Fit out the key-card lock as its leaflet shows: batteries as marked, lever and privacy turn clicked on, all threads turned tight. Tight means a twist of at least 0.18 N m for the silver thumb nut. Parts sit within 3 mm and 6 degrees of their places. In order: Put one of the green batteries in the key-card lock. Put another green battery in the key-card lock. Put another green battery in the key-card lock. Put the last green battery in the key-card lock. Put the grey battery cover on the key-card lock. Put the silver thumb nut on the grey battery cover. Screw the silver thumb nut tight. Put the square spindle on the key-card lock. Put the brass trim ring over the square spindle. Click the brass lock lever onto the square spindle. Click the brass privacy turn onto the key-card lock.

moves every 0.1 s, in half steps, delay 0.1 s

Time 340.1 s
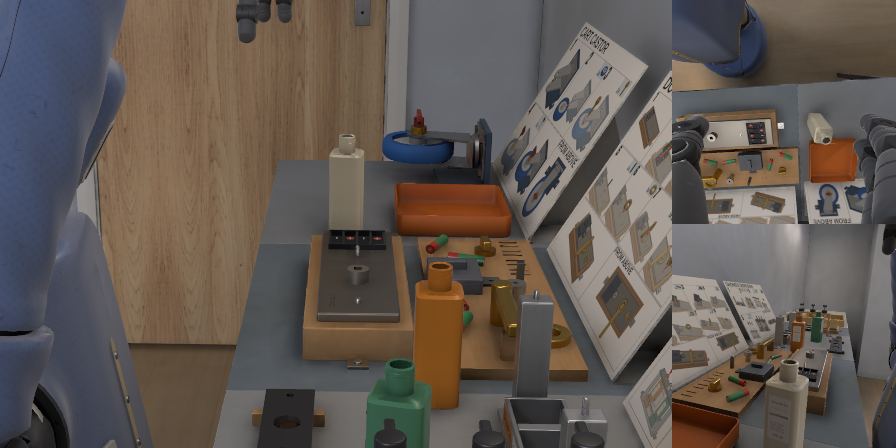C518 R476549625500600500514500599152t500408677i515590678m485590678e447502510

R497498500
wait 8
R498500499500502500500t500501500i500499500m500499500
R504504498500516503500t500509500i500491500m500491500
R511512496499536504500t500512500i500488500m500488500
R520520496498556509500t500511500i500489500m500489500
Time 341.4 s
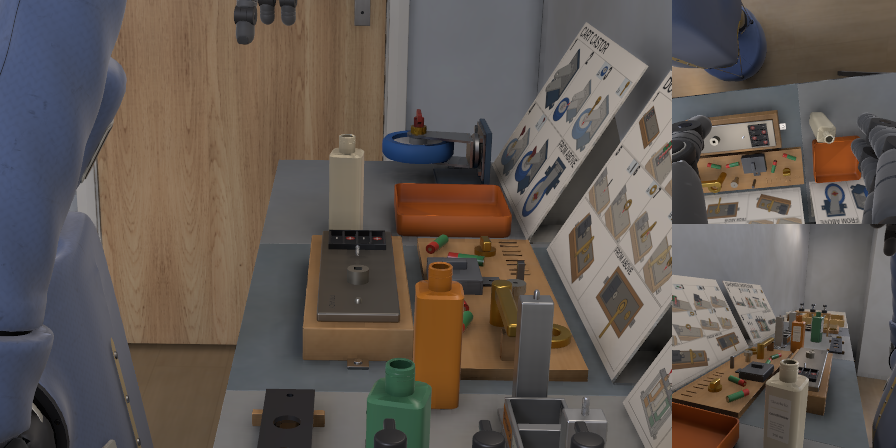C518 R477550625498600500522500597148t500414677i515585679m485585679e447502509

R526528494495572512500t500509499i500490499m500490499
R536536491494588513500t500507500i500489500m500489500
R542538491494596510500t500506500i500489500m500489500
R544540488492598509500t500506500i500489500m500489500
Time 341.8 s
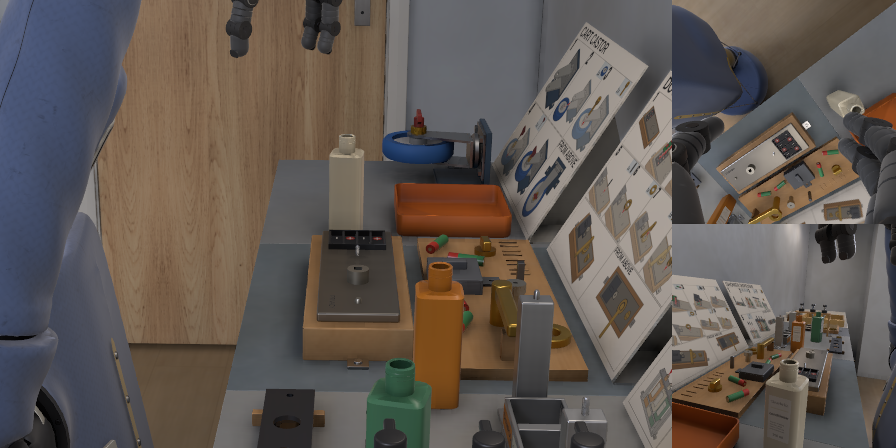C518 R484557623489599500573509568123t500425677i515571678m485571678e451502506

R547542485489598509500t500507500i500489500m500489500
R551546480489600509500t500507500i500489500m500489500
R554550477488600508500t500508500i500489500m500489500
R555546473485598505500t500508500i500488500m500488500
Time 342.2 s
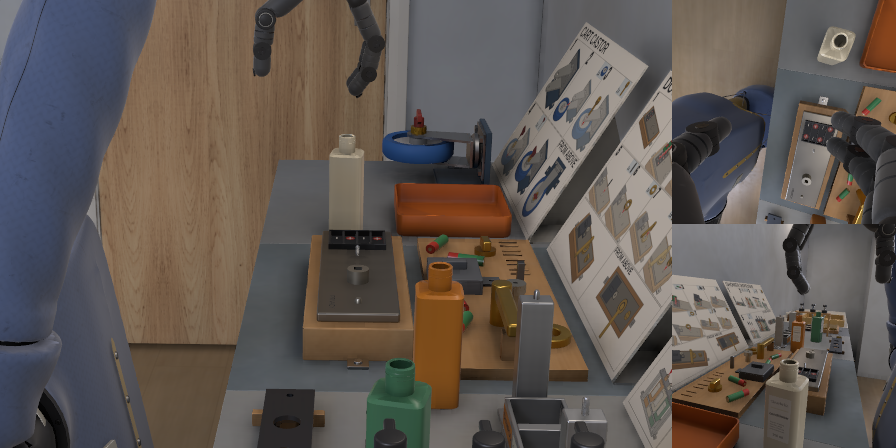C518 R495567620481598503598519499102t500433677i515558678m485558678e456502501

R558544468483600504500t500509499i500488496m500488496
R560546464483598504500t500509499i500488491m500488491
R559550458480598504500t500509500i500488485m500488485
R559550453479598503500t500509500i500488485m500488485
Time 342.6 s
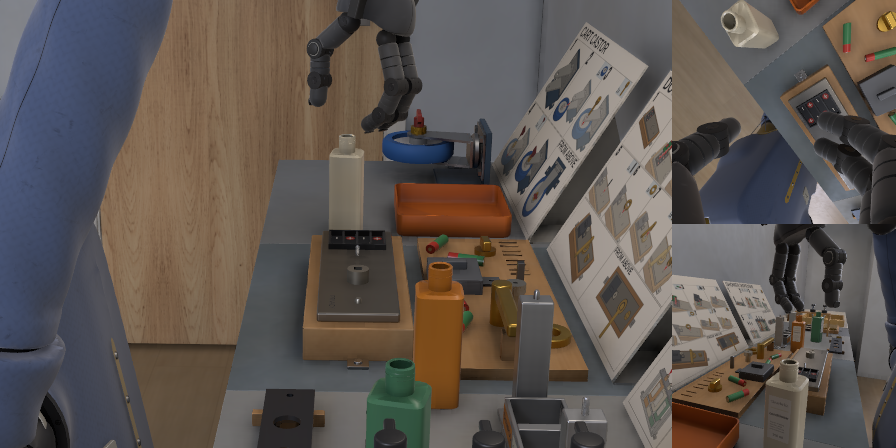C518 R508578612478597506569520430075t500444676i515542672m485542672e461503496

R558550447477598502500t500512493i500489490m500489490
R556550440476596501500t500512489i500490496m500490496
R556552435474596499500t500512485i500494499m500494499
R554552428474596496500t500512488i500495500m500495500e514502483
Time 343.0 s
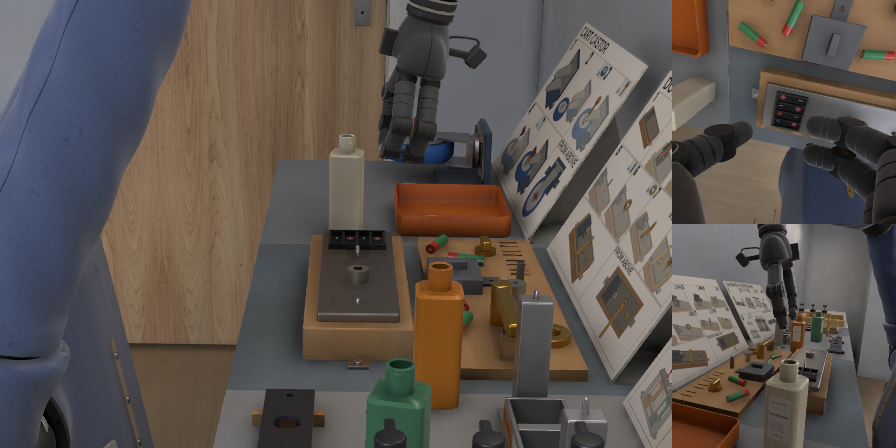C518 R522590600478597505502506400048t500458669i515528660m485528660e466504490

R551554422473594495500t500510492i500496500m500496500
R543554421473588495500t500507497
R536554423474582494500t500505499
R528552430477568493500t500505500
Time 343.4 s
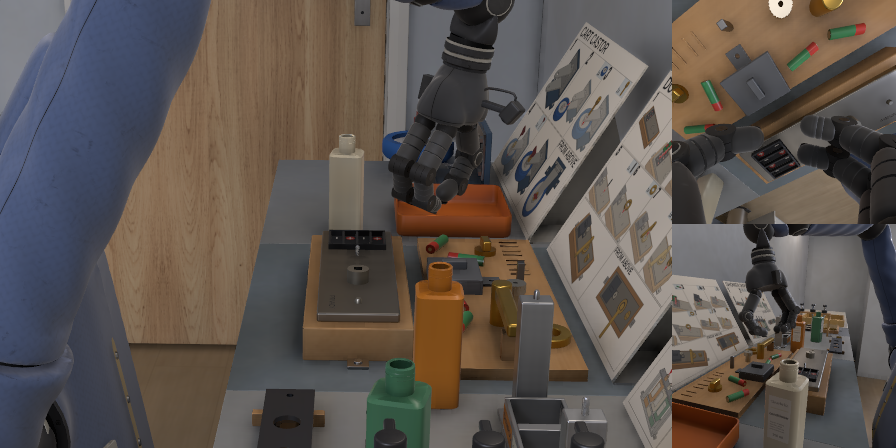C518 R532602583482598501437489423032t500470658i515524660m485524660e470505484

R522550440478556495500
R515542455483544496500
R509534468488530495500
R504518483493514496500
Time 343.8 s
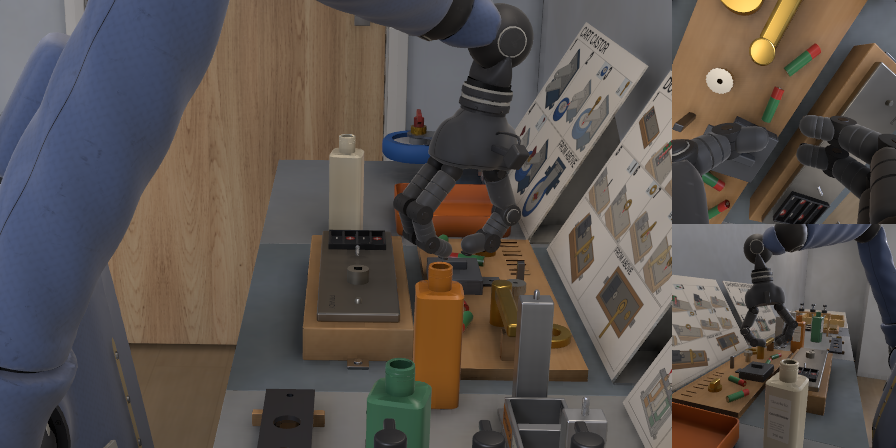C518 R537613570483599495412483456027t500474658i515524660m485524660e475506481

hold
R497498503498500499500
hold
hold
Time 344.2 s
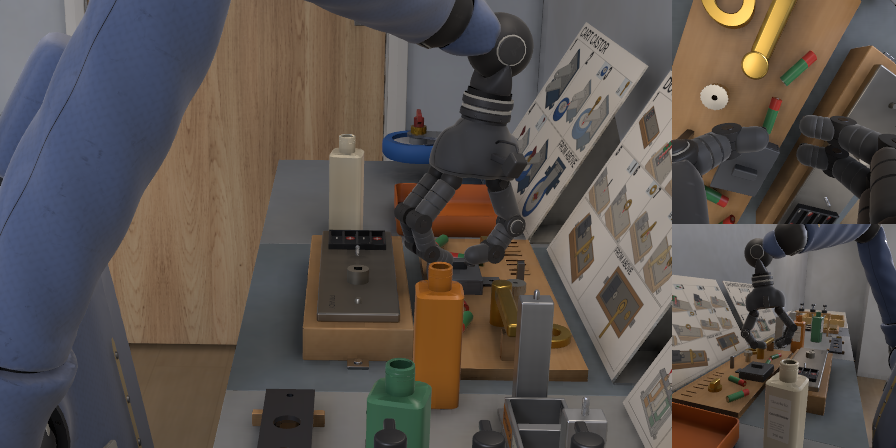C518 R538614569484599494410483461027t500474658i515524660m485524660e475507481

hold
hold
hold
R497498503
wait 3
R498498499
R499498492 B500502502
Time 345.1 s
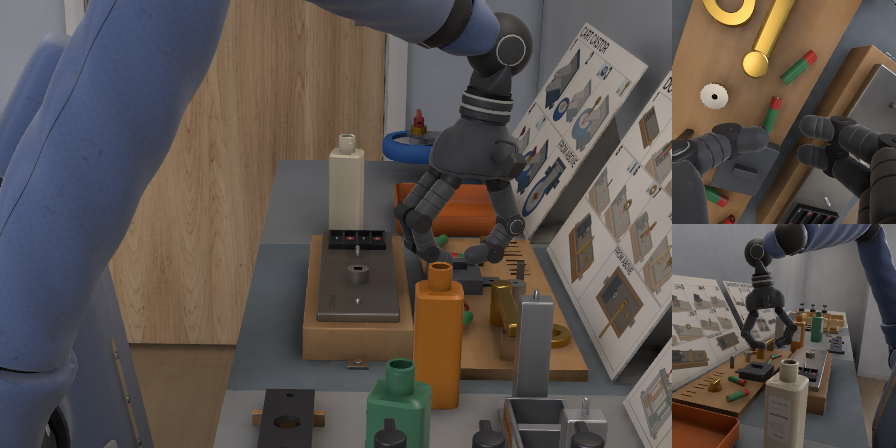C518 R538614569484599494410483460027t500474658i515524660m485524660e475507481

R500498482500502500500 B500505505
R501498474500504500500 B499507507
R502498467500504500500 B499509509
R502496460500504500500 B499511511
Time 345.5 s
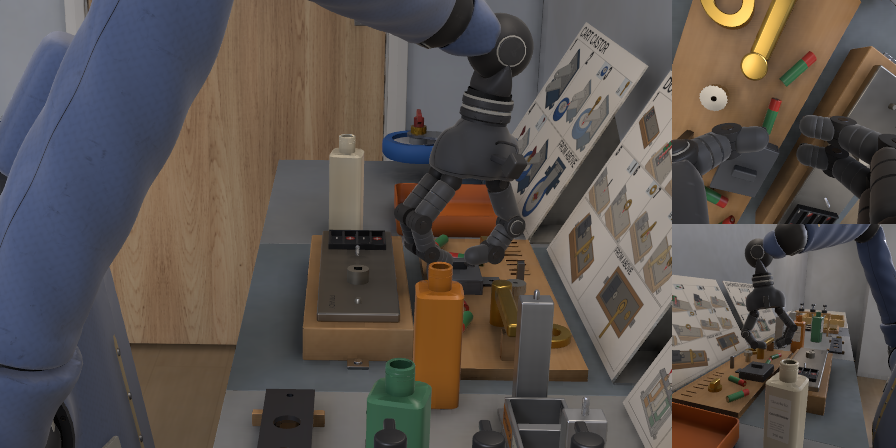C518 R538614568484599494410483461027t500474658i515524660m485524660e475506480

R505498454499506502500 B499512513
R504498449497506500500 B499513514
R504498443498506499500 B499515515
R502498442500506500500e485494459 B499516516
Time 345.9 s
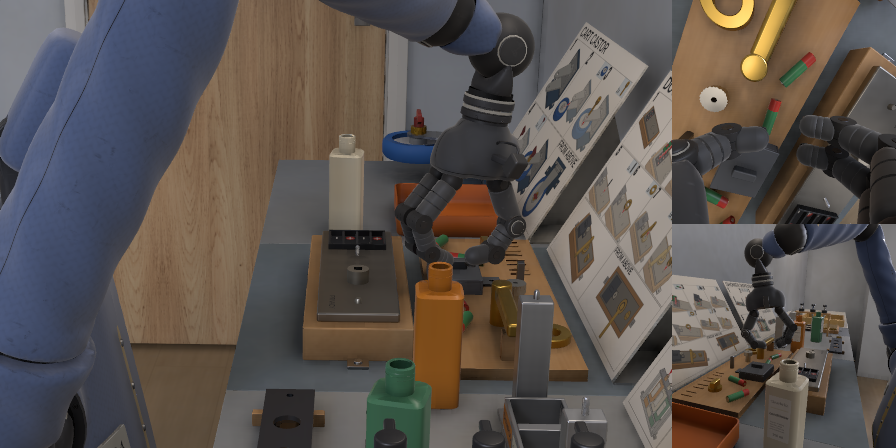C518 R538614568484599494410483461027t500474658i515524660m485524660e476505481

R504498443500506500500e486494461 B499516516
R504498443498506499500 B499515516
R504496446498506499500 B499514515
R503498447499506502500 B499514514
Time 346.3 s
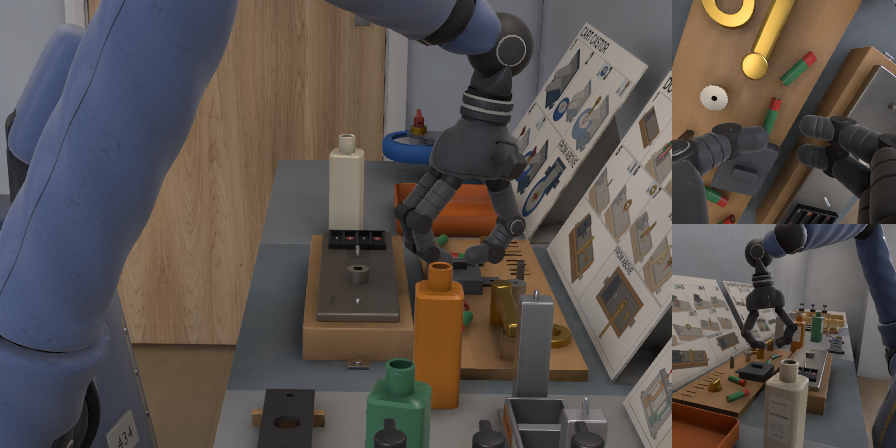C518 R538614568484599494410483460027t500474658i515524660m485524660e476504481

R503498453499506502500 B499513513
R502498460 B499511512
R502498467498504499500 B500509510
R501498474 B500507507
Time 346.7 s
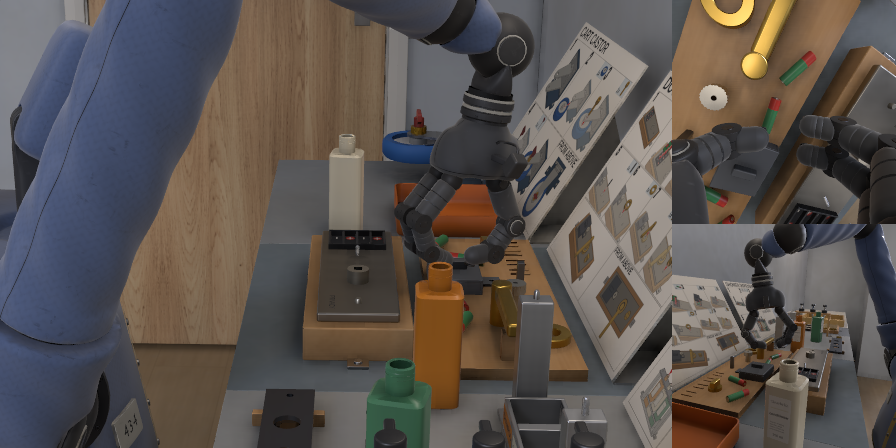C518 R538614569484599494410483460027t500474658i515524660m485524660e477503481

R500498484 B500505505
R497498495 B500503502
R498498499
hold
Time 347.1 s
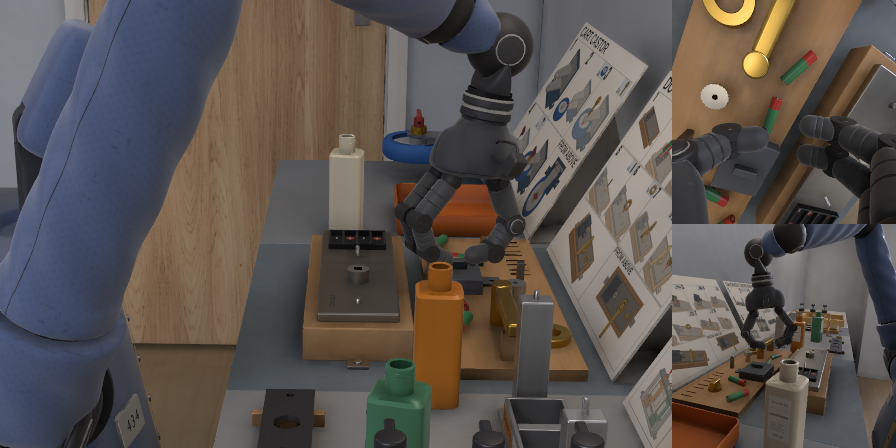C518 R538614569484599494410483460027t500474658i515524660m485524660e477503482

hold
hold
R503524505e541520485
R508548506501502498500e579538472
R507552504e577542471
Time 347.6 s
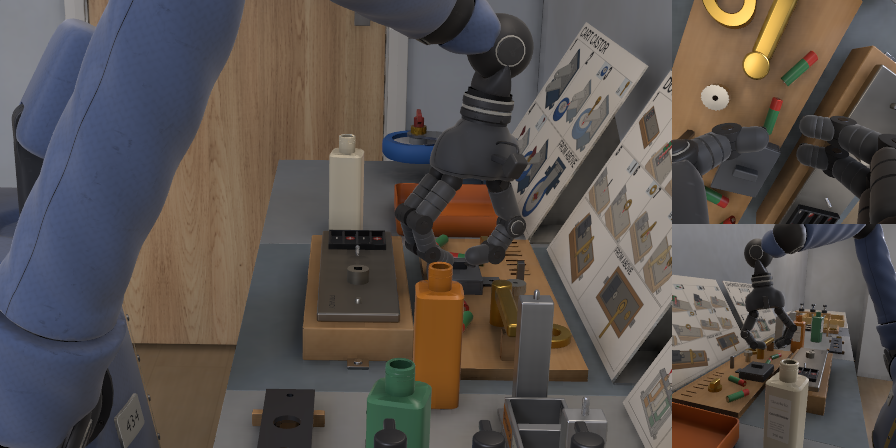C518 R538616569485599494410483460027t500474658i515524660m485524660e480505481

R502538501e552528482
R497526503e529516493
R497518503
R499510502
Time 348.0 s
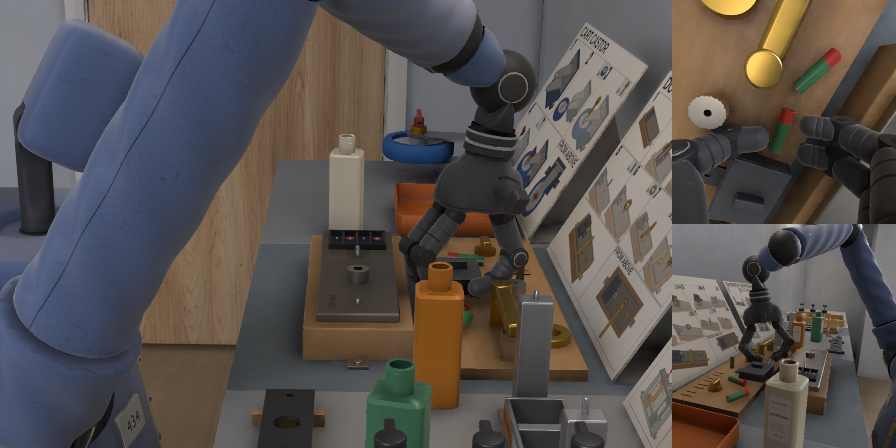C518 R539626569485599494409484461027t500474658i515524660m485524660e492511477

hold
hold
Rt500503500i500496500m500496500
Rt500504500i500495500m500495500
Ri500495500m500495500
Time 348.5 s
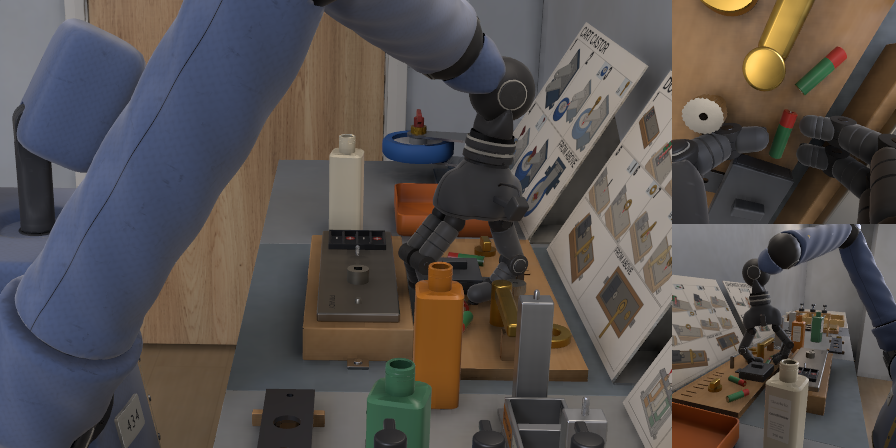C518 R539627569485599494409484461026t500475658i515523660m485523660e493511477

Rt500504500i500495500m500495500
Rt500503500i500495500m500495500
Rt500503500i500495500m500495500
Rt500504500i500495500m500495500
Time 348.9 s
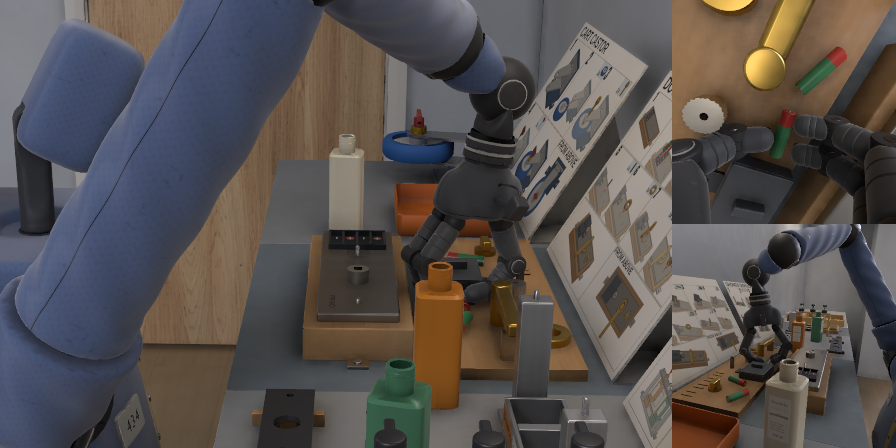C518 R539627569485599494409484461015t500479659i515517660m485517660e493511477

Rt500504500i500495500m500495500
Rt500504500i500495500m500495500
Rt500499500i500500499m500495500
Rt500501499i500499499m500499499
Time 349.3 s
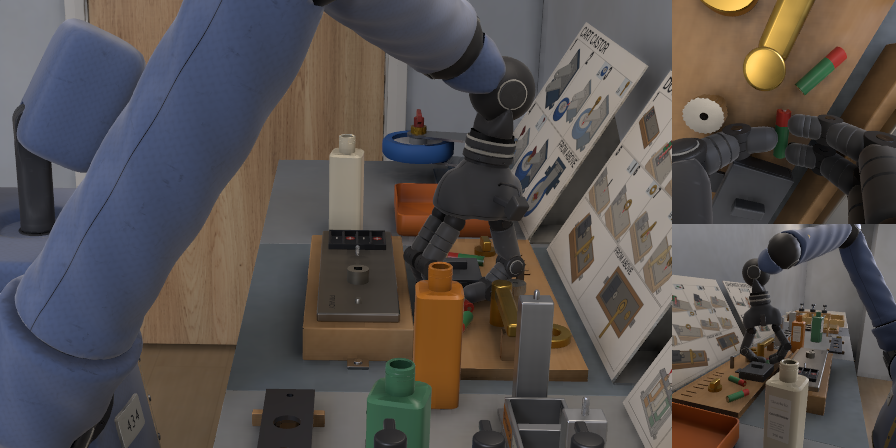C518 R539627569485599494409484461007t500482659i515512661m485512660e493511477

Rt500503497i500498498m500499498
Rt500504498
R496492502t500504498i500497499m500498499
R496482502
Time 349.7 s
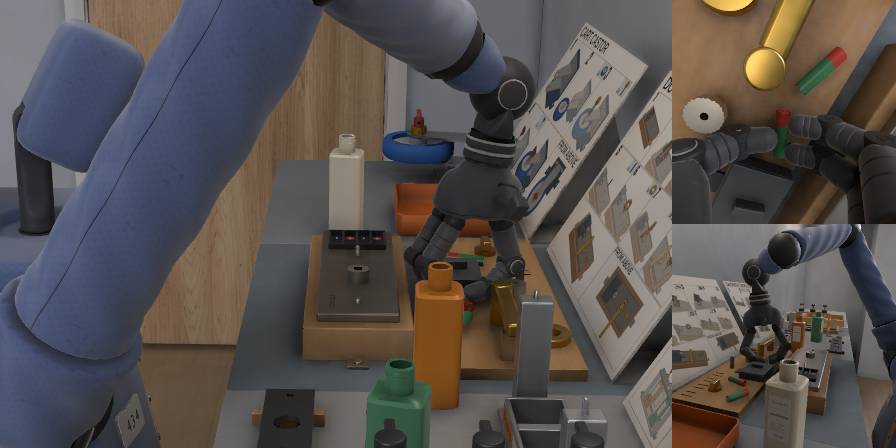C518 R539627569485599494409484461007t500482658i515512660m485512660e493511477

R496472505
R491466511500502497500
R481460523501508496500
R467458535501514496500
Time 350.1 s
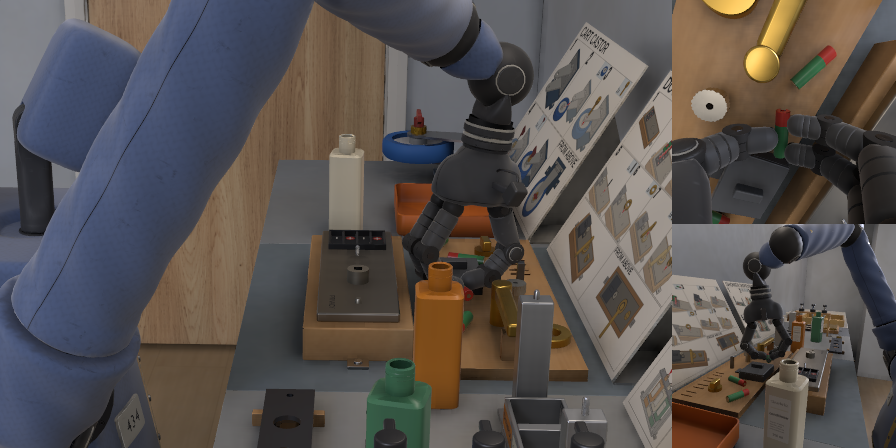C518 R539622570485599495409485462007t500483658i515512660m485512660e490510477

R456464549501518493500
R447470560502522491500
R441476566502524491500e501500508
R441484563502524491500e501500517
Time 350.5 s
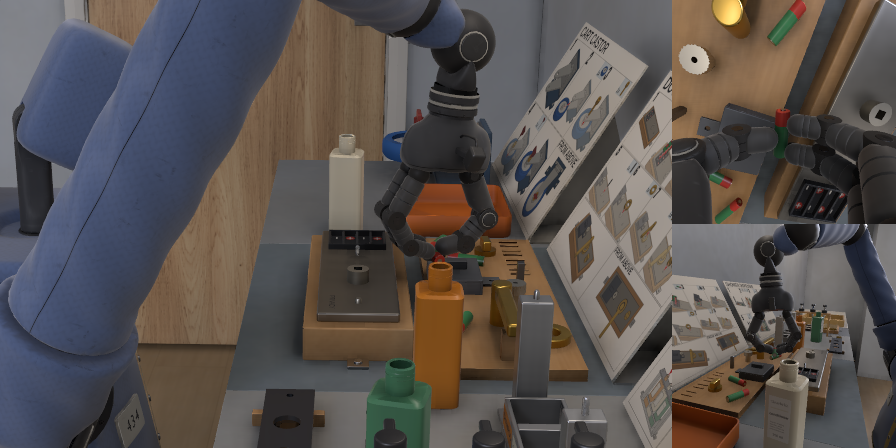C518 R530614580490600497404490474006t500483658i515512660m485512660e488509478

R441490563502524491500e506502521
R445494561502522491500e509502526
R453498552502518494500e508502528
R462502541501514496500
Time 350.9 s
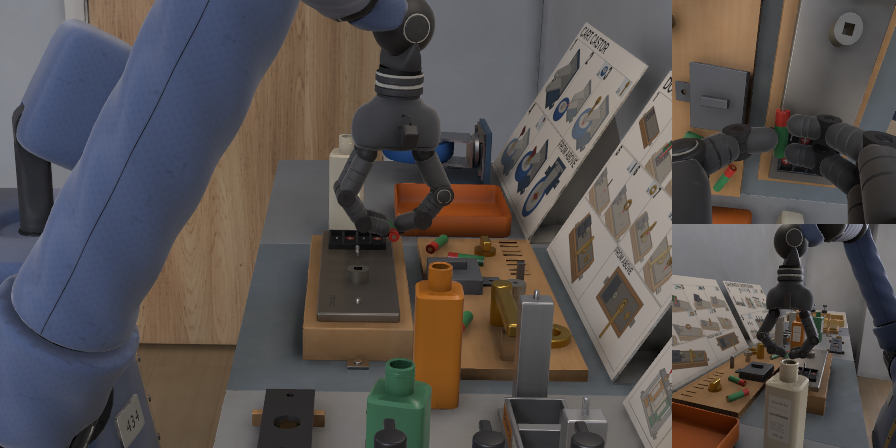C518 R518612594497600500400497492006t500483658i515512660m485512660e487508484

R471504531500512497500
R481506523501508498500
R490504512
hold
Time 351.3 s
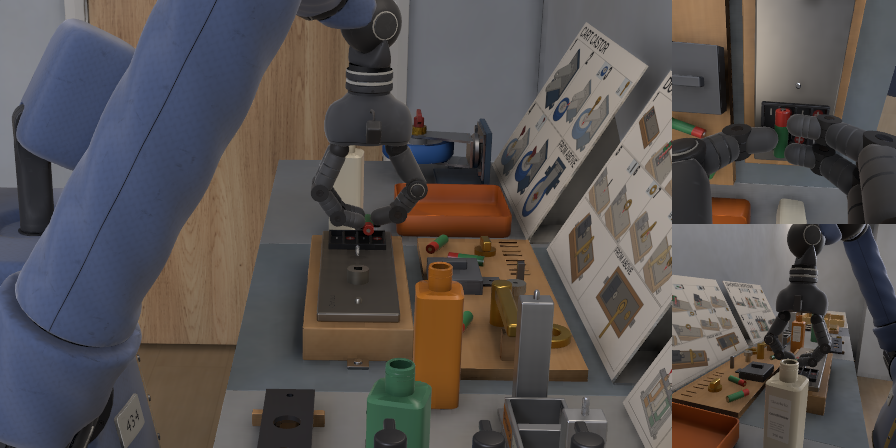C518 R512613601500600500400500501006t500483658i515512660m485512660e488508488

hold
hold
R499502502
R497504503
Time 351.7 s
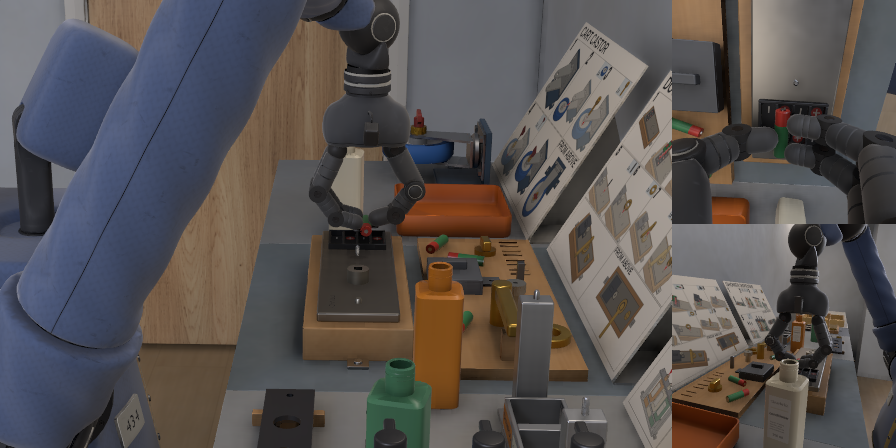C518 R511613601500600501400500501006t500483658i515512660m485512660e489508488

R496504502
R496504502500502500500
R496504502
R496506502
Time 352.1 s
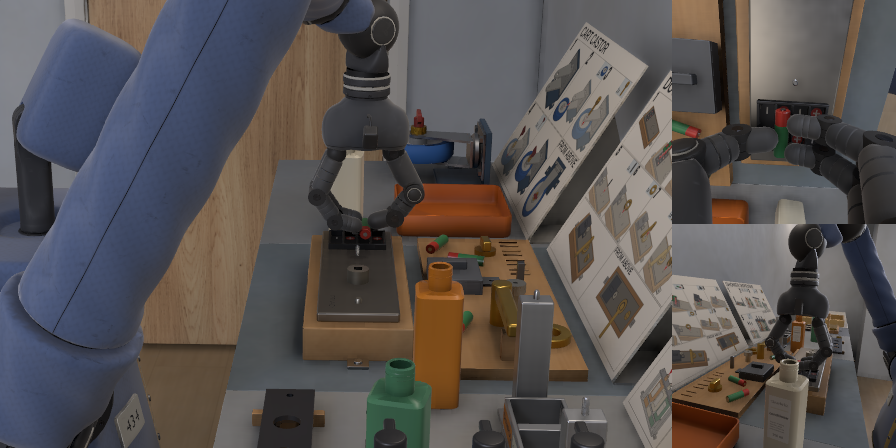C518 R511614601500600501400500501006t500483658i515512660m485512660e490509488

R496508502
R499508502t500503499m500496498
R499504502
hold
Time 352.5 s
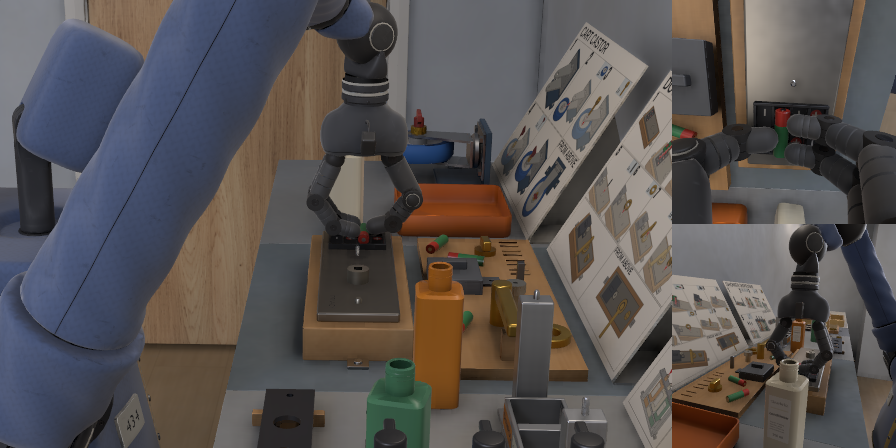C518 R511616601500600501400500502006t500483658i515512660m485512660e491510488

hold
hold
R499498502498500499500t500502499i500499500m500498499
Rt500499500i500500501m500501500
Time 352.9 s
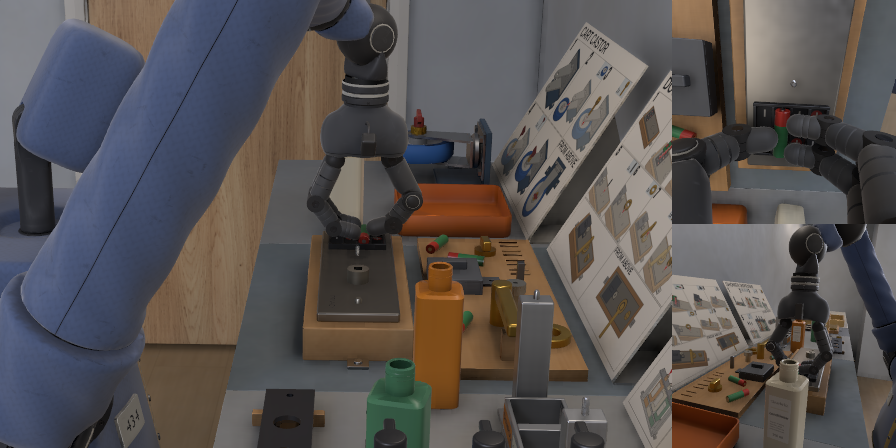C518 R511617601500600501400500502006t500483659i515512660m485511660e491510488

Rt500498500i500502500m500502500
Rt500497500i500503500m500503500
Rt500494500i500508499m500508500
Rt500497500m500508500
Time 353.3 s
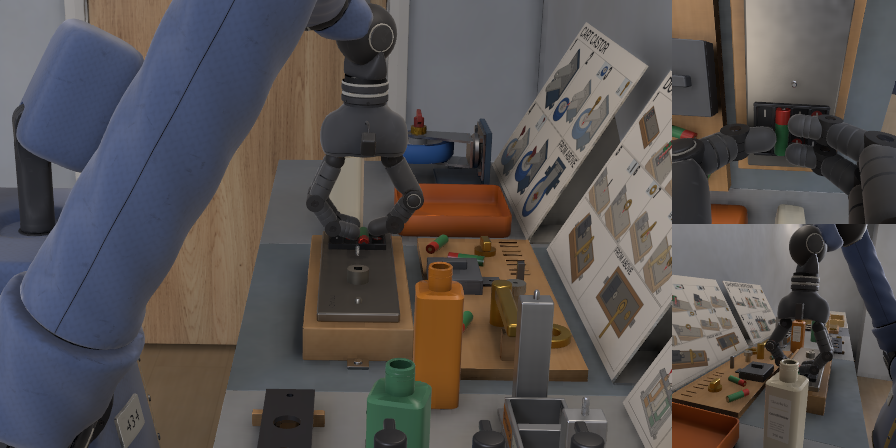C518 R511617601500600500400500502010t500480659i515514660m485513660e491509489

Ri500506500
hold
hold
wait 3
R499488502t500498500i500502500m500502500
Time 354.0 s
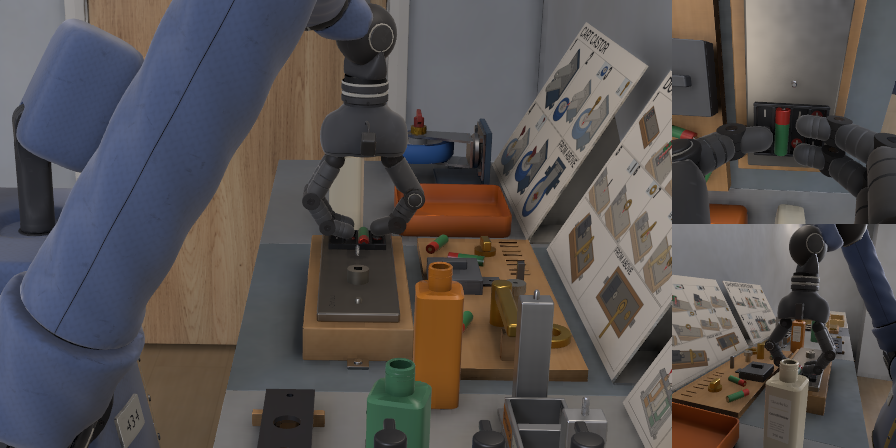C518 R511617601500600500400500502020t500478659i515520660m485520660e491509489

R502478504500502500500
R515476516500512500500
R532484530500524500500
R543492539500530500500e512506542
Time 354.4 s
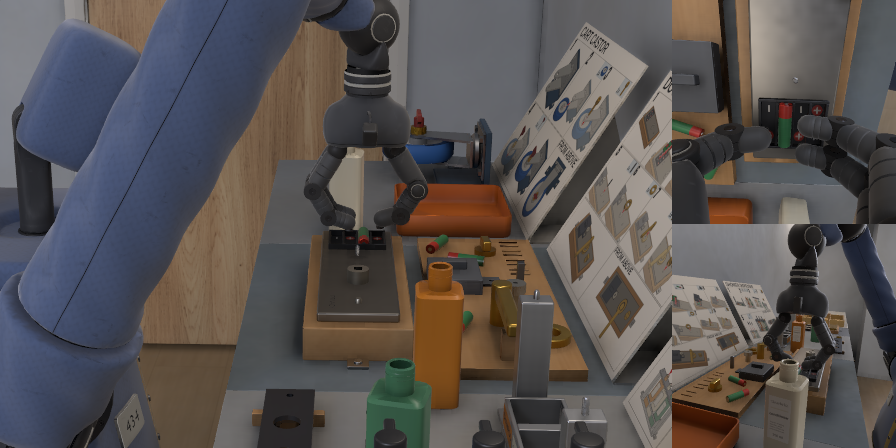C518 R512613602500600500400500505023t500476659i515522660m485522660e490509490

R547498540501532498500e515508544
R549500542501534498500e519514545
R549504542501534498500
R546508542501532498500
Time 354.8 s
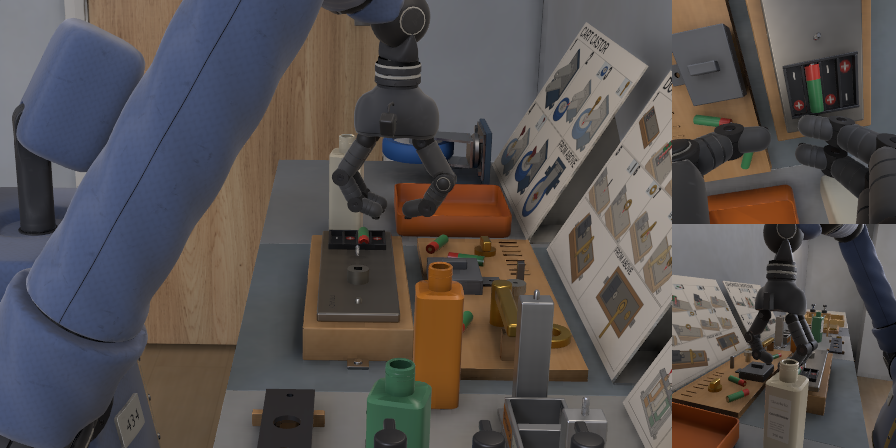C518 R523612611500600501404500529024t500476659i515522660m485522660e493511499

R547510540500532497500
R543518536498532499500
R535522533501526498500
R525524524501518498500
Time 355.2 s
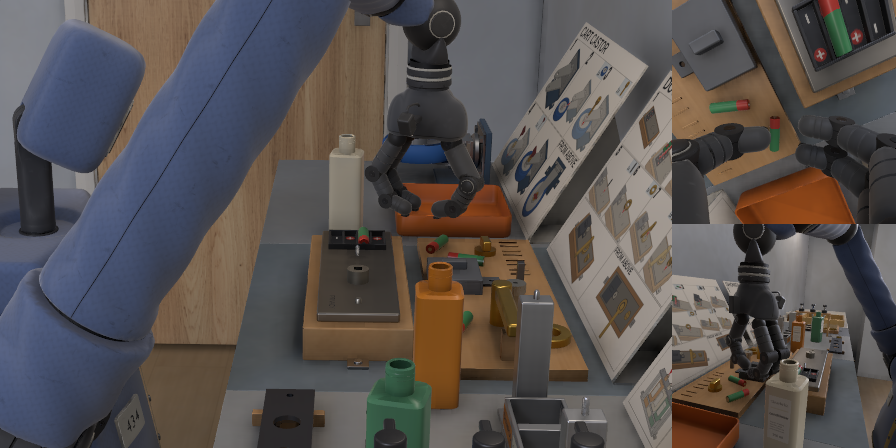C518 R533615619500600500414500552024t500476659i515522660m485522660e498515510

R512522513501510498500
R505512507
hold
R497498500
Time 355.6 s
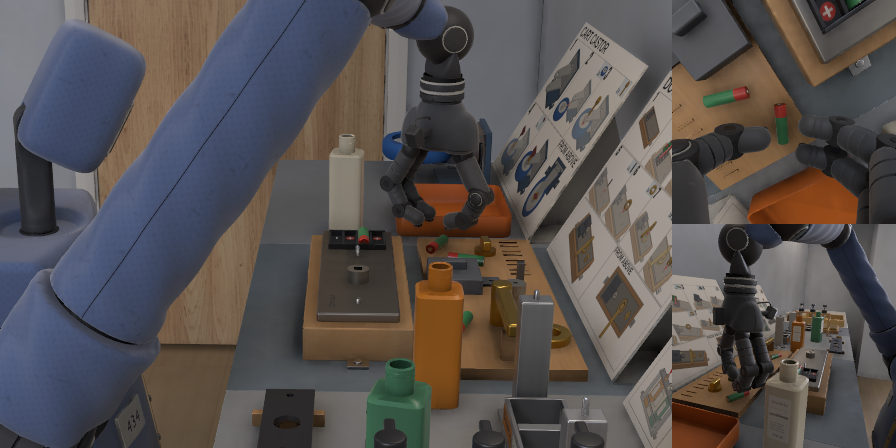C518 R537620622500600501420500559024t500476659i515522660m485522660e503519513

hold
R499502502
R498520499498500499500
R497536497
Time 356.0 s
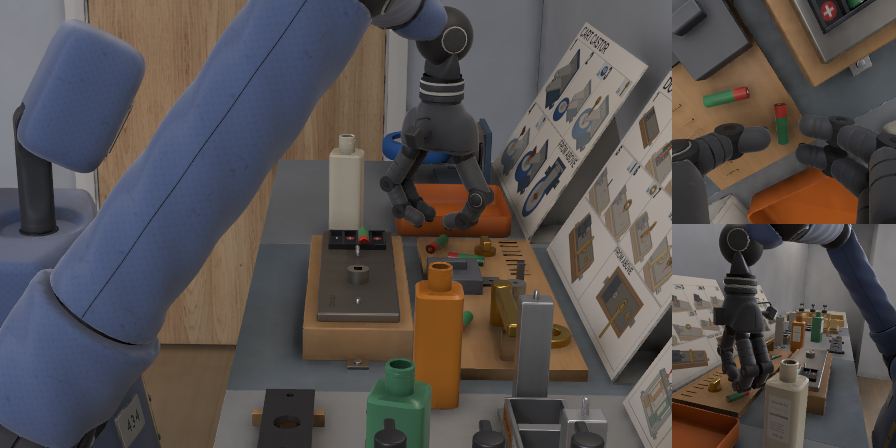C518 R537620622501600501419500559024t500476659i515522660m485522660e503519512

R497534500e516512503
R499522502
hold
R497502500
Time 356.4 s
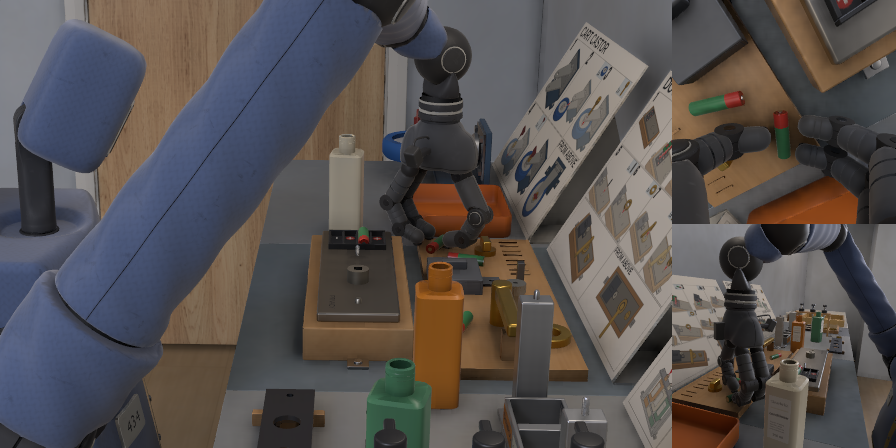C518 R537627622501600501420501559024t500476659i515522660m485522660e506521513

hold
hold
Rt500505500i500496500m500496500
Rt500506500i500495500m500495500
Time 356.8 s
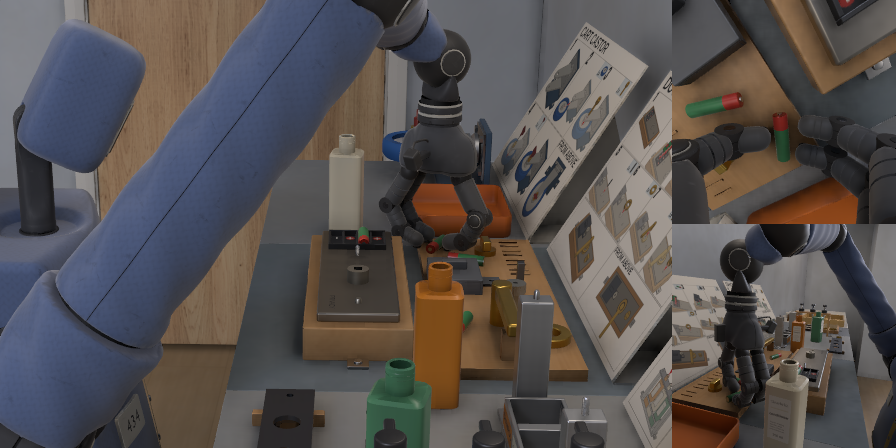C518 R537627622501600501420500559024t500476659i515522660m485522660e506521513

Ri500495500m500495500
Rt500504500i500495500m500495500
Rt500503500i500495500m500495500
Rt500503500i500495500m500495500
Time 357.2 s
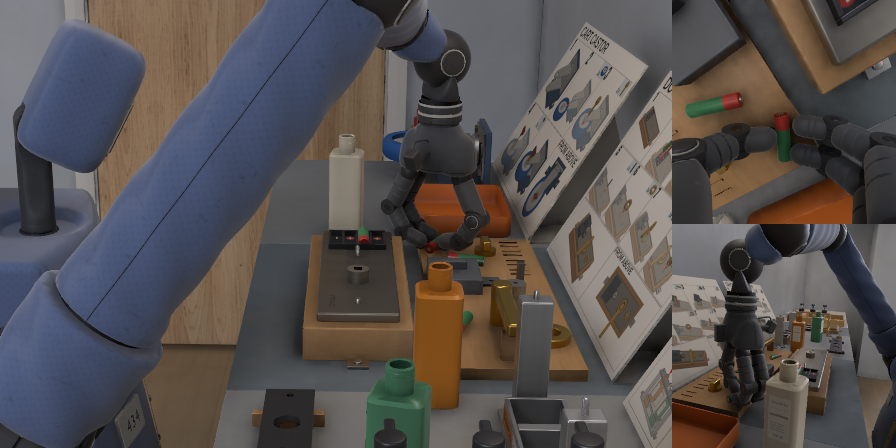C518 R537627622501600501419500559012t500482659i515516660m485516660e506521513

Rt500503500i500495500m500495500
Rt500500499i500500499m500499499
Rt500501498i500499499m500499499
Rt500502497m500498498
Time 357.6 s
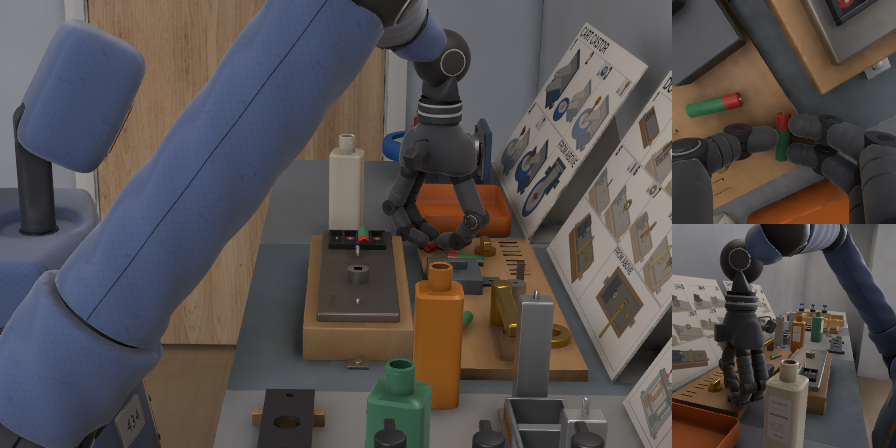C518 R537627622501600501419500559008t500483659i515514660m485514661e506521513

R499498502t500503498i500497499
R499490502
R497482500
R494470498500498500500
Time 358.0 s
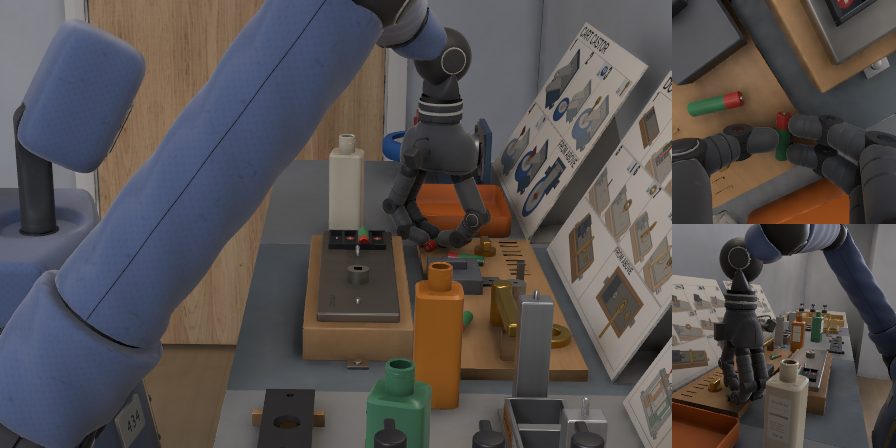C518 R537626622501600501419500559007t500484658i515513660m485513660e506521513

R490460494498494499500
R473452485497486497500
R454448477495480493500
R444456468495474490500e438456474
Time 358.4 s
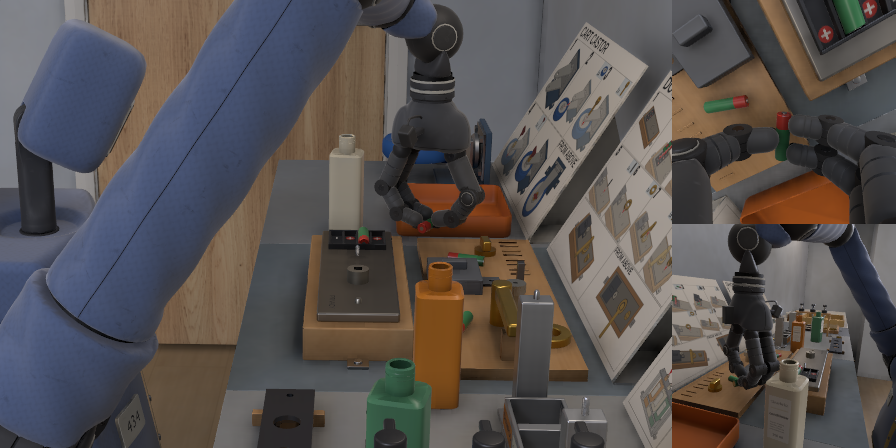C518 R533618619502600500415502553007t500484658i515513660m485513660e501517511

R437468462495468490500e439460467
R436478461494466492500e447466460
R433484461497468492500e453472460
R433490461497468492500
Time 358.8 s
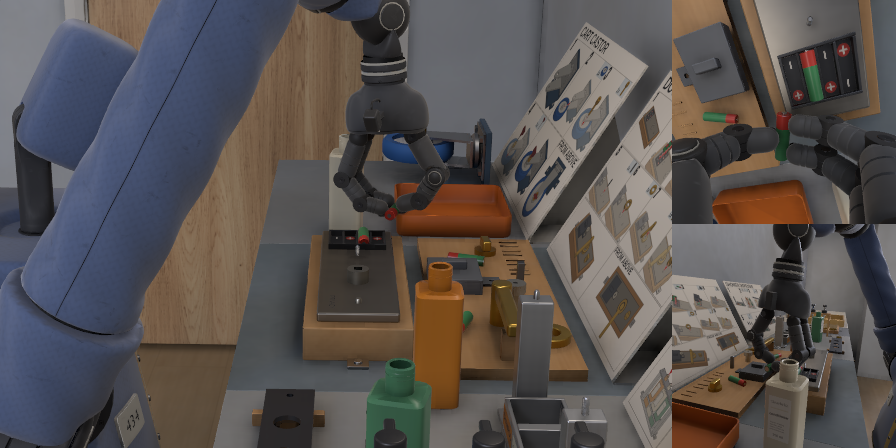C518 R520611611511599498406511531007t500484658i515513660m485513660e487508504

R433496461497468492500e482490453
R442500466497472492500e508502457
R451506471498474493500
R460512479500480494500
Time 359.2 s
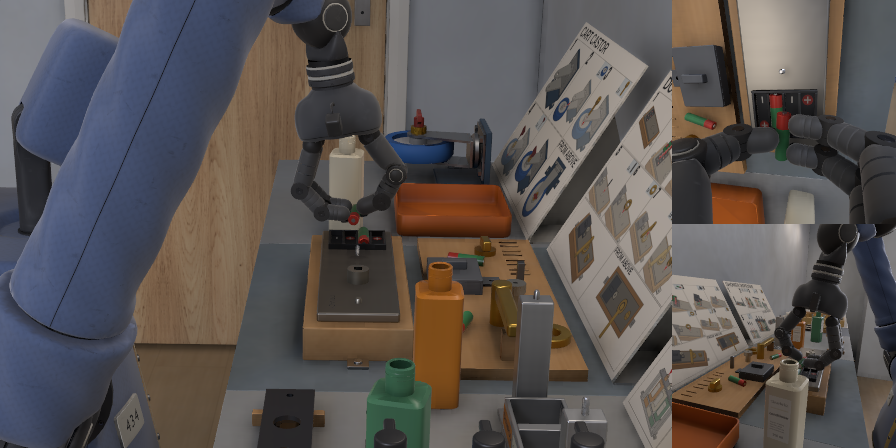C518 R507611603518598500402518509007t500484658i515513660m485513660e482505493

R472512487498488496500
R485508495
hold
hold
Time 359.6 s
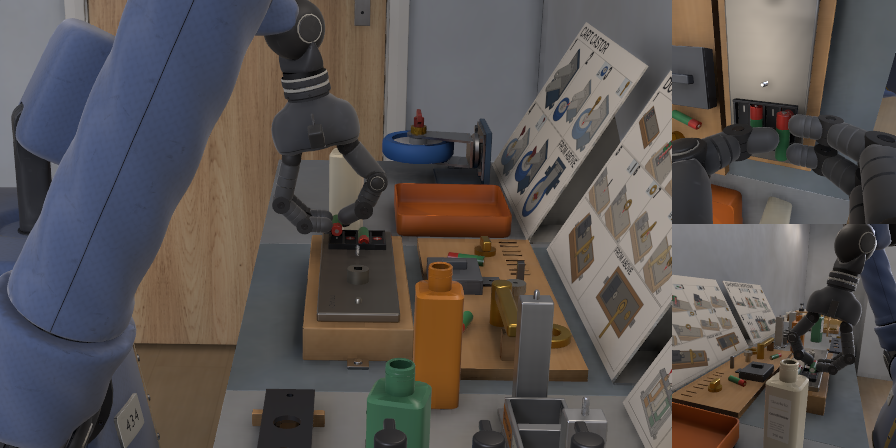C518 R502613600521598501402521501007t500484658i515513660m485513660e482505489

hold
R499502504
R499506504500504500500
R499510504
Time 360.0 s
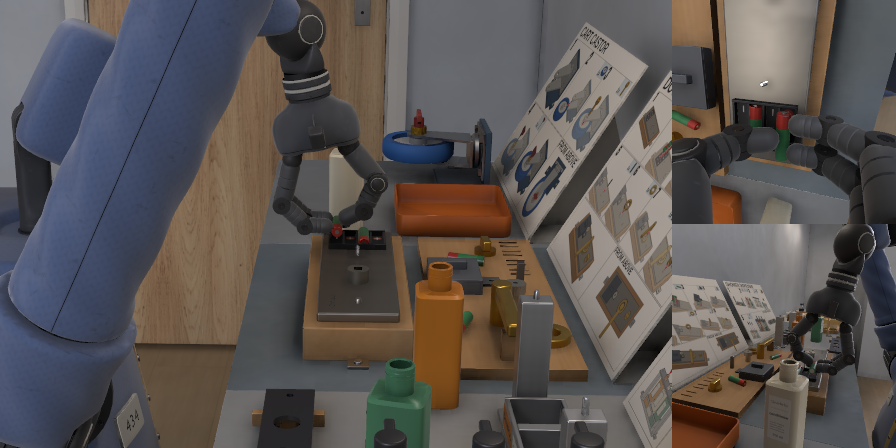C518 R502614600521598500402521502007t500484658i515513660m485513660e482505489

R497510503
hold
hold
hold
Rt500501500i500499499m500499500
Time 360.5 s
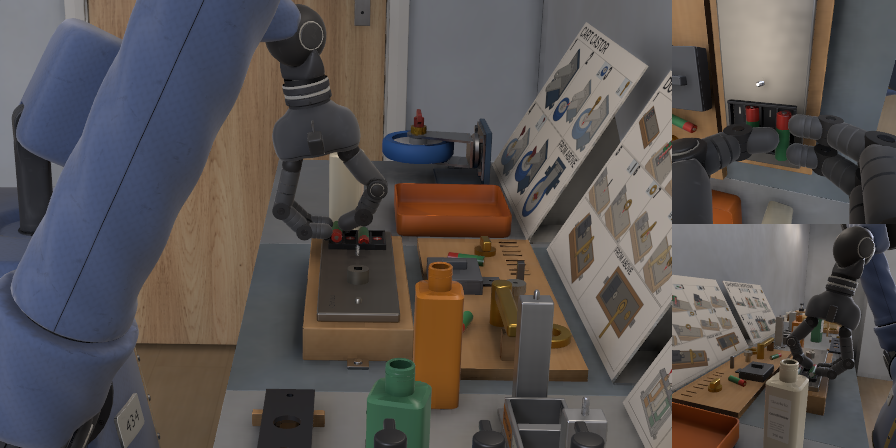C518 R502616601521598500402521503007t500484658i515513660m485513660e483506490

Rt500500501i500499500m500499500
Rt500498500i500502500m500502500
Rt500497500i500503500m500503500
Rt500494499i500507500m500507500
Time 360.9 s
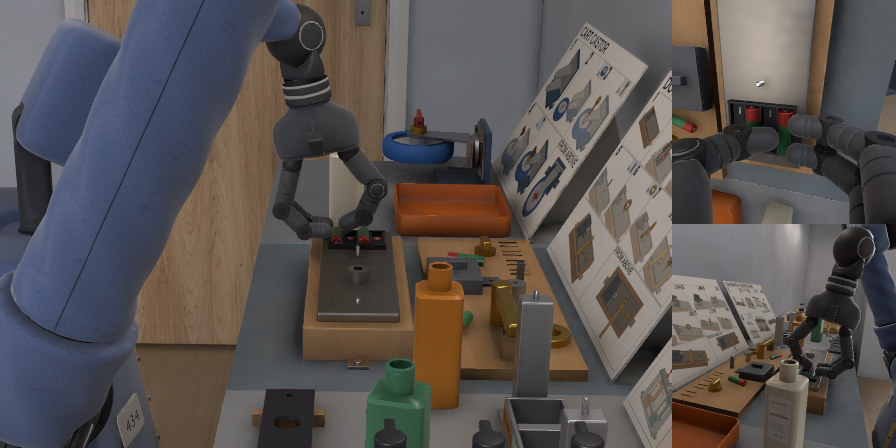C518 R502616601521598500402521503008t500483659i515514660m485514660e483506490

Rt500496500
hold
Ri500502500
hold
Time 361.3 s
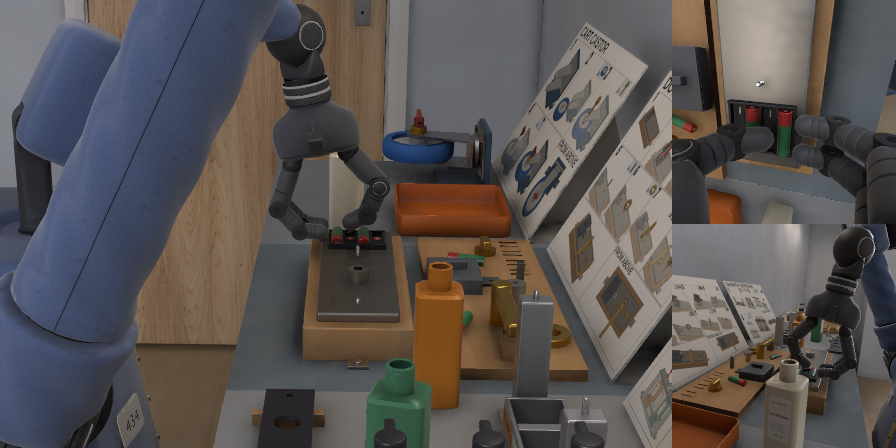C518 R502616601521598500402521503019t500478658i515520660m485520660e483506490

hold
hold
hold
R499488502t500492500i500508500m500508500
R501476498500502500500t500485503i500517504m500517504
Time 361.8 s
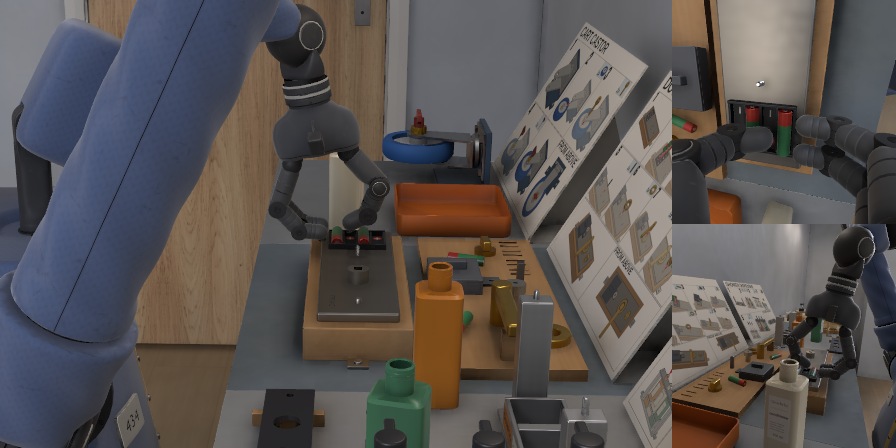C518 R502616601521598500402521503019t500478658i515520660m485520660e483506490

R509474487499514502500t500485504
R521478473498530506500
R532484459496548507500e505504488
R541490446495560509500e510506485
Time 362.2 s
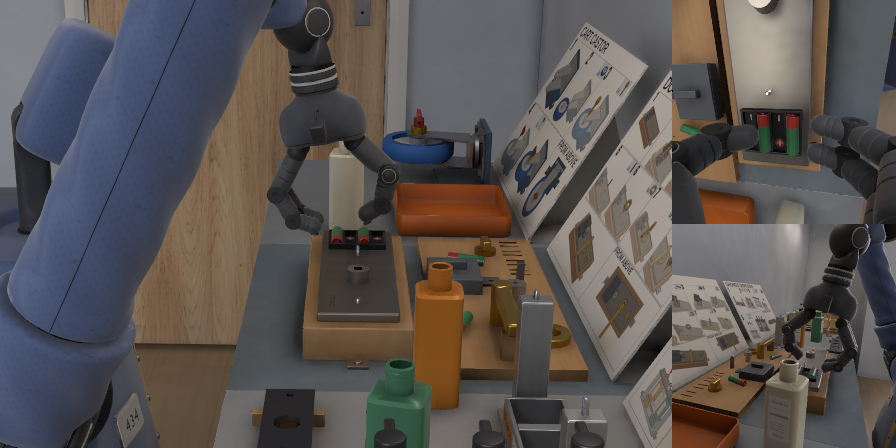C518 R504611597518598498403519514050t500463662i515536664m485536664e482505488

R547494435495570512500e525512477
R553496429497576513500e537520466
R555500429500578513500e530520455
R555502426500578513500e515516445
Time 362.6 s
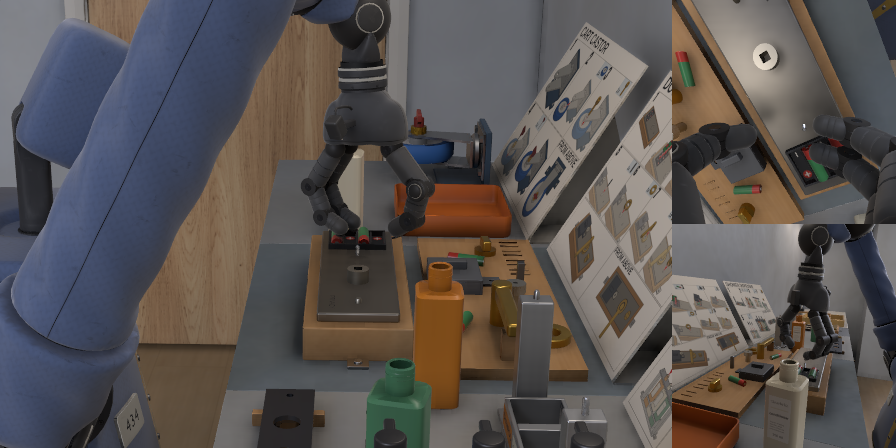C518 R515610583506599490421511560052t500462662i515537664m485537664e488508482

R554504425502578513500e527524431
R552508426504578511500e540538416
R553514429505574510500e527536410
R547516435506568508500e520538409
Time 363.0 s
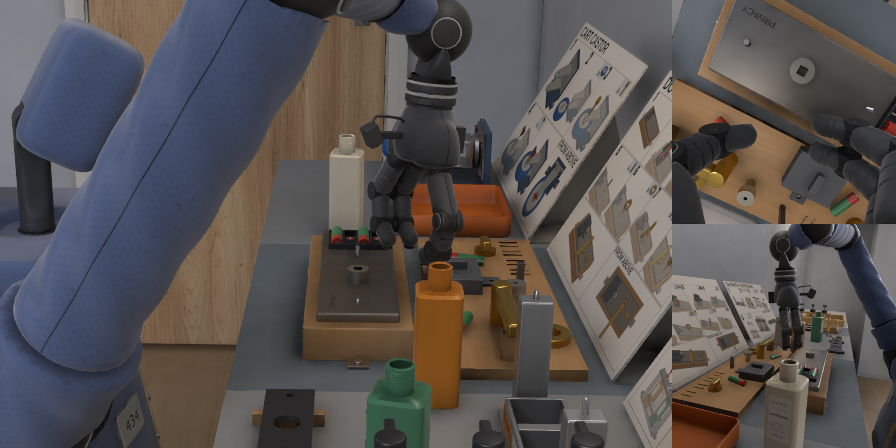C518 R527611566490599494467502594052t500462662i515537664m485537664e494514465

R535518446506556505500e524544416
R528522458505542504500e527544428
R518522476504526501500
R508520488501514498500
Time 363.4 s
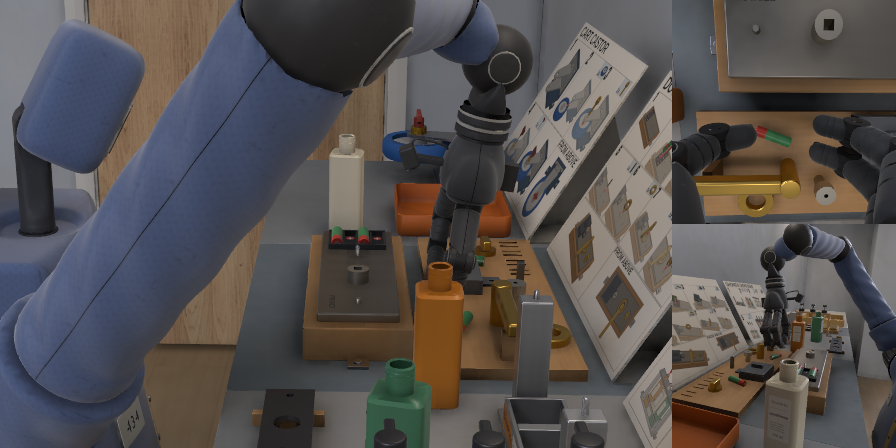C518 R535616554484599505510497599052t500462662i515537664m485537664e499523448

R501512496500506500500
R500502500500502500500
R499498502
hold
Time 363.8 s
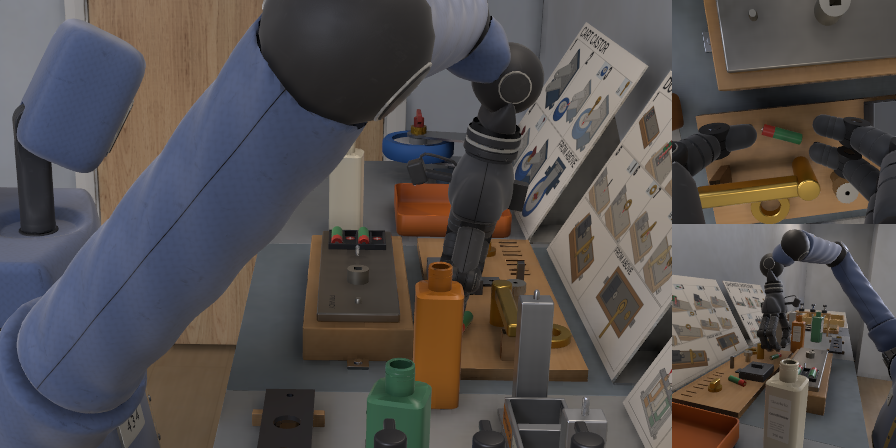C518 R537619552484599507517496598052t500462662i515537664m485537664e501526443

R499500502
R499518502
R496536502501500498500
R497536500
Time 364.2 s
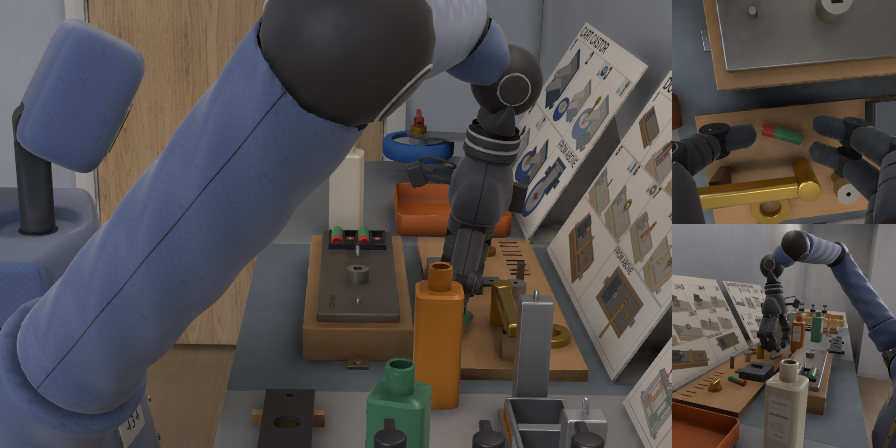C518 R537621552485599507517496598052t500462662i515537664m485537664e502527443

R499522502
R497508503
hold
hold
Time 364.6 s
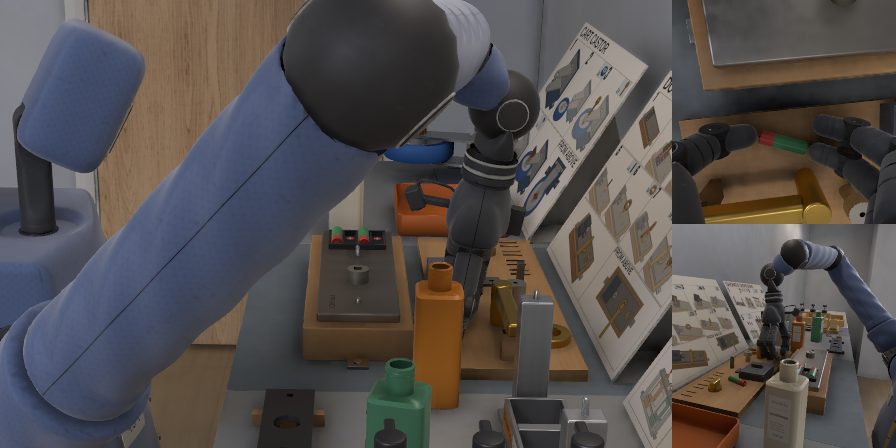C518 R537626552485599508517495598052t500462662i515537664m485537664e505530442

hold
R499506502t500505496i500492496m500492496
R499510502i500490496m500490496
R499508502i500491497m500491497
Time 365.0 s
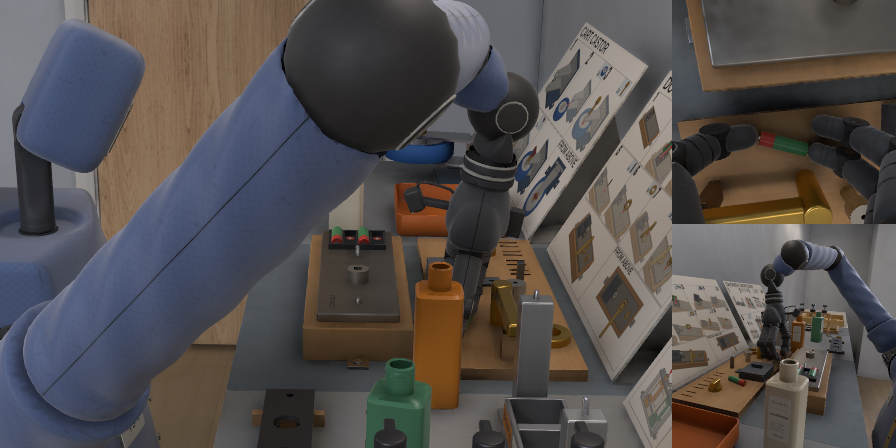C518 R536627552485599508517495598047t500464660i515533662m485533662e506531441

Rt500497502i500497499m500503501
Rt500499502m500498499
Rt500502502i500499499m500496499
Rt500505500i500497498m500494498
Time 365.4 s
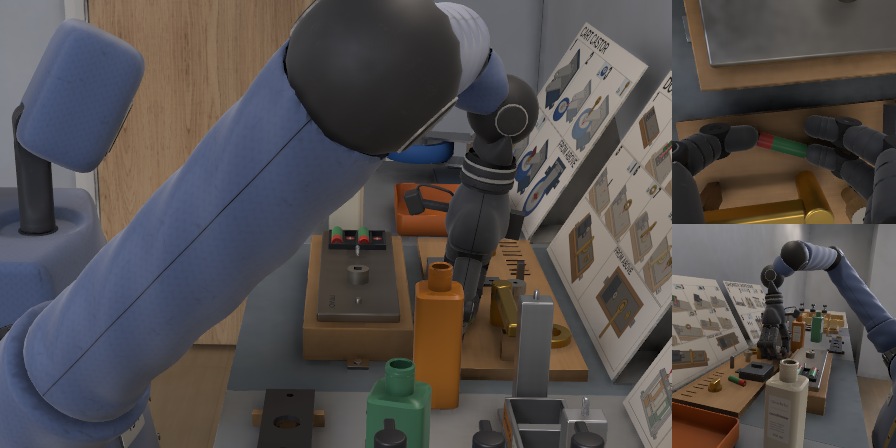C518 R537627552485599508517495598044t500464660i515528660m485532661e506531441

Rt500505500i500496498
R497494503t500506498i500496499m500493498e494496500
R497486503500498500500
R495474506500490500500
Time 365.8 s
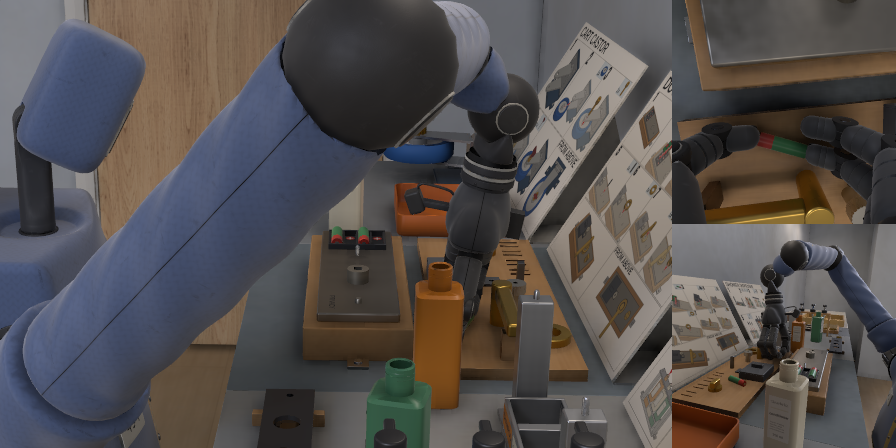C518 R537627552485599507517495598040t500465660i515524658m485532660e505530442

R492466512502480501500t500505497m500492498
R489464522500464503500
R487468528500448503500e478460557
R480472538500430506500e469450579
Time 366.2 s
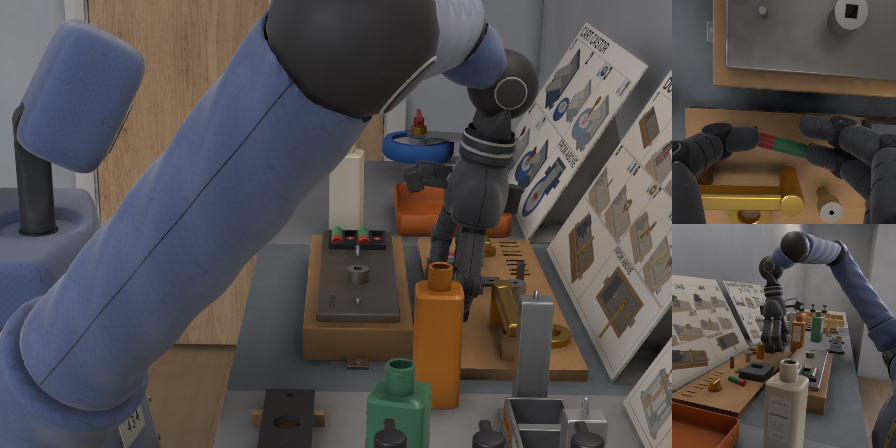C518 R535620555483598504496495600039t500466659i515523658m485532661e502526447

R475474545500416506500e461442601
R474478549498408506500e450438618
R473482548498408506500e436438627
R473486548496408505500e424442627
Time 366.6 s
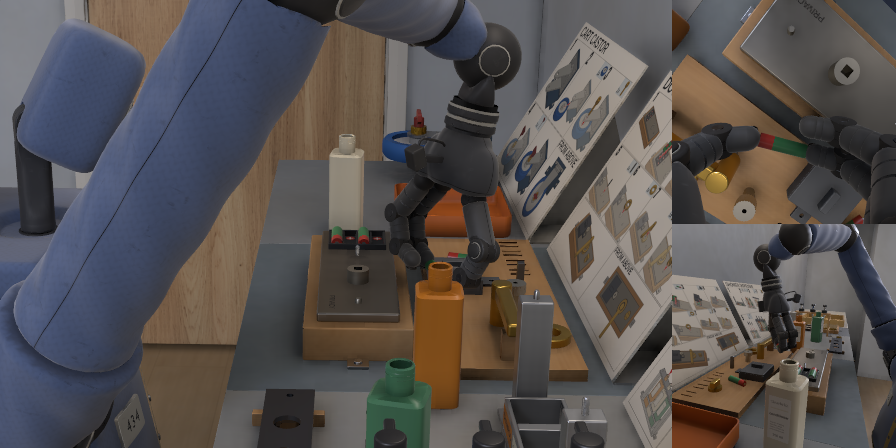C518 R530616564480598491437494578039t500466659i515523658m485532661e494513468

R473486548496406505500e412448628
R471488549495406503500e405456621
R473492548496408502500e401464607
R471492546494410500500e406474588
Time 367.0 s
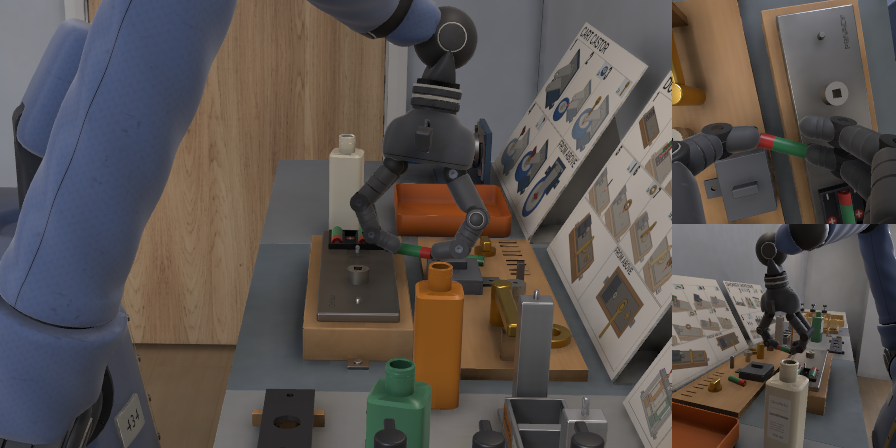C518 R525613574489596476402493518039t500466659i515523658m485532661e475502495

R471492543494412500500e449490557
R470496545494408500500e503504521
R472498545496408499500e533510499
R471496543495408496500e529508491
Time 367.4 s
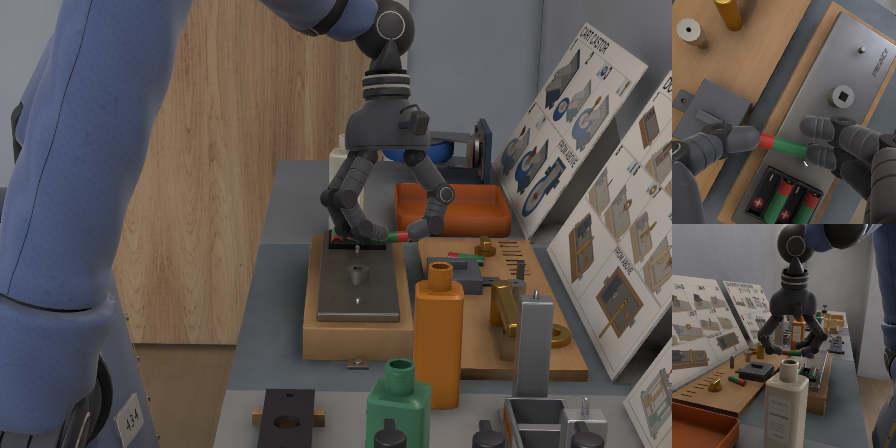C518 R519612584508595470413492452039t500466659i515523658m485532661e463499508

R468496544494408495500e517504483
R469498542494408495500e514502475
R471500541495410496500e535508465
R475500536498420496500e536508457
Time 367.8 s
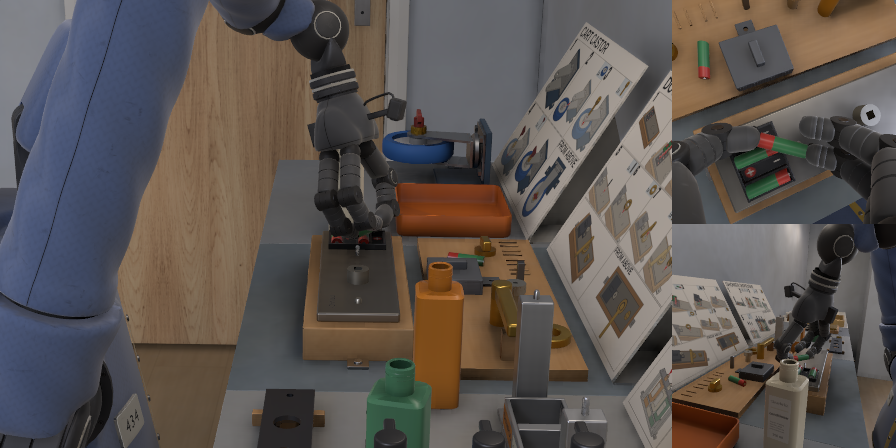C518 R513612593530593479464491407039t500466659i515523658m485532661e467500505

R480502530500430497500e539512457
R481504526500444497500e551518462
R487504521500458497500e543516471
R492504512501478498500e520508483
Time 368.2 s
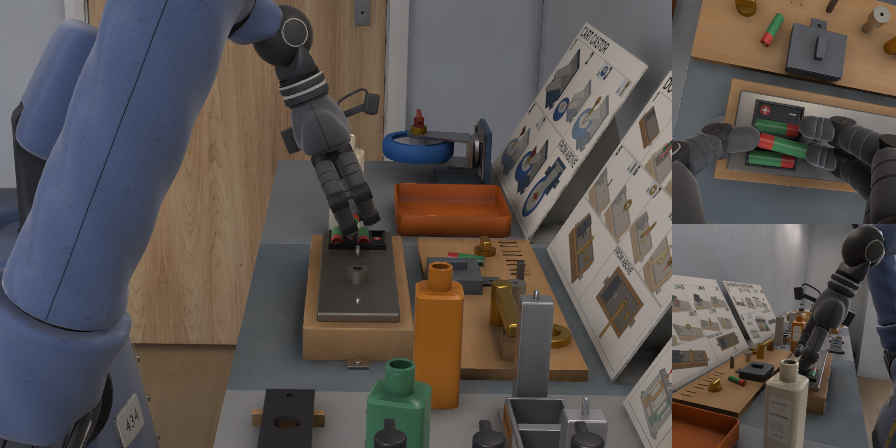C518 R510613600539592495512490401039t500466659i515523658m485532661e476502497

hold
R499498502500498500500
R499498502
hold
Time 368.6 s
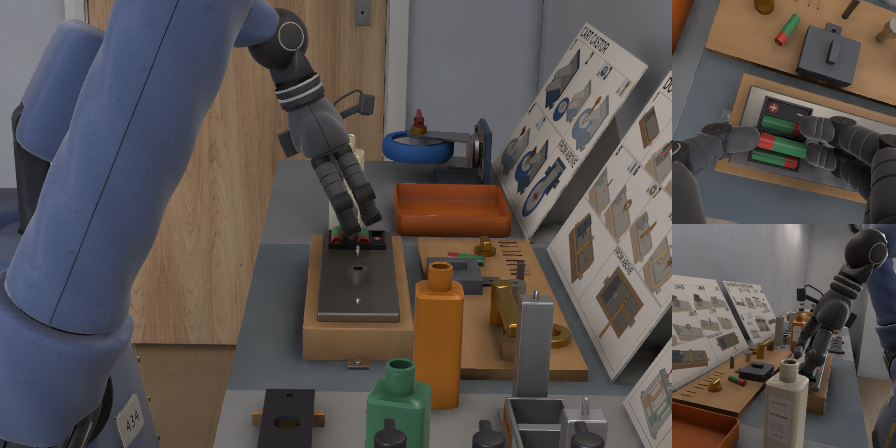C518 R509613601540592498519490402039t500466659i515523658m485532661e478503495

hold
R500500503
R500504503
R500506503
R500504503
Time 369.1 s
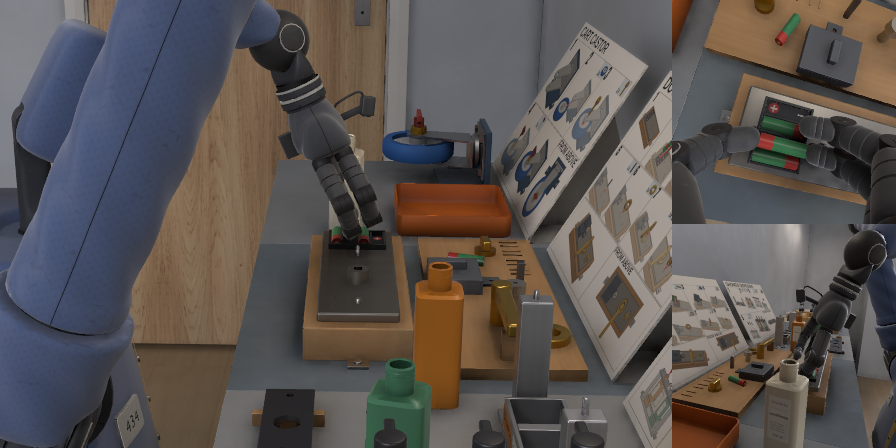C518 R509614601540592498519490402039t500466659i515523658m485532661e478503496

R500506503500498500500
R497508503
R499506502
hold
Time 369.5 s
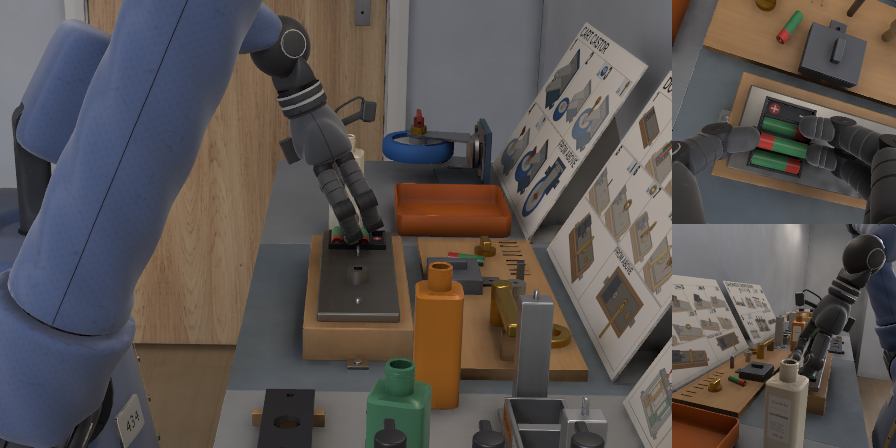C518 R510616601540592499520490402039t500466658i515523658m485532661e480504496

hold
Rt500502499m500495498
Rt500501500m500499500
Rt500499500i500501500m500501500
Rt500497500i500503500m500502500
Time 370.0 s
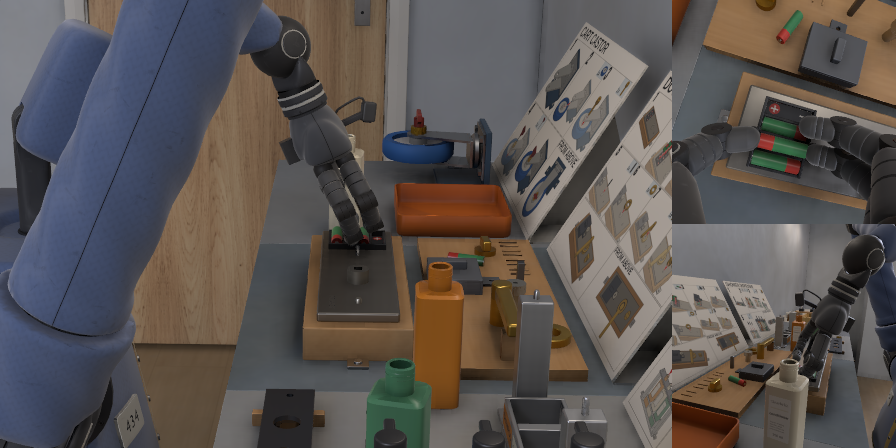C518 R510616601540592499520490402039t500466658i515523658m485533661e480504496

Rt500495502i500505500m500503502
Ri500509501m500504504
Rt500496503i500509502m500503502
R497500503t500497503i500507503m500500499
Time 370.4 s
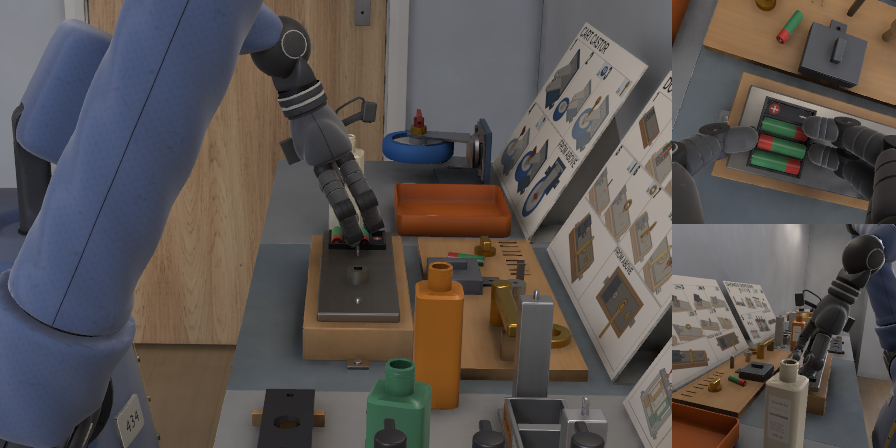C518 R510616601540592499520491402046t500464658i515528658m485536663e480504496

Rt500497503i500504502m500499498
Rt500497503m500499498
hold
hold
R499492502t500495504i500502503m500502502
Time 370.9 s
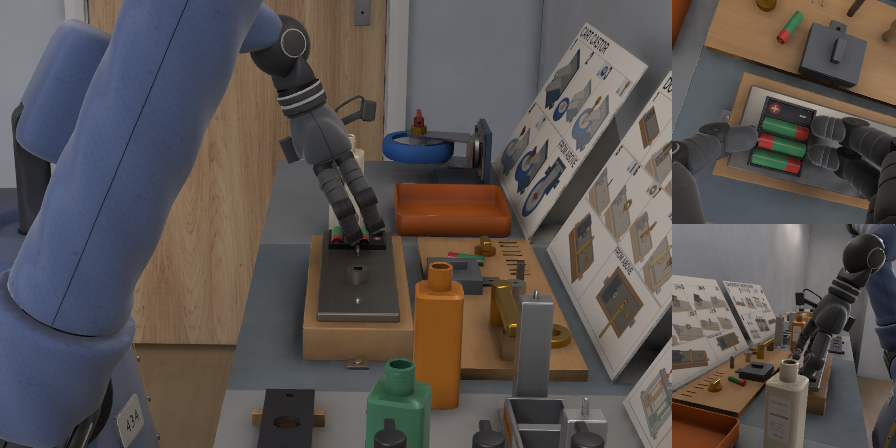C518 R510615601540592499520491402049t500464660i515535661m485535662e480504496

R502482501498498499500t500495503
R516480506498484499500t500498501i500502502m500501502
R533484510500468497500t500502500
R553492511501452496500
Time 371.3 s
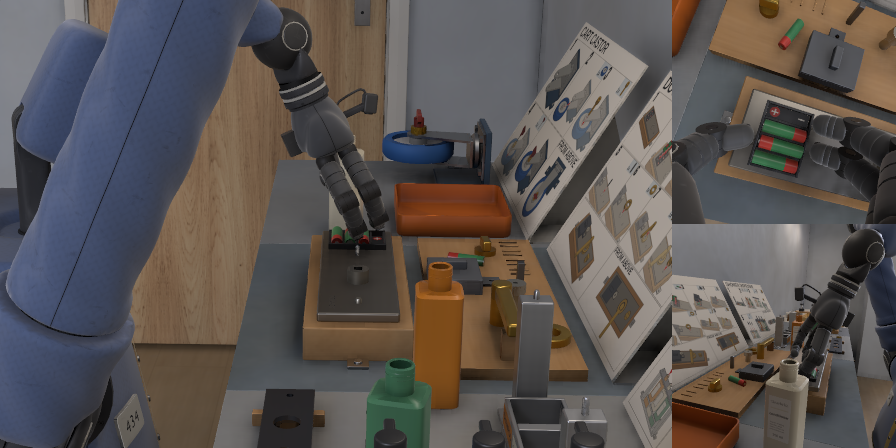C518 R511612601540592501525490404055t500459663i515537664m485537663e479504494

R565496513501440496500e546522434
R576500515504428495500e560534420
R582502518504424495500e573548415
R584508519505424497500e580558418
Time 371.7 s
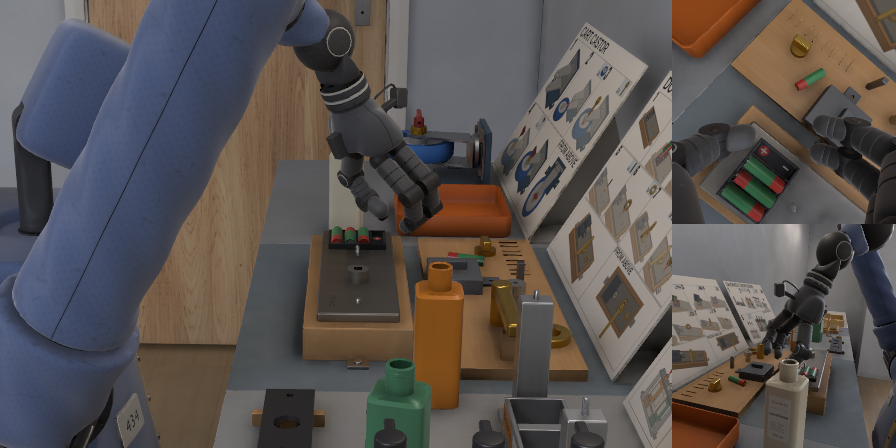C518 R525612605538591518563489423053t500462663i515537664m485537664e488509481

R578512519507430495500
R565514516507440495500
R549518510505454497500
R532518509504470498500
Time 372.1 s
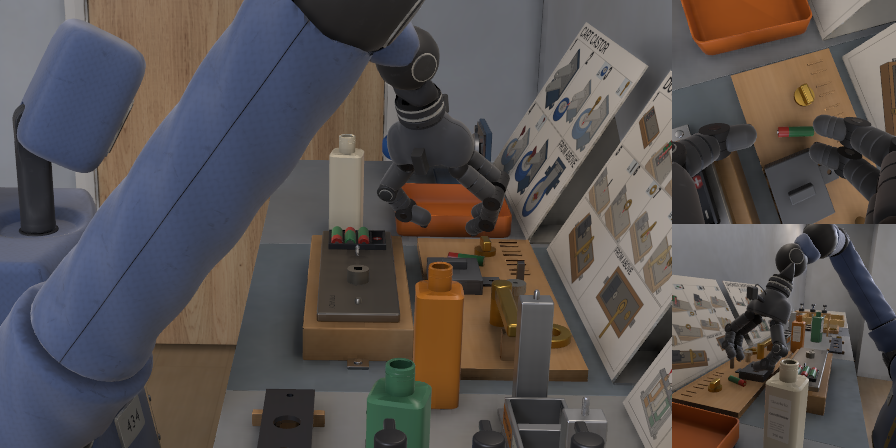C518 R542614608526589538593489464053t500462663i515537664m485537664e504520468

R519520506503482500500
R507512504
hold
hold
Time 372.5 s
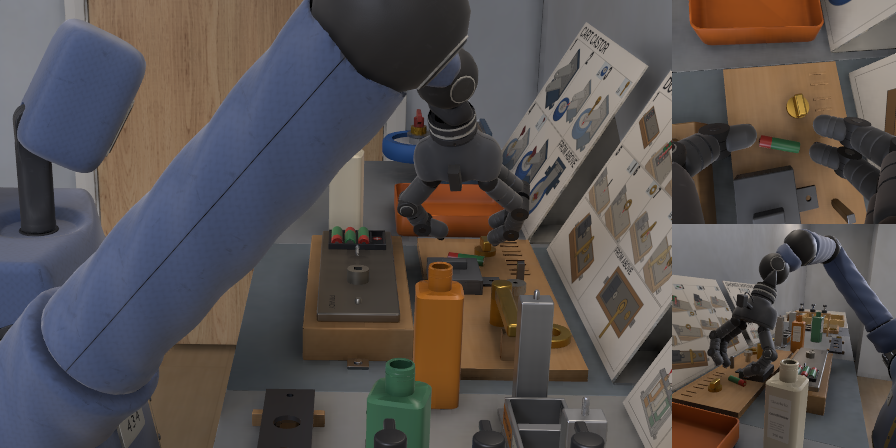C518 R547618609519588543597489479053t500462663i515537664m485537664e510526465

hold
R497516503500498500500
R497532503
R499532502
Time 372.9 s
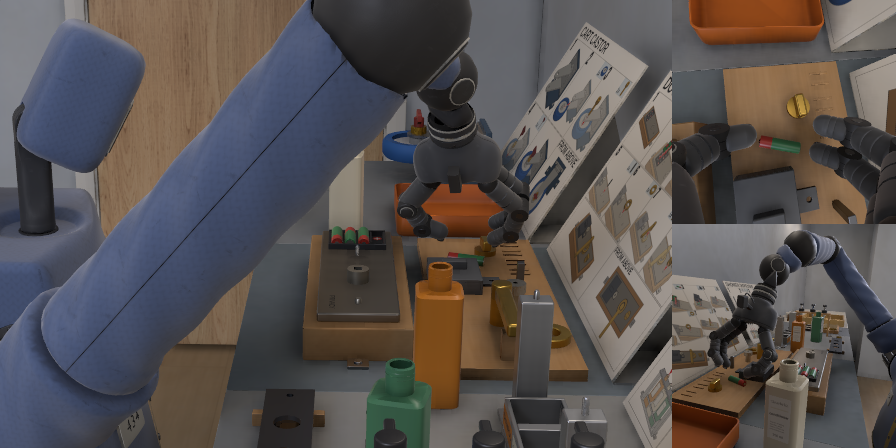C518 R547620610519588543597489479053t500462663i515537664m485537664e511526465

R497522500501500498500e508508497
Re504504495
hold
hold
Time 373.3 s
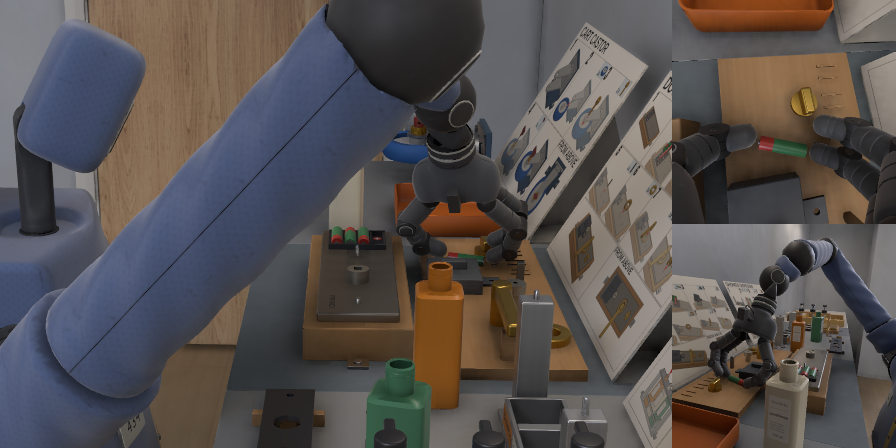C518 R547625610520588544597488479053t500462663i515537664m485537664e513528465

R499500502
hold
hold
R499506502499502502500t500508496i500491496m500492496
R500512500t500501499i500499500m500499500
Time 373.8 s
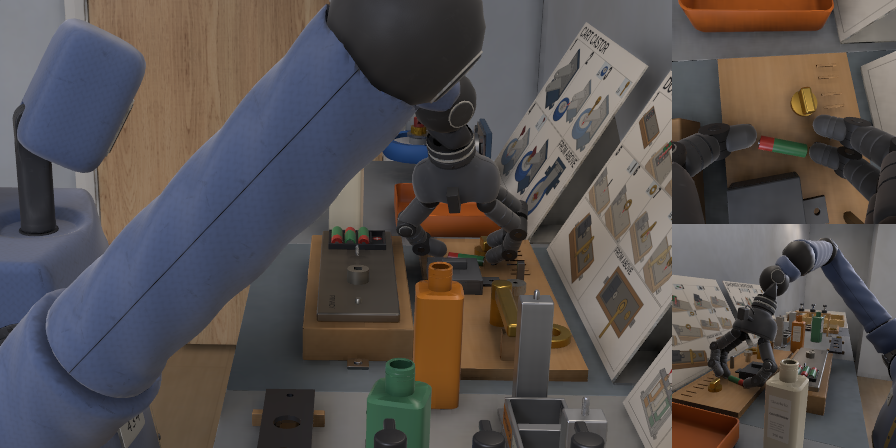C518 R547625610520588544597489479052t500462663i515537664m485537664e513528465

R500510500t500502499i500498500m500498500
Rt500502500i500499501m500498501
Rt500504499i500497499
Ri500497498m500497500
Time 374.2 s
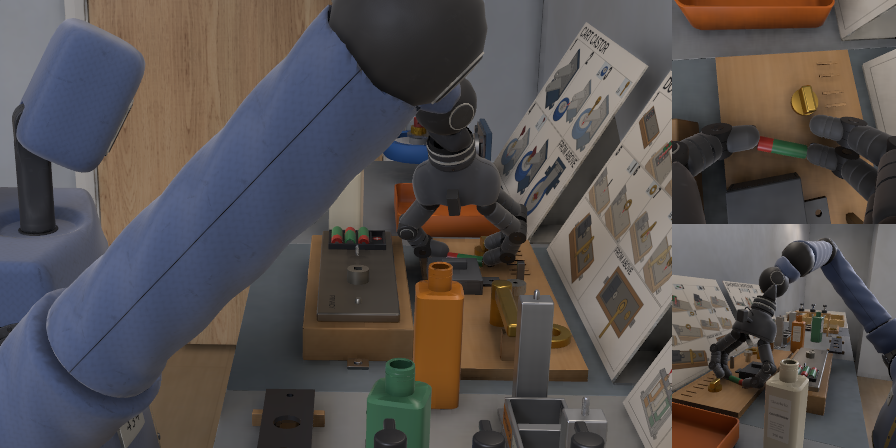C518 R547626609520588543597489479045t500465660i515533663m485533661e513528465

Rt500504498i500498498m500497499
Rt500508496i500494496m500493497
R497498500
R497486500500502500500m500492498
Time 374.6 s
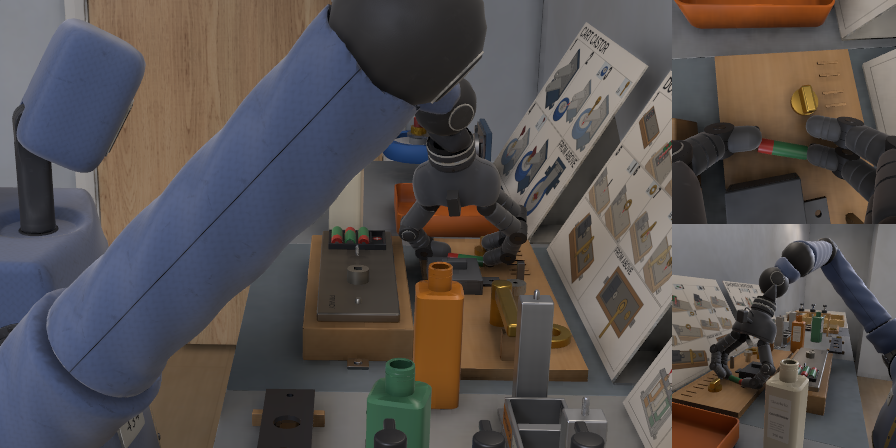C518 R547626609520588543597489479040t500468659i515528660m485533660e513528466

R494472500499506502500t500505499m500492498
R487462500496514502500t500502500i500499500
R473458498492530503500t500498502i500501502m500500501e457460529
R467466496490534505500t500498501i500500501m500500501e455458535
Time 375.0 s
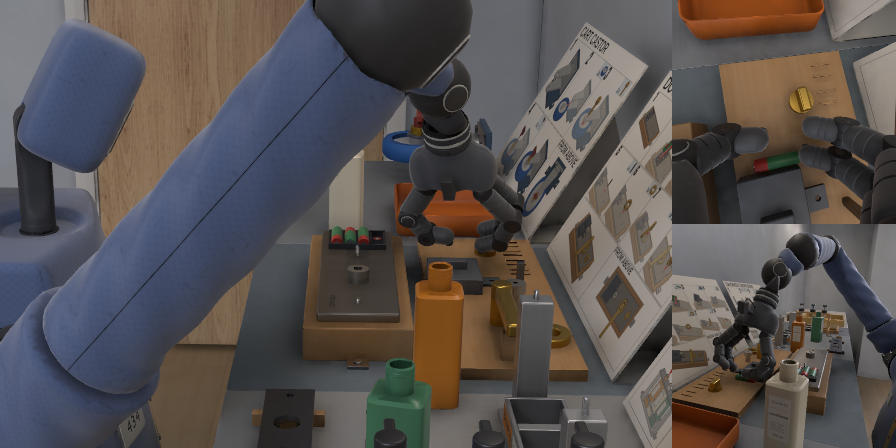C518 R545620609522589540595489471029t500474657i515526658m485526658e510525466

R480482499493520502500t500498502i500501502m500501502e476476522
R496496499t500499501
hold
hold
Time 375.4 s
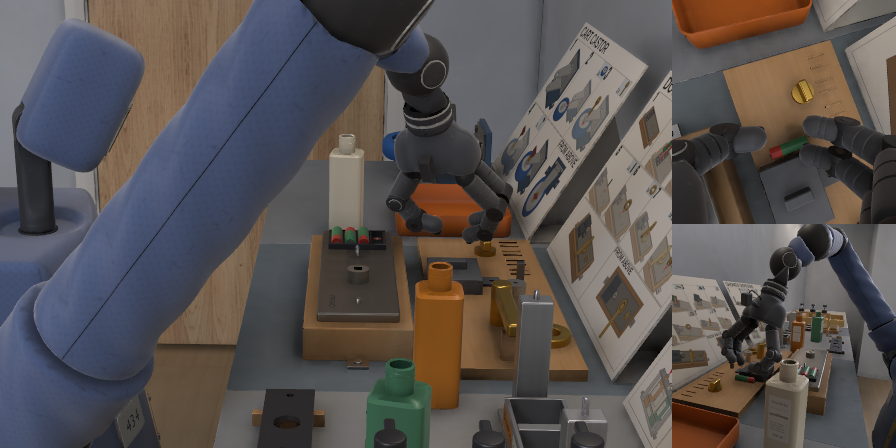C518 R542617608525591533591490459032t500472659i515527660m485527660e504520471

R497496503496520502500t500499500i500501500m500501500
R497494503493542505500t500491501i500509502m500509502
R496494505491560508500t500490503i500510503m500510503
R497496503489574509500t500491503
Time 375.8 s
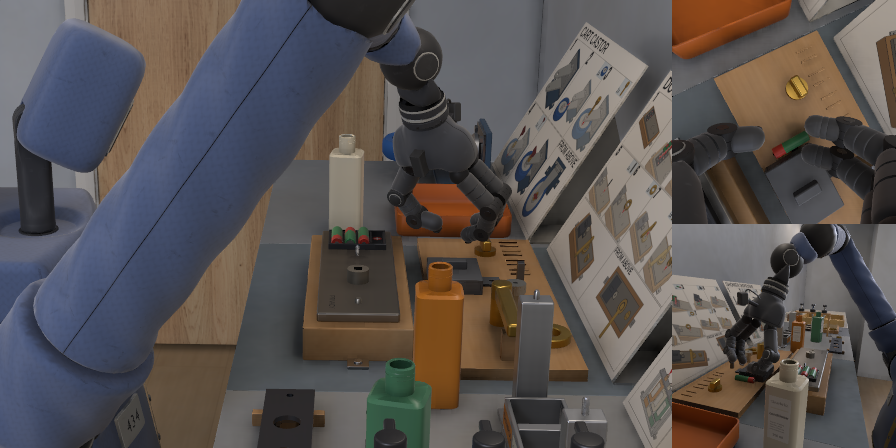C518 R542617608528593525581491441040t500468659i515531661m485531661e502517476

R500498503488584511500e476480606
R502498504490590515500
R502498504493594518500
R502498501496594517500e483496588
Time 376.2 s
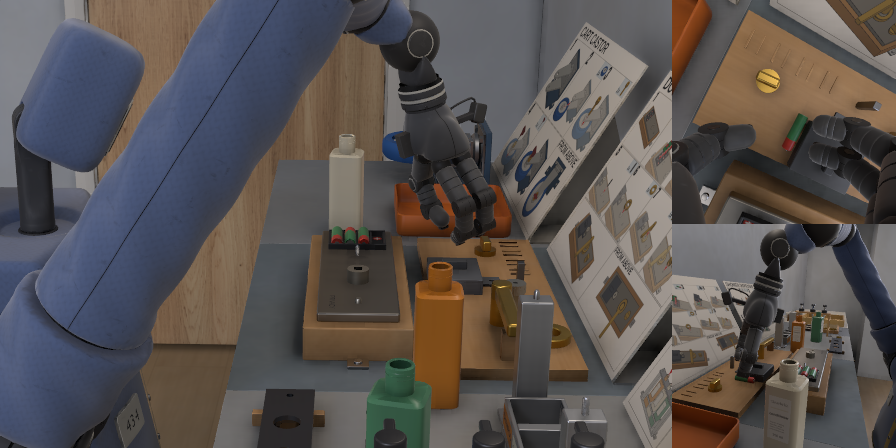C518 R542617607526597501531493405053t500461662i515537663m485536663e499514496

R502498501499594517500e479494571
R502496501501594517500e491502550
R504500498505594515500
R504500495508594515500
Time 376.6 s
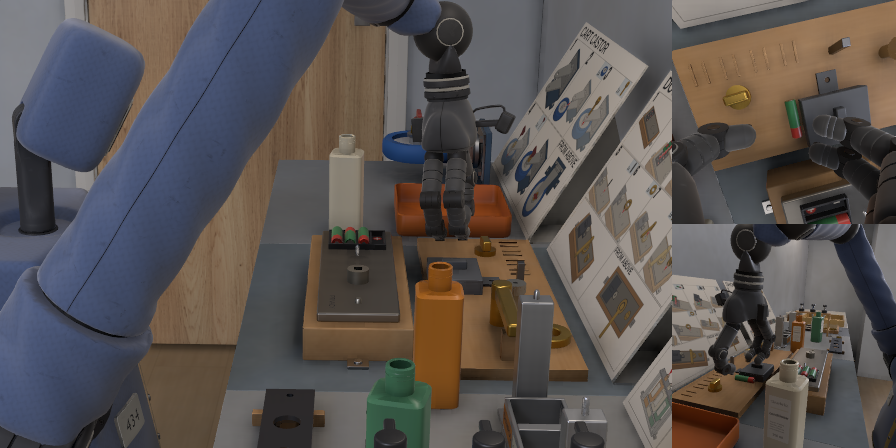C518 R543617607508599489462493408053t500461662i515537663m485536663e496514510

R504500495512592513500e575546461
R501500496512588510500
R498500496515586507500
R500502494515582505500
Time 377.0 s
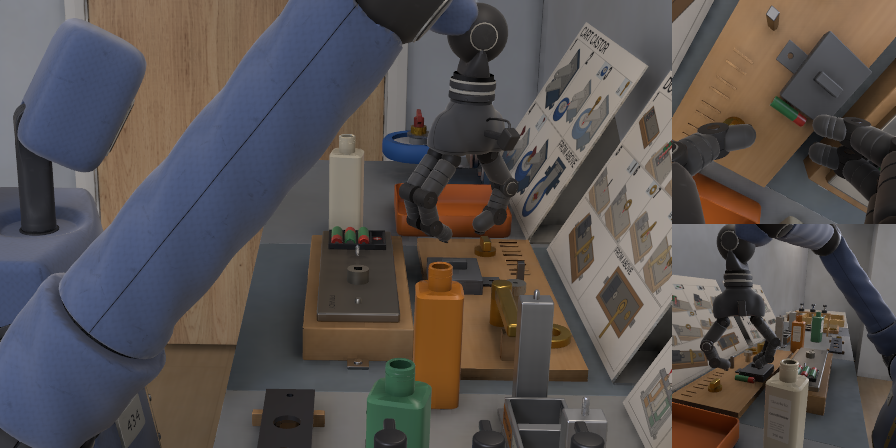C518 R543617606495600498412494453053t500461662i515537663m485536663e511523503

R501502496516580503500
R498502496514580502500e550550429
R498504496513570500500e521526442
R497504500510554498500e501504456
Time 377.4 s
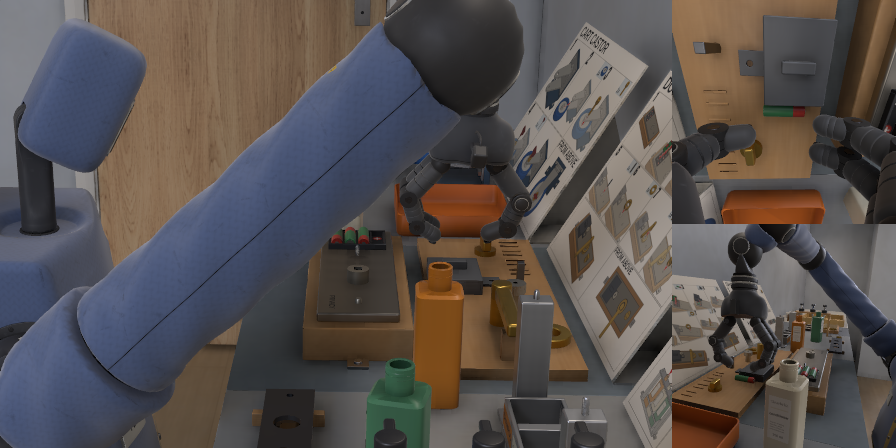C518 R544618605496599513401495510053t500461662i515537663m485536663e524535486

R496502502507534498500
R497500500504514498500
hold
hold
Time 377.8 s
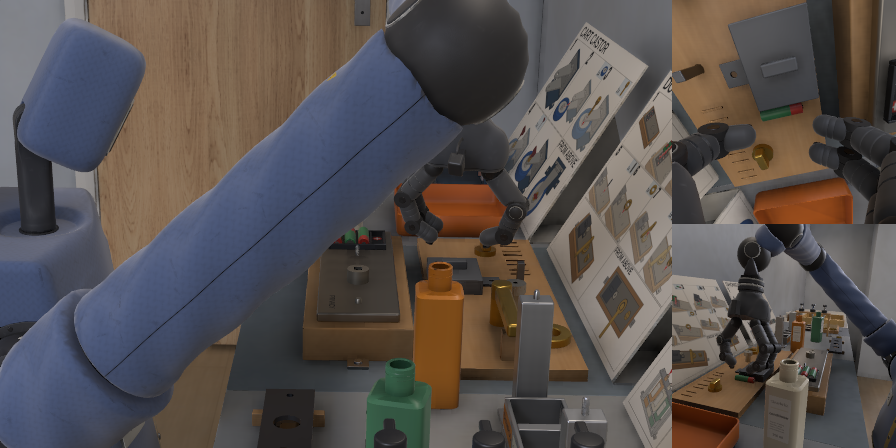C518 R544619605501598518405496531053t500461662i515537663m485536663e524535480

R499502502
R499520502
R500538500
R500536500e514516496
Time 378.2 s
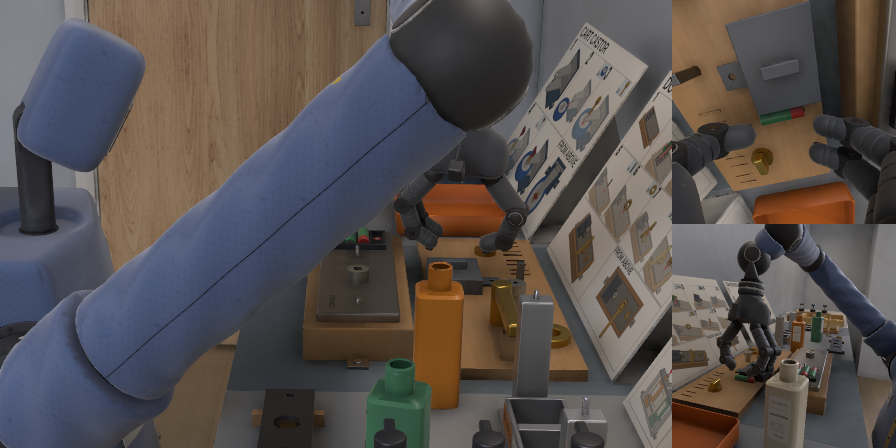C518 R544622605501598518405496531053t500461662i515537663m485537663e525537480

R497522500
R496508502
hold
Rt500501499
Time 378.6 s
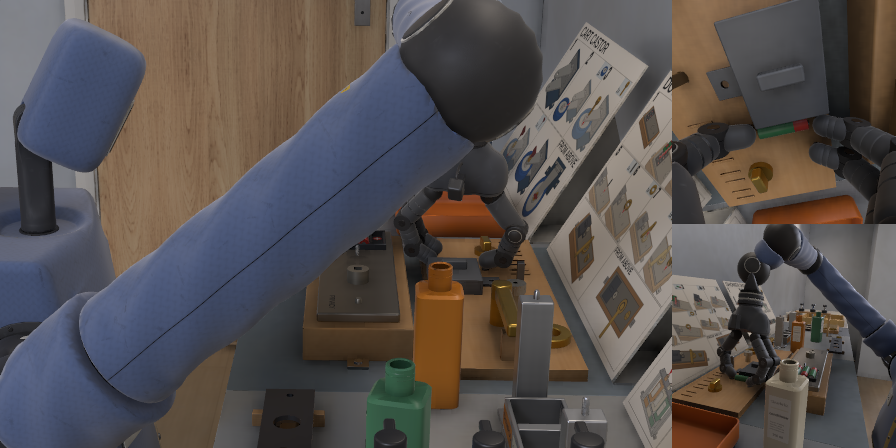C518 R544626604501598518405495531052t500462662i515537663m485536663e527539479

Rt500500501
Rt500504498i500496497m500496497
R499504502t500505497i500490497m500490497
R499510502500500497500t500510497i500495497m500494497
R499508502t500500501i500502500
Rt500498502i500498499m500499499
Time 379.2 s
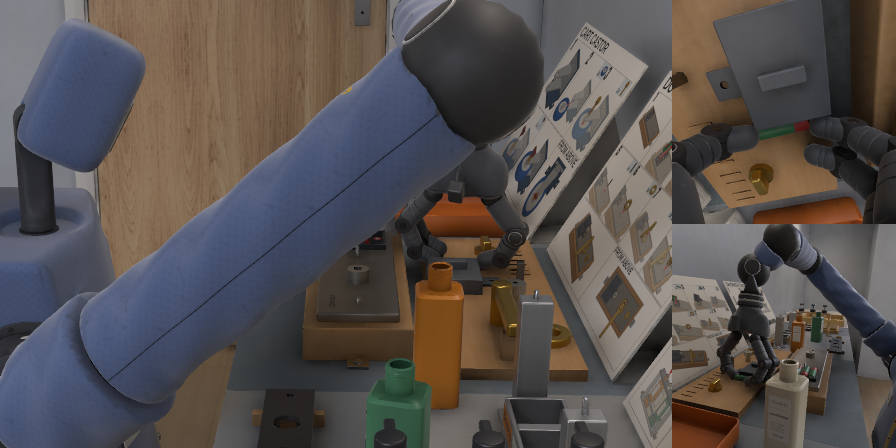C518 R544627604502598518405496531043t500465659i515533661m485530661e527539479

Rt500499501i500494499m500497499
Rt500503500i500492498m500495499
Rt500504499m500495498
R499502502t500505499i500493498m500496499
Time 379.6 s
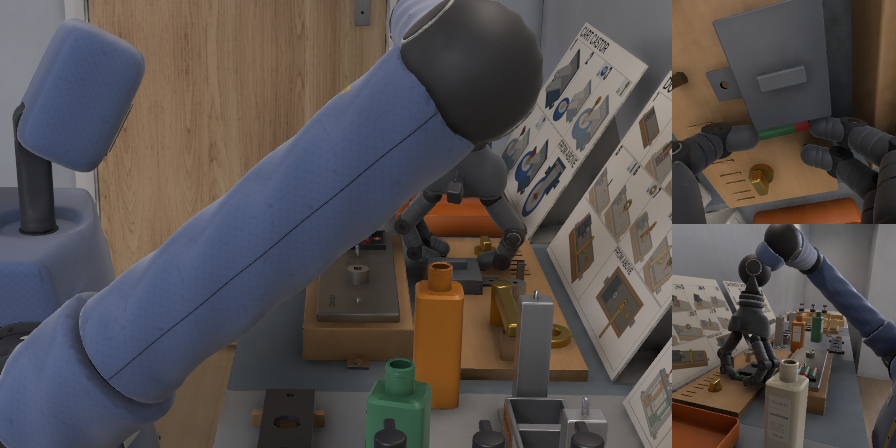C518 R544627604502598518405497531042t500465660i515532660m485526659e527539480

R499496502t500505498
R497486500t500506497i500491498m500497500
R496472502t500507496
R494462500500504500500
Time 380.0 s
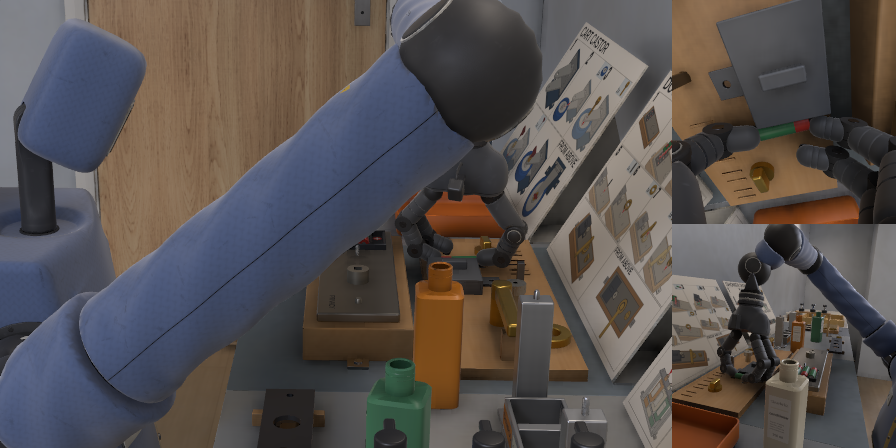C518 R544626604502598518405497531037t500467659i515531660m485523658e527539479

R489452501500516500500i500492499m500497500e473470498
R480444499500530500500t500503500i500496500m500499500e449450501
R471446497497544500500t500500503i500503502m500505502e446448504
R477466499497534500500e468470507
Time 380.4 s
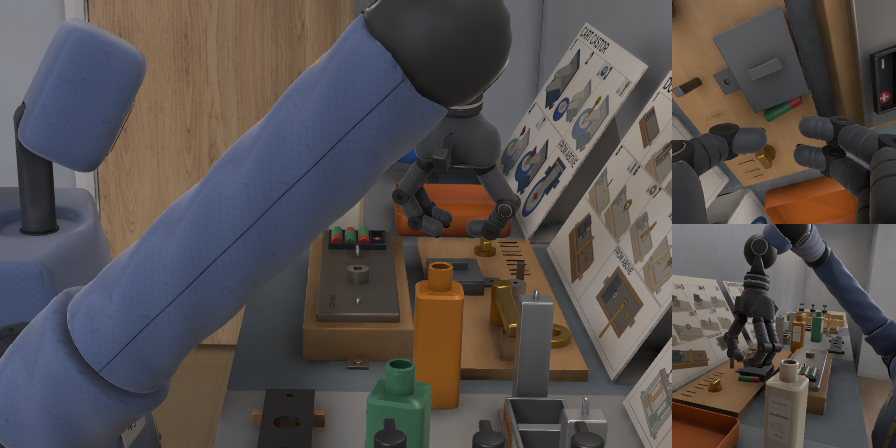C518 R541615604505598517411496546026t500473656i515522659m485521658e520531479

Ri500504501
R502502501500502500500
R499500502
hold
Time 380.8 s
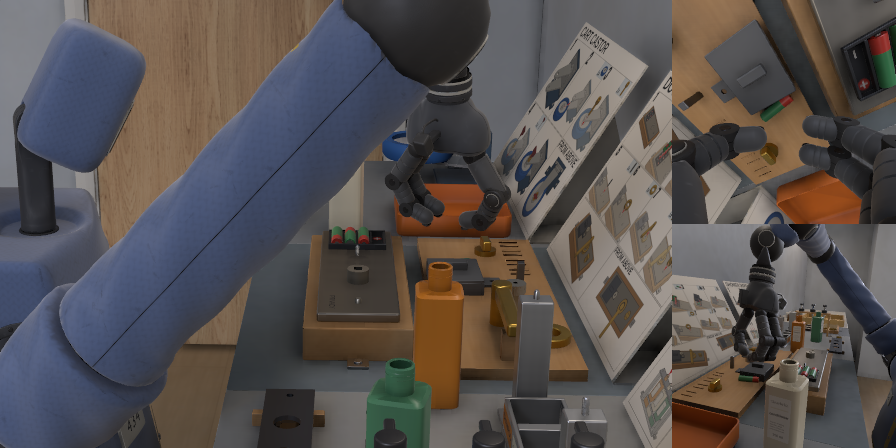C518 R540613603507598516417497555031t500472659i515526660m485526660e516528480

R498498499500504500500t500502500
R499496492497520500500t500504498i500498499m500498499e485488503
R500494484495536503500t500504500i500496500m500496500e467470508
R498494477493550505500t500503499i500498499m500498499e463468510
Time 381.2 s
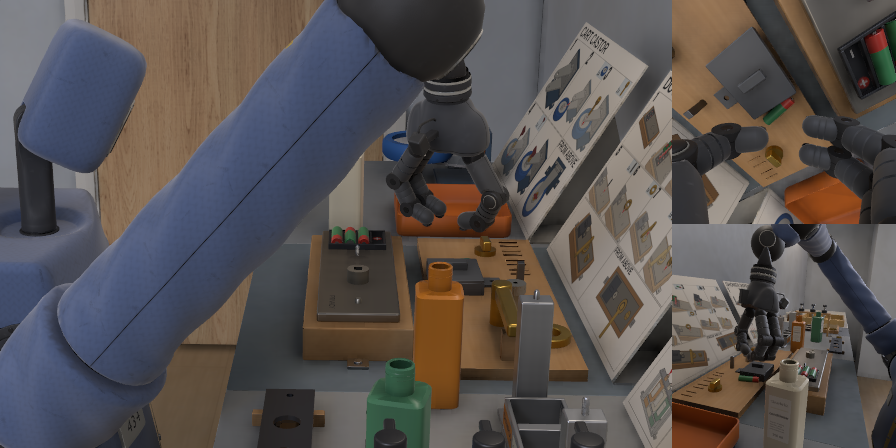C518 R539612602508599514423497564028t500475658i515526660m485525660e514526480

R499498470492560506500t500503499i500498499m500497499e463470510
R501502464491570508500t500498500i500500501m500500501e472478511
R501502464491572508500t500500499i500498500m500498500e472478511
R502506467492564509500t500498501i500500501m500500501e486490504
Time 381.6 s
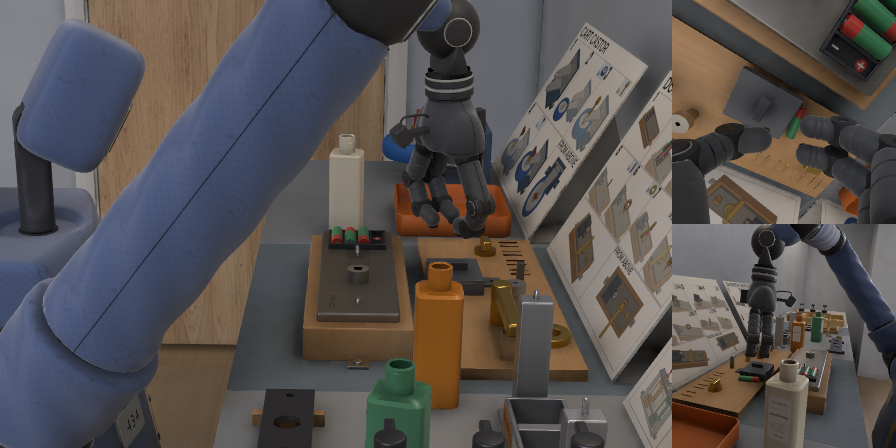C518 R540612595507600505461498592025t500476658i515524660m485523660e506520482

R501508474495554509500t500501501i500499500m500499500e501502498
R501512480498540506500t500500501e498500496
R499512489497526503500e488492498
R498506496499512502500e492494501
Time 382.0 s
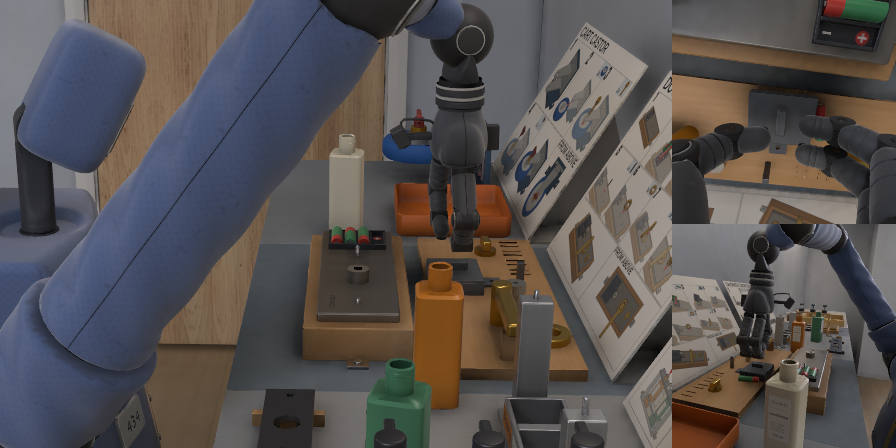C518 R540615589502600501497499600024t500476658i515523660m485522660e504519481

hold
hold
hold
R497518503
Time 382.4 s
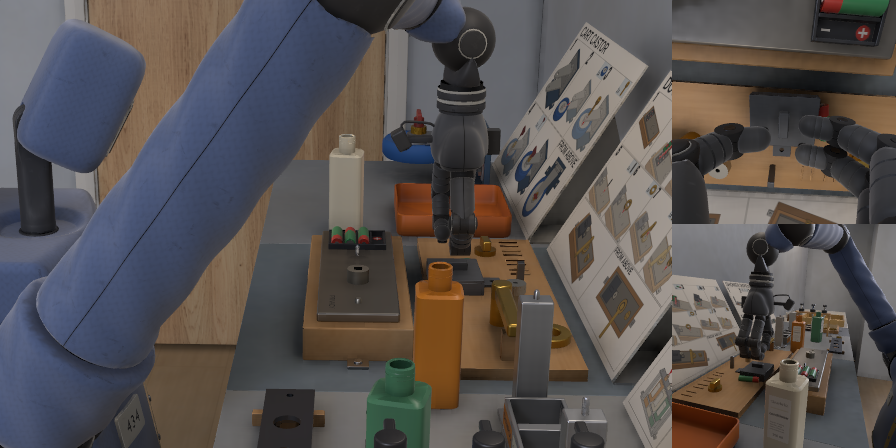C518 R540616589501600501500499600024t500476658i515523660m485522660e503518481

R497538503502498501500
R497536503
R499520502
R497508503
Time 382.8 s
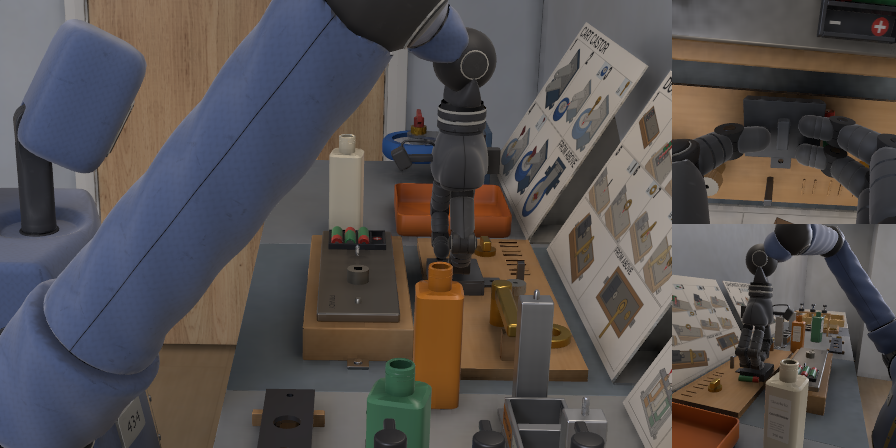C518 R540622589501600501499499600024t500476658i515523660m485522660e507521480

hold
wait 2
Rt500505500i500495500m500495500
hold
Rm500495500
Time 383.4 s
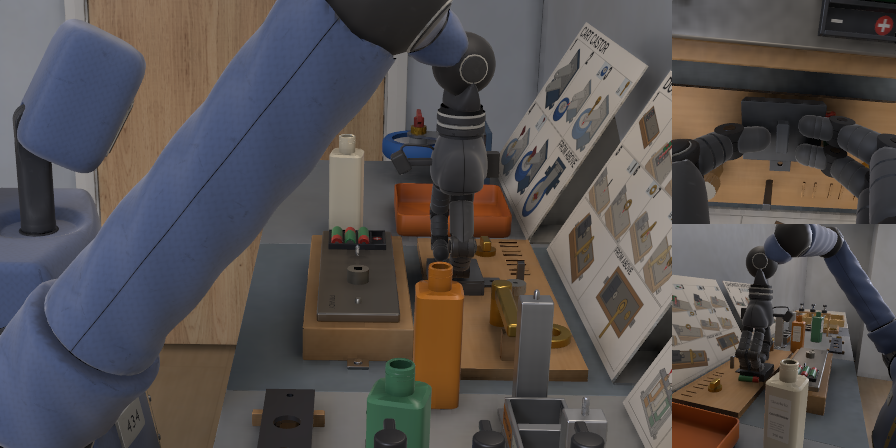C518 R540623589501600501499499600022t500477658i515522660m485521660e508521480

Rt500503500i500495500m500495500
Rt500503500i500495500m500495500
Rt500503500m500495500
Rt500504500i500495500m500495500
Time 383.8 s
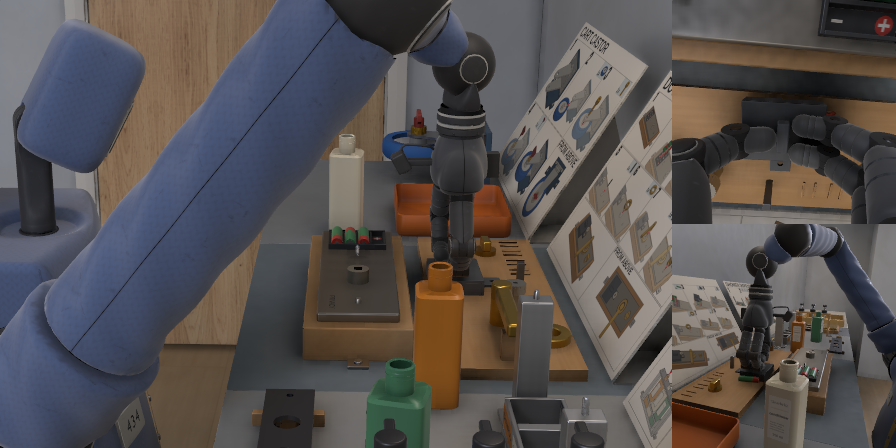C518 R540623589501600501499499600011t500482659i515516660m485515660e508521480

Rt500500499i500499500m500499500
Rt500502498i500498499m500498498
Rt500504497i500497498m500496497
R499496502t500506497i500496497
R499486502t500506497i500495498m500495498
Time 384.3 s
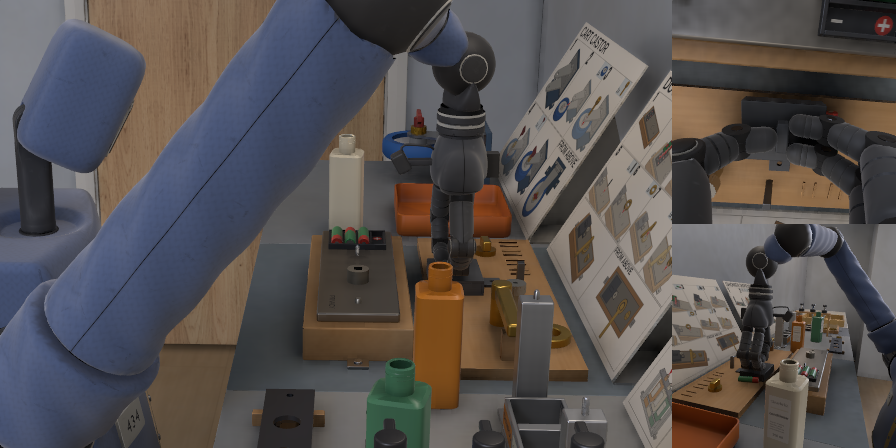C518 R540623589501600501499499600008t500482658i515514660m485513660e508521480

R496476499
R497470495
R497468479e477484483
R497470458498502499500
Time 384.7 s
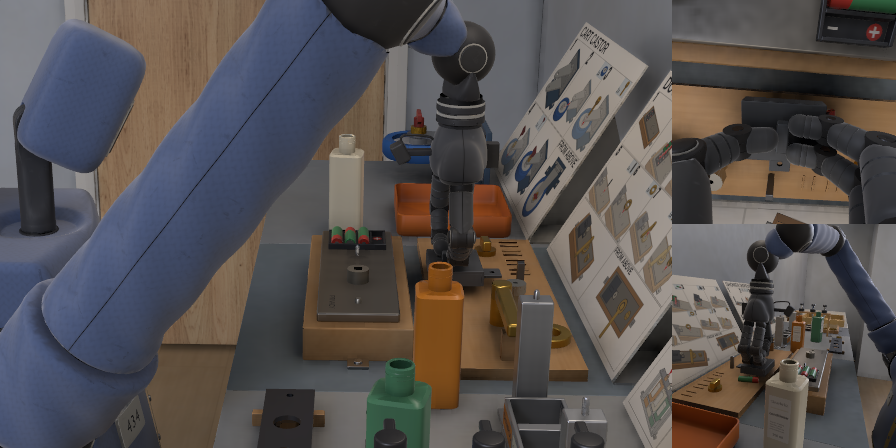C518 R540619588501600502499498600007t500483658i515513660m485513660e506520480

R495480451
R496498455
R498512469
R498516487
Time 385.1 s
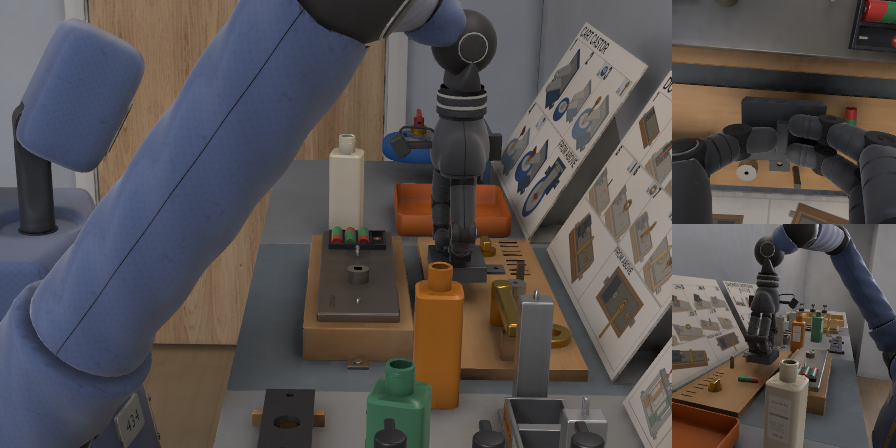C518 R540616578502600501500499600007t500483658i515513660m485513660e502518471

R497512500
hold
hold
hold
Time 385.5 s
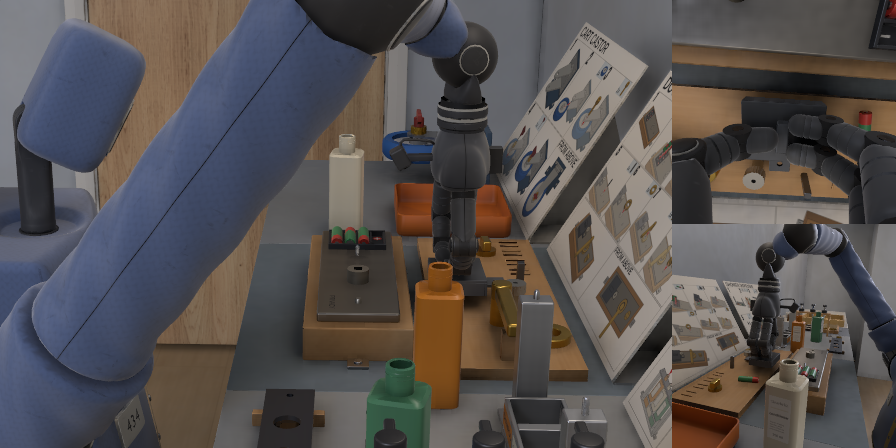C518 R539618577501600501500499600007t500483658i515513660m485513660e503519469

R499512502502500501500
R499524502503500503500e519516487
R500522500
R497512503
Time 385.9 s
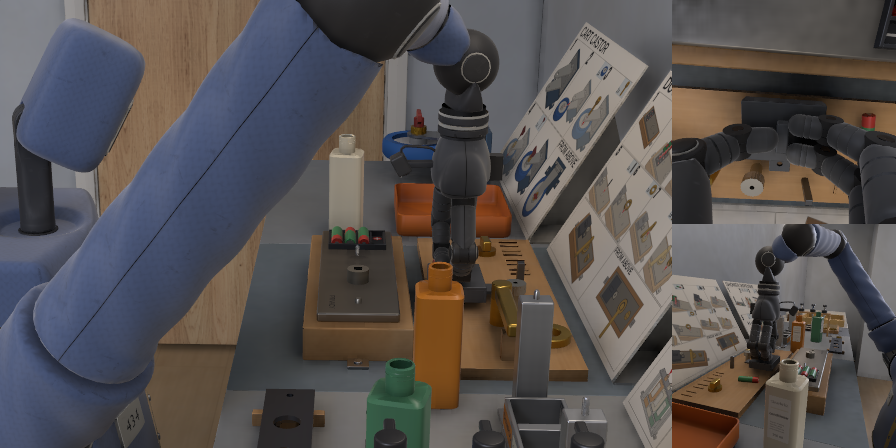C518 R540621577500600502500498600007t500483658i515513660m485513660e505521468

hold
hold
hold
Rt500504498i500497498m500496498
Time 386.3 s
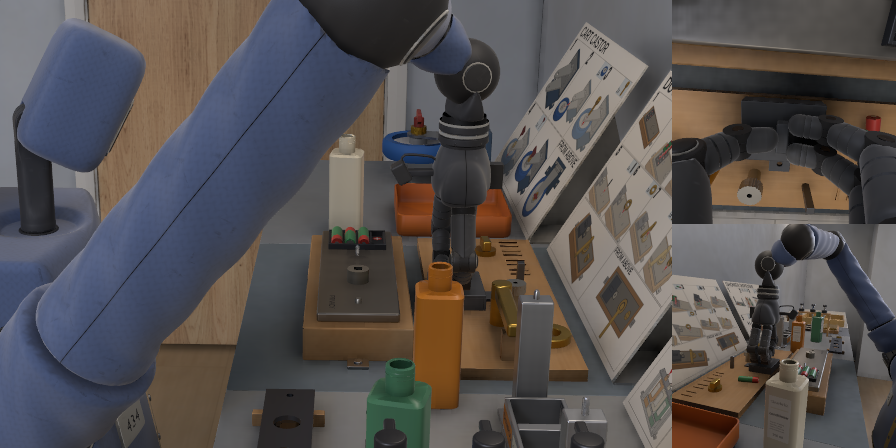C518 R539623577500600502500498600007t500483658i515513660m485513660e506522468

Rt500501499i500499499m500499499
Rt500499500i500501500m500501500
Rt500498500i500502500m500502500
Rt500497500i500503500m500503500
Rt500496500i500504500m500504500
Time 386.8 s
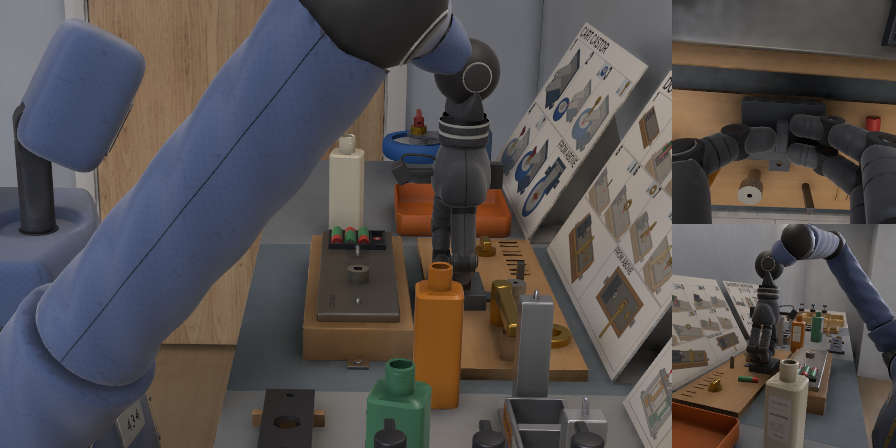C518 R539623577500600502500498600011t500481658i515515660m485515660e506522468

Rt500494500i500507500m500508500
Rt500496500
Rt500498500
Ri500502500
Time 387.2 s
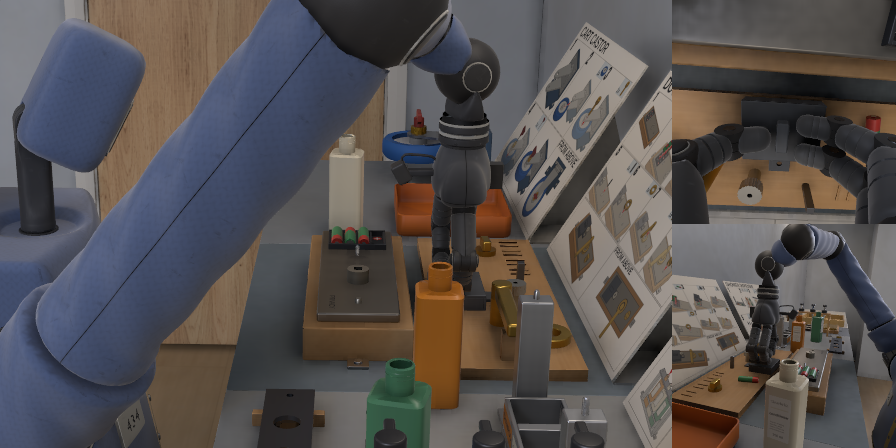C518 R539623577500600502500498600023t500476658i515521660m485522660e506522468

hold
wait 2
R499488502
R499476502500496500500
R498474506500482500500
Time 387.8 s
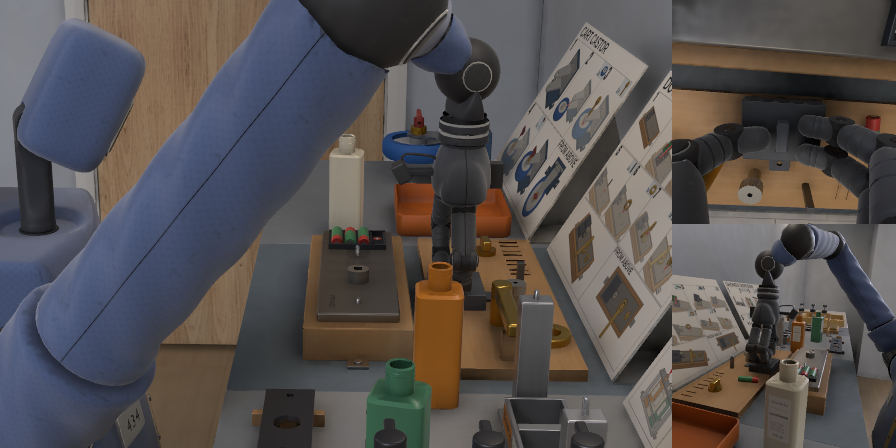C518 R540622577500600502500498600024t500476658i515522660m485523660e506521468

R498478512500464500500
R500484518502444501500e481484516
R500488521502430501500e479482519
R500490521503418500500e478482523
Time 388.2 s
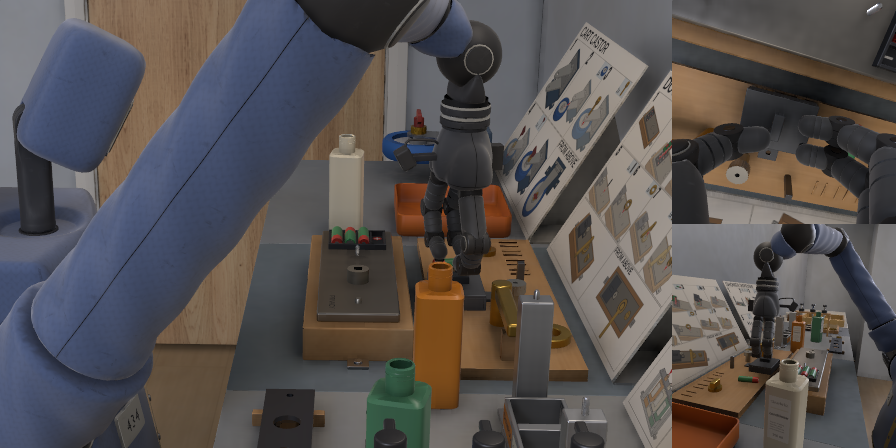C518 R540618579499600503474497597024t500476658i515522660m485523660e502518470

R501490524503412500500e478482526
R499492526503408500500e477480533
R499494526502408501500e475480539
R499496526502408501500e474480543
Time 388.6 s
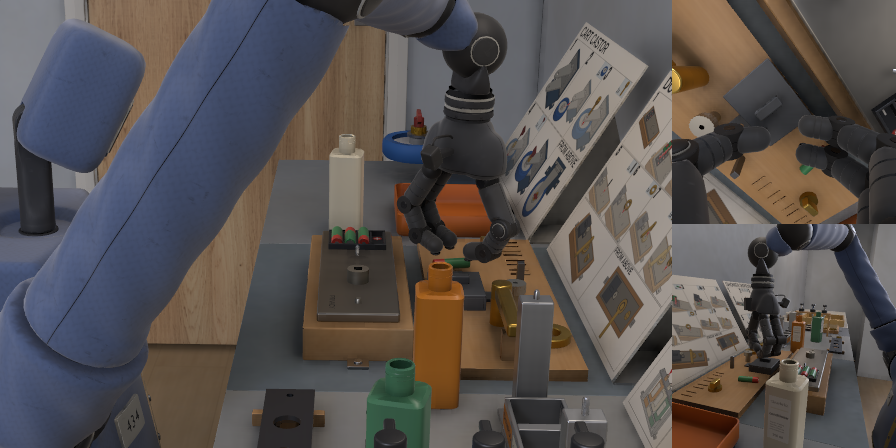C518 R540616584497600503421496561024t500476658i515522660m485523660e497514477

R501496527503408503500e470478545
R498496527502408501500
R499498526502408501500
R499498526500408503500
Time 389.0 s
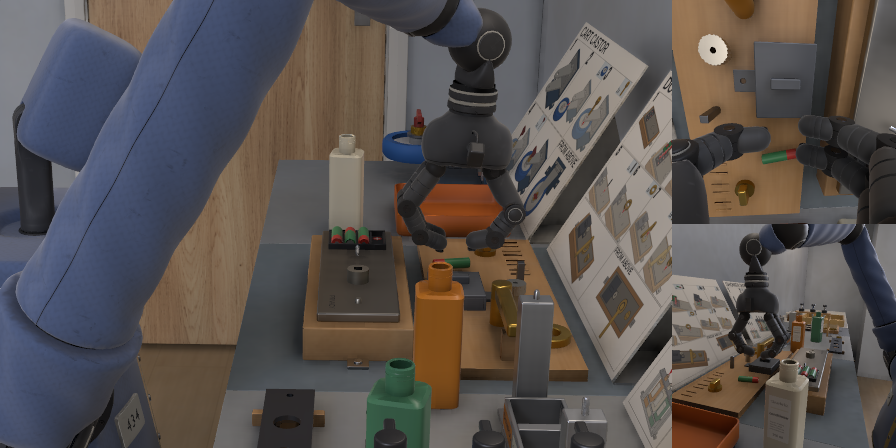C518 R540616589494600500400494495024t500476658i515522660m485523660e489508487

R499500526500408503500
R499500528500408500500e451480563
R499500526500408500500e446482564
R499502526500410500500e448486561
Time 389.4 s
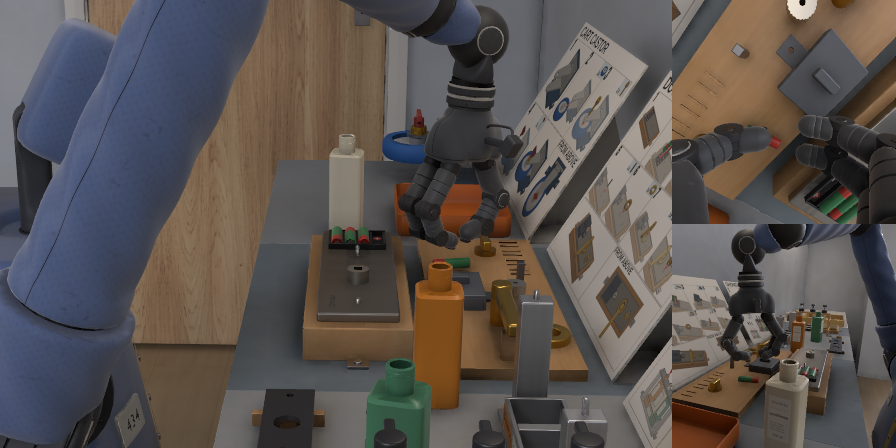C518 R540616594494600495427492432024t500476658i515522660m485523660e480504501

R499504526499410502500e456490555
R499506523500418500500e482498537
R497506521500428500500e508506515
R498510514500444500500e522508505
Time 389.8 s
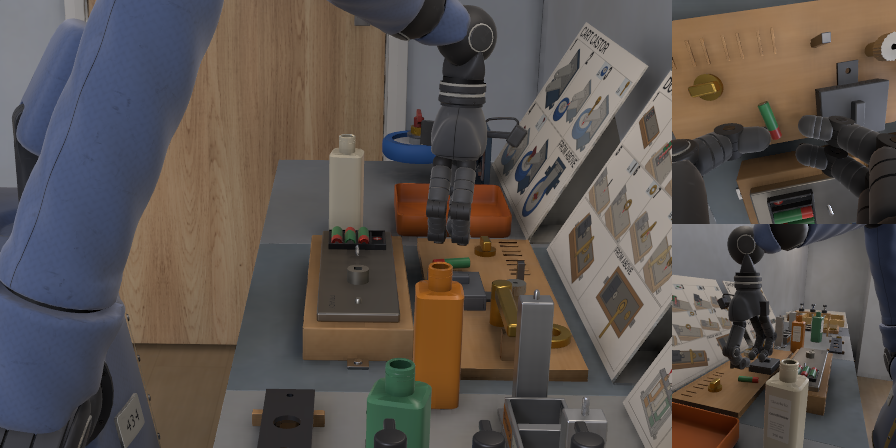C518 R540617600498600491485491402024t500476658i515522660m485523660e471502513

R498512512500460500500e520508504
R498506509500478500500e513504503
Re506502502
hold
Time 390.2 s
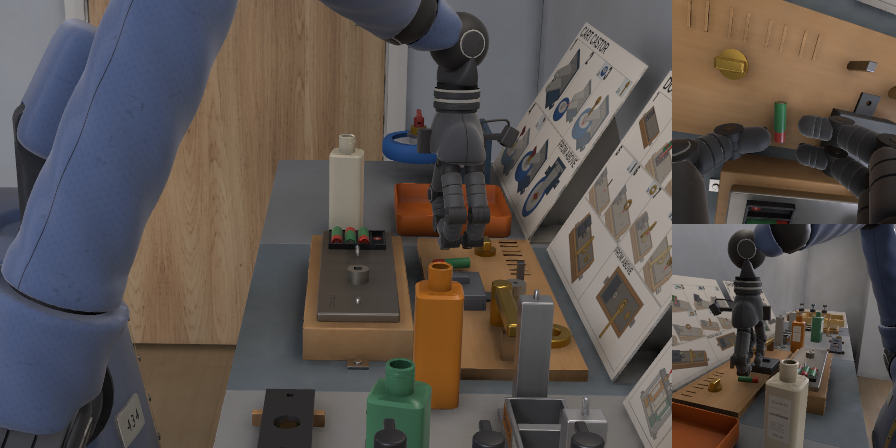C518 R541620602501600491517491402024t500476658i515522660m485523660e474503514

hold
R499512502500498497500e522510495
R500524503500496497500e542516491
R502526501e542516491
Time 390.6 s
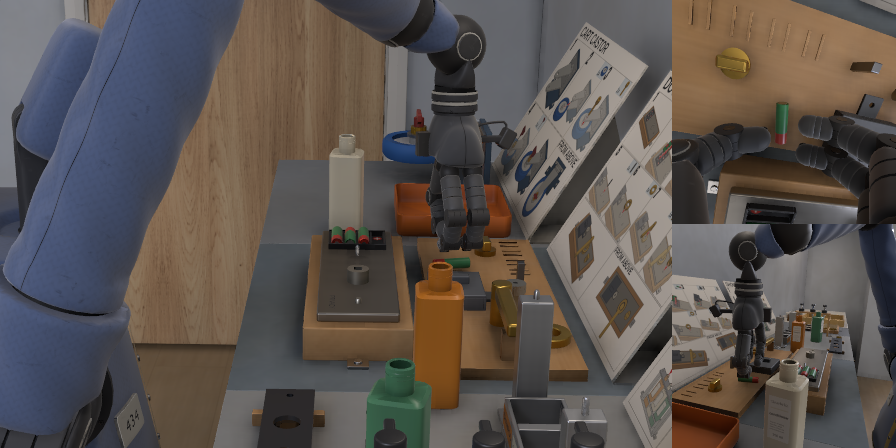C518 R541622602502600491518490402024t500476658i515522660m485523660e476504513

R499522502e535514493
R496518502e531514495
R497516503e528514495
R499508502
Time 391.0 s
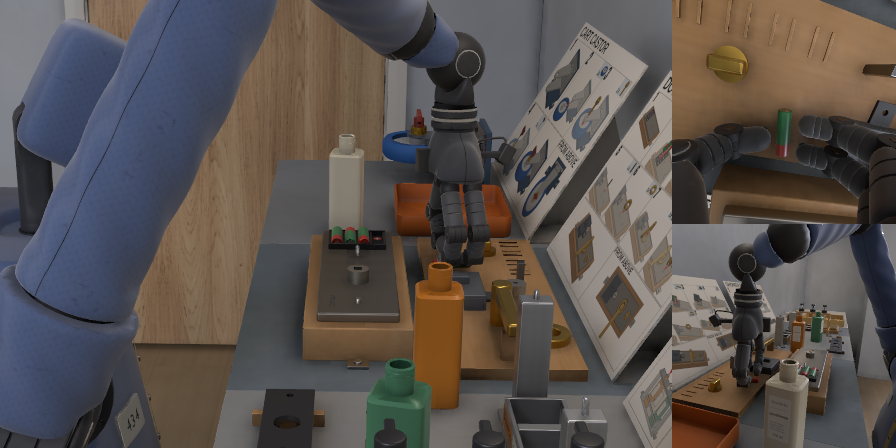C518 R541626602502600491519491402024t500476658i515522660m485523660e483507511

hold
hold
hold
R499500502t500505500i500496500m500496500
Rt500506500i500495500m500495500
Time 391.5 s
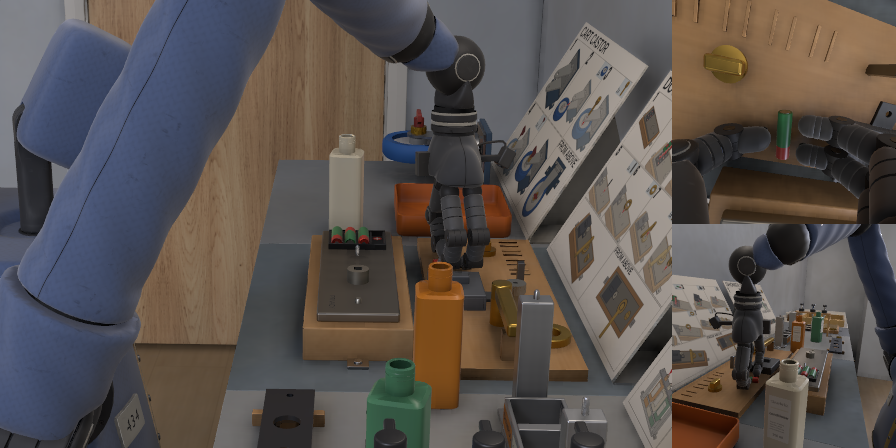C518 R541627602502600491519490402024t500476658i515522660m485523660e485508511

Ri500495500m500495500
Rt500503500i500495500m500495500
Rt500503500i500495500m500495500
Ri500495500m500495500
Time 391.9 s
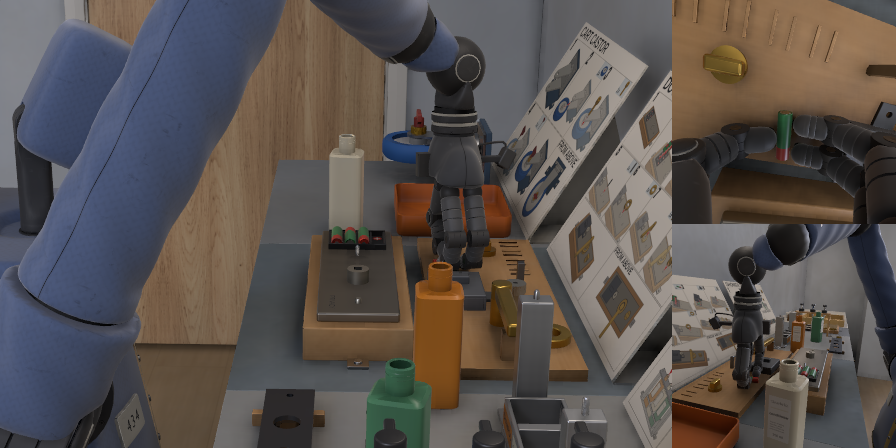C518 R541627602502600491519490402013t500481658i515517660m485518660e485508511

Rt500503500i500495500m500495500
Rt500499500i500499500m500498500
Rt500501499i500499499m500499499
Rt500502498i500499498m500499498
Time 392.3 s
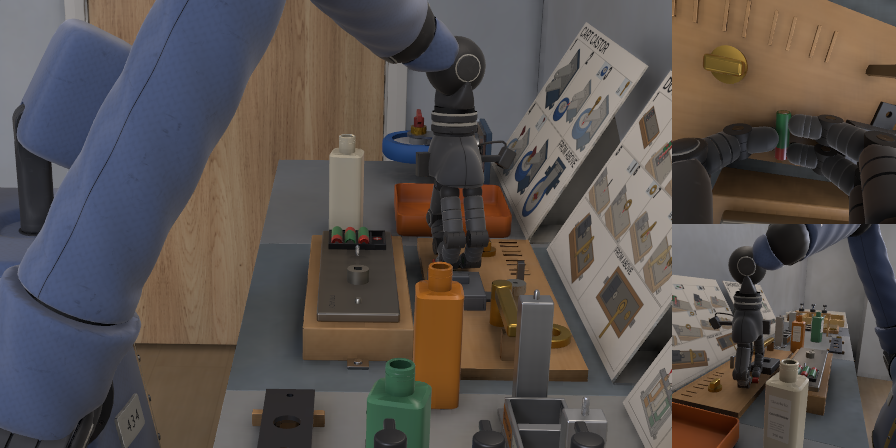C518 R541627602502600491519490402008t500483659i515513661m485513661e485508511

R499498502
R499490502t500504498i500497499m500498499
R497482500t500503499i500498500
R494470500500506500500
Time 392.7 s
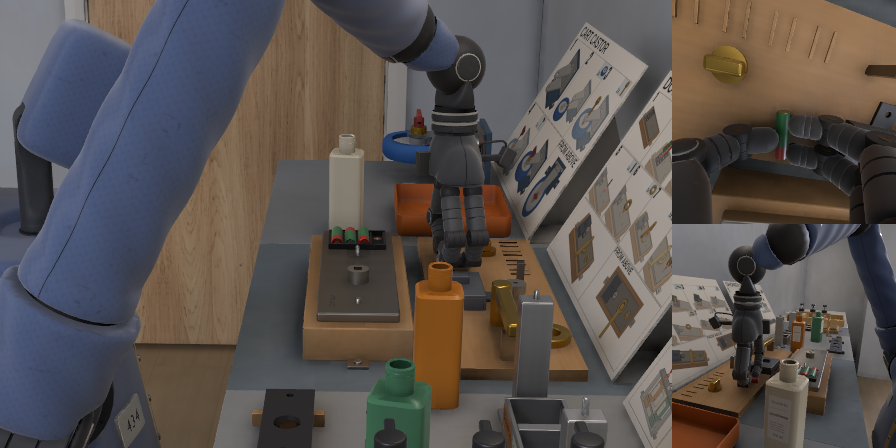C518 R541627602502600491519490402007t500483658i515513659m485513659e485508511

R490462502500516500500
R483460501497534500500i500497499m500497499
R473462501494550500500
R465466501494570500500
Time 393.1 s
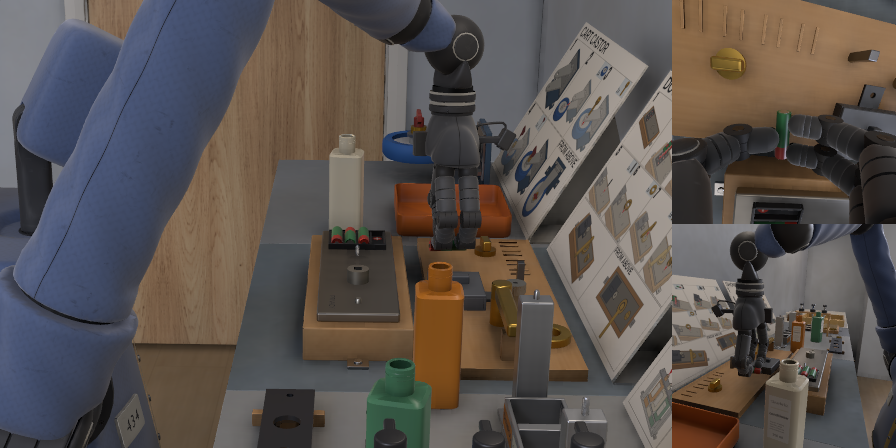C518 R539620602501600490505490401007t500484658i515513660m485513660e482506510

R459470499493586502500
R454478498493594505500
R454484498493594505500
R454490498493592505500
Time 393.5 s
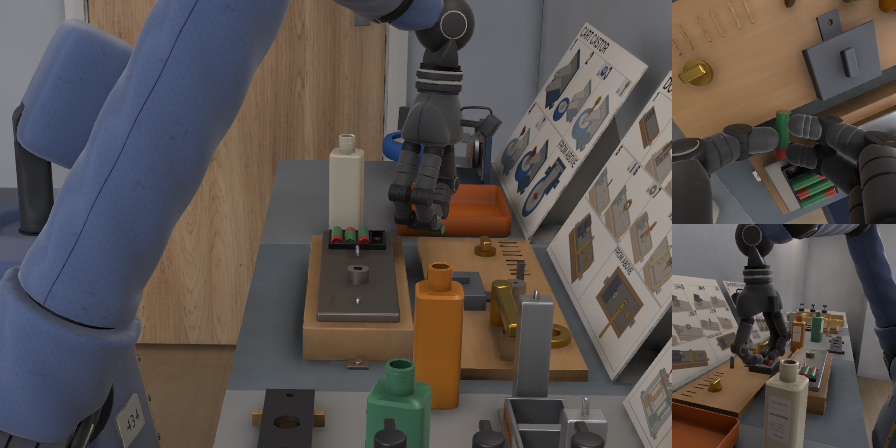C518 R530613602493599489448487416007t500483659i515513660m485513660e487508507

R454492498495588506500e570538455
R460496498496580507500e574544447
R463500497496574507500e576550444
R470506498498560506500e561544453
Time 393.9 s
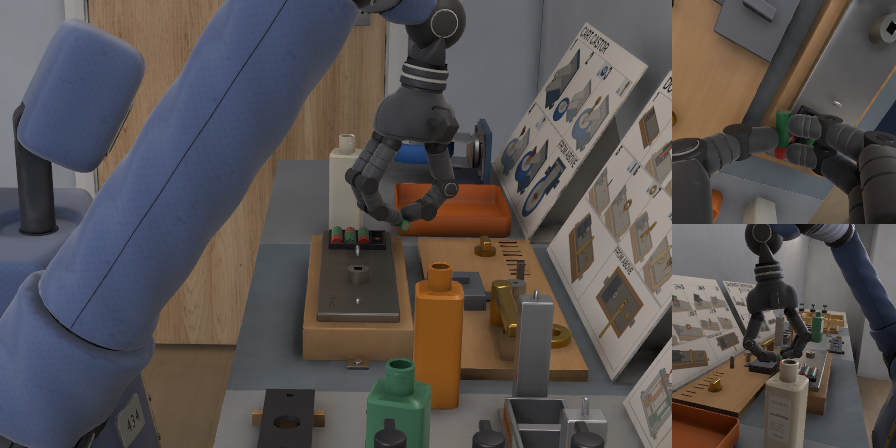C518 R521612601483598495408482466007t500483659i515513660m485513660e502516496

R477506499499546504500e531524458
R484504500500526503500e506506474
hold
hold
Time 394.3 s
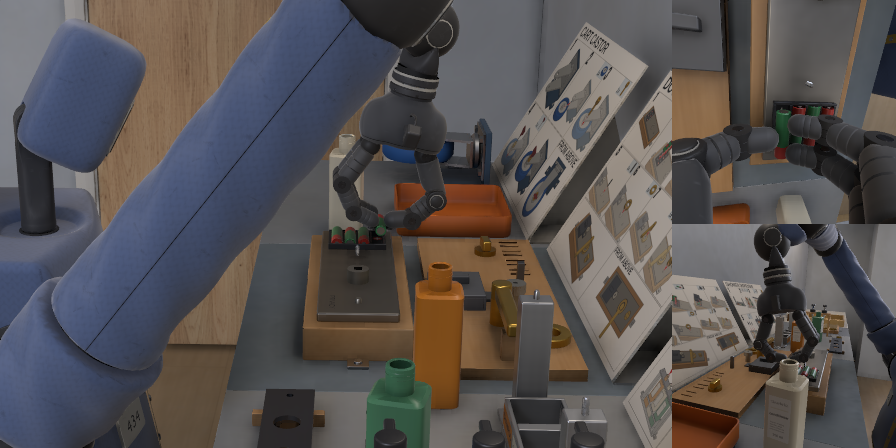C518 R516613601479598501402479500007t500483659i515513660m485513660e509521488

hold
R497502500500502500500
R496508499
R497510500500502500500
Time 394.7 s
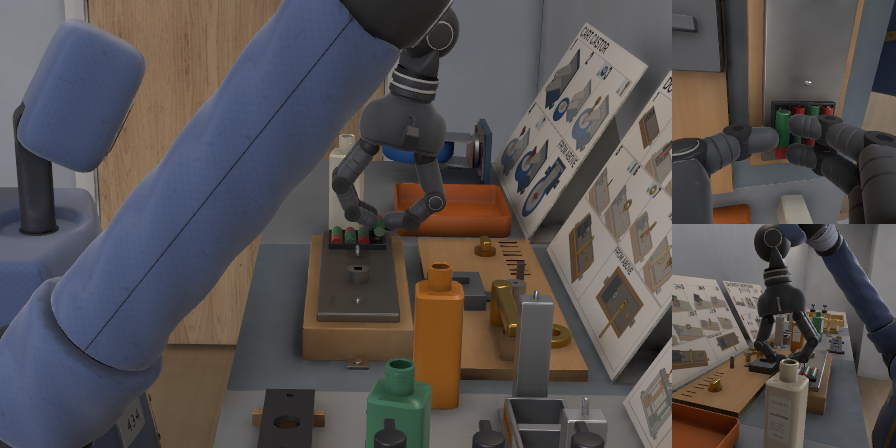C518 R516613601479598501402479501007t500483659i515513660m485513660e510522487

R499508502
R499504502
hold
hold
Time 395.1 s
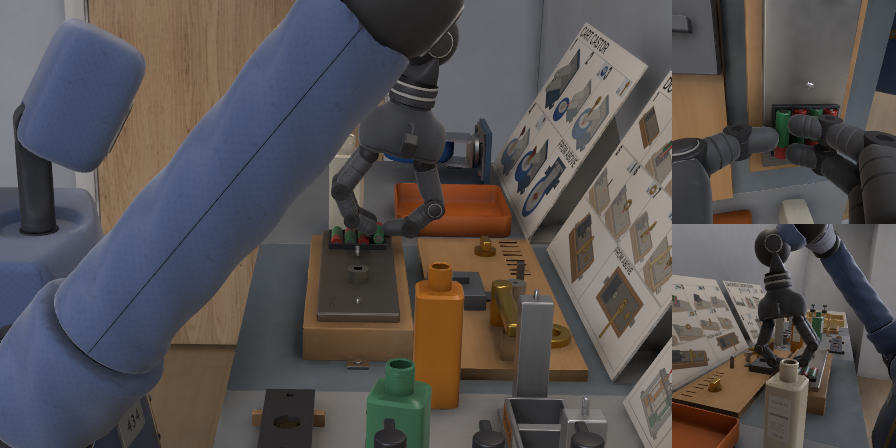C518 R516616600479598501402479502007t500483659i515513660m485513660e511523487

Ri500498499m500499500
Rt500501500i500499500
Rt500499500i500501500m500501500
Rt500497500i500502500m500502500
Rt500496500i500504500m500504500
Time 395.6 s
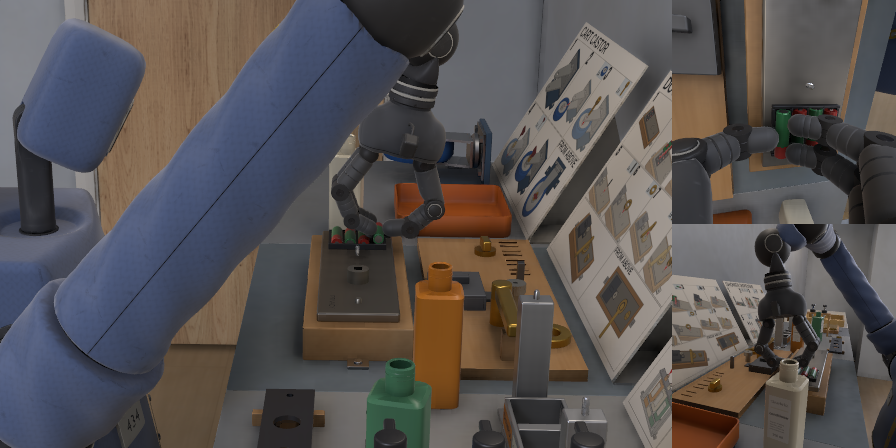C518 R516616600479598501402479502007t500483659i515513660m485513660e511523487

Rt500495500i500507500m500507500
hold
hold
Ri500502500
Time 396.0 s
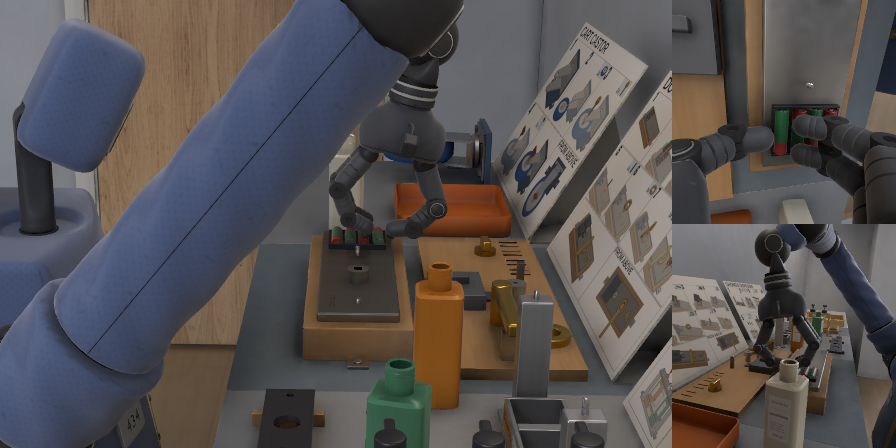C518 R516615600479598501402479502018t500478659i515518660m485519660e511523487

hold
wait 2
R497488503t500497500i500504500m500504500
R499478502500498500500t500489500i500512500m500512500
R505478494500484497500t500484505i500520510m500520510
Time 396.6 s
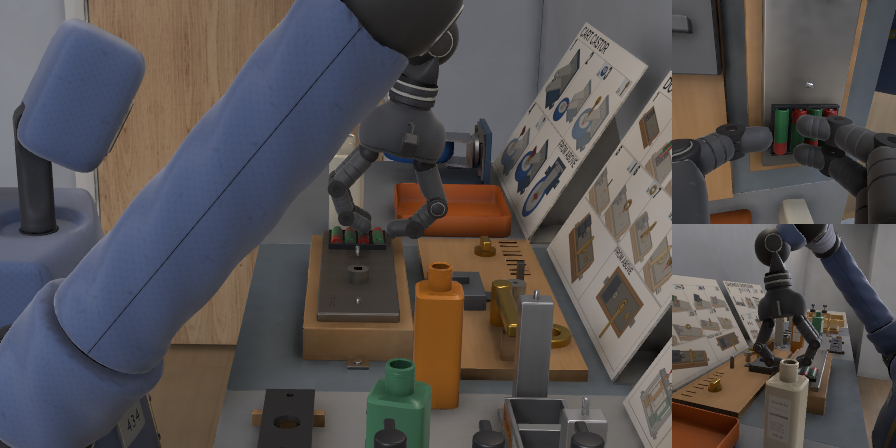C518 R516615600479598501402479502021t500477659i515521660m485521660e511523487

R516484485501468496500t500480515i500521516m500521516
R522490477501452493500t500472517i500527516m500527516
R529494472501440493500
R534494466502430491500i500512503m500512503e426452513
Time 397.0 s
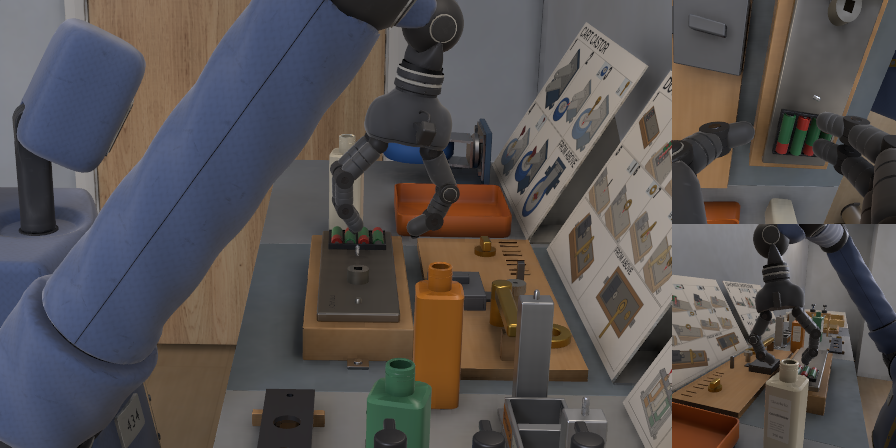C518 R519611597482598498404482480069t500454672i515546675m485546675e503517488

R539496460505422488500
R539498457508418488500
R539500457508418491500
R539502460508422494500
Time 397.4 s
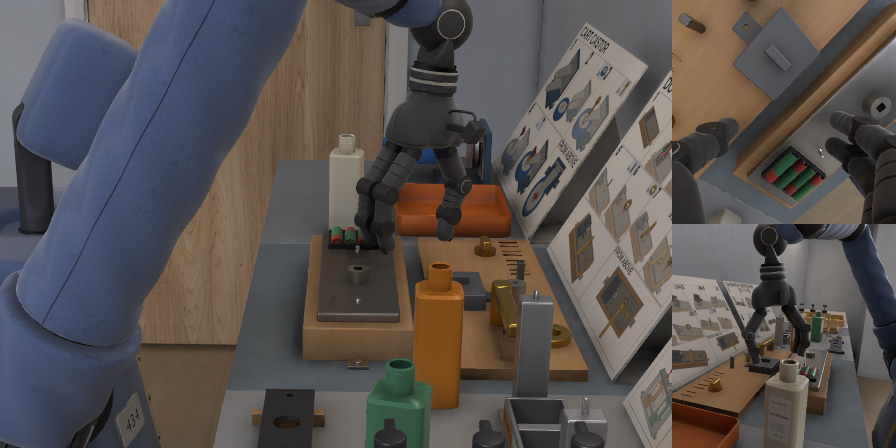C518 R528611588492599494430489430094t500440677i515558678m485557678e488508488

R537502463508426494500
R531504466510436495500e498504456
R523504473508448497500e515512455
R521508478505462497500
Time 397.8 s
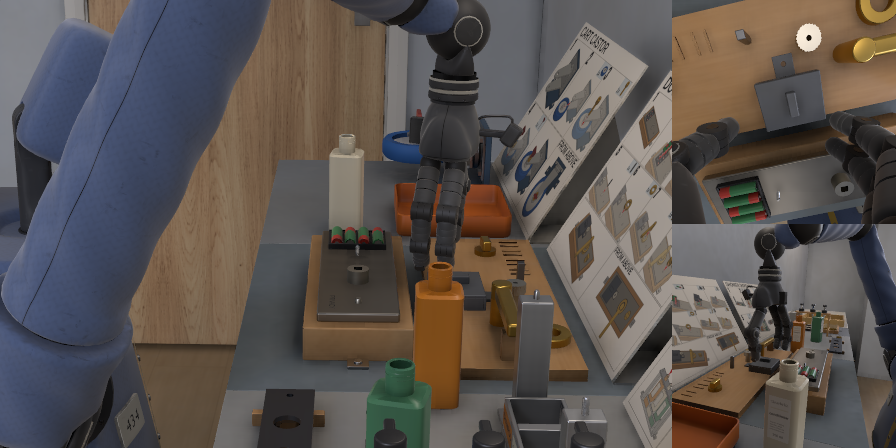C518 R536612580498600497477497403094t500441677i515558678m485558678e483506480

R513508488504472498500
R504506495
R500502500500496500500
hold
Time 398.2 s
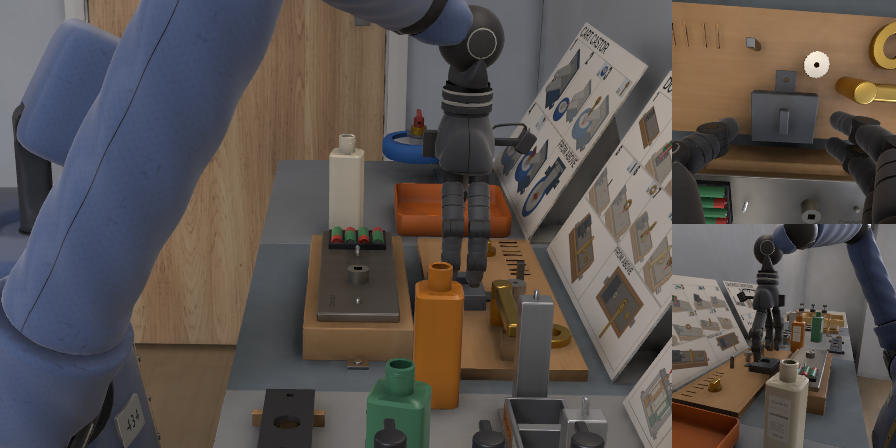C518 R540614576499600500499500400094t500441677i515558678m485558678e485507475

hold
R499512502500502497500
R499526502
R497530503498500499500
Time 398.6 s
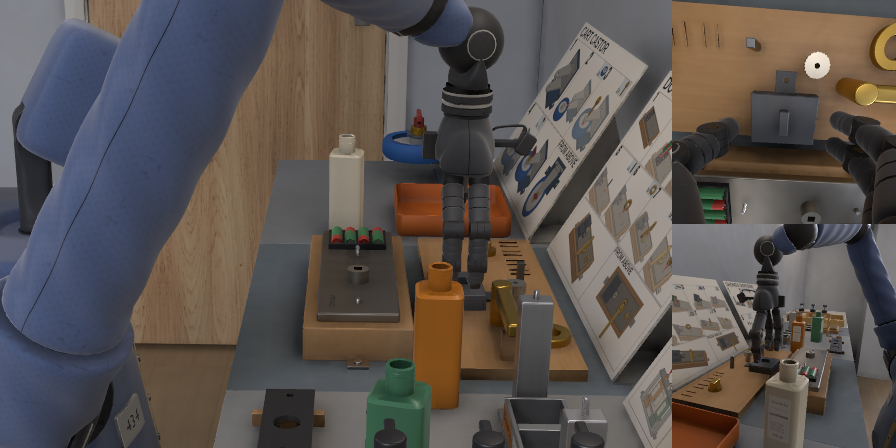C518 R540615576500600500499500400094t500441677i515558678m485558678e485507475

R499524504
R499520502
R497516500
R499508502
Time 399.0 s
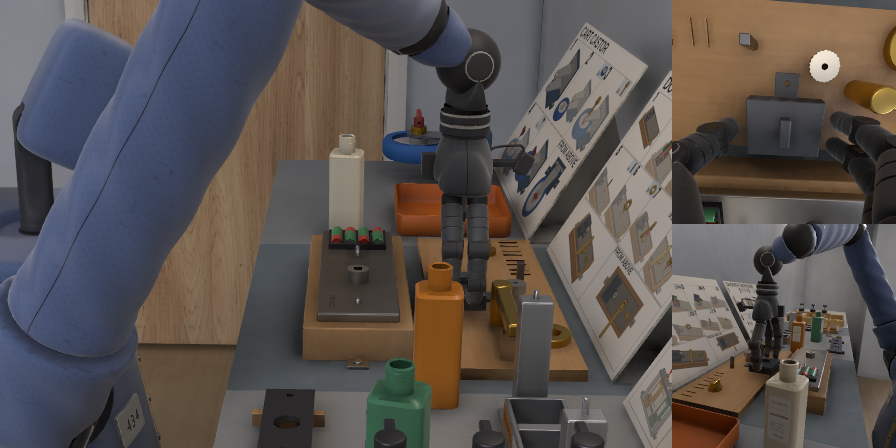C518 R540621576500600500499500400094t500441677i515558678m485558678e488509476

hold
hold
hold
Rt500505500i500496500m500495500
Rt500512499i500488499m500488499
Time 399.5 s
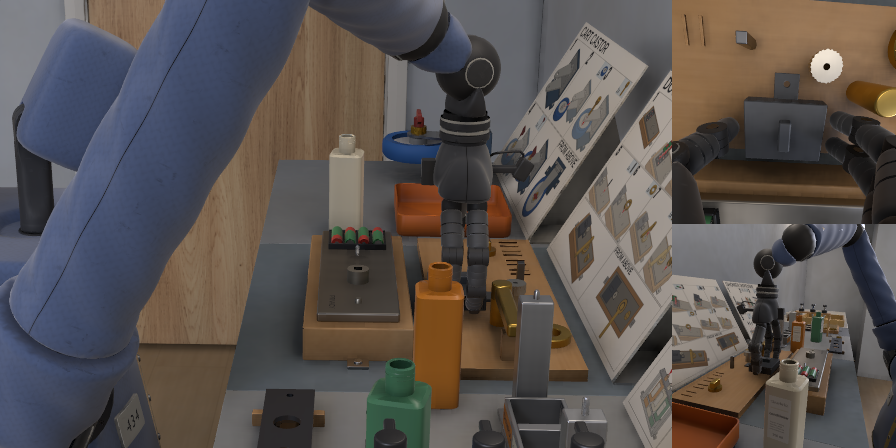C518 R540622576500600500499500400094t500441677i515558678m485557678e489510476

Rt500504500i500497500m500497500
Rt500501500i500498500m500498500
Rt500502500i500498500m500498500
Rt500508500i500493500m500493500
Rt500513499i500490500m500490500
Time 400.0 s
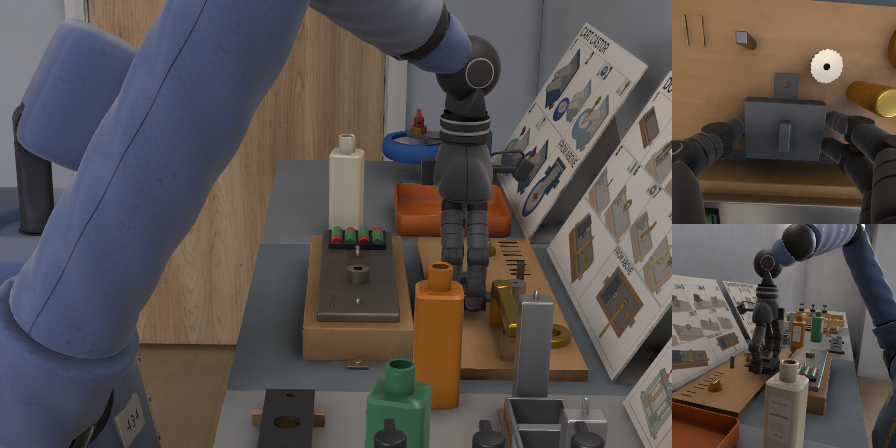C518 R540622576500600500499500400082t500447677i515552678m485552678e489510476

Rt500513499i500490500m500490500
Rt500513498i500490499m500489499
R497490500i500490499
R496482502
R495472503501504498500t500513499
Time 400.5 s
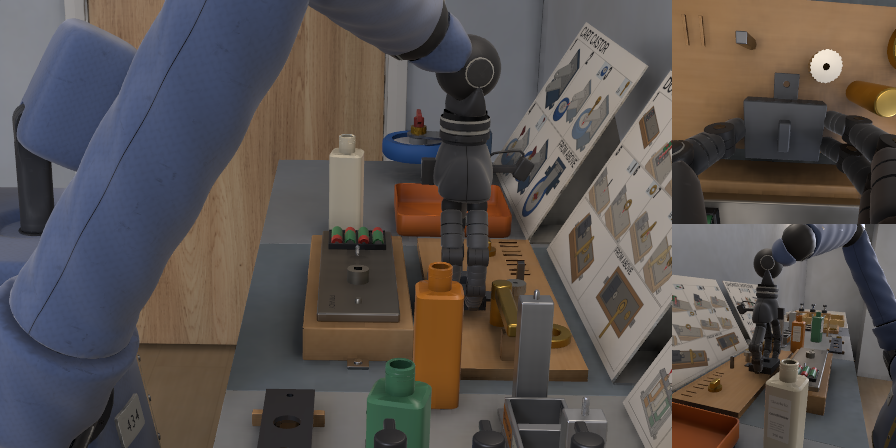C518 R540622576500600500499500400078t500449676i515550678m485549678e489509475

R491464508500510500500
R483456514498524499500
R471454525498540499500
R457458535500558500500e495496512
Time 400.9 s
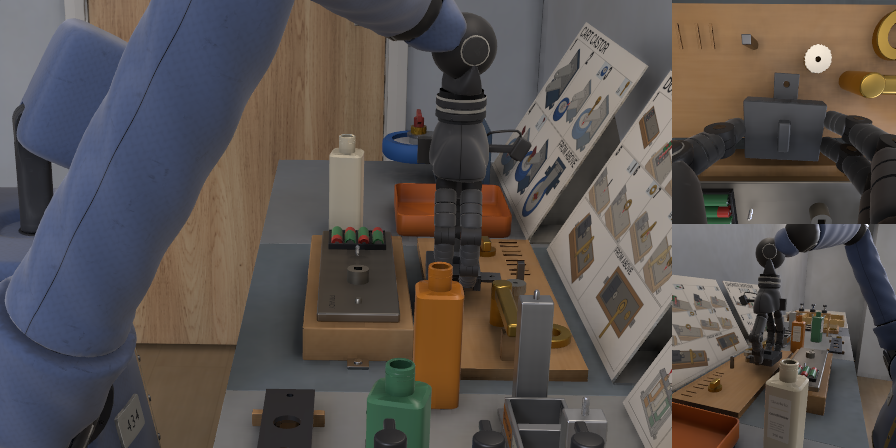C518 R538615578501600500490500401078t500449676i515549678m485549678e486508476

R449466541500572500500e511504515
R447474544500580500500e544522514
R444480547499582502500e551526517
R443484546499584502500e538518527
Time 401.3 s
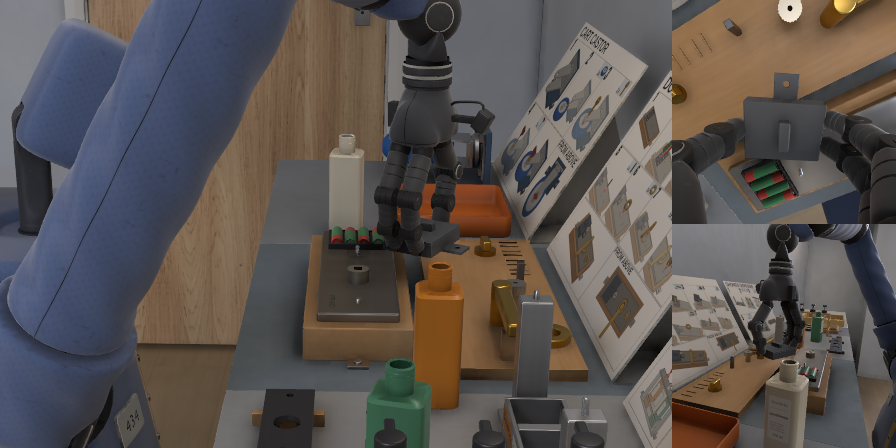C518 R528607586501600500442501419078t500449676i515549678m485549678e489509478

R441488547500584500500e525512529
R444494544500578500500e512504529
R451498539499570502500e512504529
R460502532499556502500e519510524
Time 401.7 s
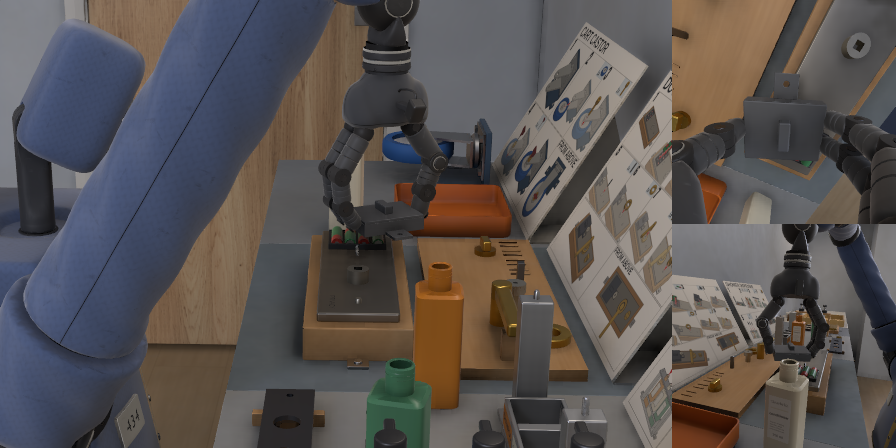C518 R516605595501600500405501468078t500449676i515549678m485549678e494511484

R469508527500544500500e523514517
R483512514500526500500e520512507
R490514505e517510501
R496510502e513508498
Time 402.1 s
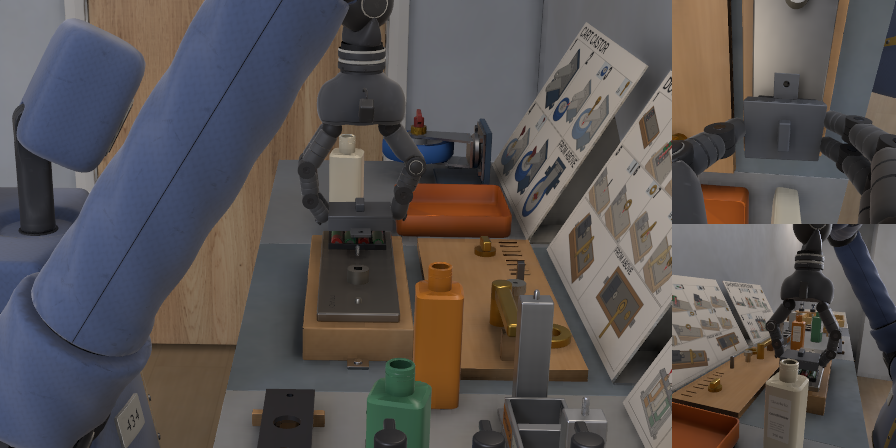C518 R510607600501600499400501501078t500449676i515549678m485549678e497513489

Re507504498
R497498503502500501500
hold
hold
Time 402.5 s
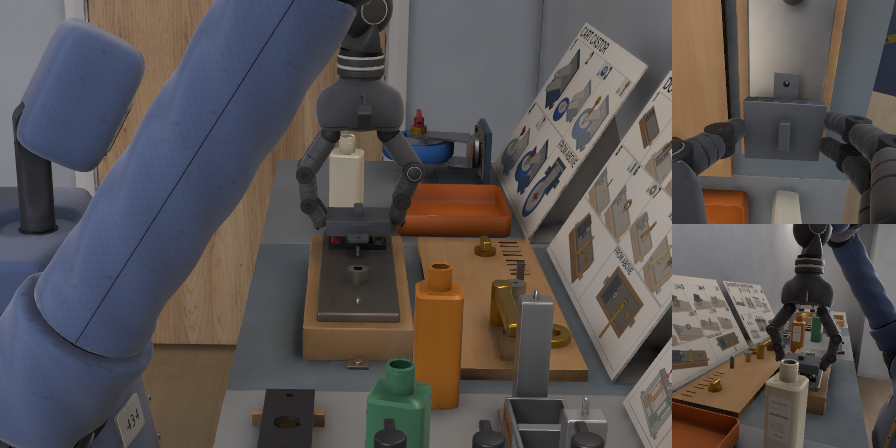C518 R509608601500600500400500501078t500449676i515549678m485549678e499514488

R499502502
R499508502
R499512502
R499512502
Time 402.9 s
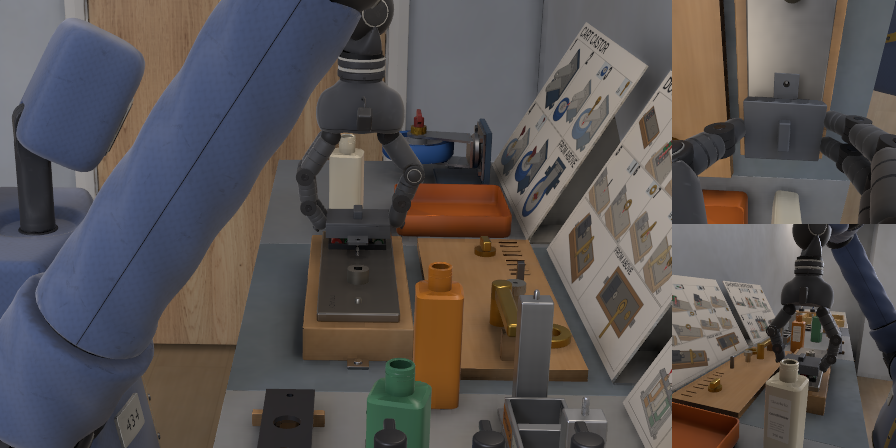C518 R509609601500600500400500502078t500449676i515549678m485549678e500515488

R499510502
R496510502
R496512502
R499514502
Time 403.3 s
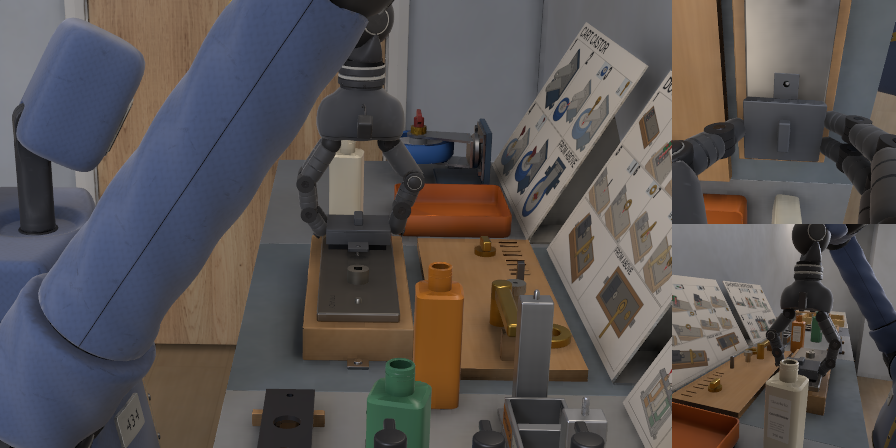C518 R509611601500600500400500501078t500449676i515549678m485549678e501516488

hold
hold
hold
hold
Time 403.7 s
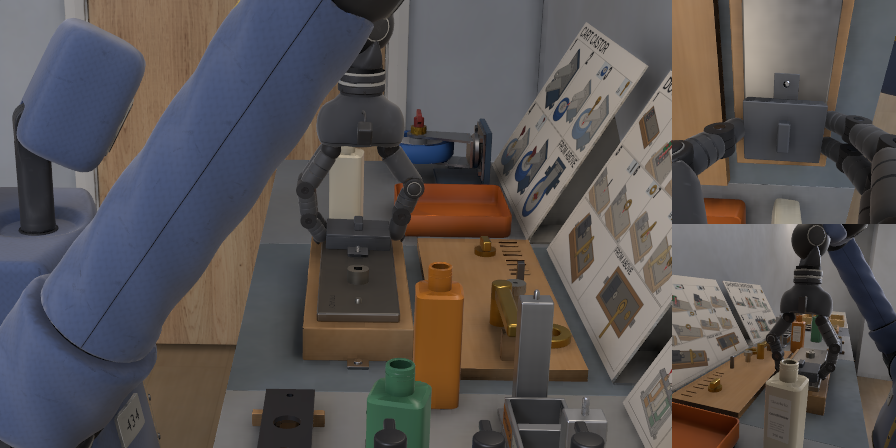C518 R509613601500600500400500501078t500449677i515549678m485549678e502516488

R499500502t500513499
Rt500505502i500498502m500497502
Rt500489505i500514504m500513504
Rt500473504i500526503m500525503
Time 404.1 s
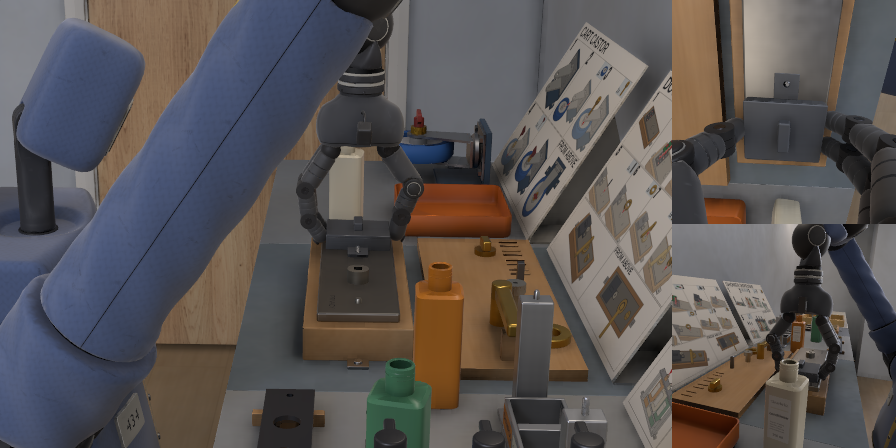C518 R509613601500600500400500501079t500449678i515550679m485551679e502516488

Rt500463499i500538499m500538499
Rm500529497
Ri500517496m500517496
Rt500494498i500505498
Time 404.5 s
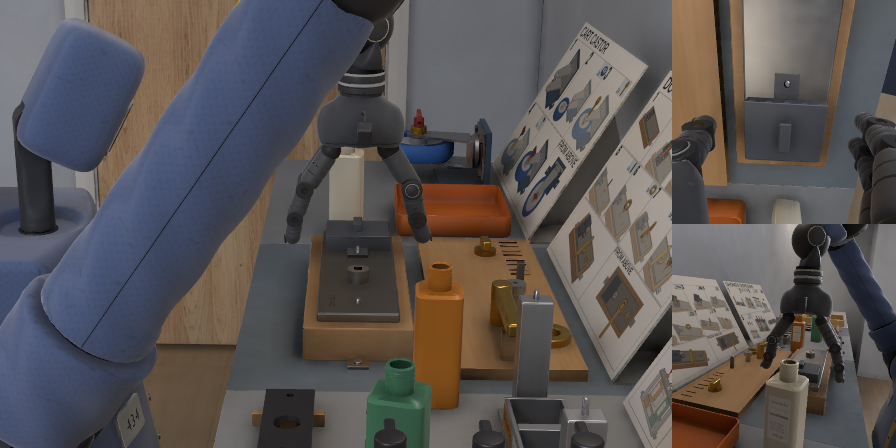C518 R509613601500600500400500501152t500413679i515588679m485587680e503517488

Rt500495498
R499496502t500501499i500496500m500497500
R503486500500494500500t500510499i500488500m500488500
R507478495500486500500t500511500m500488500
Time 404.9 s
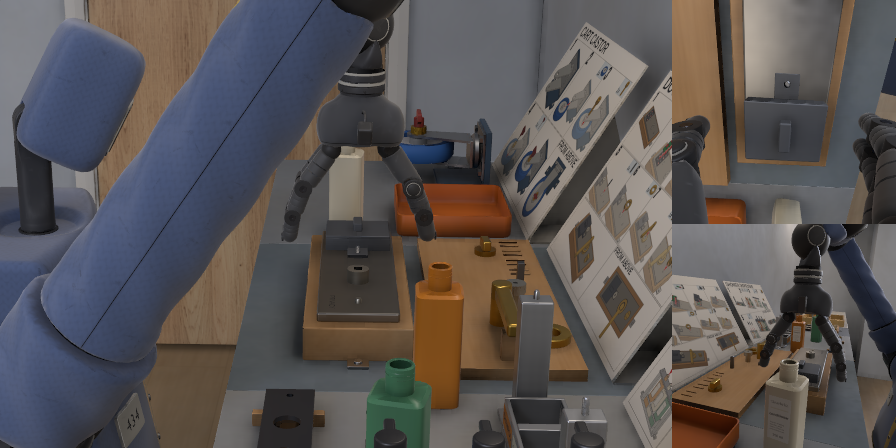C518 R509613600500600500400500501152t500410677i515587679m485588678e502516488

R513474490500476500500t500510499i500490499m500490499
R520478486500466500500t500508499i500490499m500490499e473484485
R530480481500456500500t500507500i500489500m500489500e469482481
R535480477500446500500t500506500i500488500m500488500
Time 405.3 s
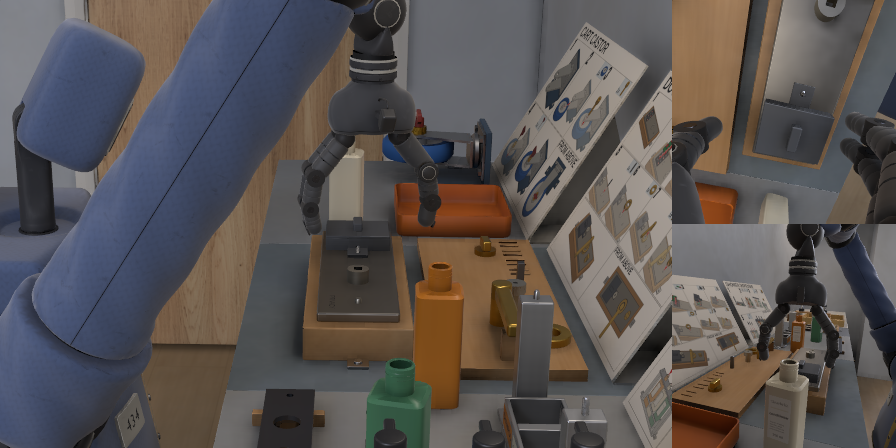C518 R514608598500600500402500480126t500424677i515572678m485572678e498514486

R540484474501438498500t500507500i500487500m500487500
R545488472501434498500t500507500i500488500m500488500
R547488469498432499500t500508500i500488500m500488500
R547490469498430499500t500508500i500488500m500488500e465482491
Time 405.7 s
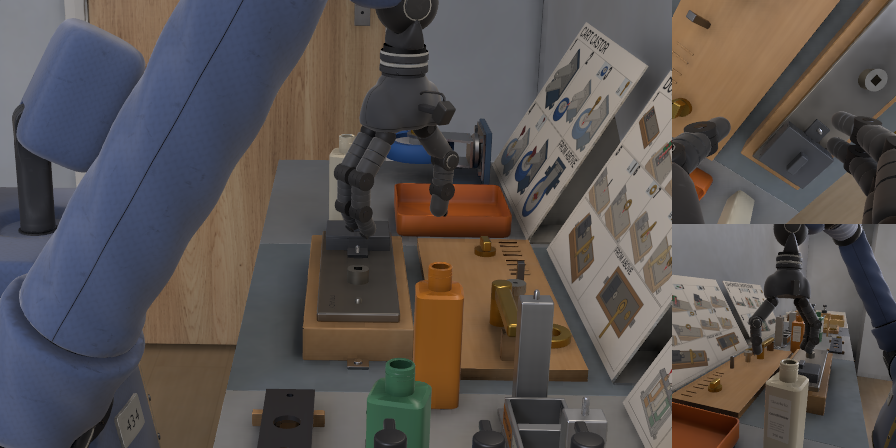C518 R523605591499600501423500437103t500432677i515558678m485558678e492510481

R546494471501430498500t500509500i500488500m500488500e468484488
R544496469501432498500t500509500i500488500m500488500
R546498468501430498500t500510500i500488500m500488500
R547498469498430499500t500510500i500488500m500488500
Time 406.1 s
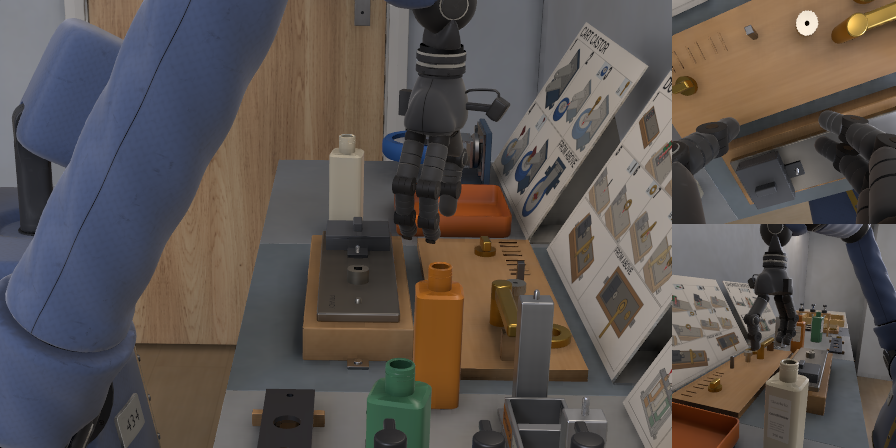C518 R534604584499600501465500406079t500442677i515544678m485544678e485507479

R547500469498432499500t500510500i500488500m500488500
R546502471501432498500t500512500i500490500m500490500e501502493
R544504469501432498500t500512500i500495500m500495500e513508488
R544508469501432498500t500512500i500496500m500497500e522512490
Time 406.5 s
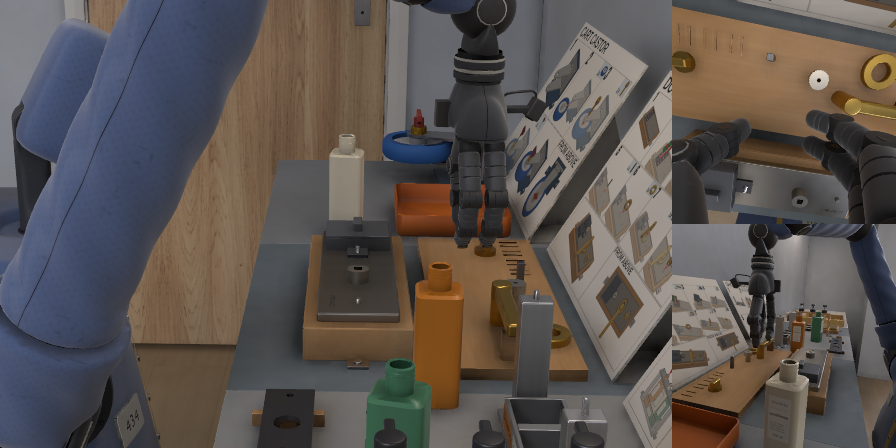C518 R544605577499600501517501402053t500455677i515531678m485531678e482506479

R539510476498438499500t500512500i500498500e526514491
R535510477498446499500t500502500i500497500m500497500e530516489
R528510482500458500500t500504499i500495499m500495499
R522514487500466500500i500499500m500499500
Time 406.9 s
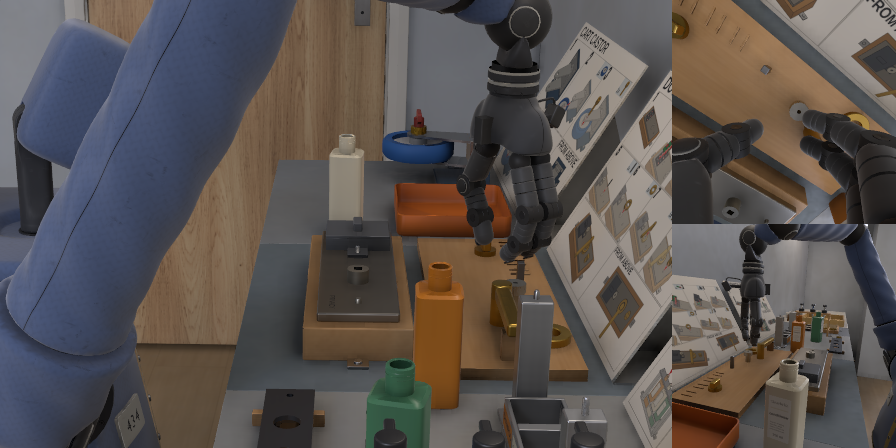C518 R553607571499600500558501419040t500466677i515528678m485528678e487508476

R512516492498476499500t500507498i500497499m500497499
R505516497500486497500t500502500i500503500m500502500
Rt500501500i500500499m500499500
R500502500t500500501i500503501m500503501
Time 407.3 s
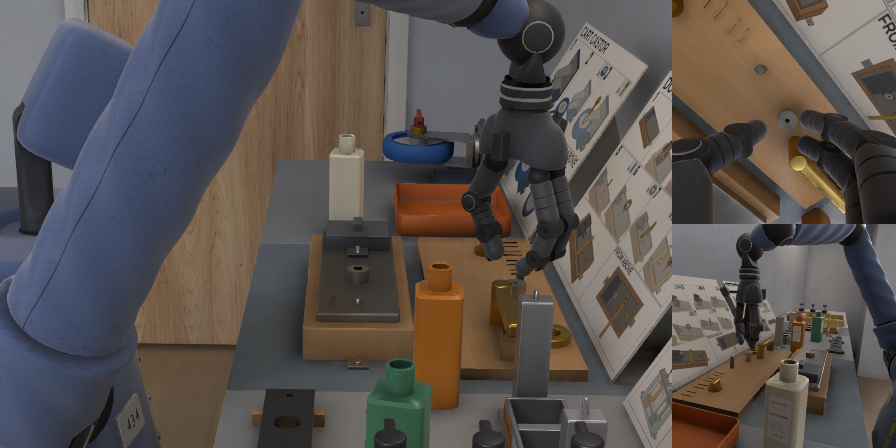C518 R556611569500600500570500429034t500470676i515527677m485526677e488509476

R499498502500500500500t500500501
hold
R499500502m500501500
R497518503498500499500
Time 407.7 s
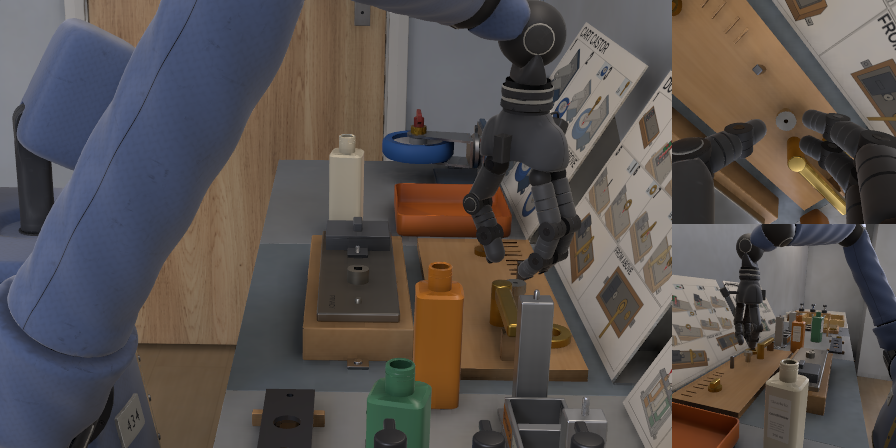C518 R556611569500600500570500429036t500470677i515529678m485528678e489509475

R499536504
R499536504
R497522503
R497508500
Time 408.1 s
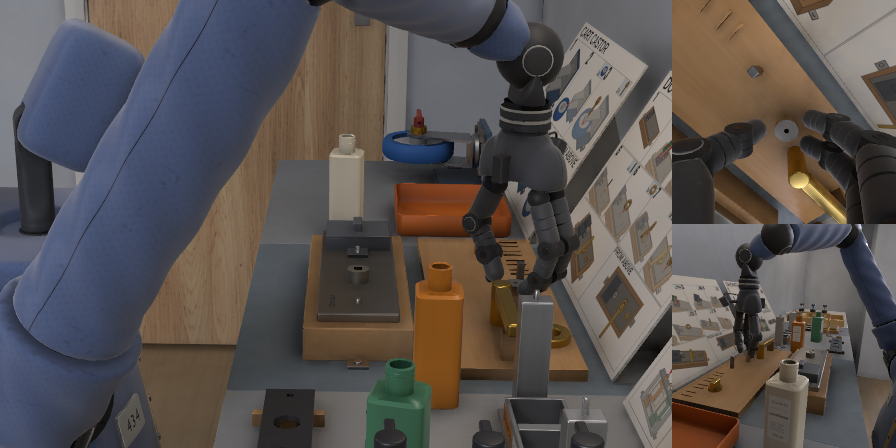C518 R556618569500600500570500429036t500470677i515529678m485529678e492511475

hold
hold
R497498503
Rt500505500i500495500m500496500
Rm500495500
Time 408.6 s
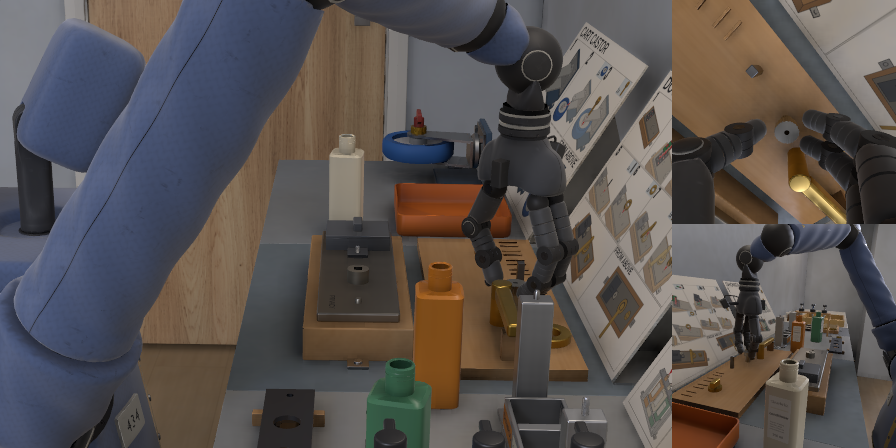C518 R556619569500600500570500429036t500470677i515529678m485529678e493512475

Rt500505500i500495500m500495500
Rt500505500i500495500m500495500
Rt500505500i500495500m500495500
Rt500505500i500495500m500495500
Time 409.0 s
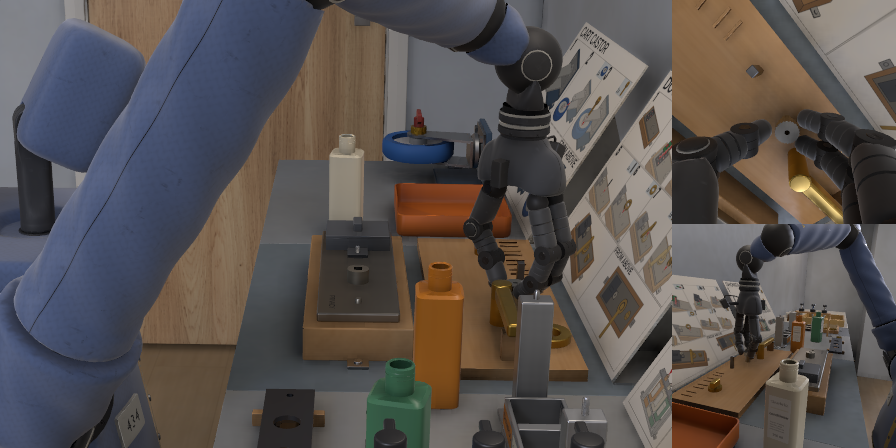C518 R556619569500600500570500429024t500476677i515522678m485523678e493512475

Rt500505500i500494500m500495500
Rt500505500i500495500m500495500
Rt500501500i500499500m500499500
Rt500506497i500496498m500495498
R499498502t500511495i500492496m500491496
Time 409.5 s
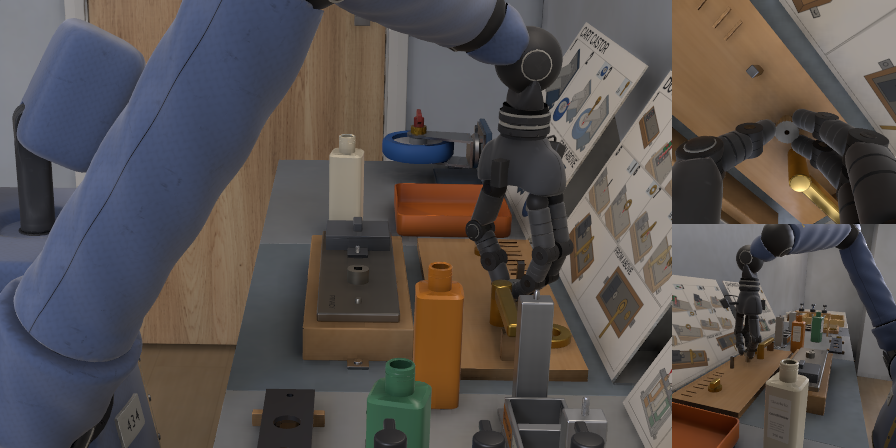C518 R556619569500600500570500429017t500480677i515518679m485520679e493512475

Rt500515493i500489495m500488495
R499496502t500514494
R499490502
R497482503m500488496
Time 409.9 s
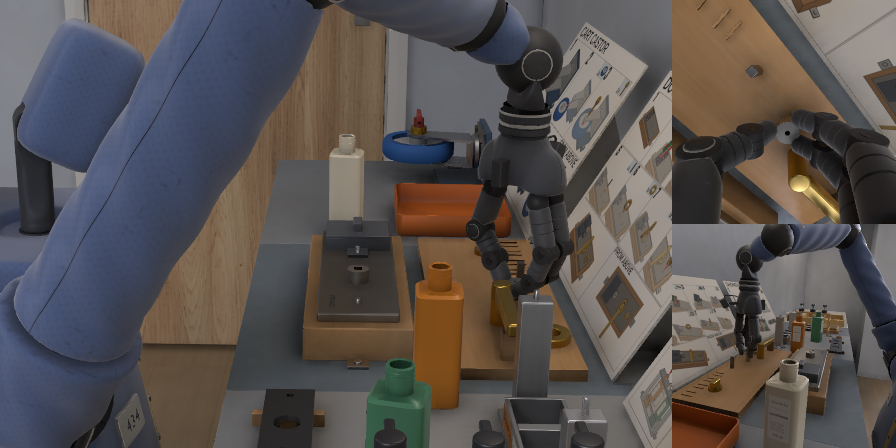C518 R556618569500600500570500429013t500482676i515517677m485519678e493512475

R493470505500498500500i500490497
R486460507500494500500
R470456514498484499500
R453456521498476499500
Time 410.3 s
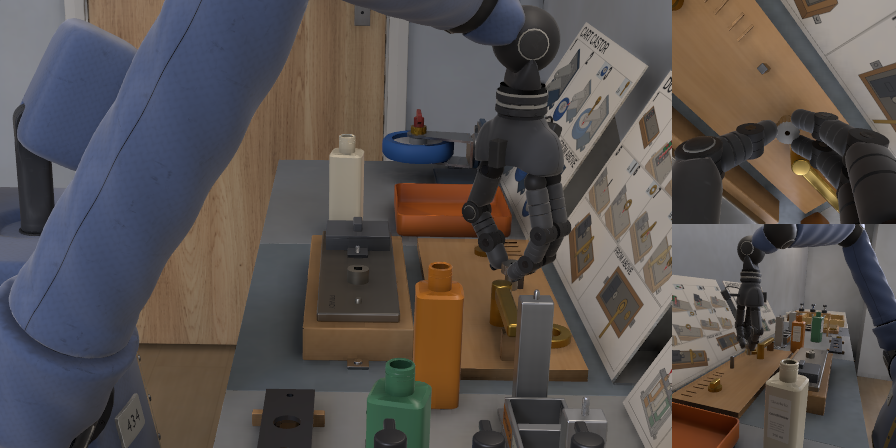C518 R554612570500600500573500431013t500482676i515517678m485519678e489510475

R440460525499470502500
R434468525499468502500
R433476527500466500500
R434480528500466500500
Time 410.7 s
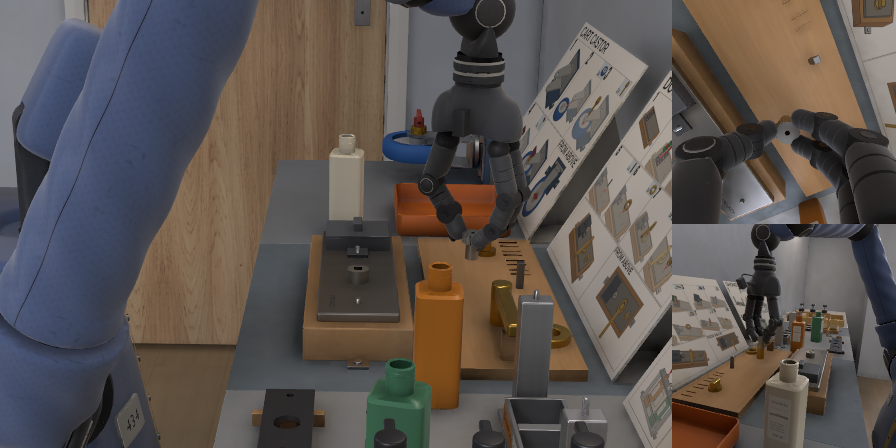C518 R541604575501600499586499450013t500482676i515517678m485519678e480505477

R433486527500466503500
R431488528500466503500
R431490528502464501500
R433492529500464500500
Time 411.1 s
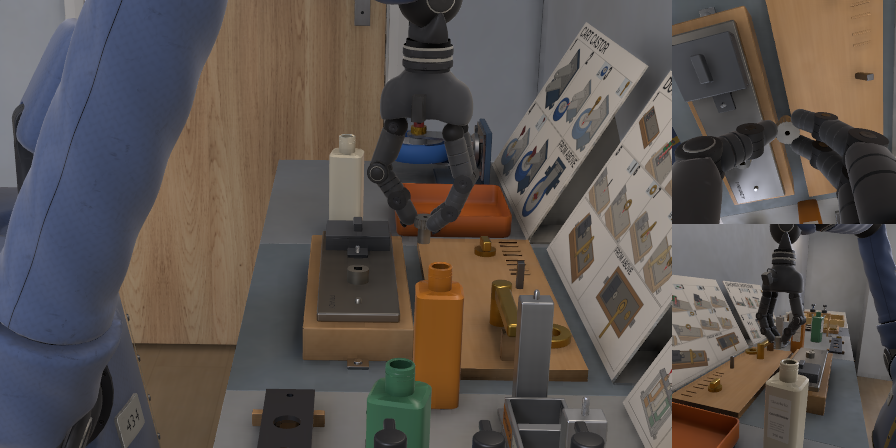C518 R527602581501600499597499474013t500482676i515517678m485519678e473502477

R431496528500466500500
R435500526502468501500
R445504521500472503500
R456506518500478503500e493498502
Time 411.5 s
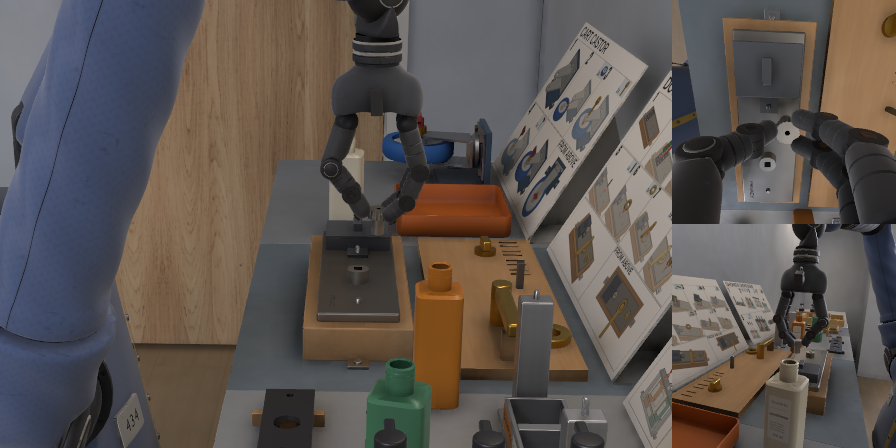C518 R513601587502600500600498499013t500482676i515517678m485519678e468500478

R473510514502488501500
R490514505500496500500
R499510502
hold
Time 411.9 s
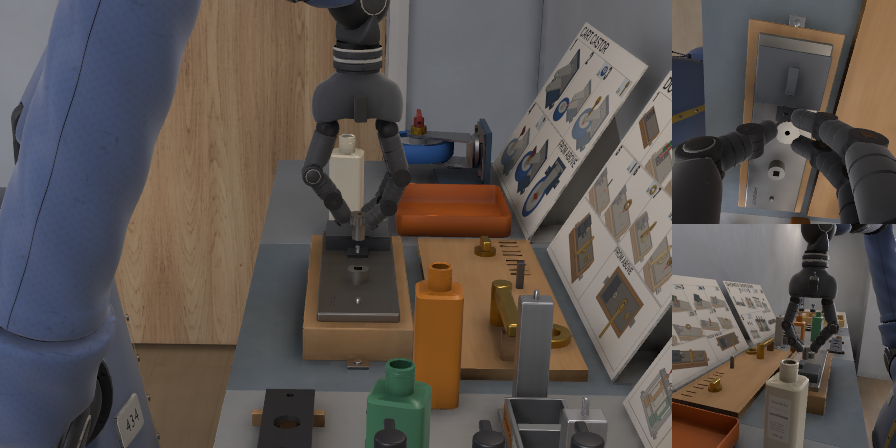C518 R509604588501600499600499507013t500482676i515517678m485519678e467500478

R497498503502500501500
hold
hold
R497500503500500497500
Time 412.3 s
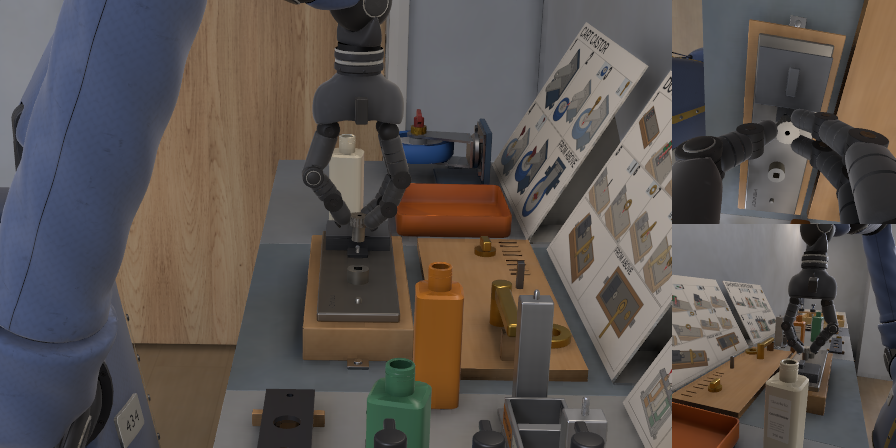C518 R508604588501600500600499507013t500482676i515517678m485519678e468500478

R496502502
R496504502498500496500
R496504502500500494500
R495506503
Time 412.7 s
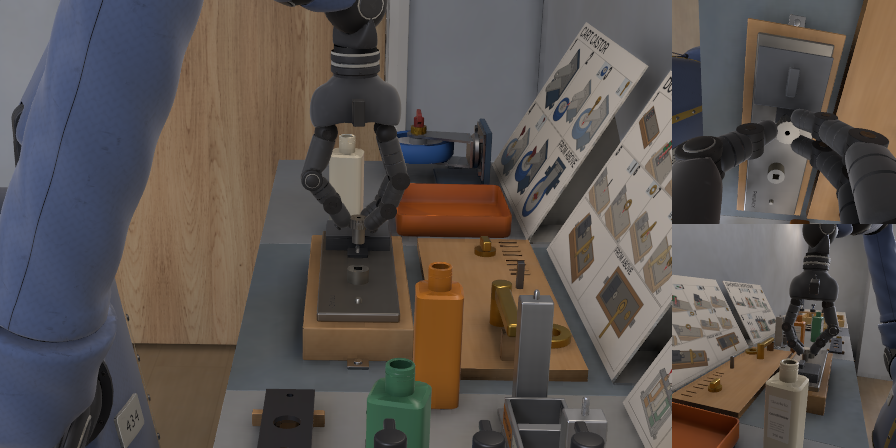C518 R508605589503600500600497507013t500482676i515517678m485519678e467500478

R497508503
R499510502
R499508502
hold
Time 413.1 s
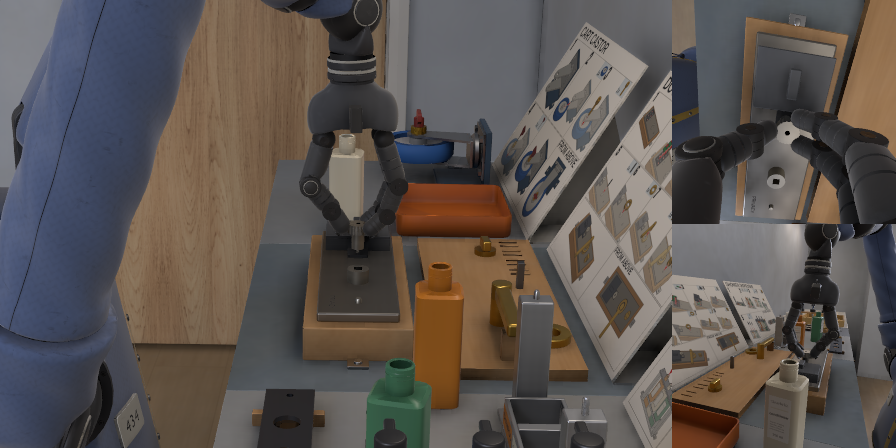C518 R508607589504600500600496507013t500482676i515517678m485519678e468500478

hold
hold
R500498503502526504500t500516494i500488495m500485494
R500498503502554507500t500525489i500481492m500478491e570528486
R502498504502578504500t500526488i500480491m500477490
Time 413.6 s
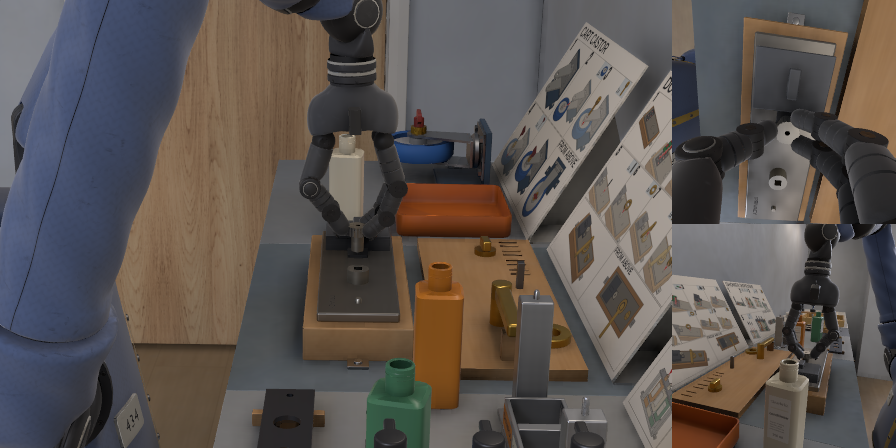C518 R508608589503600500600497500013t500482676i515516678m485519678e470501478

R502500504499594502500t500526487m500477490
R499498504498600499500t500527486i500482492
R499498504500602500500t500527487
R499498504500602500500
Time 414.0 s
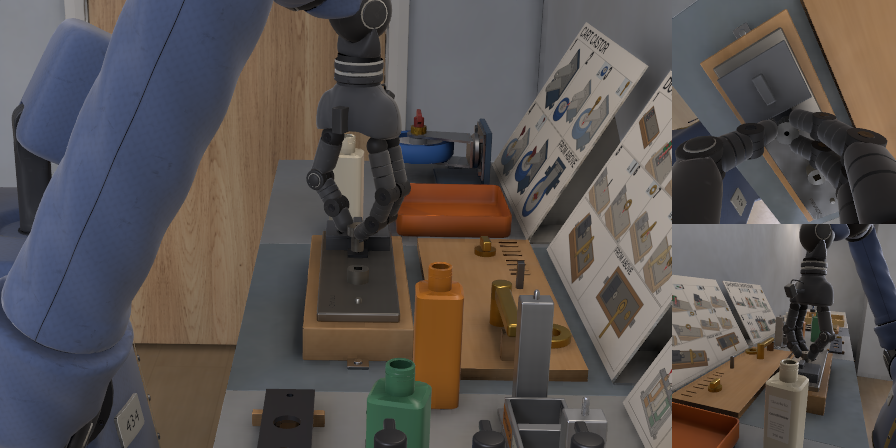C518 R509608589501600500579499438012t500482676i515515677m485518678e483506477

R500498503498602499500
R497498503498600499500
R497498503500600500500e533518502
R499498502500596500500e520512501
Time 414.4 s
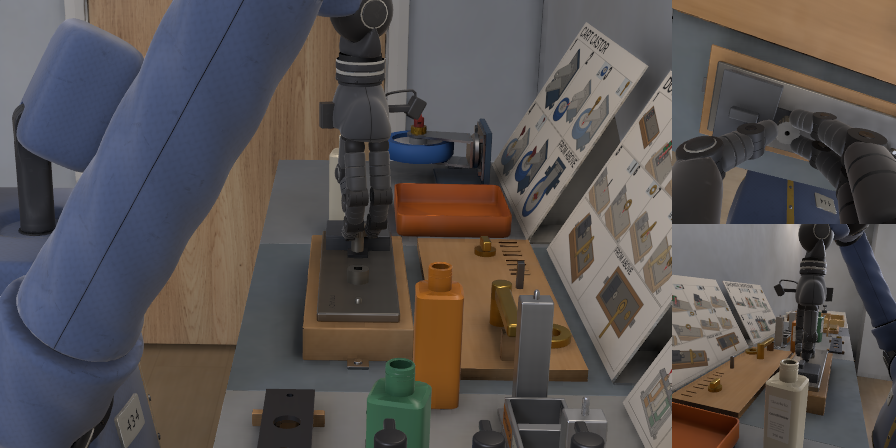C518 R509608589501600500513500401012t500482676i515515677m485518678e492511477

R497498503500592500500e513508503
R497498503500588500500
R497498503500588500500
R497498503499594502500e527518502
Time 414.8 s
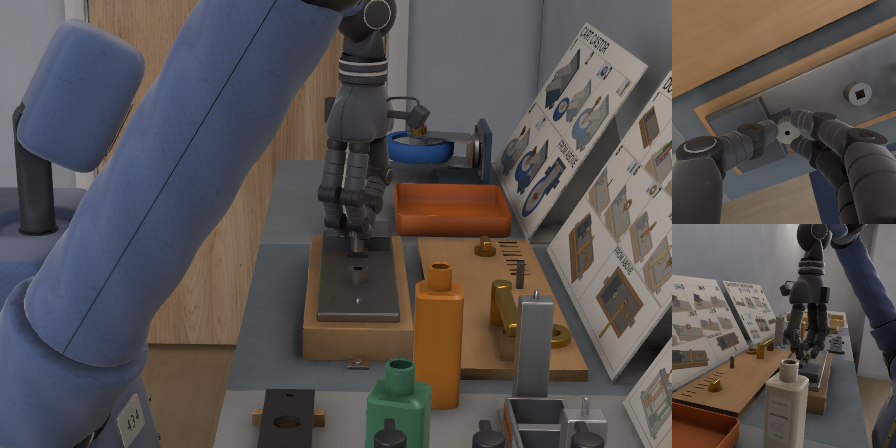C518 R510608589500600500446500416012t500482676i515515677m485518678e496513477

R497498503499596502500
R496498502498596499500
R497498503498596499500
R496498505498598499500e526518501
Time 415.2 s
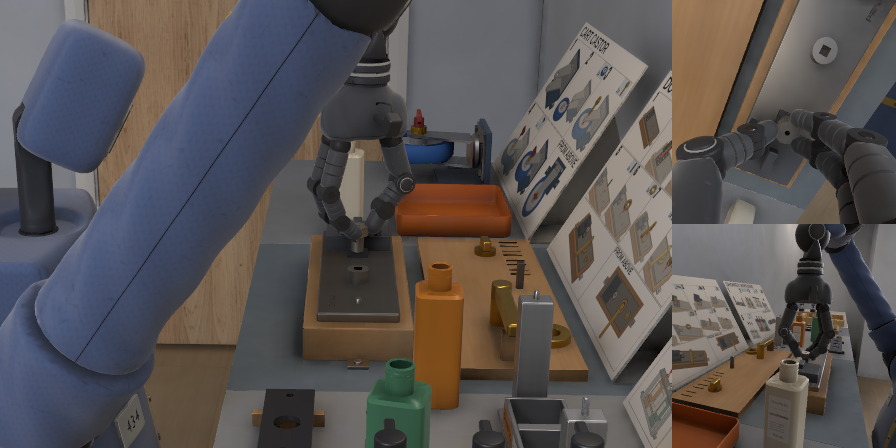C518 R510608588499600500404499472012t500482676i515515677m485518678e502518477

R496498505500598500500
R496498505500594500500e520514498
R496498505500588500500e505504497
R496498505500586500500e500500497
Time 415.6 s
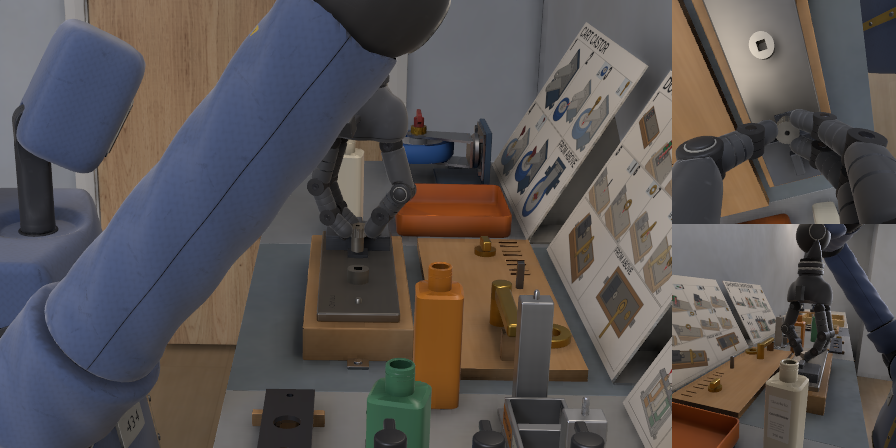C518 R510608588499600500410499544012t500482676i515515677m485518678e507521476

R496498505500586500500e485490495
R496498505500584500500
R496498505500584500500e511508499
R498498506500586500500e510508501
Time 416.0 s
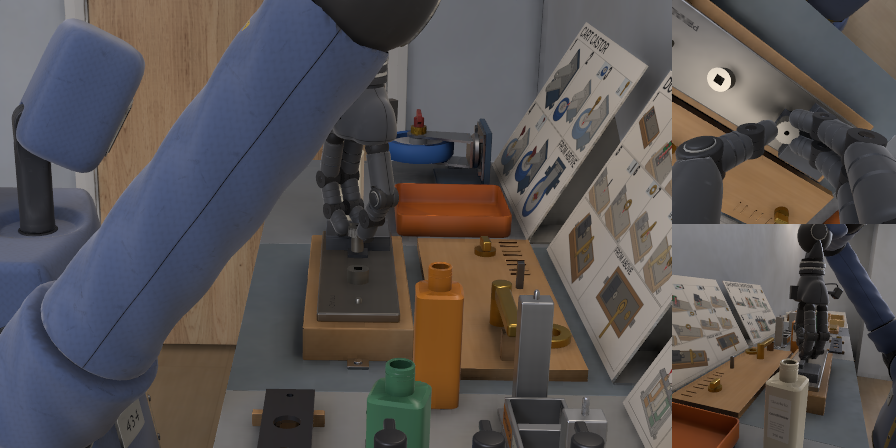C518 R509608588500600501455499589012t500482676i515514677m485517677e506520476

R498498506498586499500e488492498
R498498506500590500500e491494498
R498498506500594500500
R499500504500588500500e500500497
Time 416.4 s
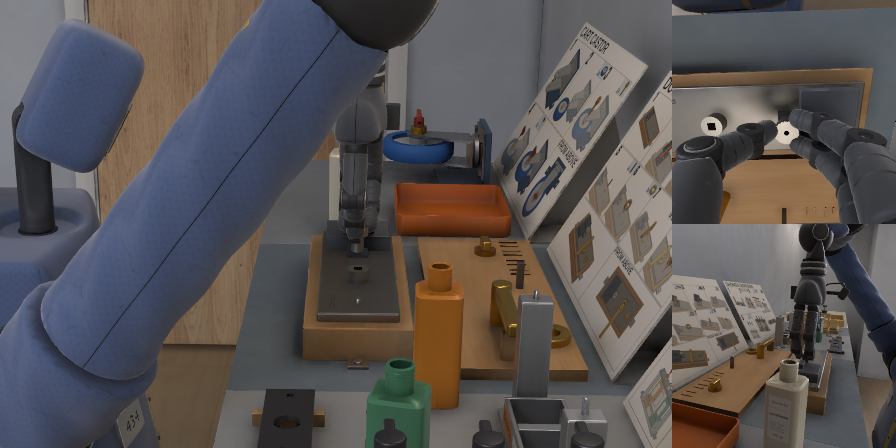C518 R509608588500600501520499598012t500482676i515514677m485517677e506520476

R499500504498574499500e463474494
R497498503500552497500e454470492
R500498503501522498500
R500498503
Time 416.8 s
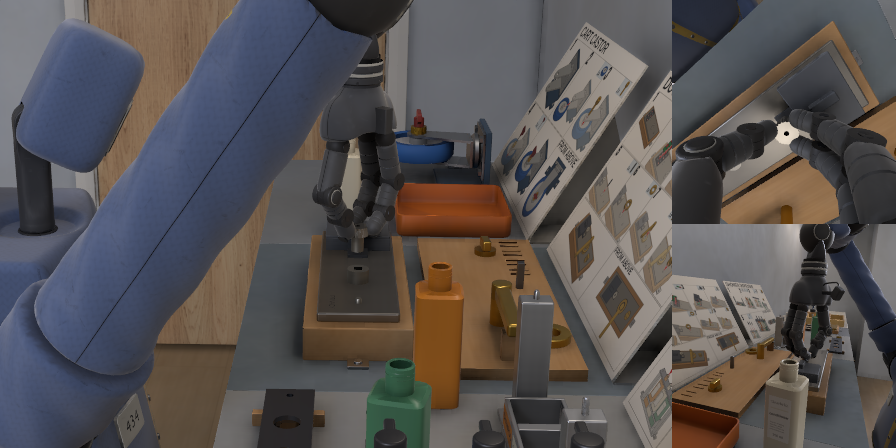C518 R508608588500600500568499573011t500482676i515514677m485517677e501517476

hold
R500498503500500500500
Rt500514494i500491497m500489496
R500494503t500499500i500499500m500499500
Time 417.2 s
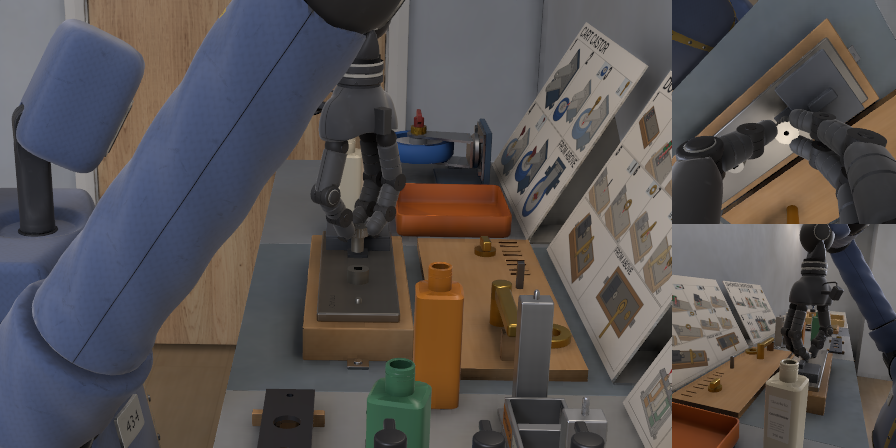C518 R508608588500600501570499571012t500482676i515514677m485517677e501517475

R500490503500484500500t500499500i500501500m500501500
R499486502500460500500t500498500i500503500m500503500e478486495
R499484502500436500500t500498499i500504499m500504499e468480494
R500486500501416498500e468480494
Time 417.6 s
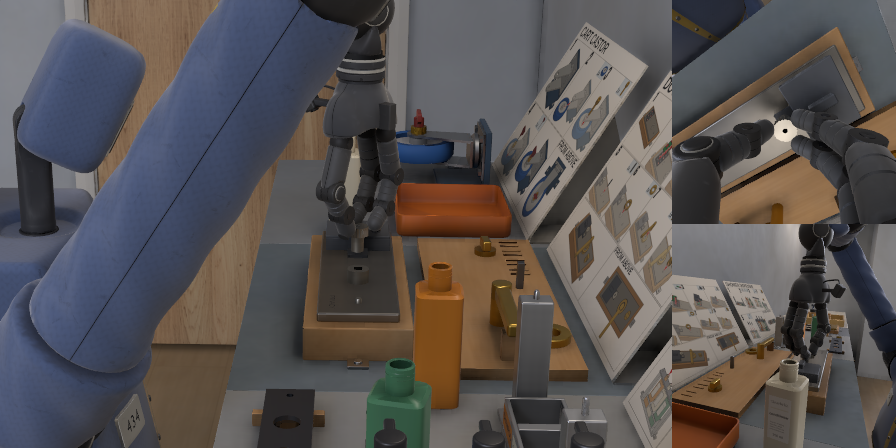C518 R509606588500600501555499584017t500478677i515517678m485519678e499515475

R502492501500406500500i500504500m500502500e470482495
R502496501500404500500e470482498
R500498503500402500500i500503501
R499498502500400500500e467482498
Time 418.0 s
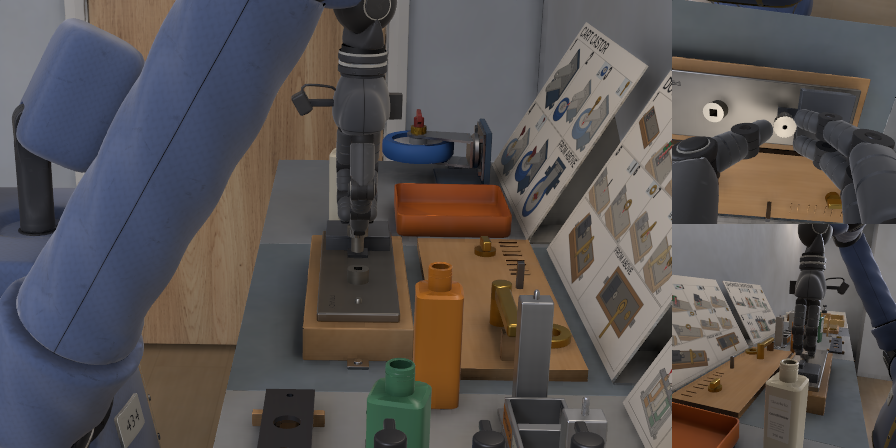C518 R509605588500600501487499599022t500477676i515521677m485522677e491511475

R500498503500402500500
R500498503500402500500e465482501
R500500503502402501500
R499498504502402501500e462482504
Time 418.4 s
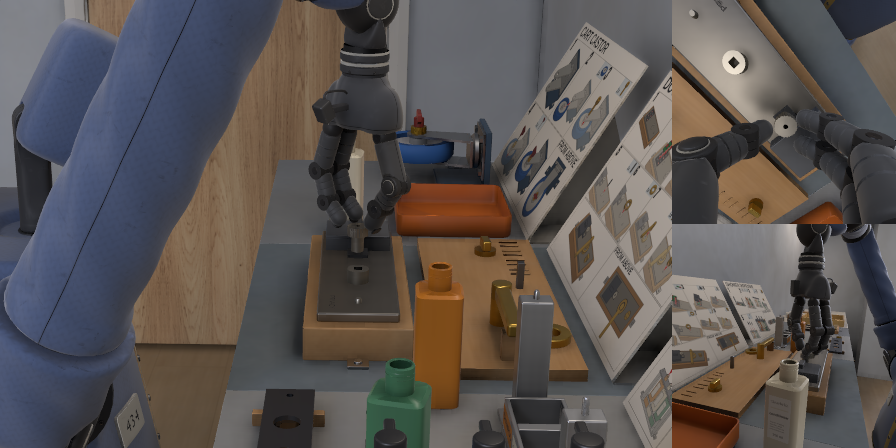C518 R509605588499600500423499564023t500477676i515522678m485522678e484507476

R499498504501400498500
R498498506501402498500
R497498503500400500500e459484507
R499498504500398500500
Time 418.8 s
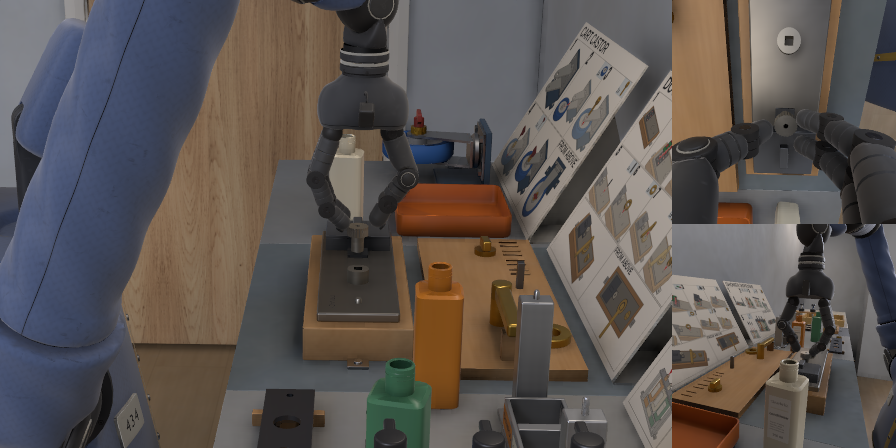C518 R510605589499600500400499493023t500477676i515522678m485522678e475503478

R497498503501398498500e454482508
R497498503502396501500
R496498502502398501500e454484511
R497498503500396500500
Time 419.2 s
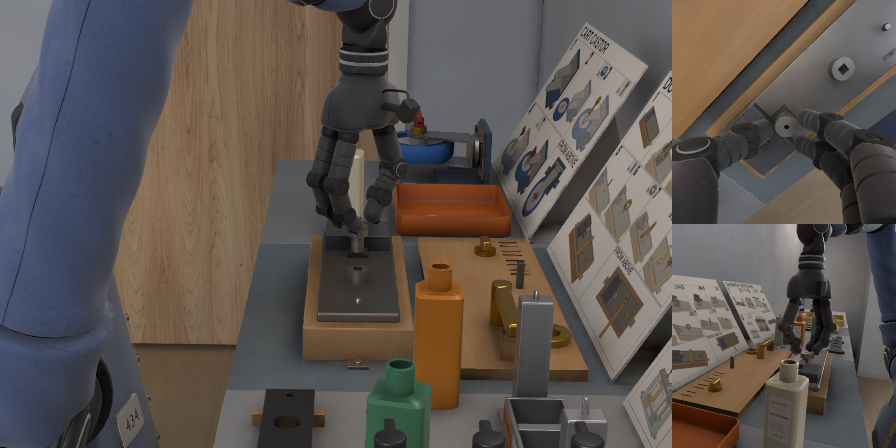C518 R509605589499600499434499425023t500477676i515522678m485522678e465499480

R495498503501398498500
R495498503503402500500
R497498500502406501500
R497498500500406500500e479496506
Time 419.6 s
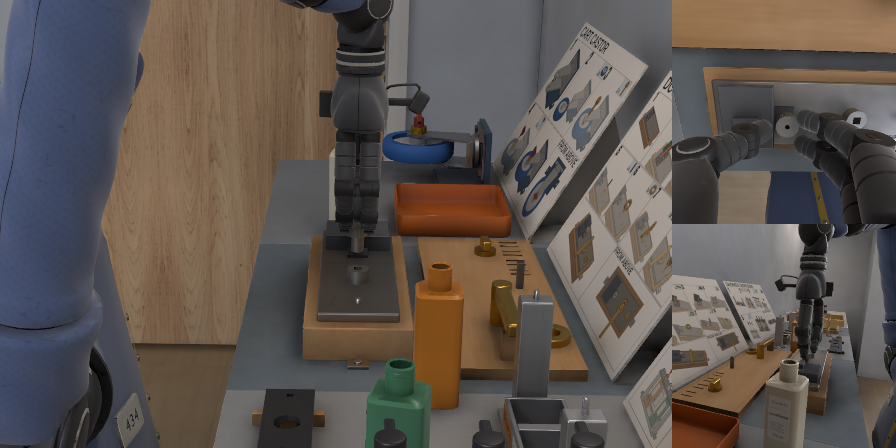C518 R509605589500600499504499400023t500477676i515522678m485522678e455496483

R496498502500406500500e494500498
R496498502502406501500e502502494
R497498500502404501500e502500494
R497498500500406500500e502500494
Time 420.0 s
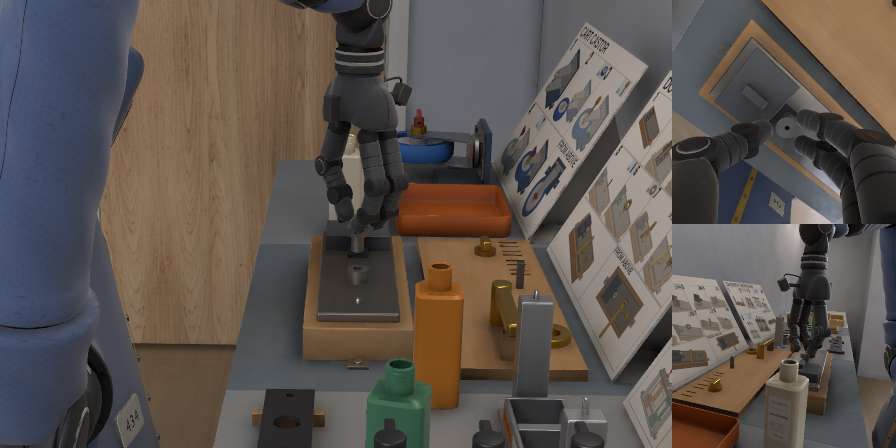C518 R508605589500600500569500427023t500477676i515522678m485522678e452495484

R497500500500406500500e504500495
R497504500500406500500e504502495
R498508499500416500500e520506488
R498510499500428500500e544512482
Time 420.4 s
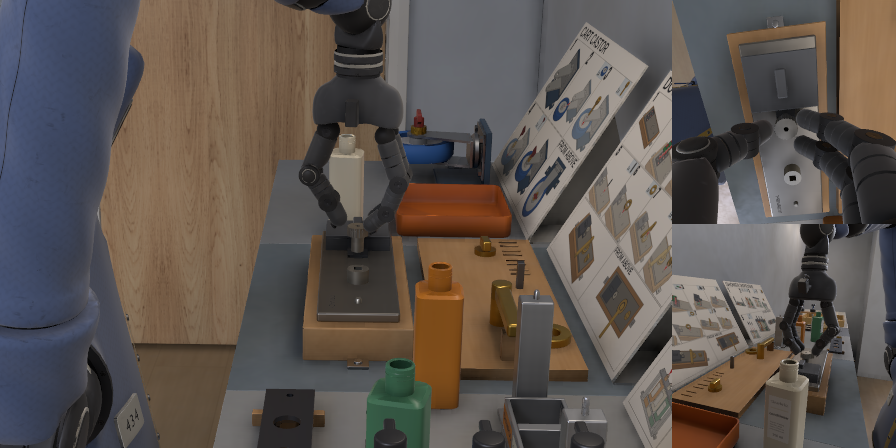C518 R508605589501600500599499489023t500477676i515522678m485522678e453495483

R497508500500454500500e541510485
R497502503500482500500
R497498503
hold
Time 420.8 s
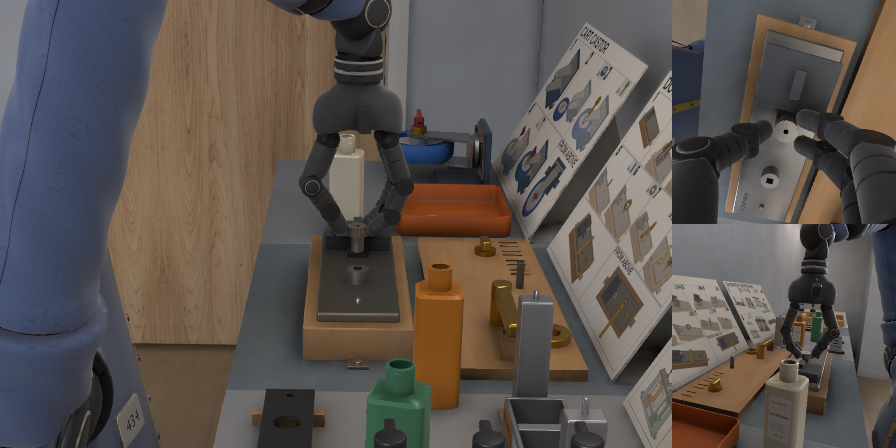C518 R508607589501600501598499517023t500477676i515522678m485522678e459497480

Ri500498500
R499502502t500504500i500495500m500496500
R499504502e520506496
Ri500495500e528510492
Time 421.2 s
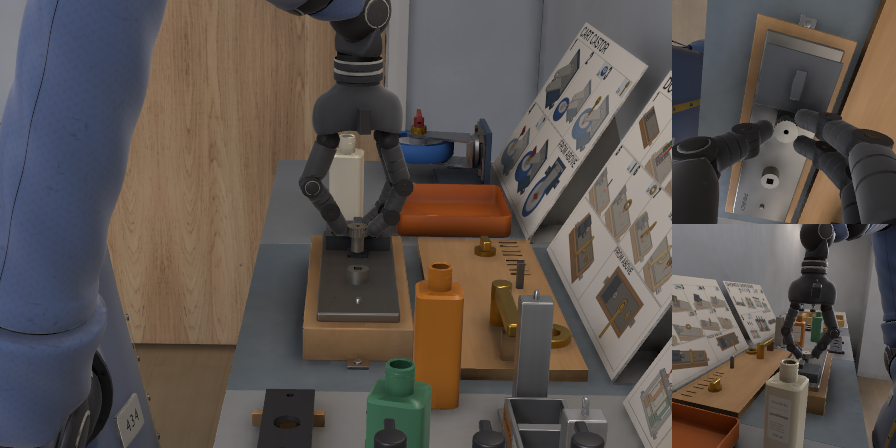C518 R508607589501600501599499517019t500478676i515520678m485520678e459497480

R497502503t500499500i500495500m500501500e526508494
R497502503500518500500t500507498i500495498m500496499e535512493
R497500503498544499500t500517493i500489495m500488496e557520488
R497500503498572499500t500522490i500485493m500483493
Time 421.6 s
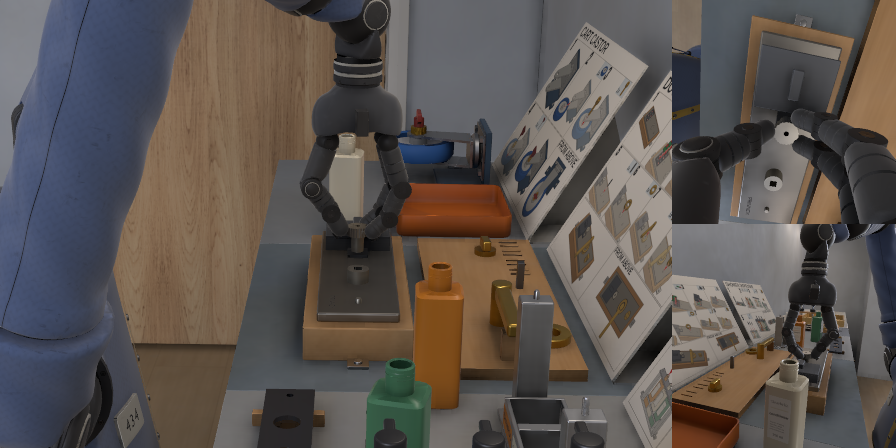C518 R508608589501600501600499507015t500480676i515516678m485520678e465499479

R499498504500592500500t500523489i500483492m500481492
R499498504500600500500t500525487i500482492m500479491
R500498503500600500500t500525488
R499498504497602500500e536516501
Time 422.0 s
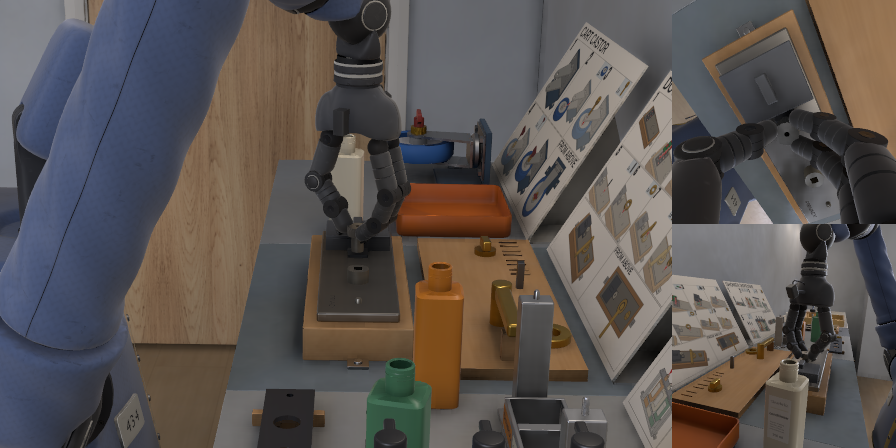C518 R509608589501600500582500442012t500482675i515514677m485518677e477504477

R497498503497602500500
R497496503498602499500
R499496502500600500500e538518498
R499498502500598500500
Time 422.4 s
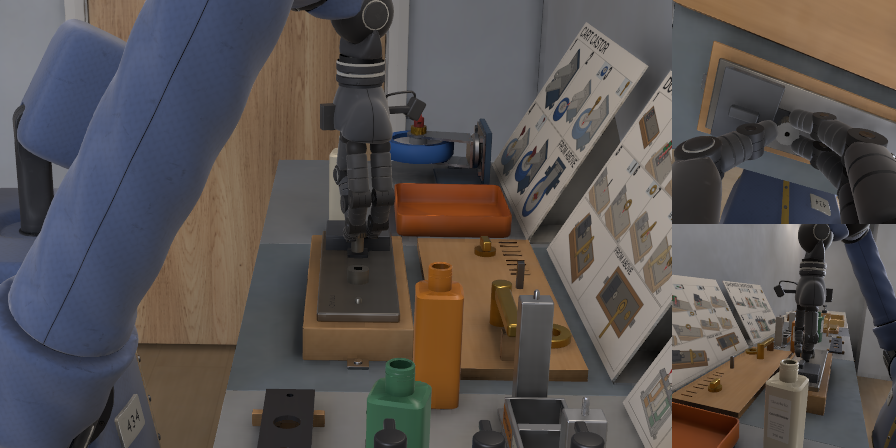C518 R509608589501600500518499402012t500482675i515514677m485519677e485508477

R497498503500598500500
R497496503498596499500e533518502
R497498503498596499500e527516502
R497498503500588500500e513508500
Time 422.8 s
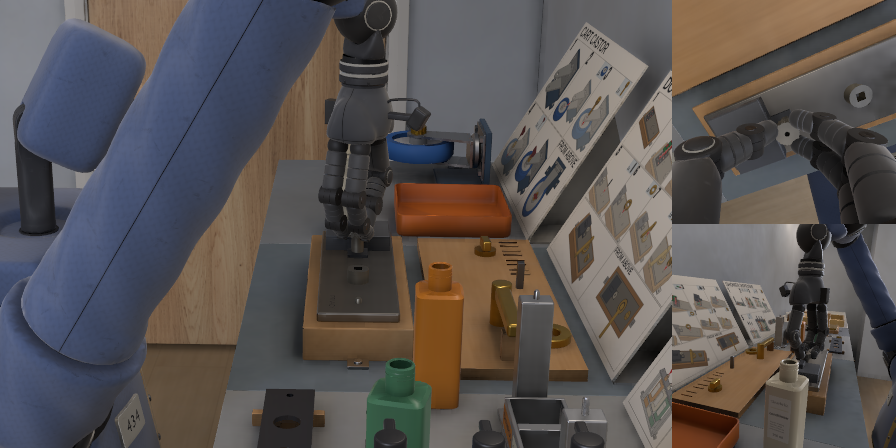C518 R510608589500600499447500415012t500482675i515515677m485518677e493512477

R497498503500586500500
R496498505500588500500e523514501
R496496505500594500500
R496498505500598500500
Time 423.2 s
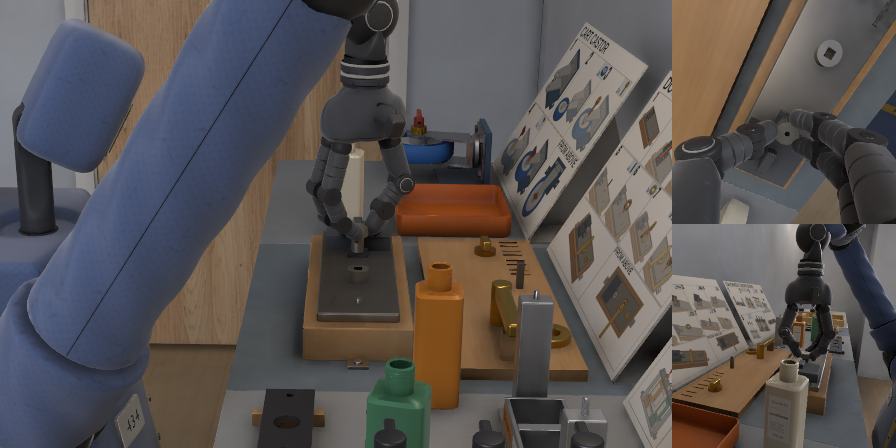C518 R510608588500600500406500466012t500482675i515515677m485518677e497514476

R496498505499598502500e528520501
R496498505497596500500
R496498505498596499500
R496498505500596500500
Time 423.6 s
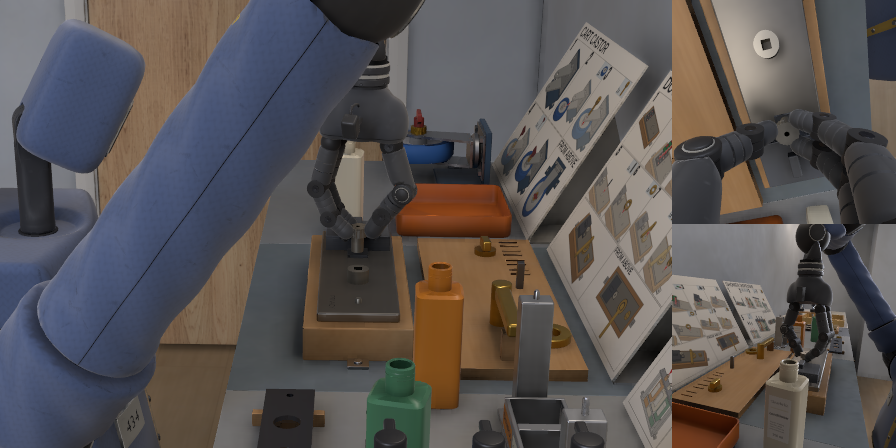C518 R510608588499600500408499538012t500482675i515514677m485518677e503518476

R496498505500592500500e524516499
R498498506498584499500e500498500
R498498506498584499500e484490497
R498498506500588500500
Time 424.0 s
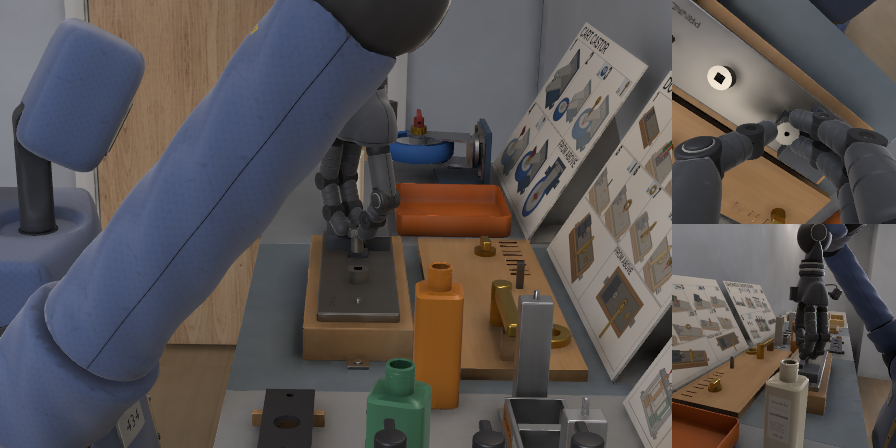C518 R509608588499600500452499588012t500482675i515514677m485518677e507521476

R498498506500592500500i500484493m500479491e514510499
R498498506500590500500e506502500
R498498506498588499500e503500500
R499498504498586499500e503502500
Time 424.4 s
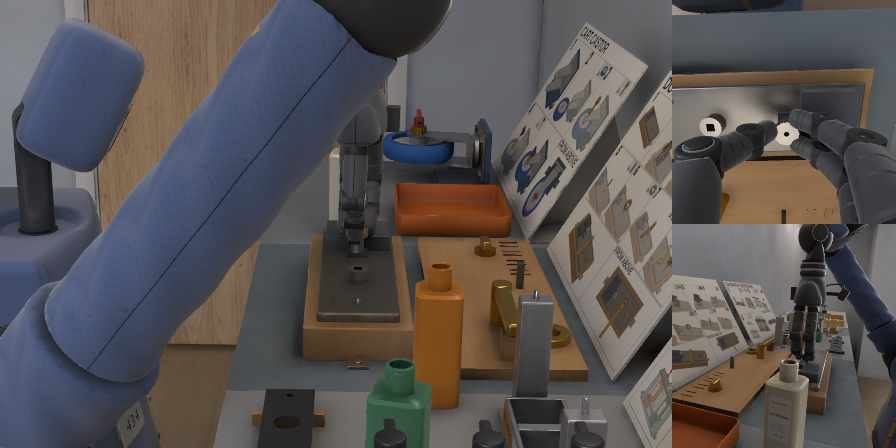C518 R508608588500600501518499598012t500482675i515514677m485518677e508521476

R499498504500576500500e475484495
R499498504500560500500e452468491
R500496503501534498500
R500496503
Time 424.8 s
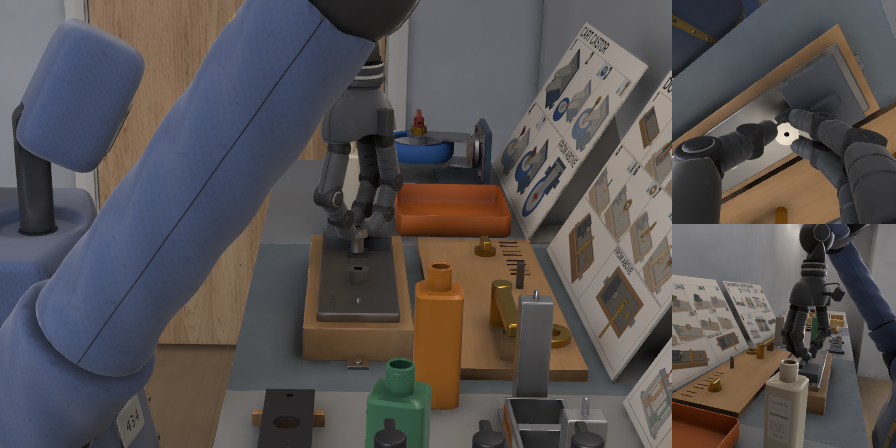C518 R508608588500600501564500576012t500482675i515514677m485518677e503518476

R500498503500500500500
hold
R500496503t500518492i500489496m500485494
R500494503t500505498i500497499m500495499e491494498
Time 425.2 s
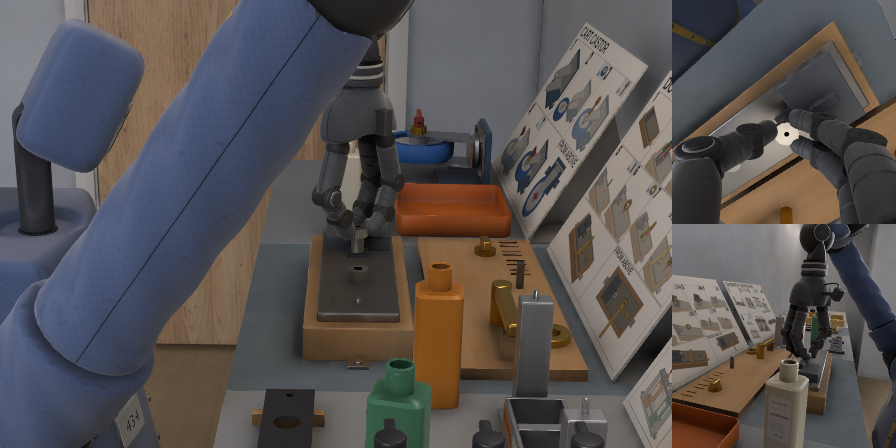C518 R508608588500600501566499575012t500482675i515514677m485518677e502517475

R500490503500494500500t500499500i500501500m500501500
R500486503500470500500t500498500i500502500m500502500
R502482501500444500500i500502499m500502499
R500486500501424498500t500500499e470482495
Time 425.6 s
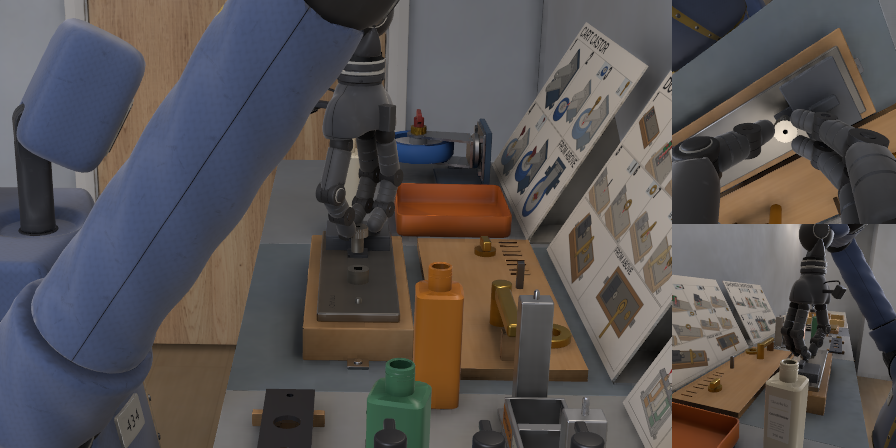C518 R509607588500600501554499584017t500478676i515516677m485519677e500516475

R500490500500412500500i500501500e465480494
R499494502500406500500t500499500i500504501m500501501e469482497
R500498503500404500500t500498501i500505501m500501501
R500498503500402500500t500498501m500501501e469484500
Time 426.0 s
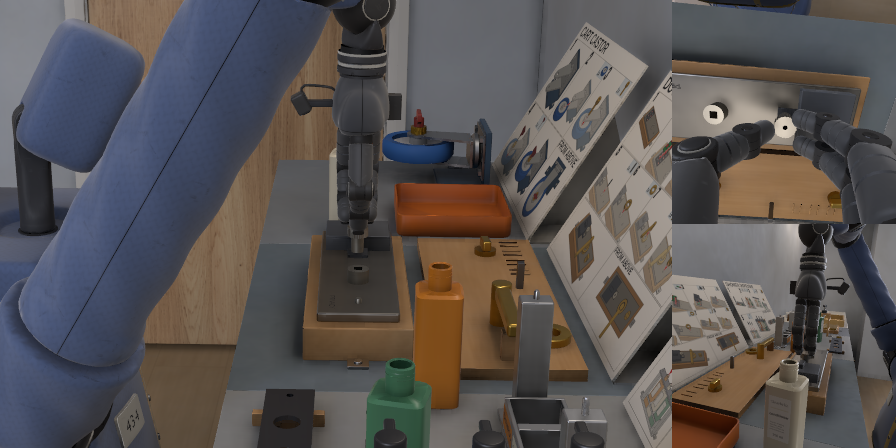C518 R509605588500600501490499599019t500479675i515518677m485521677e493512475

R500498503500402500500t500498501i500503501
R500498503500402500500e465480501
R500498503502402501500m500501500
R499498504502402501500e466482503
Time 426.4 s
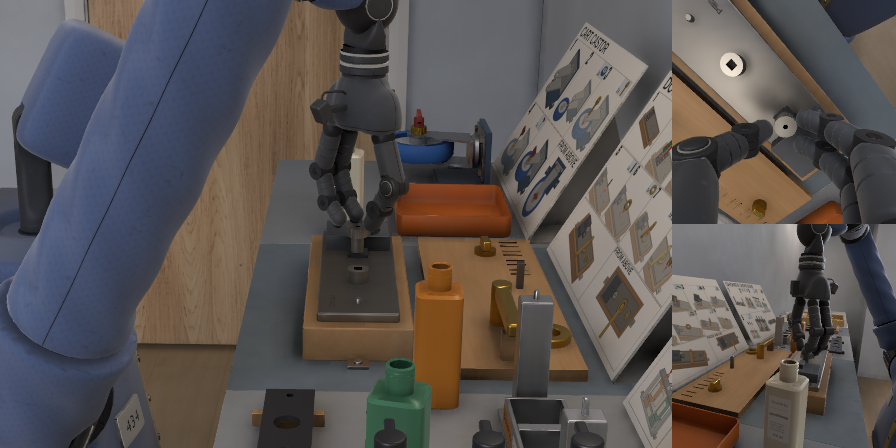C518 R509605588499600500425499566023t500477676i515522678m485522678e485508476

R499498504501402498500
R499498504501404498500
R499498504500402500500e459484507
R499498504500400500500
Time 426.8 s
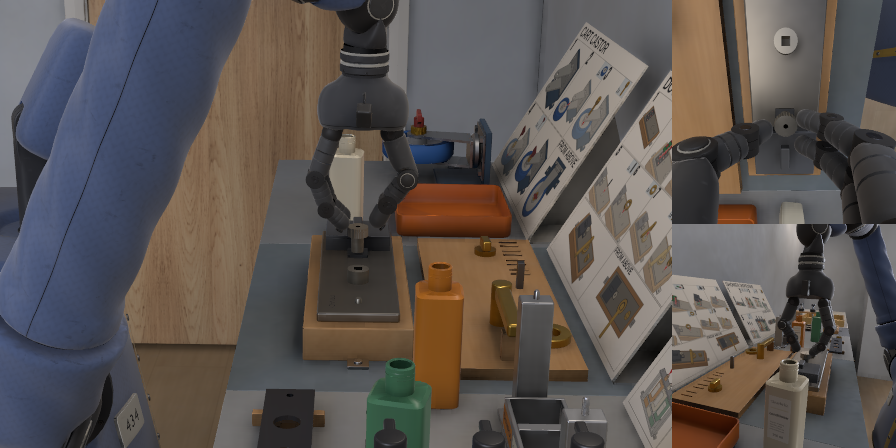C518 R510605589499600500400499498023t500477676i515522678m485523678e478504477

R496498505500398500500e455482509
R497498503502398501500
R497498503502398501500e455484506
R496500502501398498500
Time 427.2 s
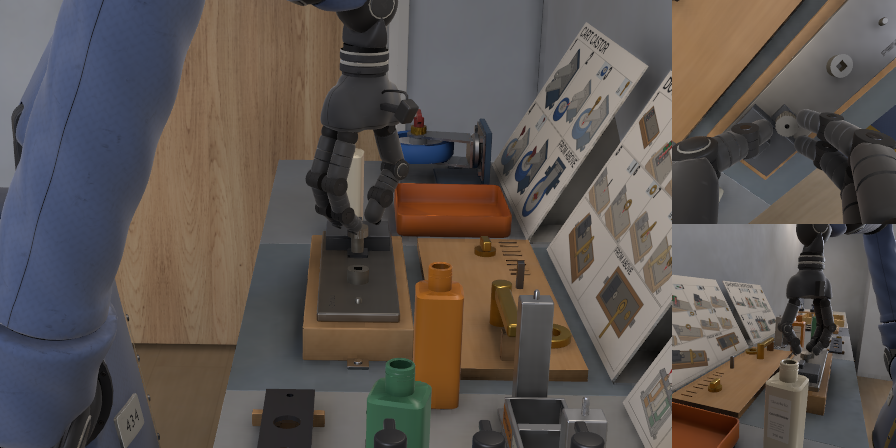C518 R510605589499600499430499428023t500477676i515522678m485523678e468500480

R495498503501398498500
R496496502502398501500
R497498503502398501500e454486511
R496498502501402498500e460488510
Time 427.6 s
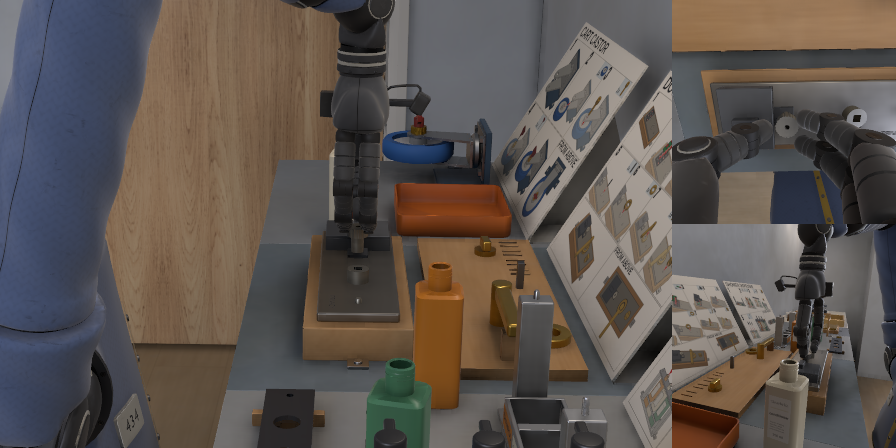C518 R509605589500600499501499400023t500477676i515522678m485523678e458497483

R494498500501404498500e483496501
R497498500502404501500e500502494
R498498499500406500500e502502494
R497498500500408500500e504500495
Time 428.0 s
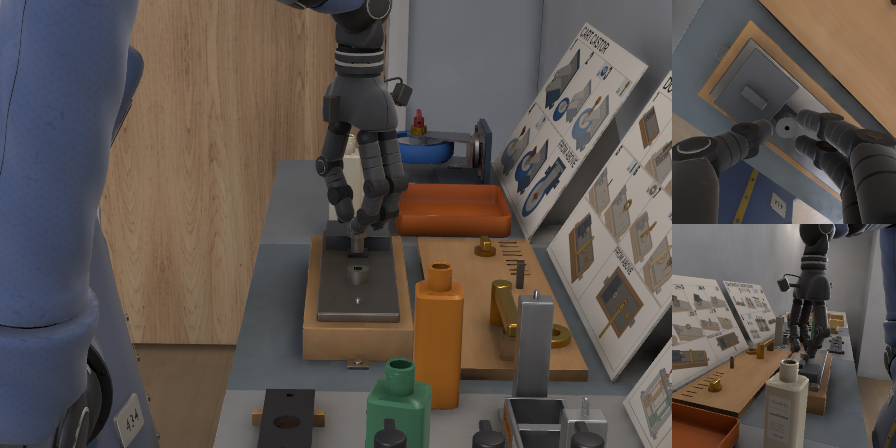C518 R509605589501600500568500426023t500477676i515522678m485523678e452495484

R494500500500408500500e504500495
R497502500500406500500e503502497
R498506499500412500500e516506493
R497510500500428500500e541510485
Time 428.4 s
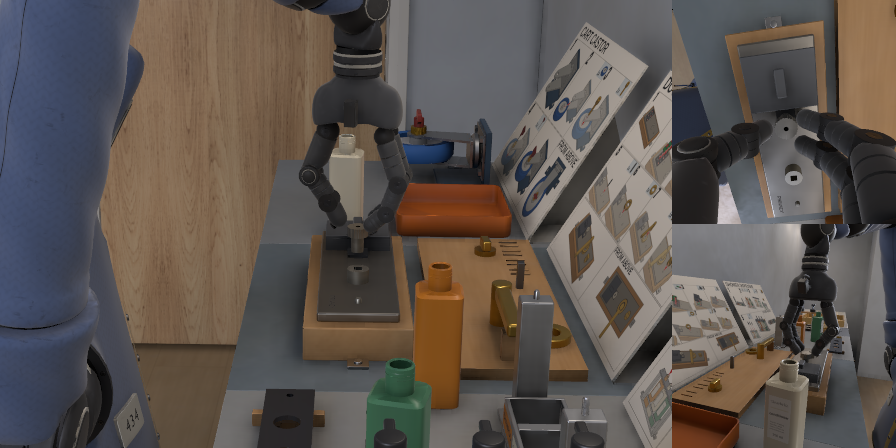C518 R508605589501600500599499487023t500477676i515522678m485523678e452495483

R497510500500450500500e544512485
R499504502500476500500e525508492
hold
hold
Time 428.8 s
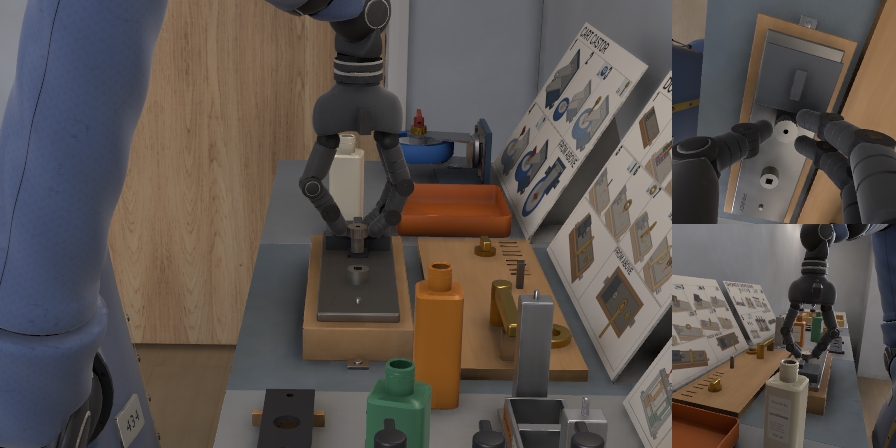C518 R508607589501600501598499518023t500477676i515522678m485523678e459497480

hold
R499502502t500505500i500495500m500496500
R499504502e522506495
R499504502t500505500i500495500m500496500e531508492
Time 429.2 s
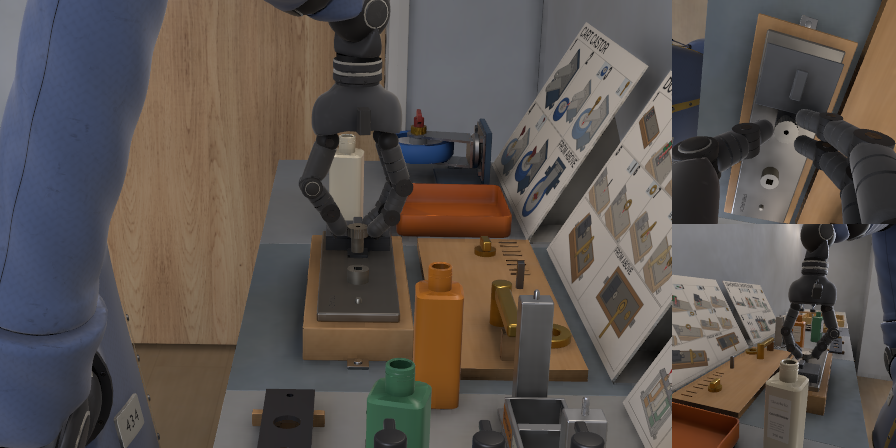C518 R508608589501600501598499518020t500478677i515520678m485521678e459497480

R499502502500504500500t500499500i500495500m500501500e526508494
R497500503500526500500t500502499i500499500m500499500e543516492
R499500504500552500500t500512495i500492497m500492497e562522489
R500500503500578500500t500522490i500484493m500483494
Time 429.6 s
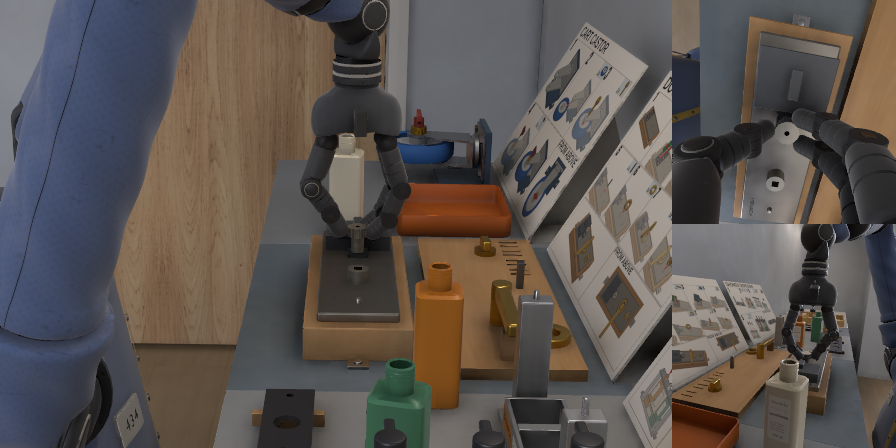C518 R508608589501600501600499504017t500479677i515517678m485521678e467500478

R499498504498594499500t500529486i500479491m500478491
R499498504497602500500i500481492m500480492
R499498504499604502500
R500498503500604500500t500526487
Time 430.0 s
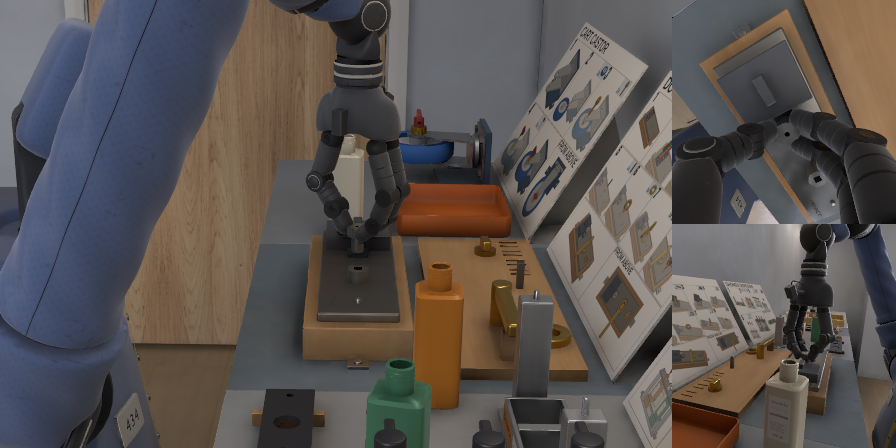C518 R508608589501600500578499438012t500482676i515515677m485518677e478504477

R499496502498602499500m500479491e533516502
R497496503498600499500
R497498503500600500500
R499498502500598500500e534518500
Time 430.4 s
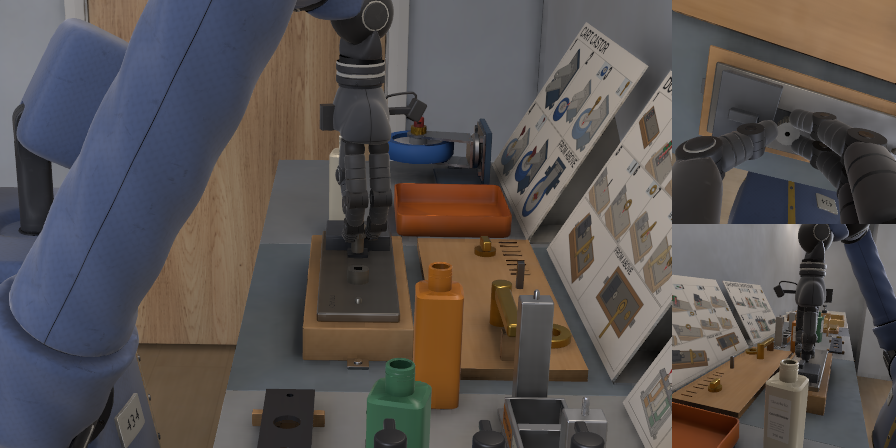C518 R509608589501600500512500401012t500483676i515515677m485518677e486508477

R499498502499596502500
R497498503497596500500
R497498503498592499500e523514501
R496498502498588499500e510508498
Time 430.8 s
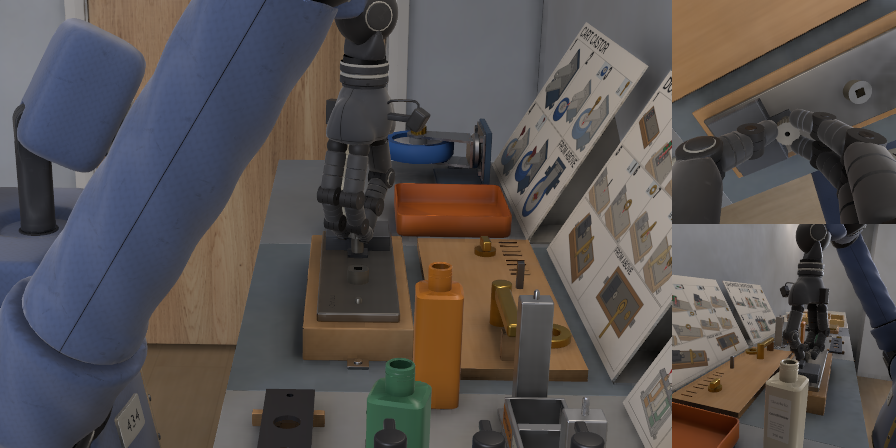C518 R510608589500600499443499418011t500483676i515515677m485518677e494512477

R496498502500586500500
R497498503500590500500e527516496
R497496503500594500500
R496498505500596500500
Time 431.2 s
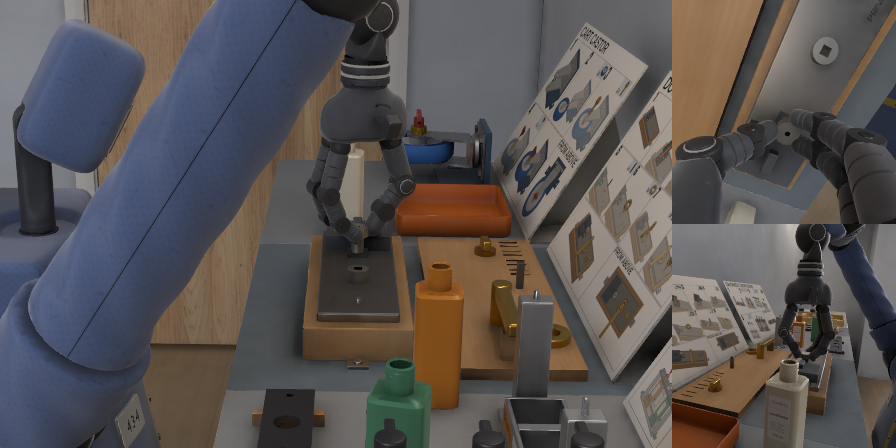C518 R510608588500600500404500472012t500482676i515515677m485518677e498515476

R496498505500598500500e528520501
R496498505498598499500
R496498505498594499500
R496498505500592500500e527518499
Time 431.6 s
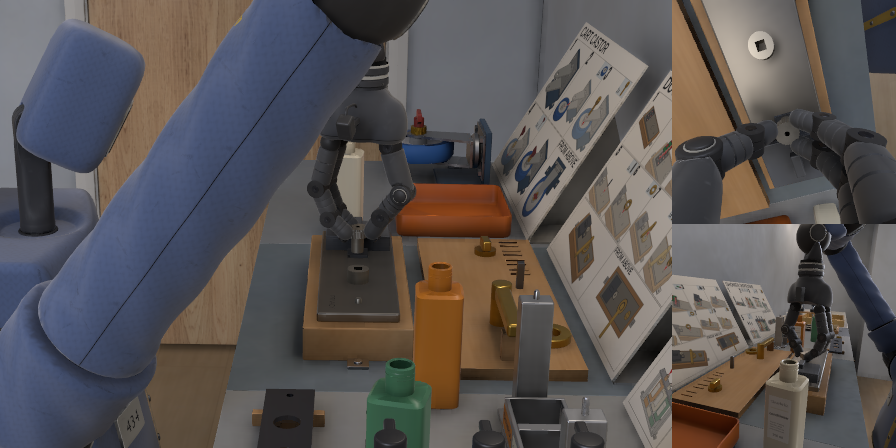C518 R510608588500600500410500544012t500482676i515515677m485518677e504519476

R496498505500590500500
R498498506500584500500e497498497
R498498506500586500500e485492495
R498496506498590499500
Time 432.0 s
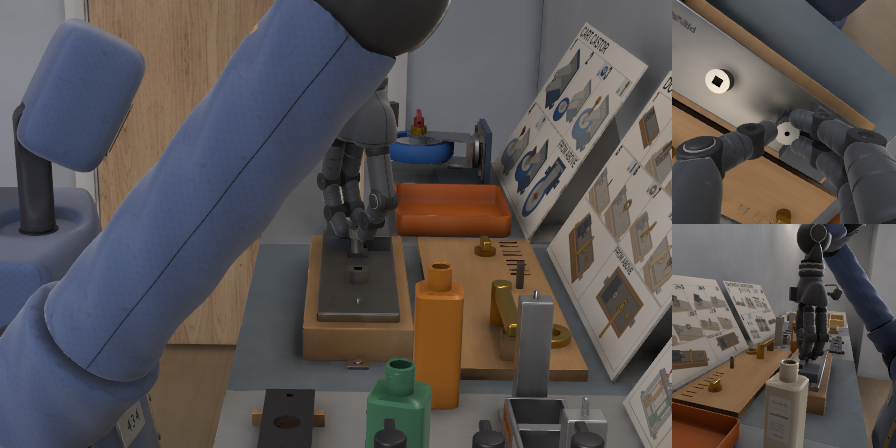C518 R509608587499600501457499590011t500482676i515515677m485518677e507521476

R498496506500592500500e517512501
R498498506500590500500e505504497
R498498506500588500500
R498498506498580499500e493496499
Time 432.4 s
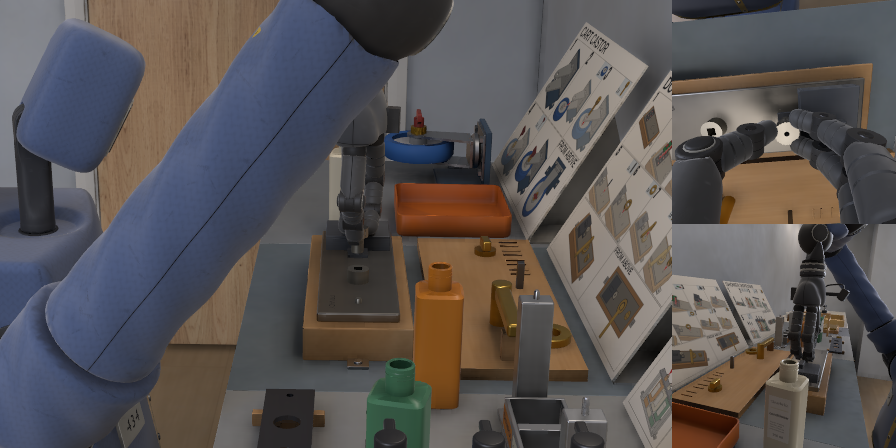C518 R508608588499600501524499597011t500482676i515514677m485518677e508522476

R499498504498572499500e461472493
R499498504500554497500e451466493
R500496503501526498500
R500496503
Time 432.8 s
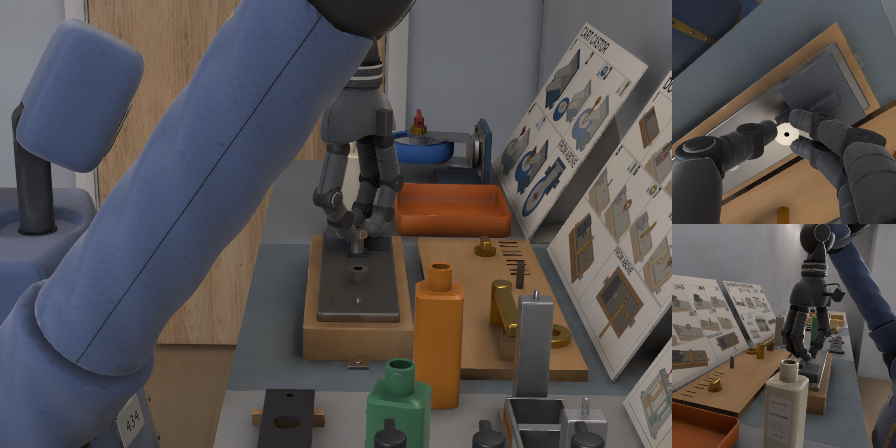C518 R508608588501600500565499576011t500482676i515514677m485518677e502518476

hold
hold
R500494503t500515494i500490496m500489496
R500490503500494500500t500501500i500499500m500499500
R500486503500472500500t500499500i500501500m500501500e480486499
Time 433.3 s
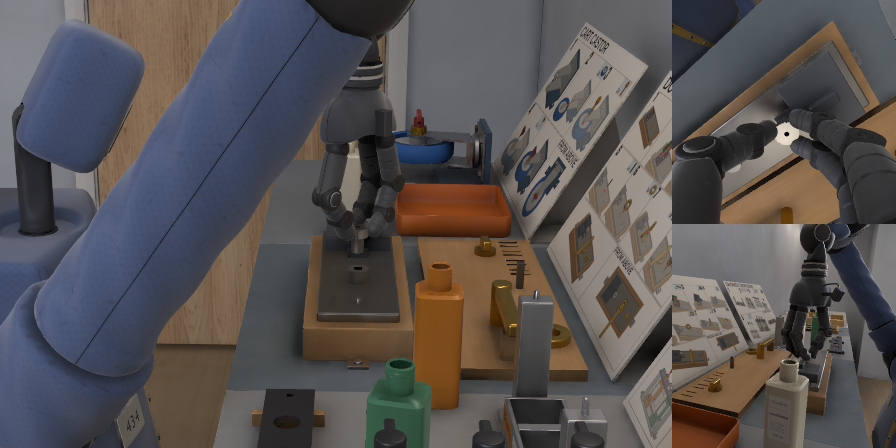C518 R508608588500600501566499575012t500482676i515514677m485518677e502518475

R502482501500448500500t500498500i500502500m500503500e471480497
R502482501500426500500t500498499i500502499m500503499e469480497
R502490501500410500500e469482497
R500494503500404500500i500505500m500501500e470482498
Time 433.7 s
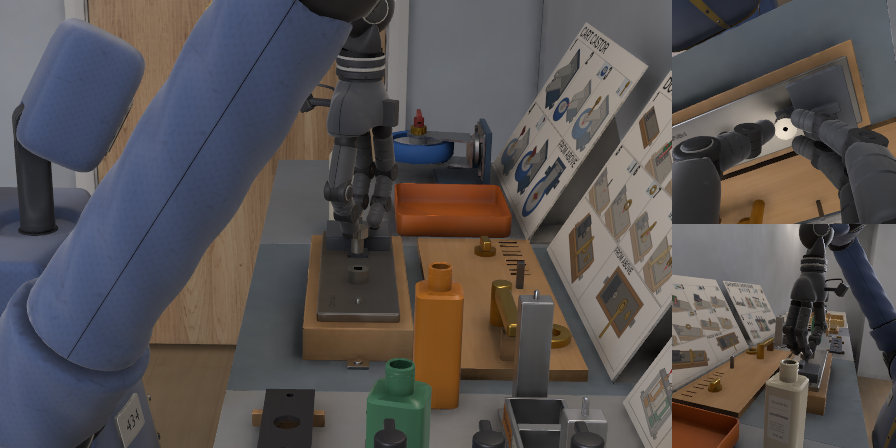C518 R509606588500600501536499593017t500479676i515517678m485520677e497514475

R500496503500404500500t500499500m500501501
R499498502500402500500i500504501e470482498
R500500503500402500500t500499501
R500498503501402498500e465482501
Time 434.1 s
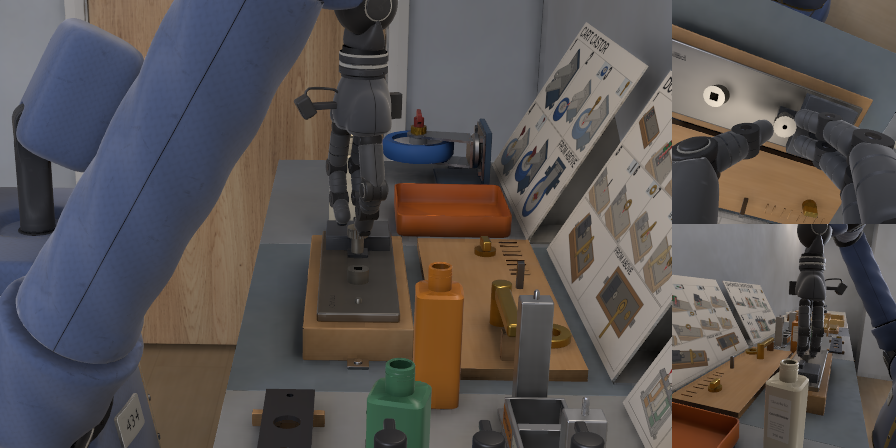C518 R509605588499600500464499593022t500477676i515521678m485522678e490510475

R500498503502402501500i500501500
R499498502502402501500e463482503
R499498504500402500500
R498498506501402498500
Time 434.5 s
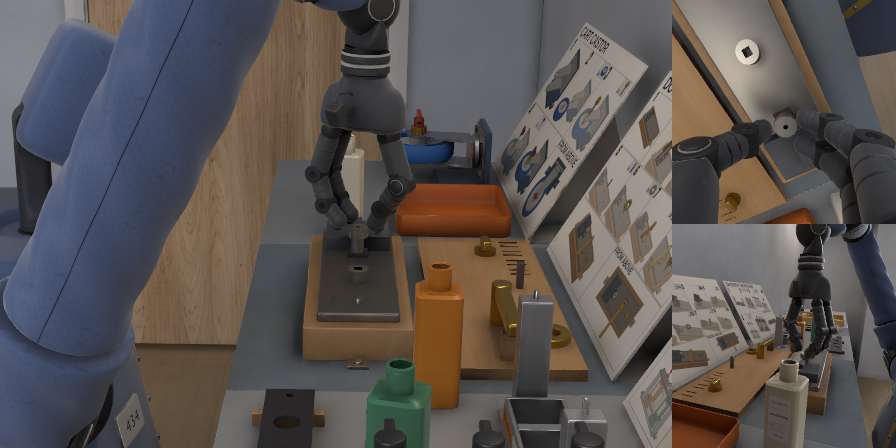C518 R510605588499600500410499545023t500476677i515522678m485522678e482506476

R498498506501402498500e461484506
R499498502500400500500
R497498503500400500500e457484508
R498498506502398501500
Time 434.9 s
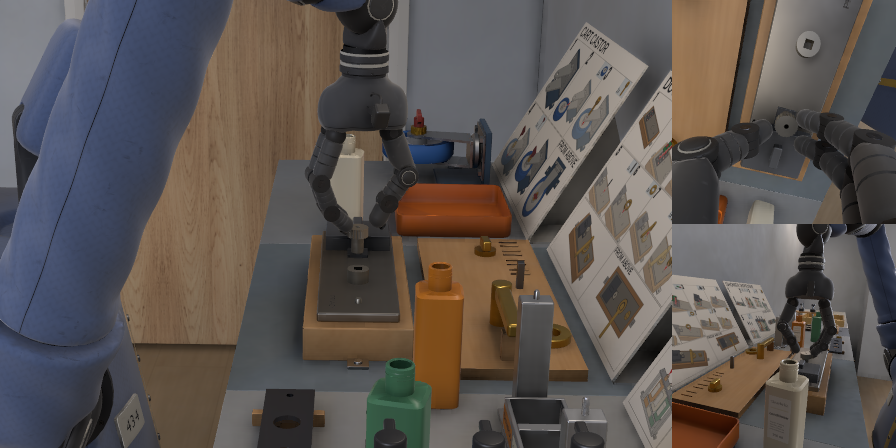C518 R509605589499600499404499471023t500476677i515522678m485522678e473502479

R496498505502398501500e457484508
R497498503500398500500
R496498502501398498500
R496498502503398500500e456488505
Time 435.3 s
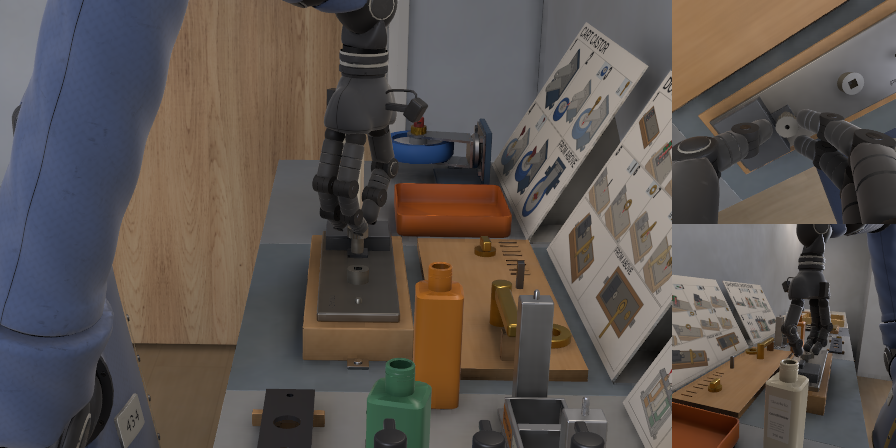C518 R509605589500600499452499412023t500476677i515522678m485522678e463498482

R497498500502398501500
R496496502500400500500
R496498502500402500500e482496503
R494498500502406501500e501500493
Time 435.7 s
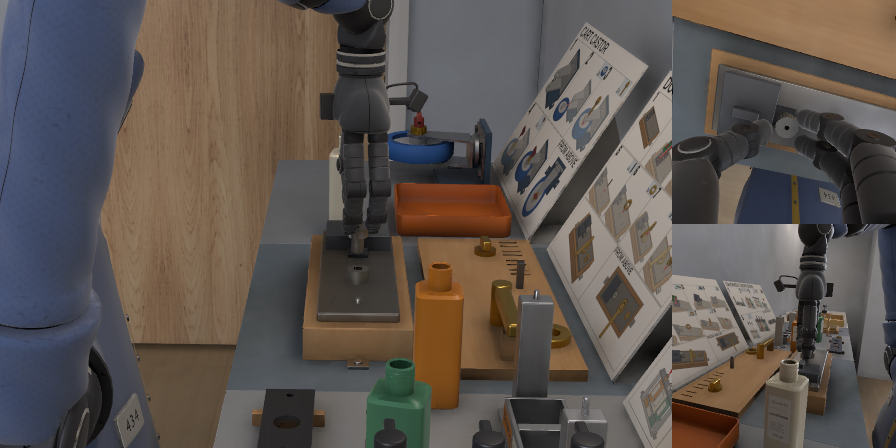C518 R509605589500600499527499404023t500476677i515522678m485522678e453495485

R498500499502408501500e505500491
R497498500500406500500e502500494
R496500502500406500500e502502494
R497502500500406500500e502502494
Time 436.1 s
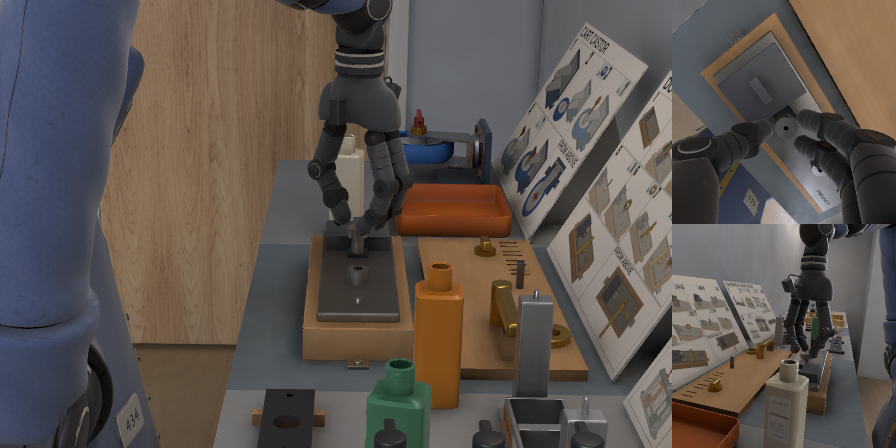C518 R508605589501600500583499445023t500476677i515522678m485522678e452495483

R498506499500412500500e513504490
R497510500500424500500e539510486
R497510500500446500500e546512484
R499504502500474500500
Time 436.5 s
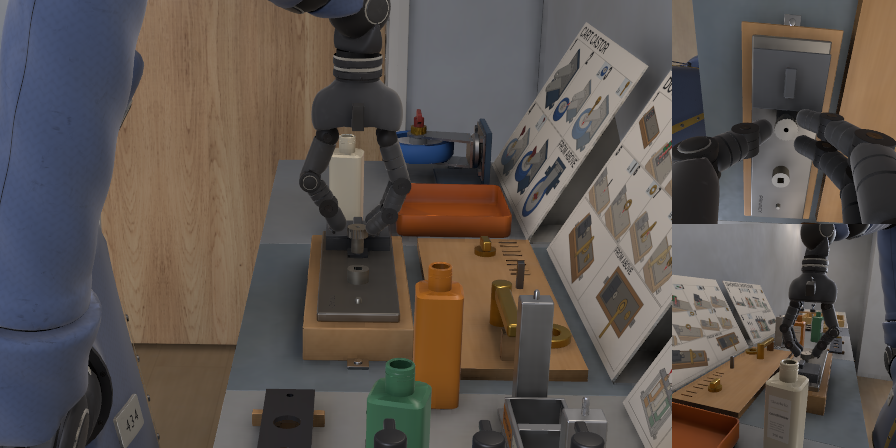C518 R508607589501600500600499507023t500476677i515522678m485522678e456496482

hold
hold
R499498502
R500500500t500506500i500495500m500495500
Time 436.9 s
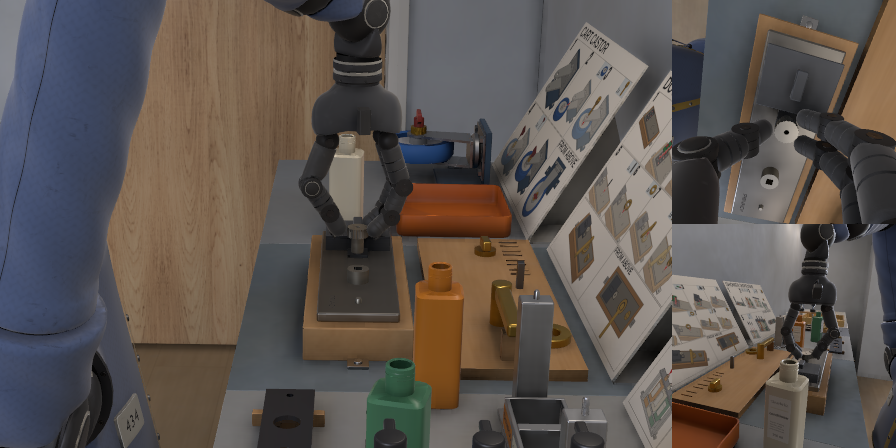C518 R508607589501600501598499518023t500476677i515522678m485522678e459497481

R499502502e518504494
R497504503t500506500i500495500e528508492
Rt500500499i500495500m500501500e526508494
R499502502500512500500t500503499i500499500m500499500e528510495
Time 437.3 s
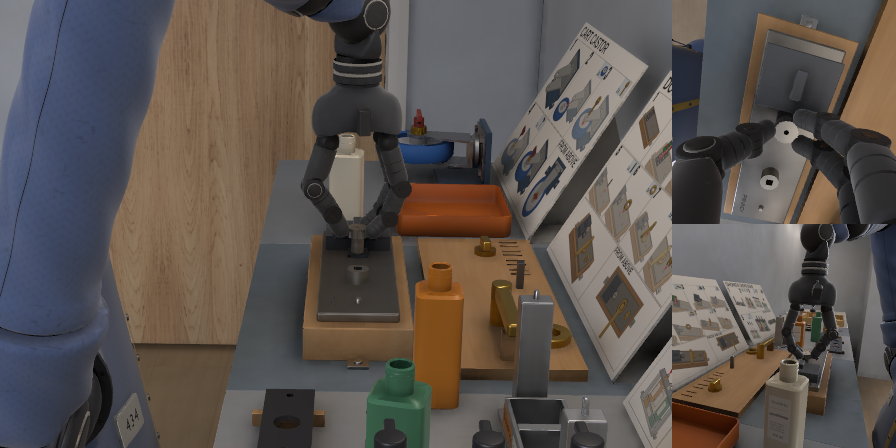C518 R508608589501600501598499518017t500480677i515518678m485520678e462498480

R497500503500536500500t500512495i500493497m500492497e552518489
R497500503500562500500t500521491i500487494m500484494e562524489
R499500504500586500500t500524489i500483493m500480492
R499498504498598499500t500527487i500481492m500479492
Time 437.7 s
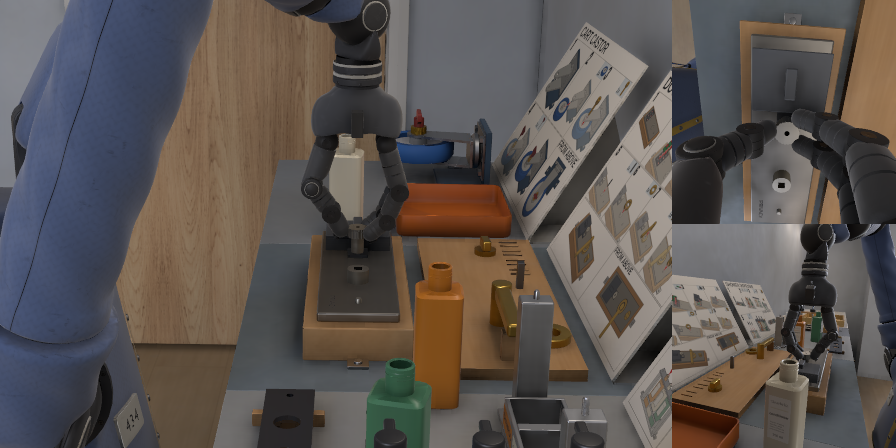C518 R508608589501600501600499492014t500481677i515517678m485519678e471501477

R499498504497602500500t500528486i500480492m500478491
R499498504499602502500
R500498503500602500500m500477490e537516500
R500498503498602499500
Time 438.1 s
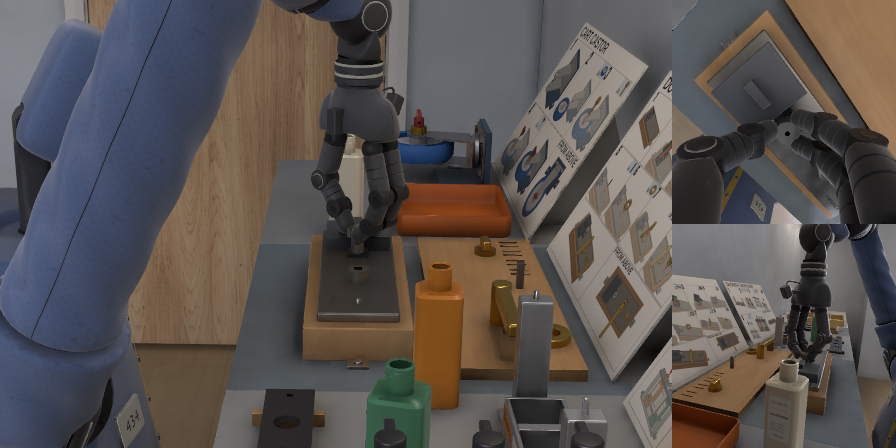C518 R509608589500600500567500425012t500483676i515516677m485519678e481506477

R500498503498602499500
R499498502500598500500
R499498502500598500500e534518500
R499498502497598500500
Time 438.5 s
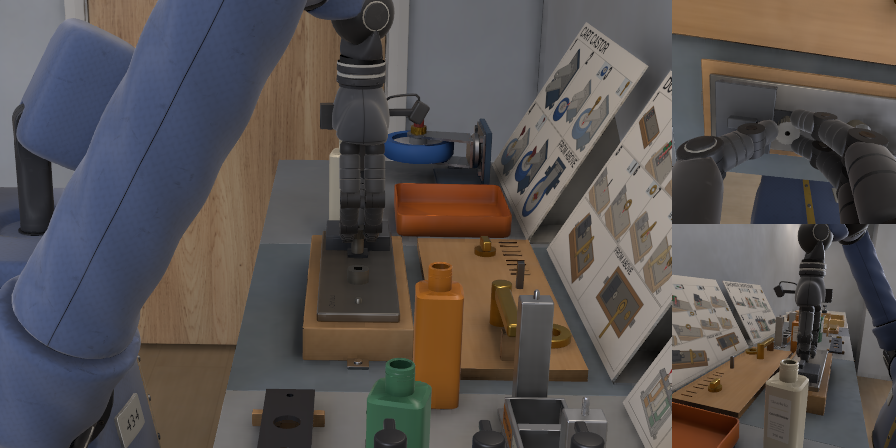C518 R509608589500600500497500400012t500483676i515516677m485518678e489510477

R497498503497596500500
R497498503500590500500e518512500
R497498503500586500500
R496498502498586499500e518512500
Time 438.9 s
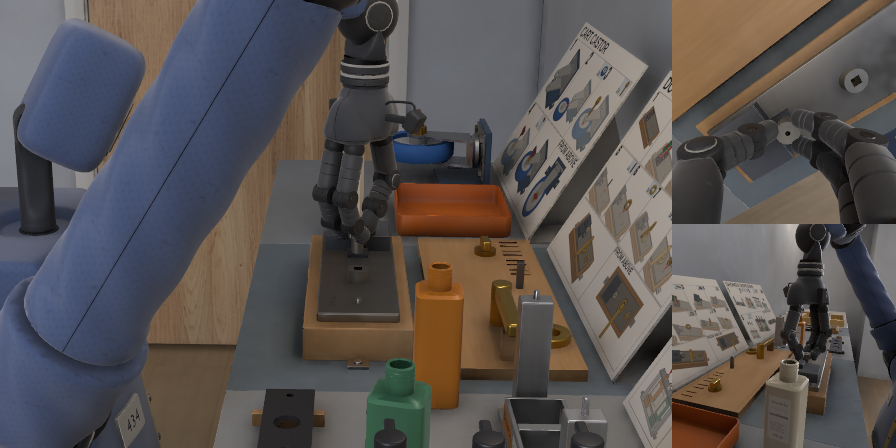C518 R510608589499600500431499427012t500483676i515516678m485518678e495513477

R496498502498592499500
R496498502498596499500
R496498502500596500500e531520498
R495498503500598500500
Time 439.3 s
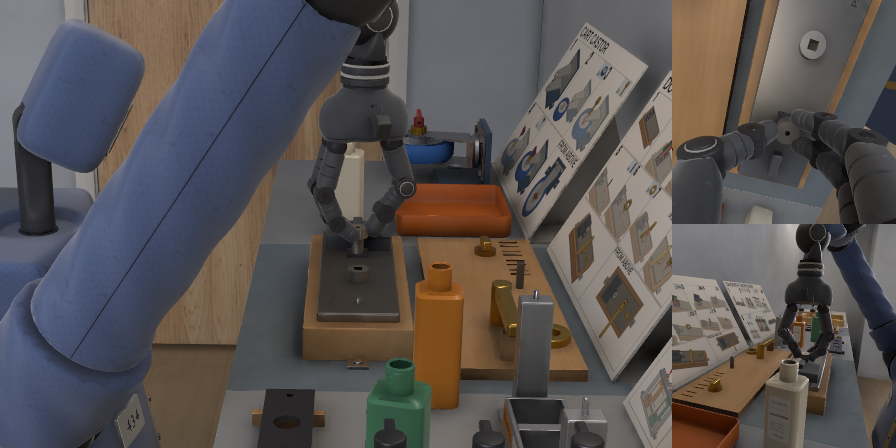C518 R510608588500600500401500488012t500483676i515516678m485518678e500516477

R495498503500596500500e527518499
R496498505500594500500
R496498505498590499500
R496498505500586500500e519516503
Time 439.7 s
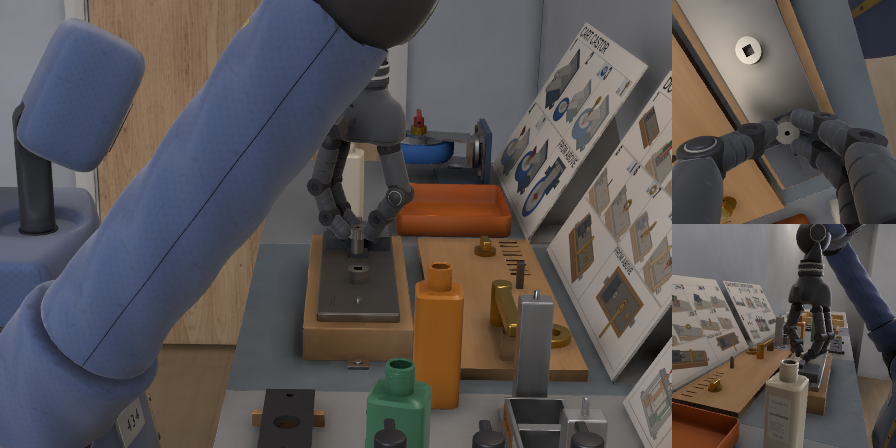C518 R510608588499600501418499557012t500482676i515516678m485518678e506520476

R495498506500586500500e494496498
R496498505500588500500e487490497
R496498505498590499500
R498498506500592500500e516514500
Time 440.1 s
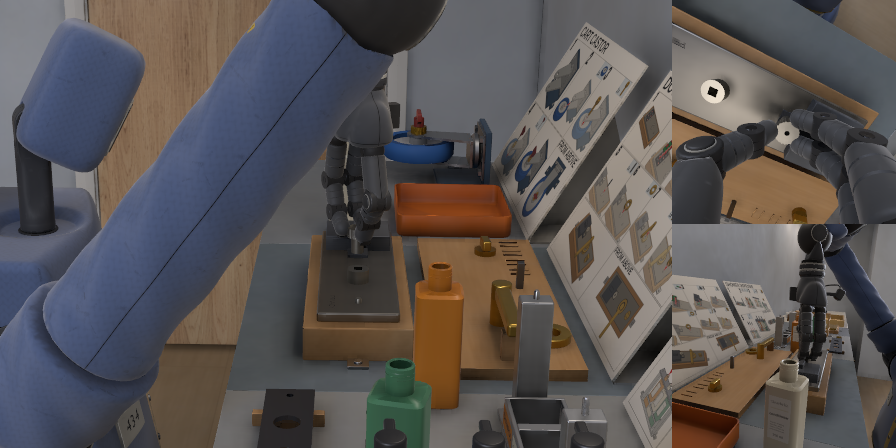C518 R509609588500600501471499596012t500482676i515515677m485518678e507521476

R498498506500588500500e504504498
R498498506500586500500e500500500
R498498506498580499500e481486497
R499498504500566500500e456468494
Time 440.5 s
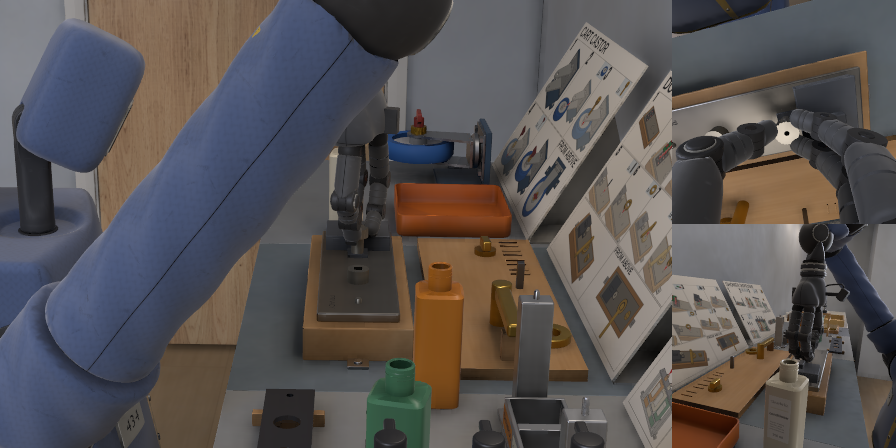C518 R508609588500600501537499593012t500482676i515515677m485518678e508522476

R499498504500542500500e460472492
hold
hold
hold
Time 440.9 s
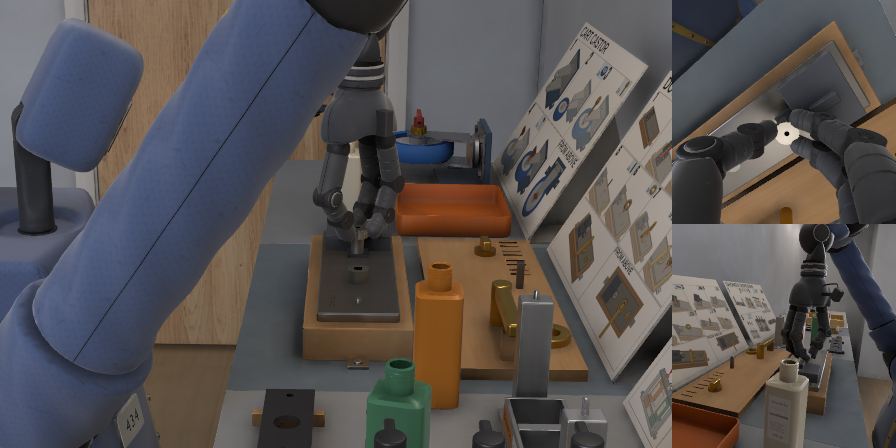C518 R508609588500600501566500575012t500482676i515515677m485518677e501517475

R500494503t500517493i500489495m500486495
R500490503501494498500t500503499i500498499m500498499
R500486503501474498500t500499500i500501500m500501500
R500482503500450500500t500498500i500502500m500503500
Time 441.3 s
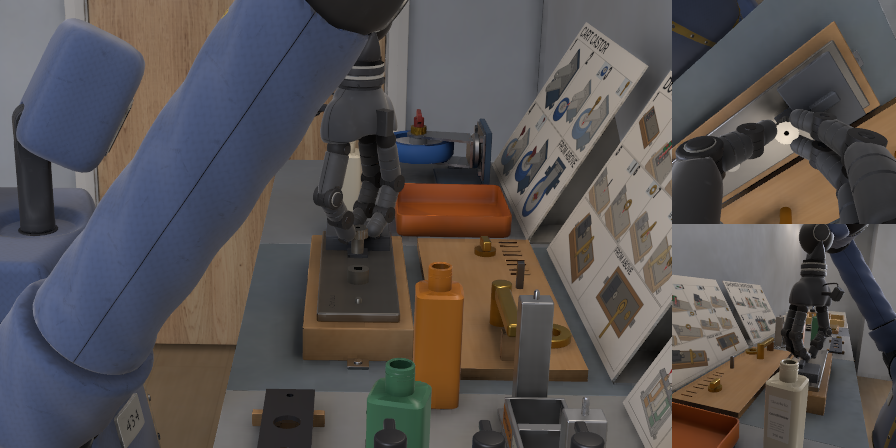C518 R508608588500600501564499576013t500481677i515515678m485518678e501517475

R502482501500426500500t500498499i500503500m500503500e467480498
R502488501500412500500t500498499i500503500m500503500e463478497
R499494502500406500500i500504500m500501500e467480498
R500498503501402498500t500498500i500504500m500501500
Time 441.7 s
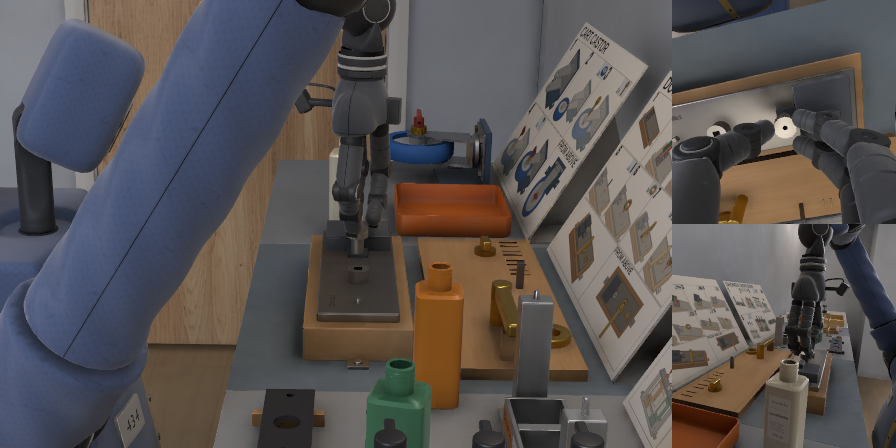C518 R509605588499600501519499598019t500478676i515518678m485521678e495513475

R500498503500402500500
R502498501500402500500e465482501
R500498503500402500500
R497498503501402498500e463482503
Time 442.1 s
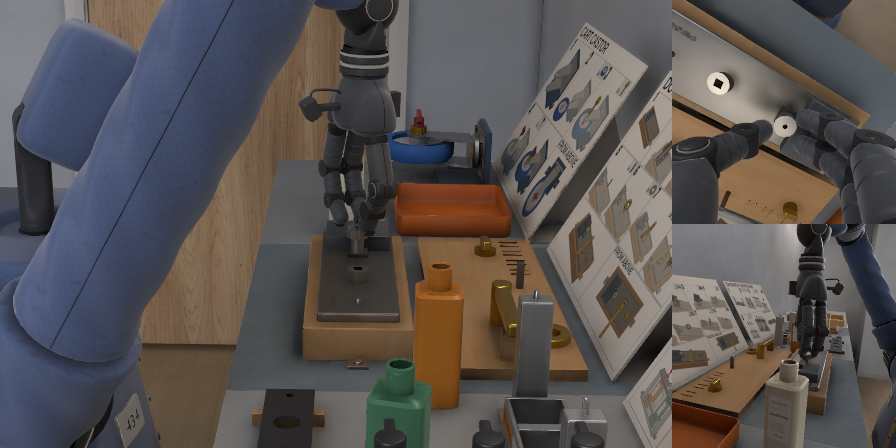C518 R510605588499600500448499585023t500476676i515522678m485522678e488509475

R499498504500402500500
R499498504500402500500e464482506
R499498504502402501500
R497498503502402501500e461482506
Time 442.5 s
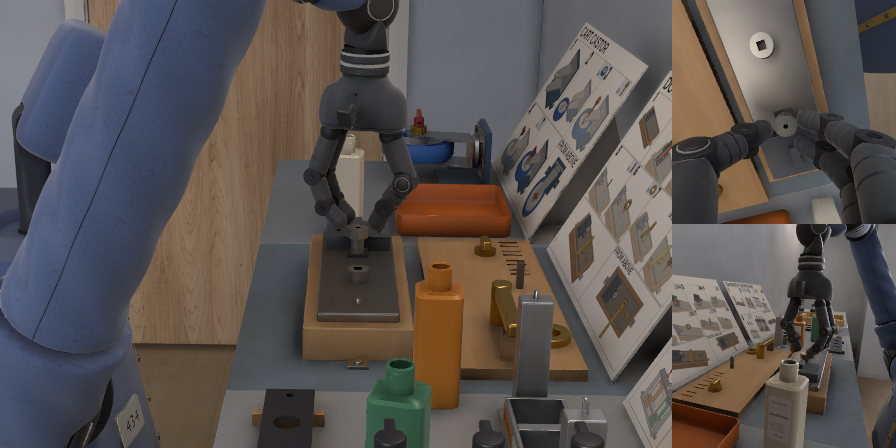C518 R510605589499600500404499527023t500476676i515522678m485522678e480505477

R499498504501400498500
R496498505501398498500
R497498503500398500500e457484508
R497498503500398500500
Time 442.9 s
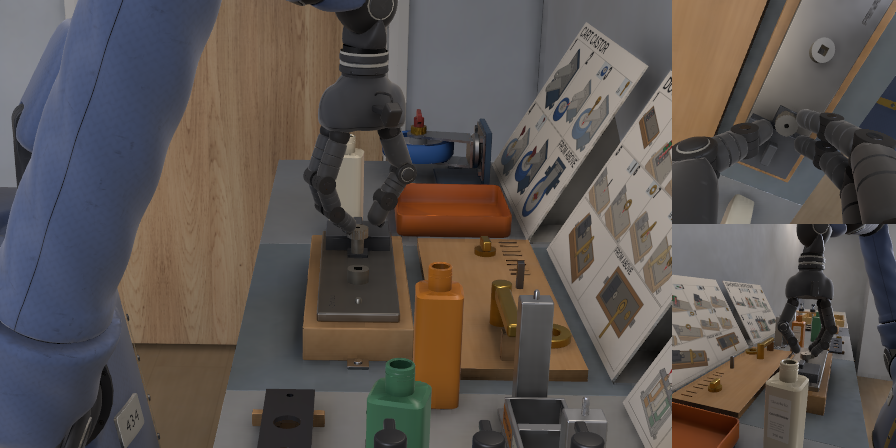C518 R509605589500600499412499453023t500476676i515522678m485522678e471501479

R496498505502398501500e455484509
R496498502502396501500
R496498502501398498500
R496498502501400498500
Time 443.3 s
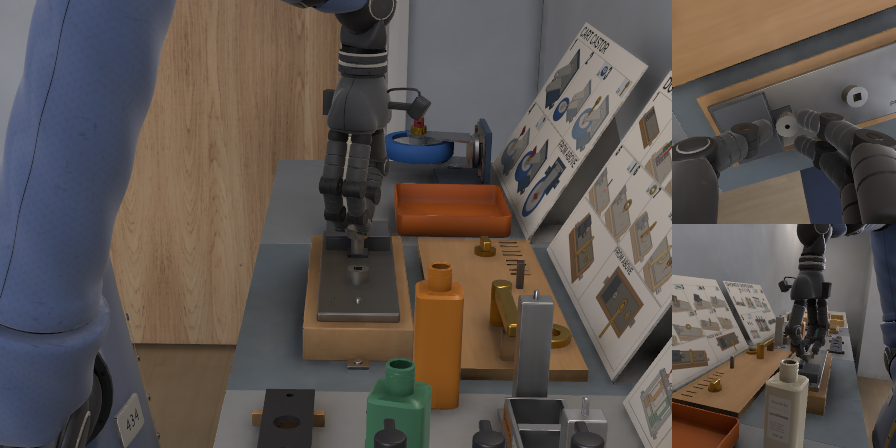C518 R509605589500600499470499405023t500476676i515522678m485522678e460497482

R496498502502402501500
R497498500502406501500e480496502
R497498500500406500500e491500498
R497498500500406500500e501502496
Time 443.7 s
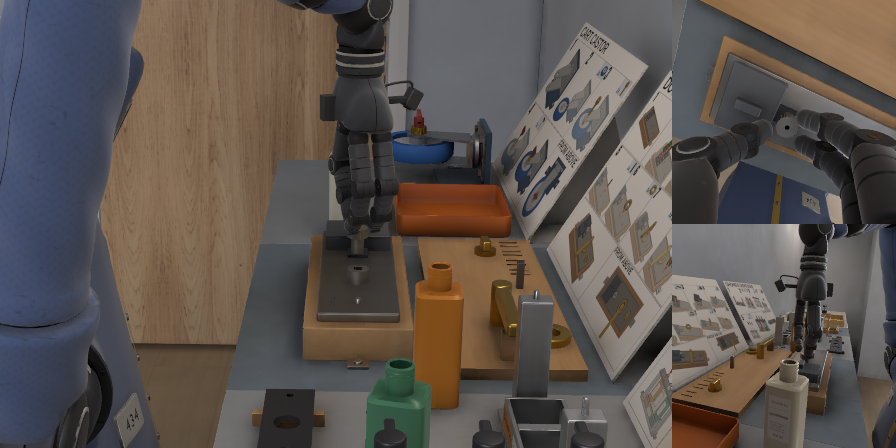C518 R509605589500600500543499410023t500476676i515522678m485522678e453495484

R497500500500406500500e504500495
R497502500500408500500e504500495
R496506499500416500500e519504490
R497512500500430500500e544512482
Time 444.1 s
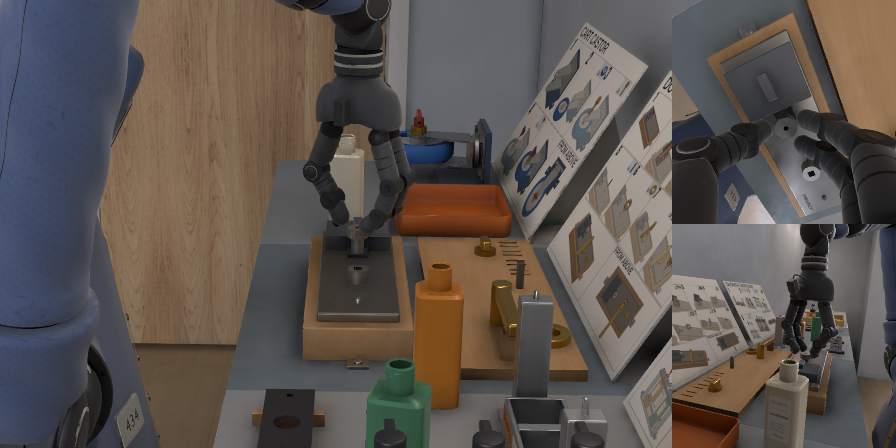C518 R508605589501600500591499460023t500476676i515522678m485522678e452495483

R499510502500454500500e544512485
R499504502500480500500
hold
hold
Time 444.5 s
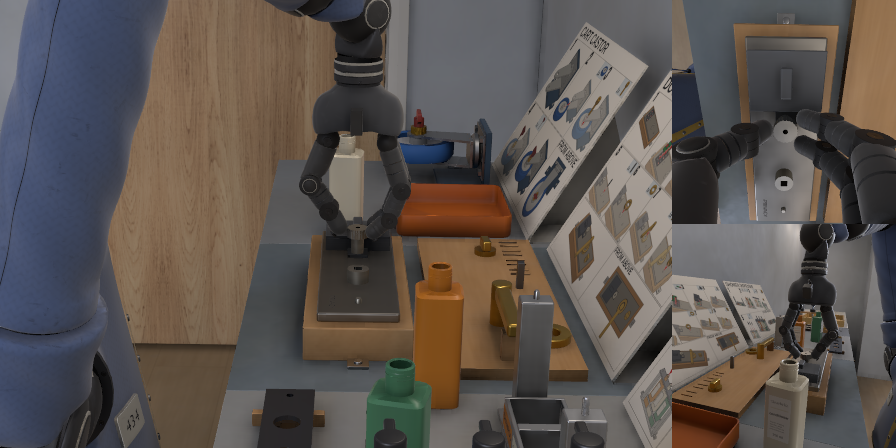C518 R508608589501600501600499495023t500476676i515522678m485522678e459497481

hold
R499502502t500504500i500496500m500495500e514504496
R499504502e524508494
Rt500504500i500496500e525508495
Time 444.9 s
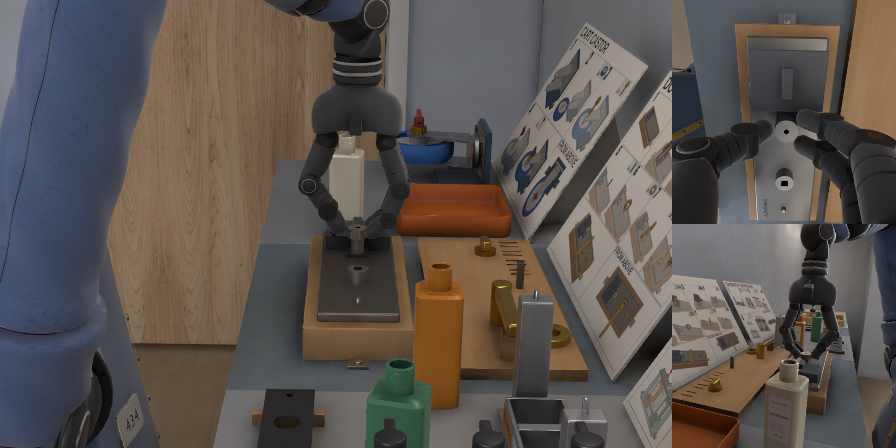C518 R508608589501600500600499494022t500477676i515522678m485521678e460497480

R497500503500504500500t500499500i500496500m500501500e529510493
R496500505500526500500i500496500m500501500e560520488
R499500504500552500500t500504498i500498499m500495498e588534486
R500500503500578500500t500516494i500490495m500486495
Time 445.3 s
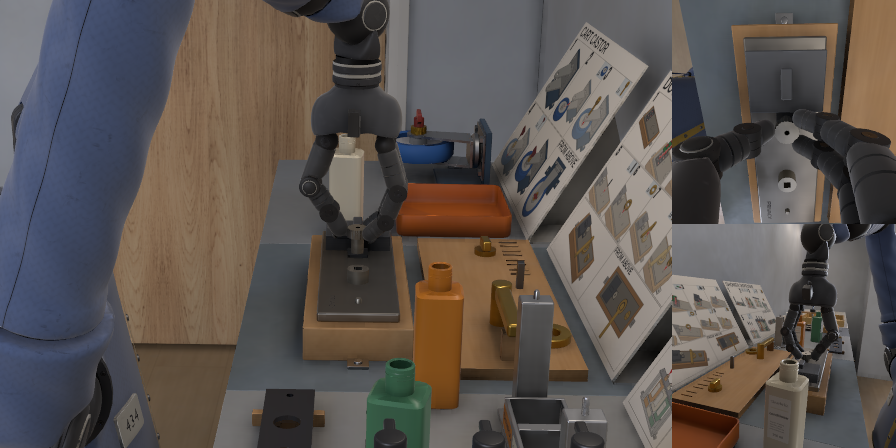C518 R508608589501600501599499487018t500478676i515518678m485521678e468500478

R497500503499596502500t500525489i500483492m500478492
R496498505497600500500t500528487i500482492m500478491
R499498504497600500500i500481492
R500498503498600499500m500478491
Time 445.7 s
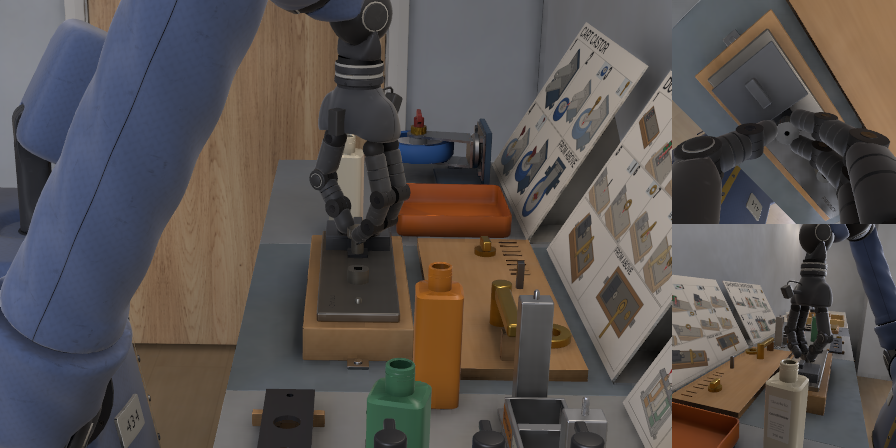C518 R509608589500600500570500428013t500482675i515516677m485518678e482506477

R500498503498598499500
R497498503498598499500
R499498502500598500500e533518499
R499498502500596500500
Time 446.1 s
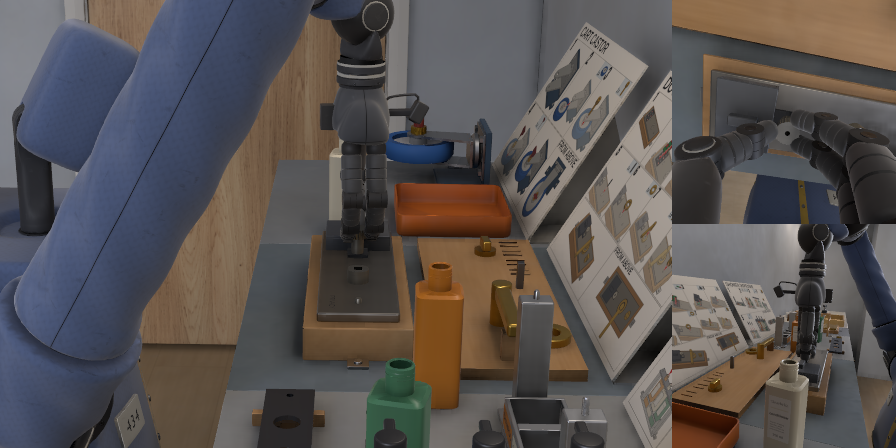C518 R509608589501600499501499400012t500482675i515516677m485518678e490510477

R497498503500592500500
R497498503498586499500e513506500
R497498503498586499500
R496498502498590499500e521514500
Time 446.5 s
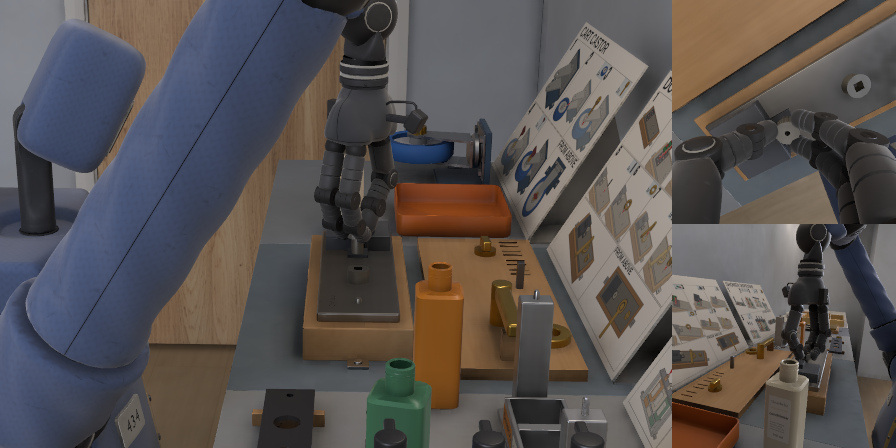C518 R510608589500600500437500422012t500482675i515516677m485518678e496513477

R499498502500594500500
R497498503500598500500e530520499
R497498503500600500500
R496498502500598500500
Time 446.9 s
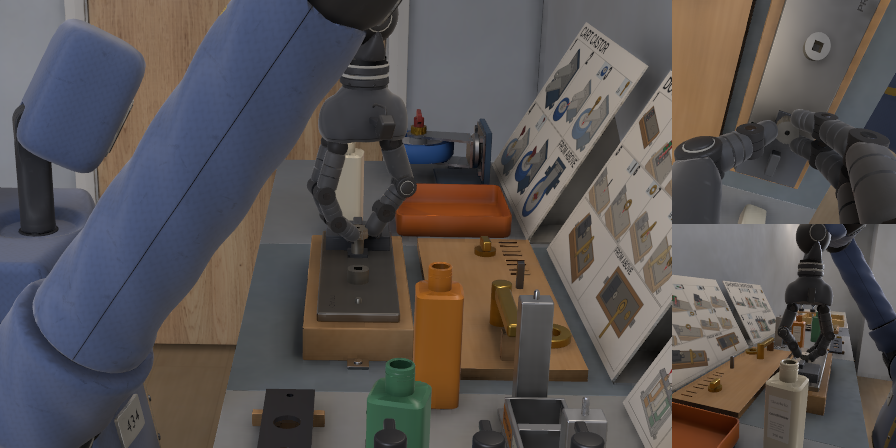C518 R510608588500600500402500482012t500482675i515516677m485517677e501517477

R496498502500594500500e524518499
R496498505499594502500
R496498505500588500500
R496498505498584499500e504502498
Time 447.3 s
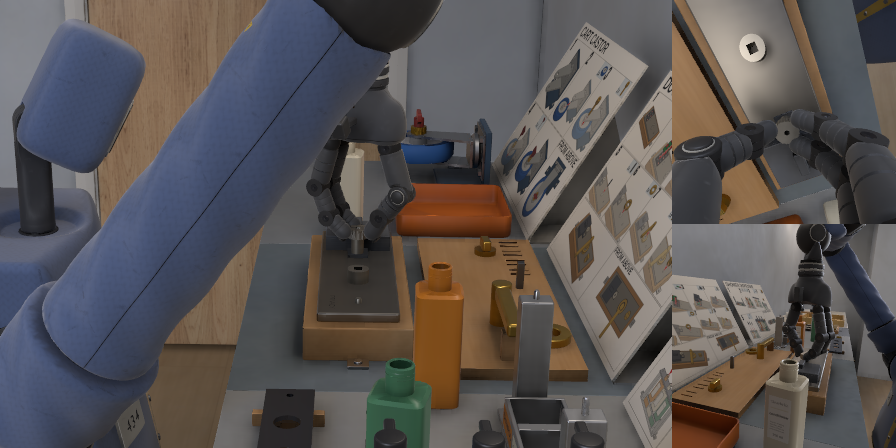C518 R510609588499600500415499553012t500482676i515516677m485517677e507521476

R496498505498586499500e484488497
R496498505500592500500e495498496
R496496505500590500500
R496498505500588500500e504502498
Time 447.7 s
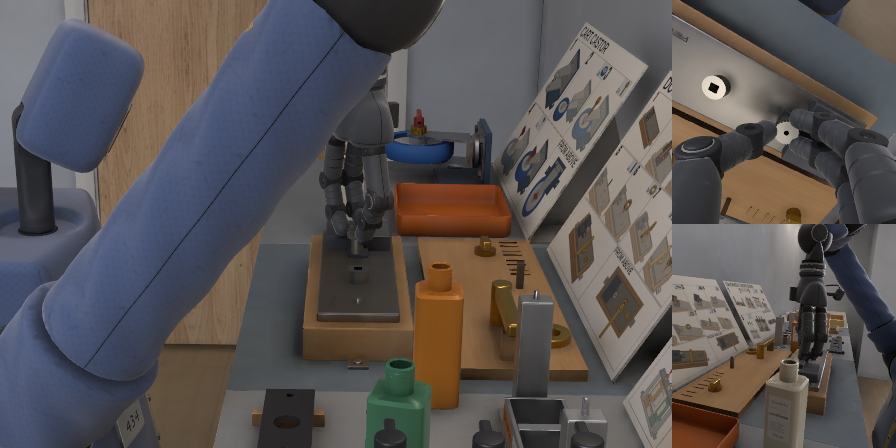C518 R509609588500600501466499594012t500481676i515515677m485517677e507521476

R498498506500586500500e488490495
R499496504500580500500i500485493e480486496
R499496504500572500500e464476493
R500496503500554500500e471480494
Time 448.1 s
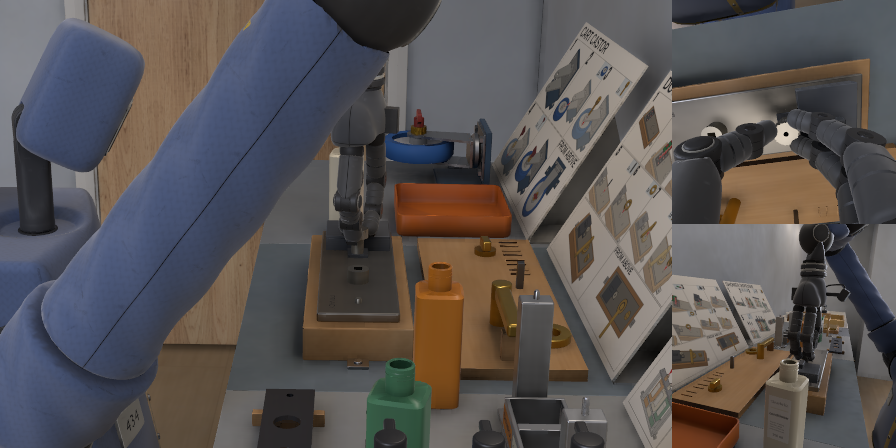C518 R508609588500600501529499596011t500481676i515512676m485518678e505520476

R500496503500528500500i500487495
hold
hold
R502498501501520498500e493496496
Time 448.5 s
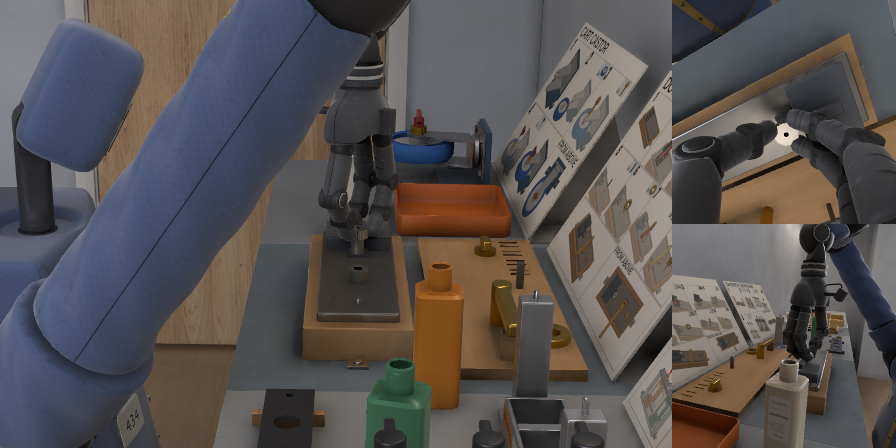C518 R508608588500600501551500586011t500482676i515512676m485519678e502517475

R502498501501536498500e477486496
R502498501500526500500
R502498501500510500500t500526487i500488495m500476490
hold
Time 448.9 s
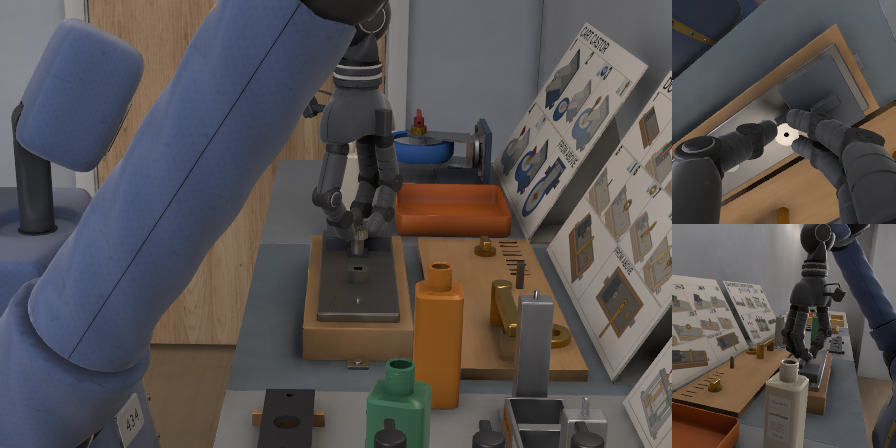C518 R508609588500600501564499577011t500482675i515512676m485519678e499515475

hold
R502494501t500514494i500494497m500487495
R502490501500498500500t500499500i500499500m500499500
R503486500500478500500t500498500i500501500m500501500e480488499
R503482500500454500500t500498500i500503500m500502500e470482498
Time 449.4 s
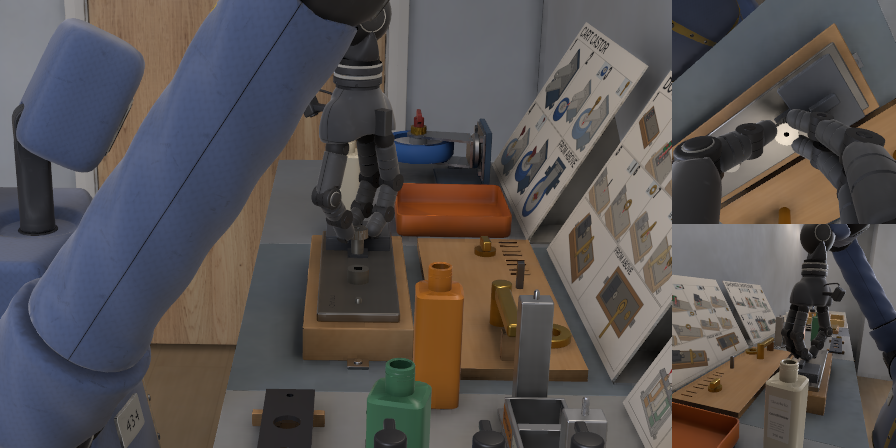C518 R508608588500600501564499577013t500481676i515512677m485520678e499515475

R502482501500428500500t500498499i500502499m500503499e467480498
R502488501500410500500t500499500m500503500e467482498
R502494501500402500500t500499500i500506501e467482498
R500498500500402500500t500499501i500506501
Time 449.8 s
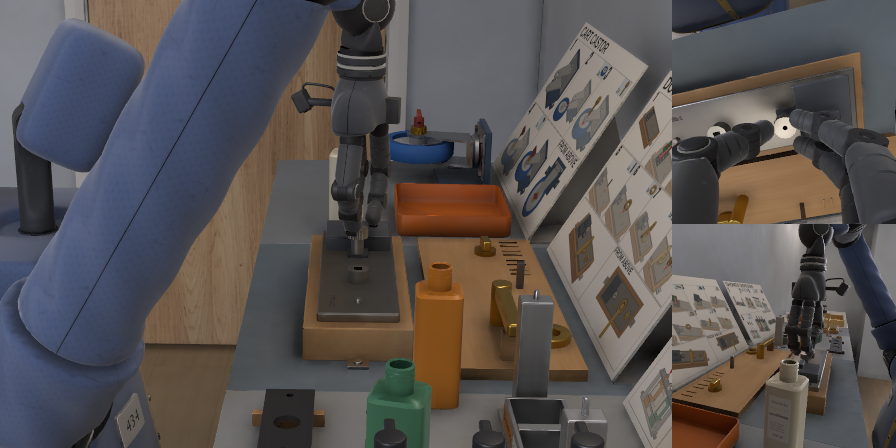C518 R509605588500600501520499598018t500478675i515515676m485522678e492511475

R500498503500402500500i500506501e467482501
R500498503500400500500t500499501i500504501
R500500503500402500500t500499500e463482503
R500502503502402501500
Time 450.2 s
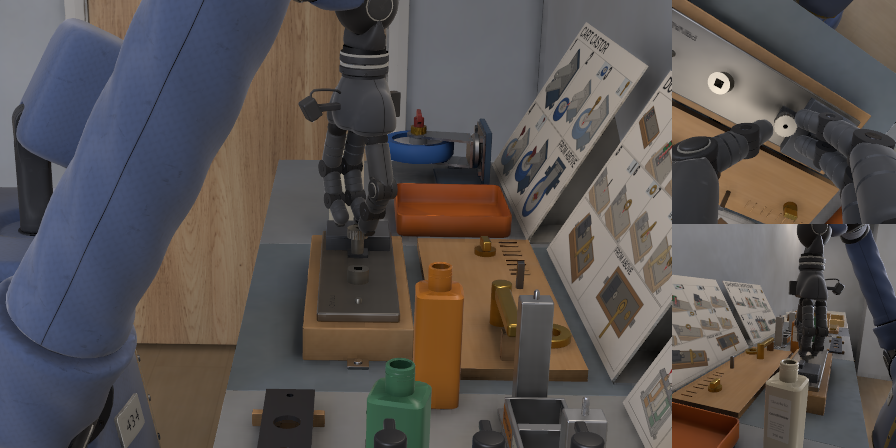C518 R509605588499600500448499585022t500477676i515521677m485523678e484507476

R499506504503414500500e494498500
R499510504501430498500e514506499
R500510503500456500500
R499504502500482500500
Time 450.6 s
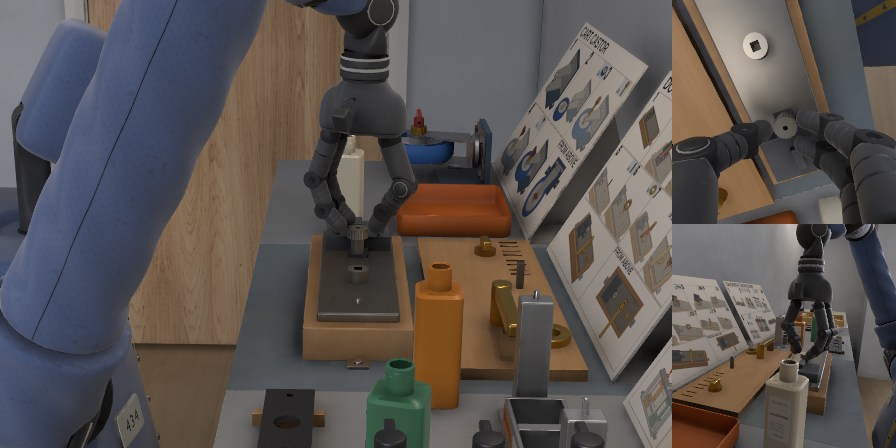C518 R510607588499600500407499536024t500476676i515522678m485523678e482506476

hold
hold
Ri500499500m500499500
R497502503t500504500i500495500m500495500
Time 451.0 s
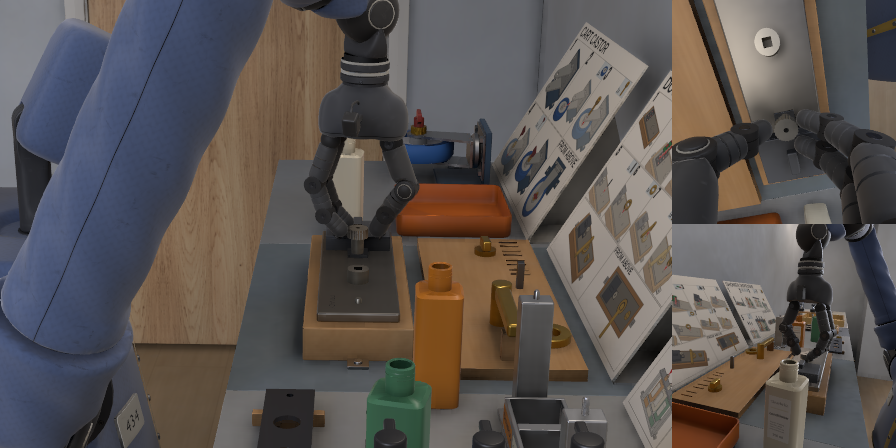C518 R510608588499600500404499528024t500476676i515522678m485523678e482506476

R497504503
Rt500504500i500495500m500495500
R499500502500504500500t500499500i500499500m500495500
R499500502500520500500i500501500m500495500
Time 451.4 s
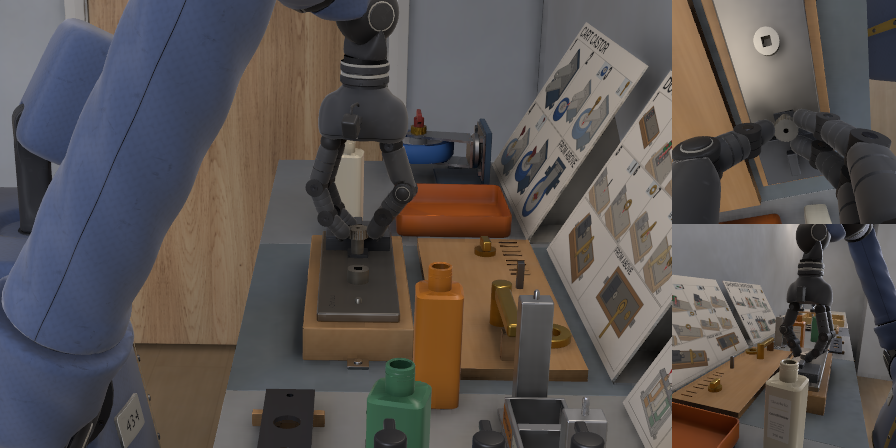C518 R510608588499600500404499529017t500479677i515519678m485518678e482506476

R499500502498542499500t500506498i500495498m500496498
R497500500498564499500t500517493i500487495m500490495e524512497
R497498500500582500500t500526489i500479492m500481491
R497498500500588500500t500528487i500479491m500479490e532518493
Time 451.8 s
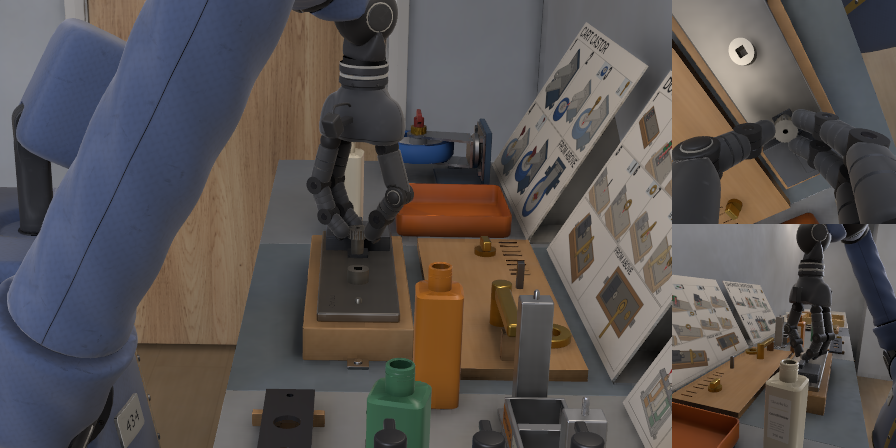C518 R509608588499600500421499562014t500480676i515517677m485516678e486508476

R496498502500586500500
R496498502498572499500m500480491
R497498503500556500500i500483493m500478491
R499496504500532500500m500477490e507504501
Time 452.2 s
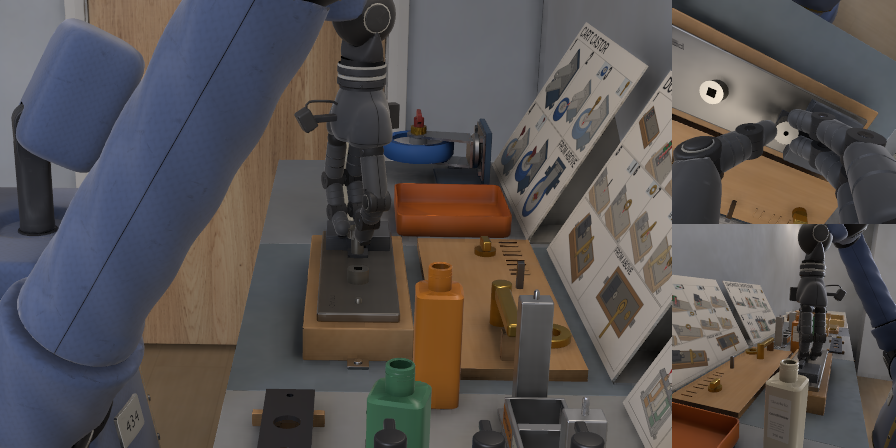C518 R509609588500600501468499595011t500481676i515513676m485517678e492512474

hold
hold
R502498504500520500500i500486494m500476490
R500498503500538500500
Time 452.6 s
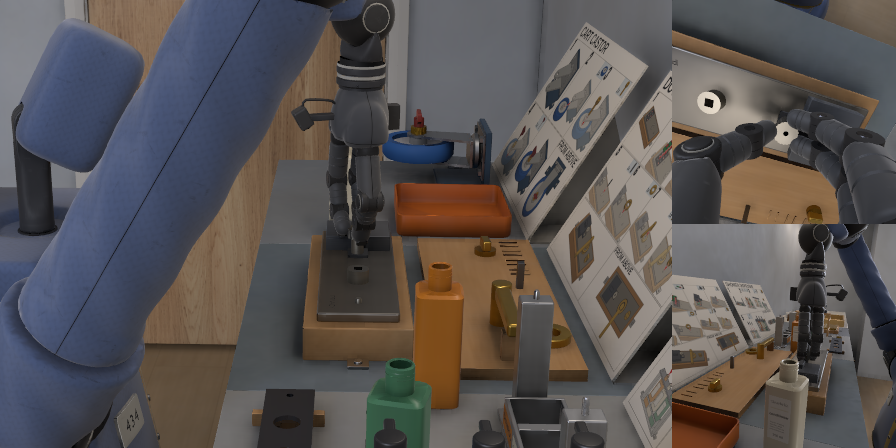C518 R509608588500600501478499598011t500481676i515512677m485517678e493512474

R500498503500528500500
hold
hold
R502498504500524500500
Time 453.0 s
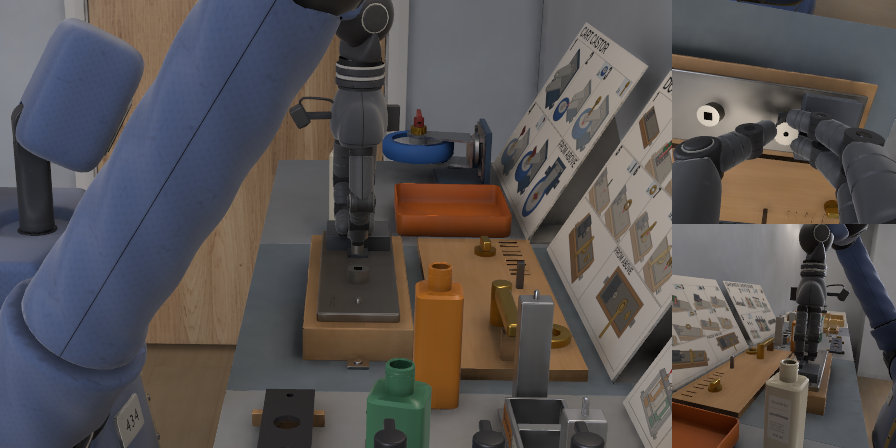C518 R508609588500600501493499600011t500481676i515512677m485518678e495513474

R502498504500550500500e512508502
R502498504498574499500i500489495m500475489
R502496504498588499500
R503496503500580500500t500526487i500493496m500473488e523514501
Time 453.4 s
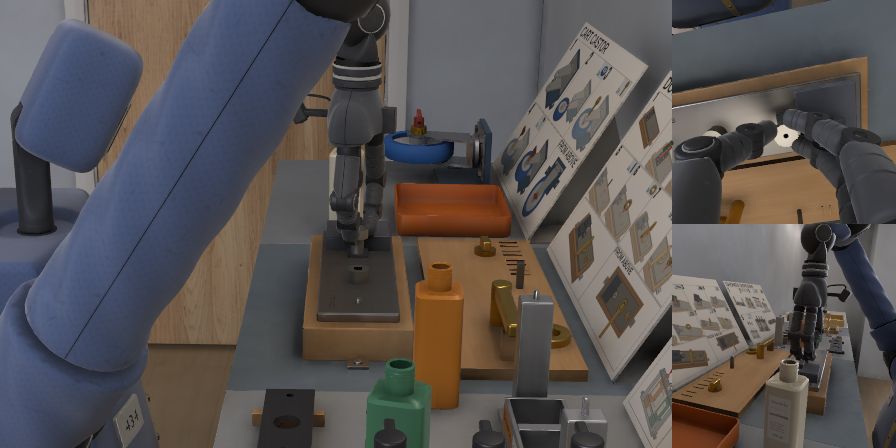C518 R508609588501600501534499594009t500481676i515508675m485519678e498515475

R504496501500562500500i500496497m500471487
R506496500500534500500i500491495m500475490
hold
R504496498500504500500i500495498
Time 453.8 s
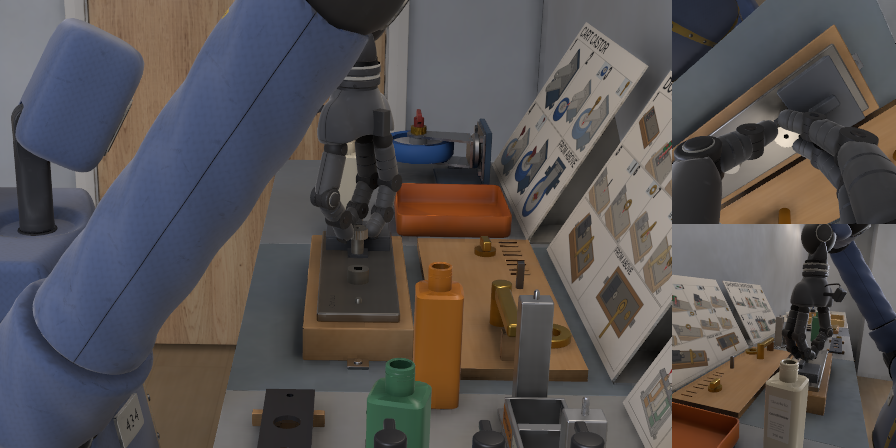C518 R508608588501600501565499576006t500482675i515501672m485520679e501517475

Ri500499499m500475489
hold
R504498501499502502500
R504498501499518502500
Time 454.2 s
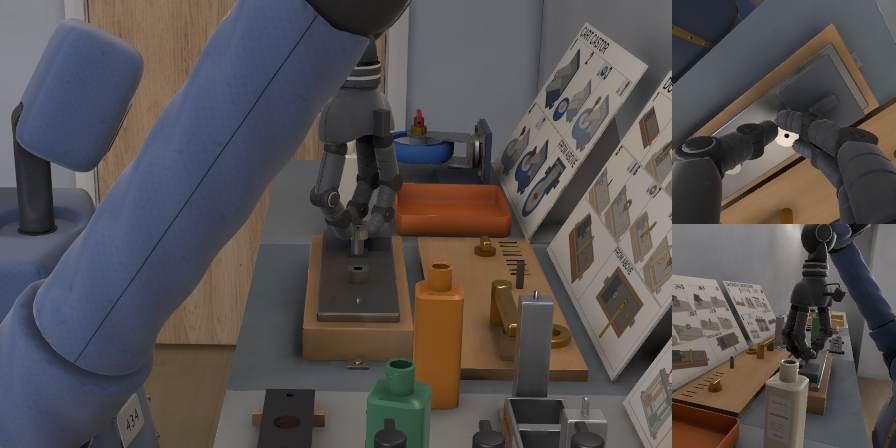C518 R508608588500600501566499575006t500482675i515502671m485520679e502517475

R504498501498534499500i500499501m500474489
R503498500498526499500
R503498500i500502502
R503498500500502500500e494498498
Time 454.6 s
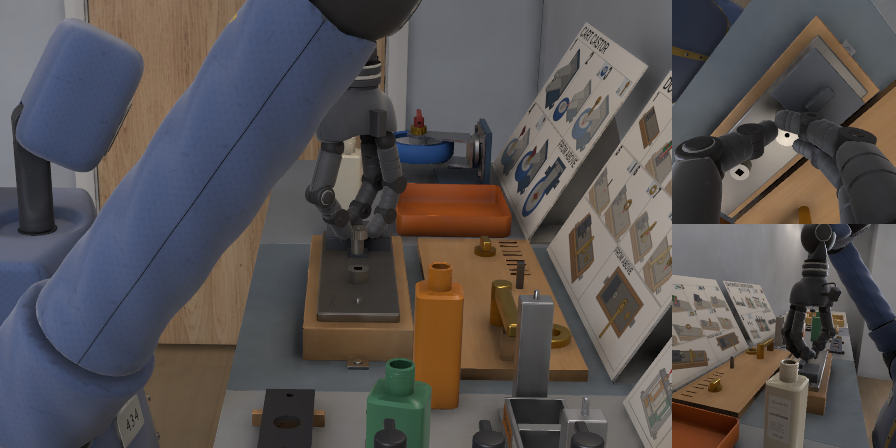C518 R508608588500600501577499563005t500482675i515500671m485520679e503518475

hold
Ri500504503m500473488
Rt500520491i500503502m500479492
Rt500507498i500501501m500493498
Rt500499500i500501500m500501500
Rt500498500i500503500m500502500
Rt500497499i500504500m500503499
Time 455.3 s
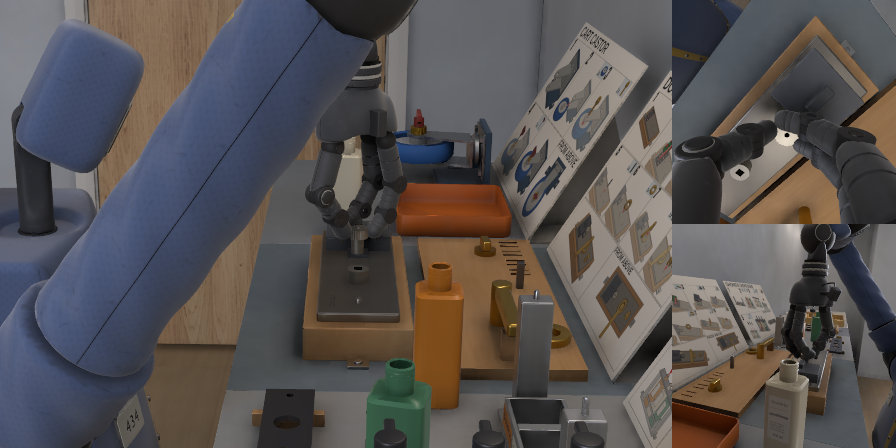C518 R508608589500600501578499563007t500481676i515500671m485521679e502518475

Rt500497499i500506501m500504499
Rt500495500i500520506
Ri500527508m500501500
R503498500t500498501i500532510
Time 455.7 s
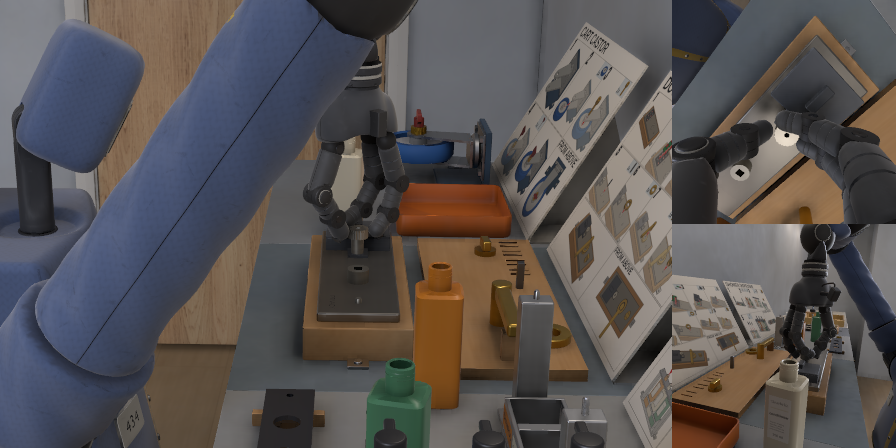C518 R508608588500600501578499563015t500476675i515503670m485525678e502518475

Ri500534510
Ri500529507
Ri500515504
hold
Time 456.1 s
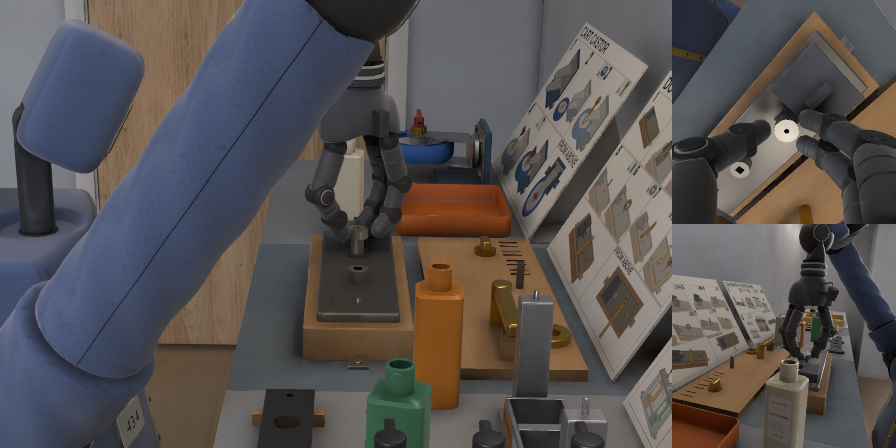C518 R509608588500600501578499562028t500475676i515525677m485525678e502518475

R498498506
R498486506e477484502
R500472506500496500500i500511503e466476500
R513472506500482500500i500505501
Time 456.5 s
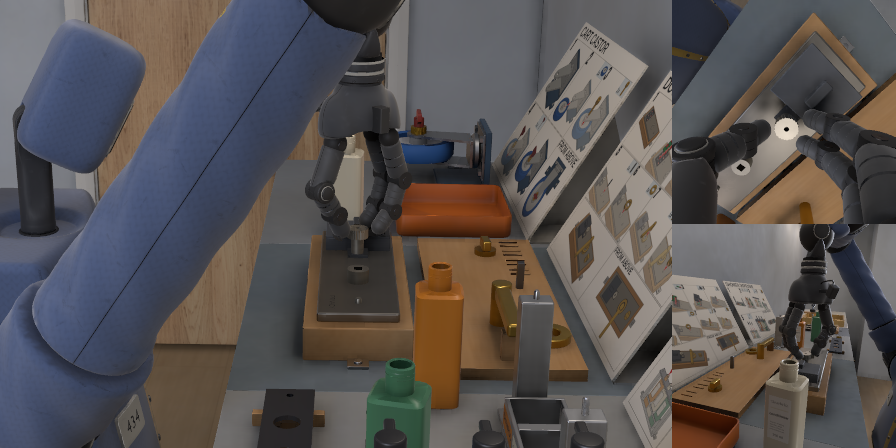C518 R509606588500600501578499562031t500475676i515533680m485525678e500516475

R533484502500464500500i500492499
R552492500500446500500i500489498
R562494501500434500500e481486510
R567496502501426498500i500495498e477484515
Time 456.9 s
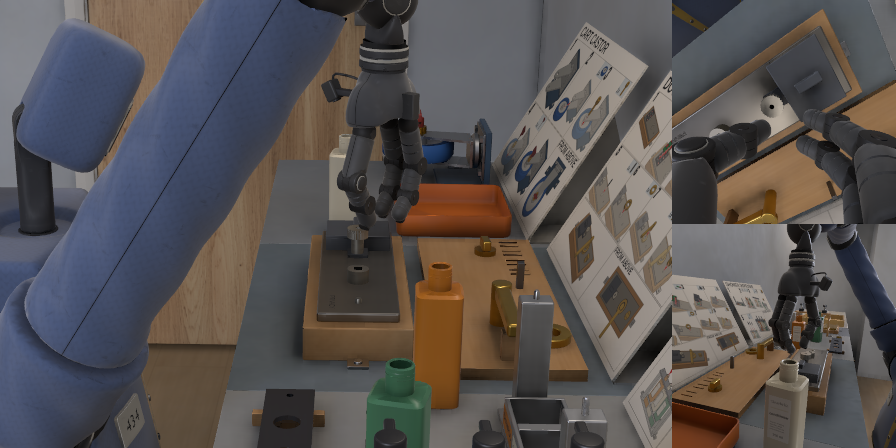C518 R517603588499600501555499584029t500475676i515528679m485525678e496514476

R570498502501424498500e480486517
R574502500501420498500e483488523
R577502500500420497500e484488528
R578504501500418497500e484490534
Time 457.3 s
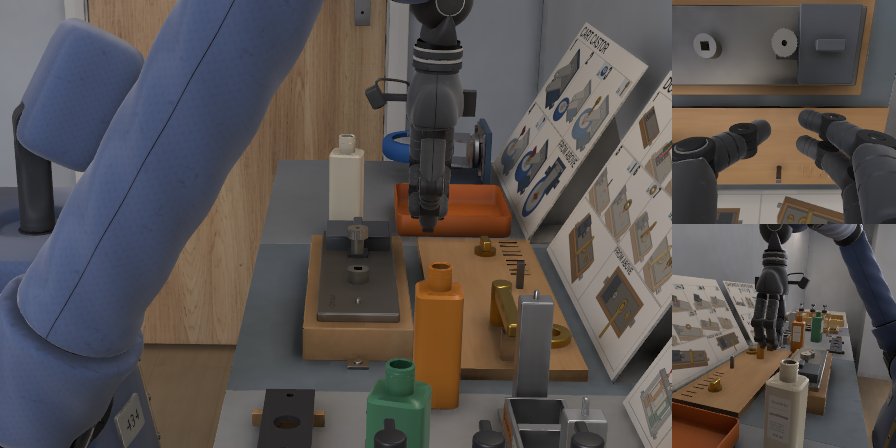C518 R534603588499600501499499600027t500475676i515524678m485525678e492510480

R577506502501416498500e484490537
R575510501501418498500e489492538
R574514500500420497500e492496540
R562516501500432497500e497498534
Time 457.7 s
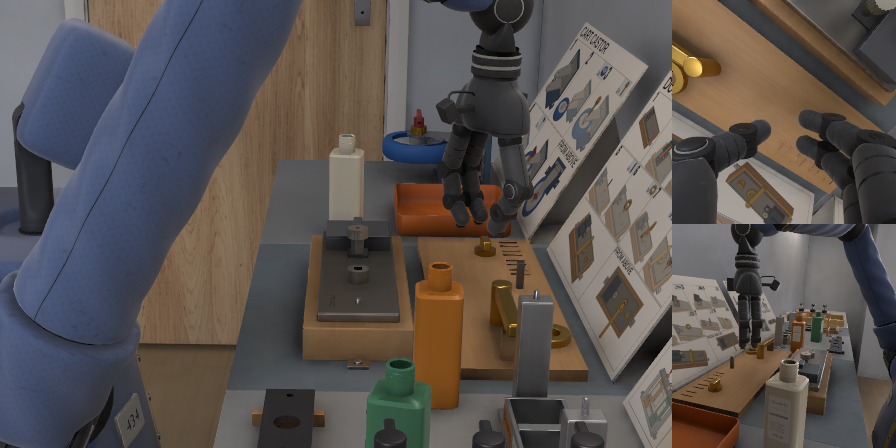C518 R551606588498600500441499581027t500475676i515524678m485525678e488508489

R551518502501446498500e502502528
R533520502501462498500
R520522501500476497500
R509514502500488497500
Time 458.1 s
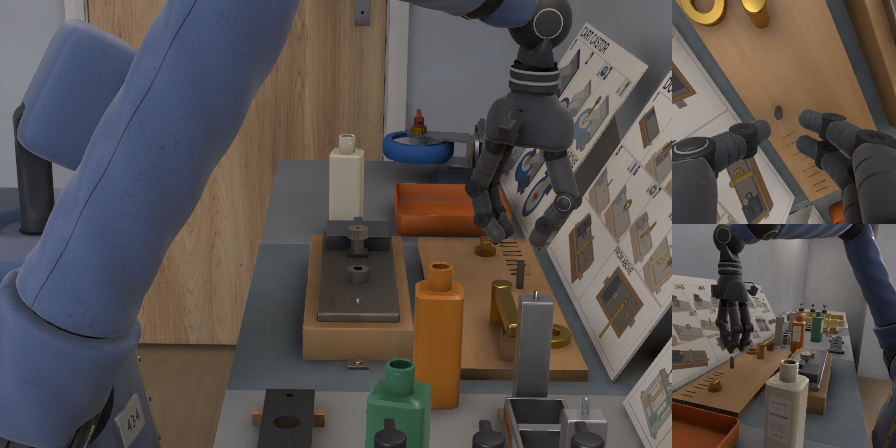C518 R561610587498600500416498554027t500475676i515524678m485525678e488508496

hold
R499498502501500498500
hold
Rt500501500i500499500m500498499
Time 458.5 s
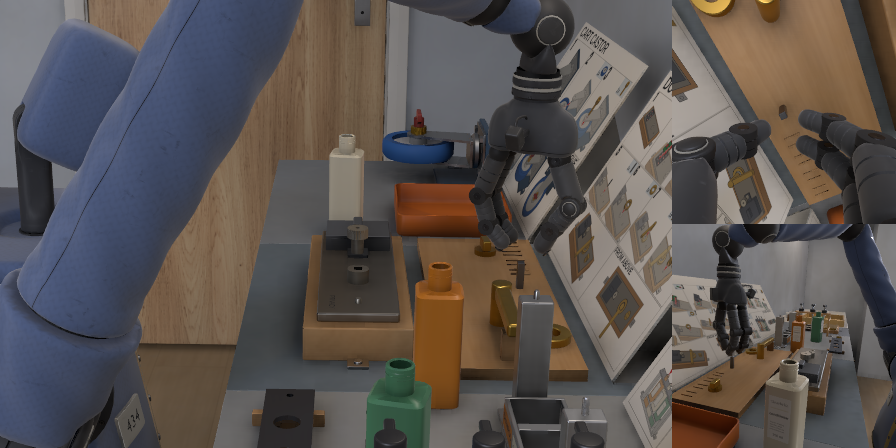C518 R562611587499600500414499551027t500475676i515524678m485525678e489509496

R497508500500504500500t500503499i500498499m500497499
R498520499501506498500t500500501i500500501m500499500
R498524499501506498500t500503499i500497499m500497499
R498522499t500512496i500491497m500491497
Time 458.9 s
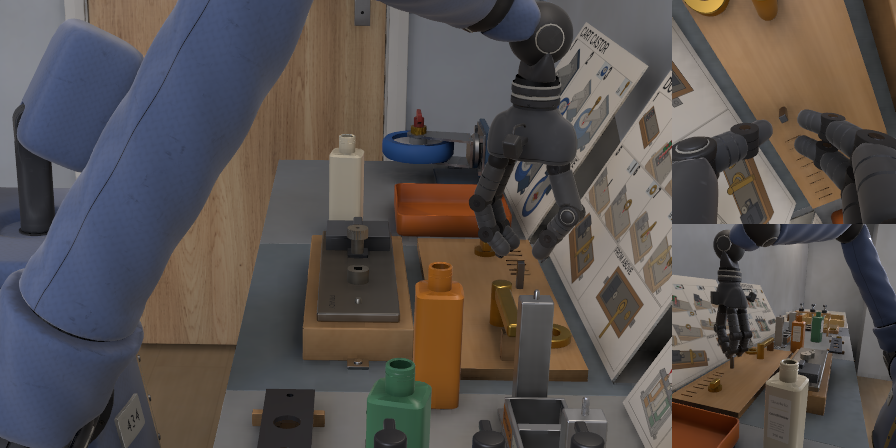C518 R562614587500600501415499553025t500476676i515524678m485523678e491510494

R497520500t500501500i500499500m500500501
R497518503t500505498i500496499m500496499
R497512503t500496502i500503502m500503502
Rt500504499i500497499m500497499
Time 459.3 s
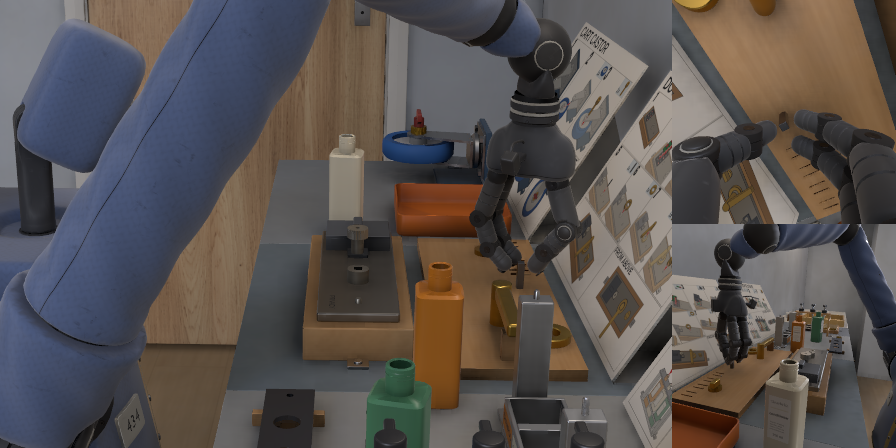C518 R562619587500600501416499554015t500482675i515519677m485519677e494511493

Rt500497502i500502501m500501501
Rt500497502i500501501m500501501
R499498502t500498502m500501501
Rt500503501i500497501m500496501
Rt500505500i500495500m500495500
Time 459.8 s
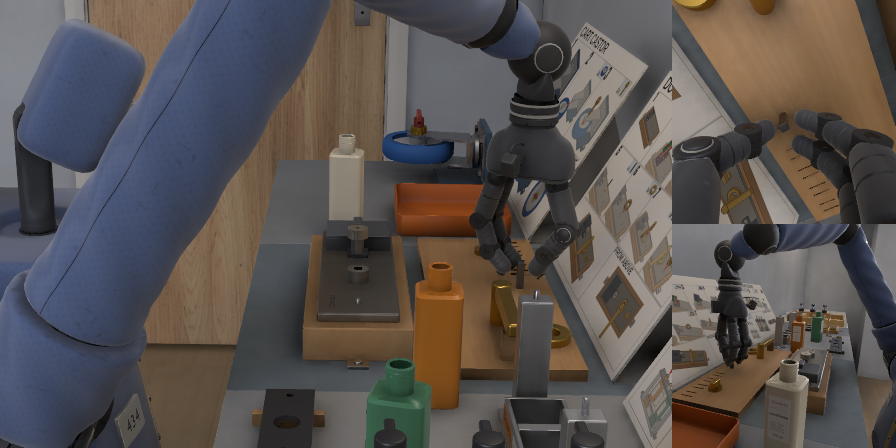C518 R562619587500600501416499554018t500479677i515520678m485520678e495512492

Rt500506500i500495500m500495500
Rt500506500i500495500m500494500
Rt500505500i500495500m500495500
Rt500506500i500495500m500494500
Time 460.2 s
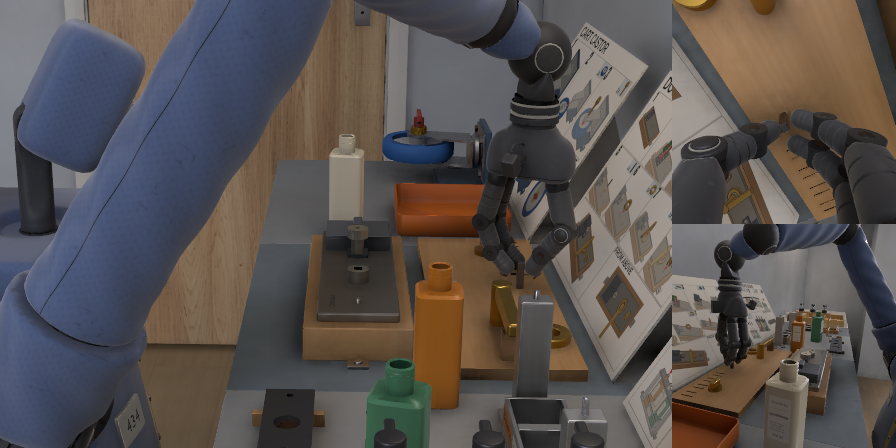C518 R562619587500600501416499554007t500486677i515515678m485514678e495512492

Ri500495500m500494500
Rt500502499i500498499m500498499
Rt500504497i500496497m500498498
Rt500505497i500495497m500498498
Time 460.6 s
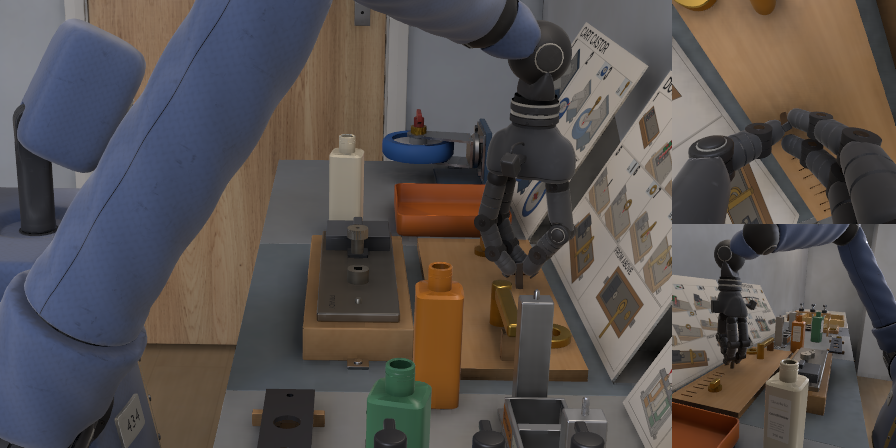C518 R562619587500600501416499554000t500489677i515513679m485508678e495512492

R499494502t500506498i500494498m500497499
R499486502
R497480503t500505498
R496474502i500493498
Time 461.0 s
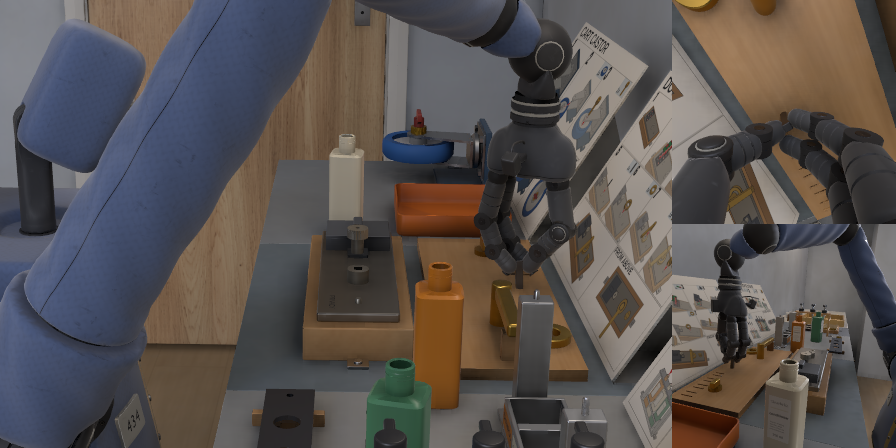C518 R562618587500600501416499554000t500490676i515513678m485506677e494511492

R491462498
R483446496
R459440489e471484475
R434440478500502500500e469484456
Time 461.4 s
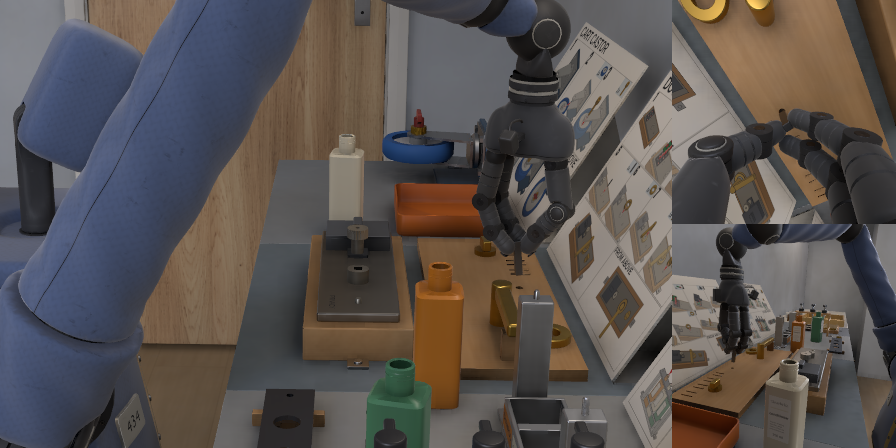C518 R560611586500600501416499554000t500490676i515513679m485506677e489509492

R417450468
R408462466499502502500
R402472467e476496432
R401480465499502502500e490506428
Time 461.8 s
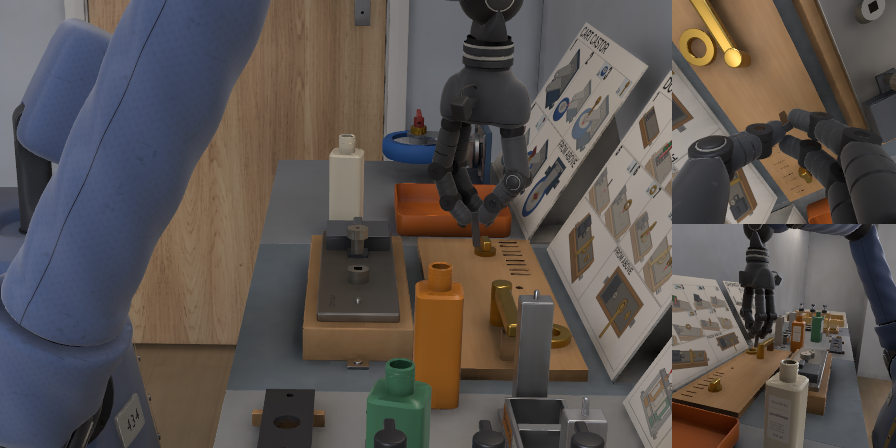C518 R544600580501600502417500555000t500490676i515513679m485505677e481505480

R401486463e505516426
R399490464e509518431
R414496469497502503500e500512445
R431500476e493506459
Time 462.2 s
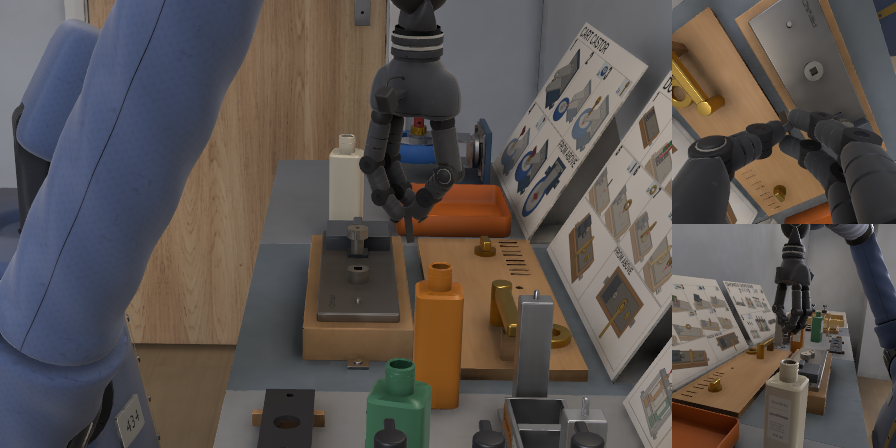C518 R522597572501600502417500556000t500490676i515513679m485505677e480507463

R449504486e493504471
R465506491
R481504494
R491500498
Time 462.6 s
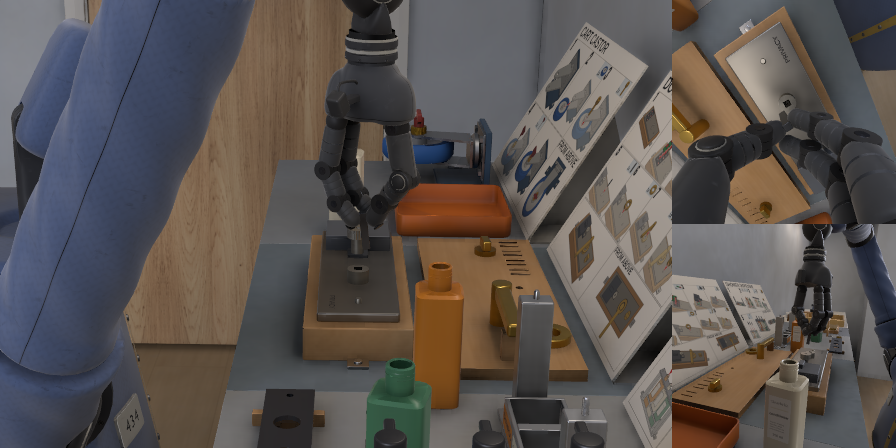C518 R511598568501600501418500557000t500490676i515513679m485505677e478508456

Ri500492497
hold
hold
R499504502500500503500
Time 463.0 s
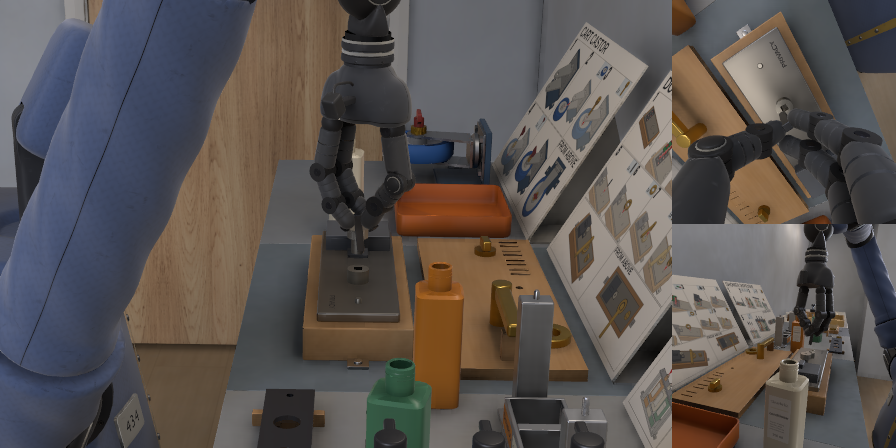C518 R510598567500600501418499557000t500490676i515513679m485505677e478508456

R500510500501500508500
R502512501501500511500
R502512501499500510500
R499514502499500510500
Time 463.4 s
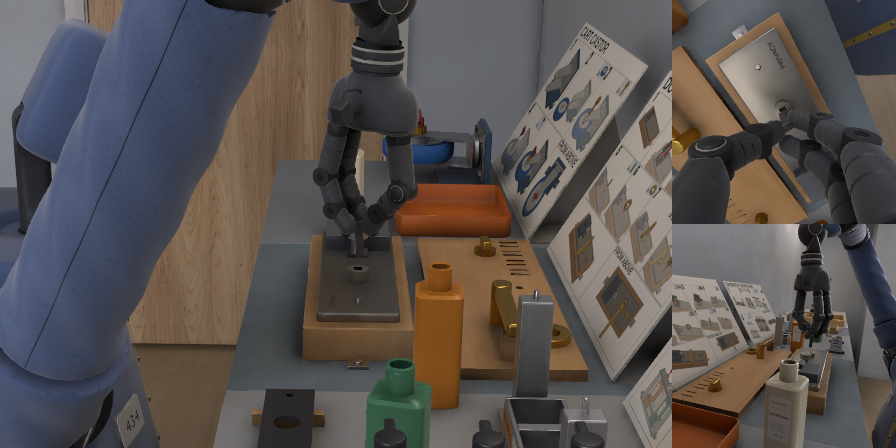C518 R510600567494600501418494557000t500490676i515513679m485505677e482510455

R499514502501502511500
R500514500
R500514500
R497508503
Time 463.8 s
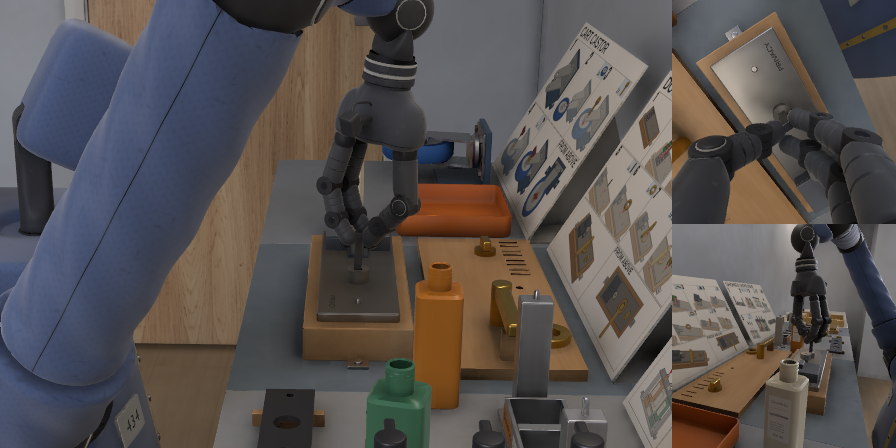C518 R511604567488599502419489558000t500490676i515513679m485505677e487513454

hold
hold
hold
R499498502500500503500
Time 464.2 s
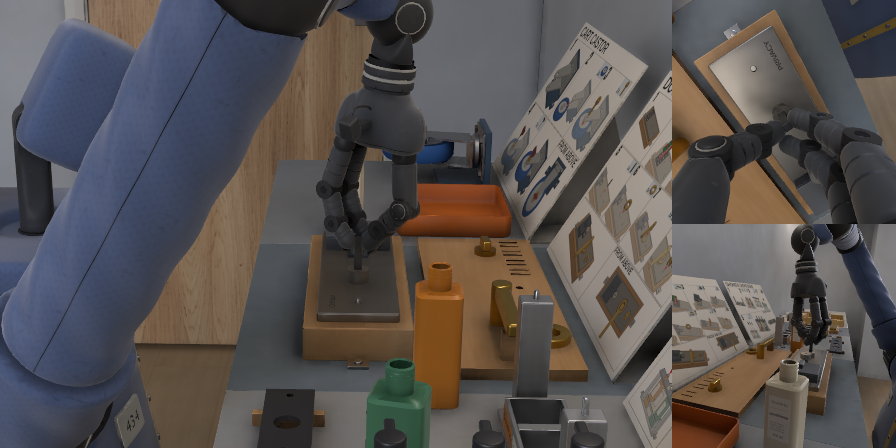C518 R510605567488599502419489558000t500490676i515513679m485505677e488514454

R500500500500502503500
R500506500500502503500
R499512502
R497512503
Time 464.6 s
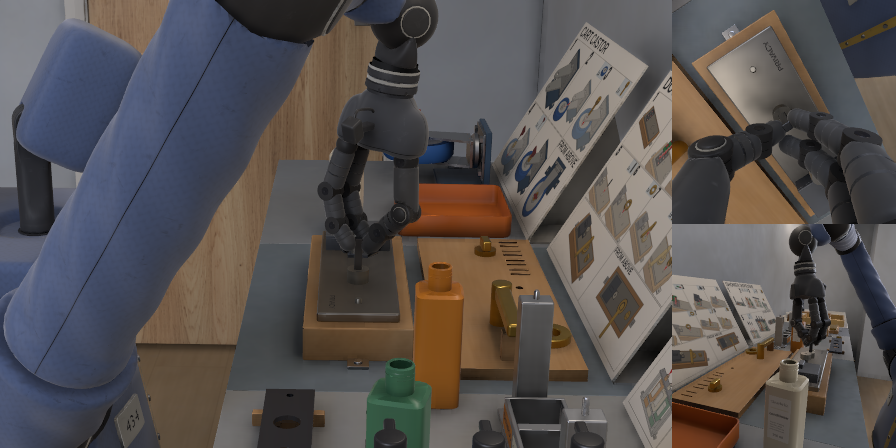C518 R511606567486599502420487558000t500490676i515513679m485505677e490515454

R497508503
R499504502
R499500502
hold
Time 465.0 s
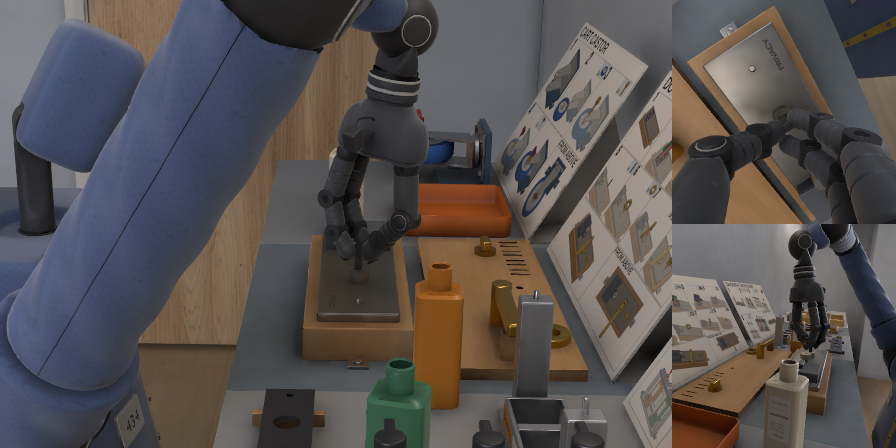C518 R511608567486599502420487558000t500490676i515513679m485505677e492516454

hold
Rt500503499
Rt500492504i500504501m500511504
Rt500474508i500531507m500536509
Rt500440507i500548507m500555508
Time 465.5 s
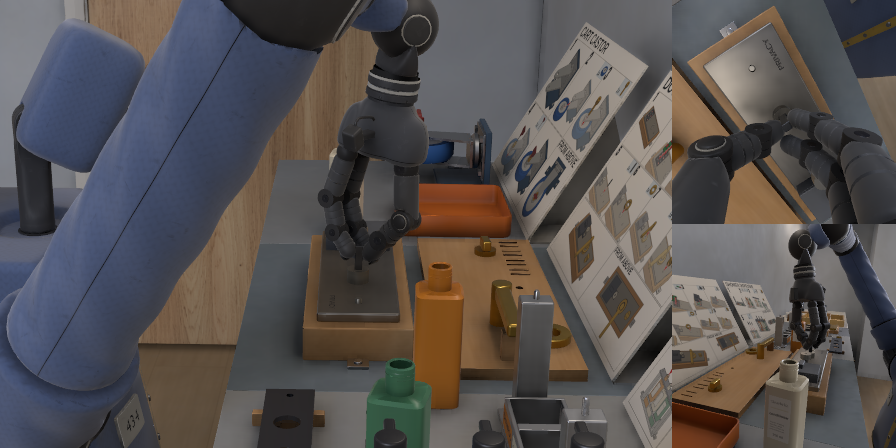C518 R511608567486599502420487558003t500487678i515514679m485510679e492516454

Rt500434500i500561501m500563501
Rt500453496m500545496
Rt500474493i500528494m500528494
Rt500486495i500519494m500519494
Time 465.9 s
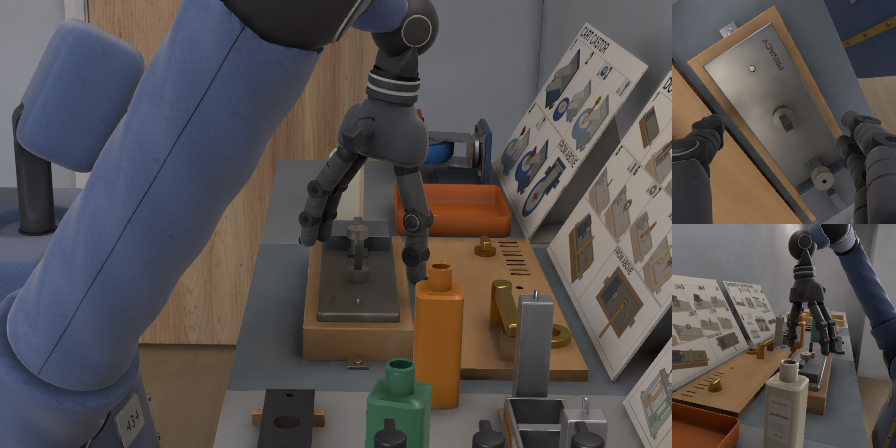C518 R511608567486599502420487558132t500420682i515575683m485575683e492516454

hold
R499496502t500498497i500502497m500502497
R500480500500502500500t500509498i500490499m500491499e483490499
R506462500501504498500t500510499m500489500
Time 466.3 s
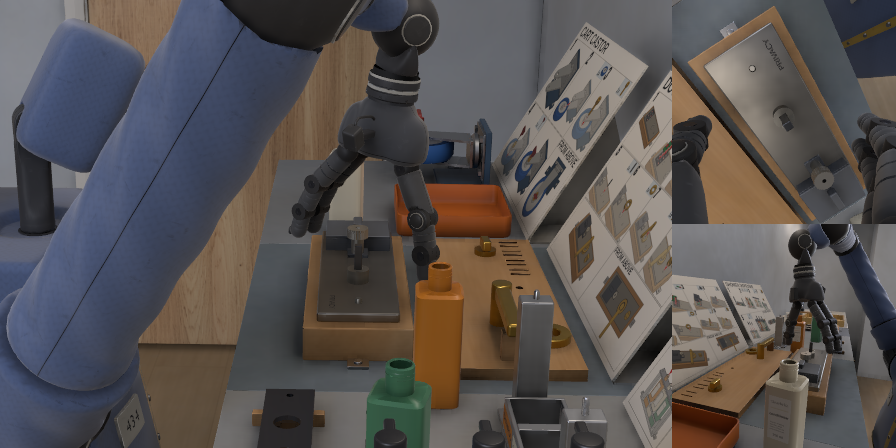C518 R511607567486599502420487558152t500412677i515586679m485586679e492516454

R519448493500512497500t500512499i500489499m500489499
R536446486498520496500t500509500i500489500m500489500
R547452482498526496500i500488500m500489500
R554462480498530496500t500505500i500488500m500488500
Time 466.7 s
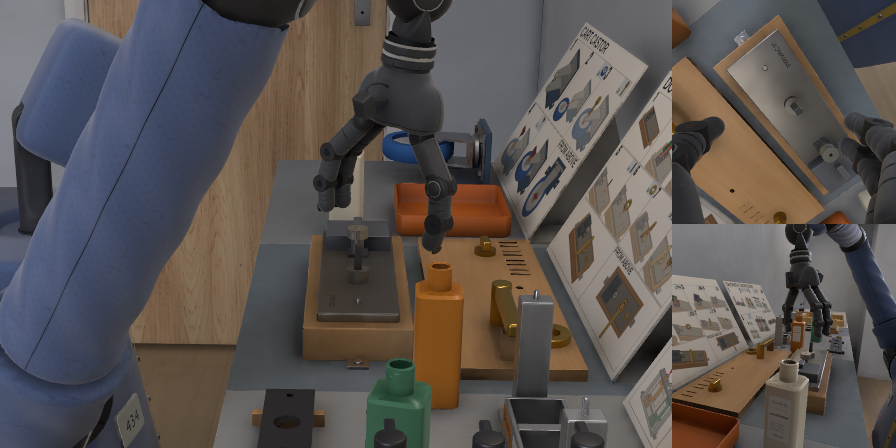C518 R517596564488599504426488567123t500426677i515571678m485571678e485512453

R559472477497532495500t500505500i500488500m500489500e483492504
R558482478497532495500t500507500i500488500m500489500e489494504
R558492478497532495500t500508500i500488500m500488500e499498502
R559498477497532495500t500509500i500488500m500488500e503500503
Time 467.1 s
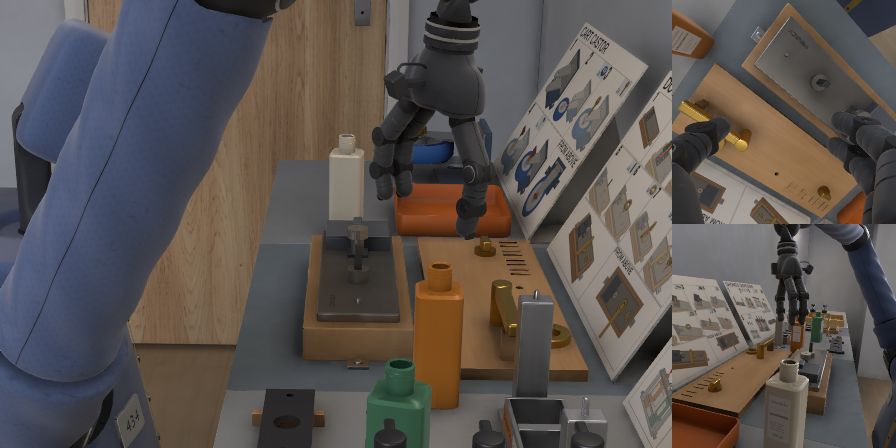C518 R530591559491599506445491583102t500433677i515557678m485558678e482511454

R559504477495532493500t500509500i500488495m500488497e489494509
R558508478495532493500t500509500i500488490m500488491e488492511
R555514479495532493500t500509500i500493493m500489487e506502505
R559522477497532495500t500509500i500496493m500495493e524512499
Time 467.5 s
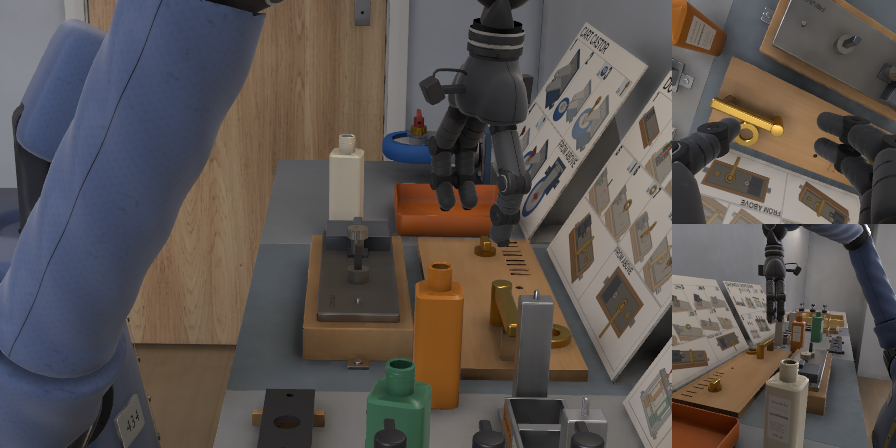C518 R543593553496600505466494594075t500443677i515541671m485542673e481510455

R559534477497532495500t500511494i500497494m500498494e534518494
R555542479497530495500t500512489i500498495e539520494
R551556480495528496500t500509491i500499498m500499498e545528491
R544566482495524496500t500502502i500498499m500498499e549532489
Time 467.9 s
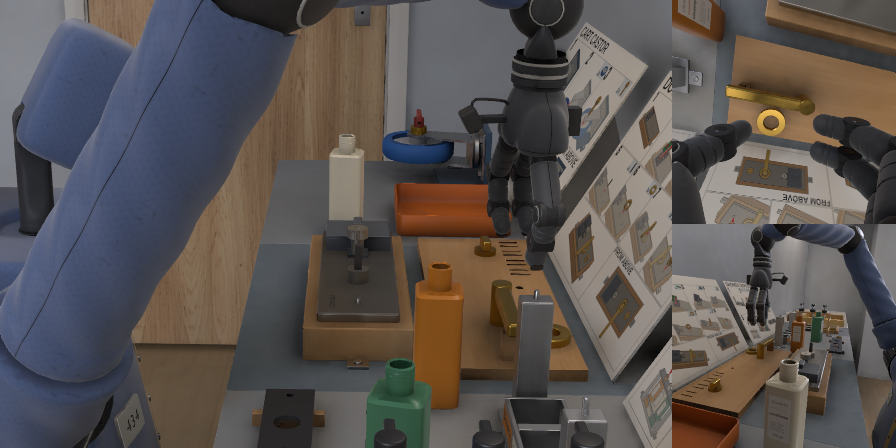C518 R556601548499600503489497599057t500458670i515537665m485538665e487513455

R530568489497518497500t500498503i500501500m500499500e544532485
R517560496498510496500t500502495m500501500
R507546498500506497500t500503496i500499500m500499500
R500532500t500501495i500501500m500501500
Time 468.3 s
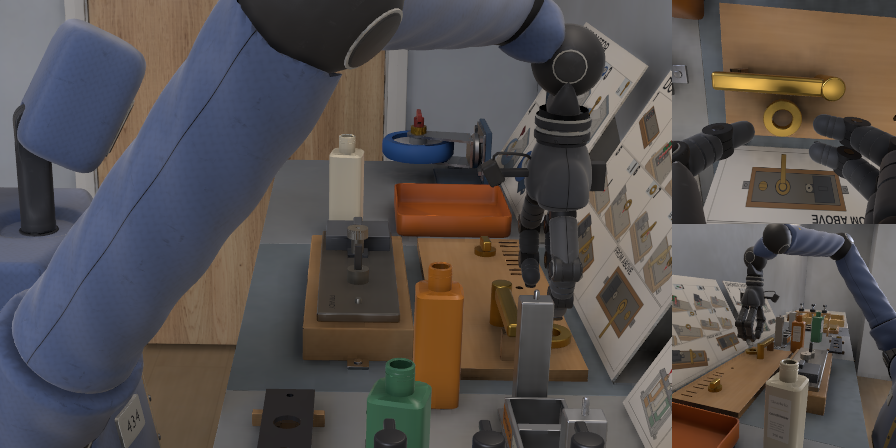C518 R563616545501600501501499600055t500460668i515538665m485537665e497519453

R497516500t500500498
Ri500501500
Rt500501498
hold
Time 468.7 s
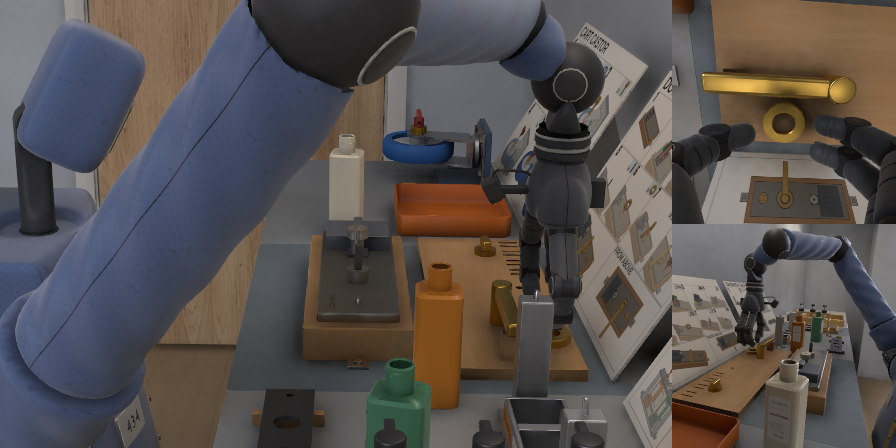C518 R563619545501600501502499600054t500461664i515538665m485537665e499522451

R499502502
R499518502498498499500
R497534503
R497534503
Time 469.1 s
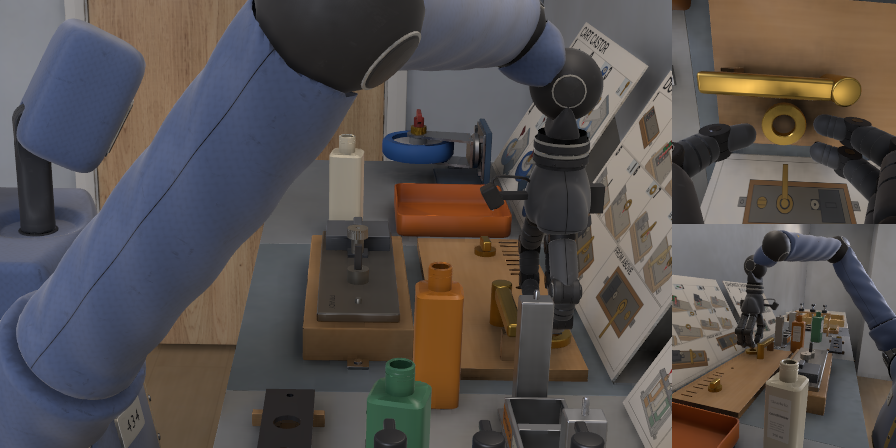C518 R563622545501600501501499600054t500461664i515538665m485538665e500522451

R499522502e508508497
Re501502498
hold
hold
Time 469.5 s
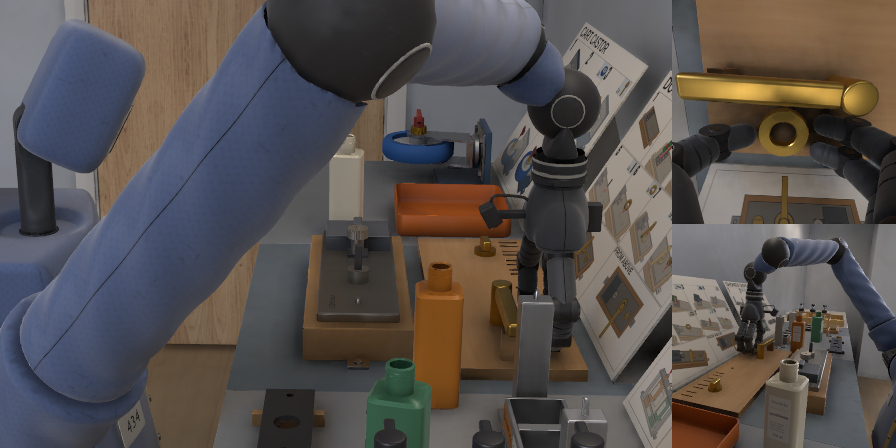C518 R563626545501600501501499600054t500461664i515538665m485538665e502524451

hold
R497502500t500508495i500491495m500492495
R497504500t500511495i500488495m500488495
Rt500510496i500489496m500489496
R499500502t500501501i500494499m500499499
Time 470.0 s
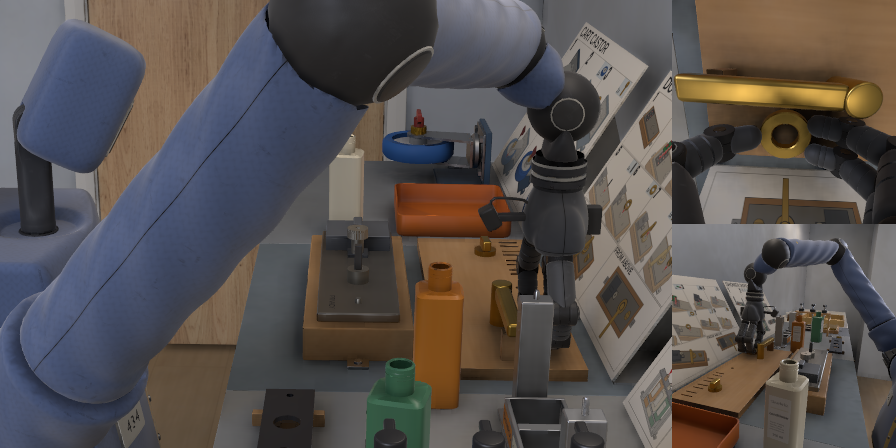C518 R563627545501600501501499600040t500468660i515530661m485531661e502525450

Rt500495503i500498498m500498498
Rt500498503i500496498m500496498
Rt500502501i500495497m500494498
R499498502t500505499i500497499m500496499
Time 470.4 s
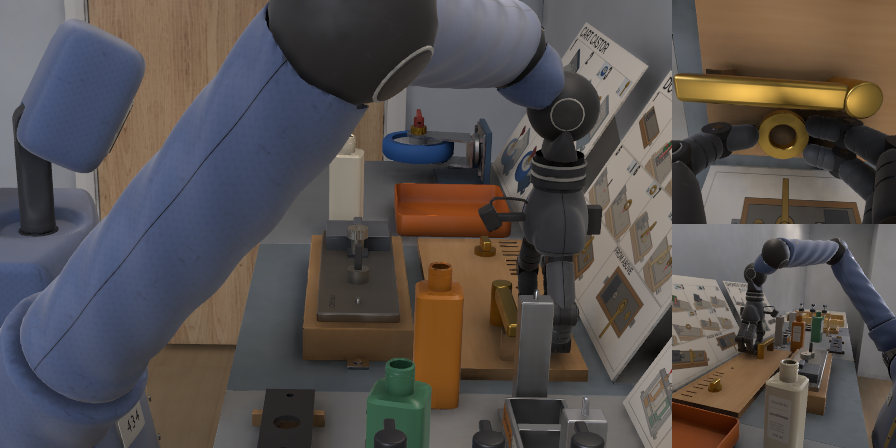C518 R563627545501600501501499600043t500464662i515529660m485530660e503525450

R499490502t500507496i500496499m500495499
R496482502
R496472502
R497460503t500505497i500495499
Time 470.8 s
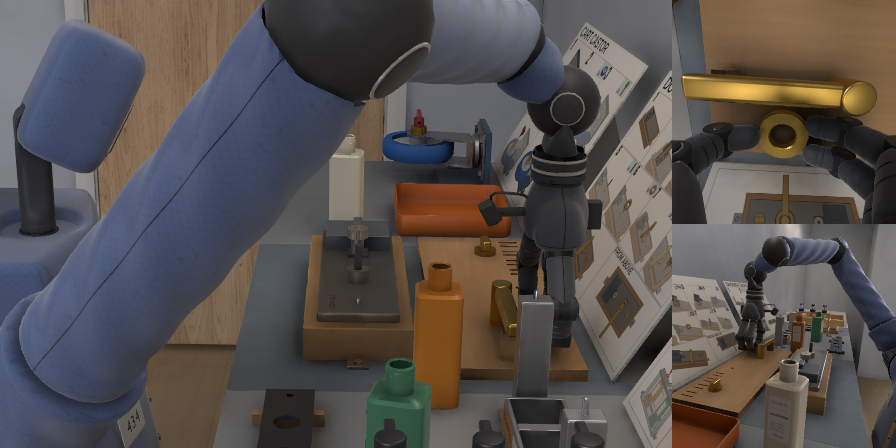C518 R563625545501600501501499600041t500466661i515529660m485530660e502524450

R493442505
R486428507e464470514
R475414510e453462518
R463408516e449462520
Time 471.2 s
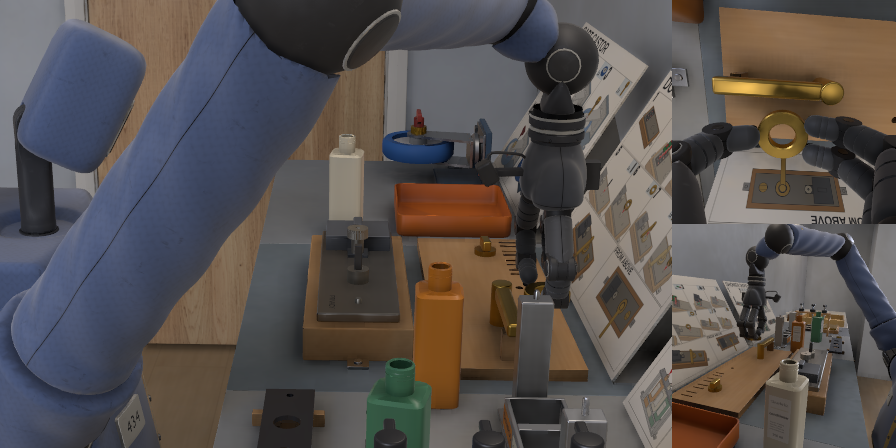C518 R561612546502600501501499600041t500465660i515528661m485529660e496519452

R451414521e444462523
R440422525e424452530
R428434528e425456523
R417444532e441470510
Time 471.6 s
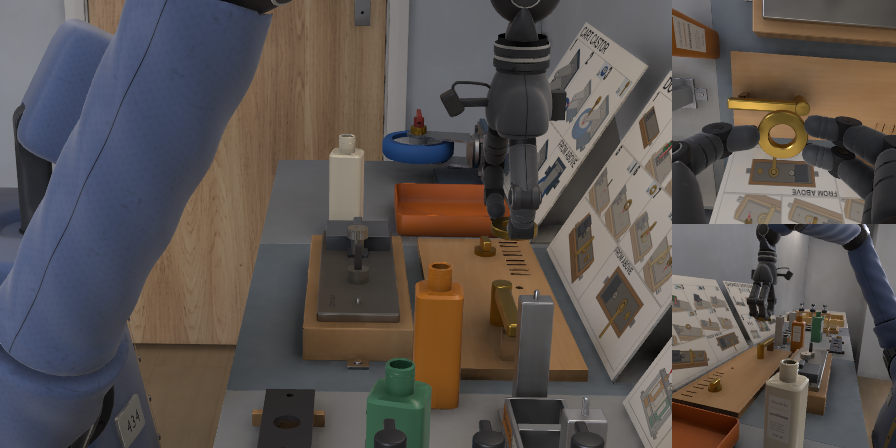C518 R549594550502600501501499600041t500465660i515528661m485529660e482510457

R413462534e462484499
R409476536e474492494
R405492537e486500488
R407506539e500506484
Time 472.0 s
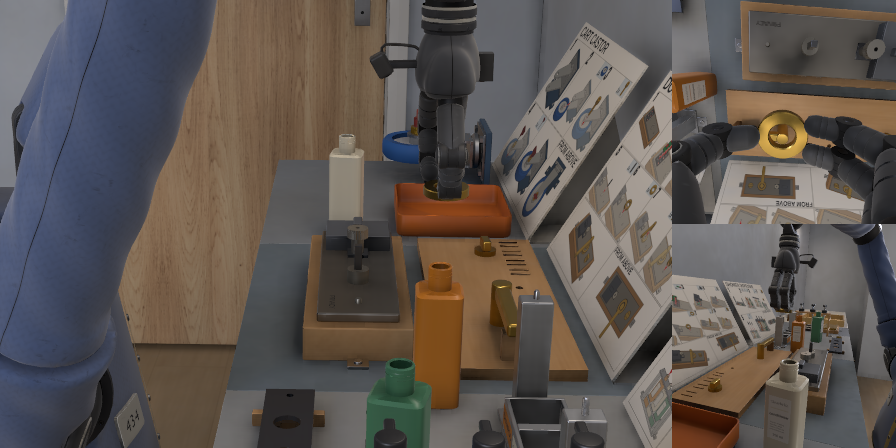C518 R530587557502600501501499600041t500465660i515528661m485529660e471505458

R412526535e531518479
R420546532e554526477
R441568523e562532479
R460578516e562534482
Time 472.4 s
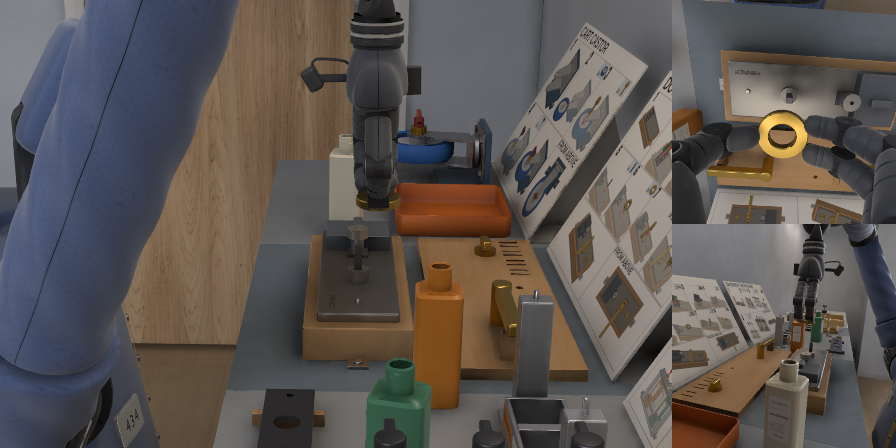C518 R512594564503600500501500600041t500465660i515528661m485529660e475507455

R479572509
R492556503t500506496m500495499
R497540503
R499528502
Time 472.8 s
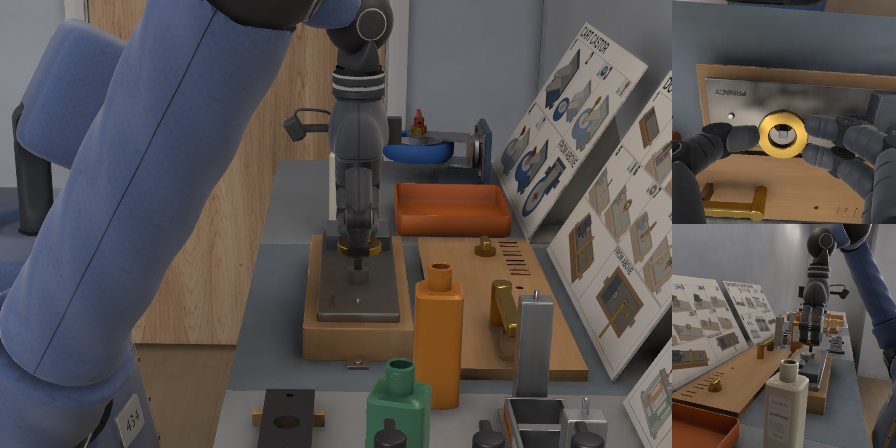C518 R508608566502600500501500600041t500465660i515528661m485529661e486513454

R499514502
hold
hold
R497504500501500498500
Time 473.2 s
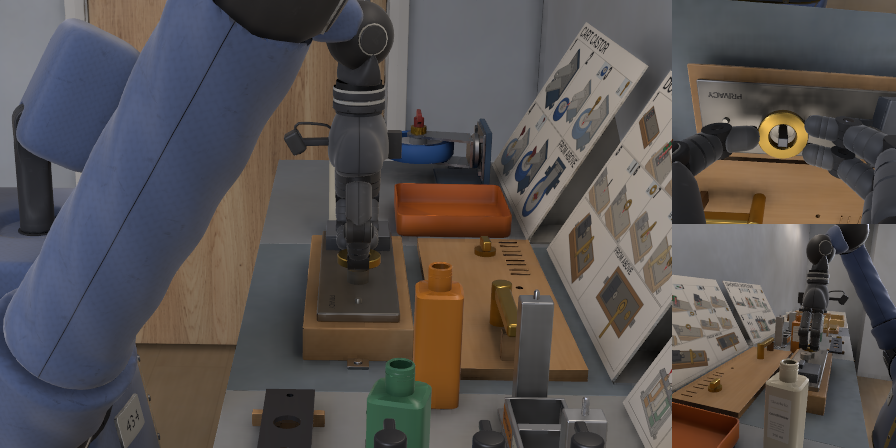C518 R508611566501600501501499600041t500465659i515528661m485529661e489515453

R496510502501500496500
R497514503
R497514503e505504497
R499514502500500503500e507506495
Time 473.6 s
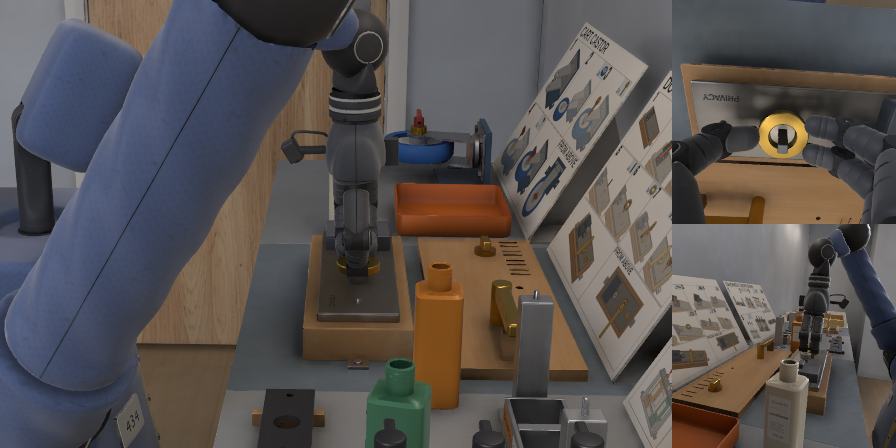C518 R508614566503600501501499600041t500465659i515528661m485529661e490515453

R499512502e512508495
R499510502500500503500
R499508502
R499504502
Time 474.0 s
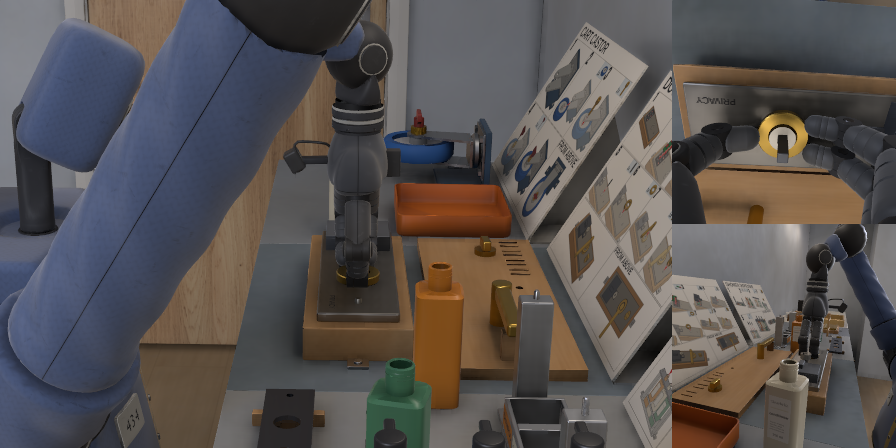C518 R508617566501600502501498600041t500465659i515528661m485529661e492517453

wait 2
Rt500503499i500497499m500497499
Rt500500501i500499500m500499500
Rt500499502i500502500m500502500
Rt500497505i500503500m500503500
hold
Ri500502500m500502500
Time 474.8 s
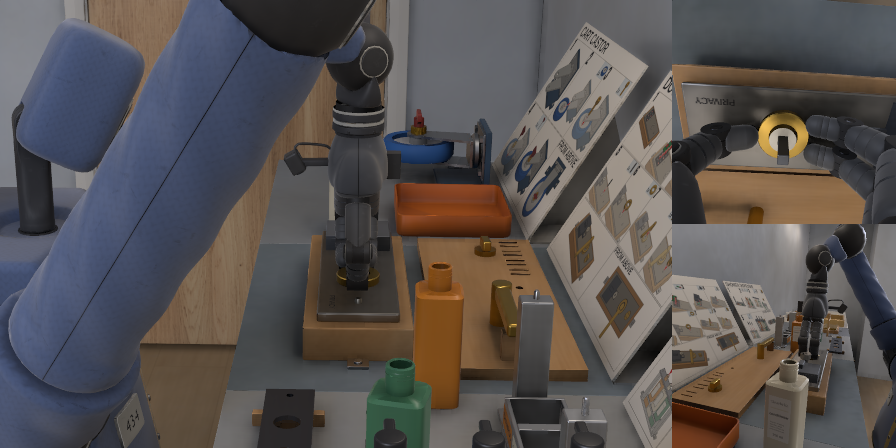C518 R508617566501600502501498600045t500463662i515530661m485531661e493517453

Rt500498502
Rt500498501i500501500
Rt500499500
Rt500497500
R499492502t500500498
R499474502t500501497
R497452500t500503496i500504500m500503500
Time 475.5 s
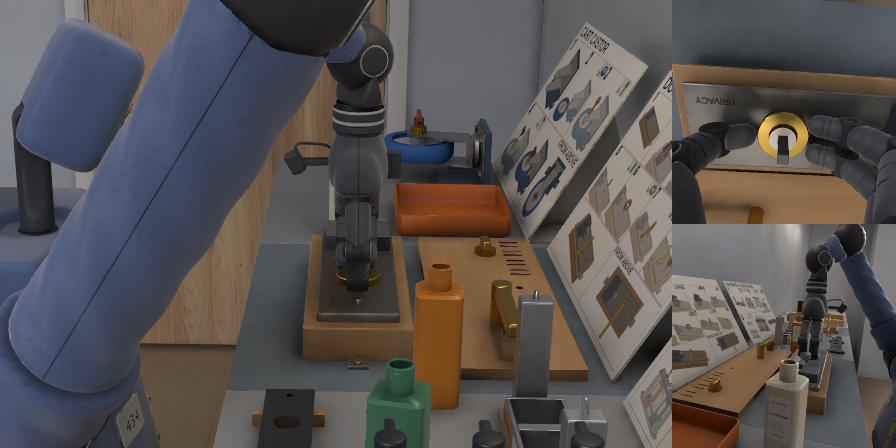C518 R508617566501600502501498600049t500461663i515532661m485533661e492517453

R496430502e454476498
R497436503i500503500
R497466503
hold
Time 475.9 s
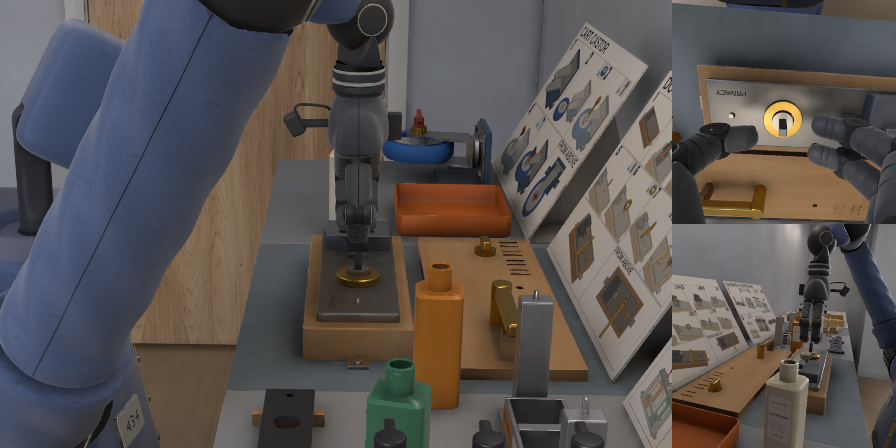C518 R508605566501600502501498600049t500464659i515535661m485535661e485513452

hold
hold
Rt500497503i500502502m500502502
Rt500487511i500514511m500514511
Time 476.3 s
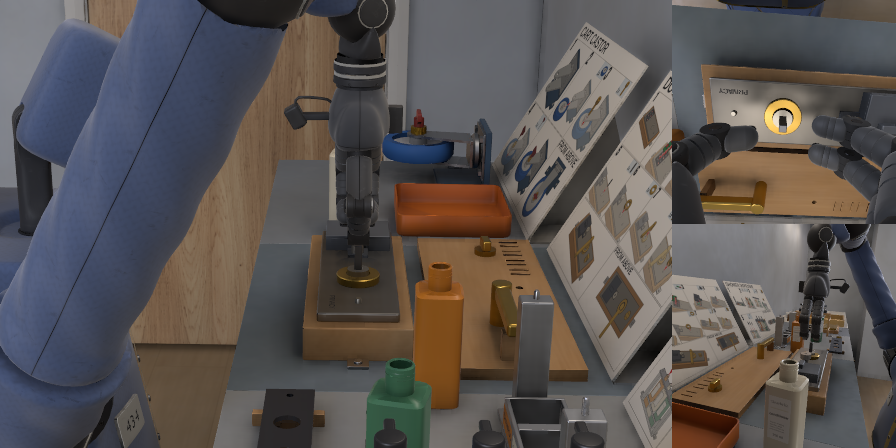C518 R508604566501600502501498600049t500464659i515535661m485535661e484512453

Rt500466519i500534518m500534518
Rt500457516i500542515m500542515
Rt500463507i500535507m500535507
hold
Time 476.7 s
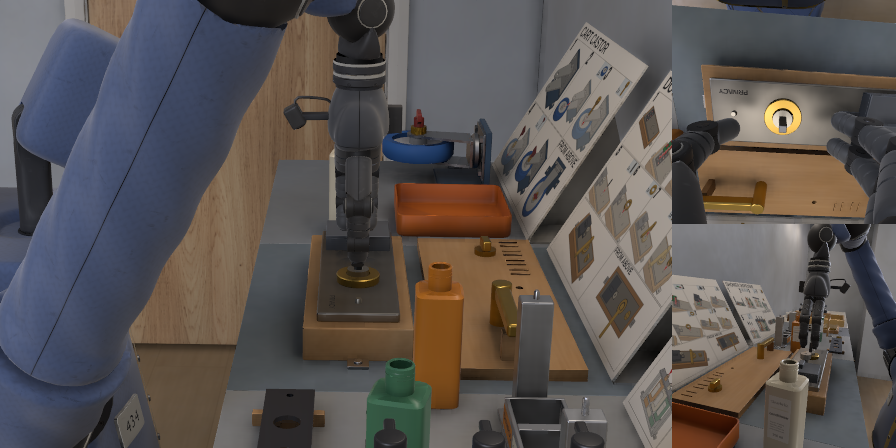C518 R508604566501600502501498600111t500433678i515567679m485567678e484512453

Rt500487497i500512498m500512498
Rt500493498m500507499
hold
Ri500502500
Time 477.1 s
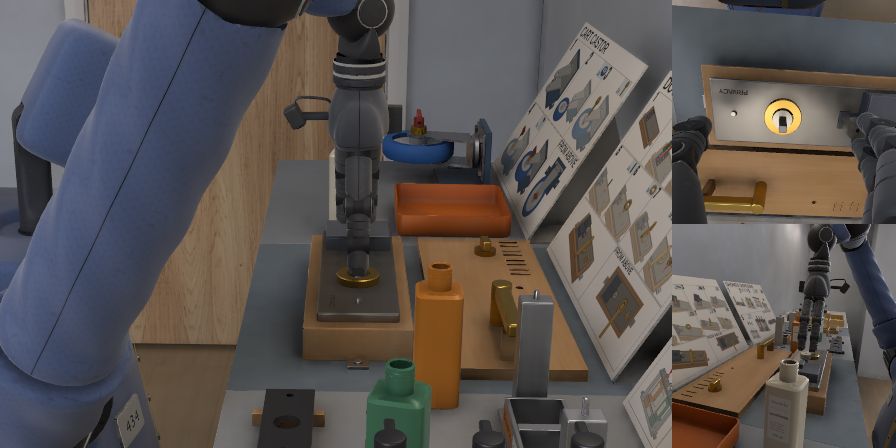C518 R508604566501600502501498600152t500410677i515589678m485589678e484512453

R506498500500494500500t500509500i500491500m500490500
R518496497500484500500t500513500i500487500m500488500
R528496495500474500500t500512500m500489500
R534496494500470500500t500509499i500489499m500490499
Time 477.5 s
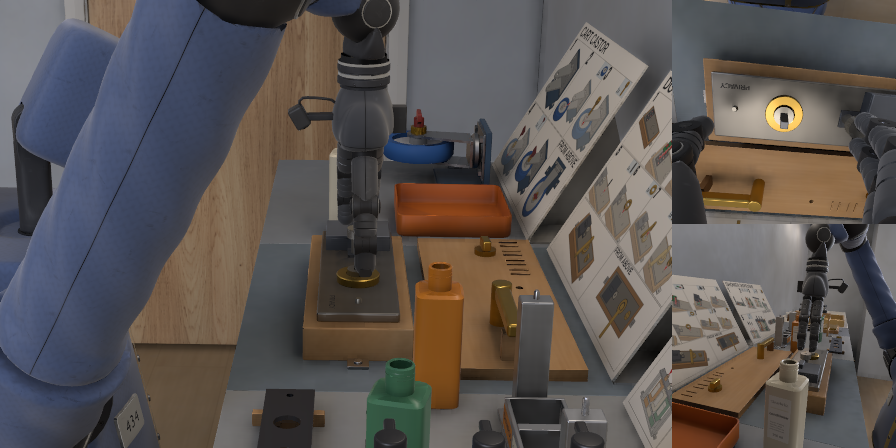C518 R510604565501600502495498600143t500416677i515582679m485582679e484512453

R536498494498468499500t500507500i500488500m500489500
R536498494500466497500t500506500i500488500m500489500e492494503
R535498496501466498500t500506500i500487500m500489500e490494502
R535498493500466500500t500507500i500488500m500489500
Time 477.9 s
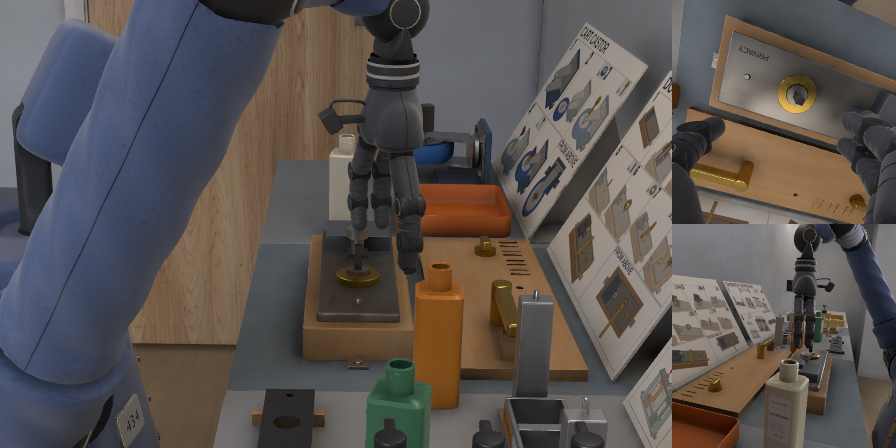C518 R518603564500600502471498596120t500426677i515568678m485569678e483512453

R535500493498468499500t500507500i500488500m500489500
R536500494500468497500t500508500i500488500m500489500
R536500494501466498500t500509500i500488500m500489500
R536502494500466500500t500509500i500488500m500489500
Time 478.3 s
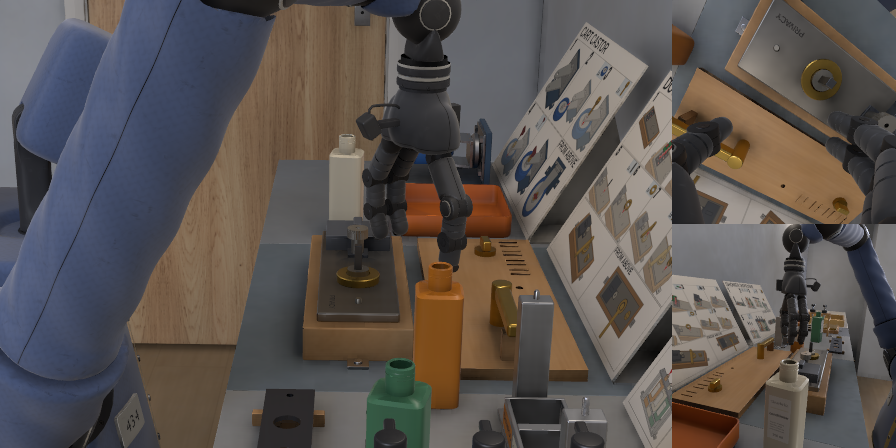C518 R527604562500600502448498585098t500435677i515554678m485557678e482511455

R536502494498468499500t500509500i500488500m500488500
R536502494500468497500t500509500i500488500m500488500e492494512
R535502493500466497500t500509500i500488500m500488500
R535502493500466500500t500511500i500488500m500488500e506502508
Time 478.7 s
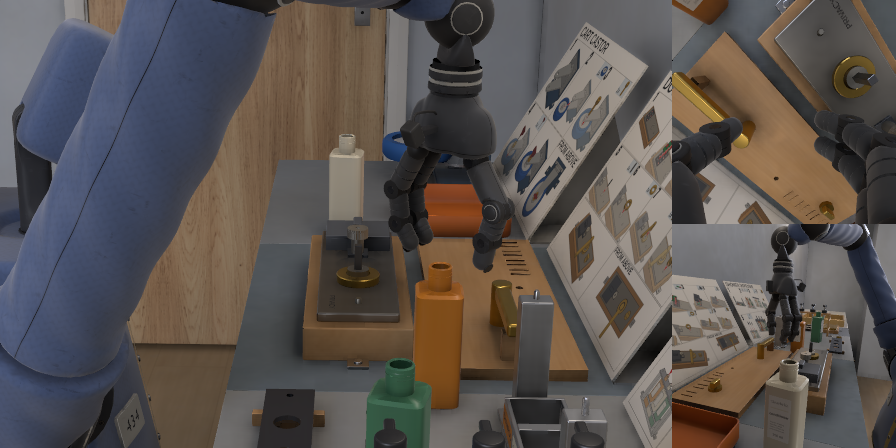C518 R535604560499600502428498569073t500445677i515540678m485543678e482510457

R536504494500466500500t500512500i500495500m500487500e527512502
R536506494500468497500t500512500i500495500m500494500e530514502
R535508493500468497500t500512500i500497500m500495500
R531510495498468499500t500512500
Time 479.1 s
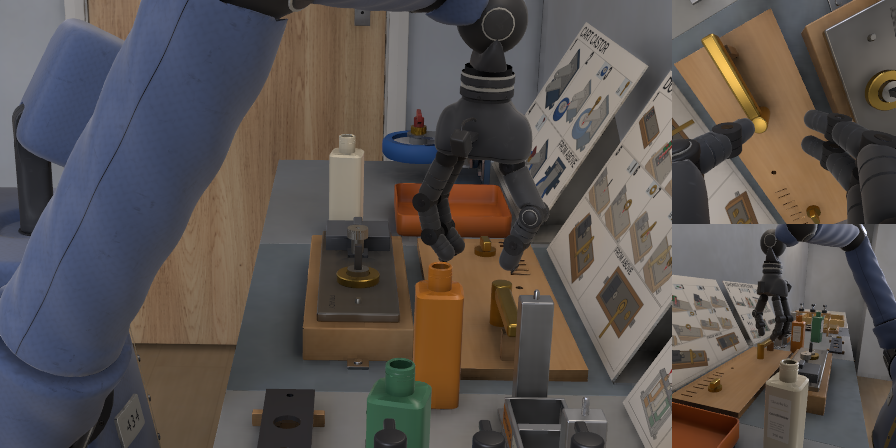C518 R544606558499600502412498548048t500459677i515530678m485529678e486511458

R528510498498474499500t500502499m500496499
R523516498500480500500t500504498i500495499m500494498
R513514498501486498500t500502500i500499500m500499500
R504506498t500506499i500497499m500498499
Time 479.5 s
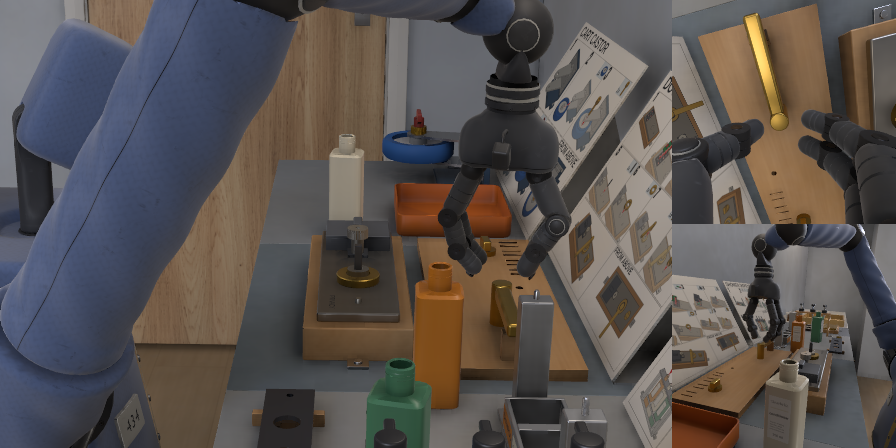C518 R550609557499600501404498529037t500467676i515527678m485526678e488512461

Rt500509499i500496499m500496499
Rt500501501i500502501m500502501
Rt500499501i500503501m500503501
R499508502
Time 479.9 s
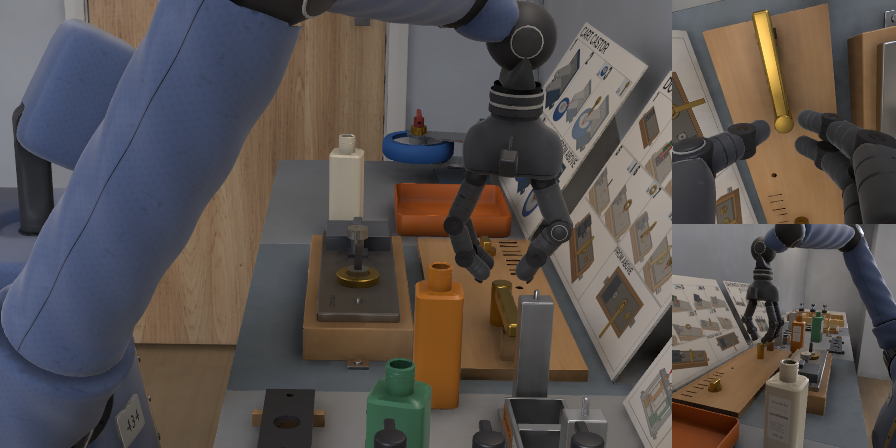C518 R551610557499600502404499527026t500475675i515523677m485523677e488512460

R500526500498502499500
R500536500
R500532500498500499500e516508500
R497524500498500499500
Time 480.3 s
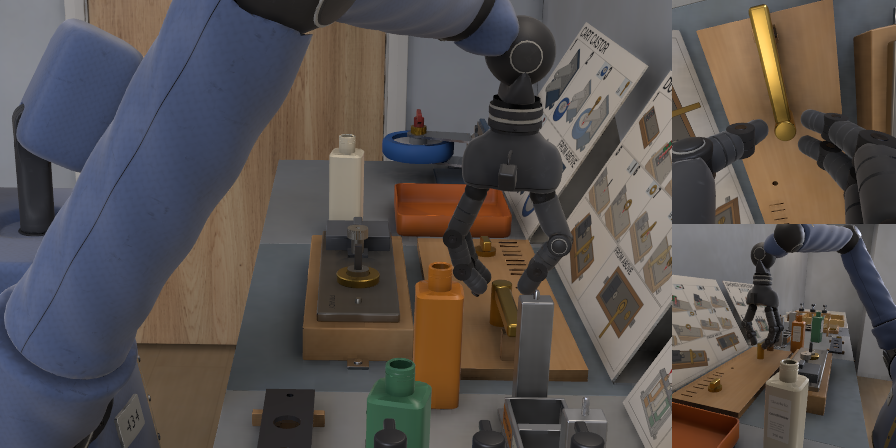C518 R551615556500600501404499528032t500472676i515527678m485527678e491514459

R496518502
R499512502
hold
hold
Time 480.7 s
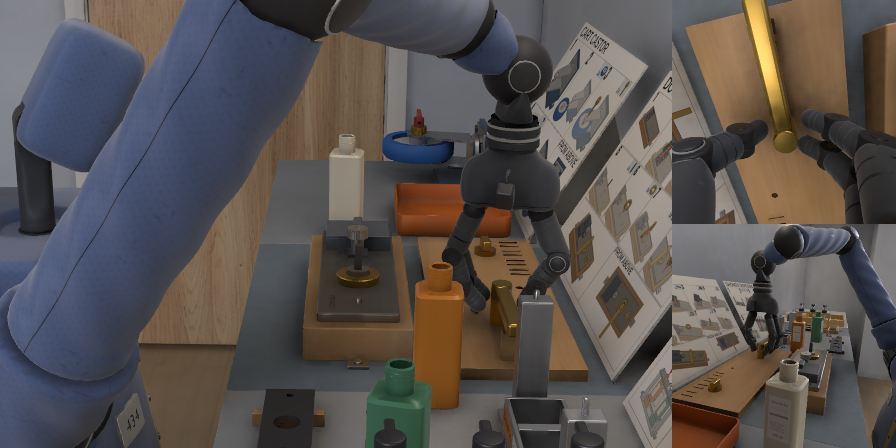C518 R551620556500600501404500528032t500472676i515527678m485527678e493515459

hold
Rt500505500i500495500m500495500
hold
Ri500495500m500495500
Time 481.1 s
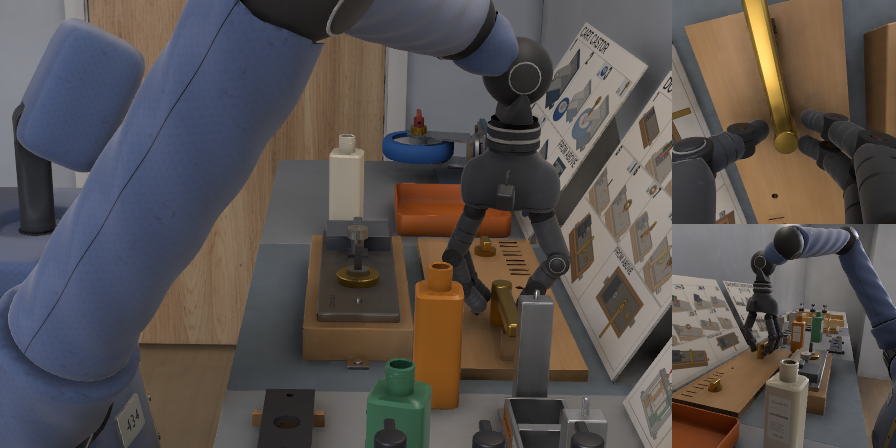C518 R551620556500600501404500528029t500474676i515525678m485525678e493515459

Rt500505500i500495500m500495500
Rt500504500i500495500m500495500
Rt500504500i500495500m500495500
Rt500501500i500495500m500495500
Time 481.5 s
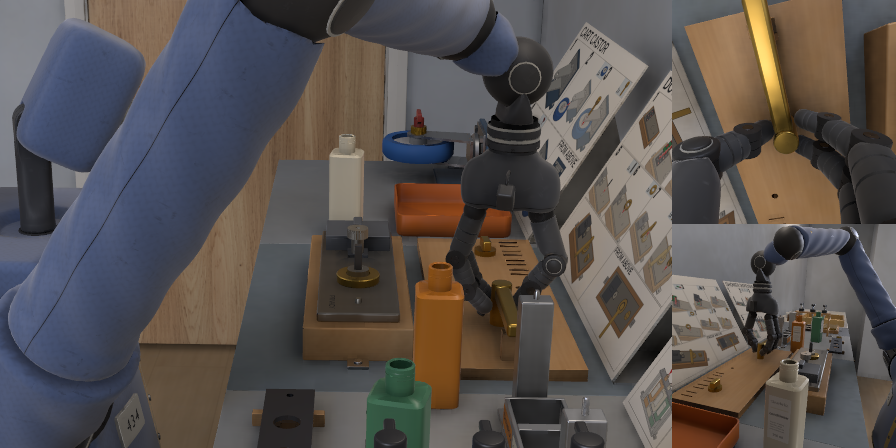C518 R551620556500600501404500528017t500479677i515519678m485519678e493515459

Rt500499500i500495500m500499500
Rt500505499i500497499m500496499
Rt500516493i500490495m500488495
Rt500522491i500487494m500484494
Rt500520491m500484493
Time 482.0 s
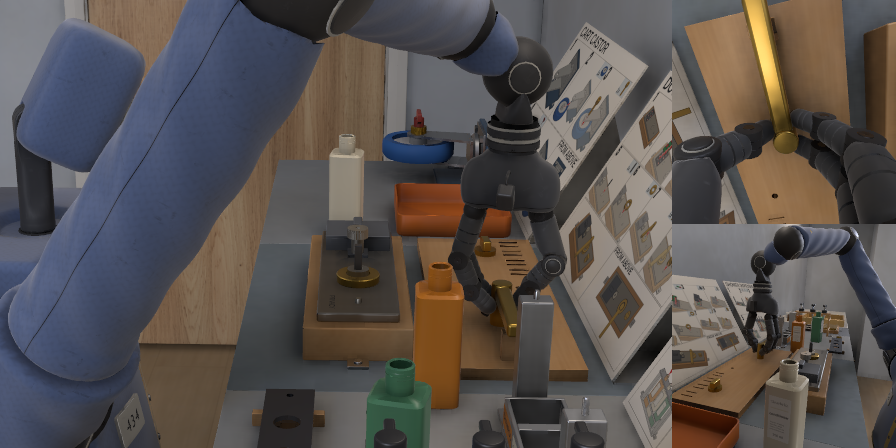C518 R551620556500600501404500528013t500481676i515515678m485517678e493515459

R499494502i500487495m500484494
R499484502m500483493
R497472503
R497458503
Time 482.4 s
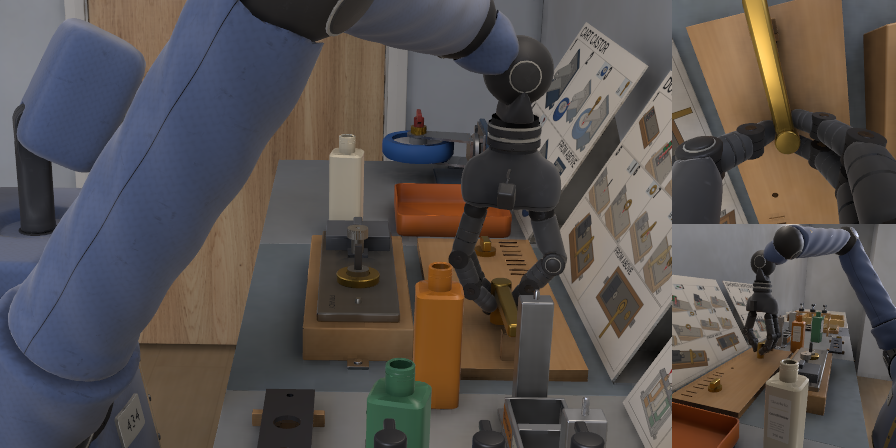C518 R551619556500600501404500528011t500482676i515514677m485517678e493515459

R493446502500506500500
R483436504500514500500t500521491i500485494m500481493e465480510
R471436507497528500500t500524489i500483493m500479492e465480510
R456444512497544500500t500526487i500481491m500477490e475486502
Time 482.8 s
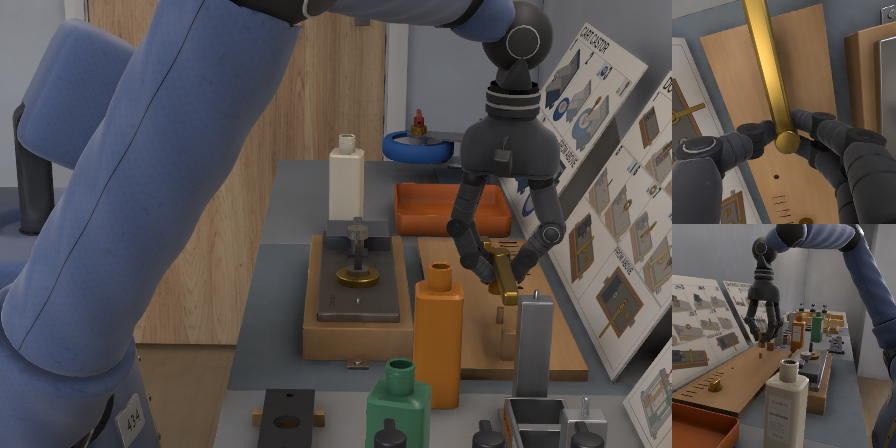C518 R550608556500600501405500532011t500482676i515514677m485517678e487511460

R443456514499558502500e484494491
R433464514499570502500e489498485
R426470516499576502500e495502485
R422476518499580502500e500504484
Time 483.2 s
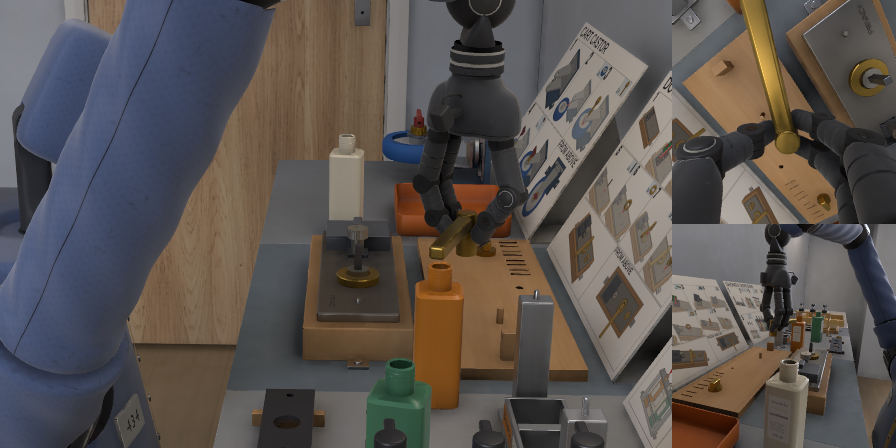C518 R538598559501600501427500568010t500483676i515514677m485517678e482510458

R422482518499580502500e506506487
R425488517499578502500e509508489
R429492516499574502500e497502492
R437496515499566502500e481492494
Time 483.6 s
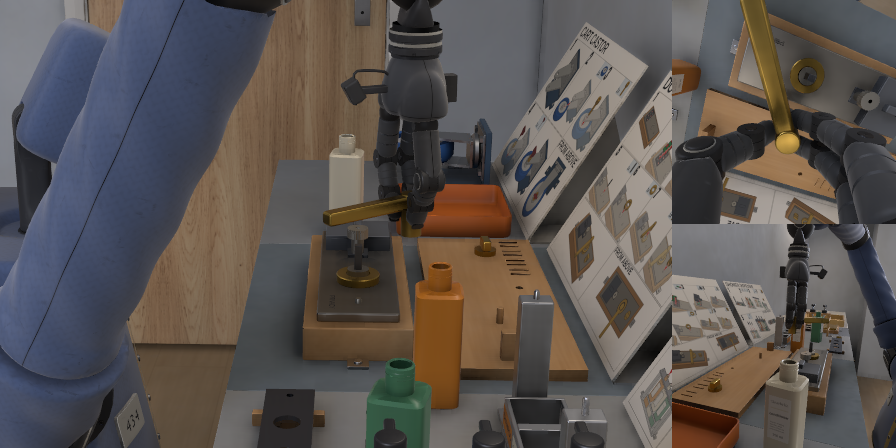C518 R522594562501600501479500598010t500483676i515514677m485517678e482510455

R444500513499556502500e490496494
R454504511500544503500e506506492
R472510508500528503500
R488512505
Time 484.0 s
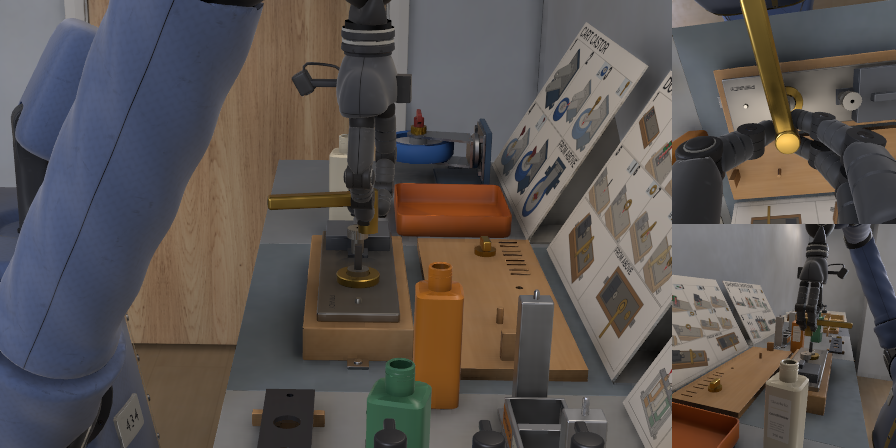C518 R510595565501600500521500598010t500483676i515514677m485517678e480510455

R495512503500504500500
R497506500502500501500
hold
R499496502
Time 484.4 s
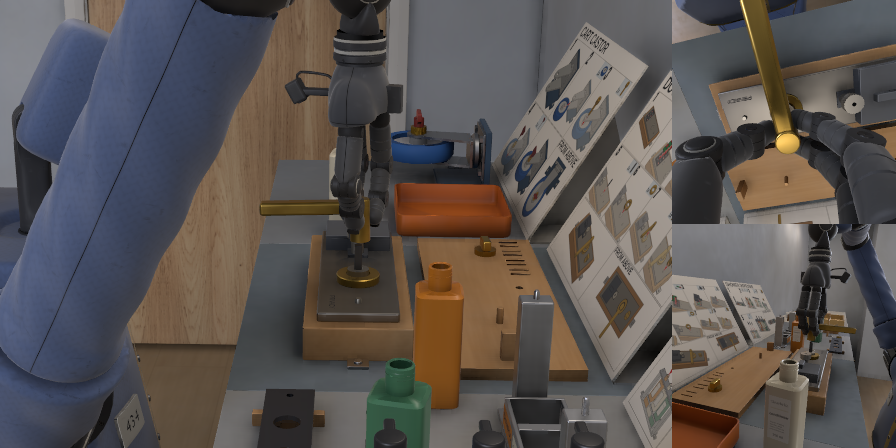C518 R508597565501600500527500596010t500483676i515514677m485517678e482511454

hold
hold
R497502503500504500500
R496508502503508500500
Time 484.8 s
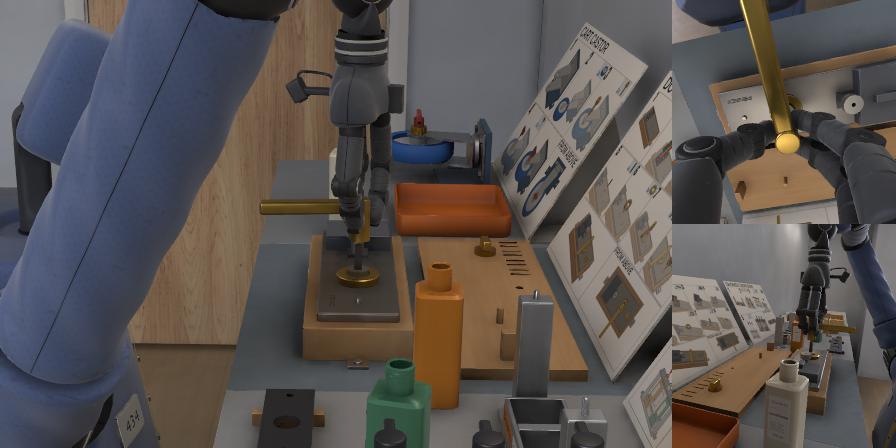C518 R508597565501600501527499596010t500483676i515514677m485517678e483511453

R496510502
R499510502
R497510503
R497508503
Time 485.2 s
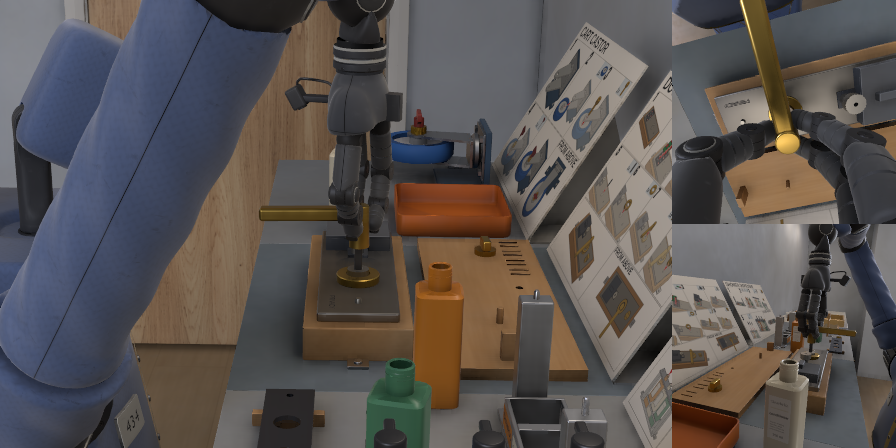C518 R508600565501600502530498595010t500483676i515514677m485517678e485513452

R499502502
hold
hold
R497510503
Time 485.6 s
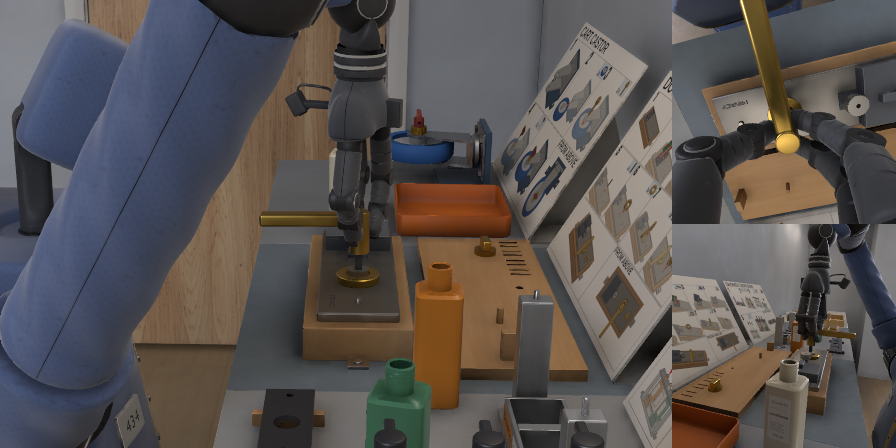C518 R508601565501600502530498595010t500483676i515514677m485517678e486514452

R497522503
R499522502
R497514500
R497512500e504504495
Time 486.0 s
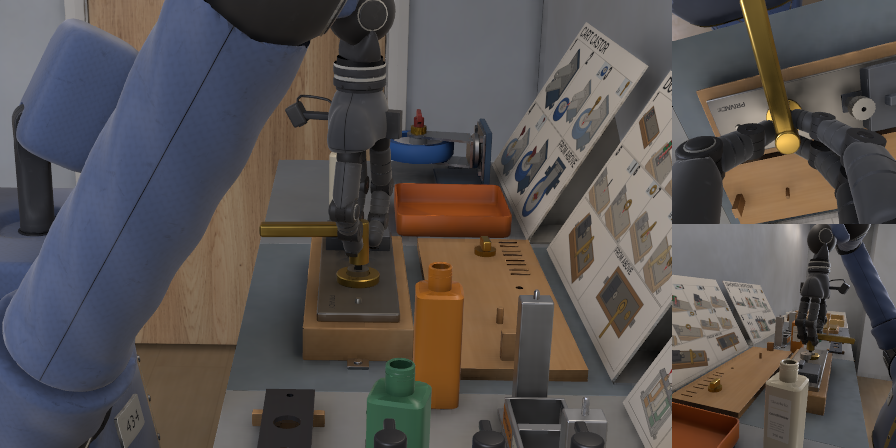C518 R508605565501600502530498595010t500483676i515514677m485517678e489515452

R499510502
R499512502i500482493
R499514502
R500516503
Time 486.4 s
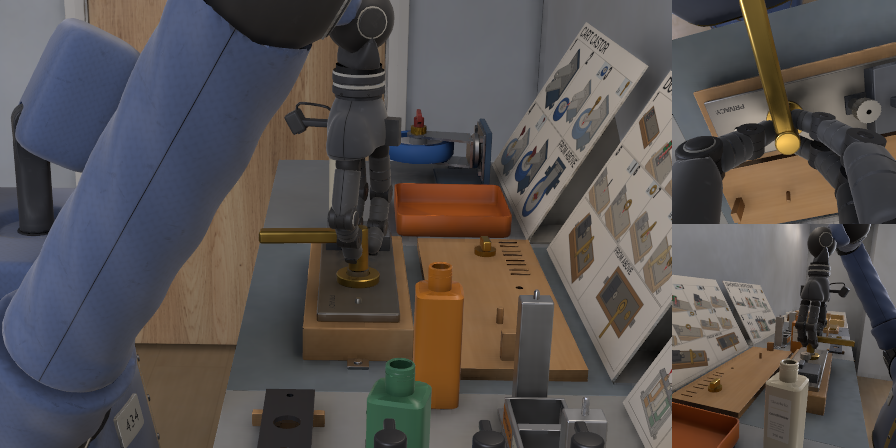C518 R508607565501600502530498595010t500483675i515514677m485516678e490516451

R500516503i500481492m500478491
hold
hold
R499512502
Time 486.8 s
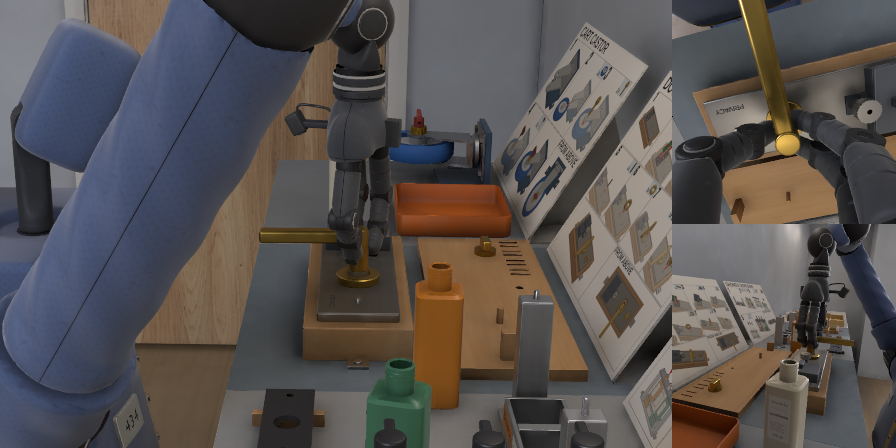C518 R508607565501600502530497595009t500483675i515513677m485516677e490516451

R499508502
R499504502
R499500502
R497496503
R497492503
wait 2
Rt500520491i500486494m500483493
Rt500507497i500495498m500494498
Rt500499500i500501500m500501500
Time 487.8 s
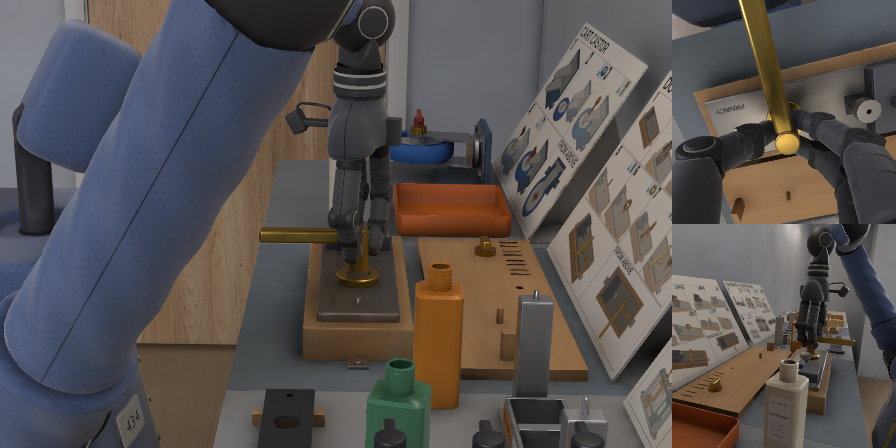C518 R508606565501600502530498595010t500482675i515514677m485517678e490516451

Rt500498500i500502500m500502500
Rt500497500i500503500m500503500
Rt500497500i500504500m500503500
Rt500494500i500508500m500506499
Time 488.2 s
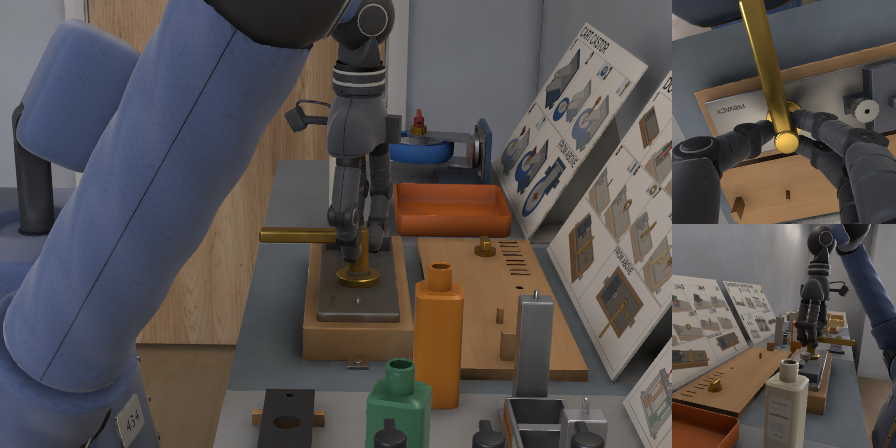C518 R508606565501600502530498595017t500479676i515517678m485520678e489515451

Rt500496500
Rm500503500
hold
hold
hold
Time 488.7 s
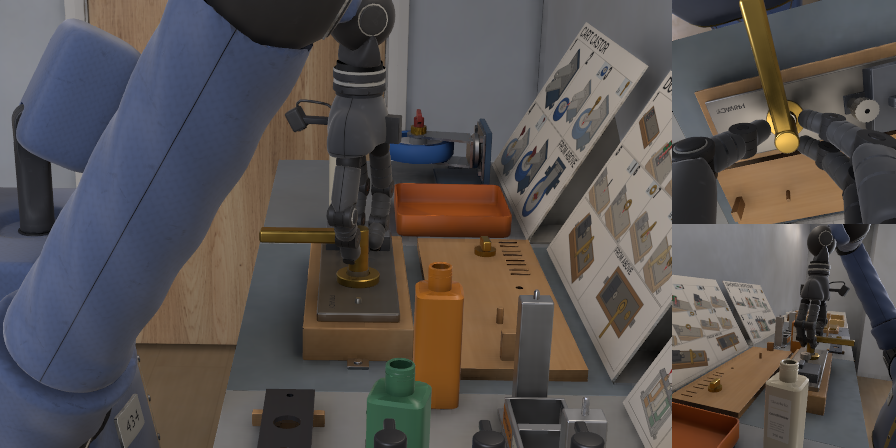C518 R508606565501600502530498595027t500475676i515524678m485525678e489515451

R499486502t500499501
R499470502
R499454502
R500448506498498499500e464478509
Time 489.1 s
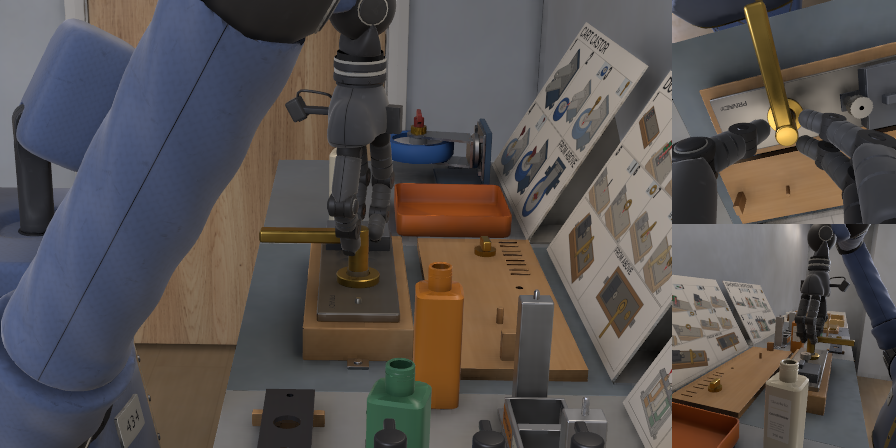C518 R508602565501600502530498595028t500474677i515524678m485525678e488515451

R512460520498482499500e471476525
R529480537500464500500e489482541
R542494552500448500500
R550498561500436500500
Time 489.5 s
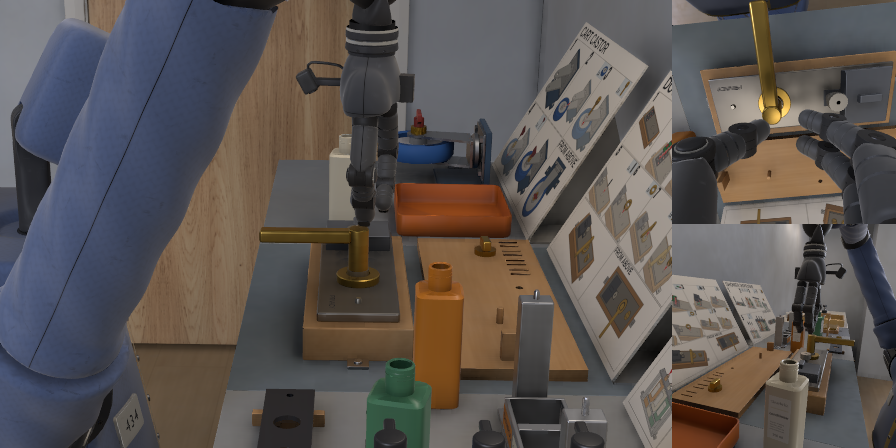C518 R513595570500600502512498599028t500474677i515524678m485525678e482510457

R554500569500430497500e501484579
R560502575500426497500e497484584
R561506576501422498500e499488588
R561508576501422498500e500492587
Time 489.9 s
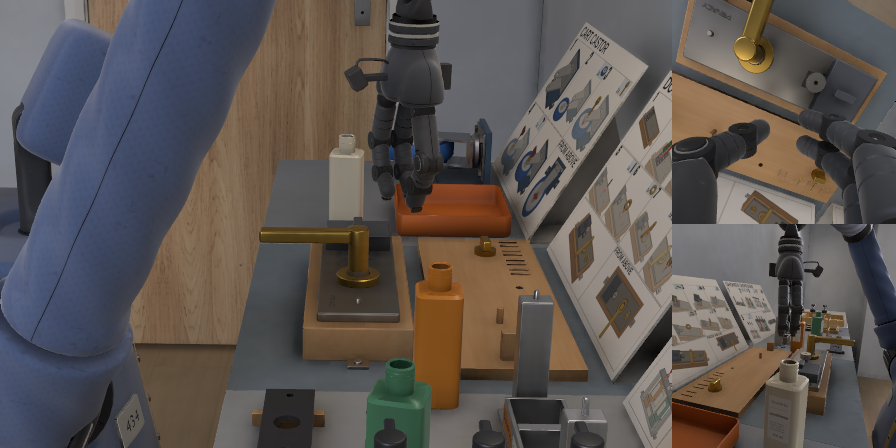C518 R526595585499600501459499591028t500474677i515524678m485525678e482506475

R560512575503422497500e500496587
R560516575503422497500e501498588
R561522573503424497500e504504588
R560526572503426497500
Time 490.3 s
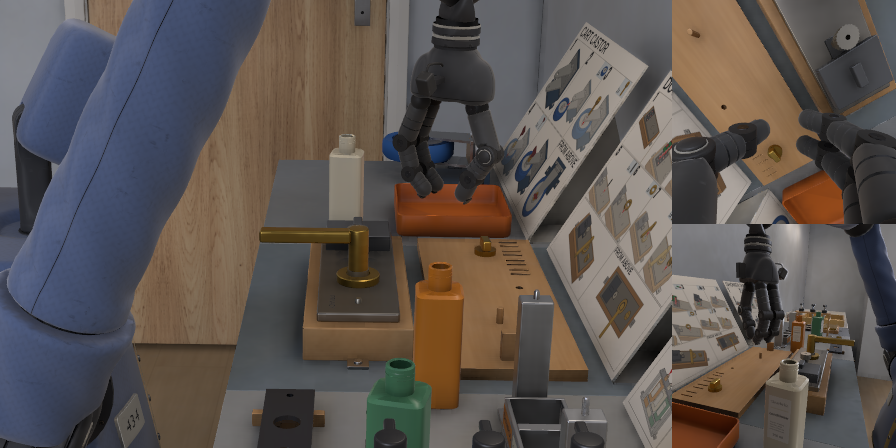C518 R539599601498600501415498553028t500474677i515524678m485525678e482505496

R554532567503432497500
R546538557503440497500
R535542545503454497500
R525542532501468498500
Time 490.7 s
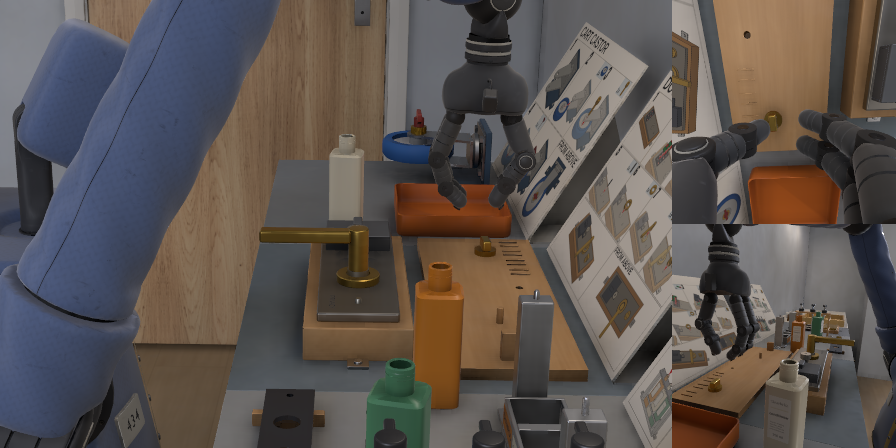C518 R551606614499600500400499507028t500474677i515524678m485525678e484508514

R513538519501480498500
R505530510
R499516502501498498500
hold
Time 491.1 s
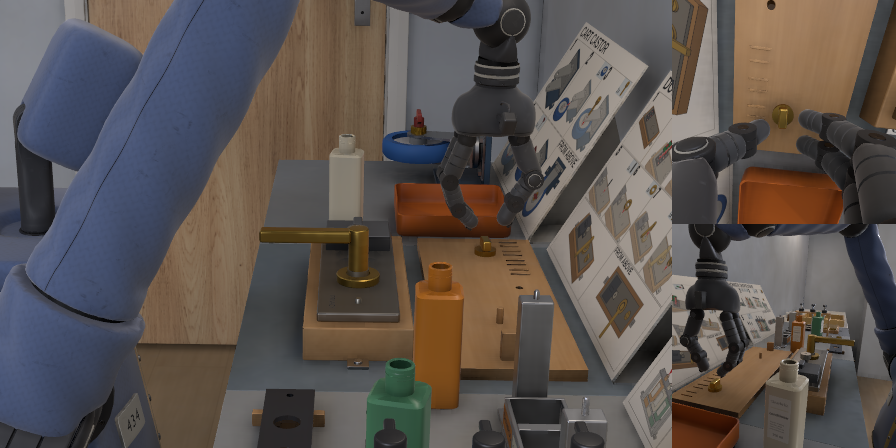C518 R554614618499600500400499495028t500474677i515524678m485525678e488511519

hold
R499498502
R499502502t500501500
R500518500t500504499i500498500m500497499
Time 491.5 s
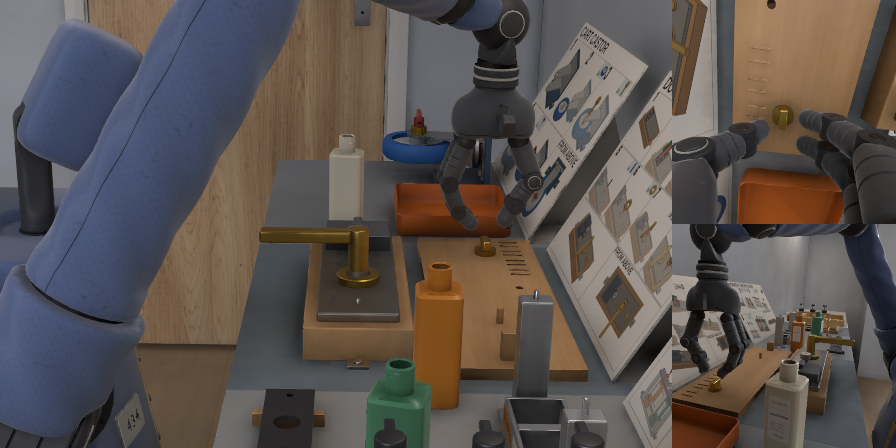C518 R554614618499600501400499494028t500474677i515524678m485525678e488511519

R501536498502500501500t500502500m500498500
R500534500t500505498i500497499m500496499
R500522500t500500501i500499500m500499500
Rt500499500
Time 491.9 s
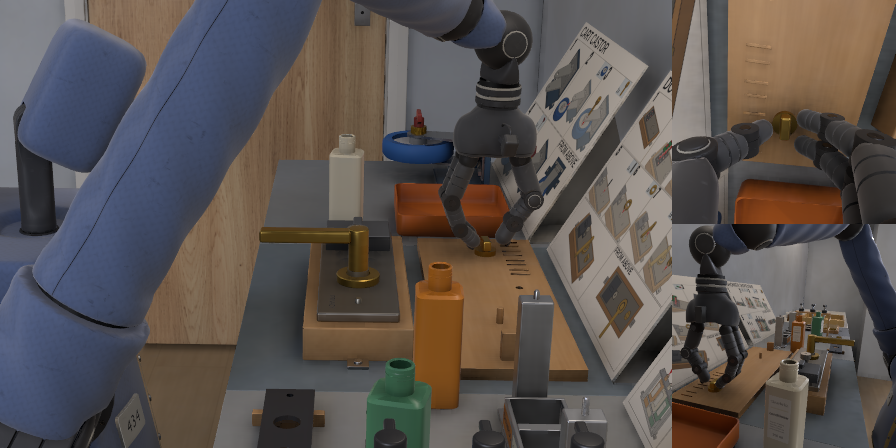C518 R554621617498600501400498494022t500477676i515522677m485522678e492513517

R497500500t500498501
hold
hold
Rt500505500i500497501m500497501
Ri500496501m500496501
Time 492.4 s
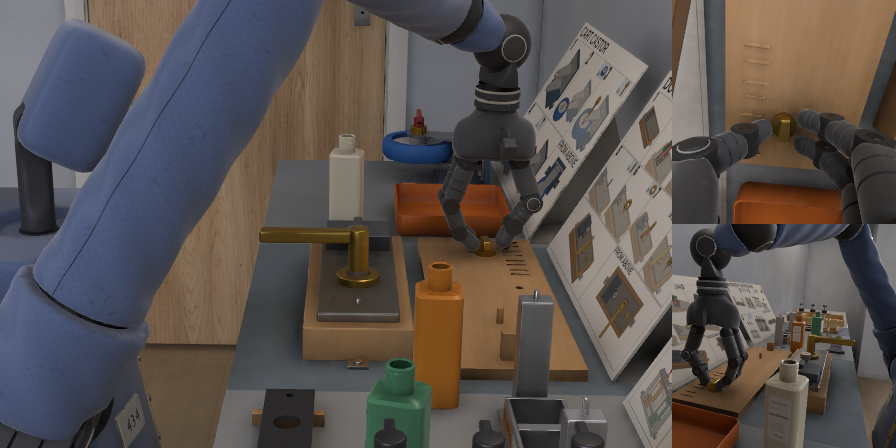C518 R554622617499600501400499494024t500476677i515522678m485522678e493513517

Rt500506500i500496500m500496500
Rt500505500i500494500m500494500
Rt500505500i500494500m500494500
Rt500505500
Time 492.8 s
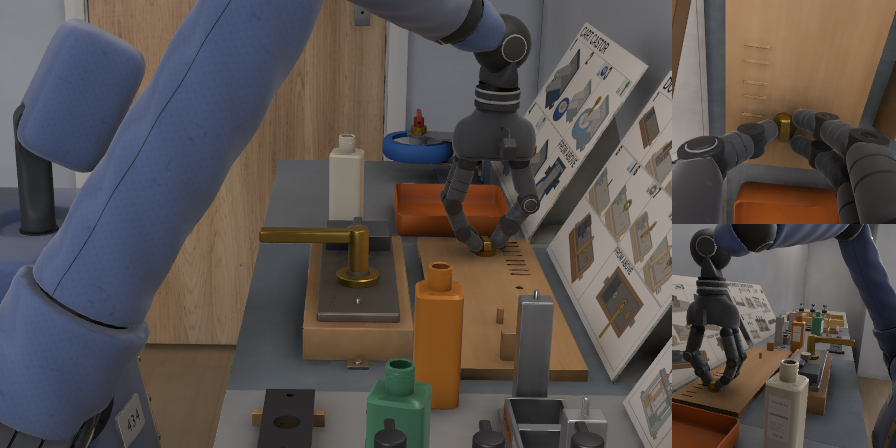C518 R554622617499600501400499494012t500483677i515517678m485517678e493513517

Rt500501500i500499500m500499500
Rt500506498i500495498m500495498
Rt500511495i500491496m500491496
Rt500515493i500488495m500488495
hold
R499490502t500515493i500488495m500488495
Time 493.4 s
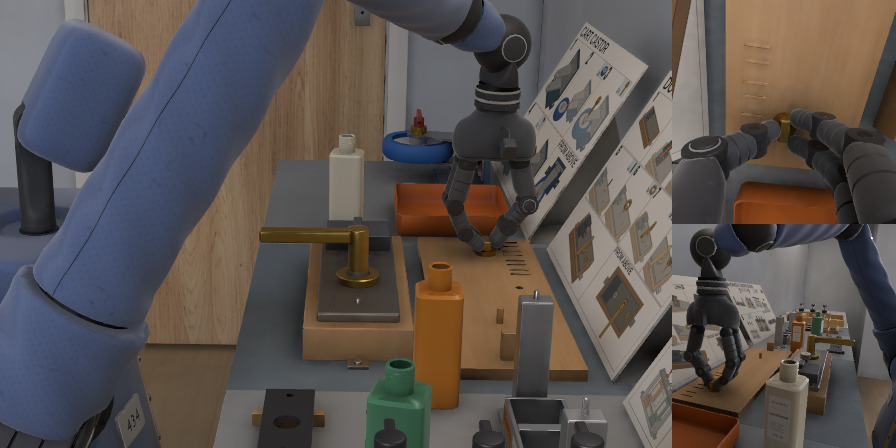C518 R554622617499600501400499494007t500485677i515515678m485514678e493513517

R497482500t500514494e486492504
R499472492e481488497
R500466479e483488486
R500462450
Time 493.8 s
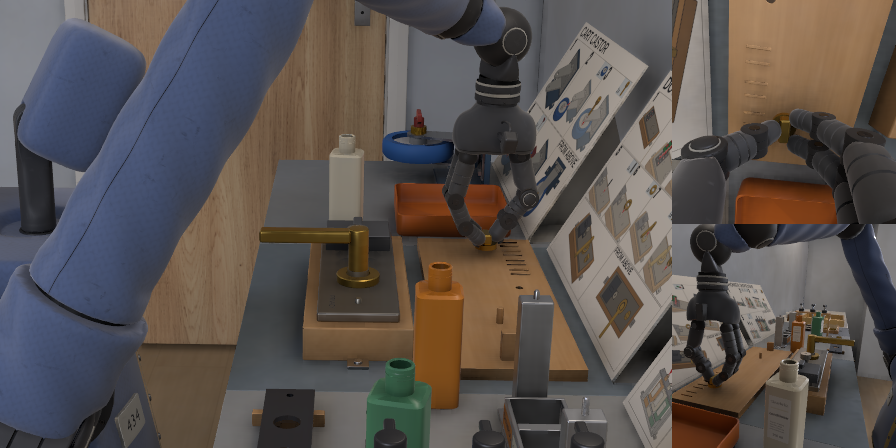C518 R554618617499600501400499494006t500486676i515515678m485514678e490511517

R498462425
R491466408500502500500
R481472399e488486406
R470476396498502499500e501496393
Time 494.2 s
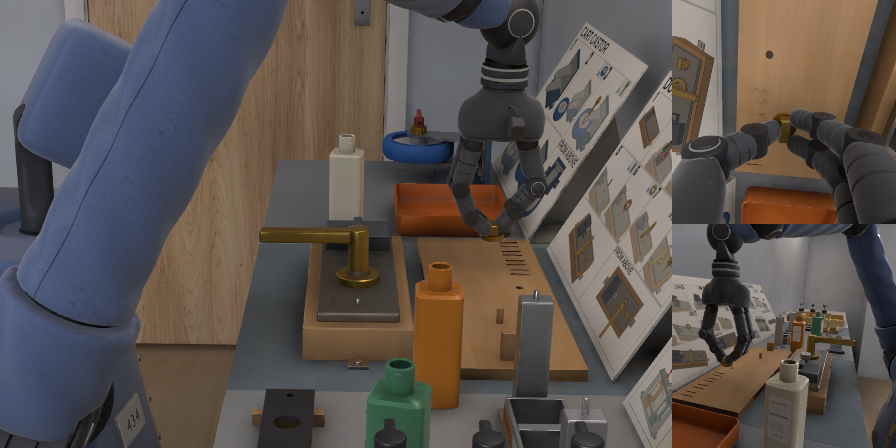C518 R554611602499600502400499495006t500486676i515515678m485514678e485507504

R463480398e499500394
R454484400497504500500e496504394
R444488405e490506397
R432490410e492512396
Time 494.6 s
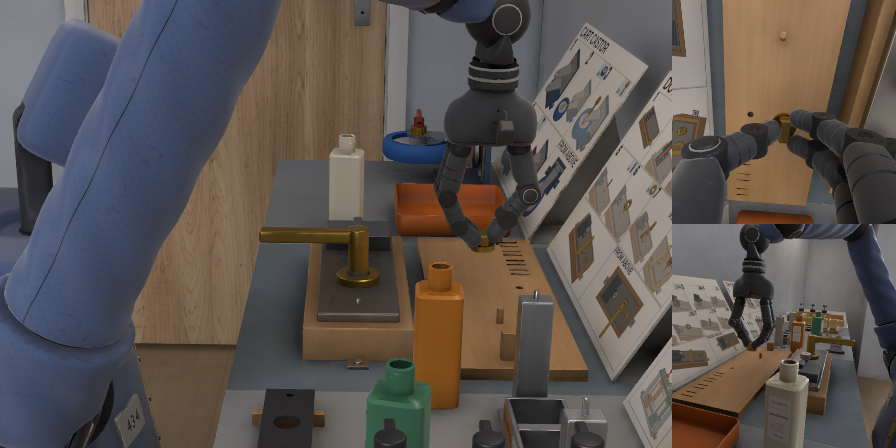C518 R547607579500600502400500497006t500486676i515515678m485514678e484507479

R424492420496502502500e493516400
R418494427497504503500e485516406
R410496433e493524410
R406498441496502502500e492526417
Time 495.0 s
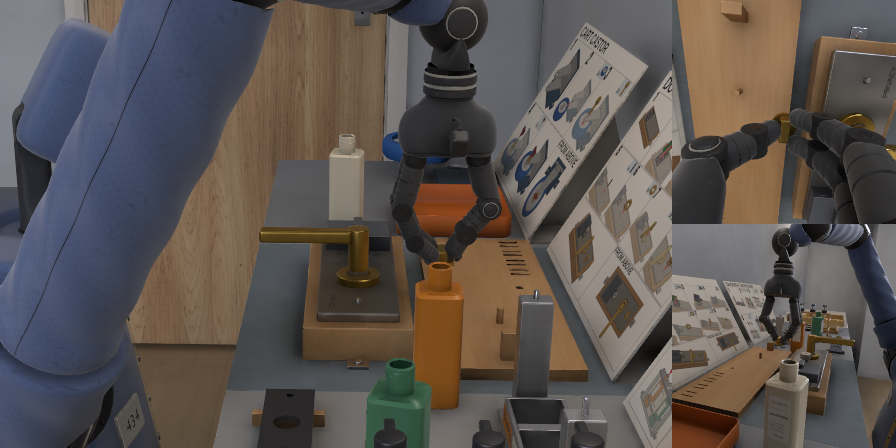C518 R531606561500600502400500499006t500486676i515515678m485514678e481510455

R411502453e480518433
R424504469497502503500e478510452
R443504483
R468510494
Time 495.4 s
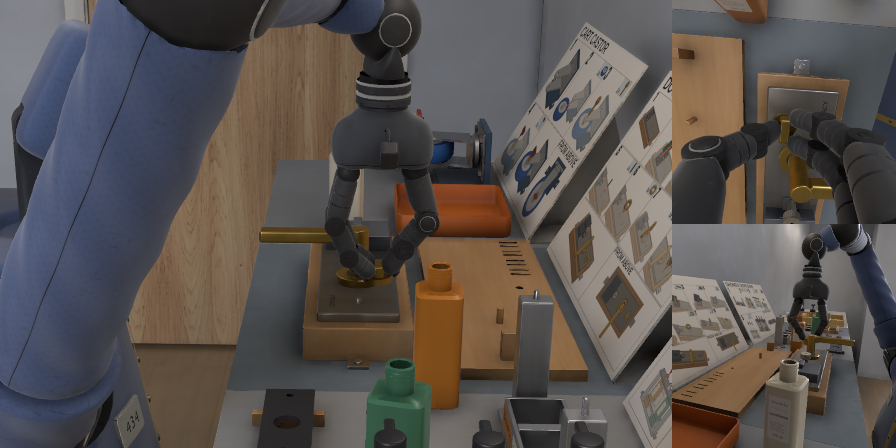C518 R512606550500600502400500500006t500486676i515515678m485514678e477514440

R489514501499500502500
R497508503
R497502503
hold
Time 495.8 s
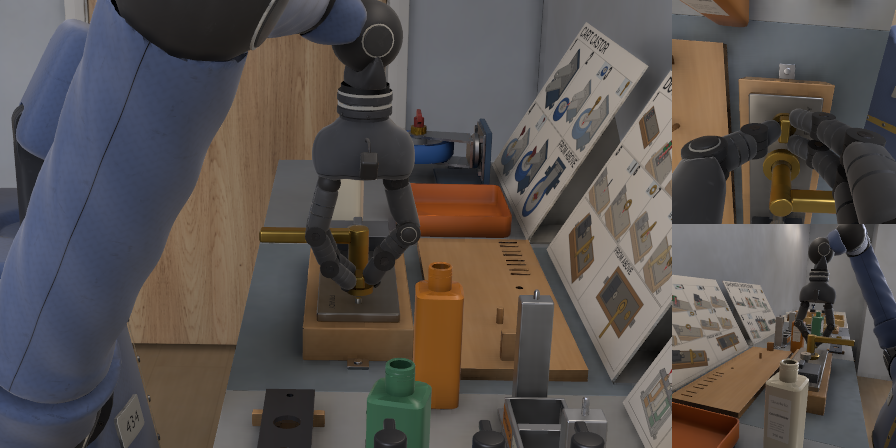C518 R509609549500600501400500501006t500486676i515515678m485514678e478515438

hold
R497502500502498501500
R497508500502496501500
R497508500503496500500
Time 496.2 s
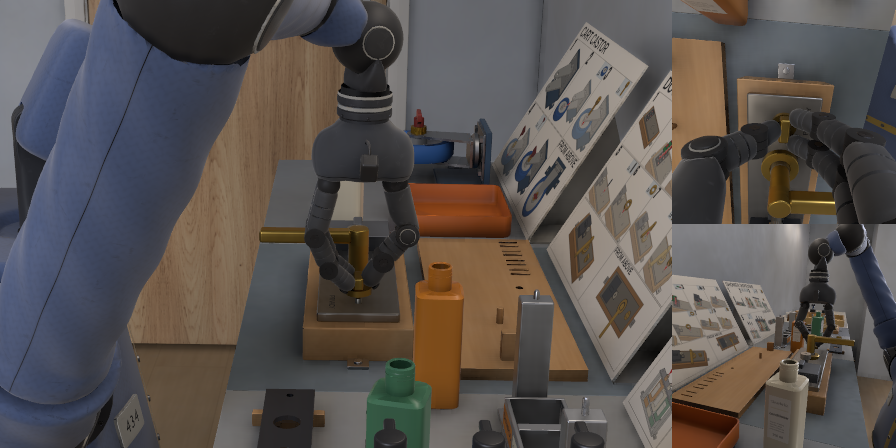C518 R508610548499600502400499500006t500486676i515515678m485514678e478516437

R499508502
R499506502500500500500
R499504502
hold
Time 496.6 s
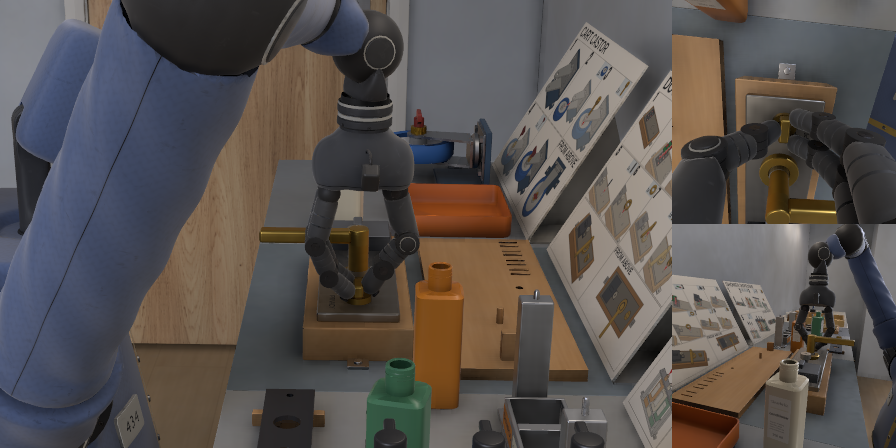C518 R509612548499600502400499498006t500486676i515515678m485514678e480517436

hold
hold
R497504503
R497510503
R499510502
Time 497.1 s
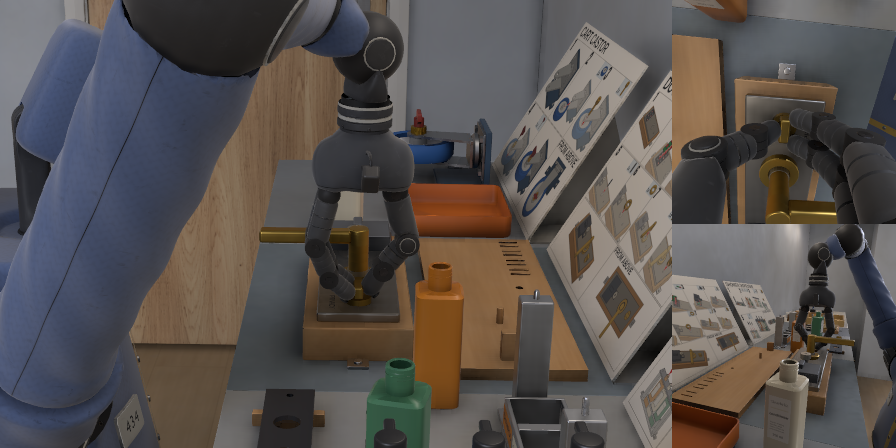C518 R508612548499600502400499498006t500486676i515514678m485514678e480517436

R499514502
hold
R497514500
hold
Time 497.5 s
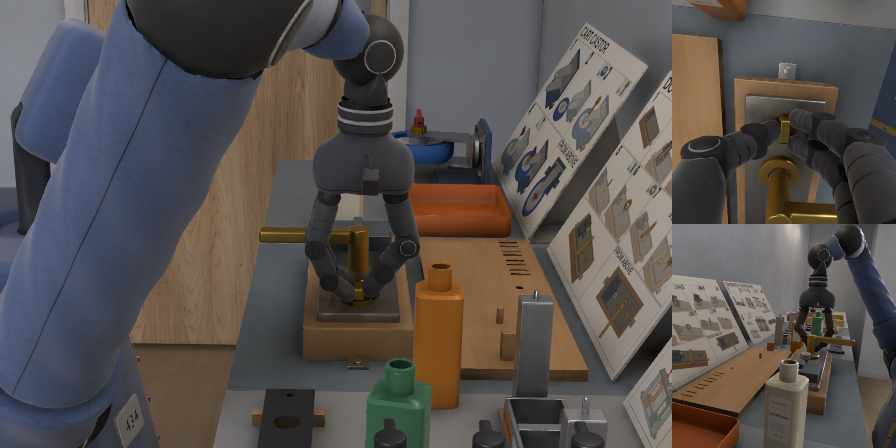C518 R509613548499600503400499499006t500486676i515514677m485514678e481518436

hold
R497510500
R497506500
R497502500
R497498500
R496494502
R496492502
hold
R499492502
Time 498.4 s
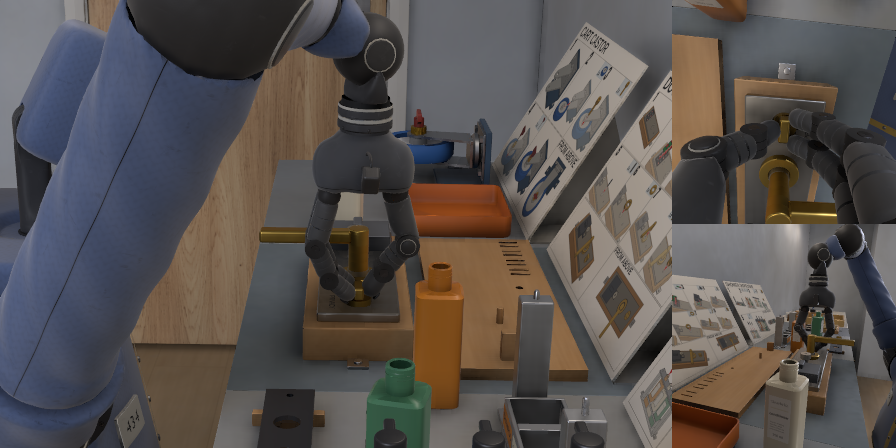C518 R509612548499600502400499498007t500485676i515514678m485514678e481518436

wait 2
Rt500511496i500491497m500491497
Rt500504499i500497499m500497499
Rt500499500i500501500m500501500
Rt500498500i500502500m500502500
Rt500497499i500503499m500503499
Rt500496499i500504499m500504499
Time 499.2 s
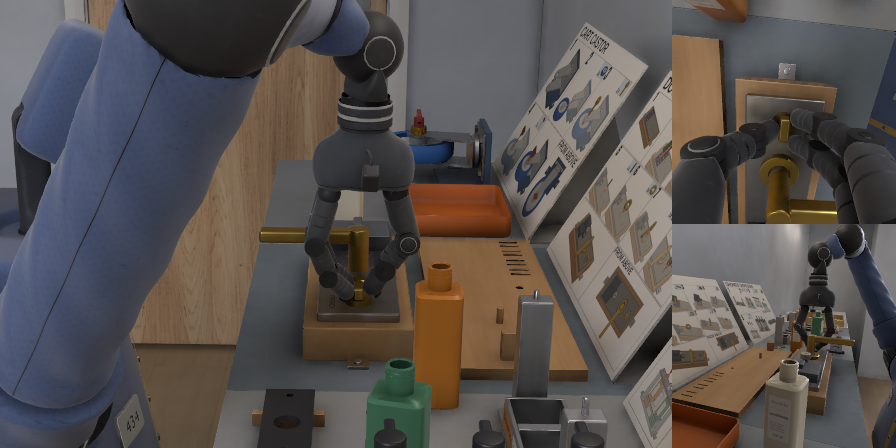C518 R509612548499600502400499498010t500483677i515516678m485516678e480517436

Rt500488500i500512500m500511500
Rt500487500i500513500m500513500
hold
Rt500495500i500505500m500506500
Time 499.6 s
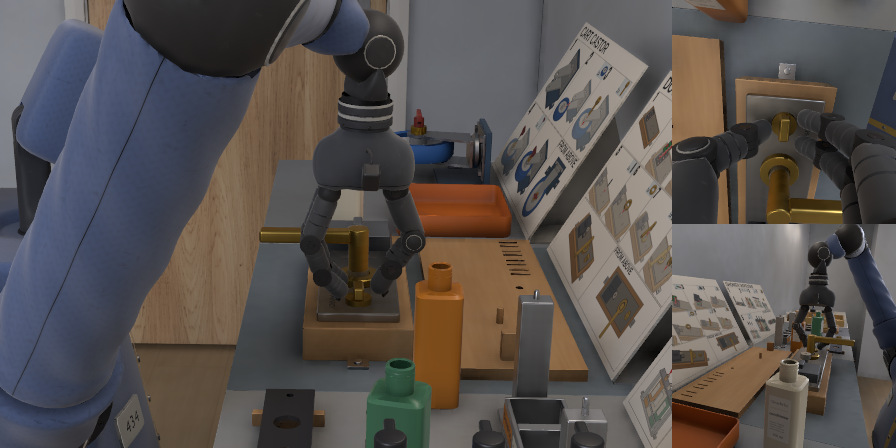C518 R509611548499600502400499498029t500473677i515525678m485525678e480517436

hold
hold
R497496503
R497486503e486494498
R497472500
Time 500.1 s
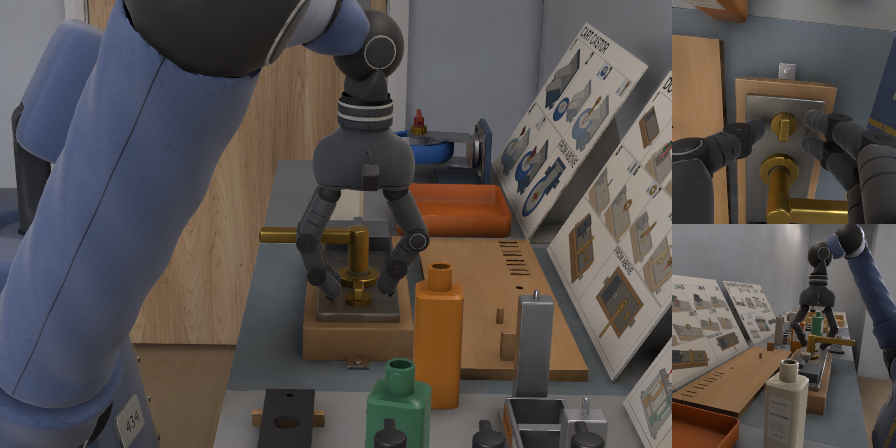C518 R509611548499600502400499498039t500468677i515530678m485530678e480517436

R497454500
R499440502
R499418504
R497404503e437464522
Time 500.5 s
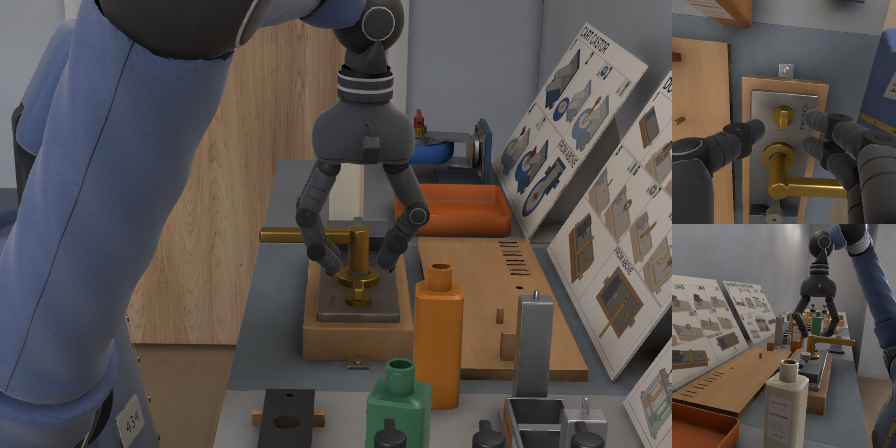C518 R509602548499600503400499498039t500468677i515530678m485530678e474514437

R495432503
hold
hold
hold
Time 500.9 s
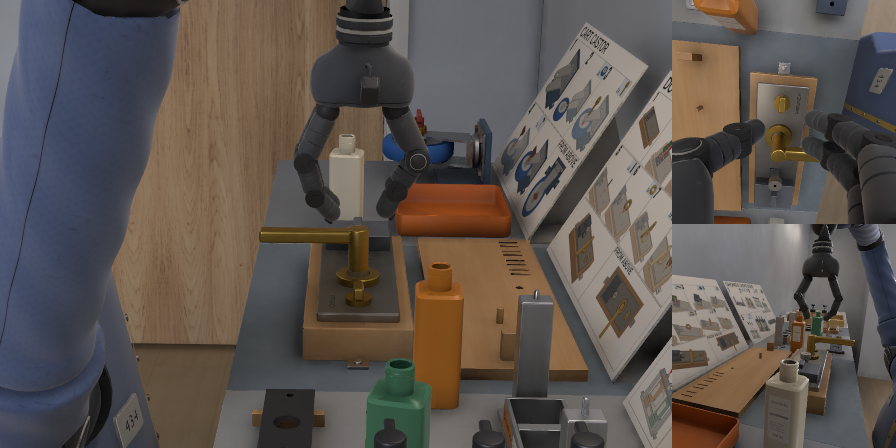C518 R508589548499600503400499498039t500468677i515530678m485530678e466509440

R497498503
hold
hold
R499498502
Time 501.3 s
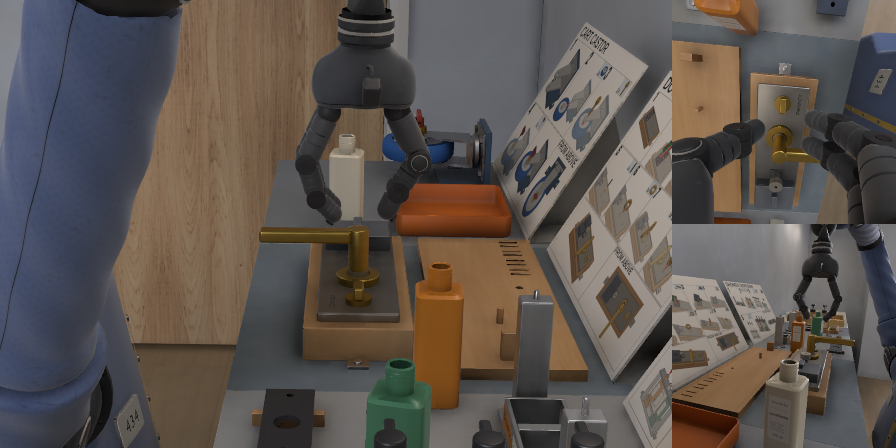C518 R508589548499600502400499498039t500468677i515530678m485530678e466509440

hold
hold
hold
hold
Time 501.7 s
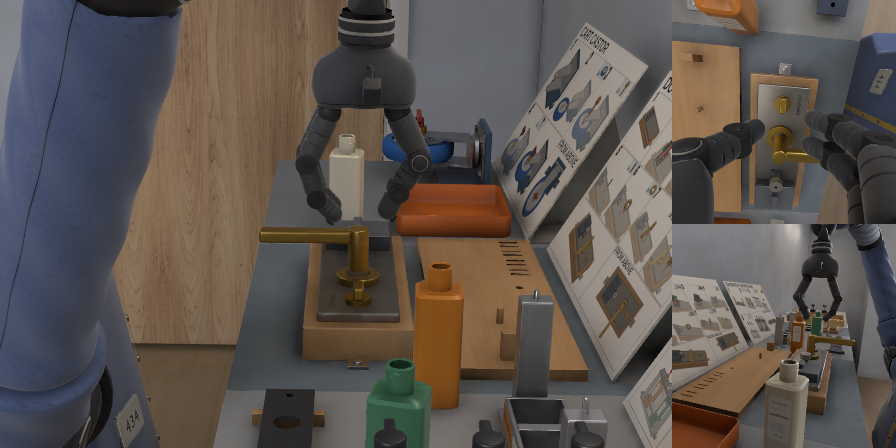C518 R508589548499600502400499498039t500468677i515530678m485530678e465509440

hold
hold
hold
hold
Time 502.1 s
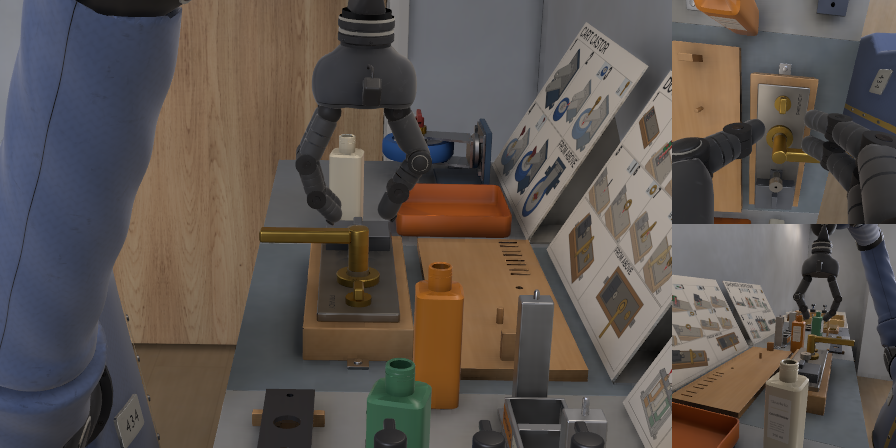C518 R508589548499600502400499498039t500468677i515530678m485530678e465509440

done
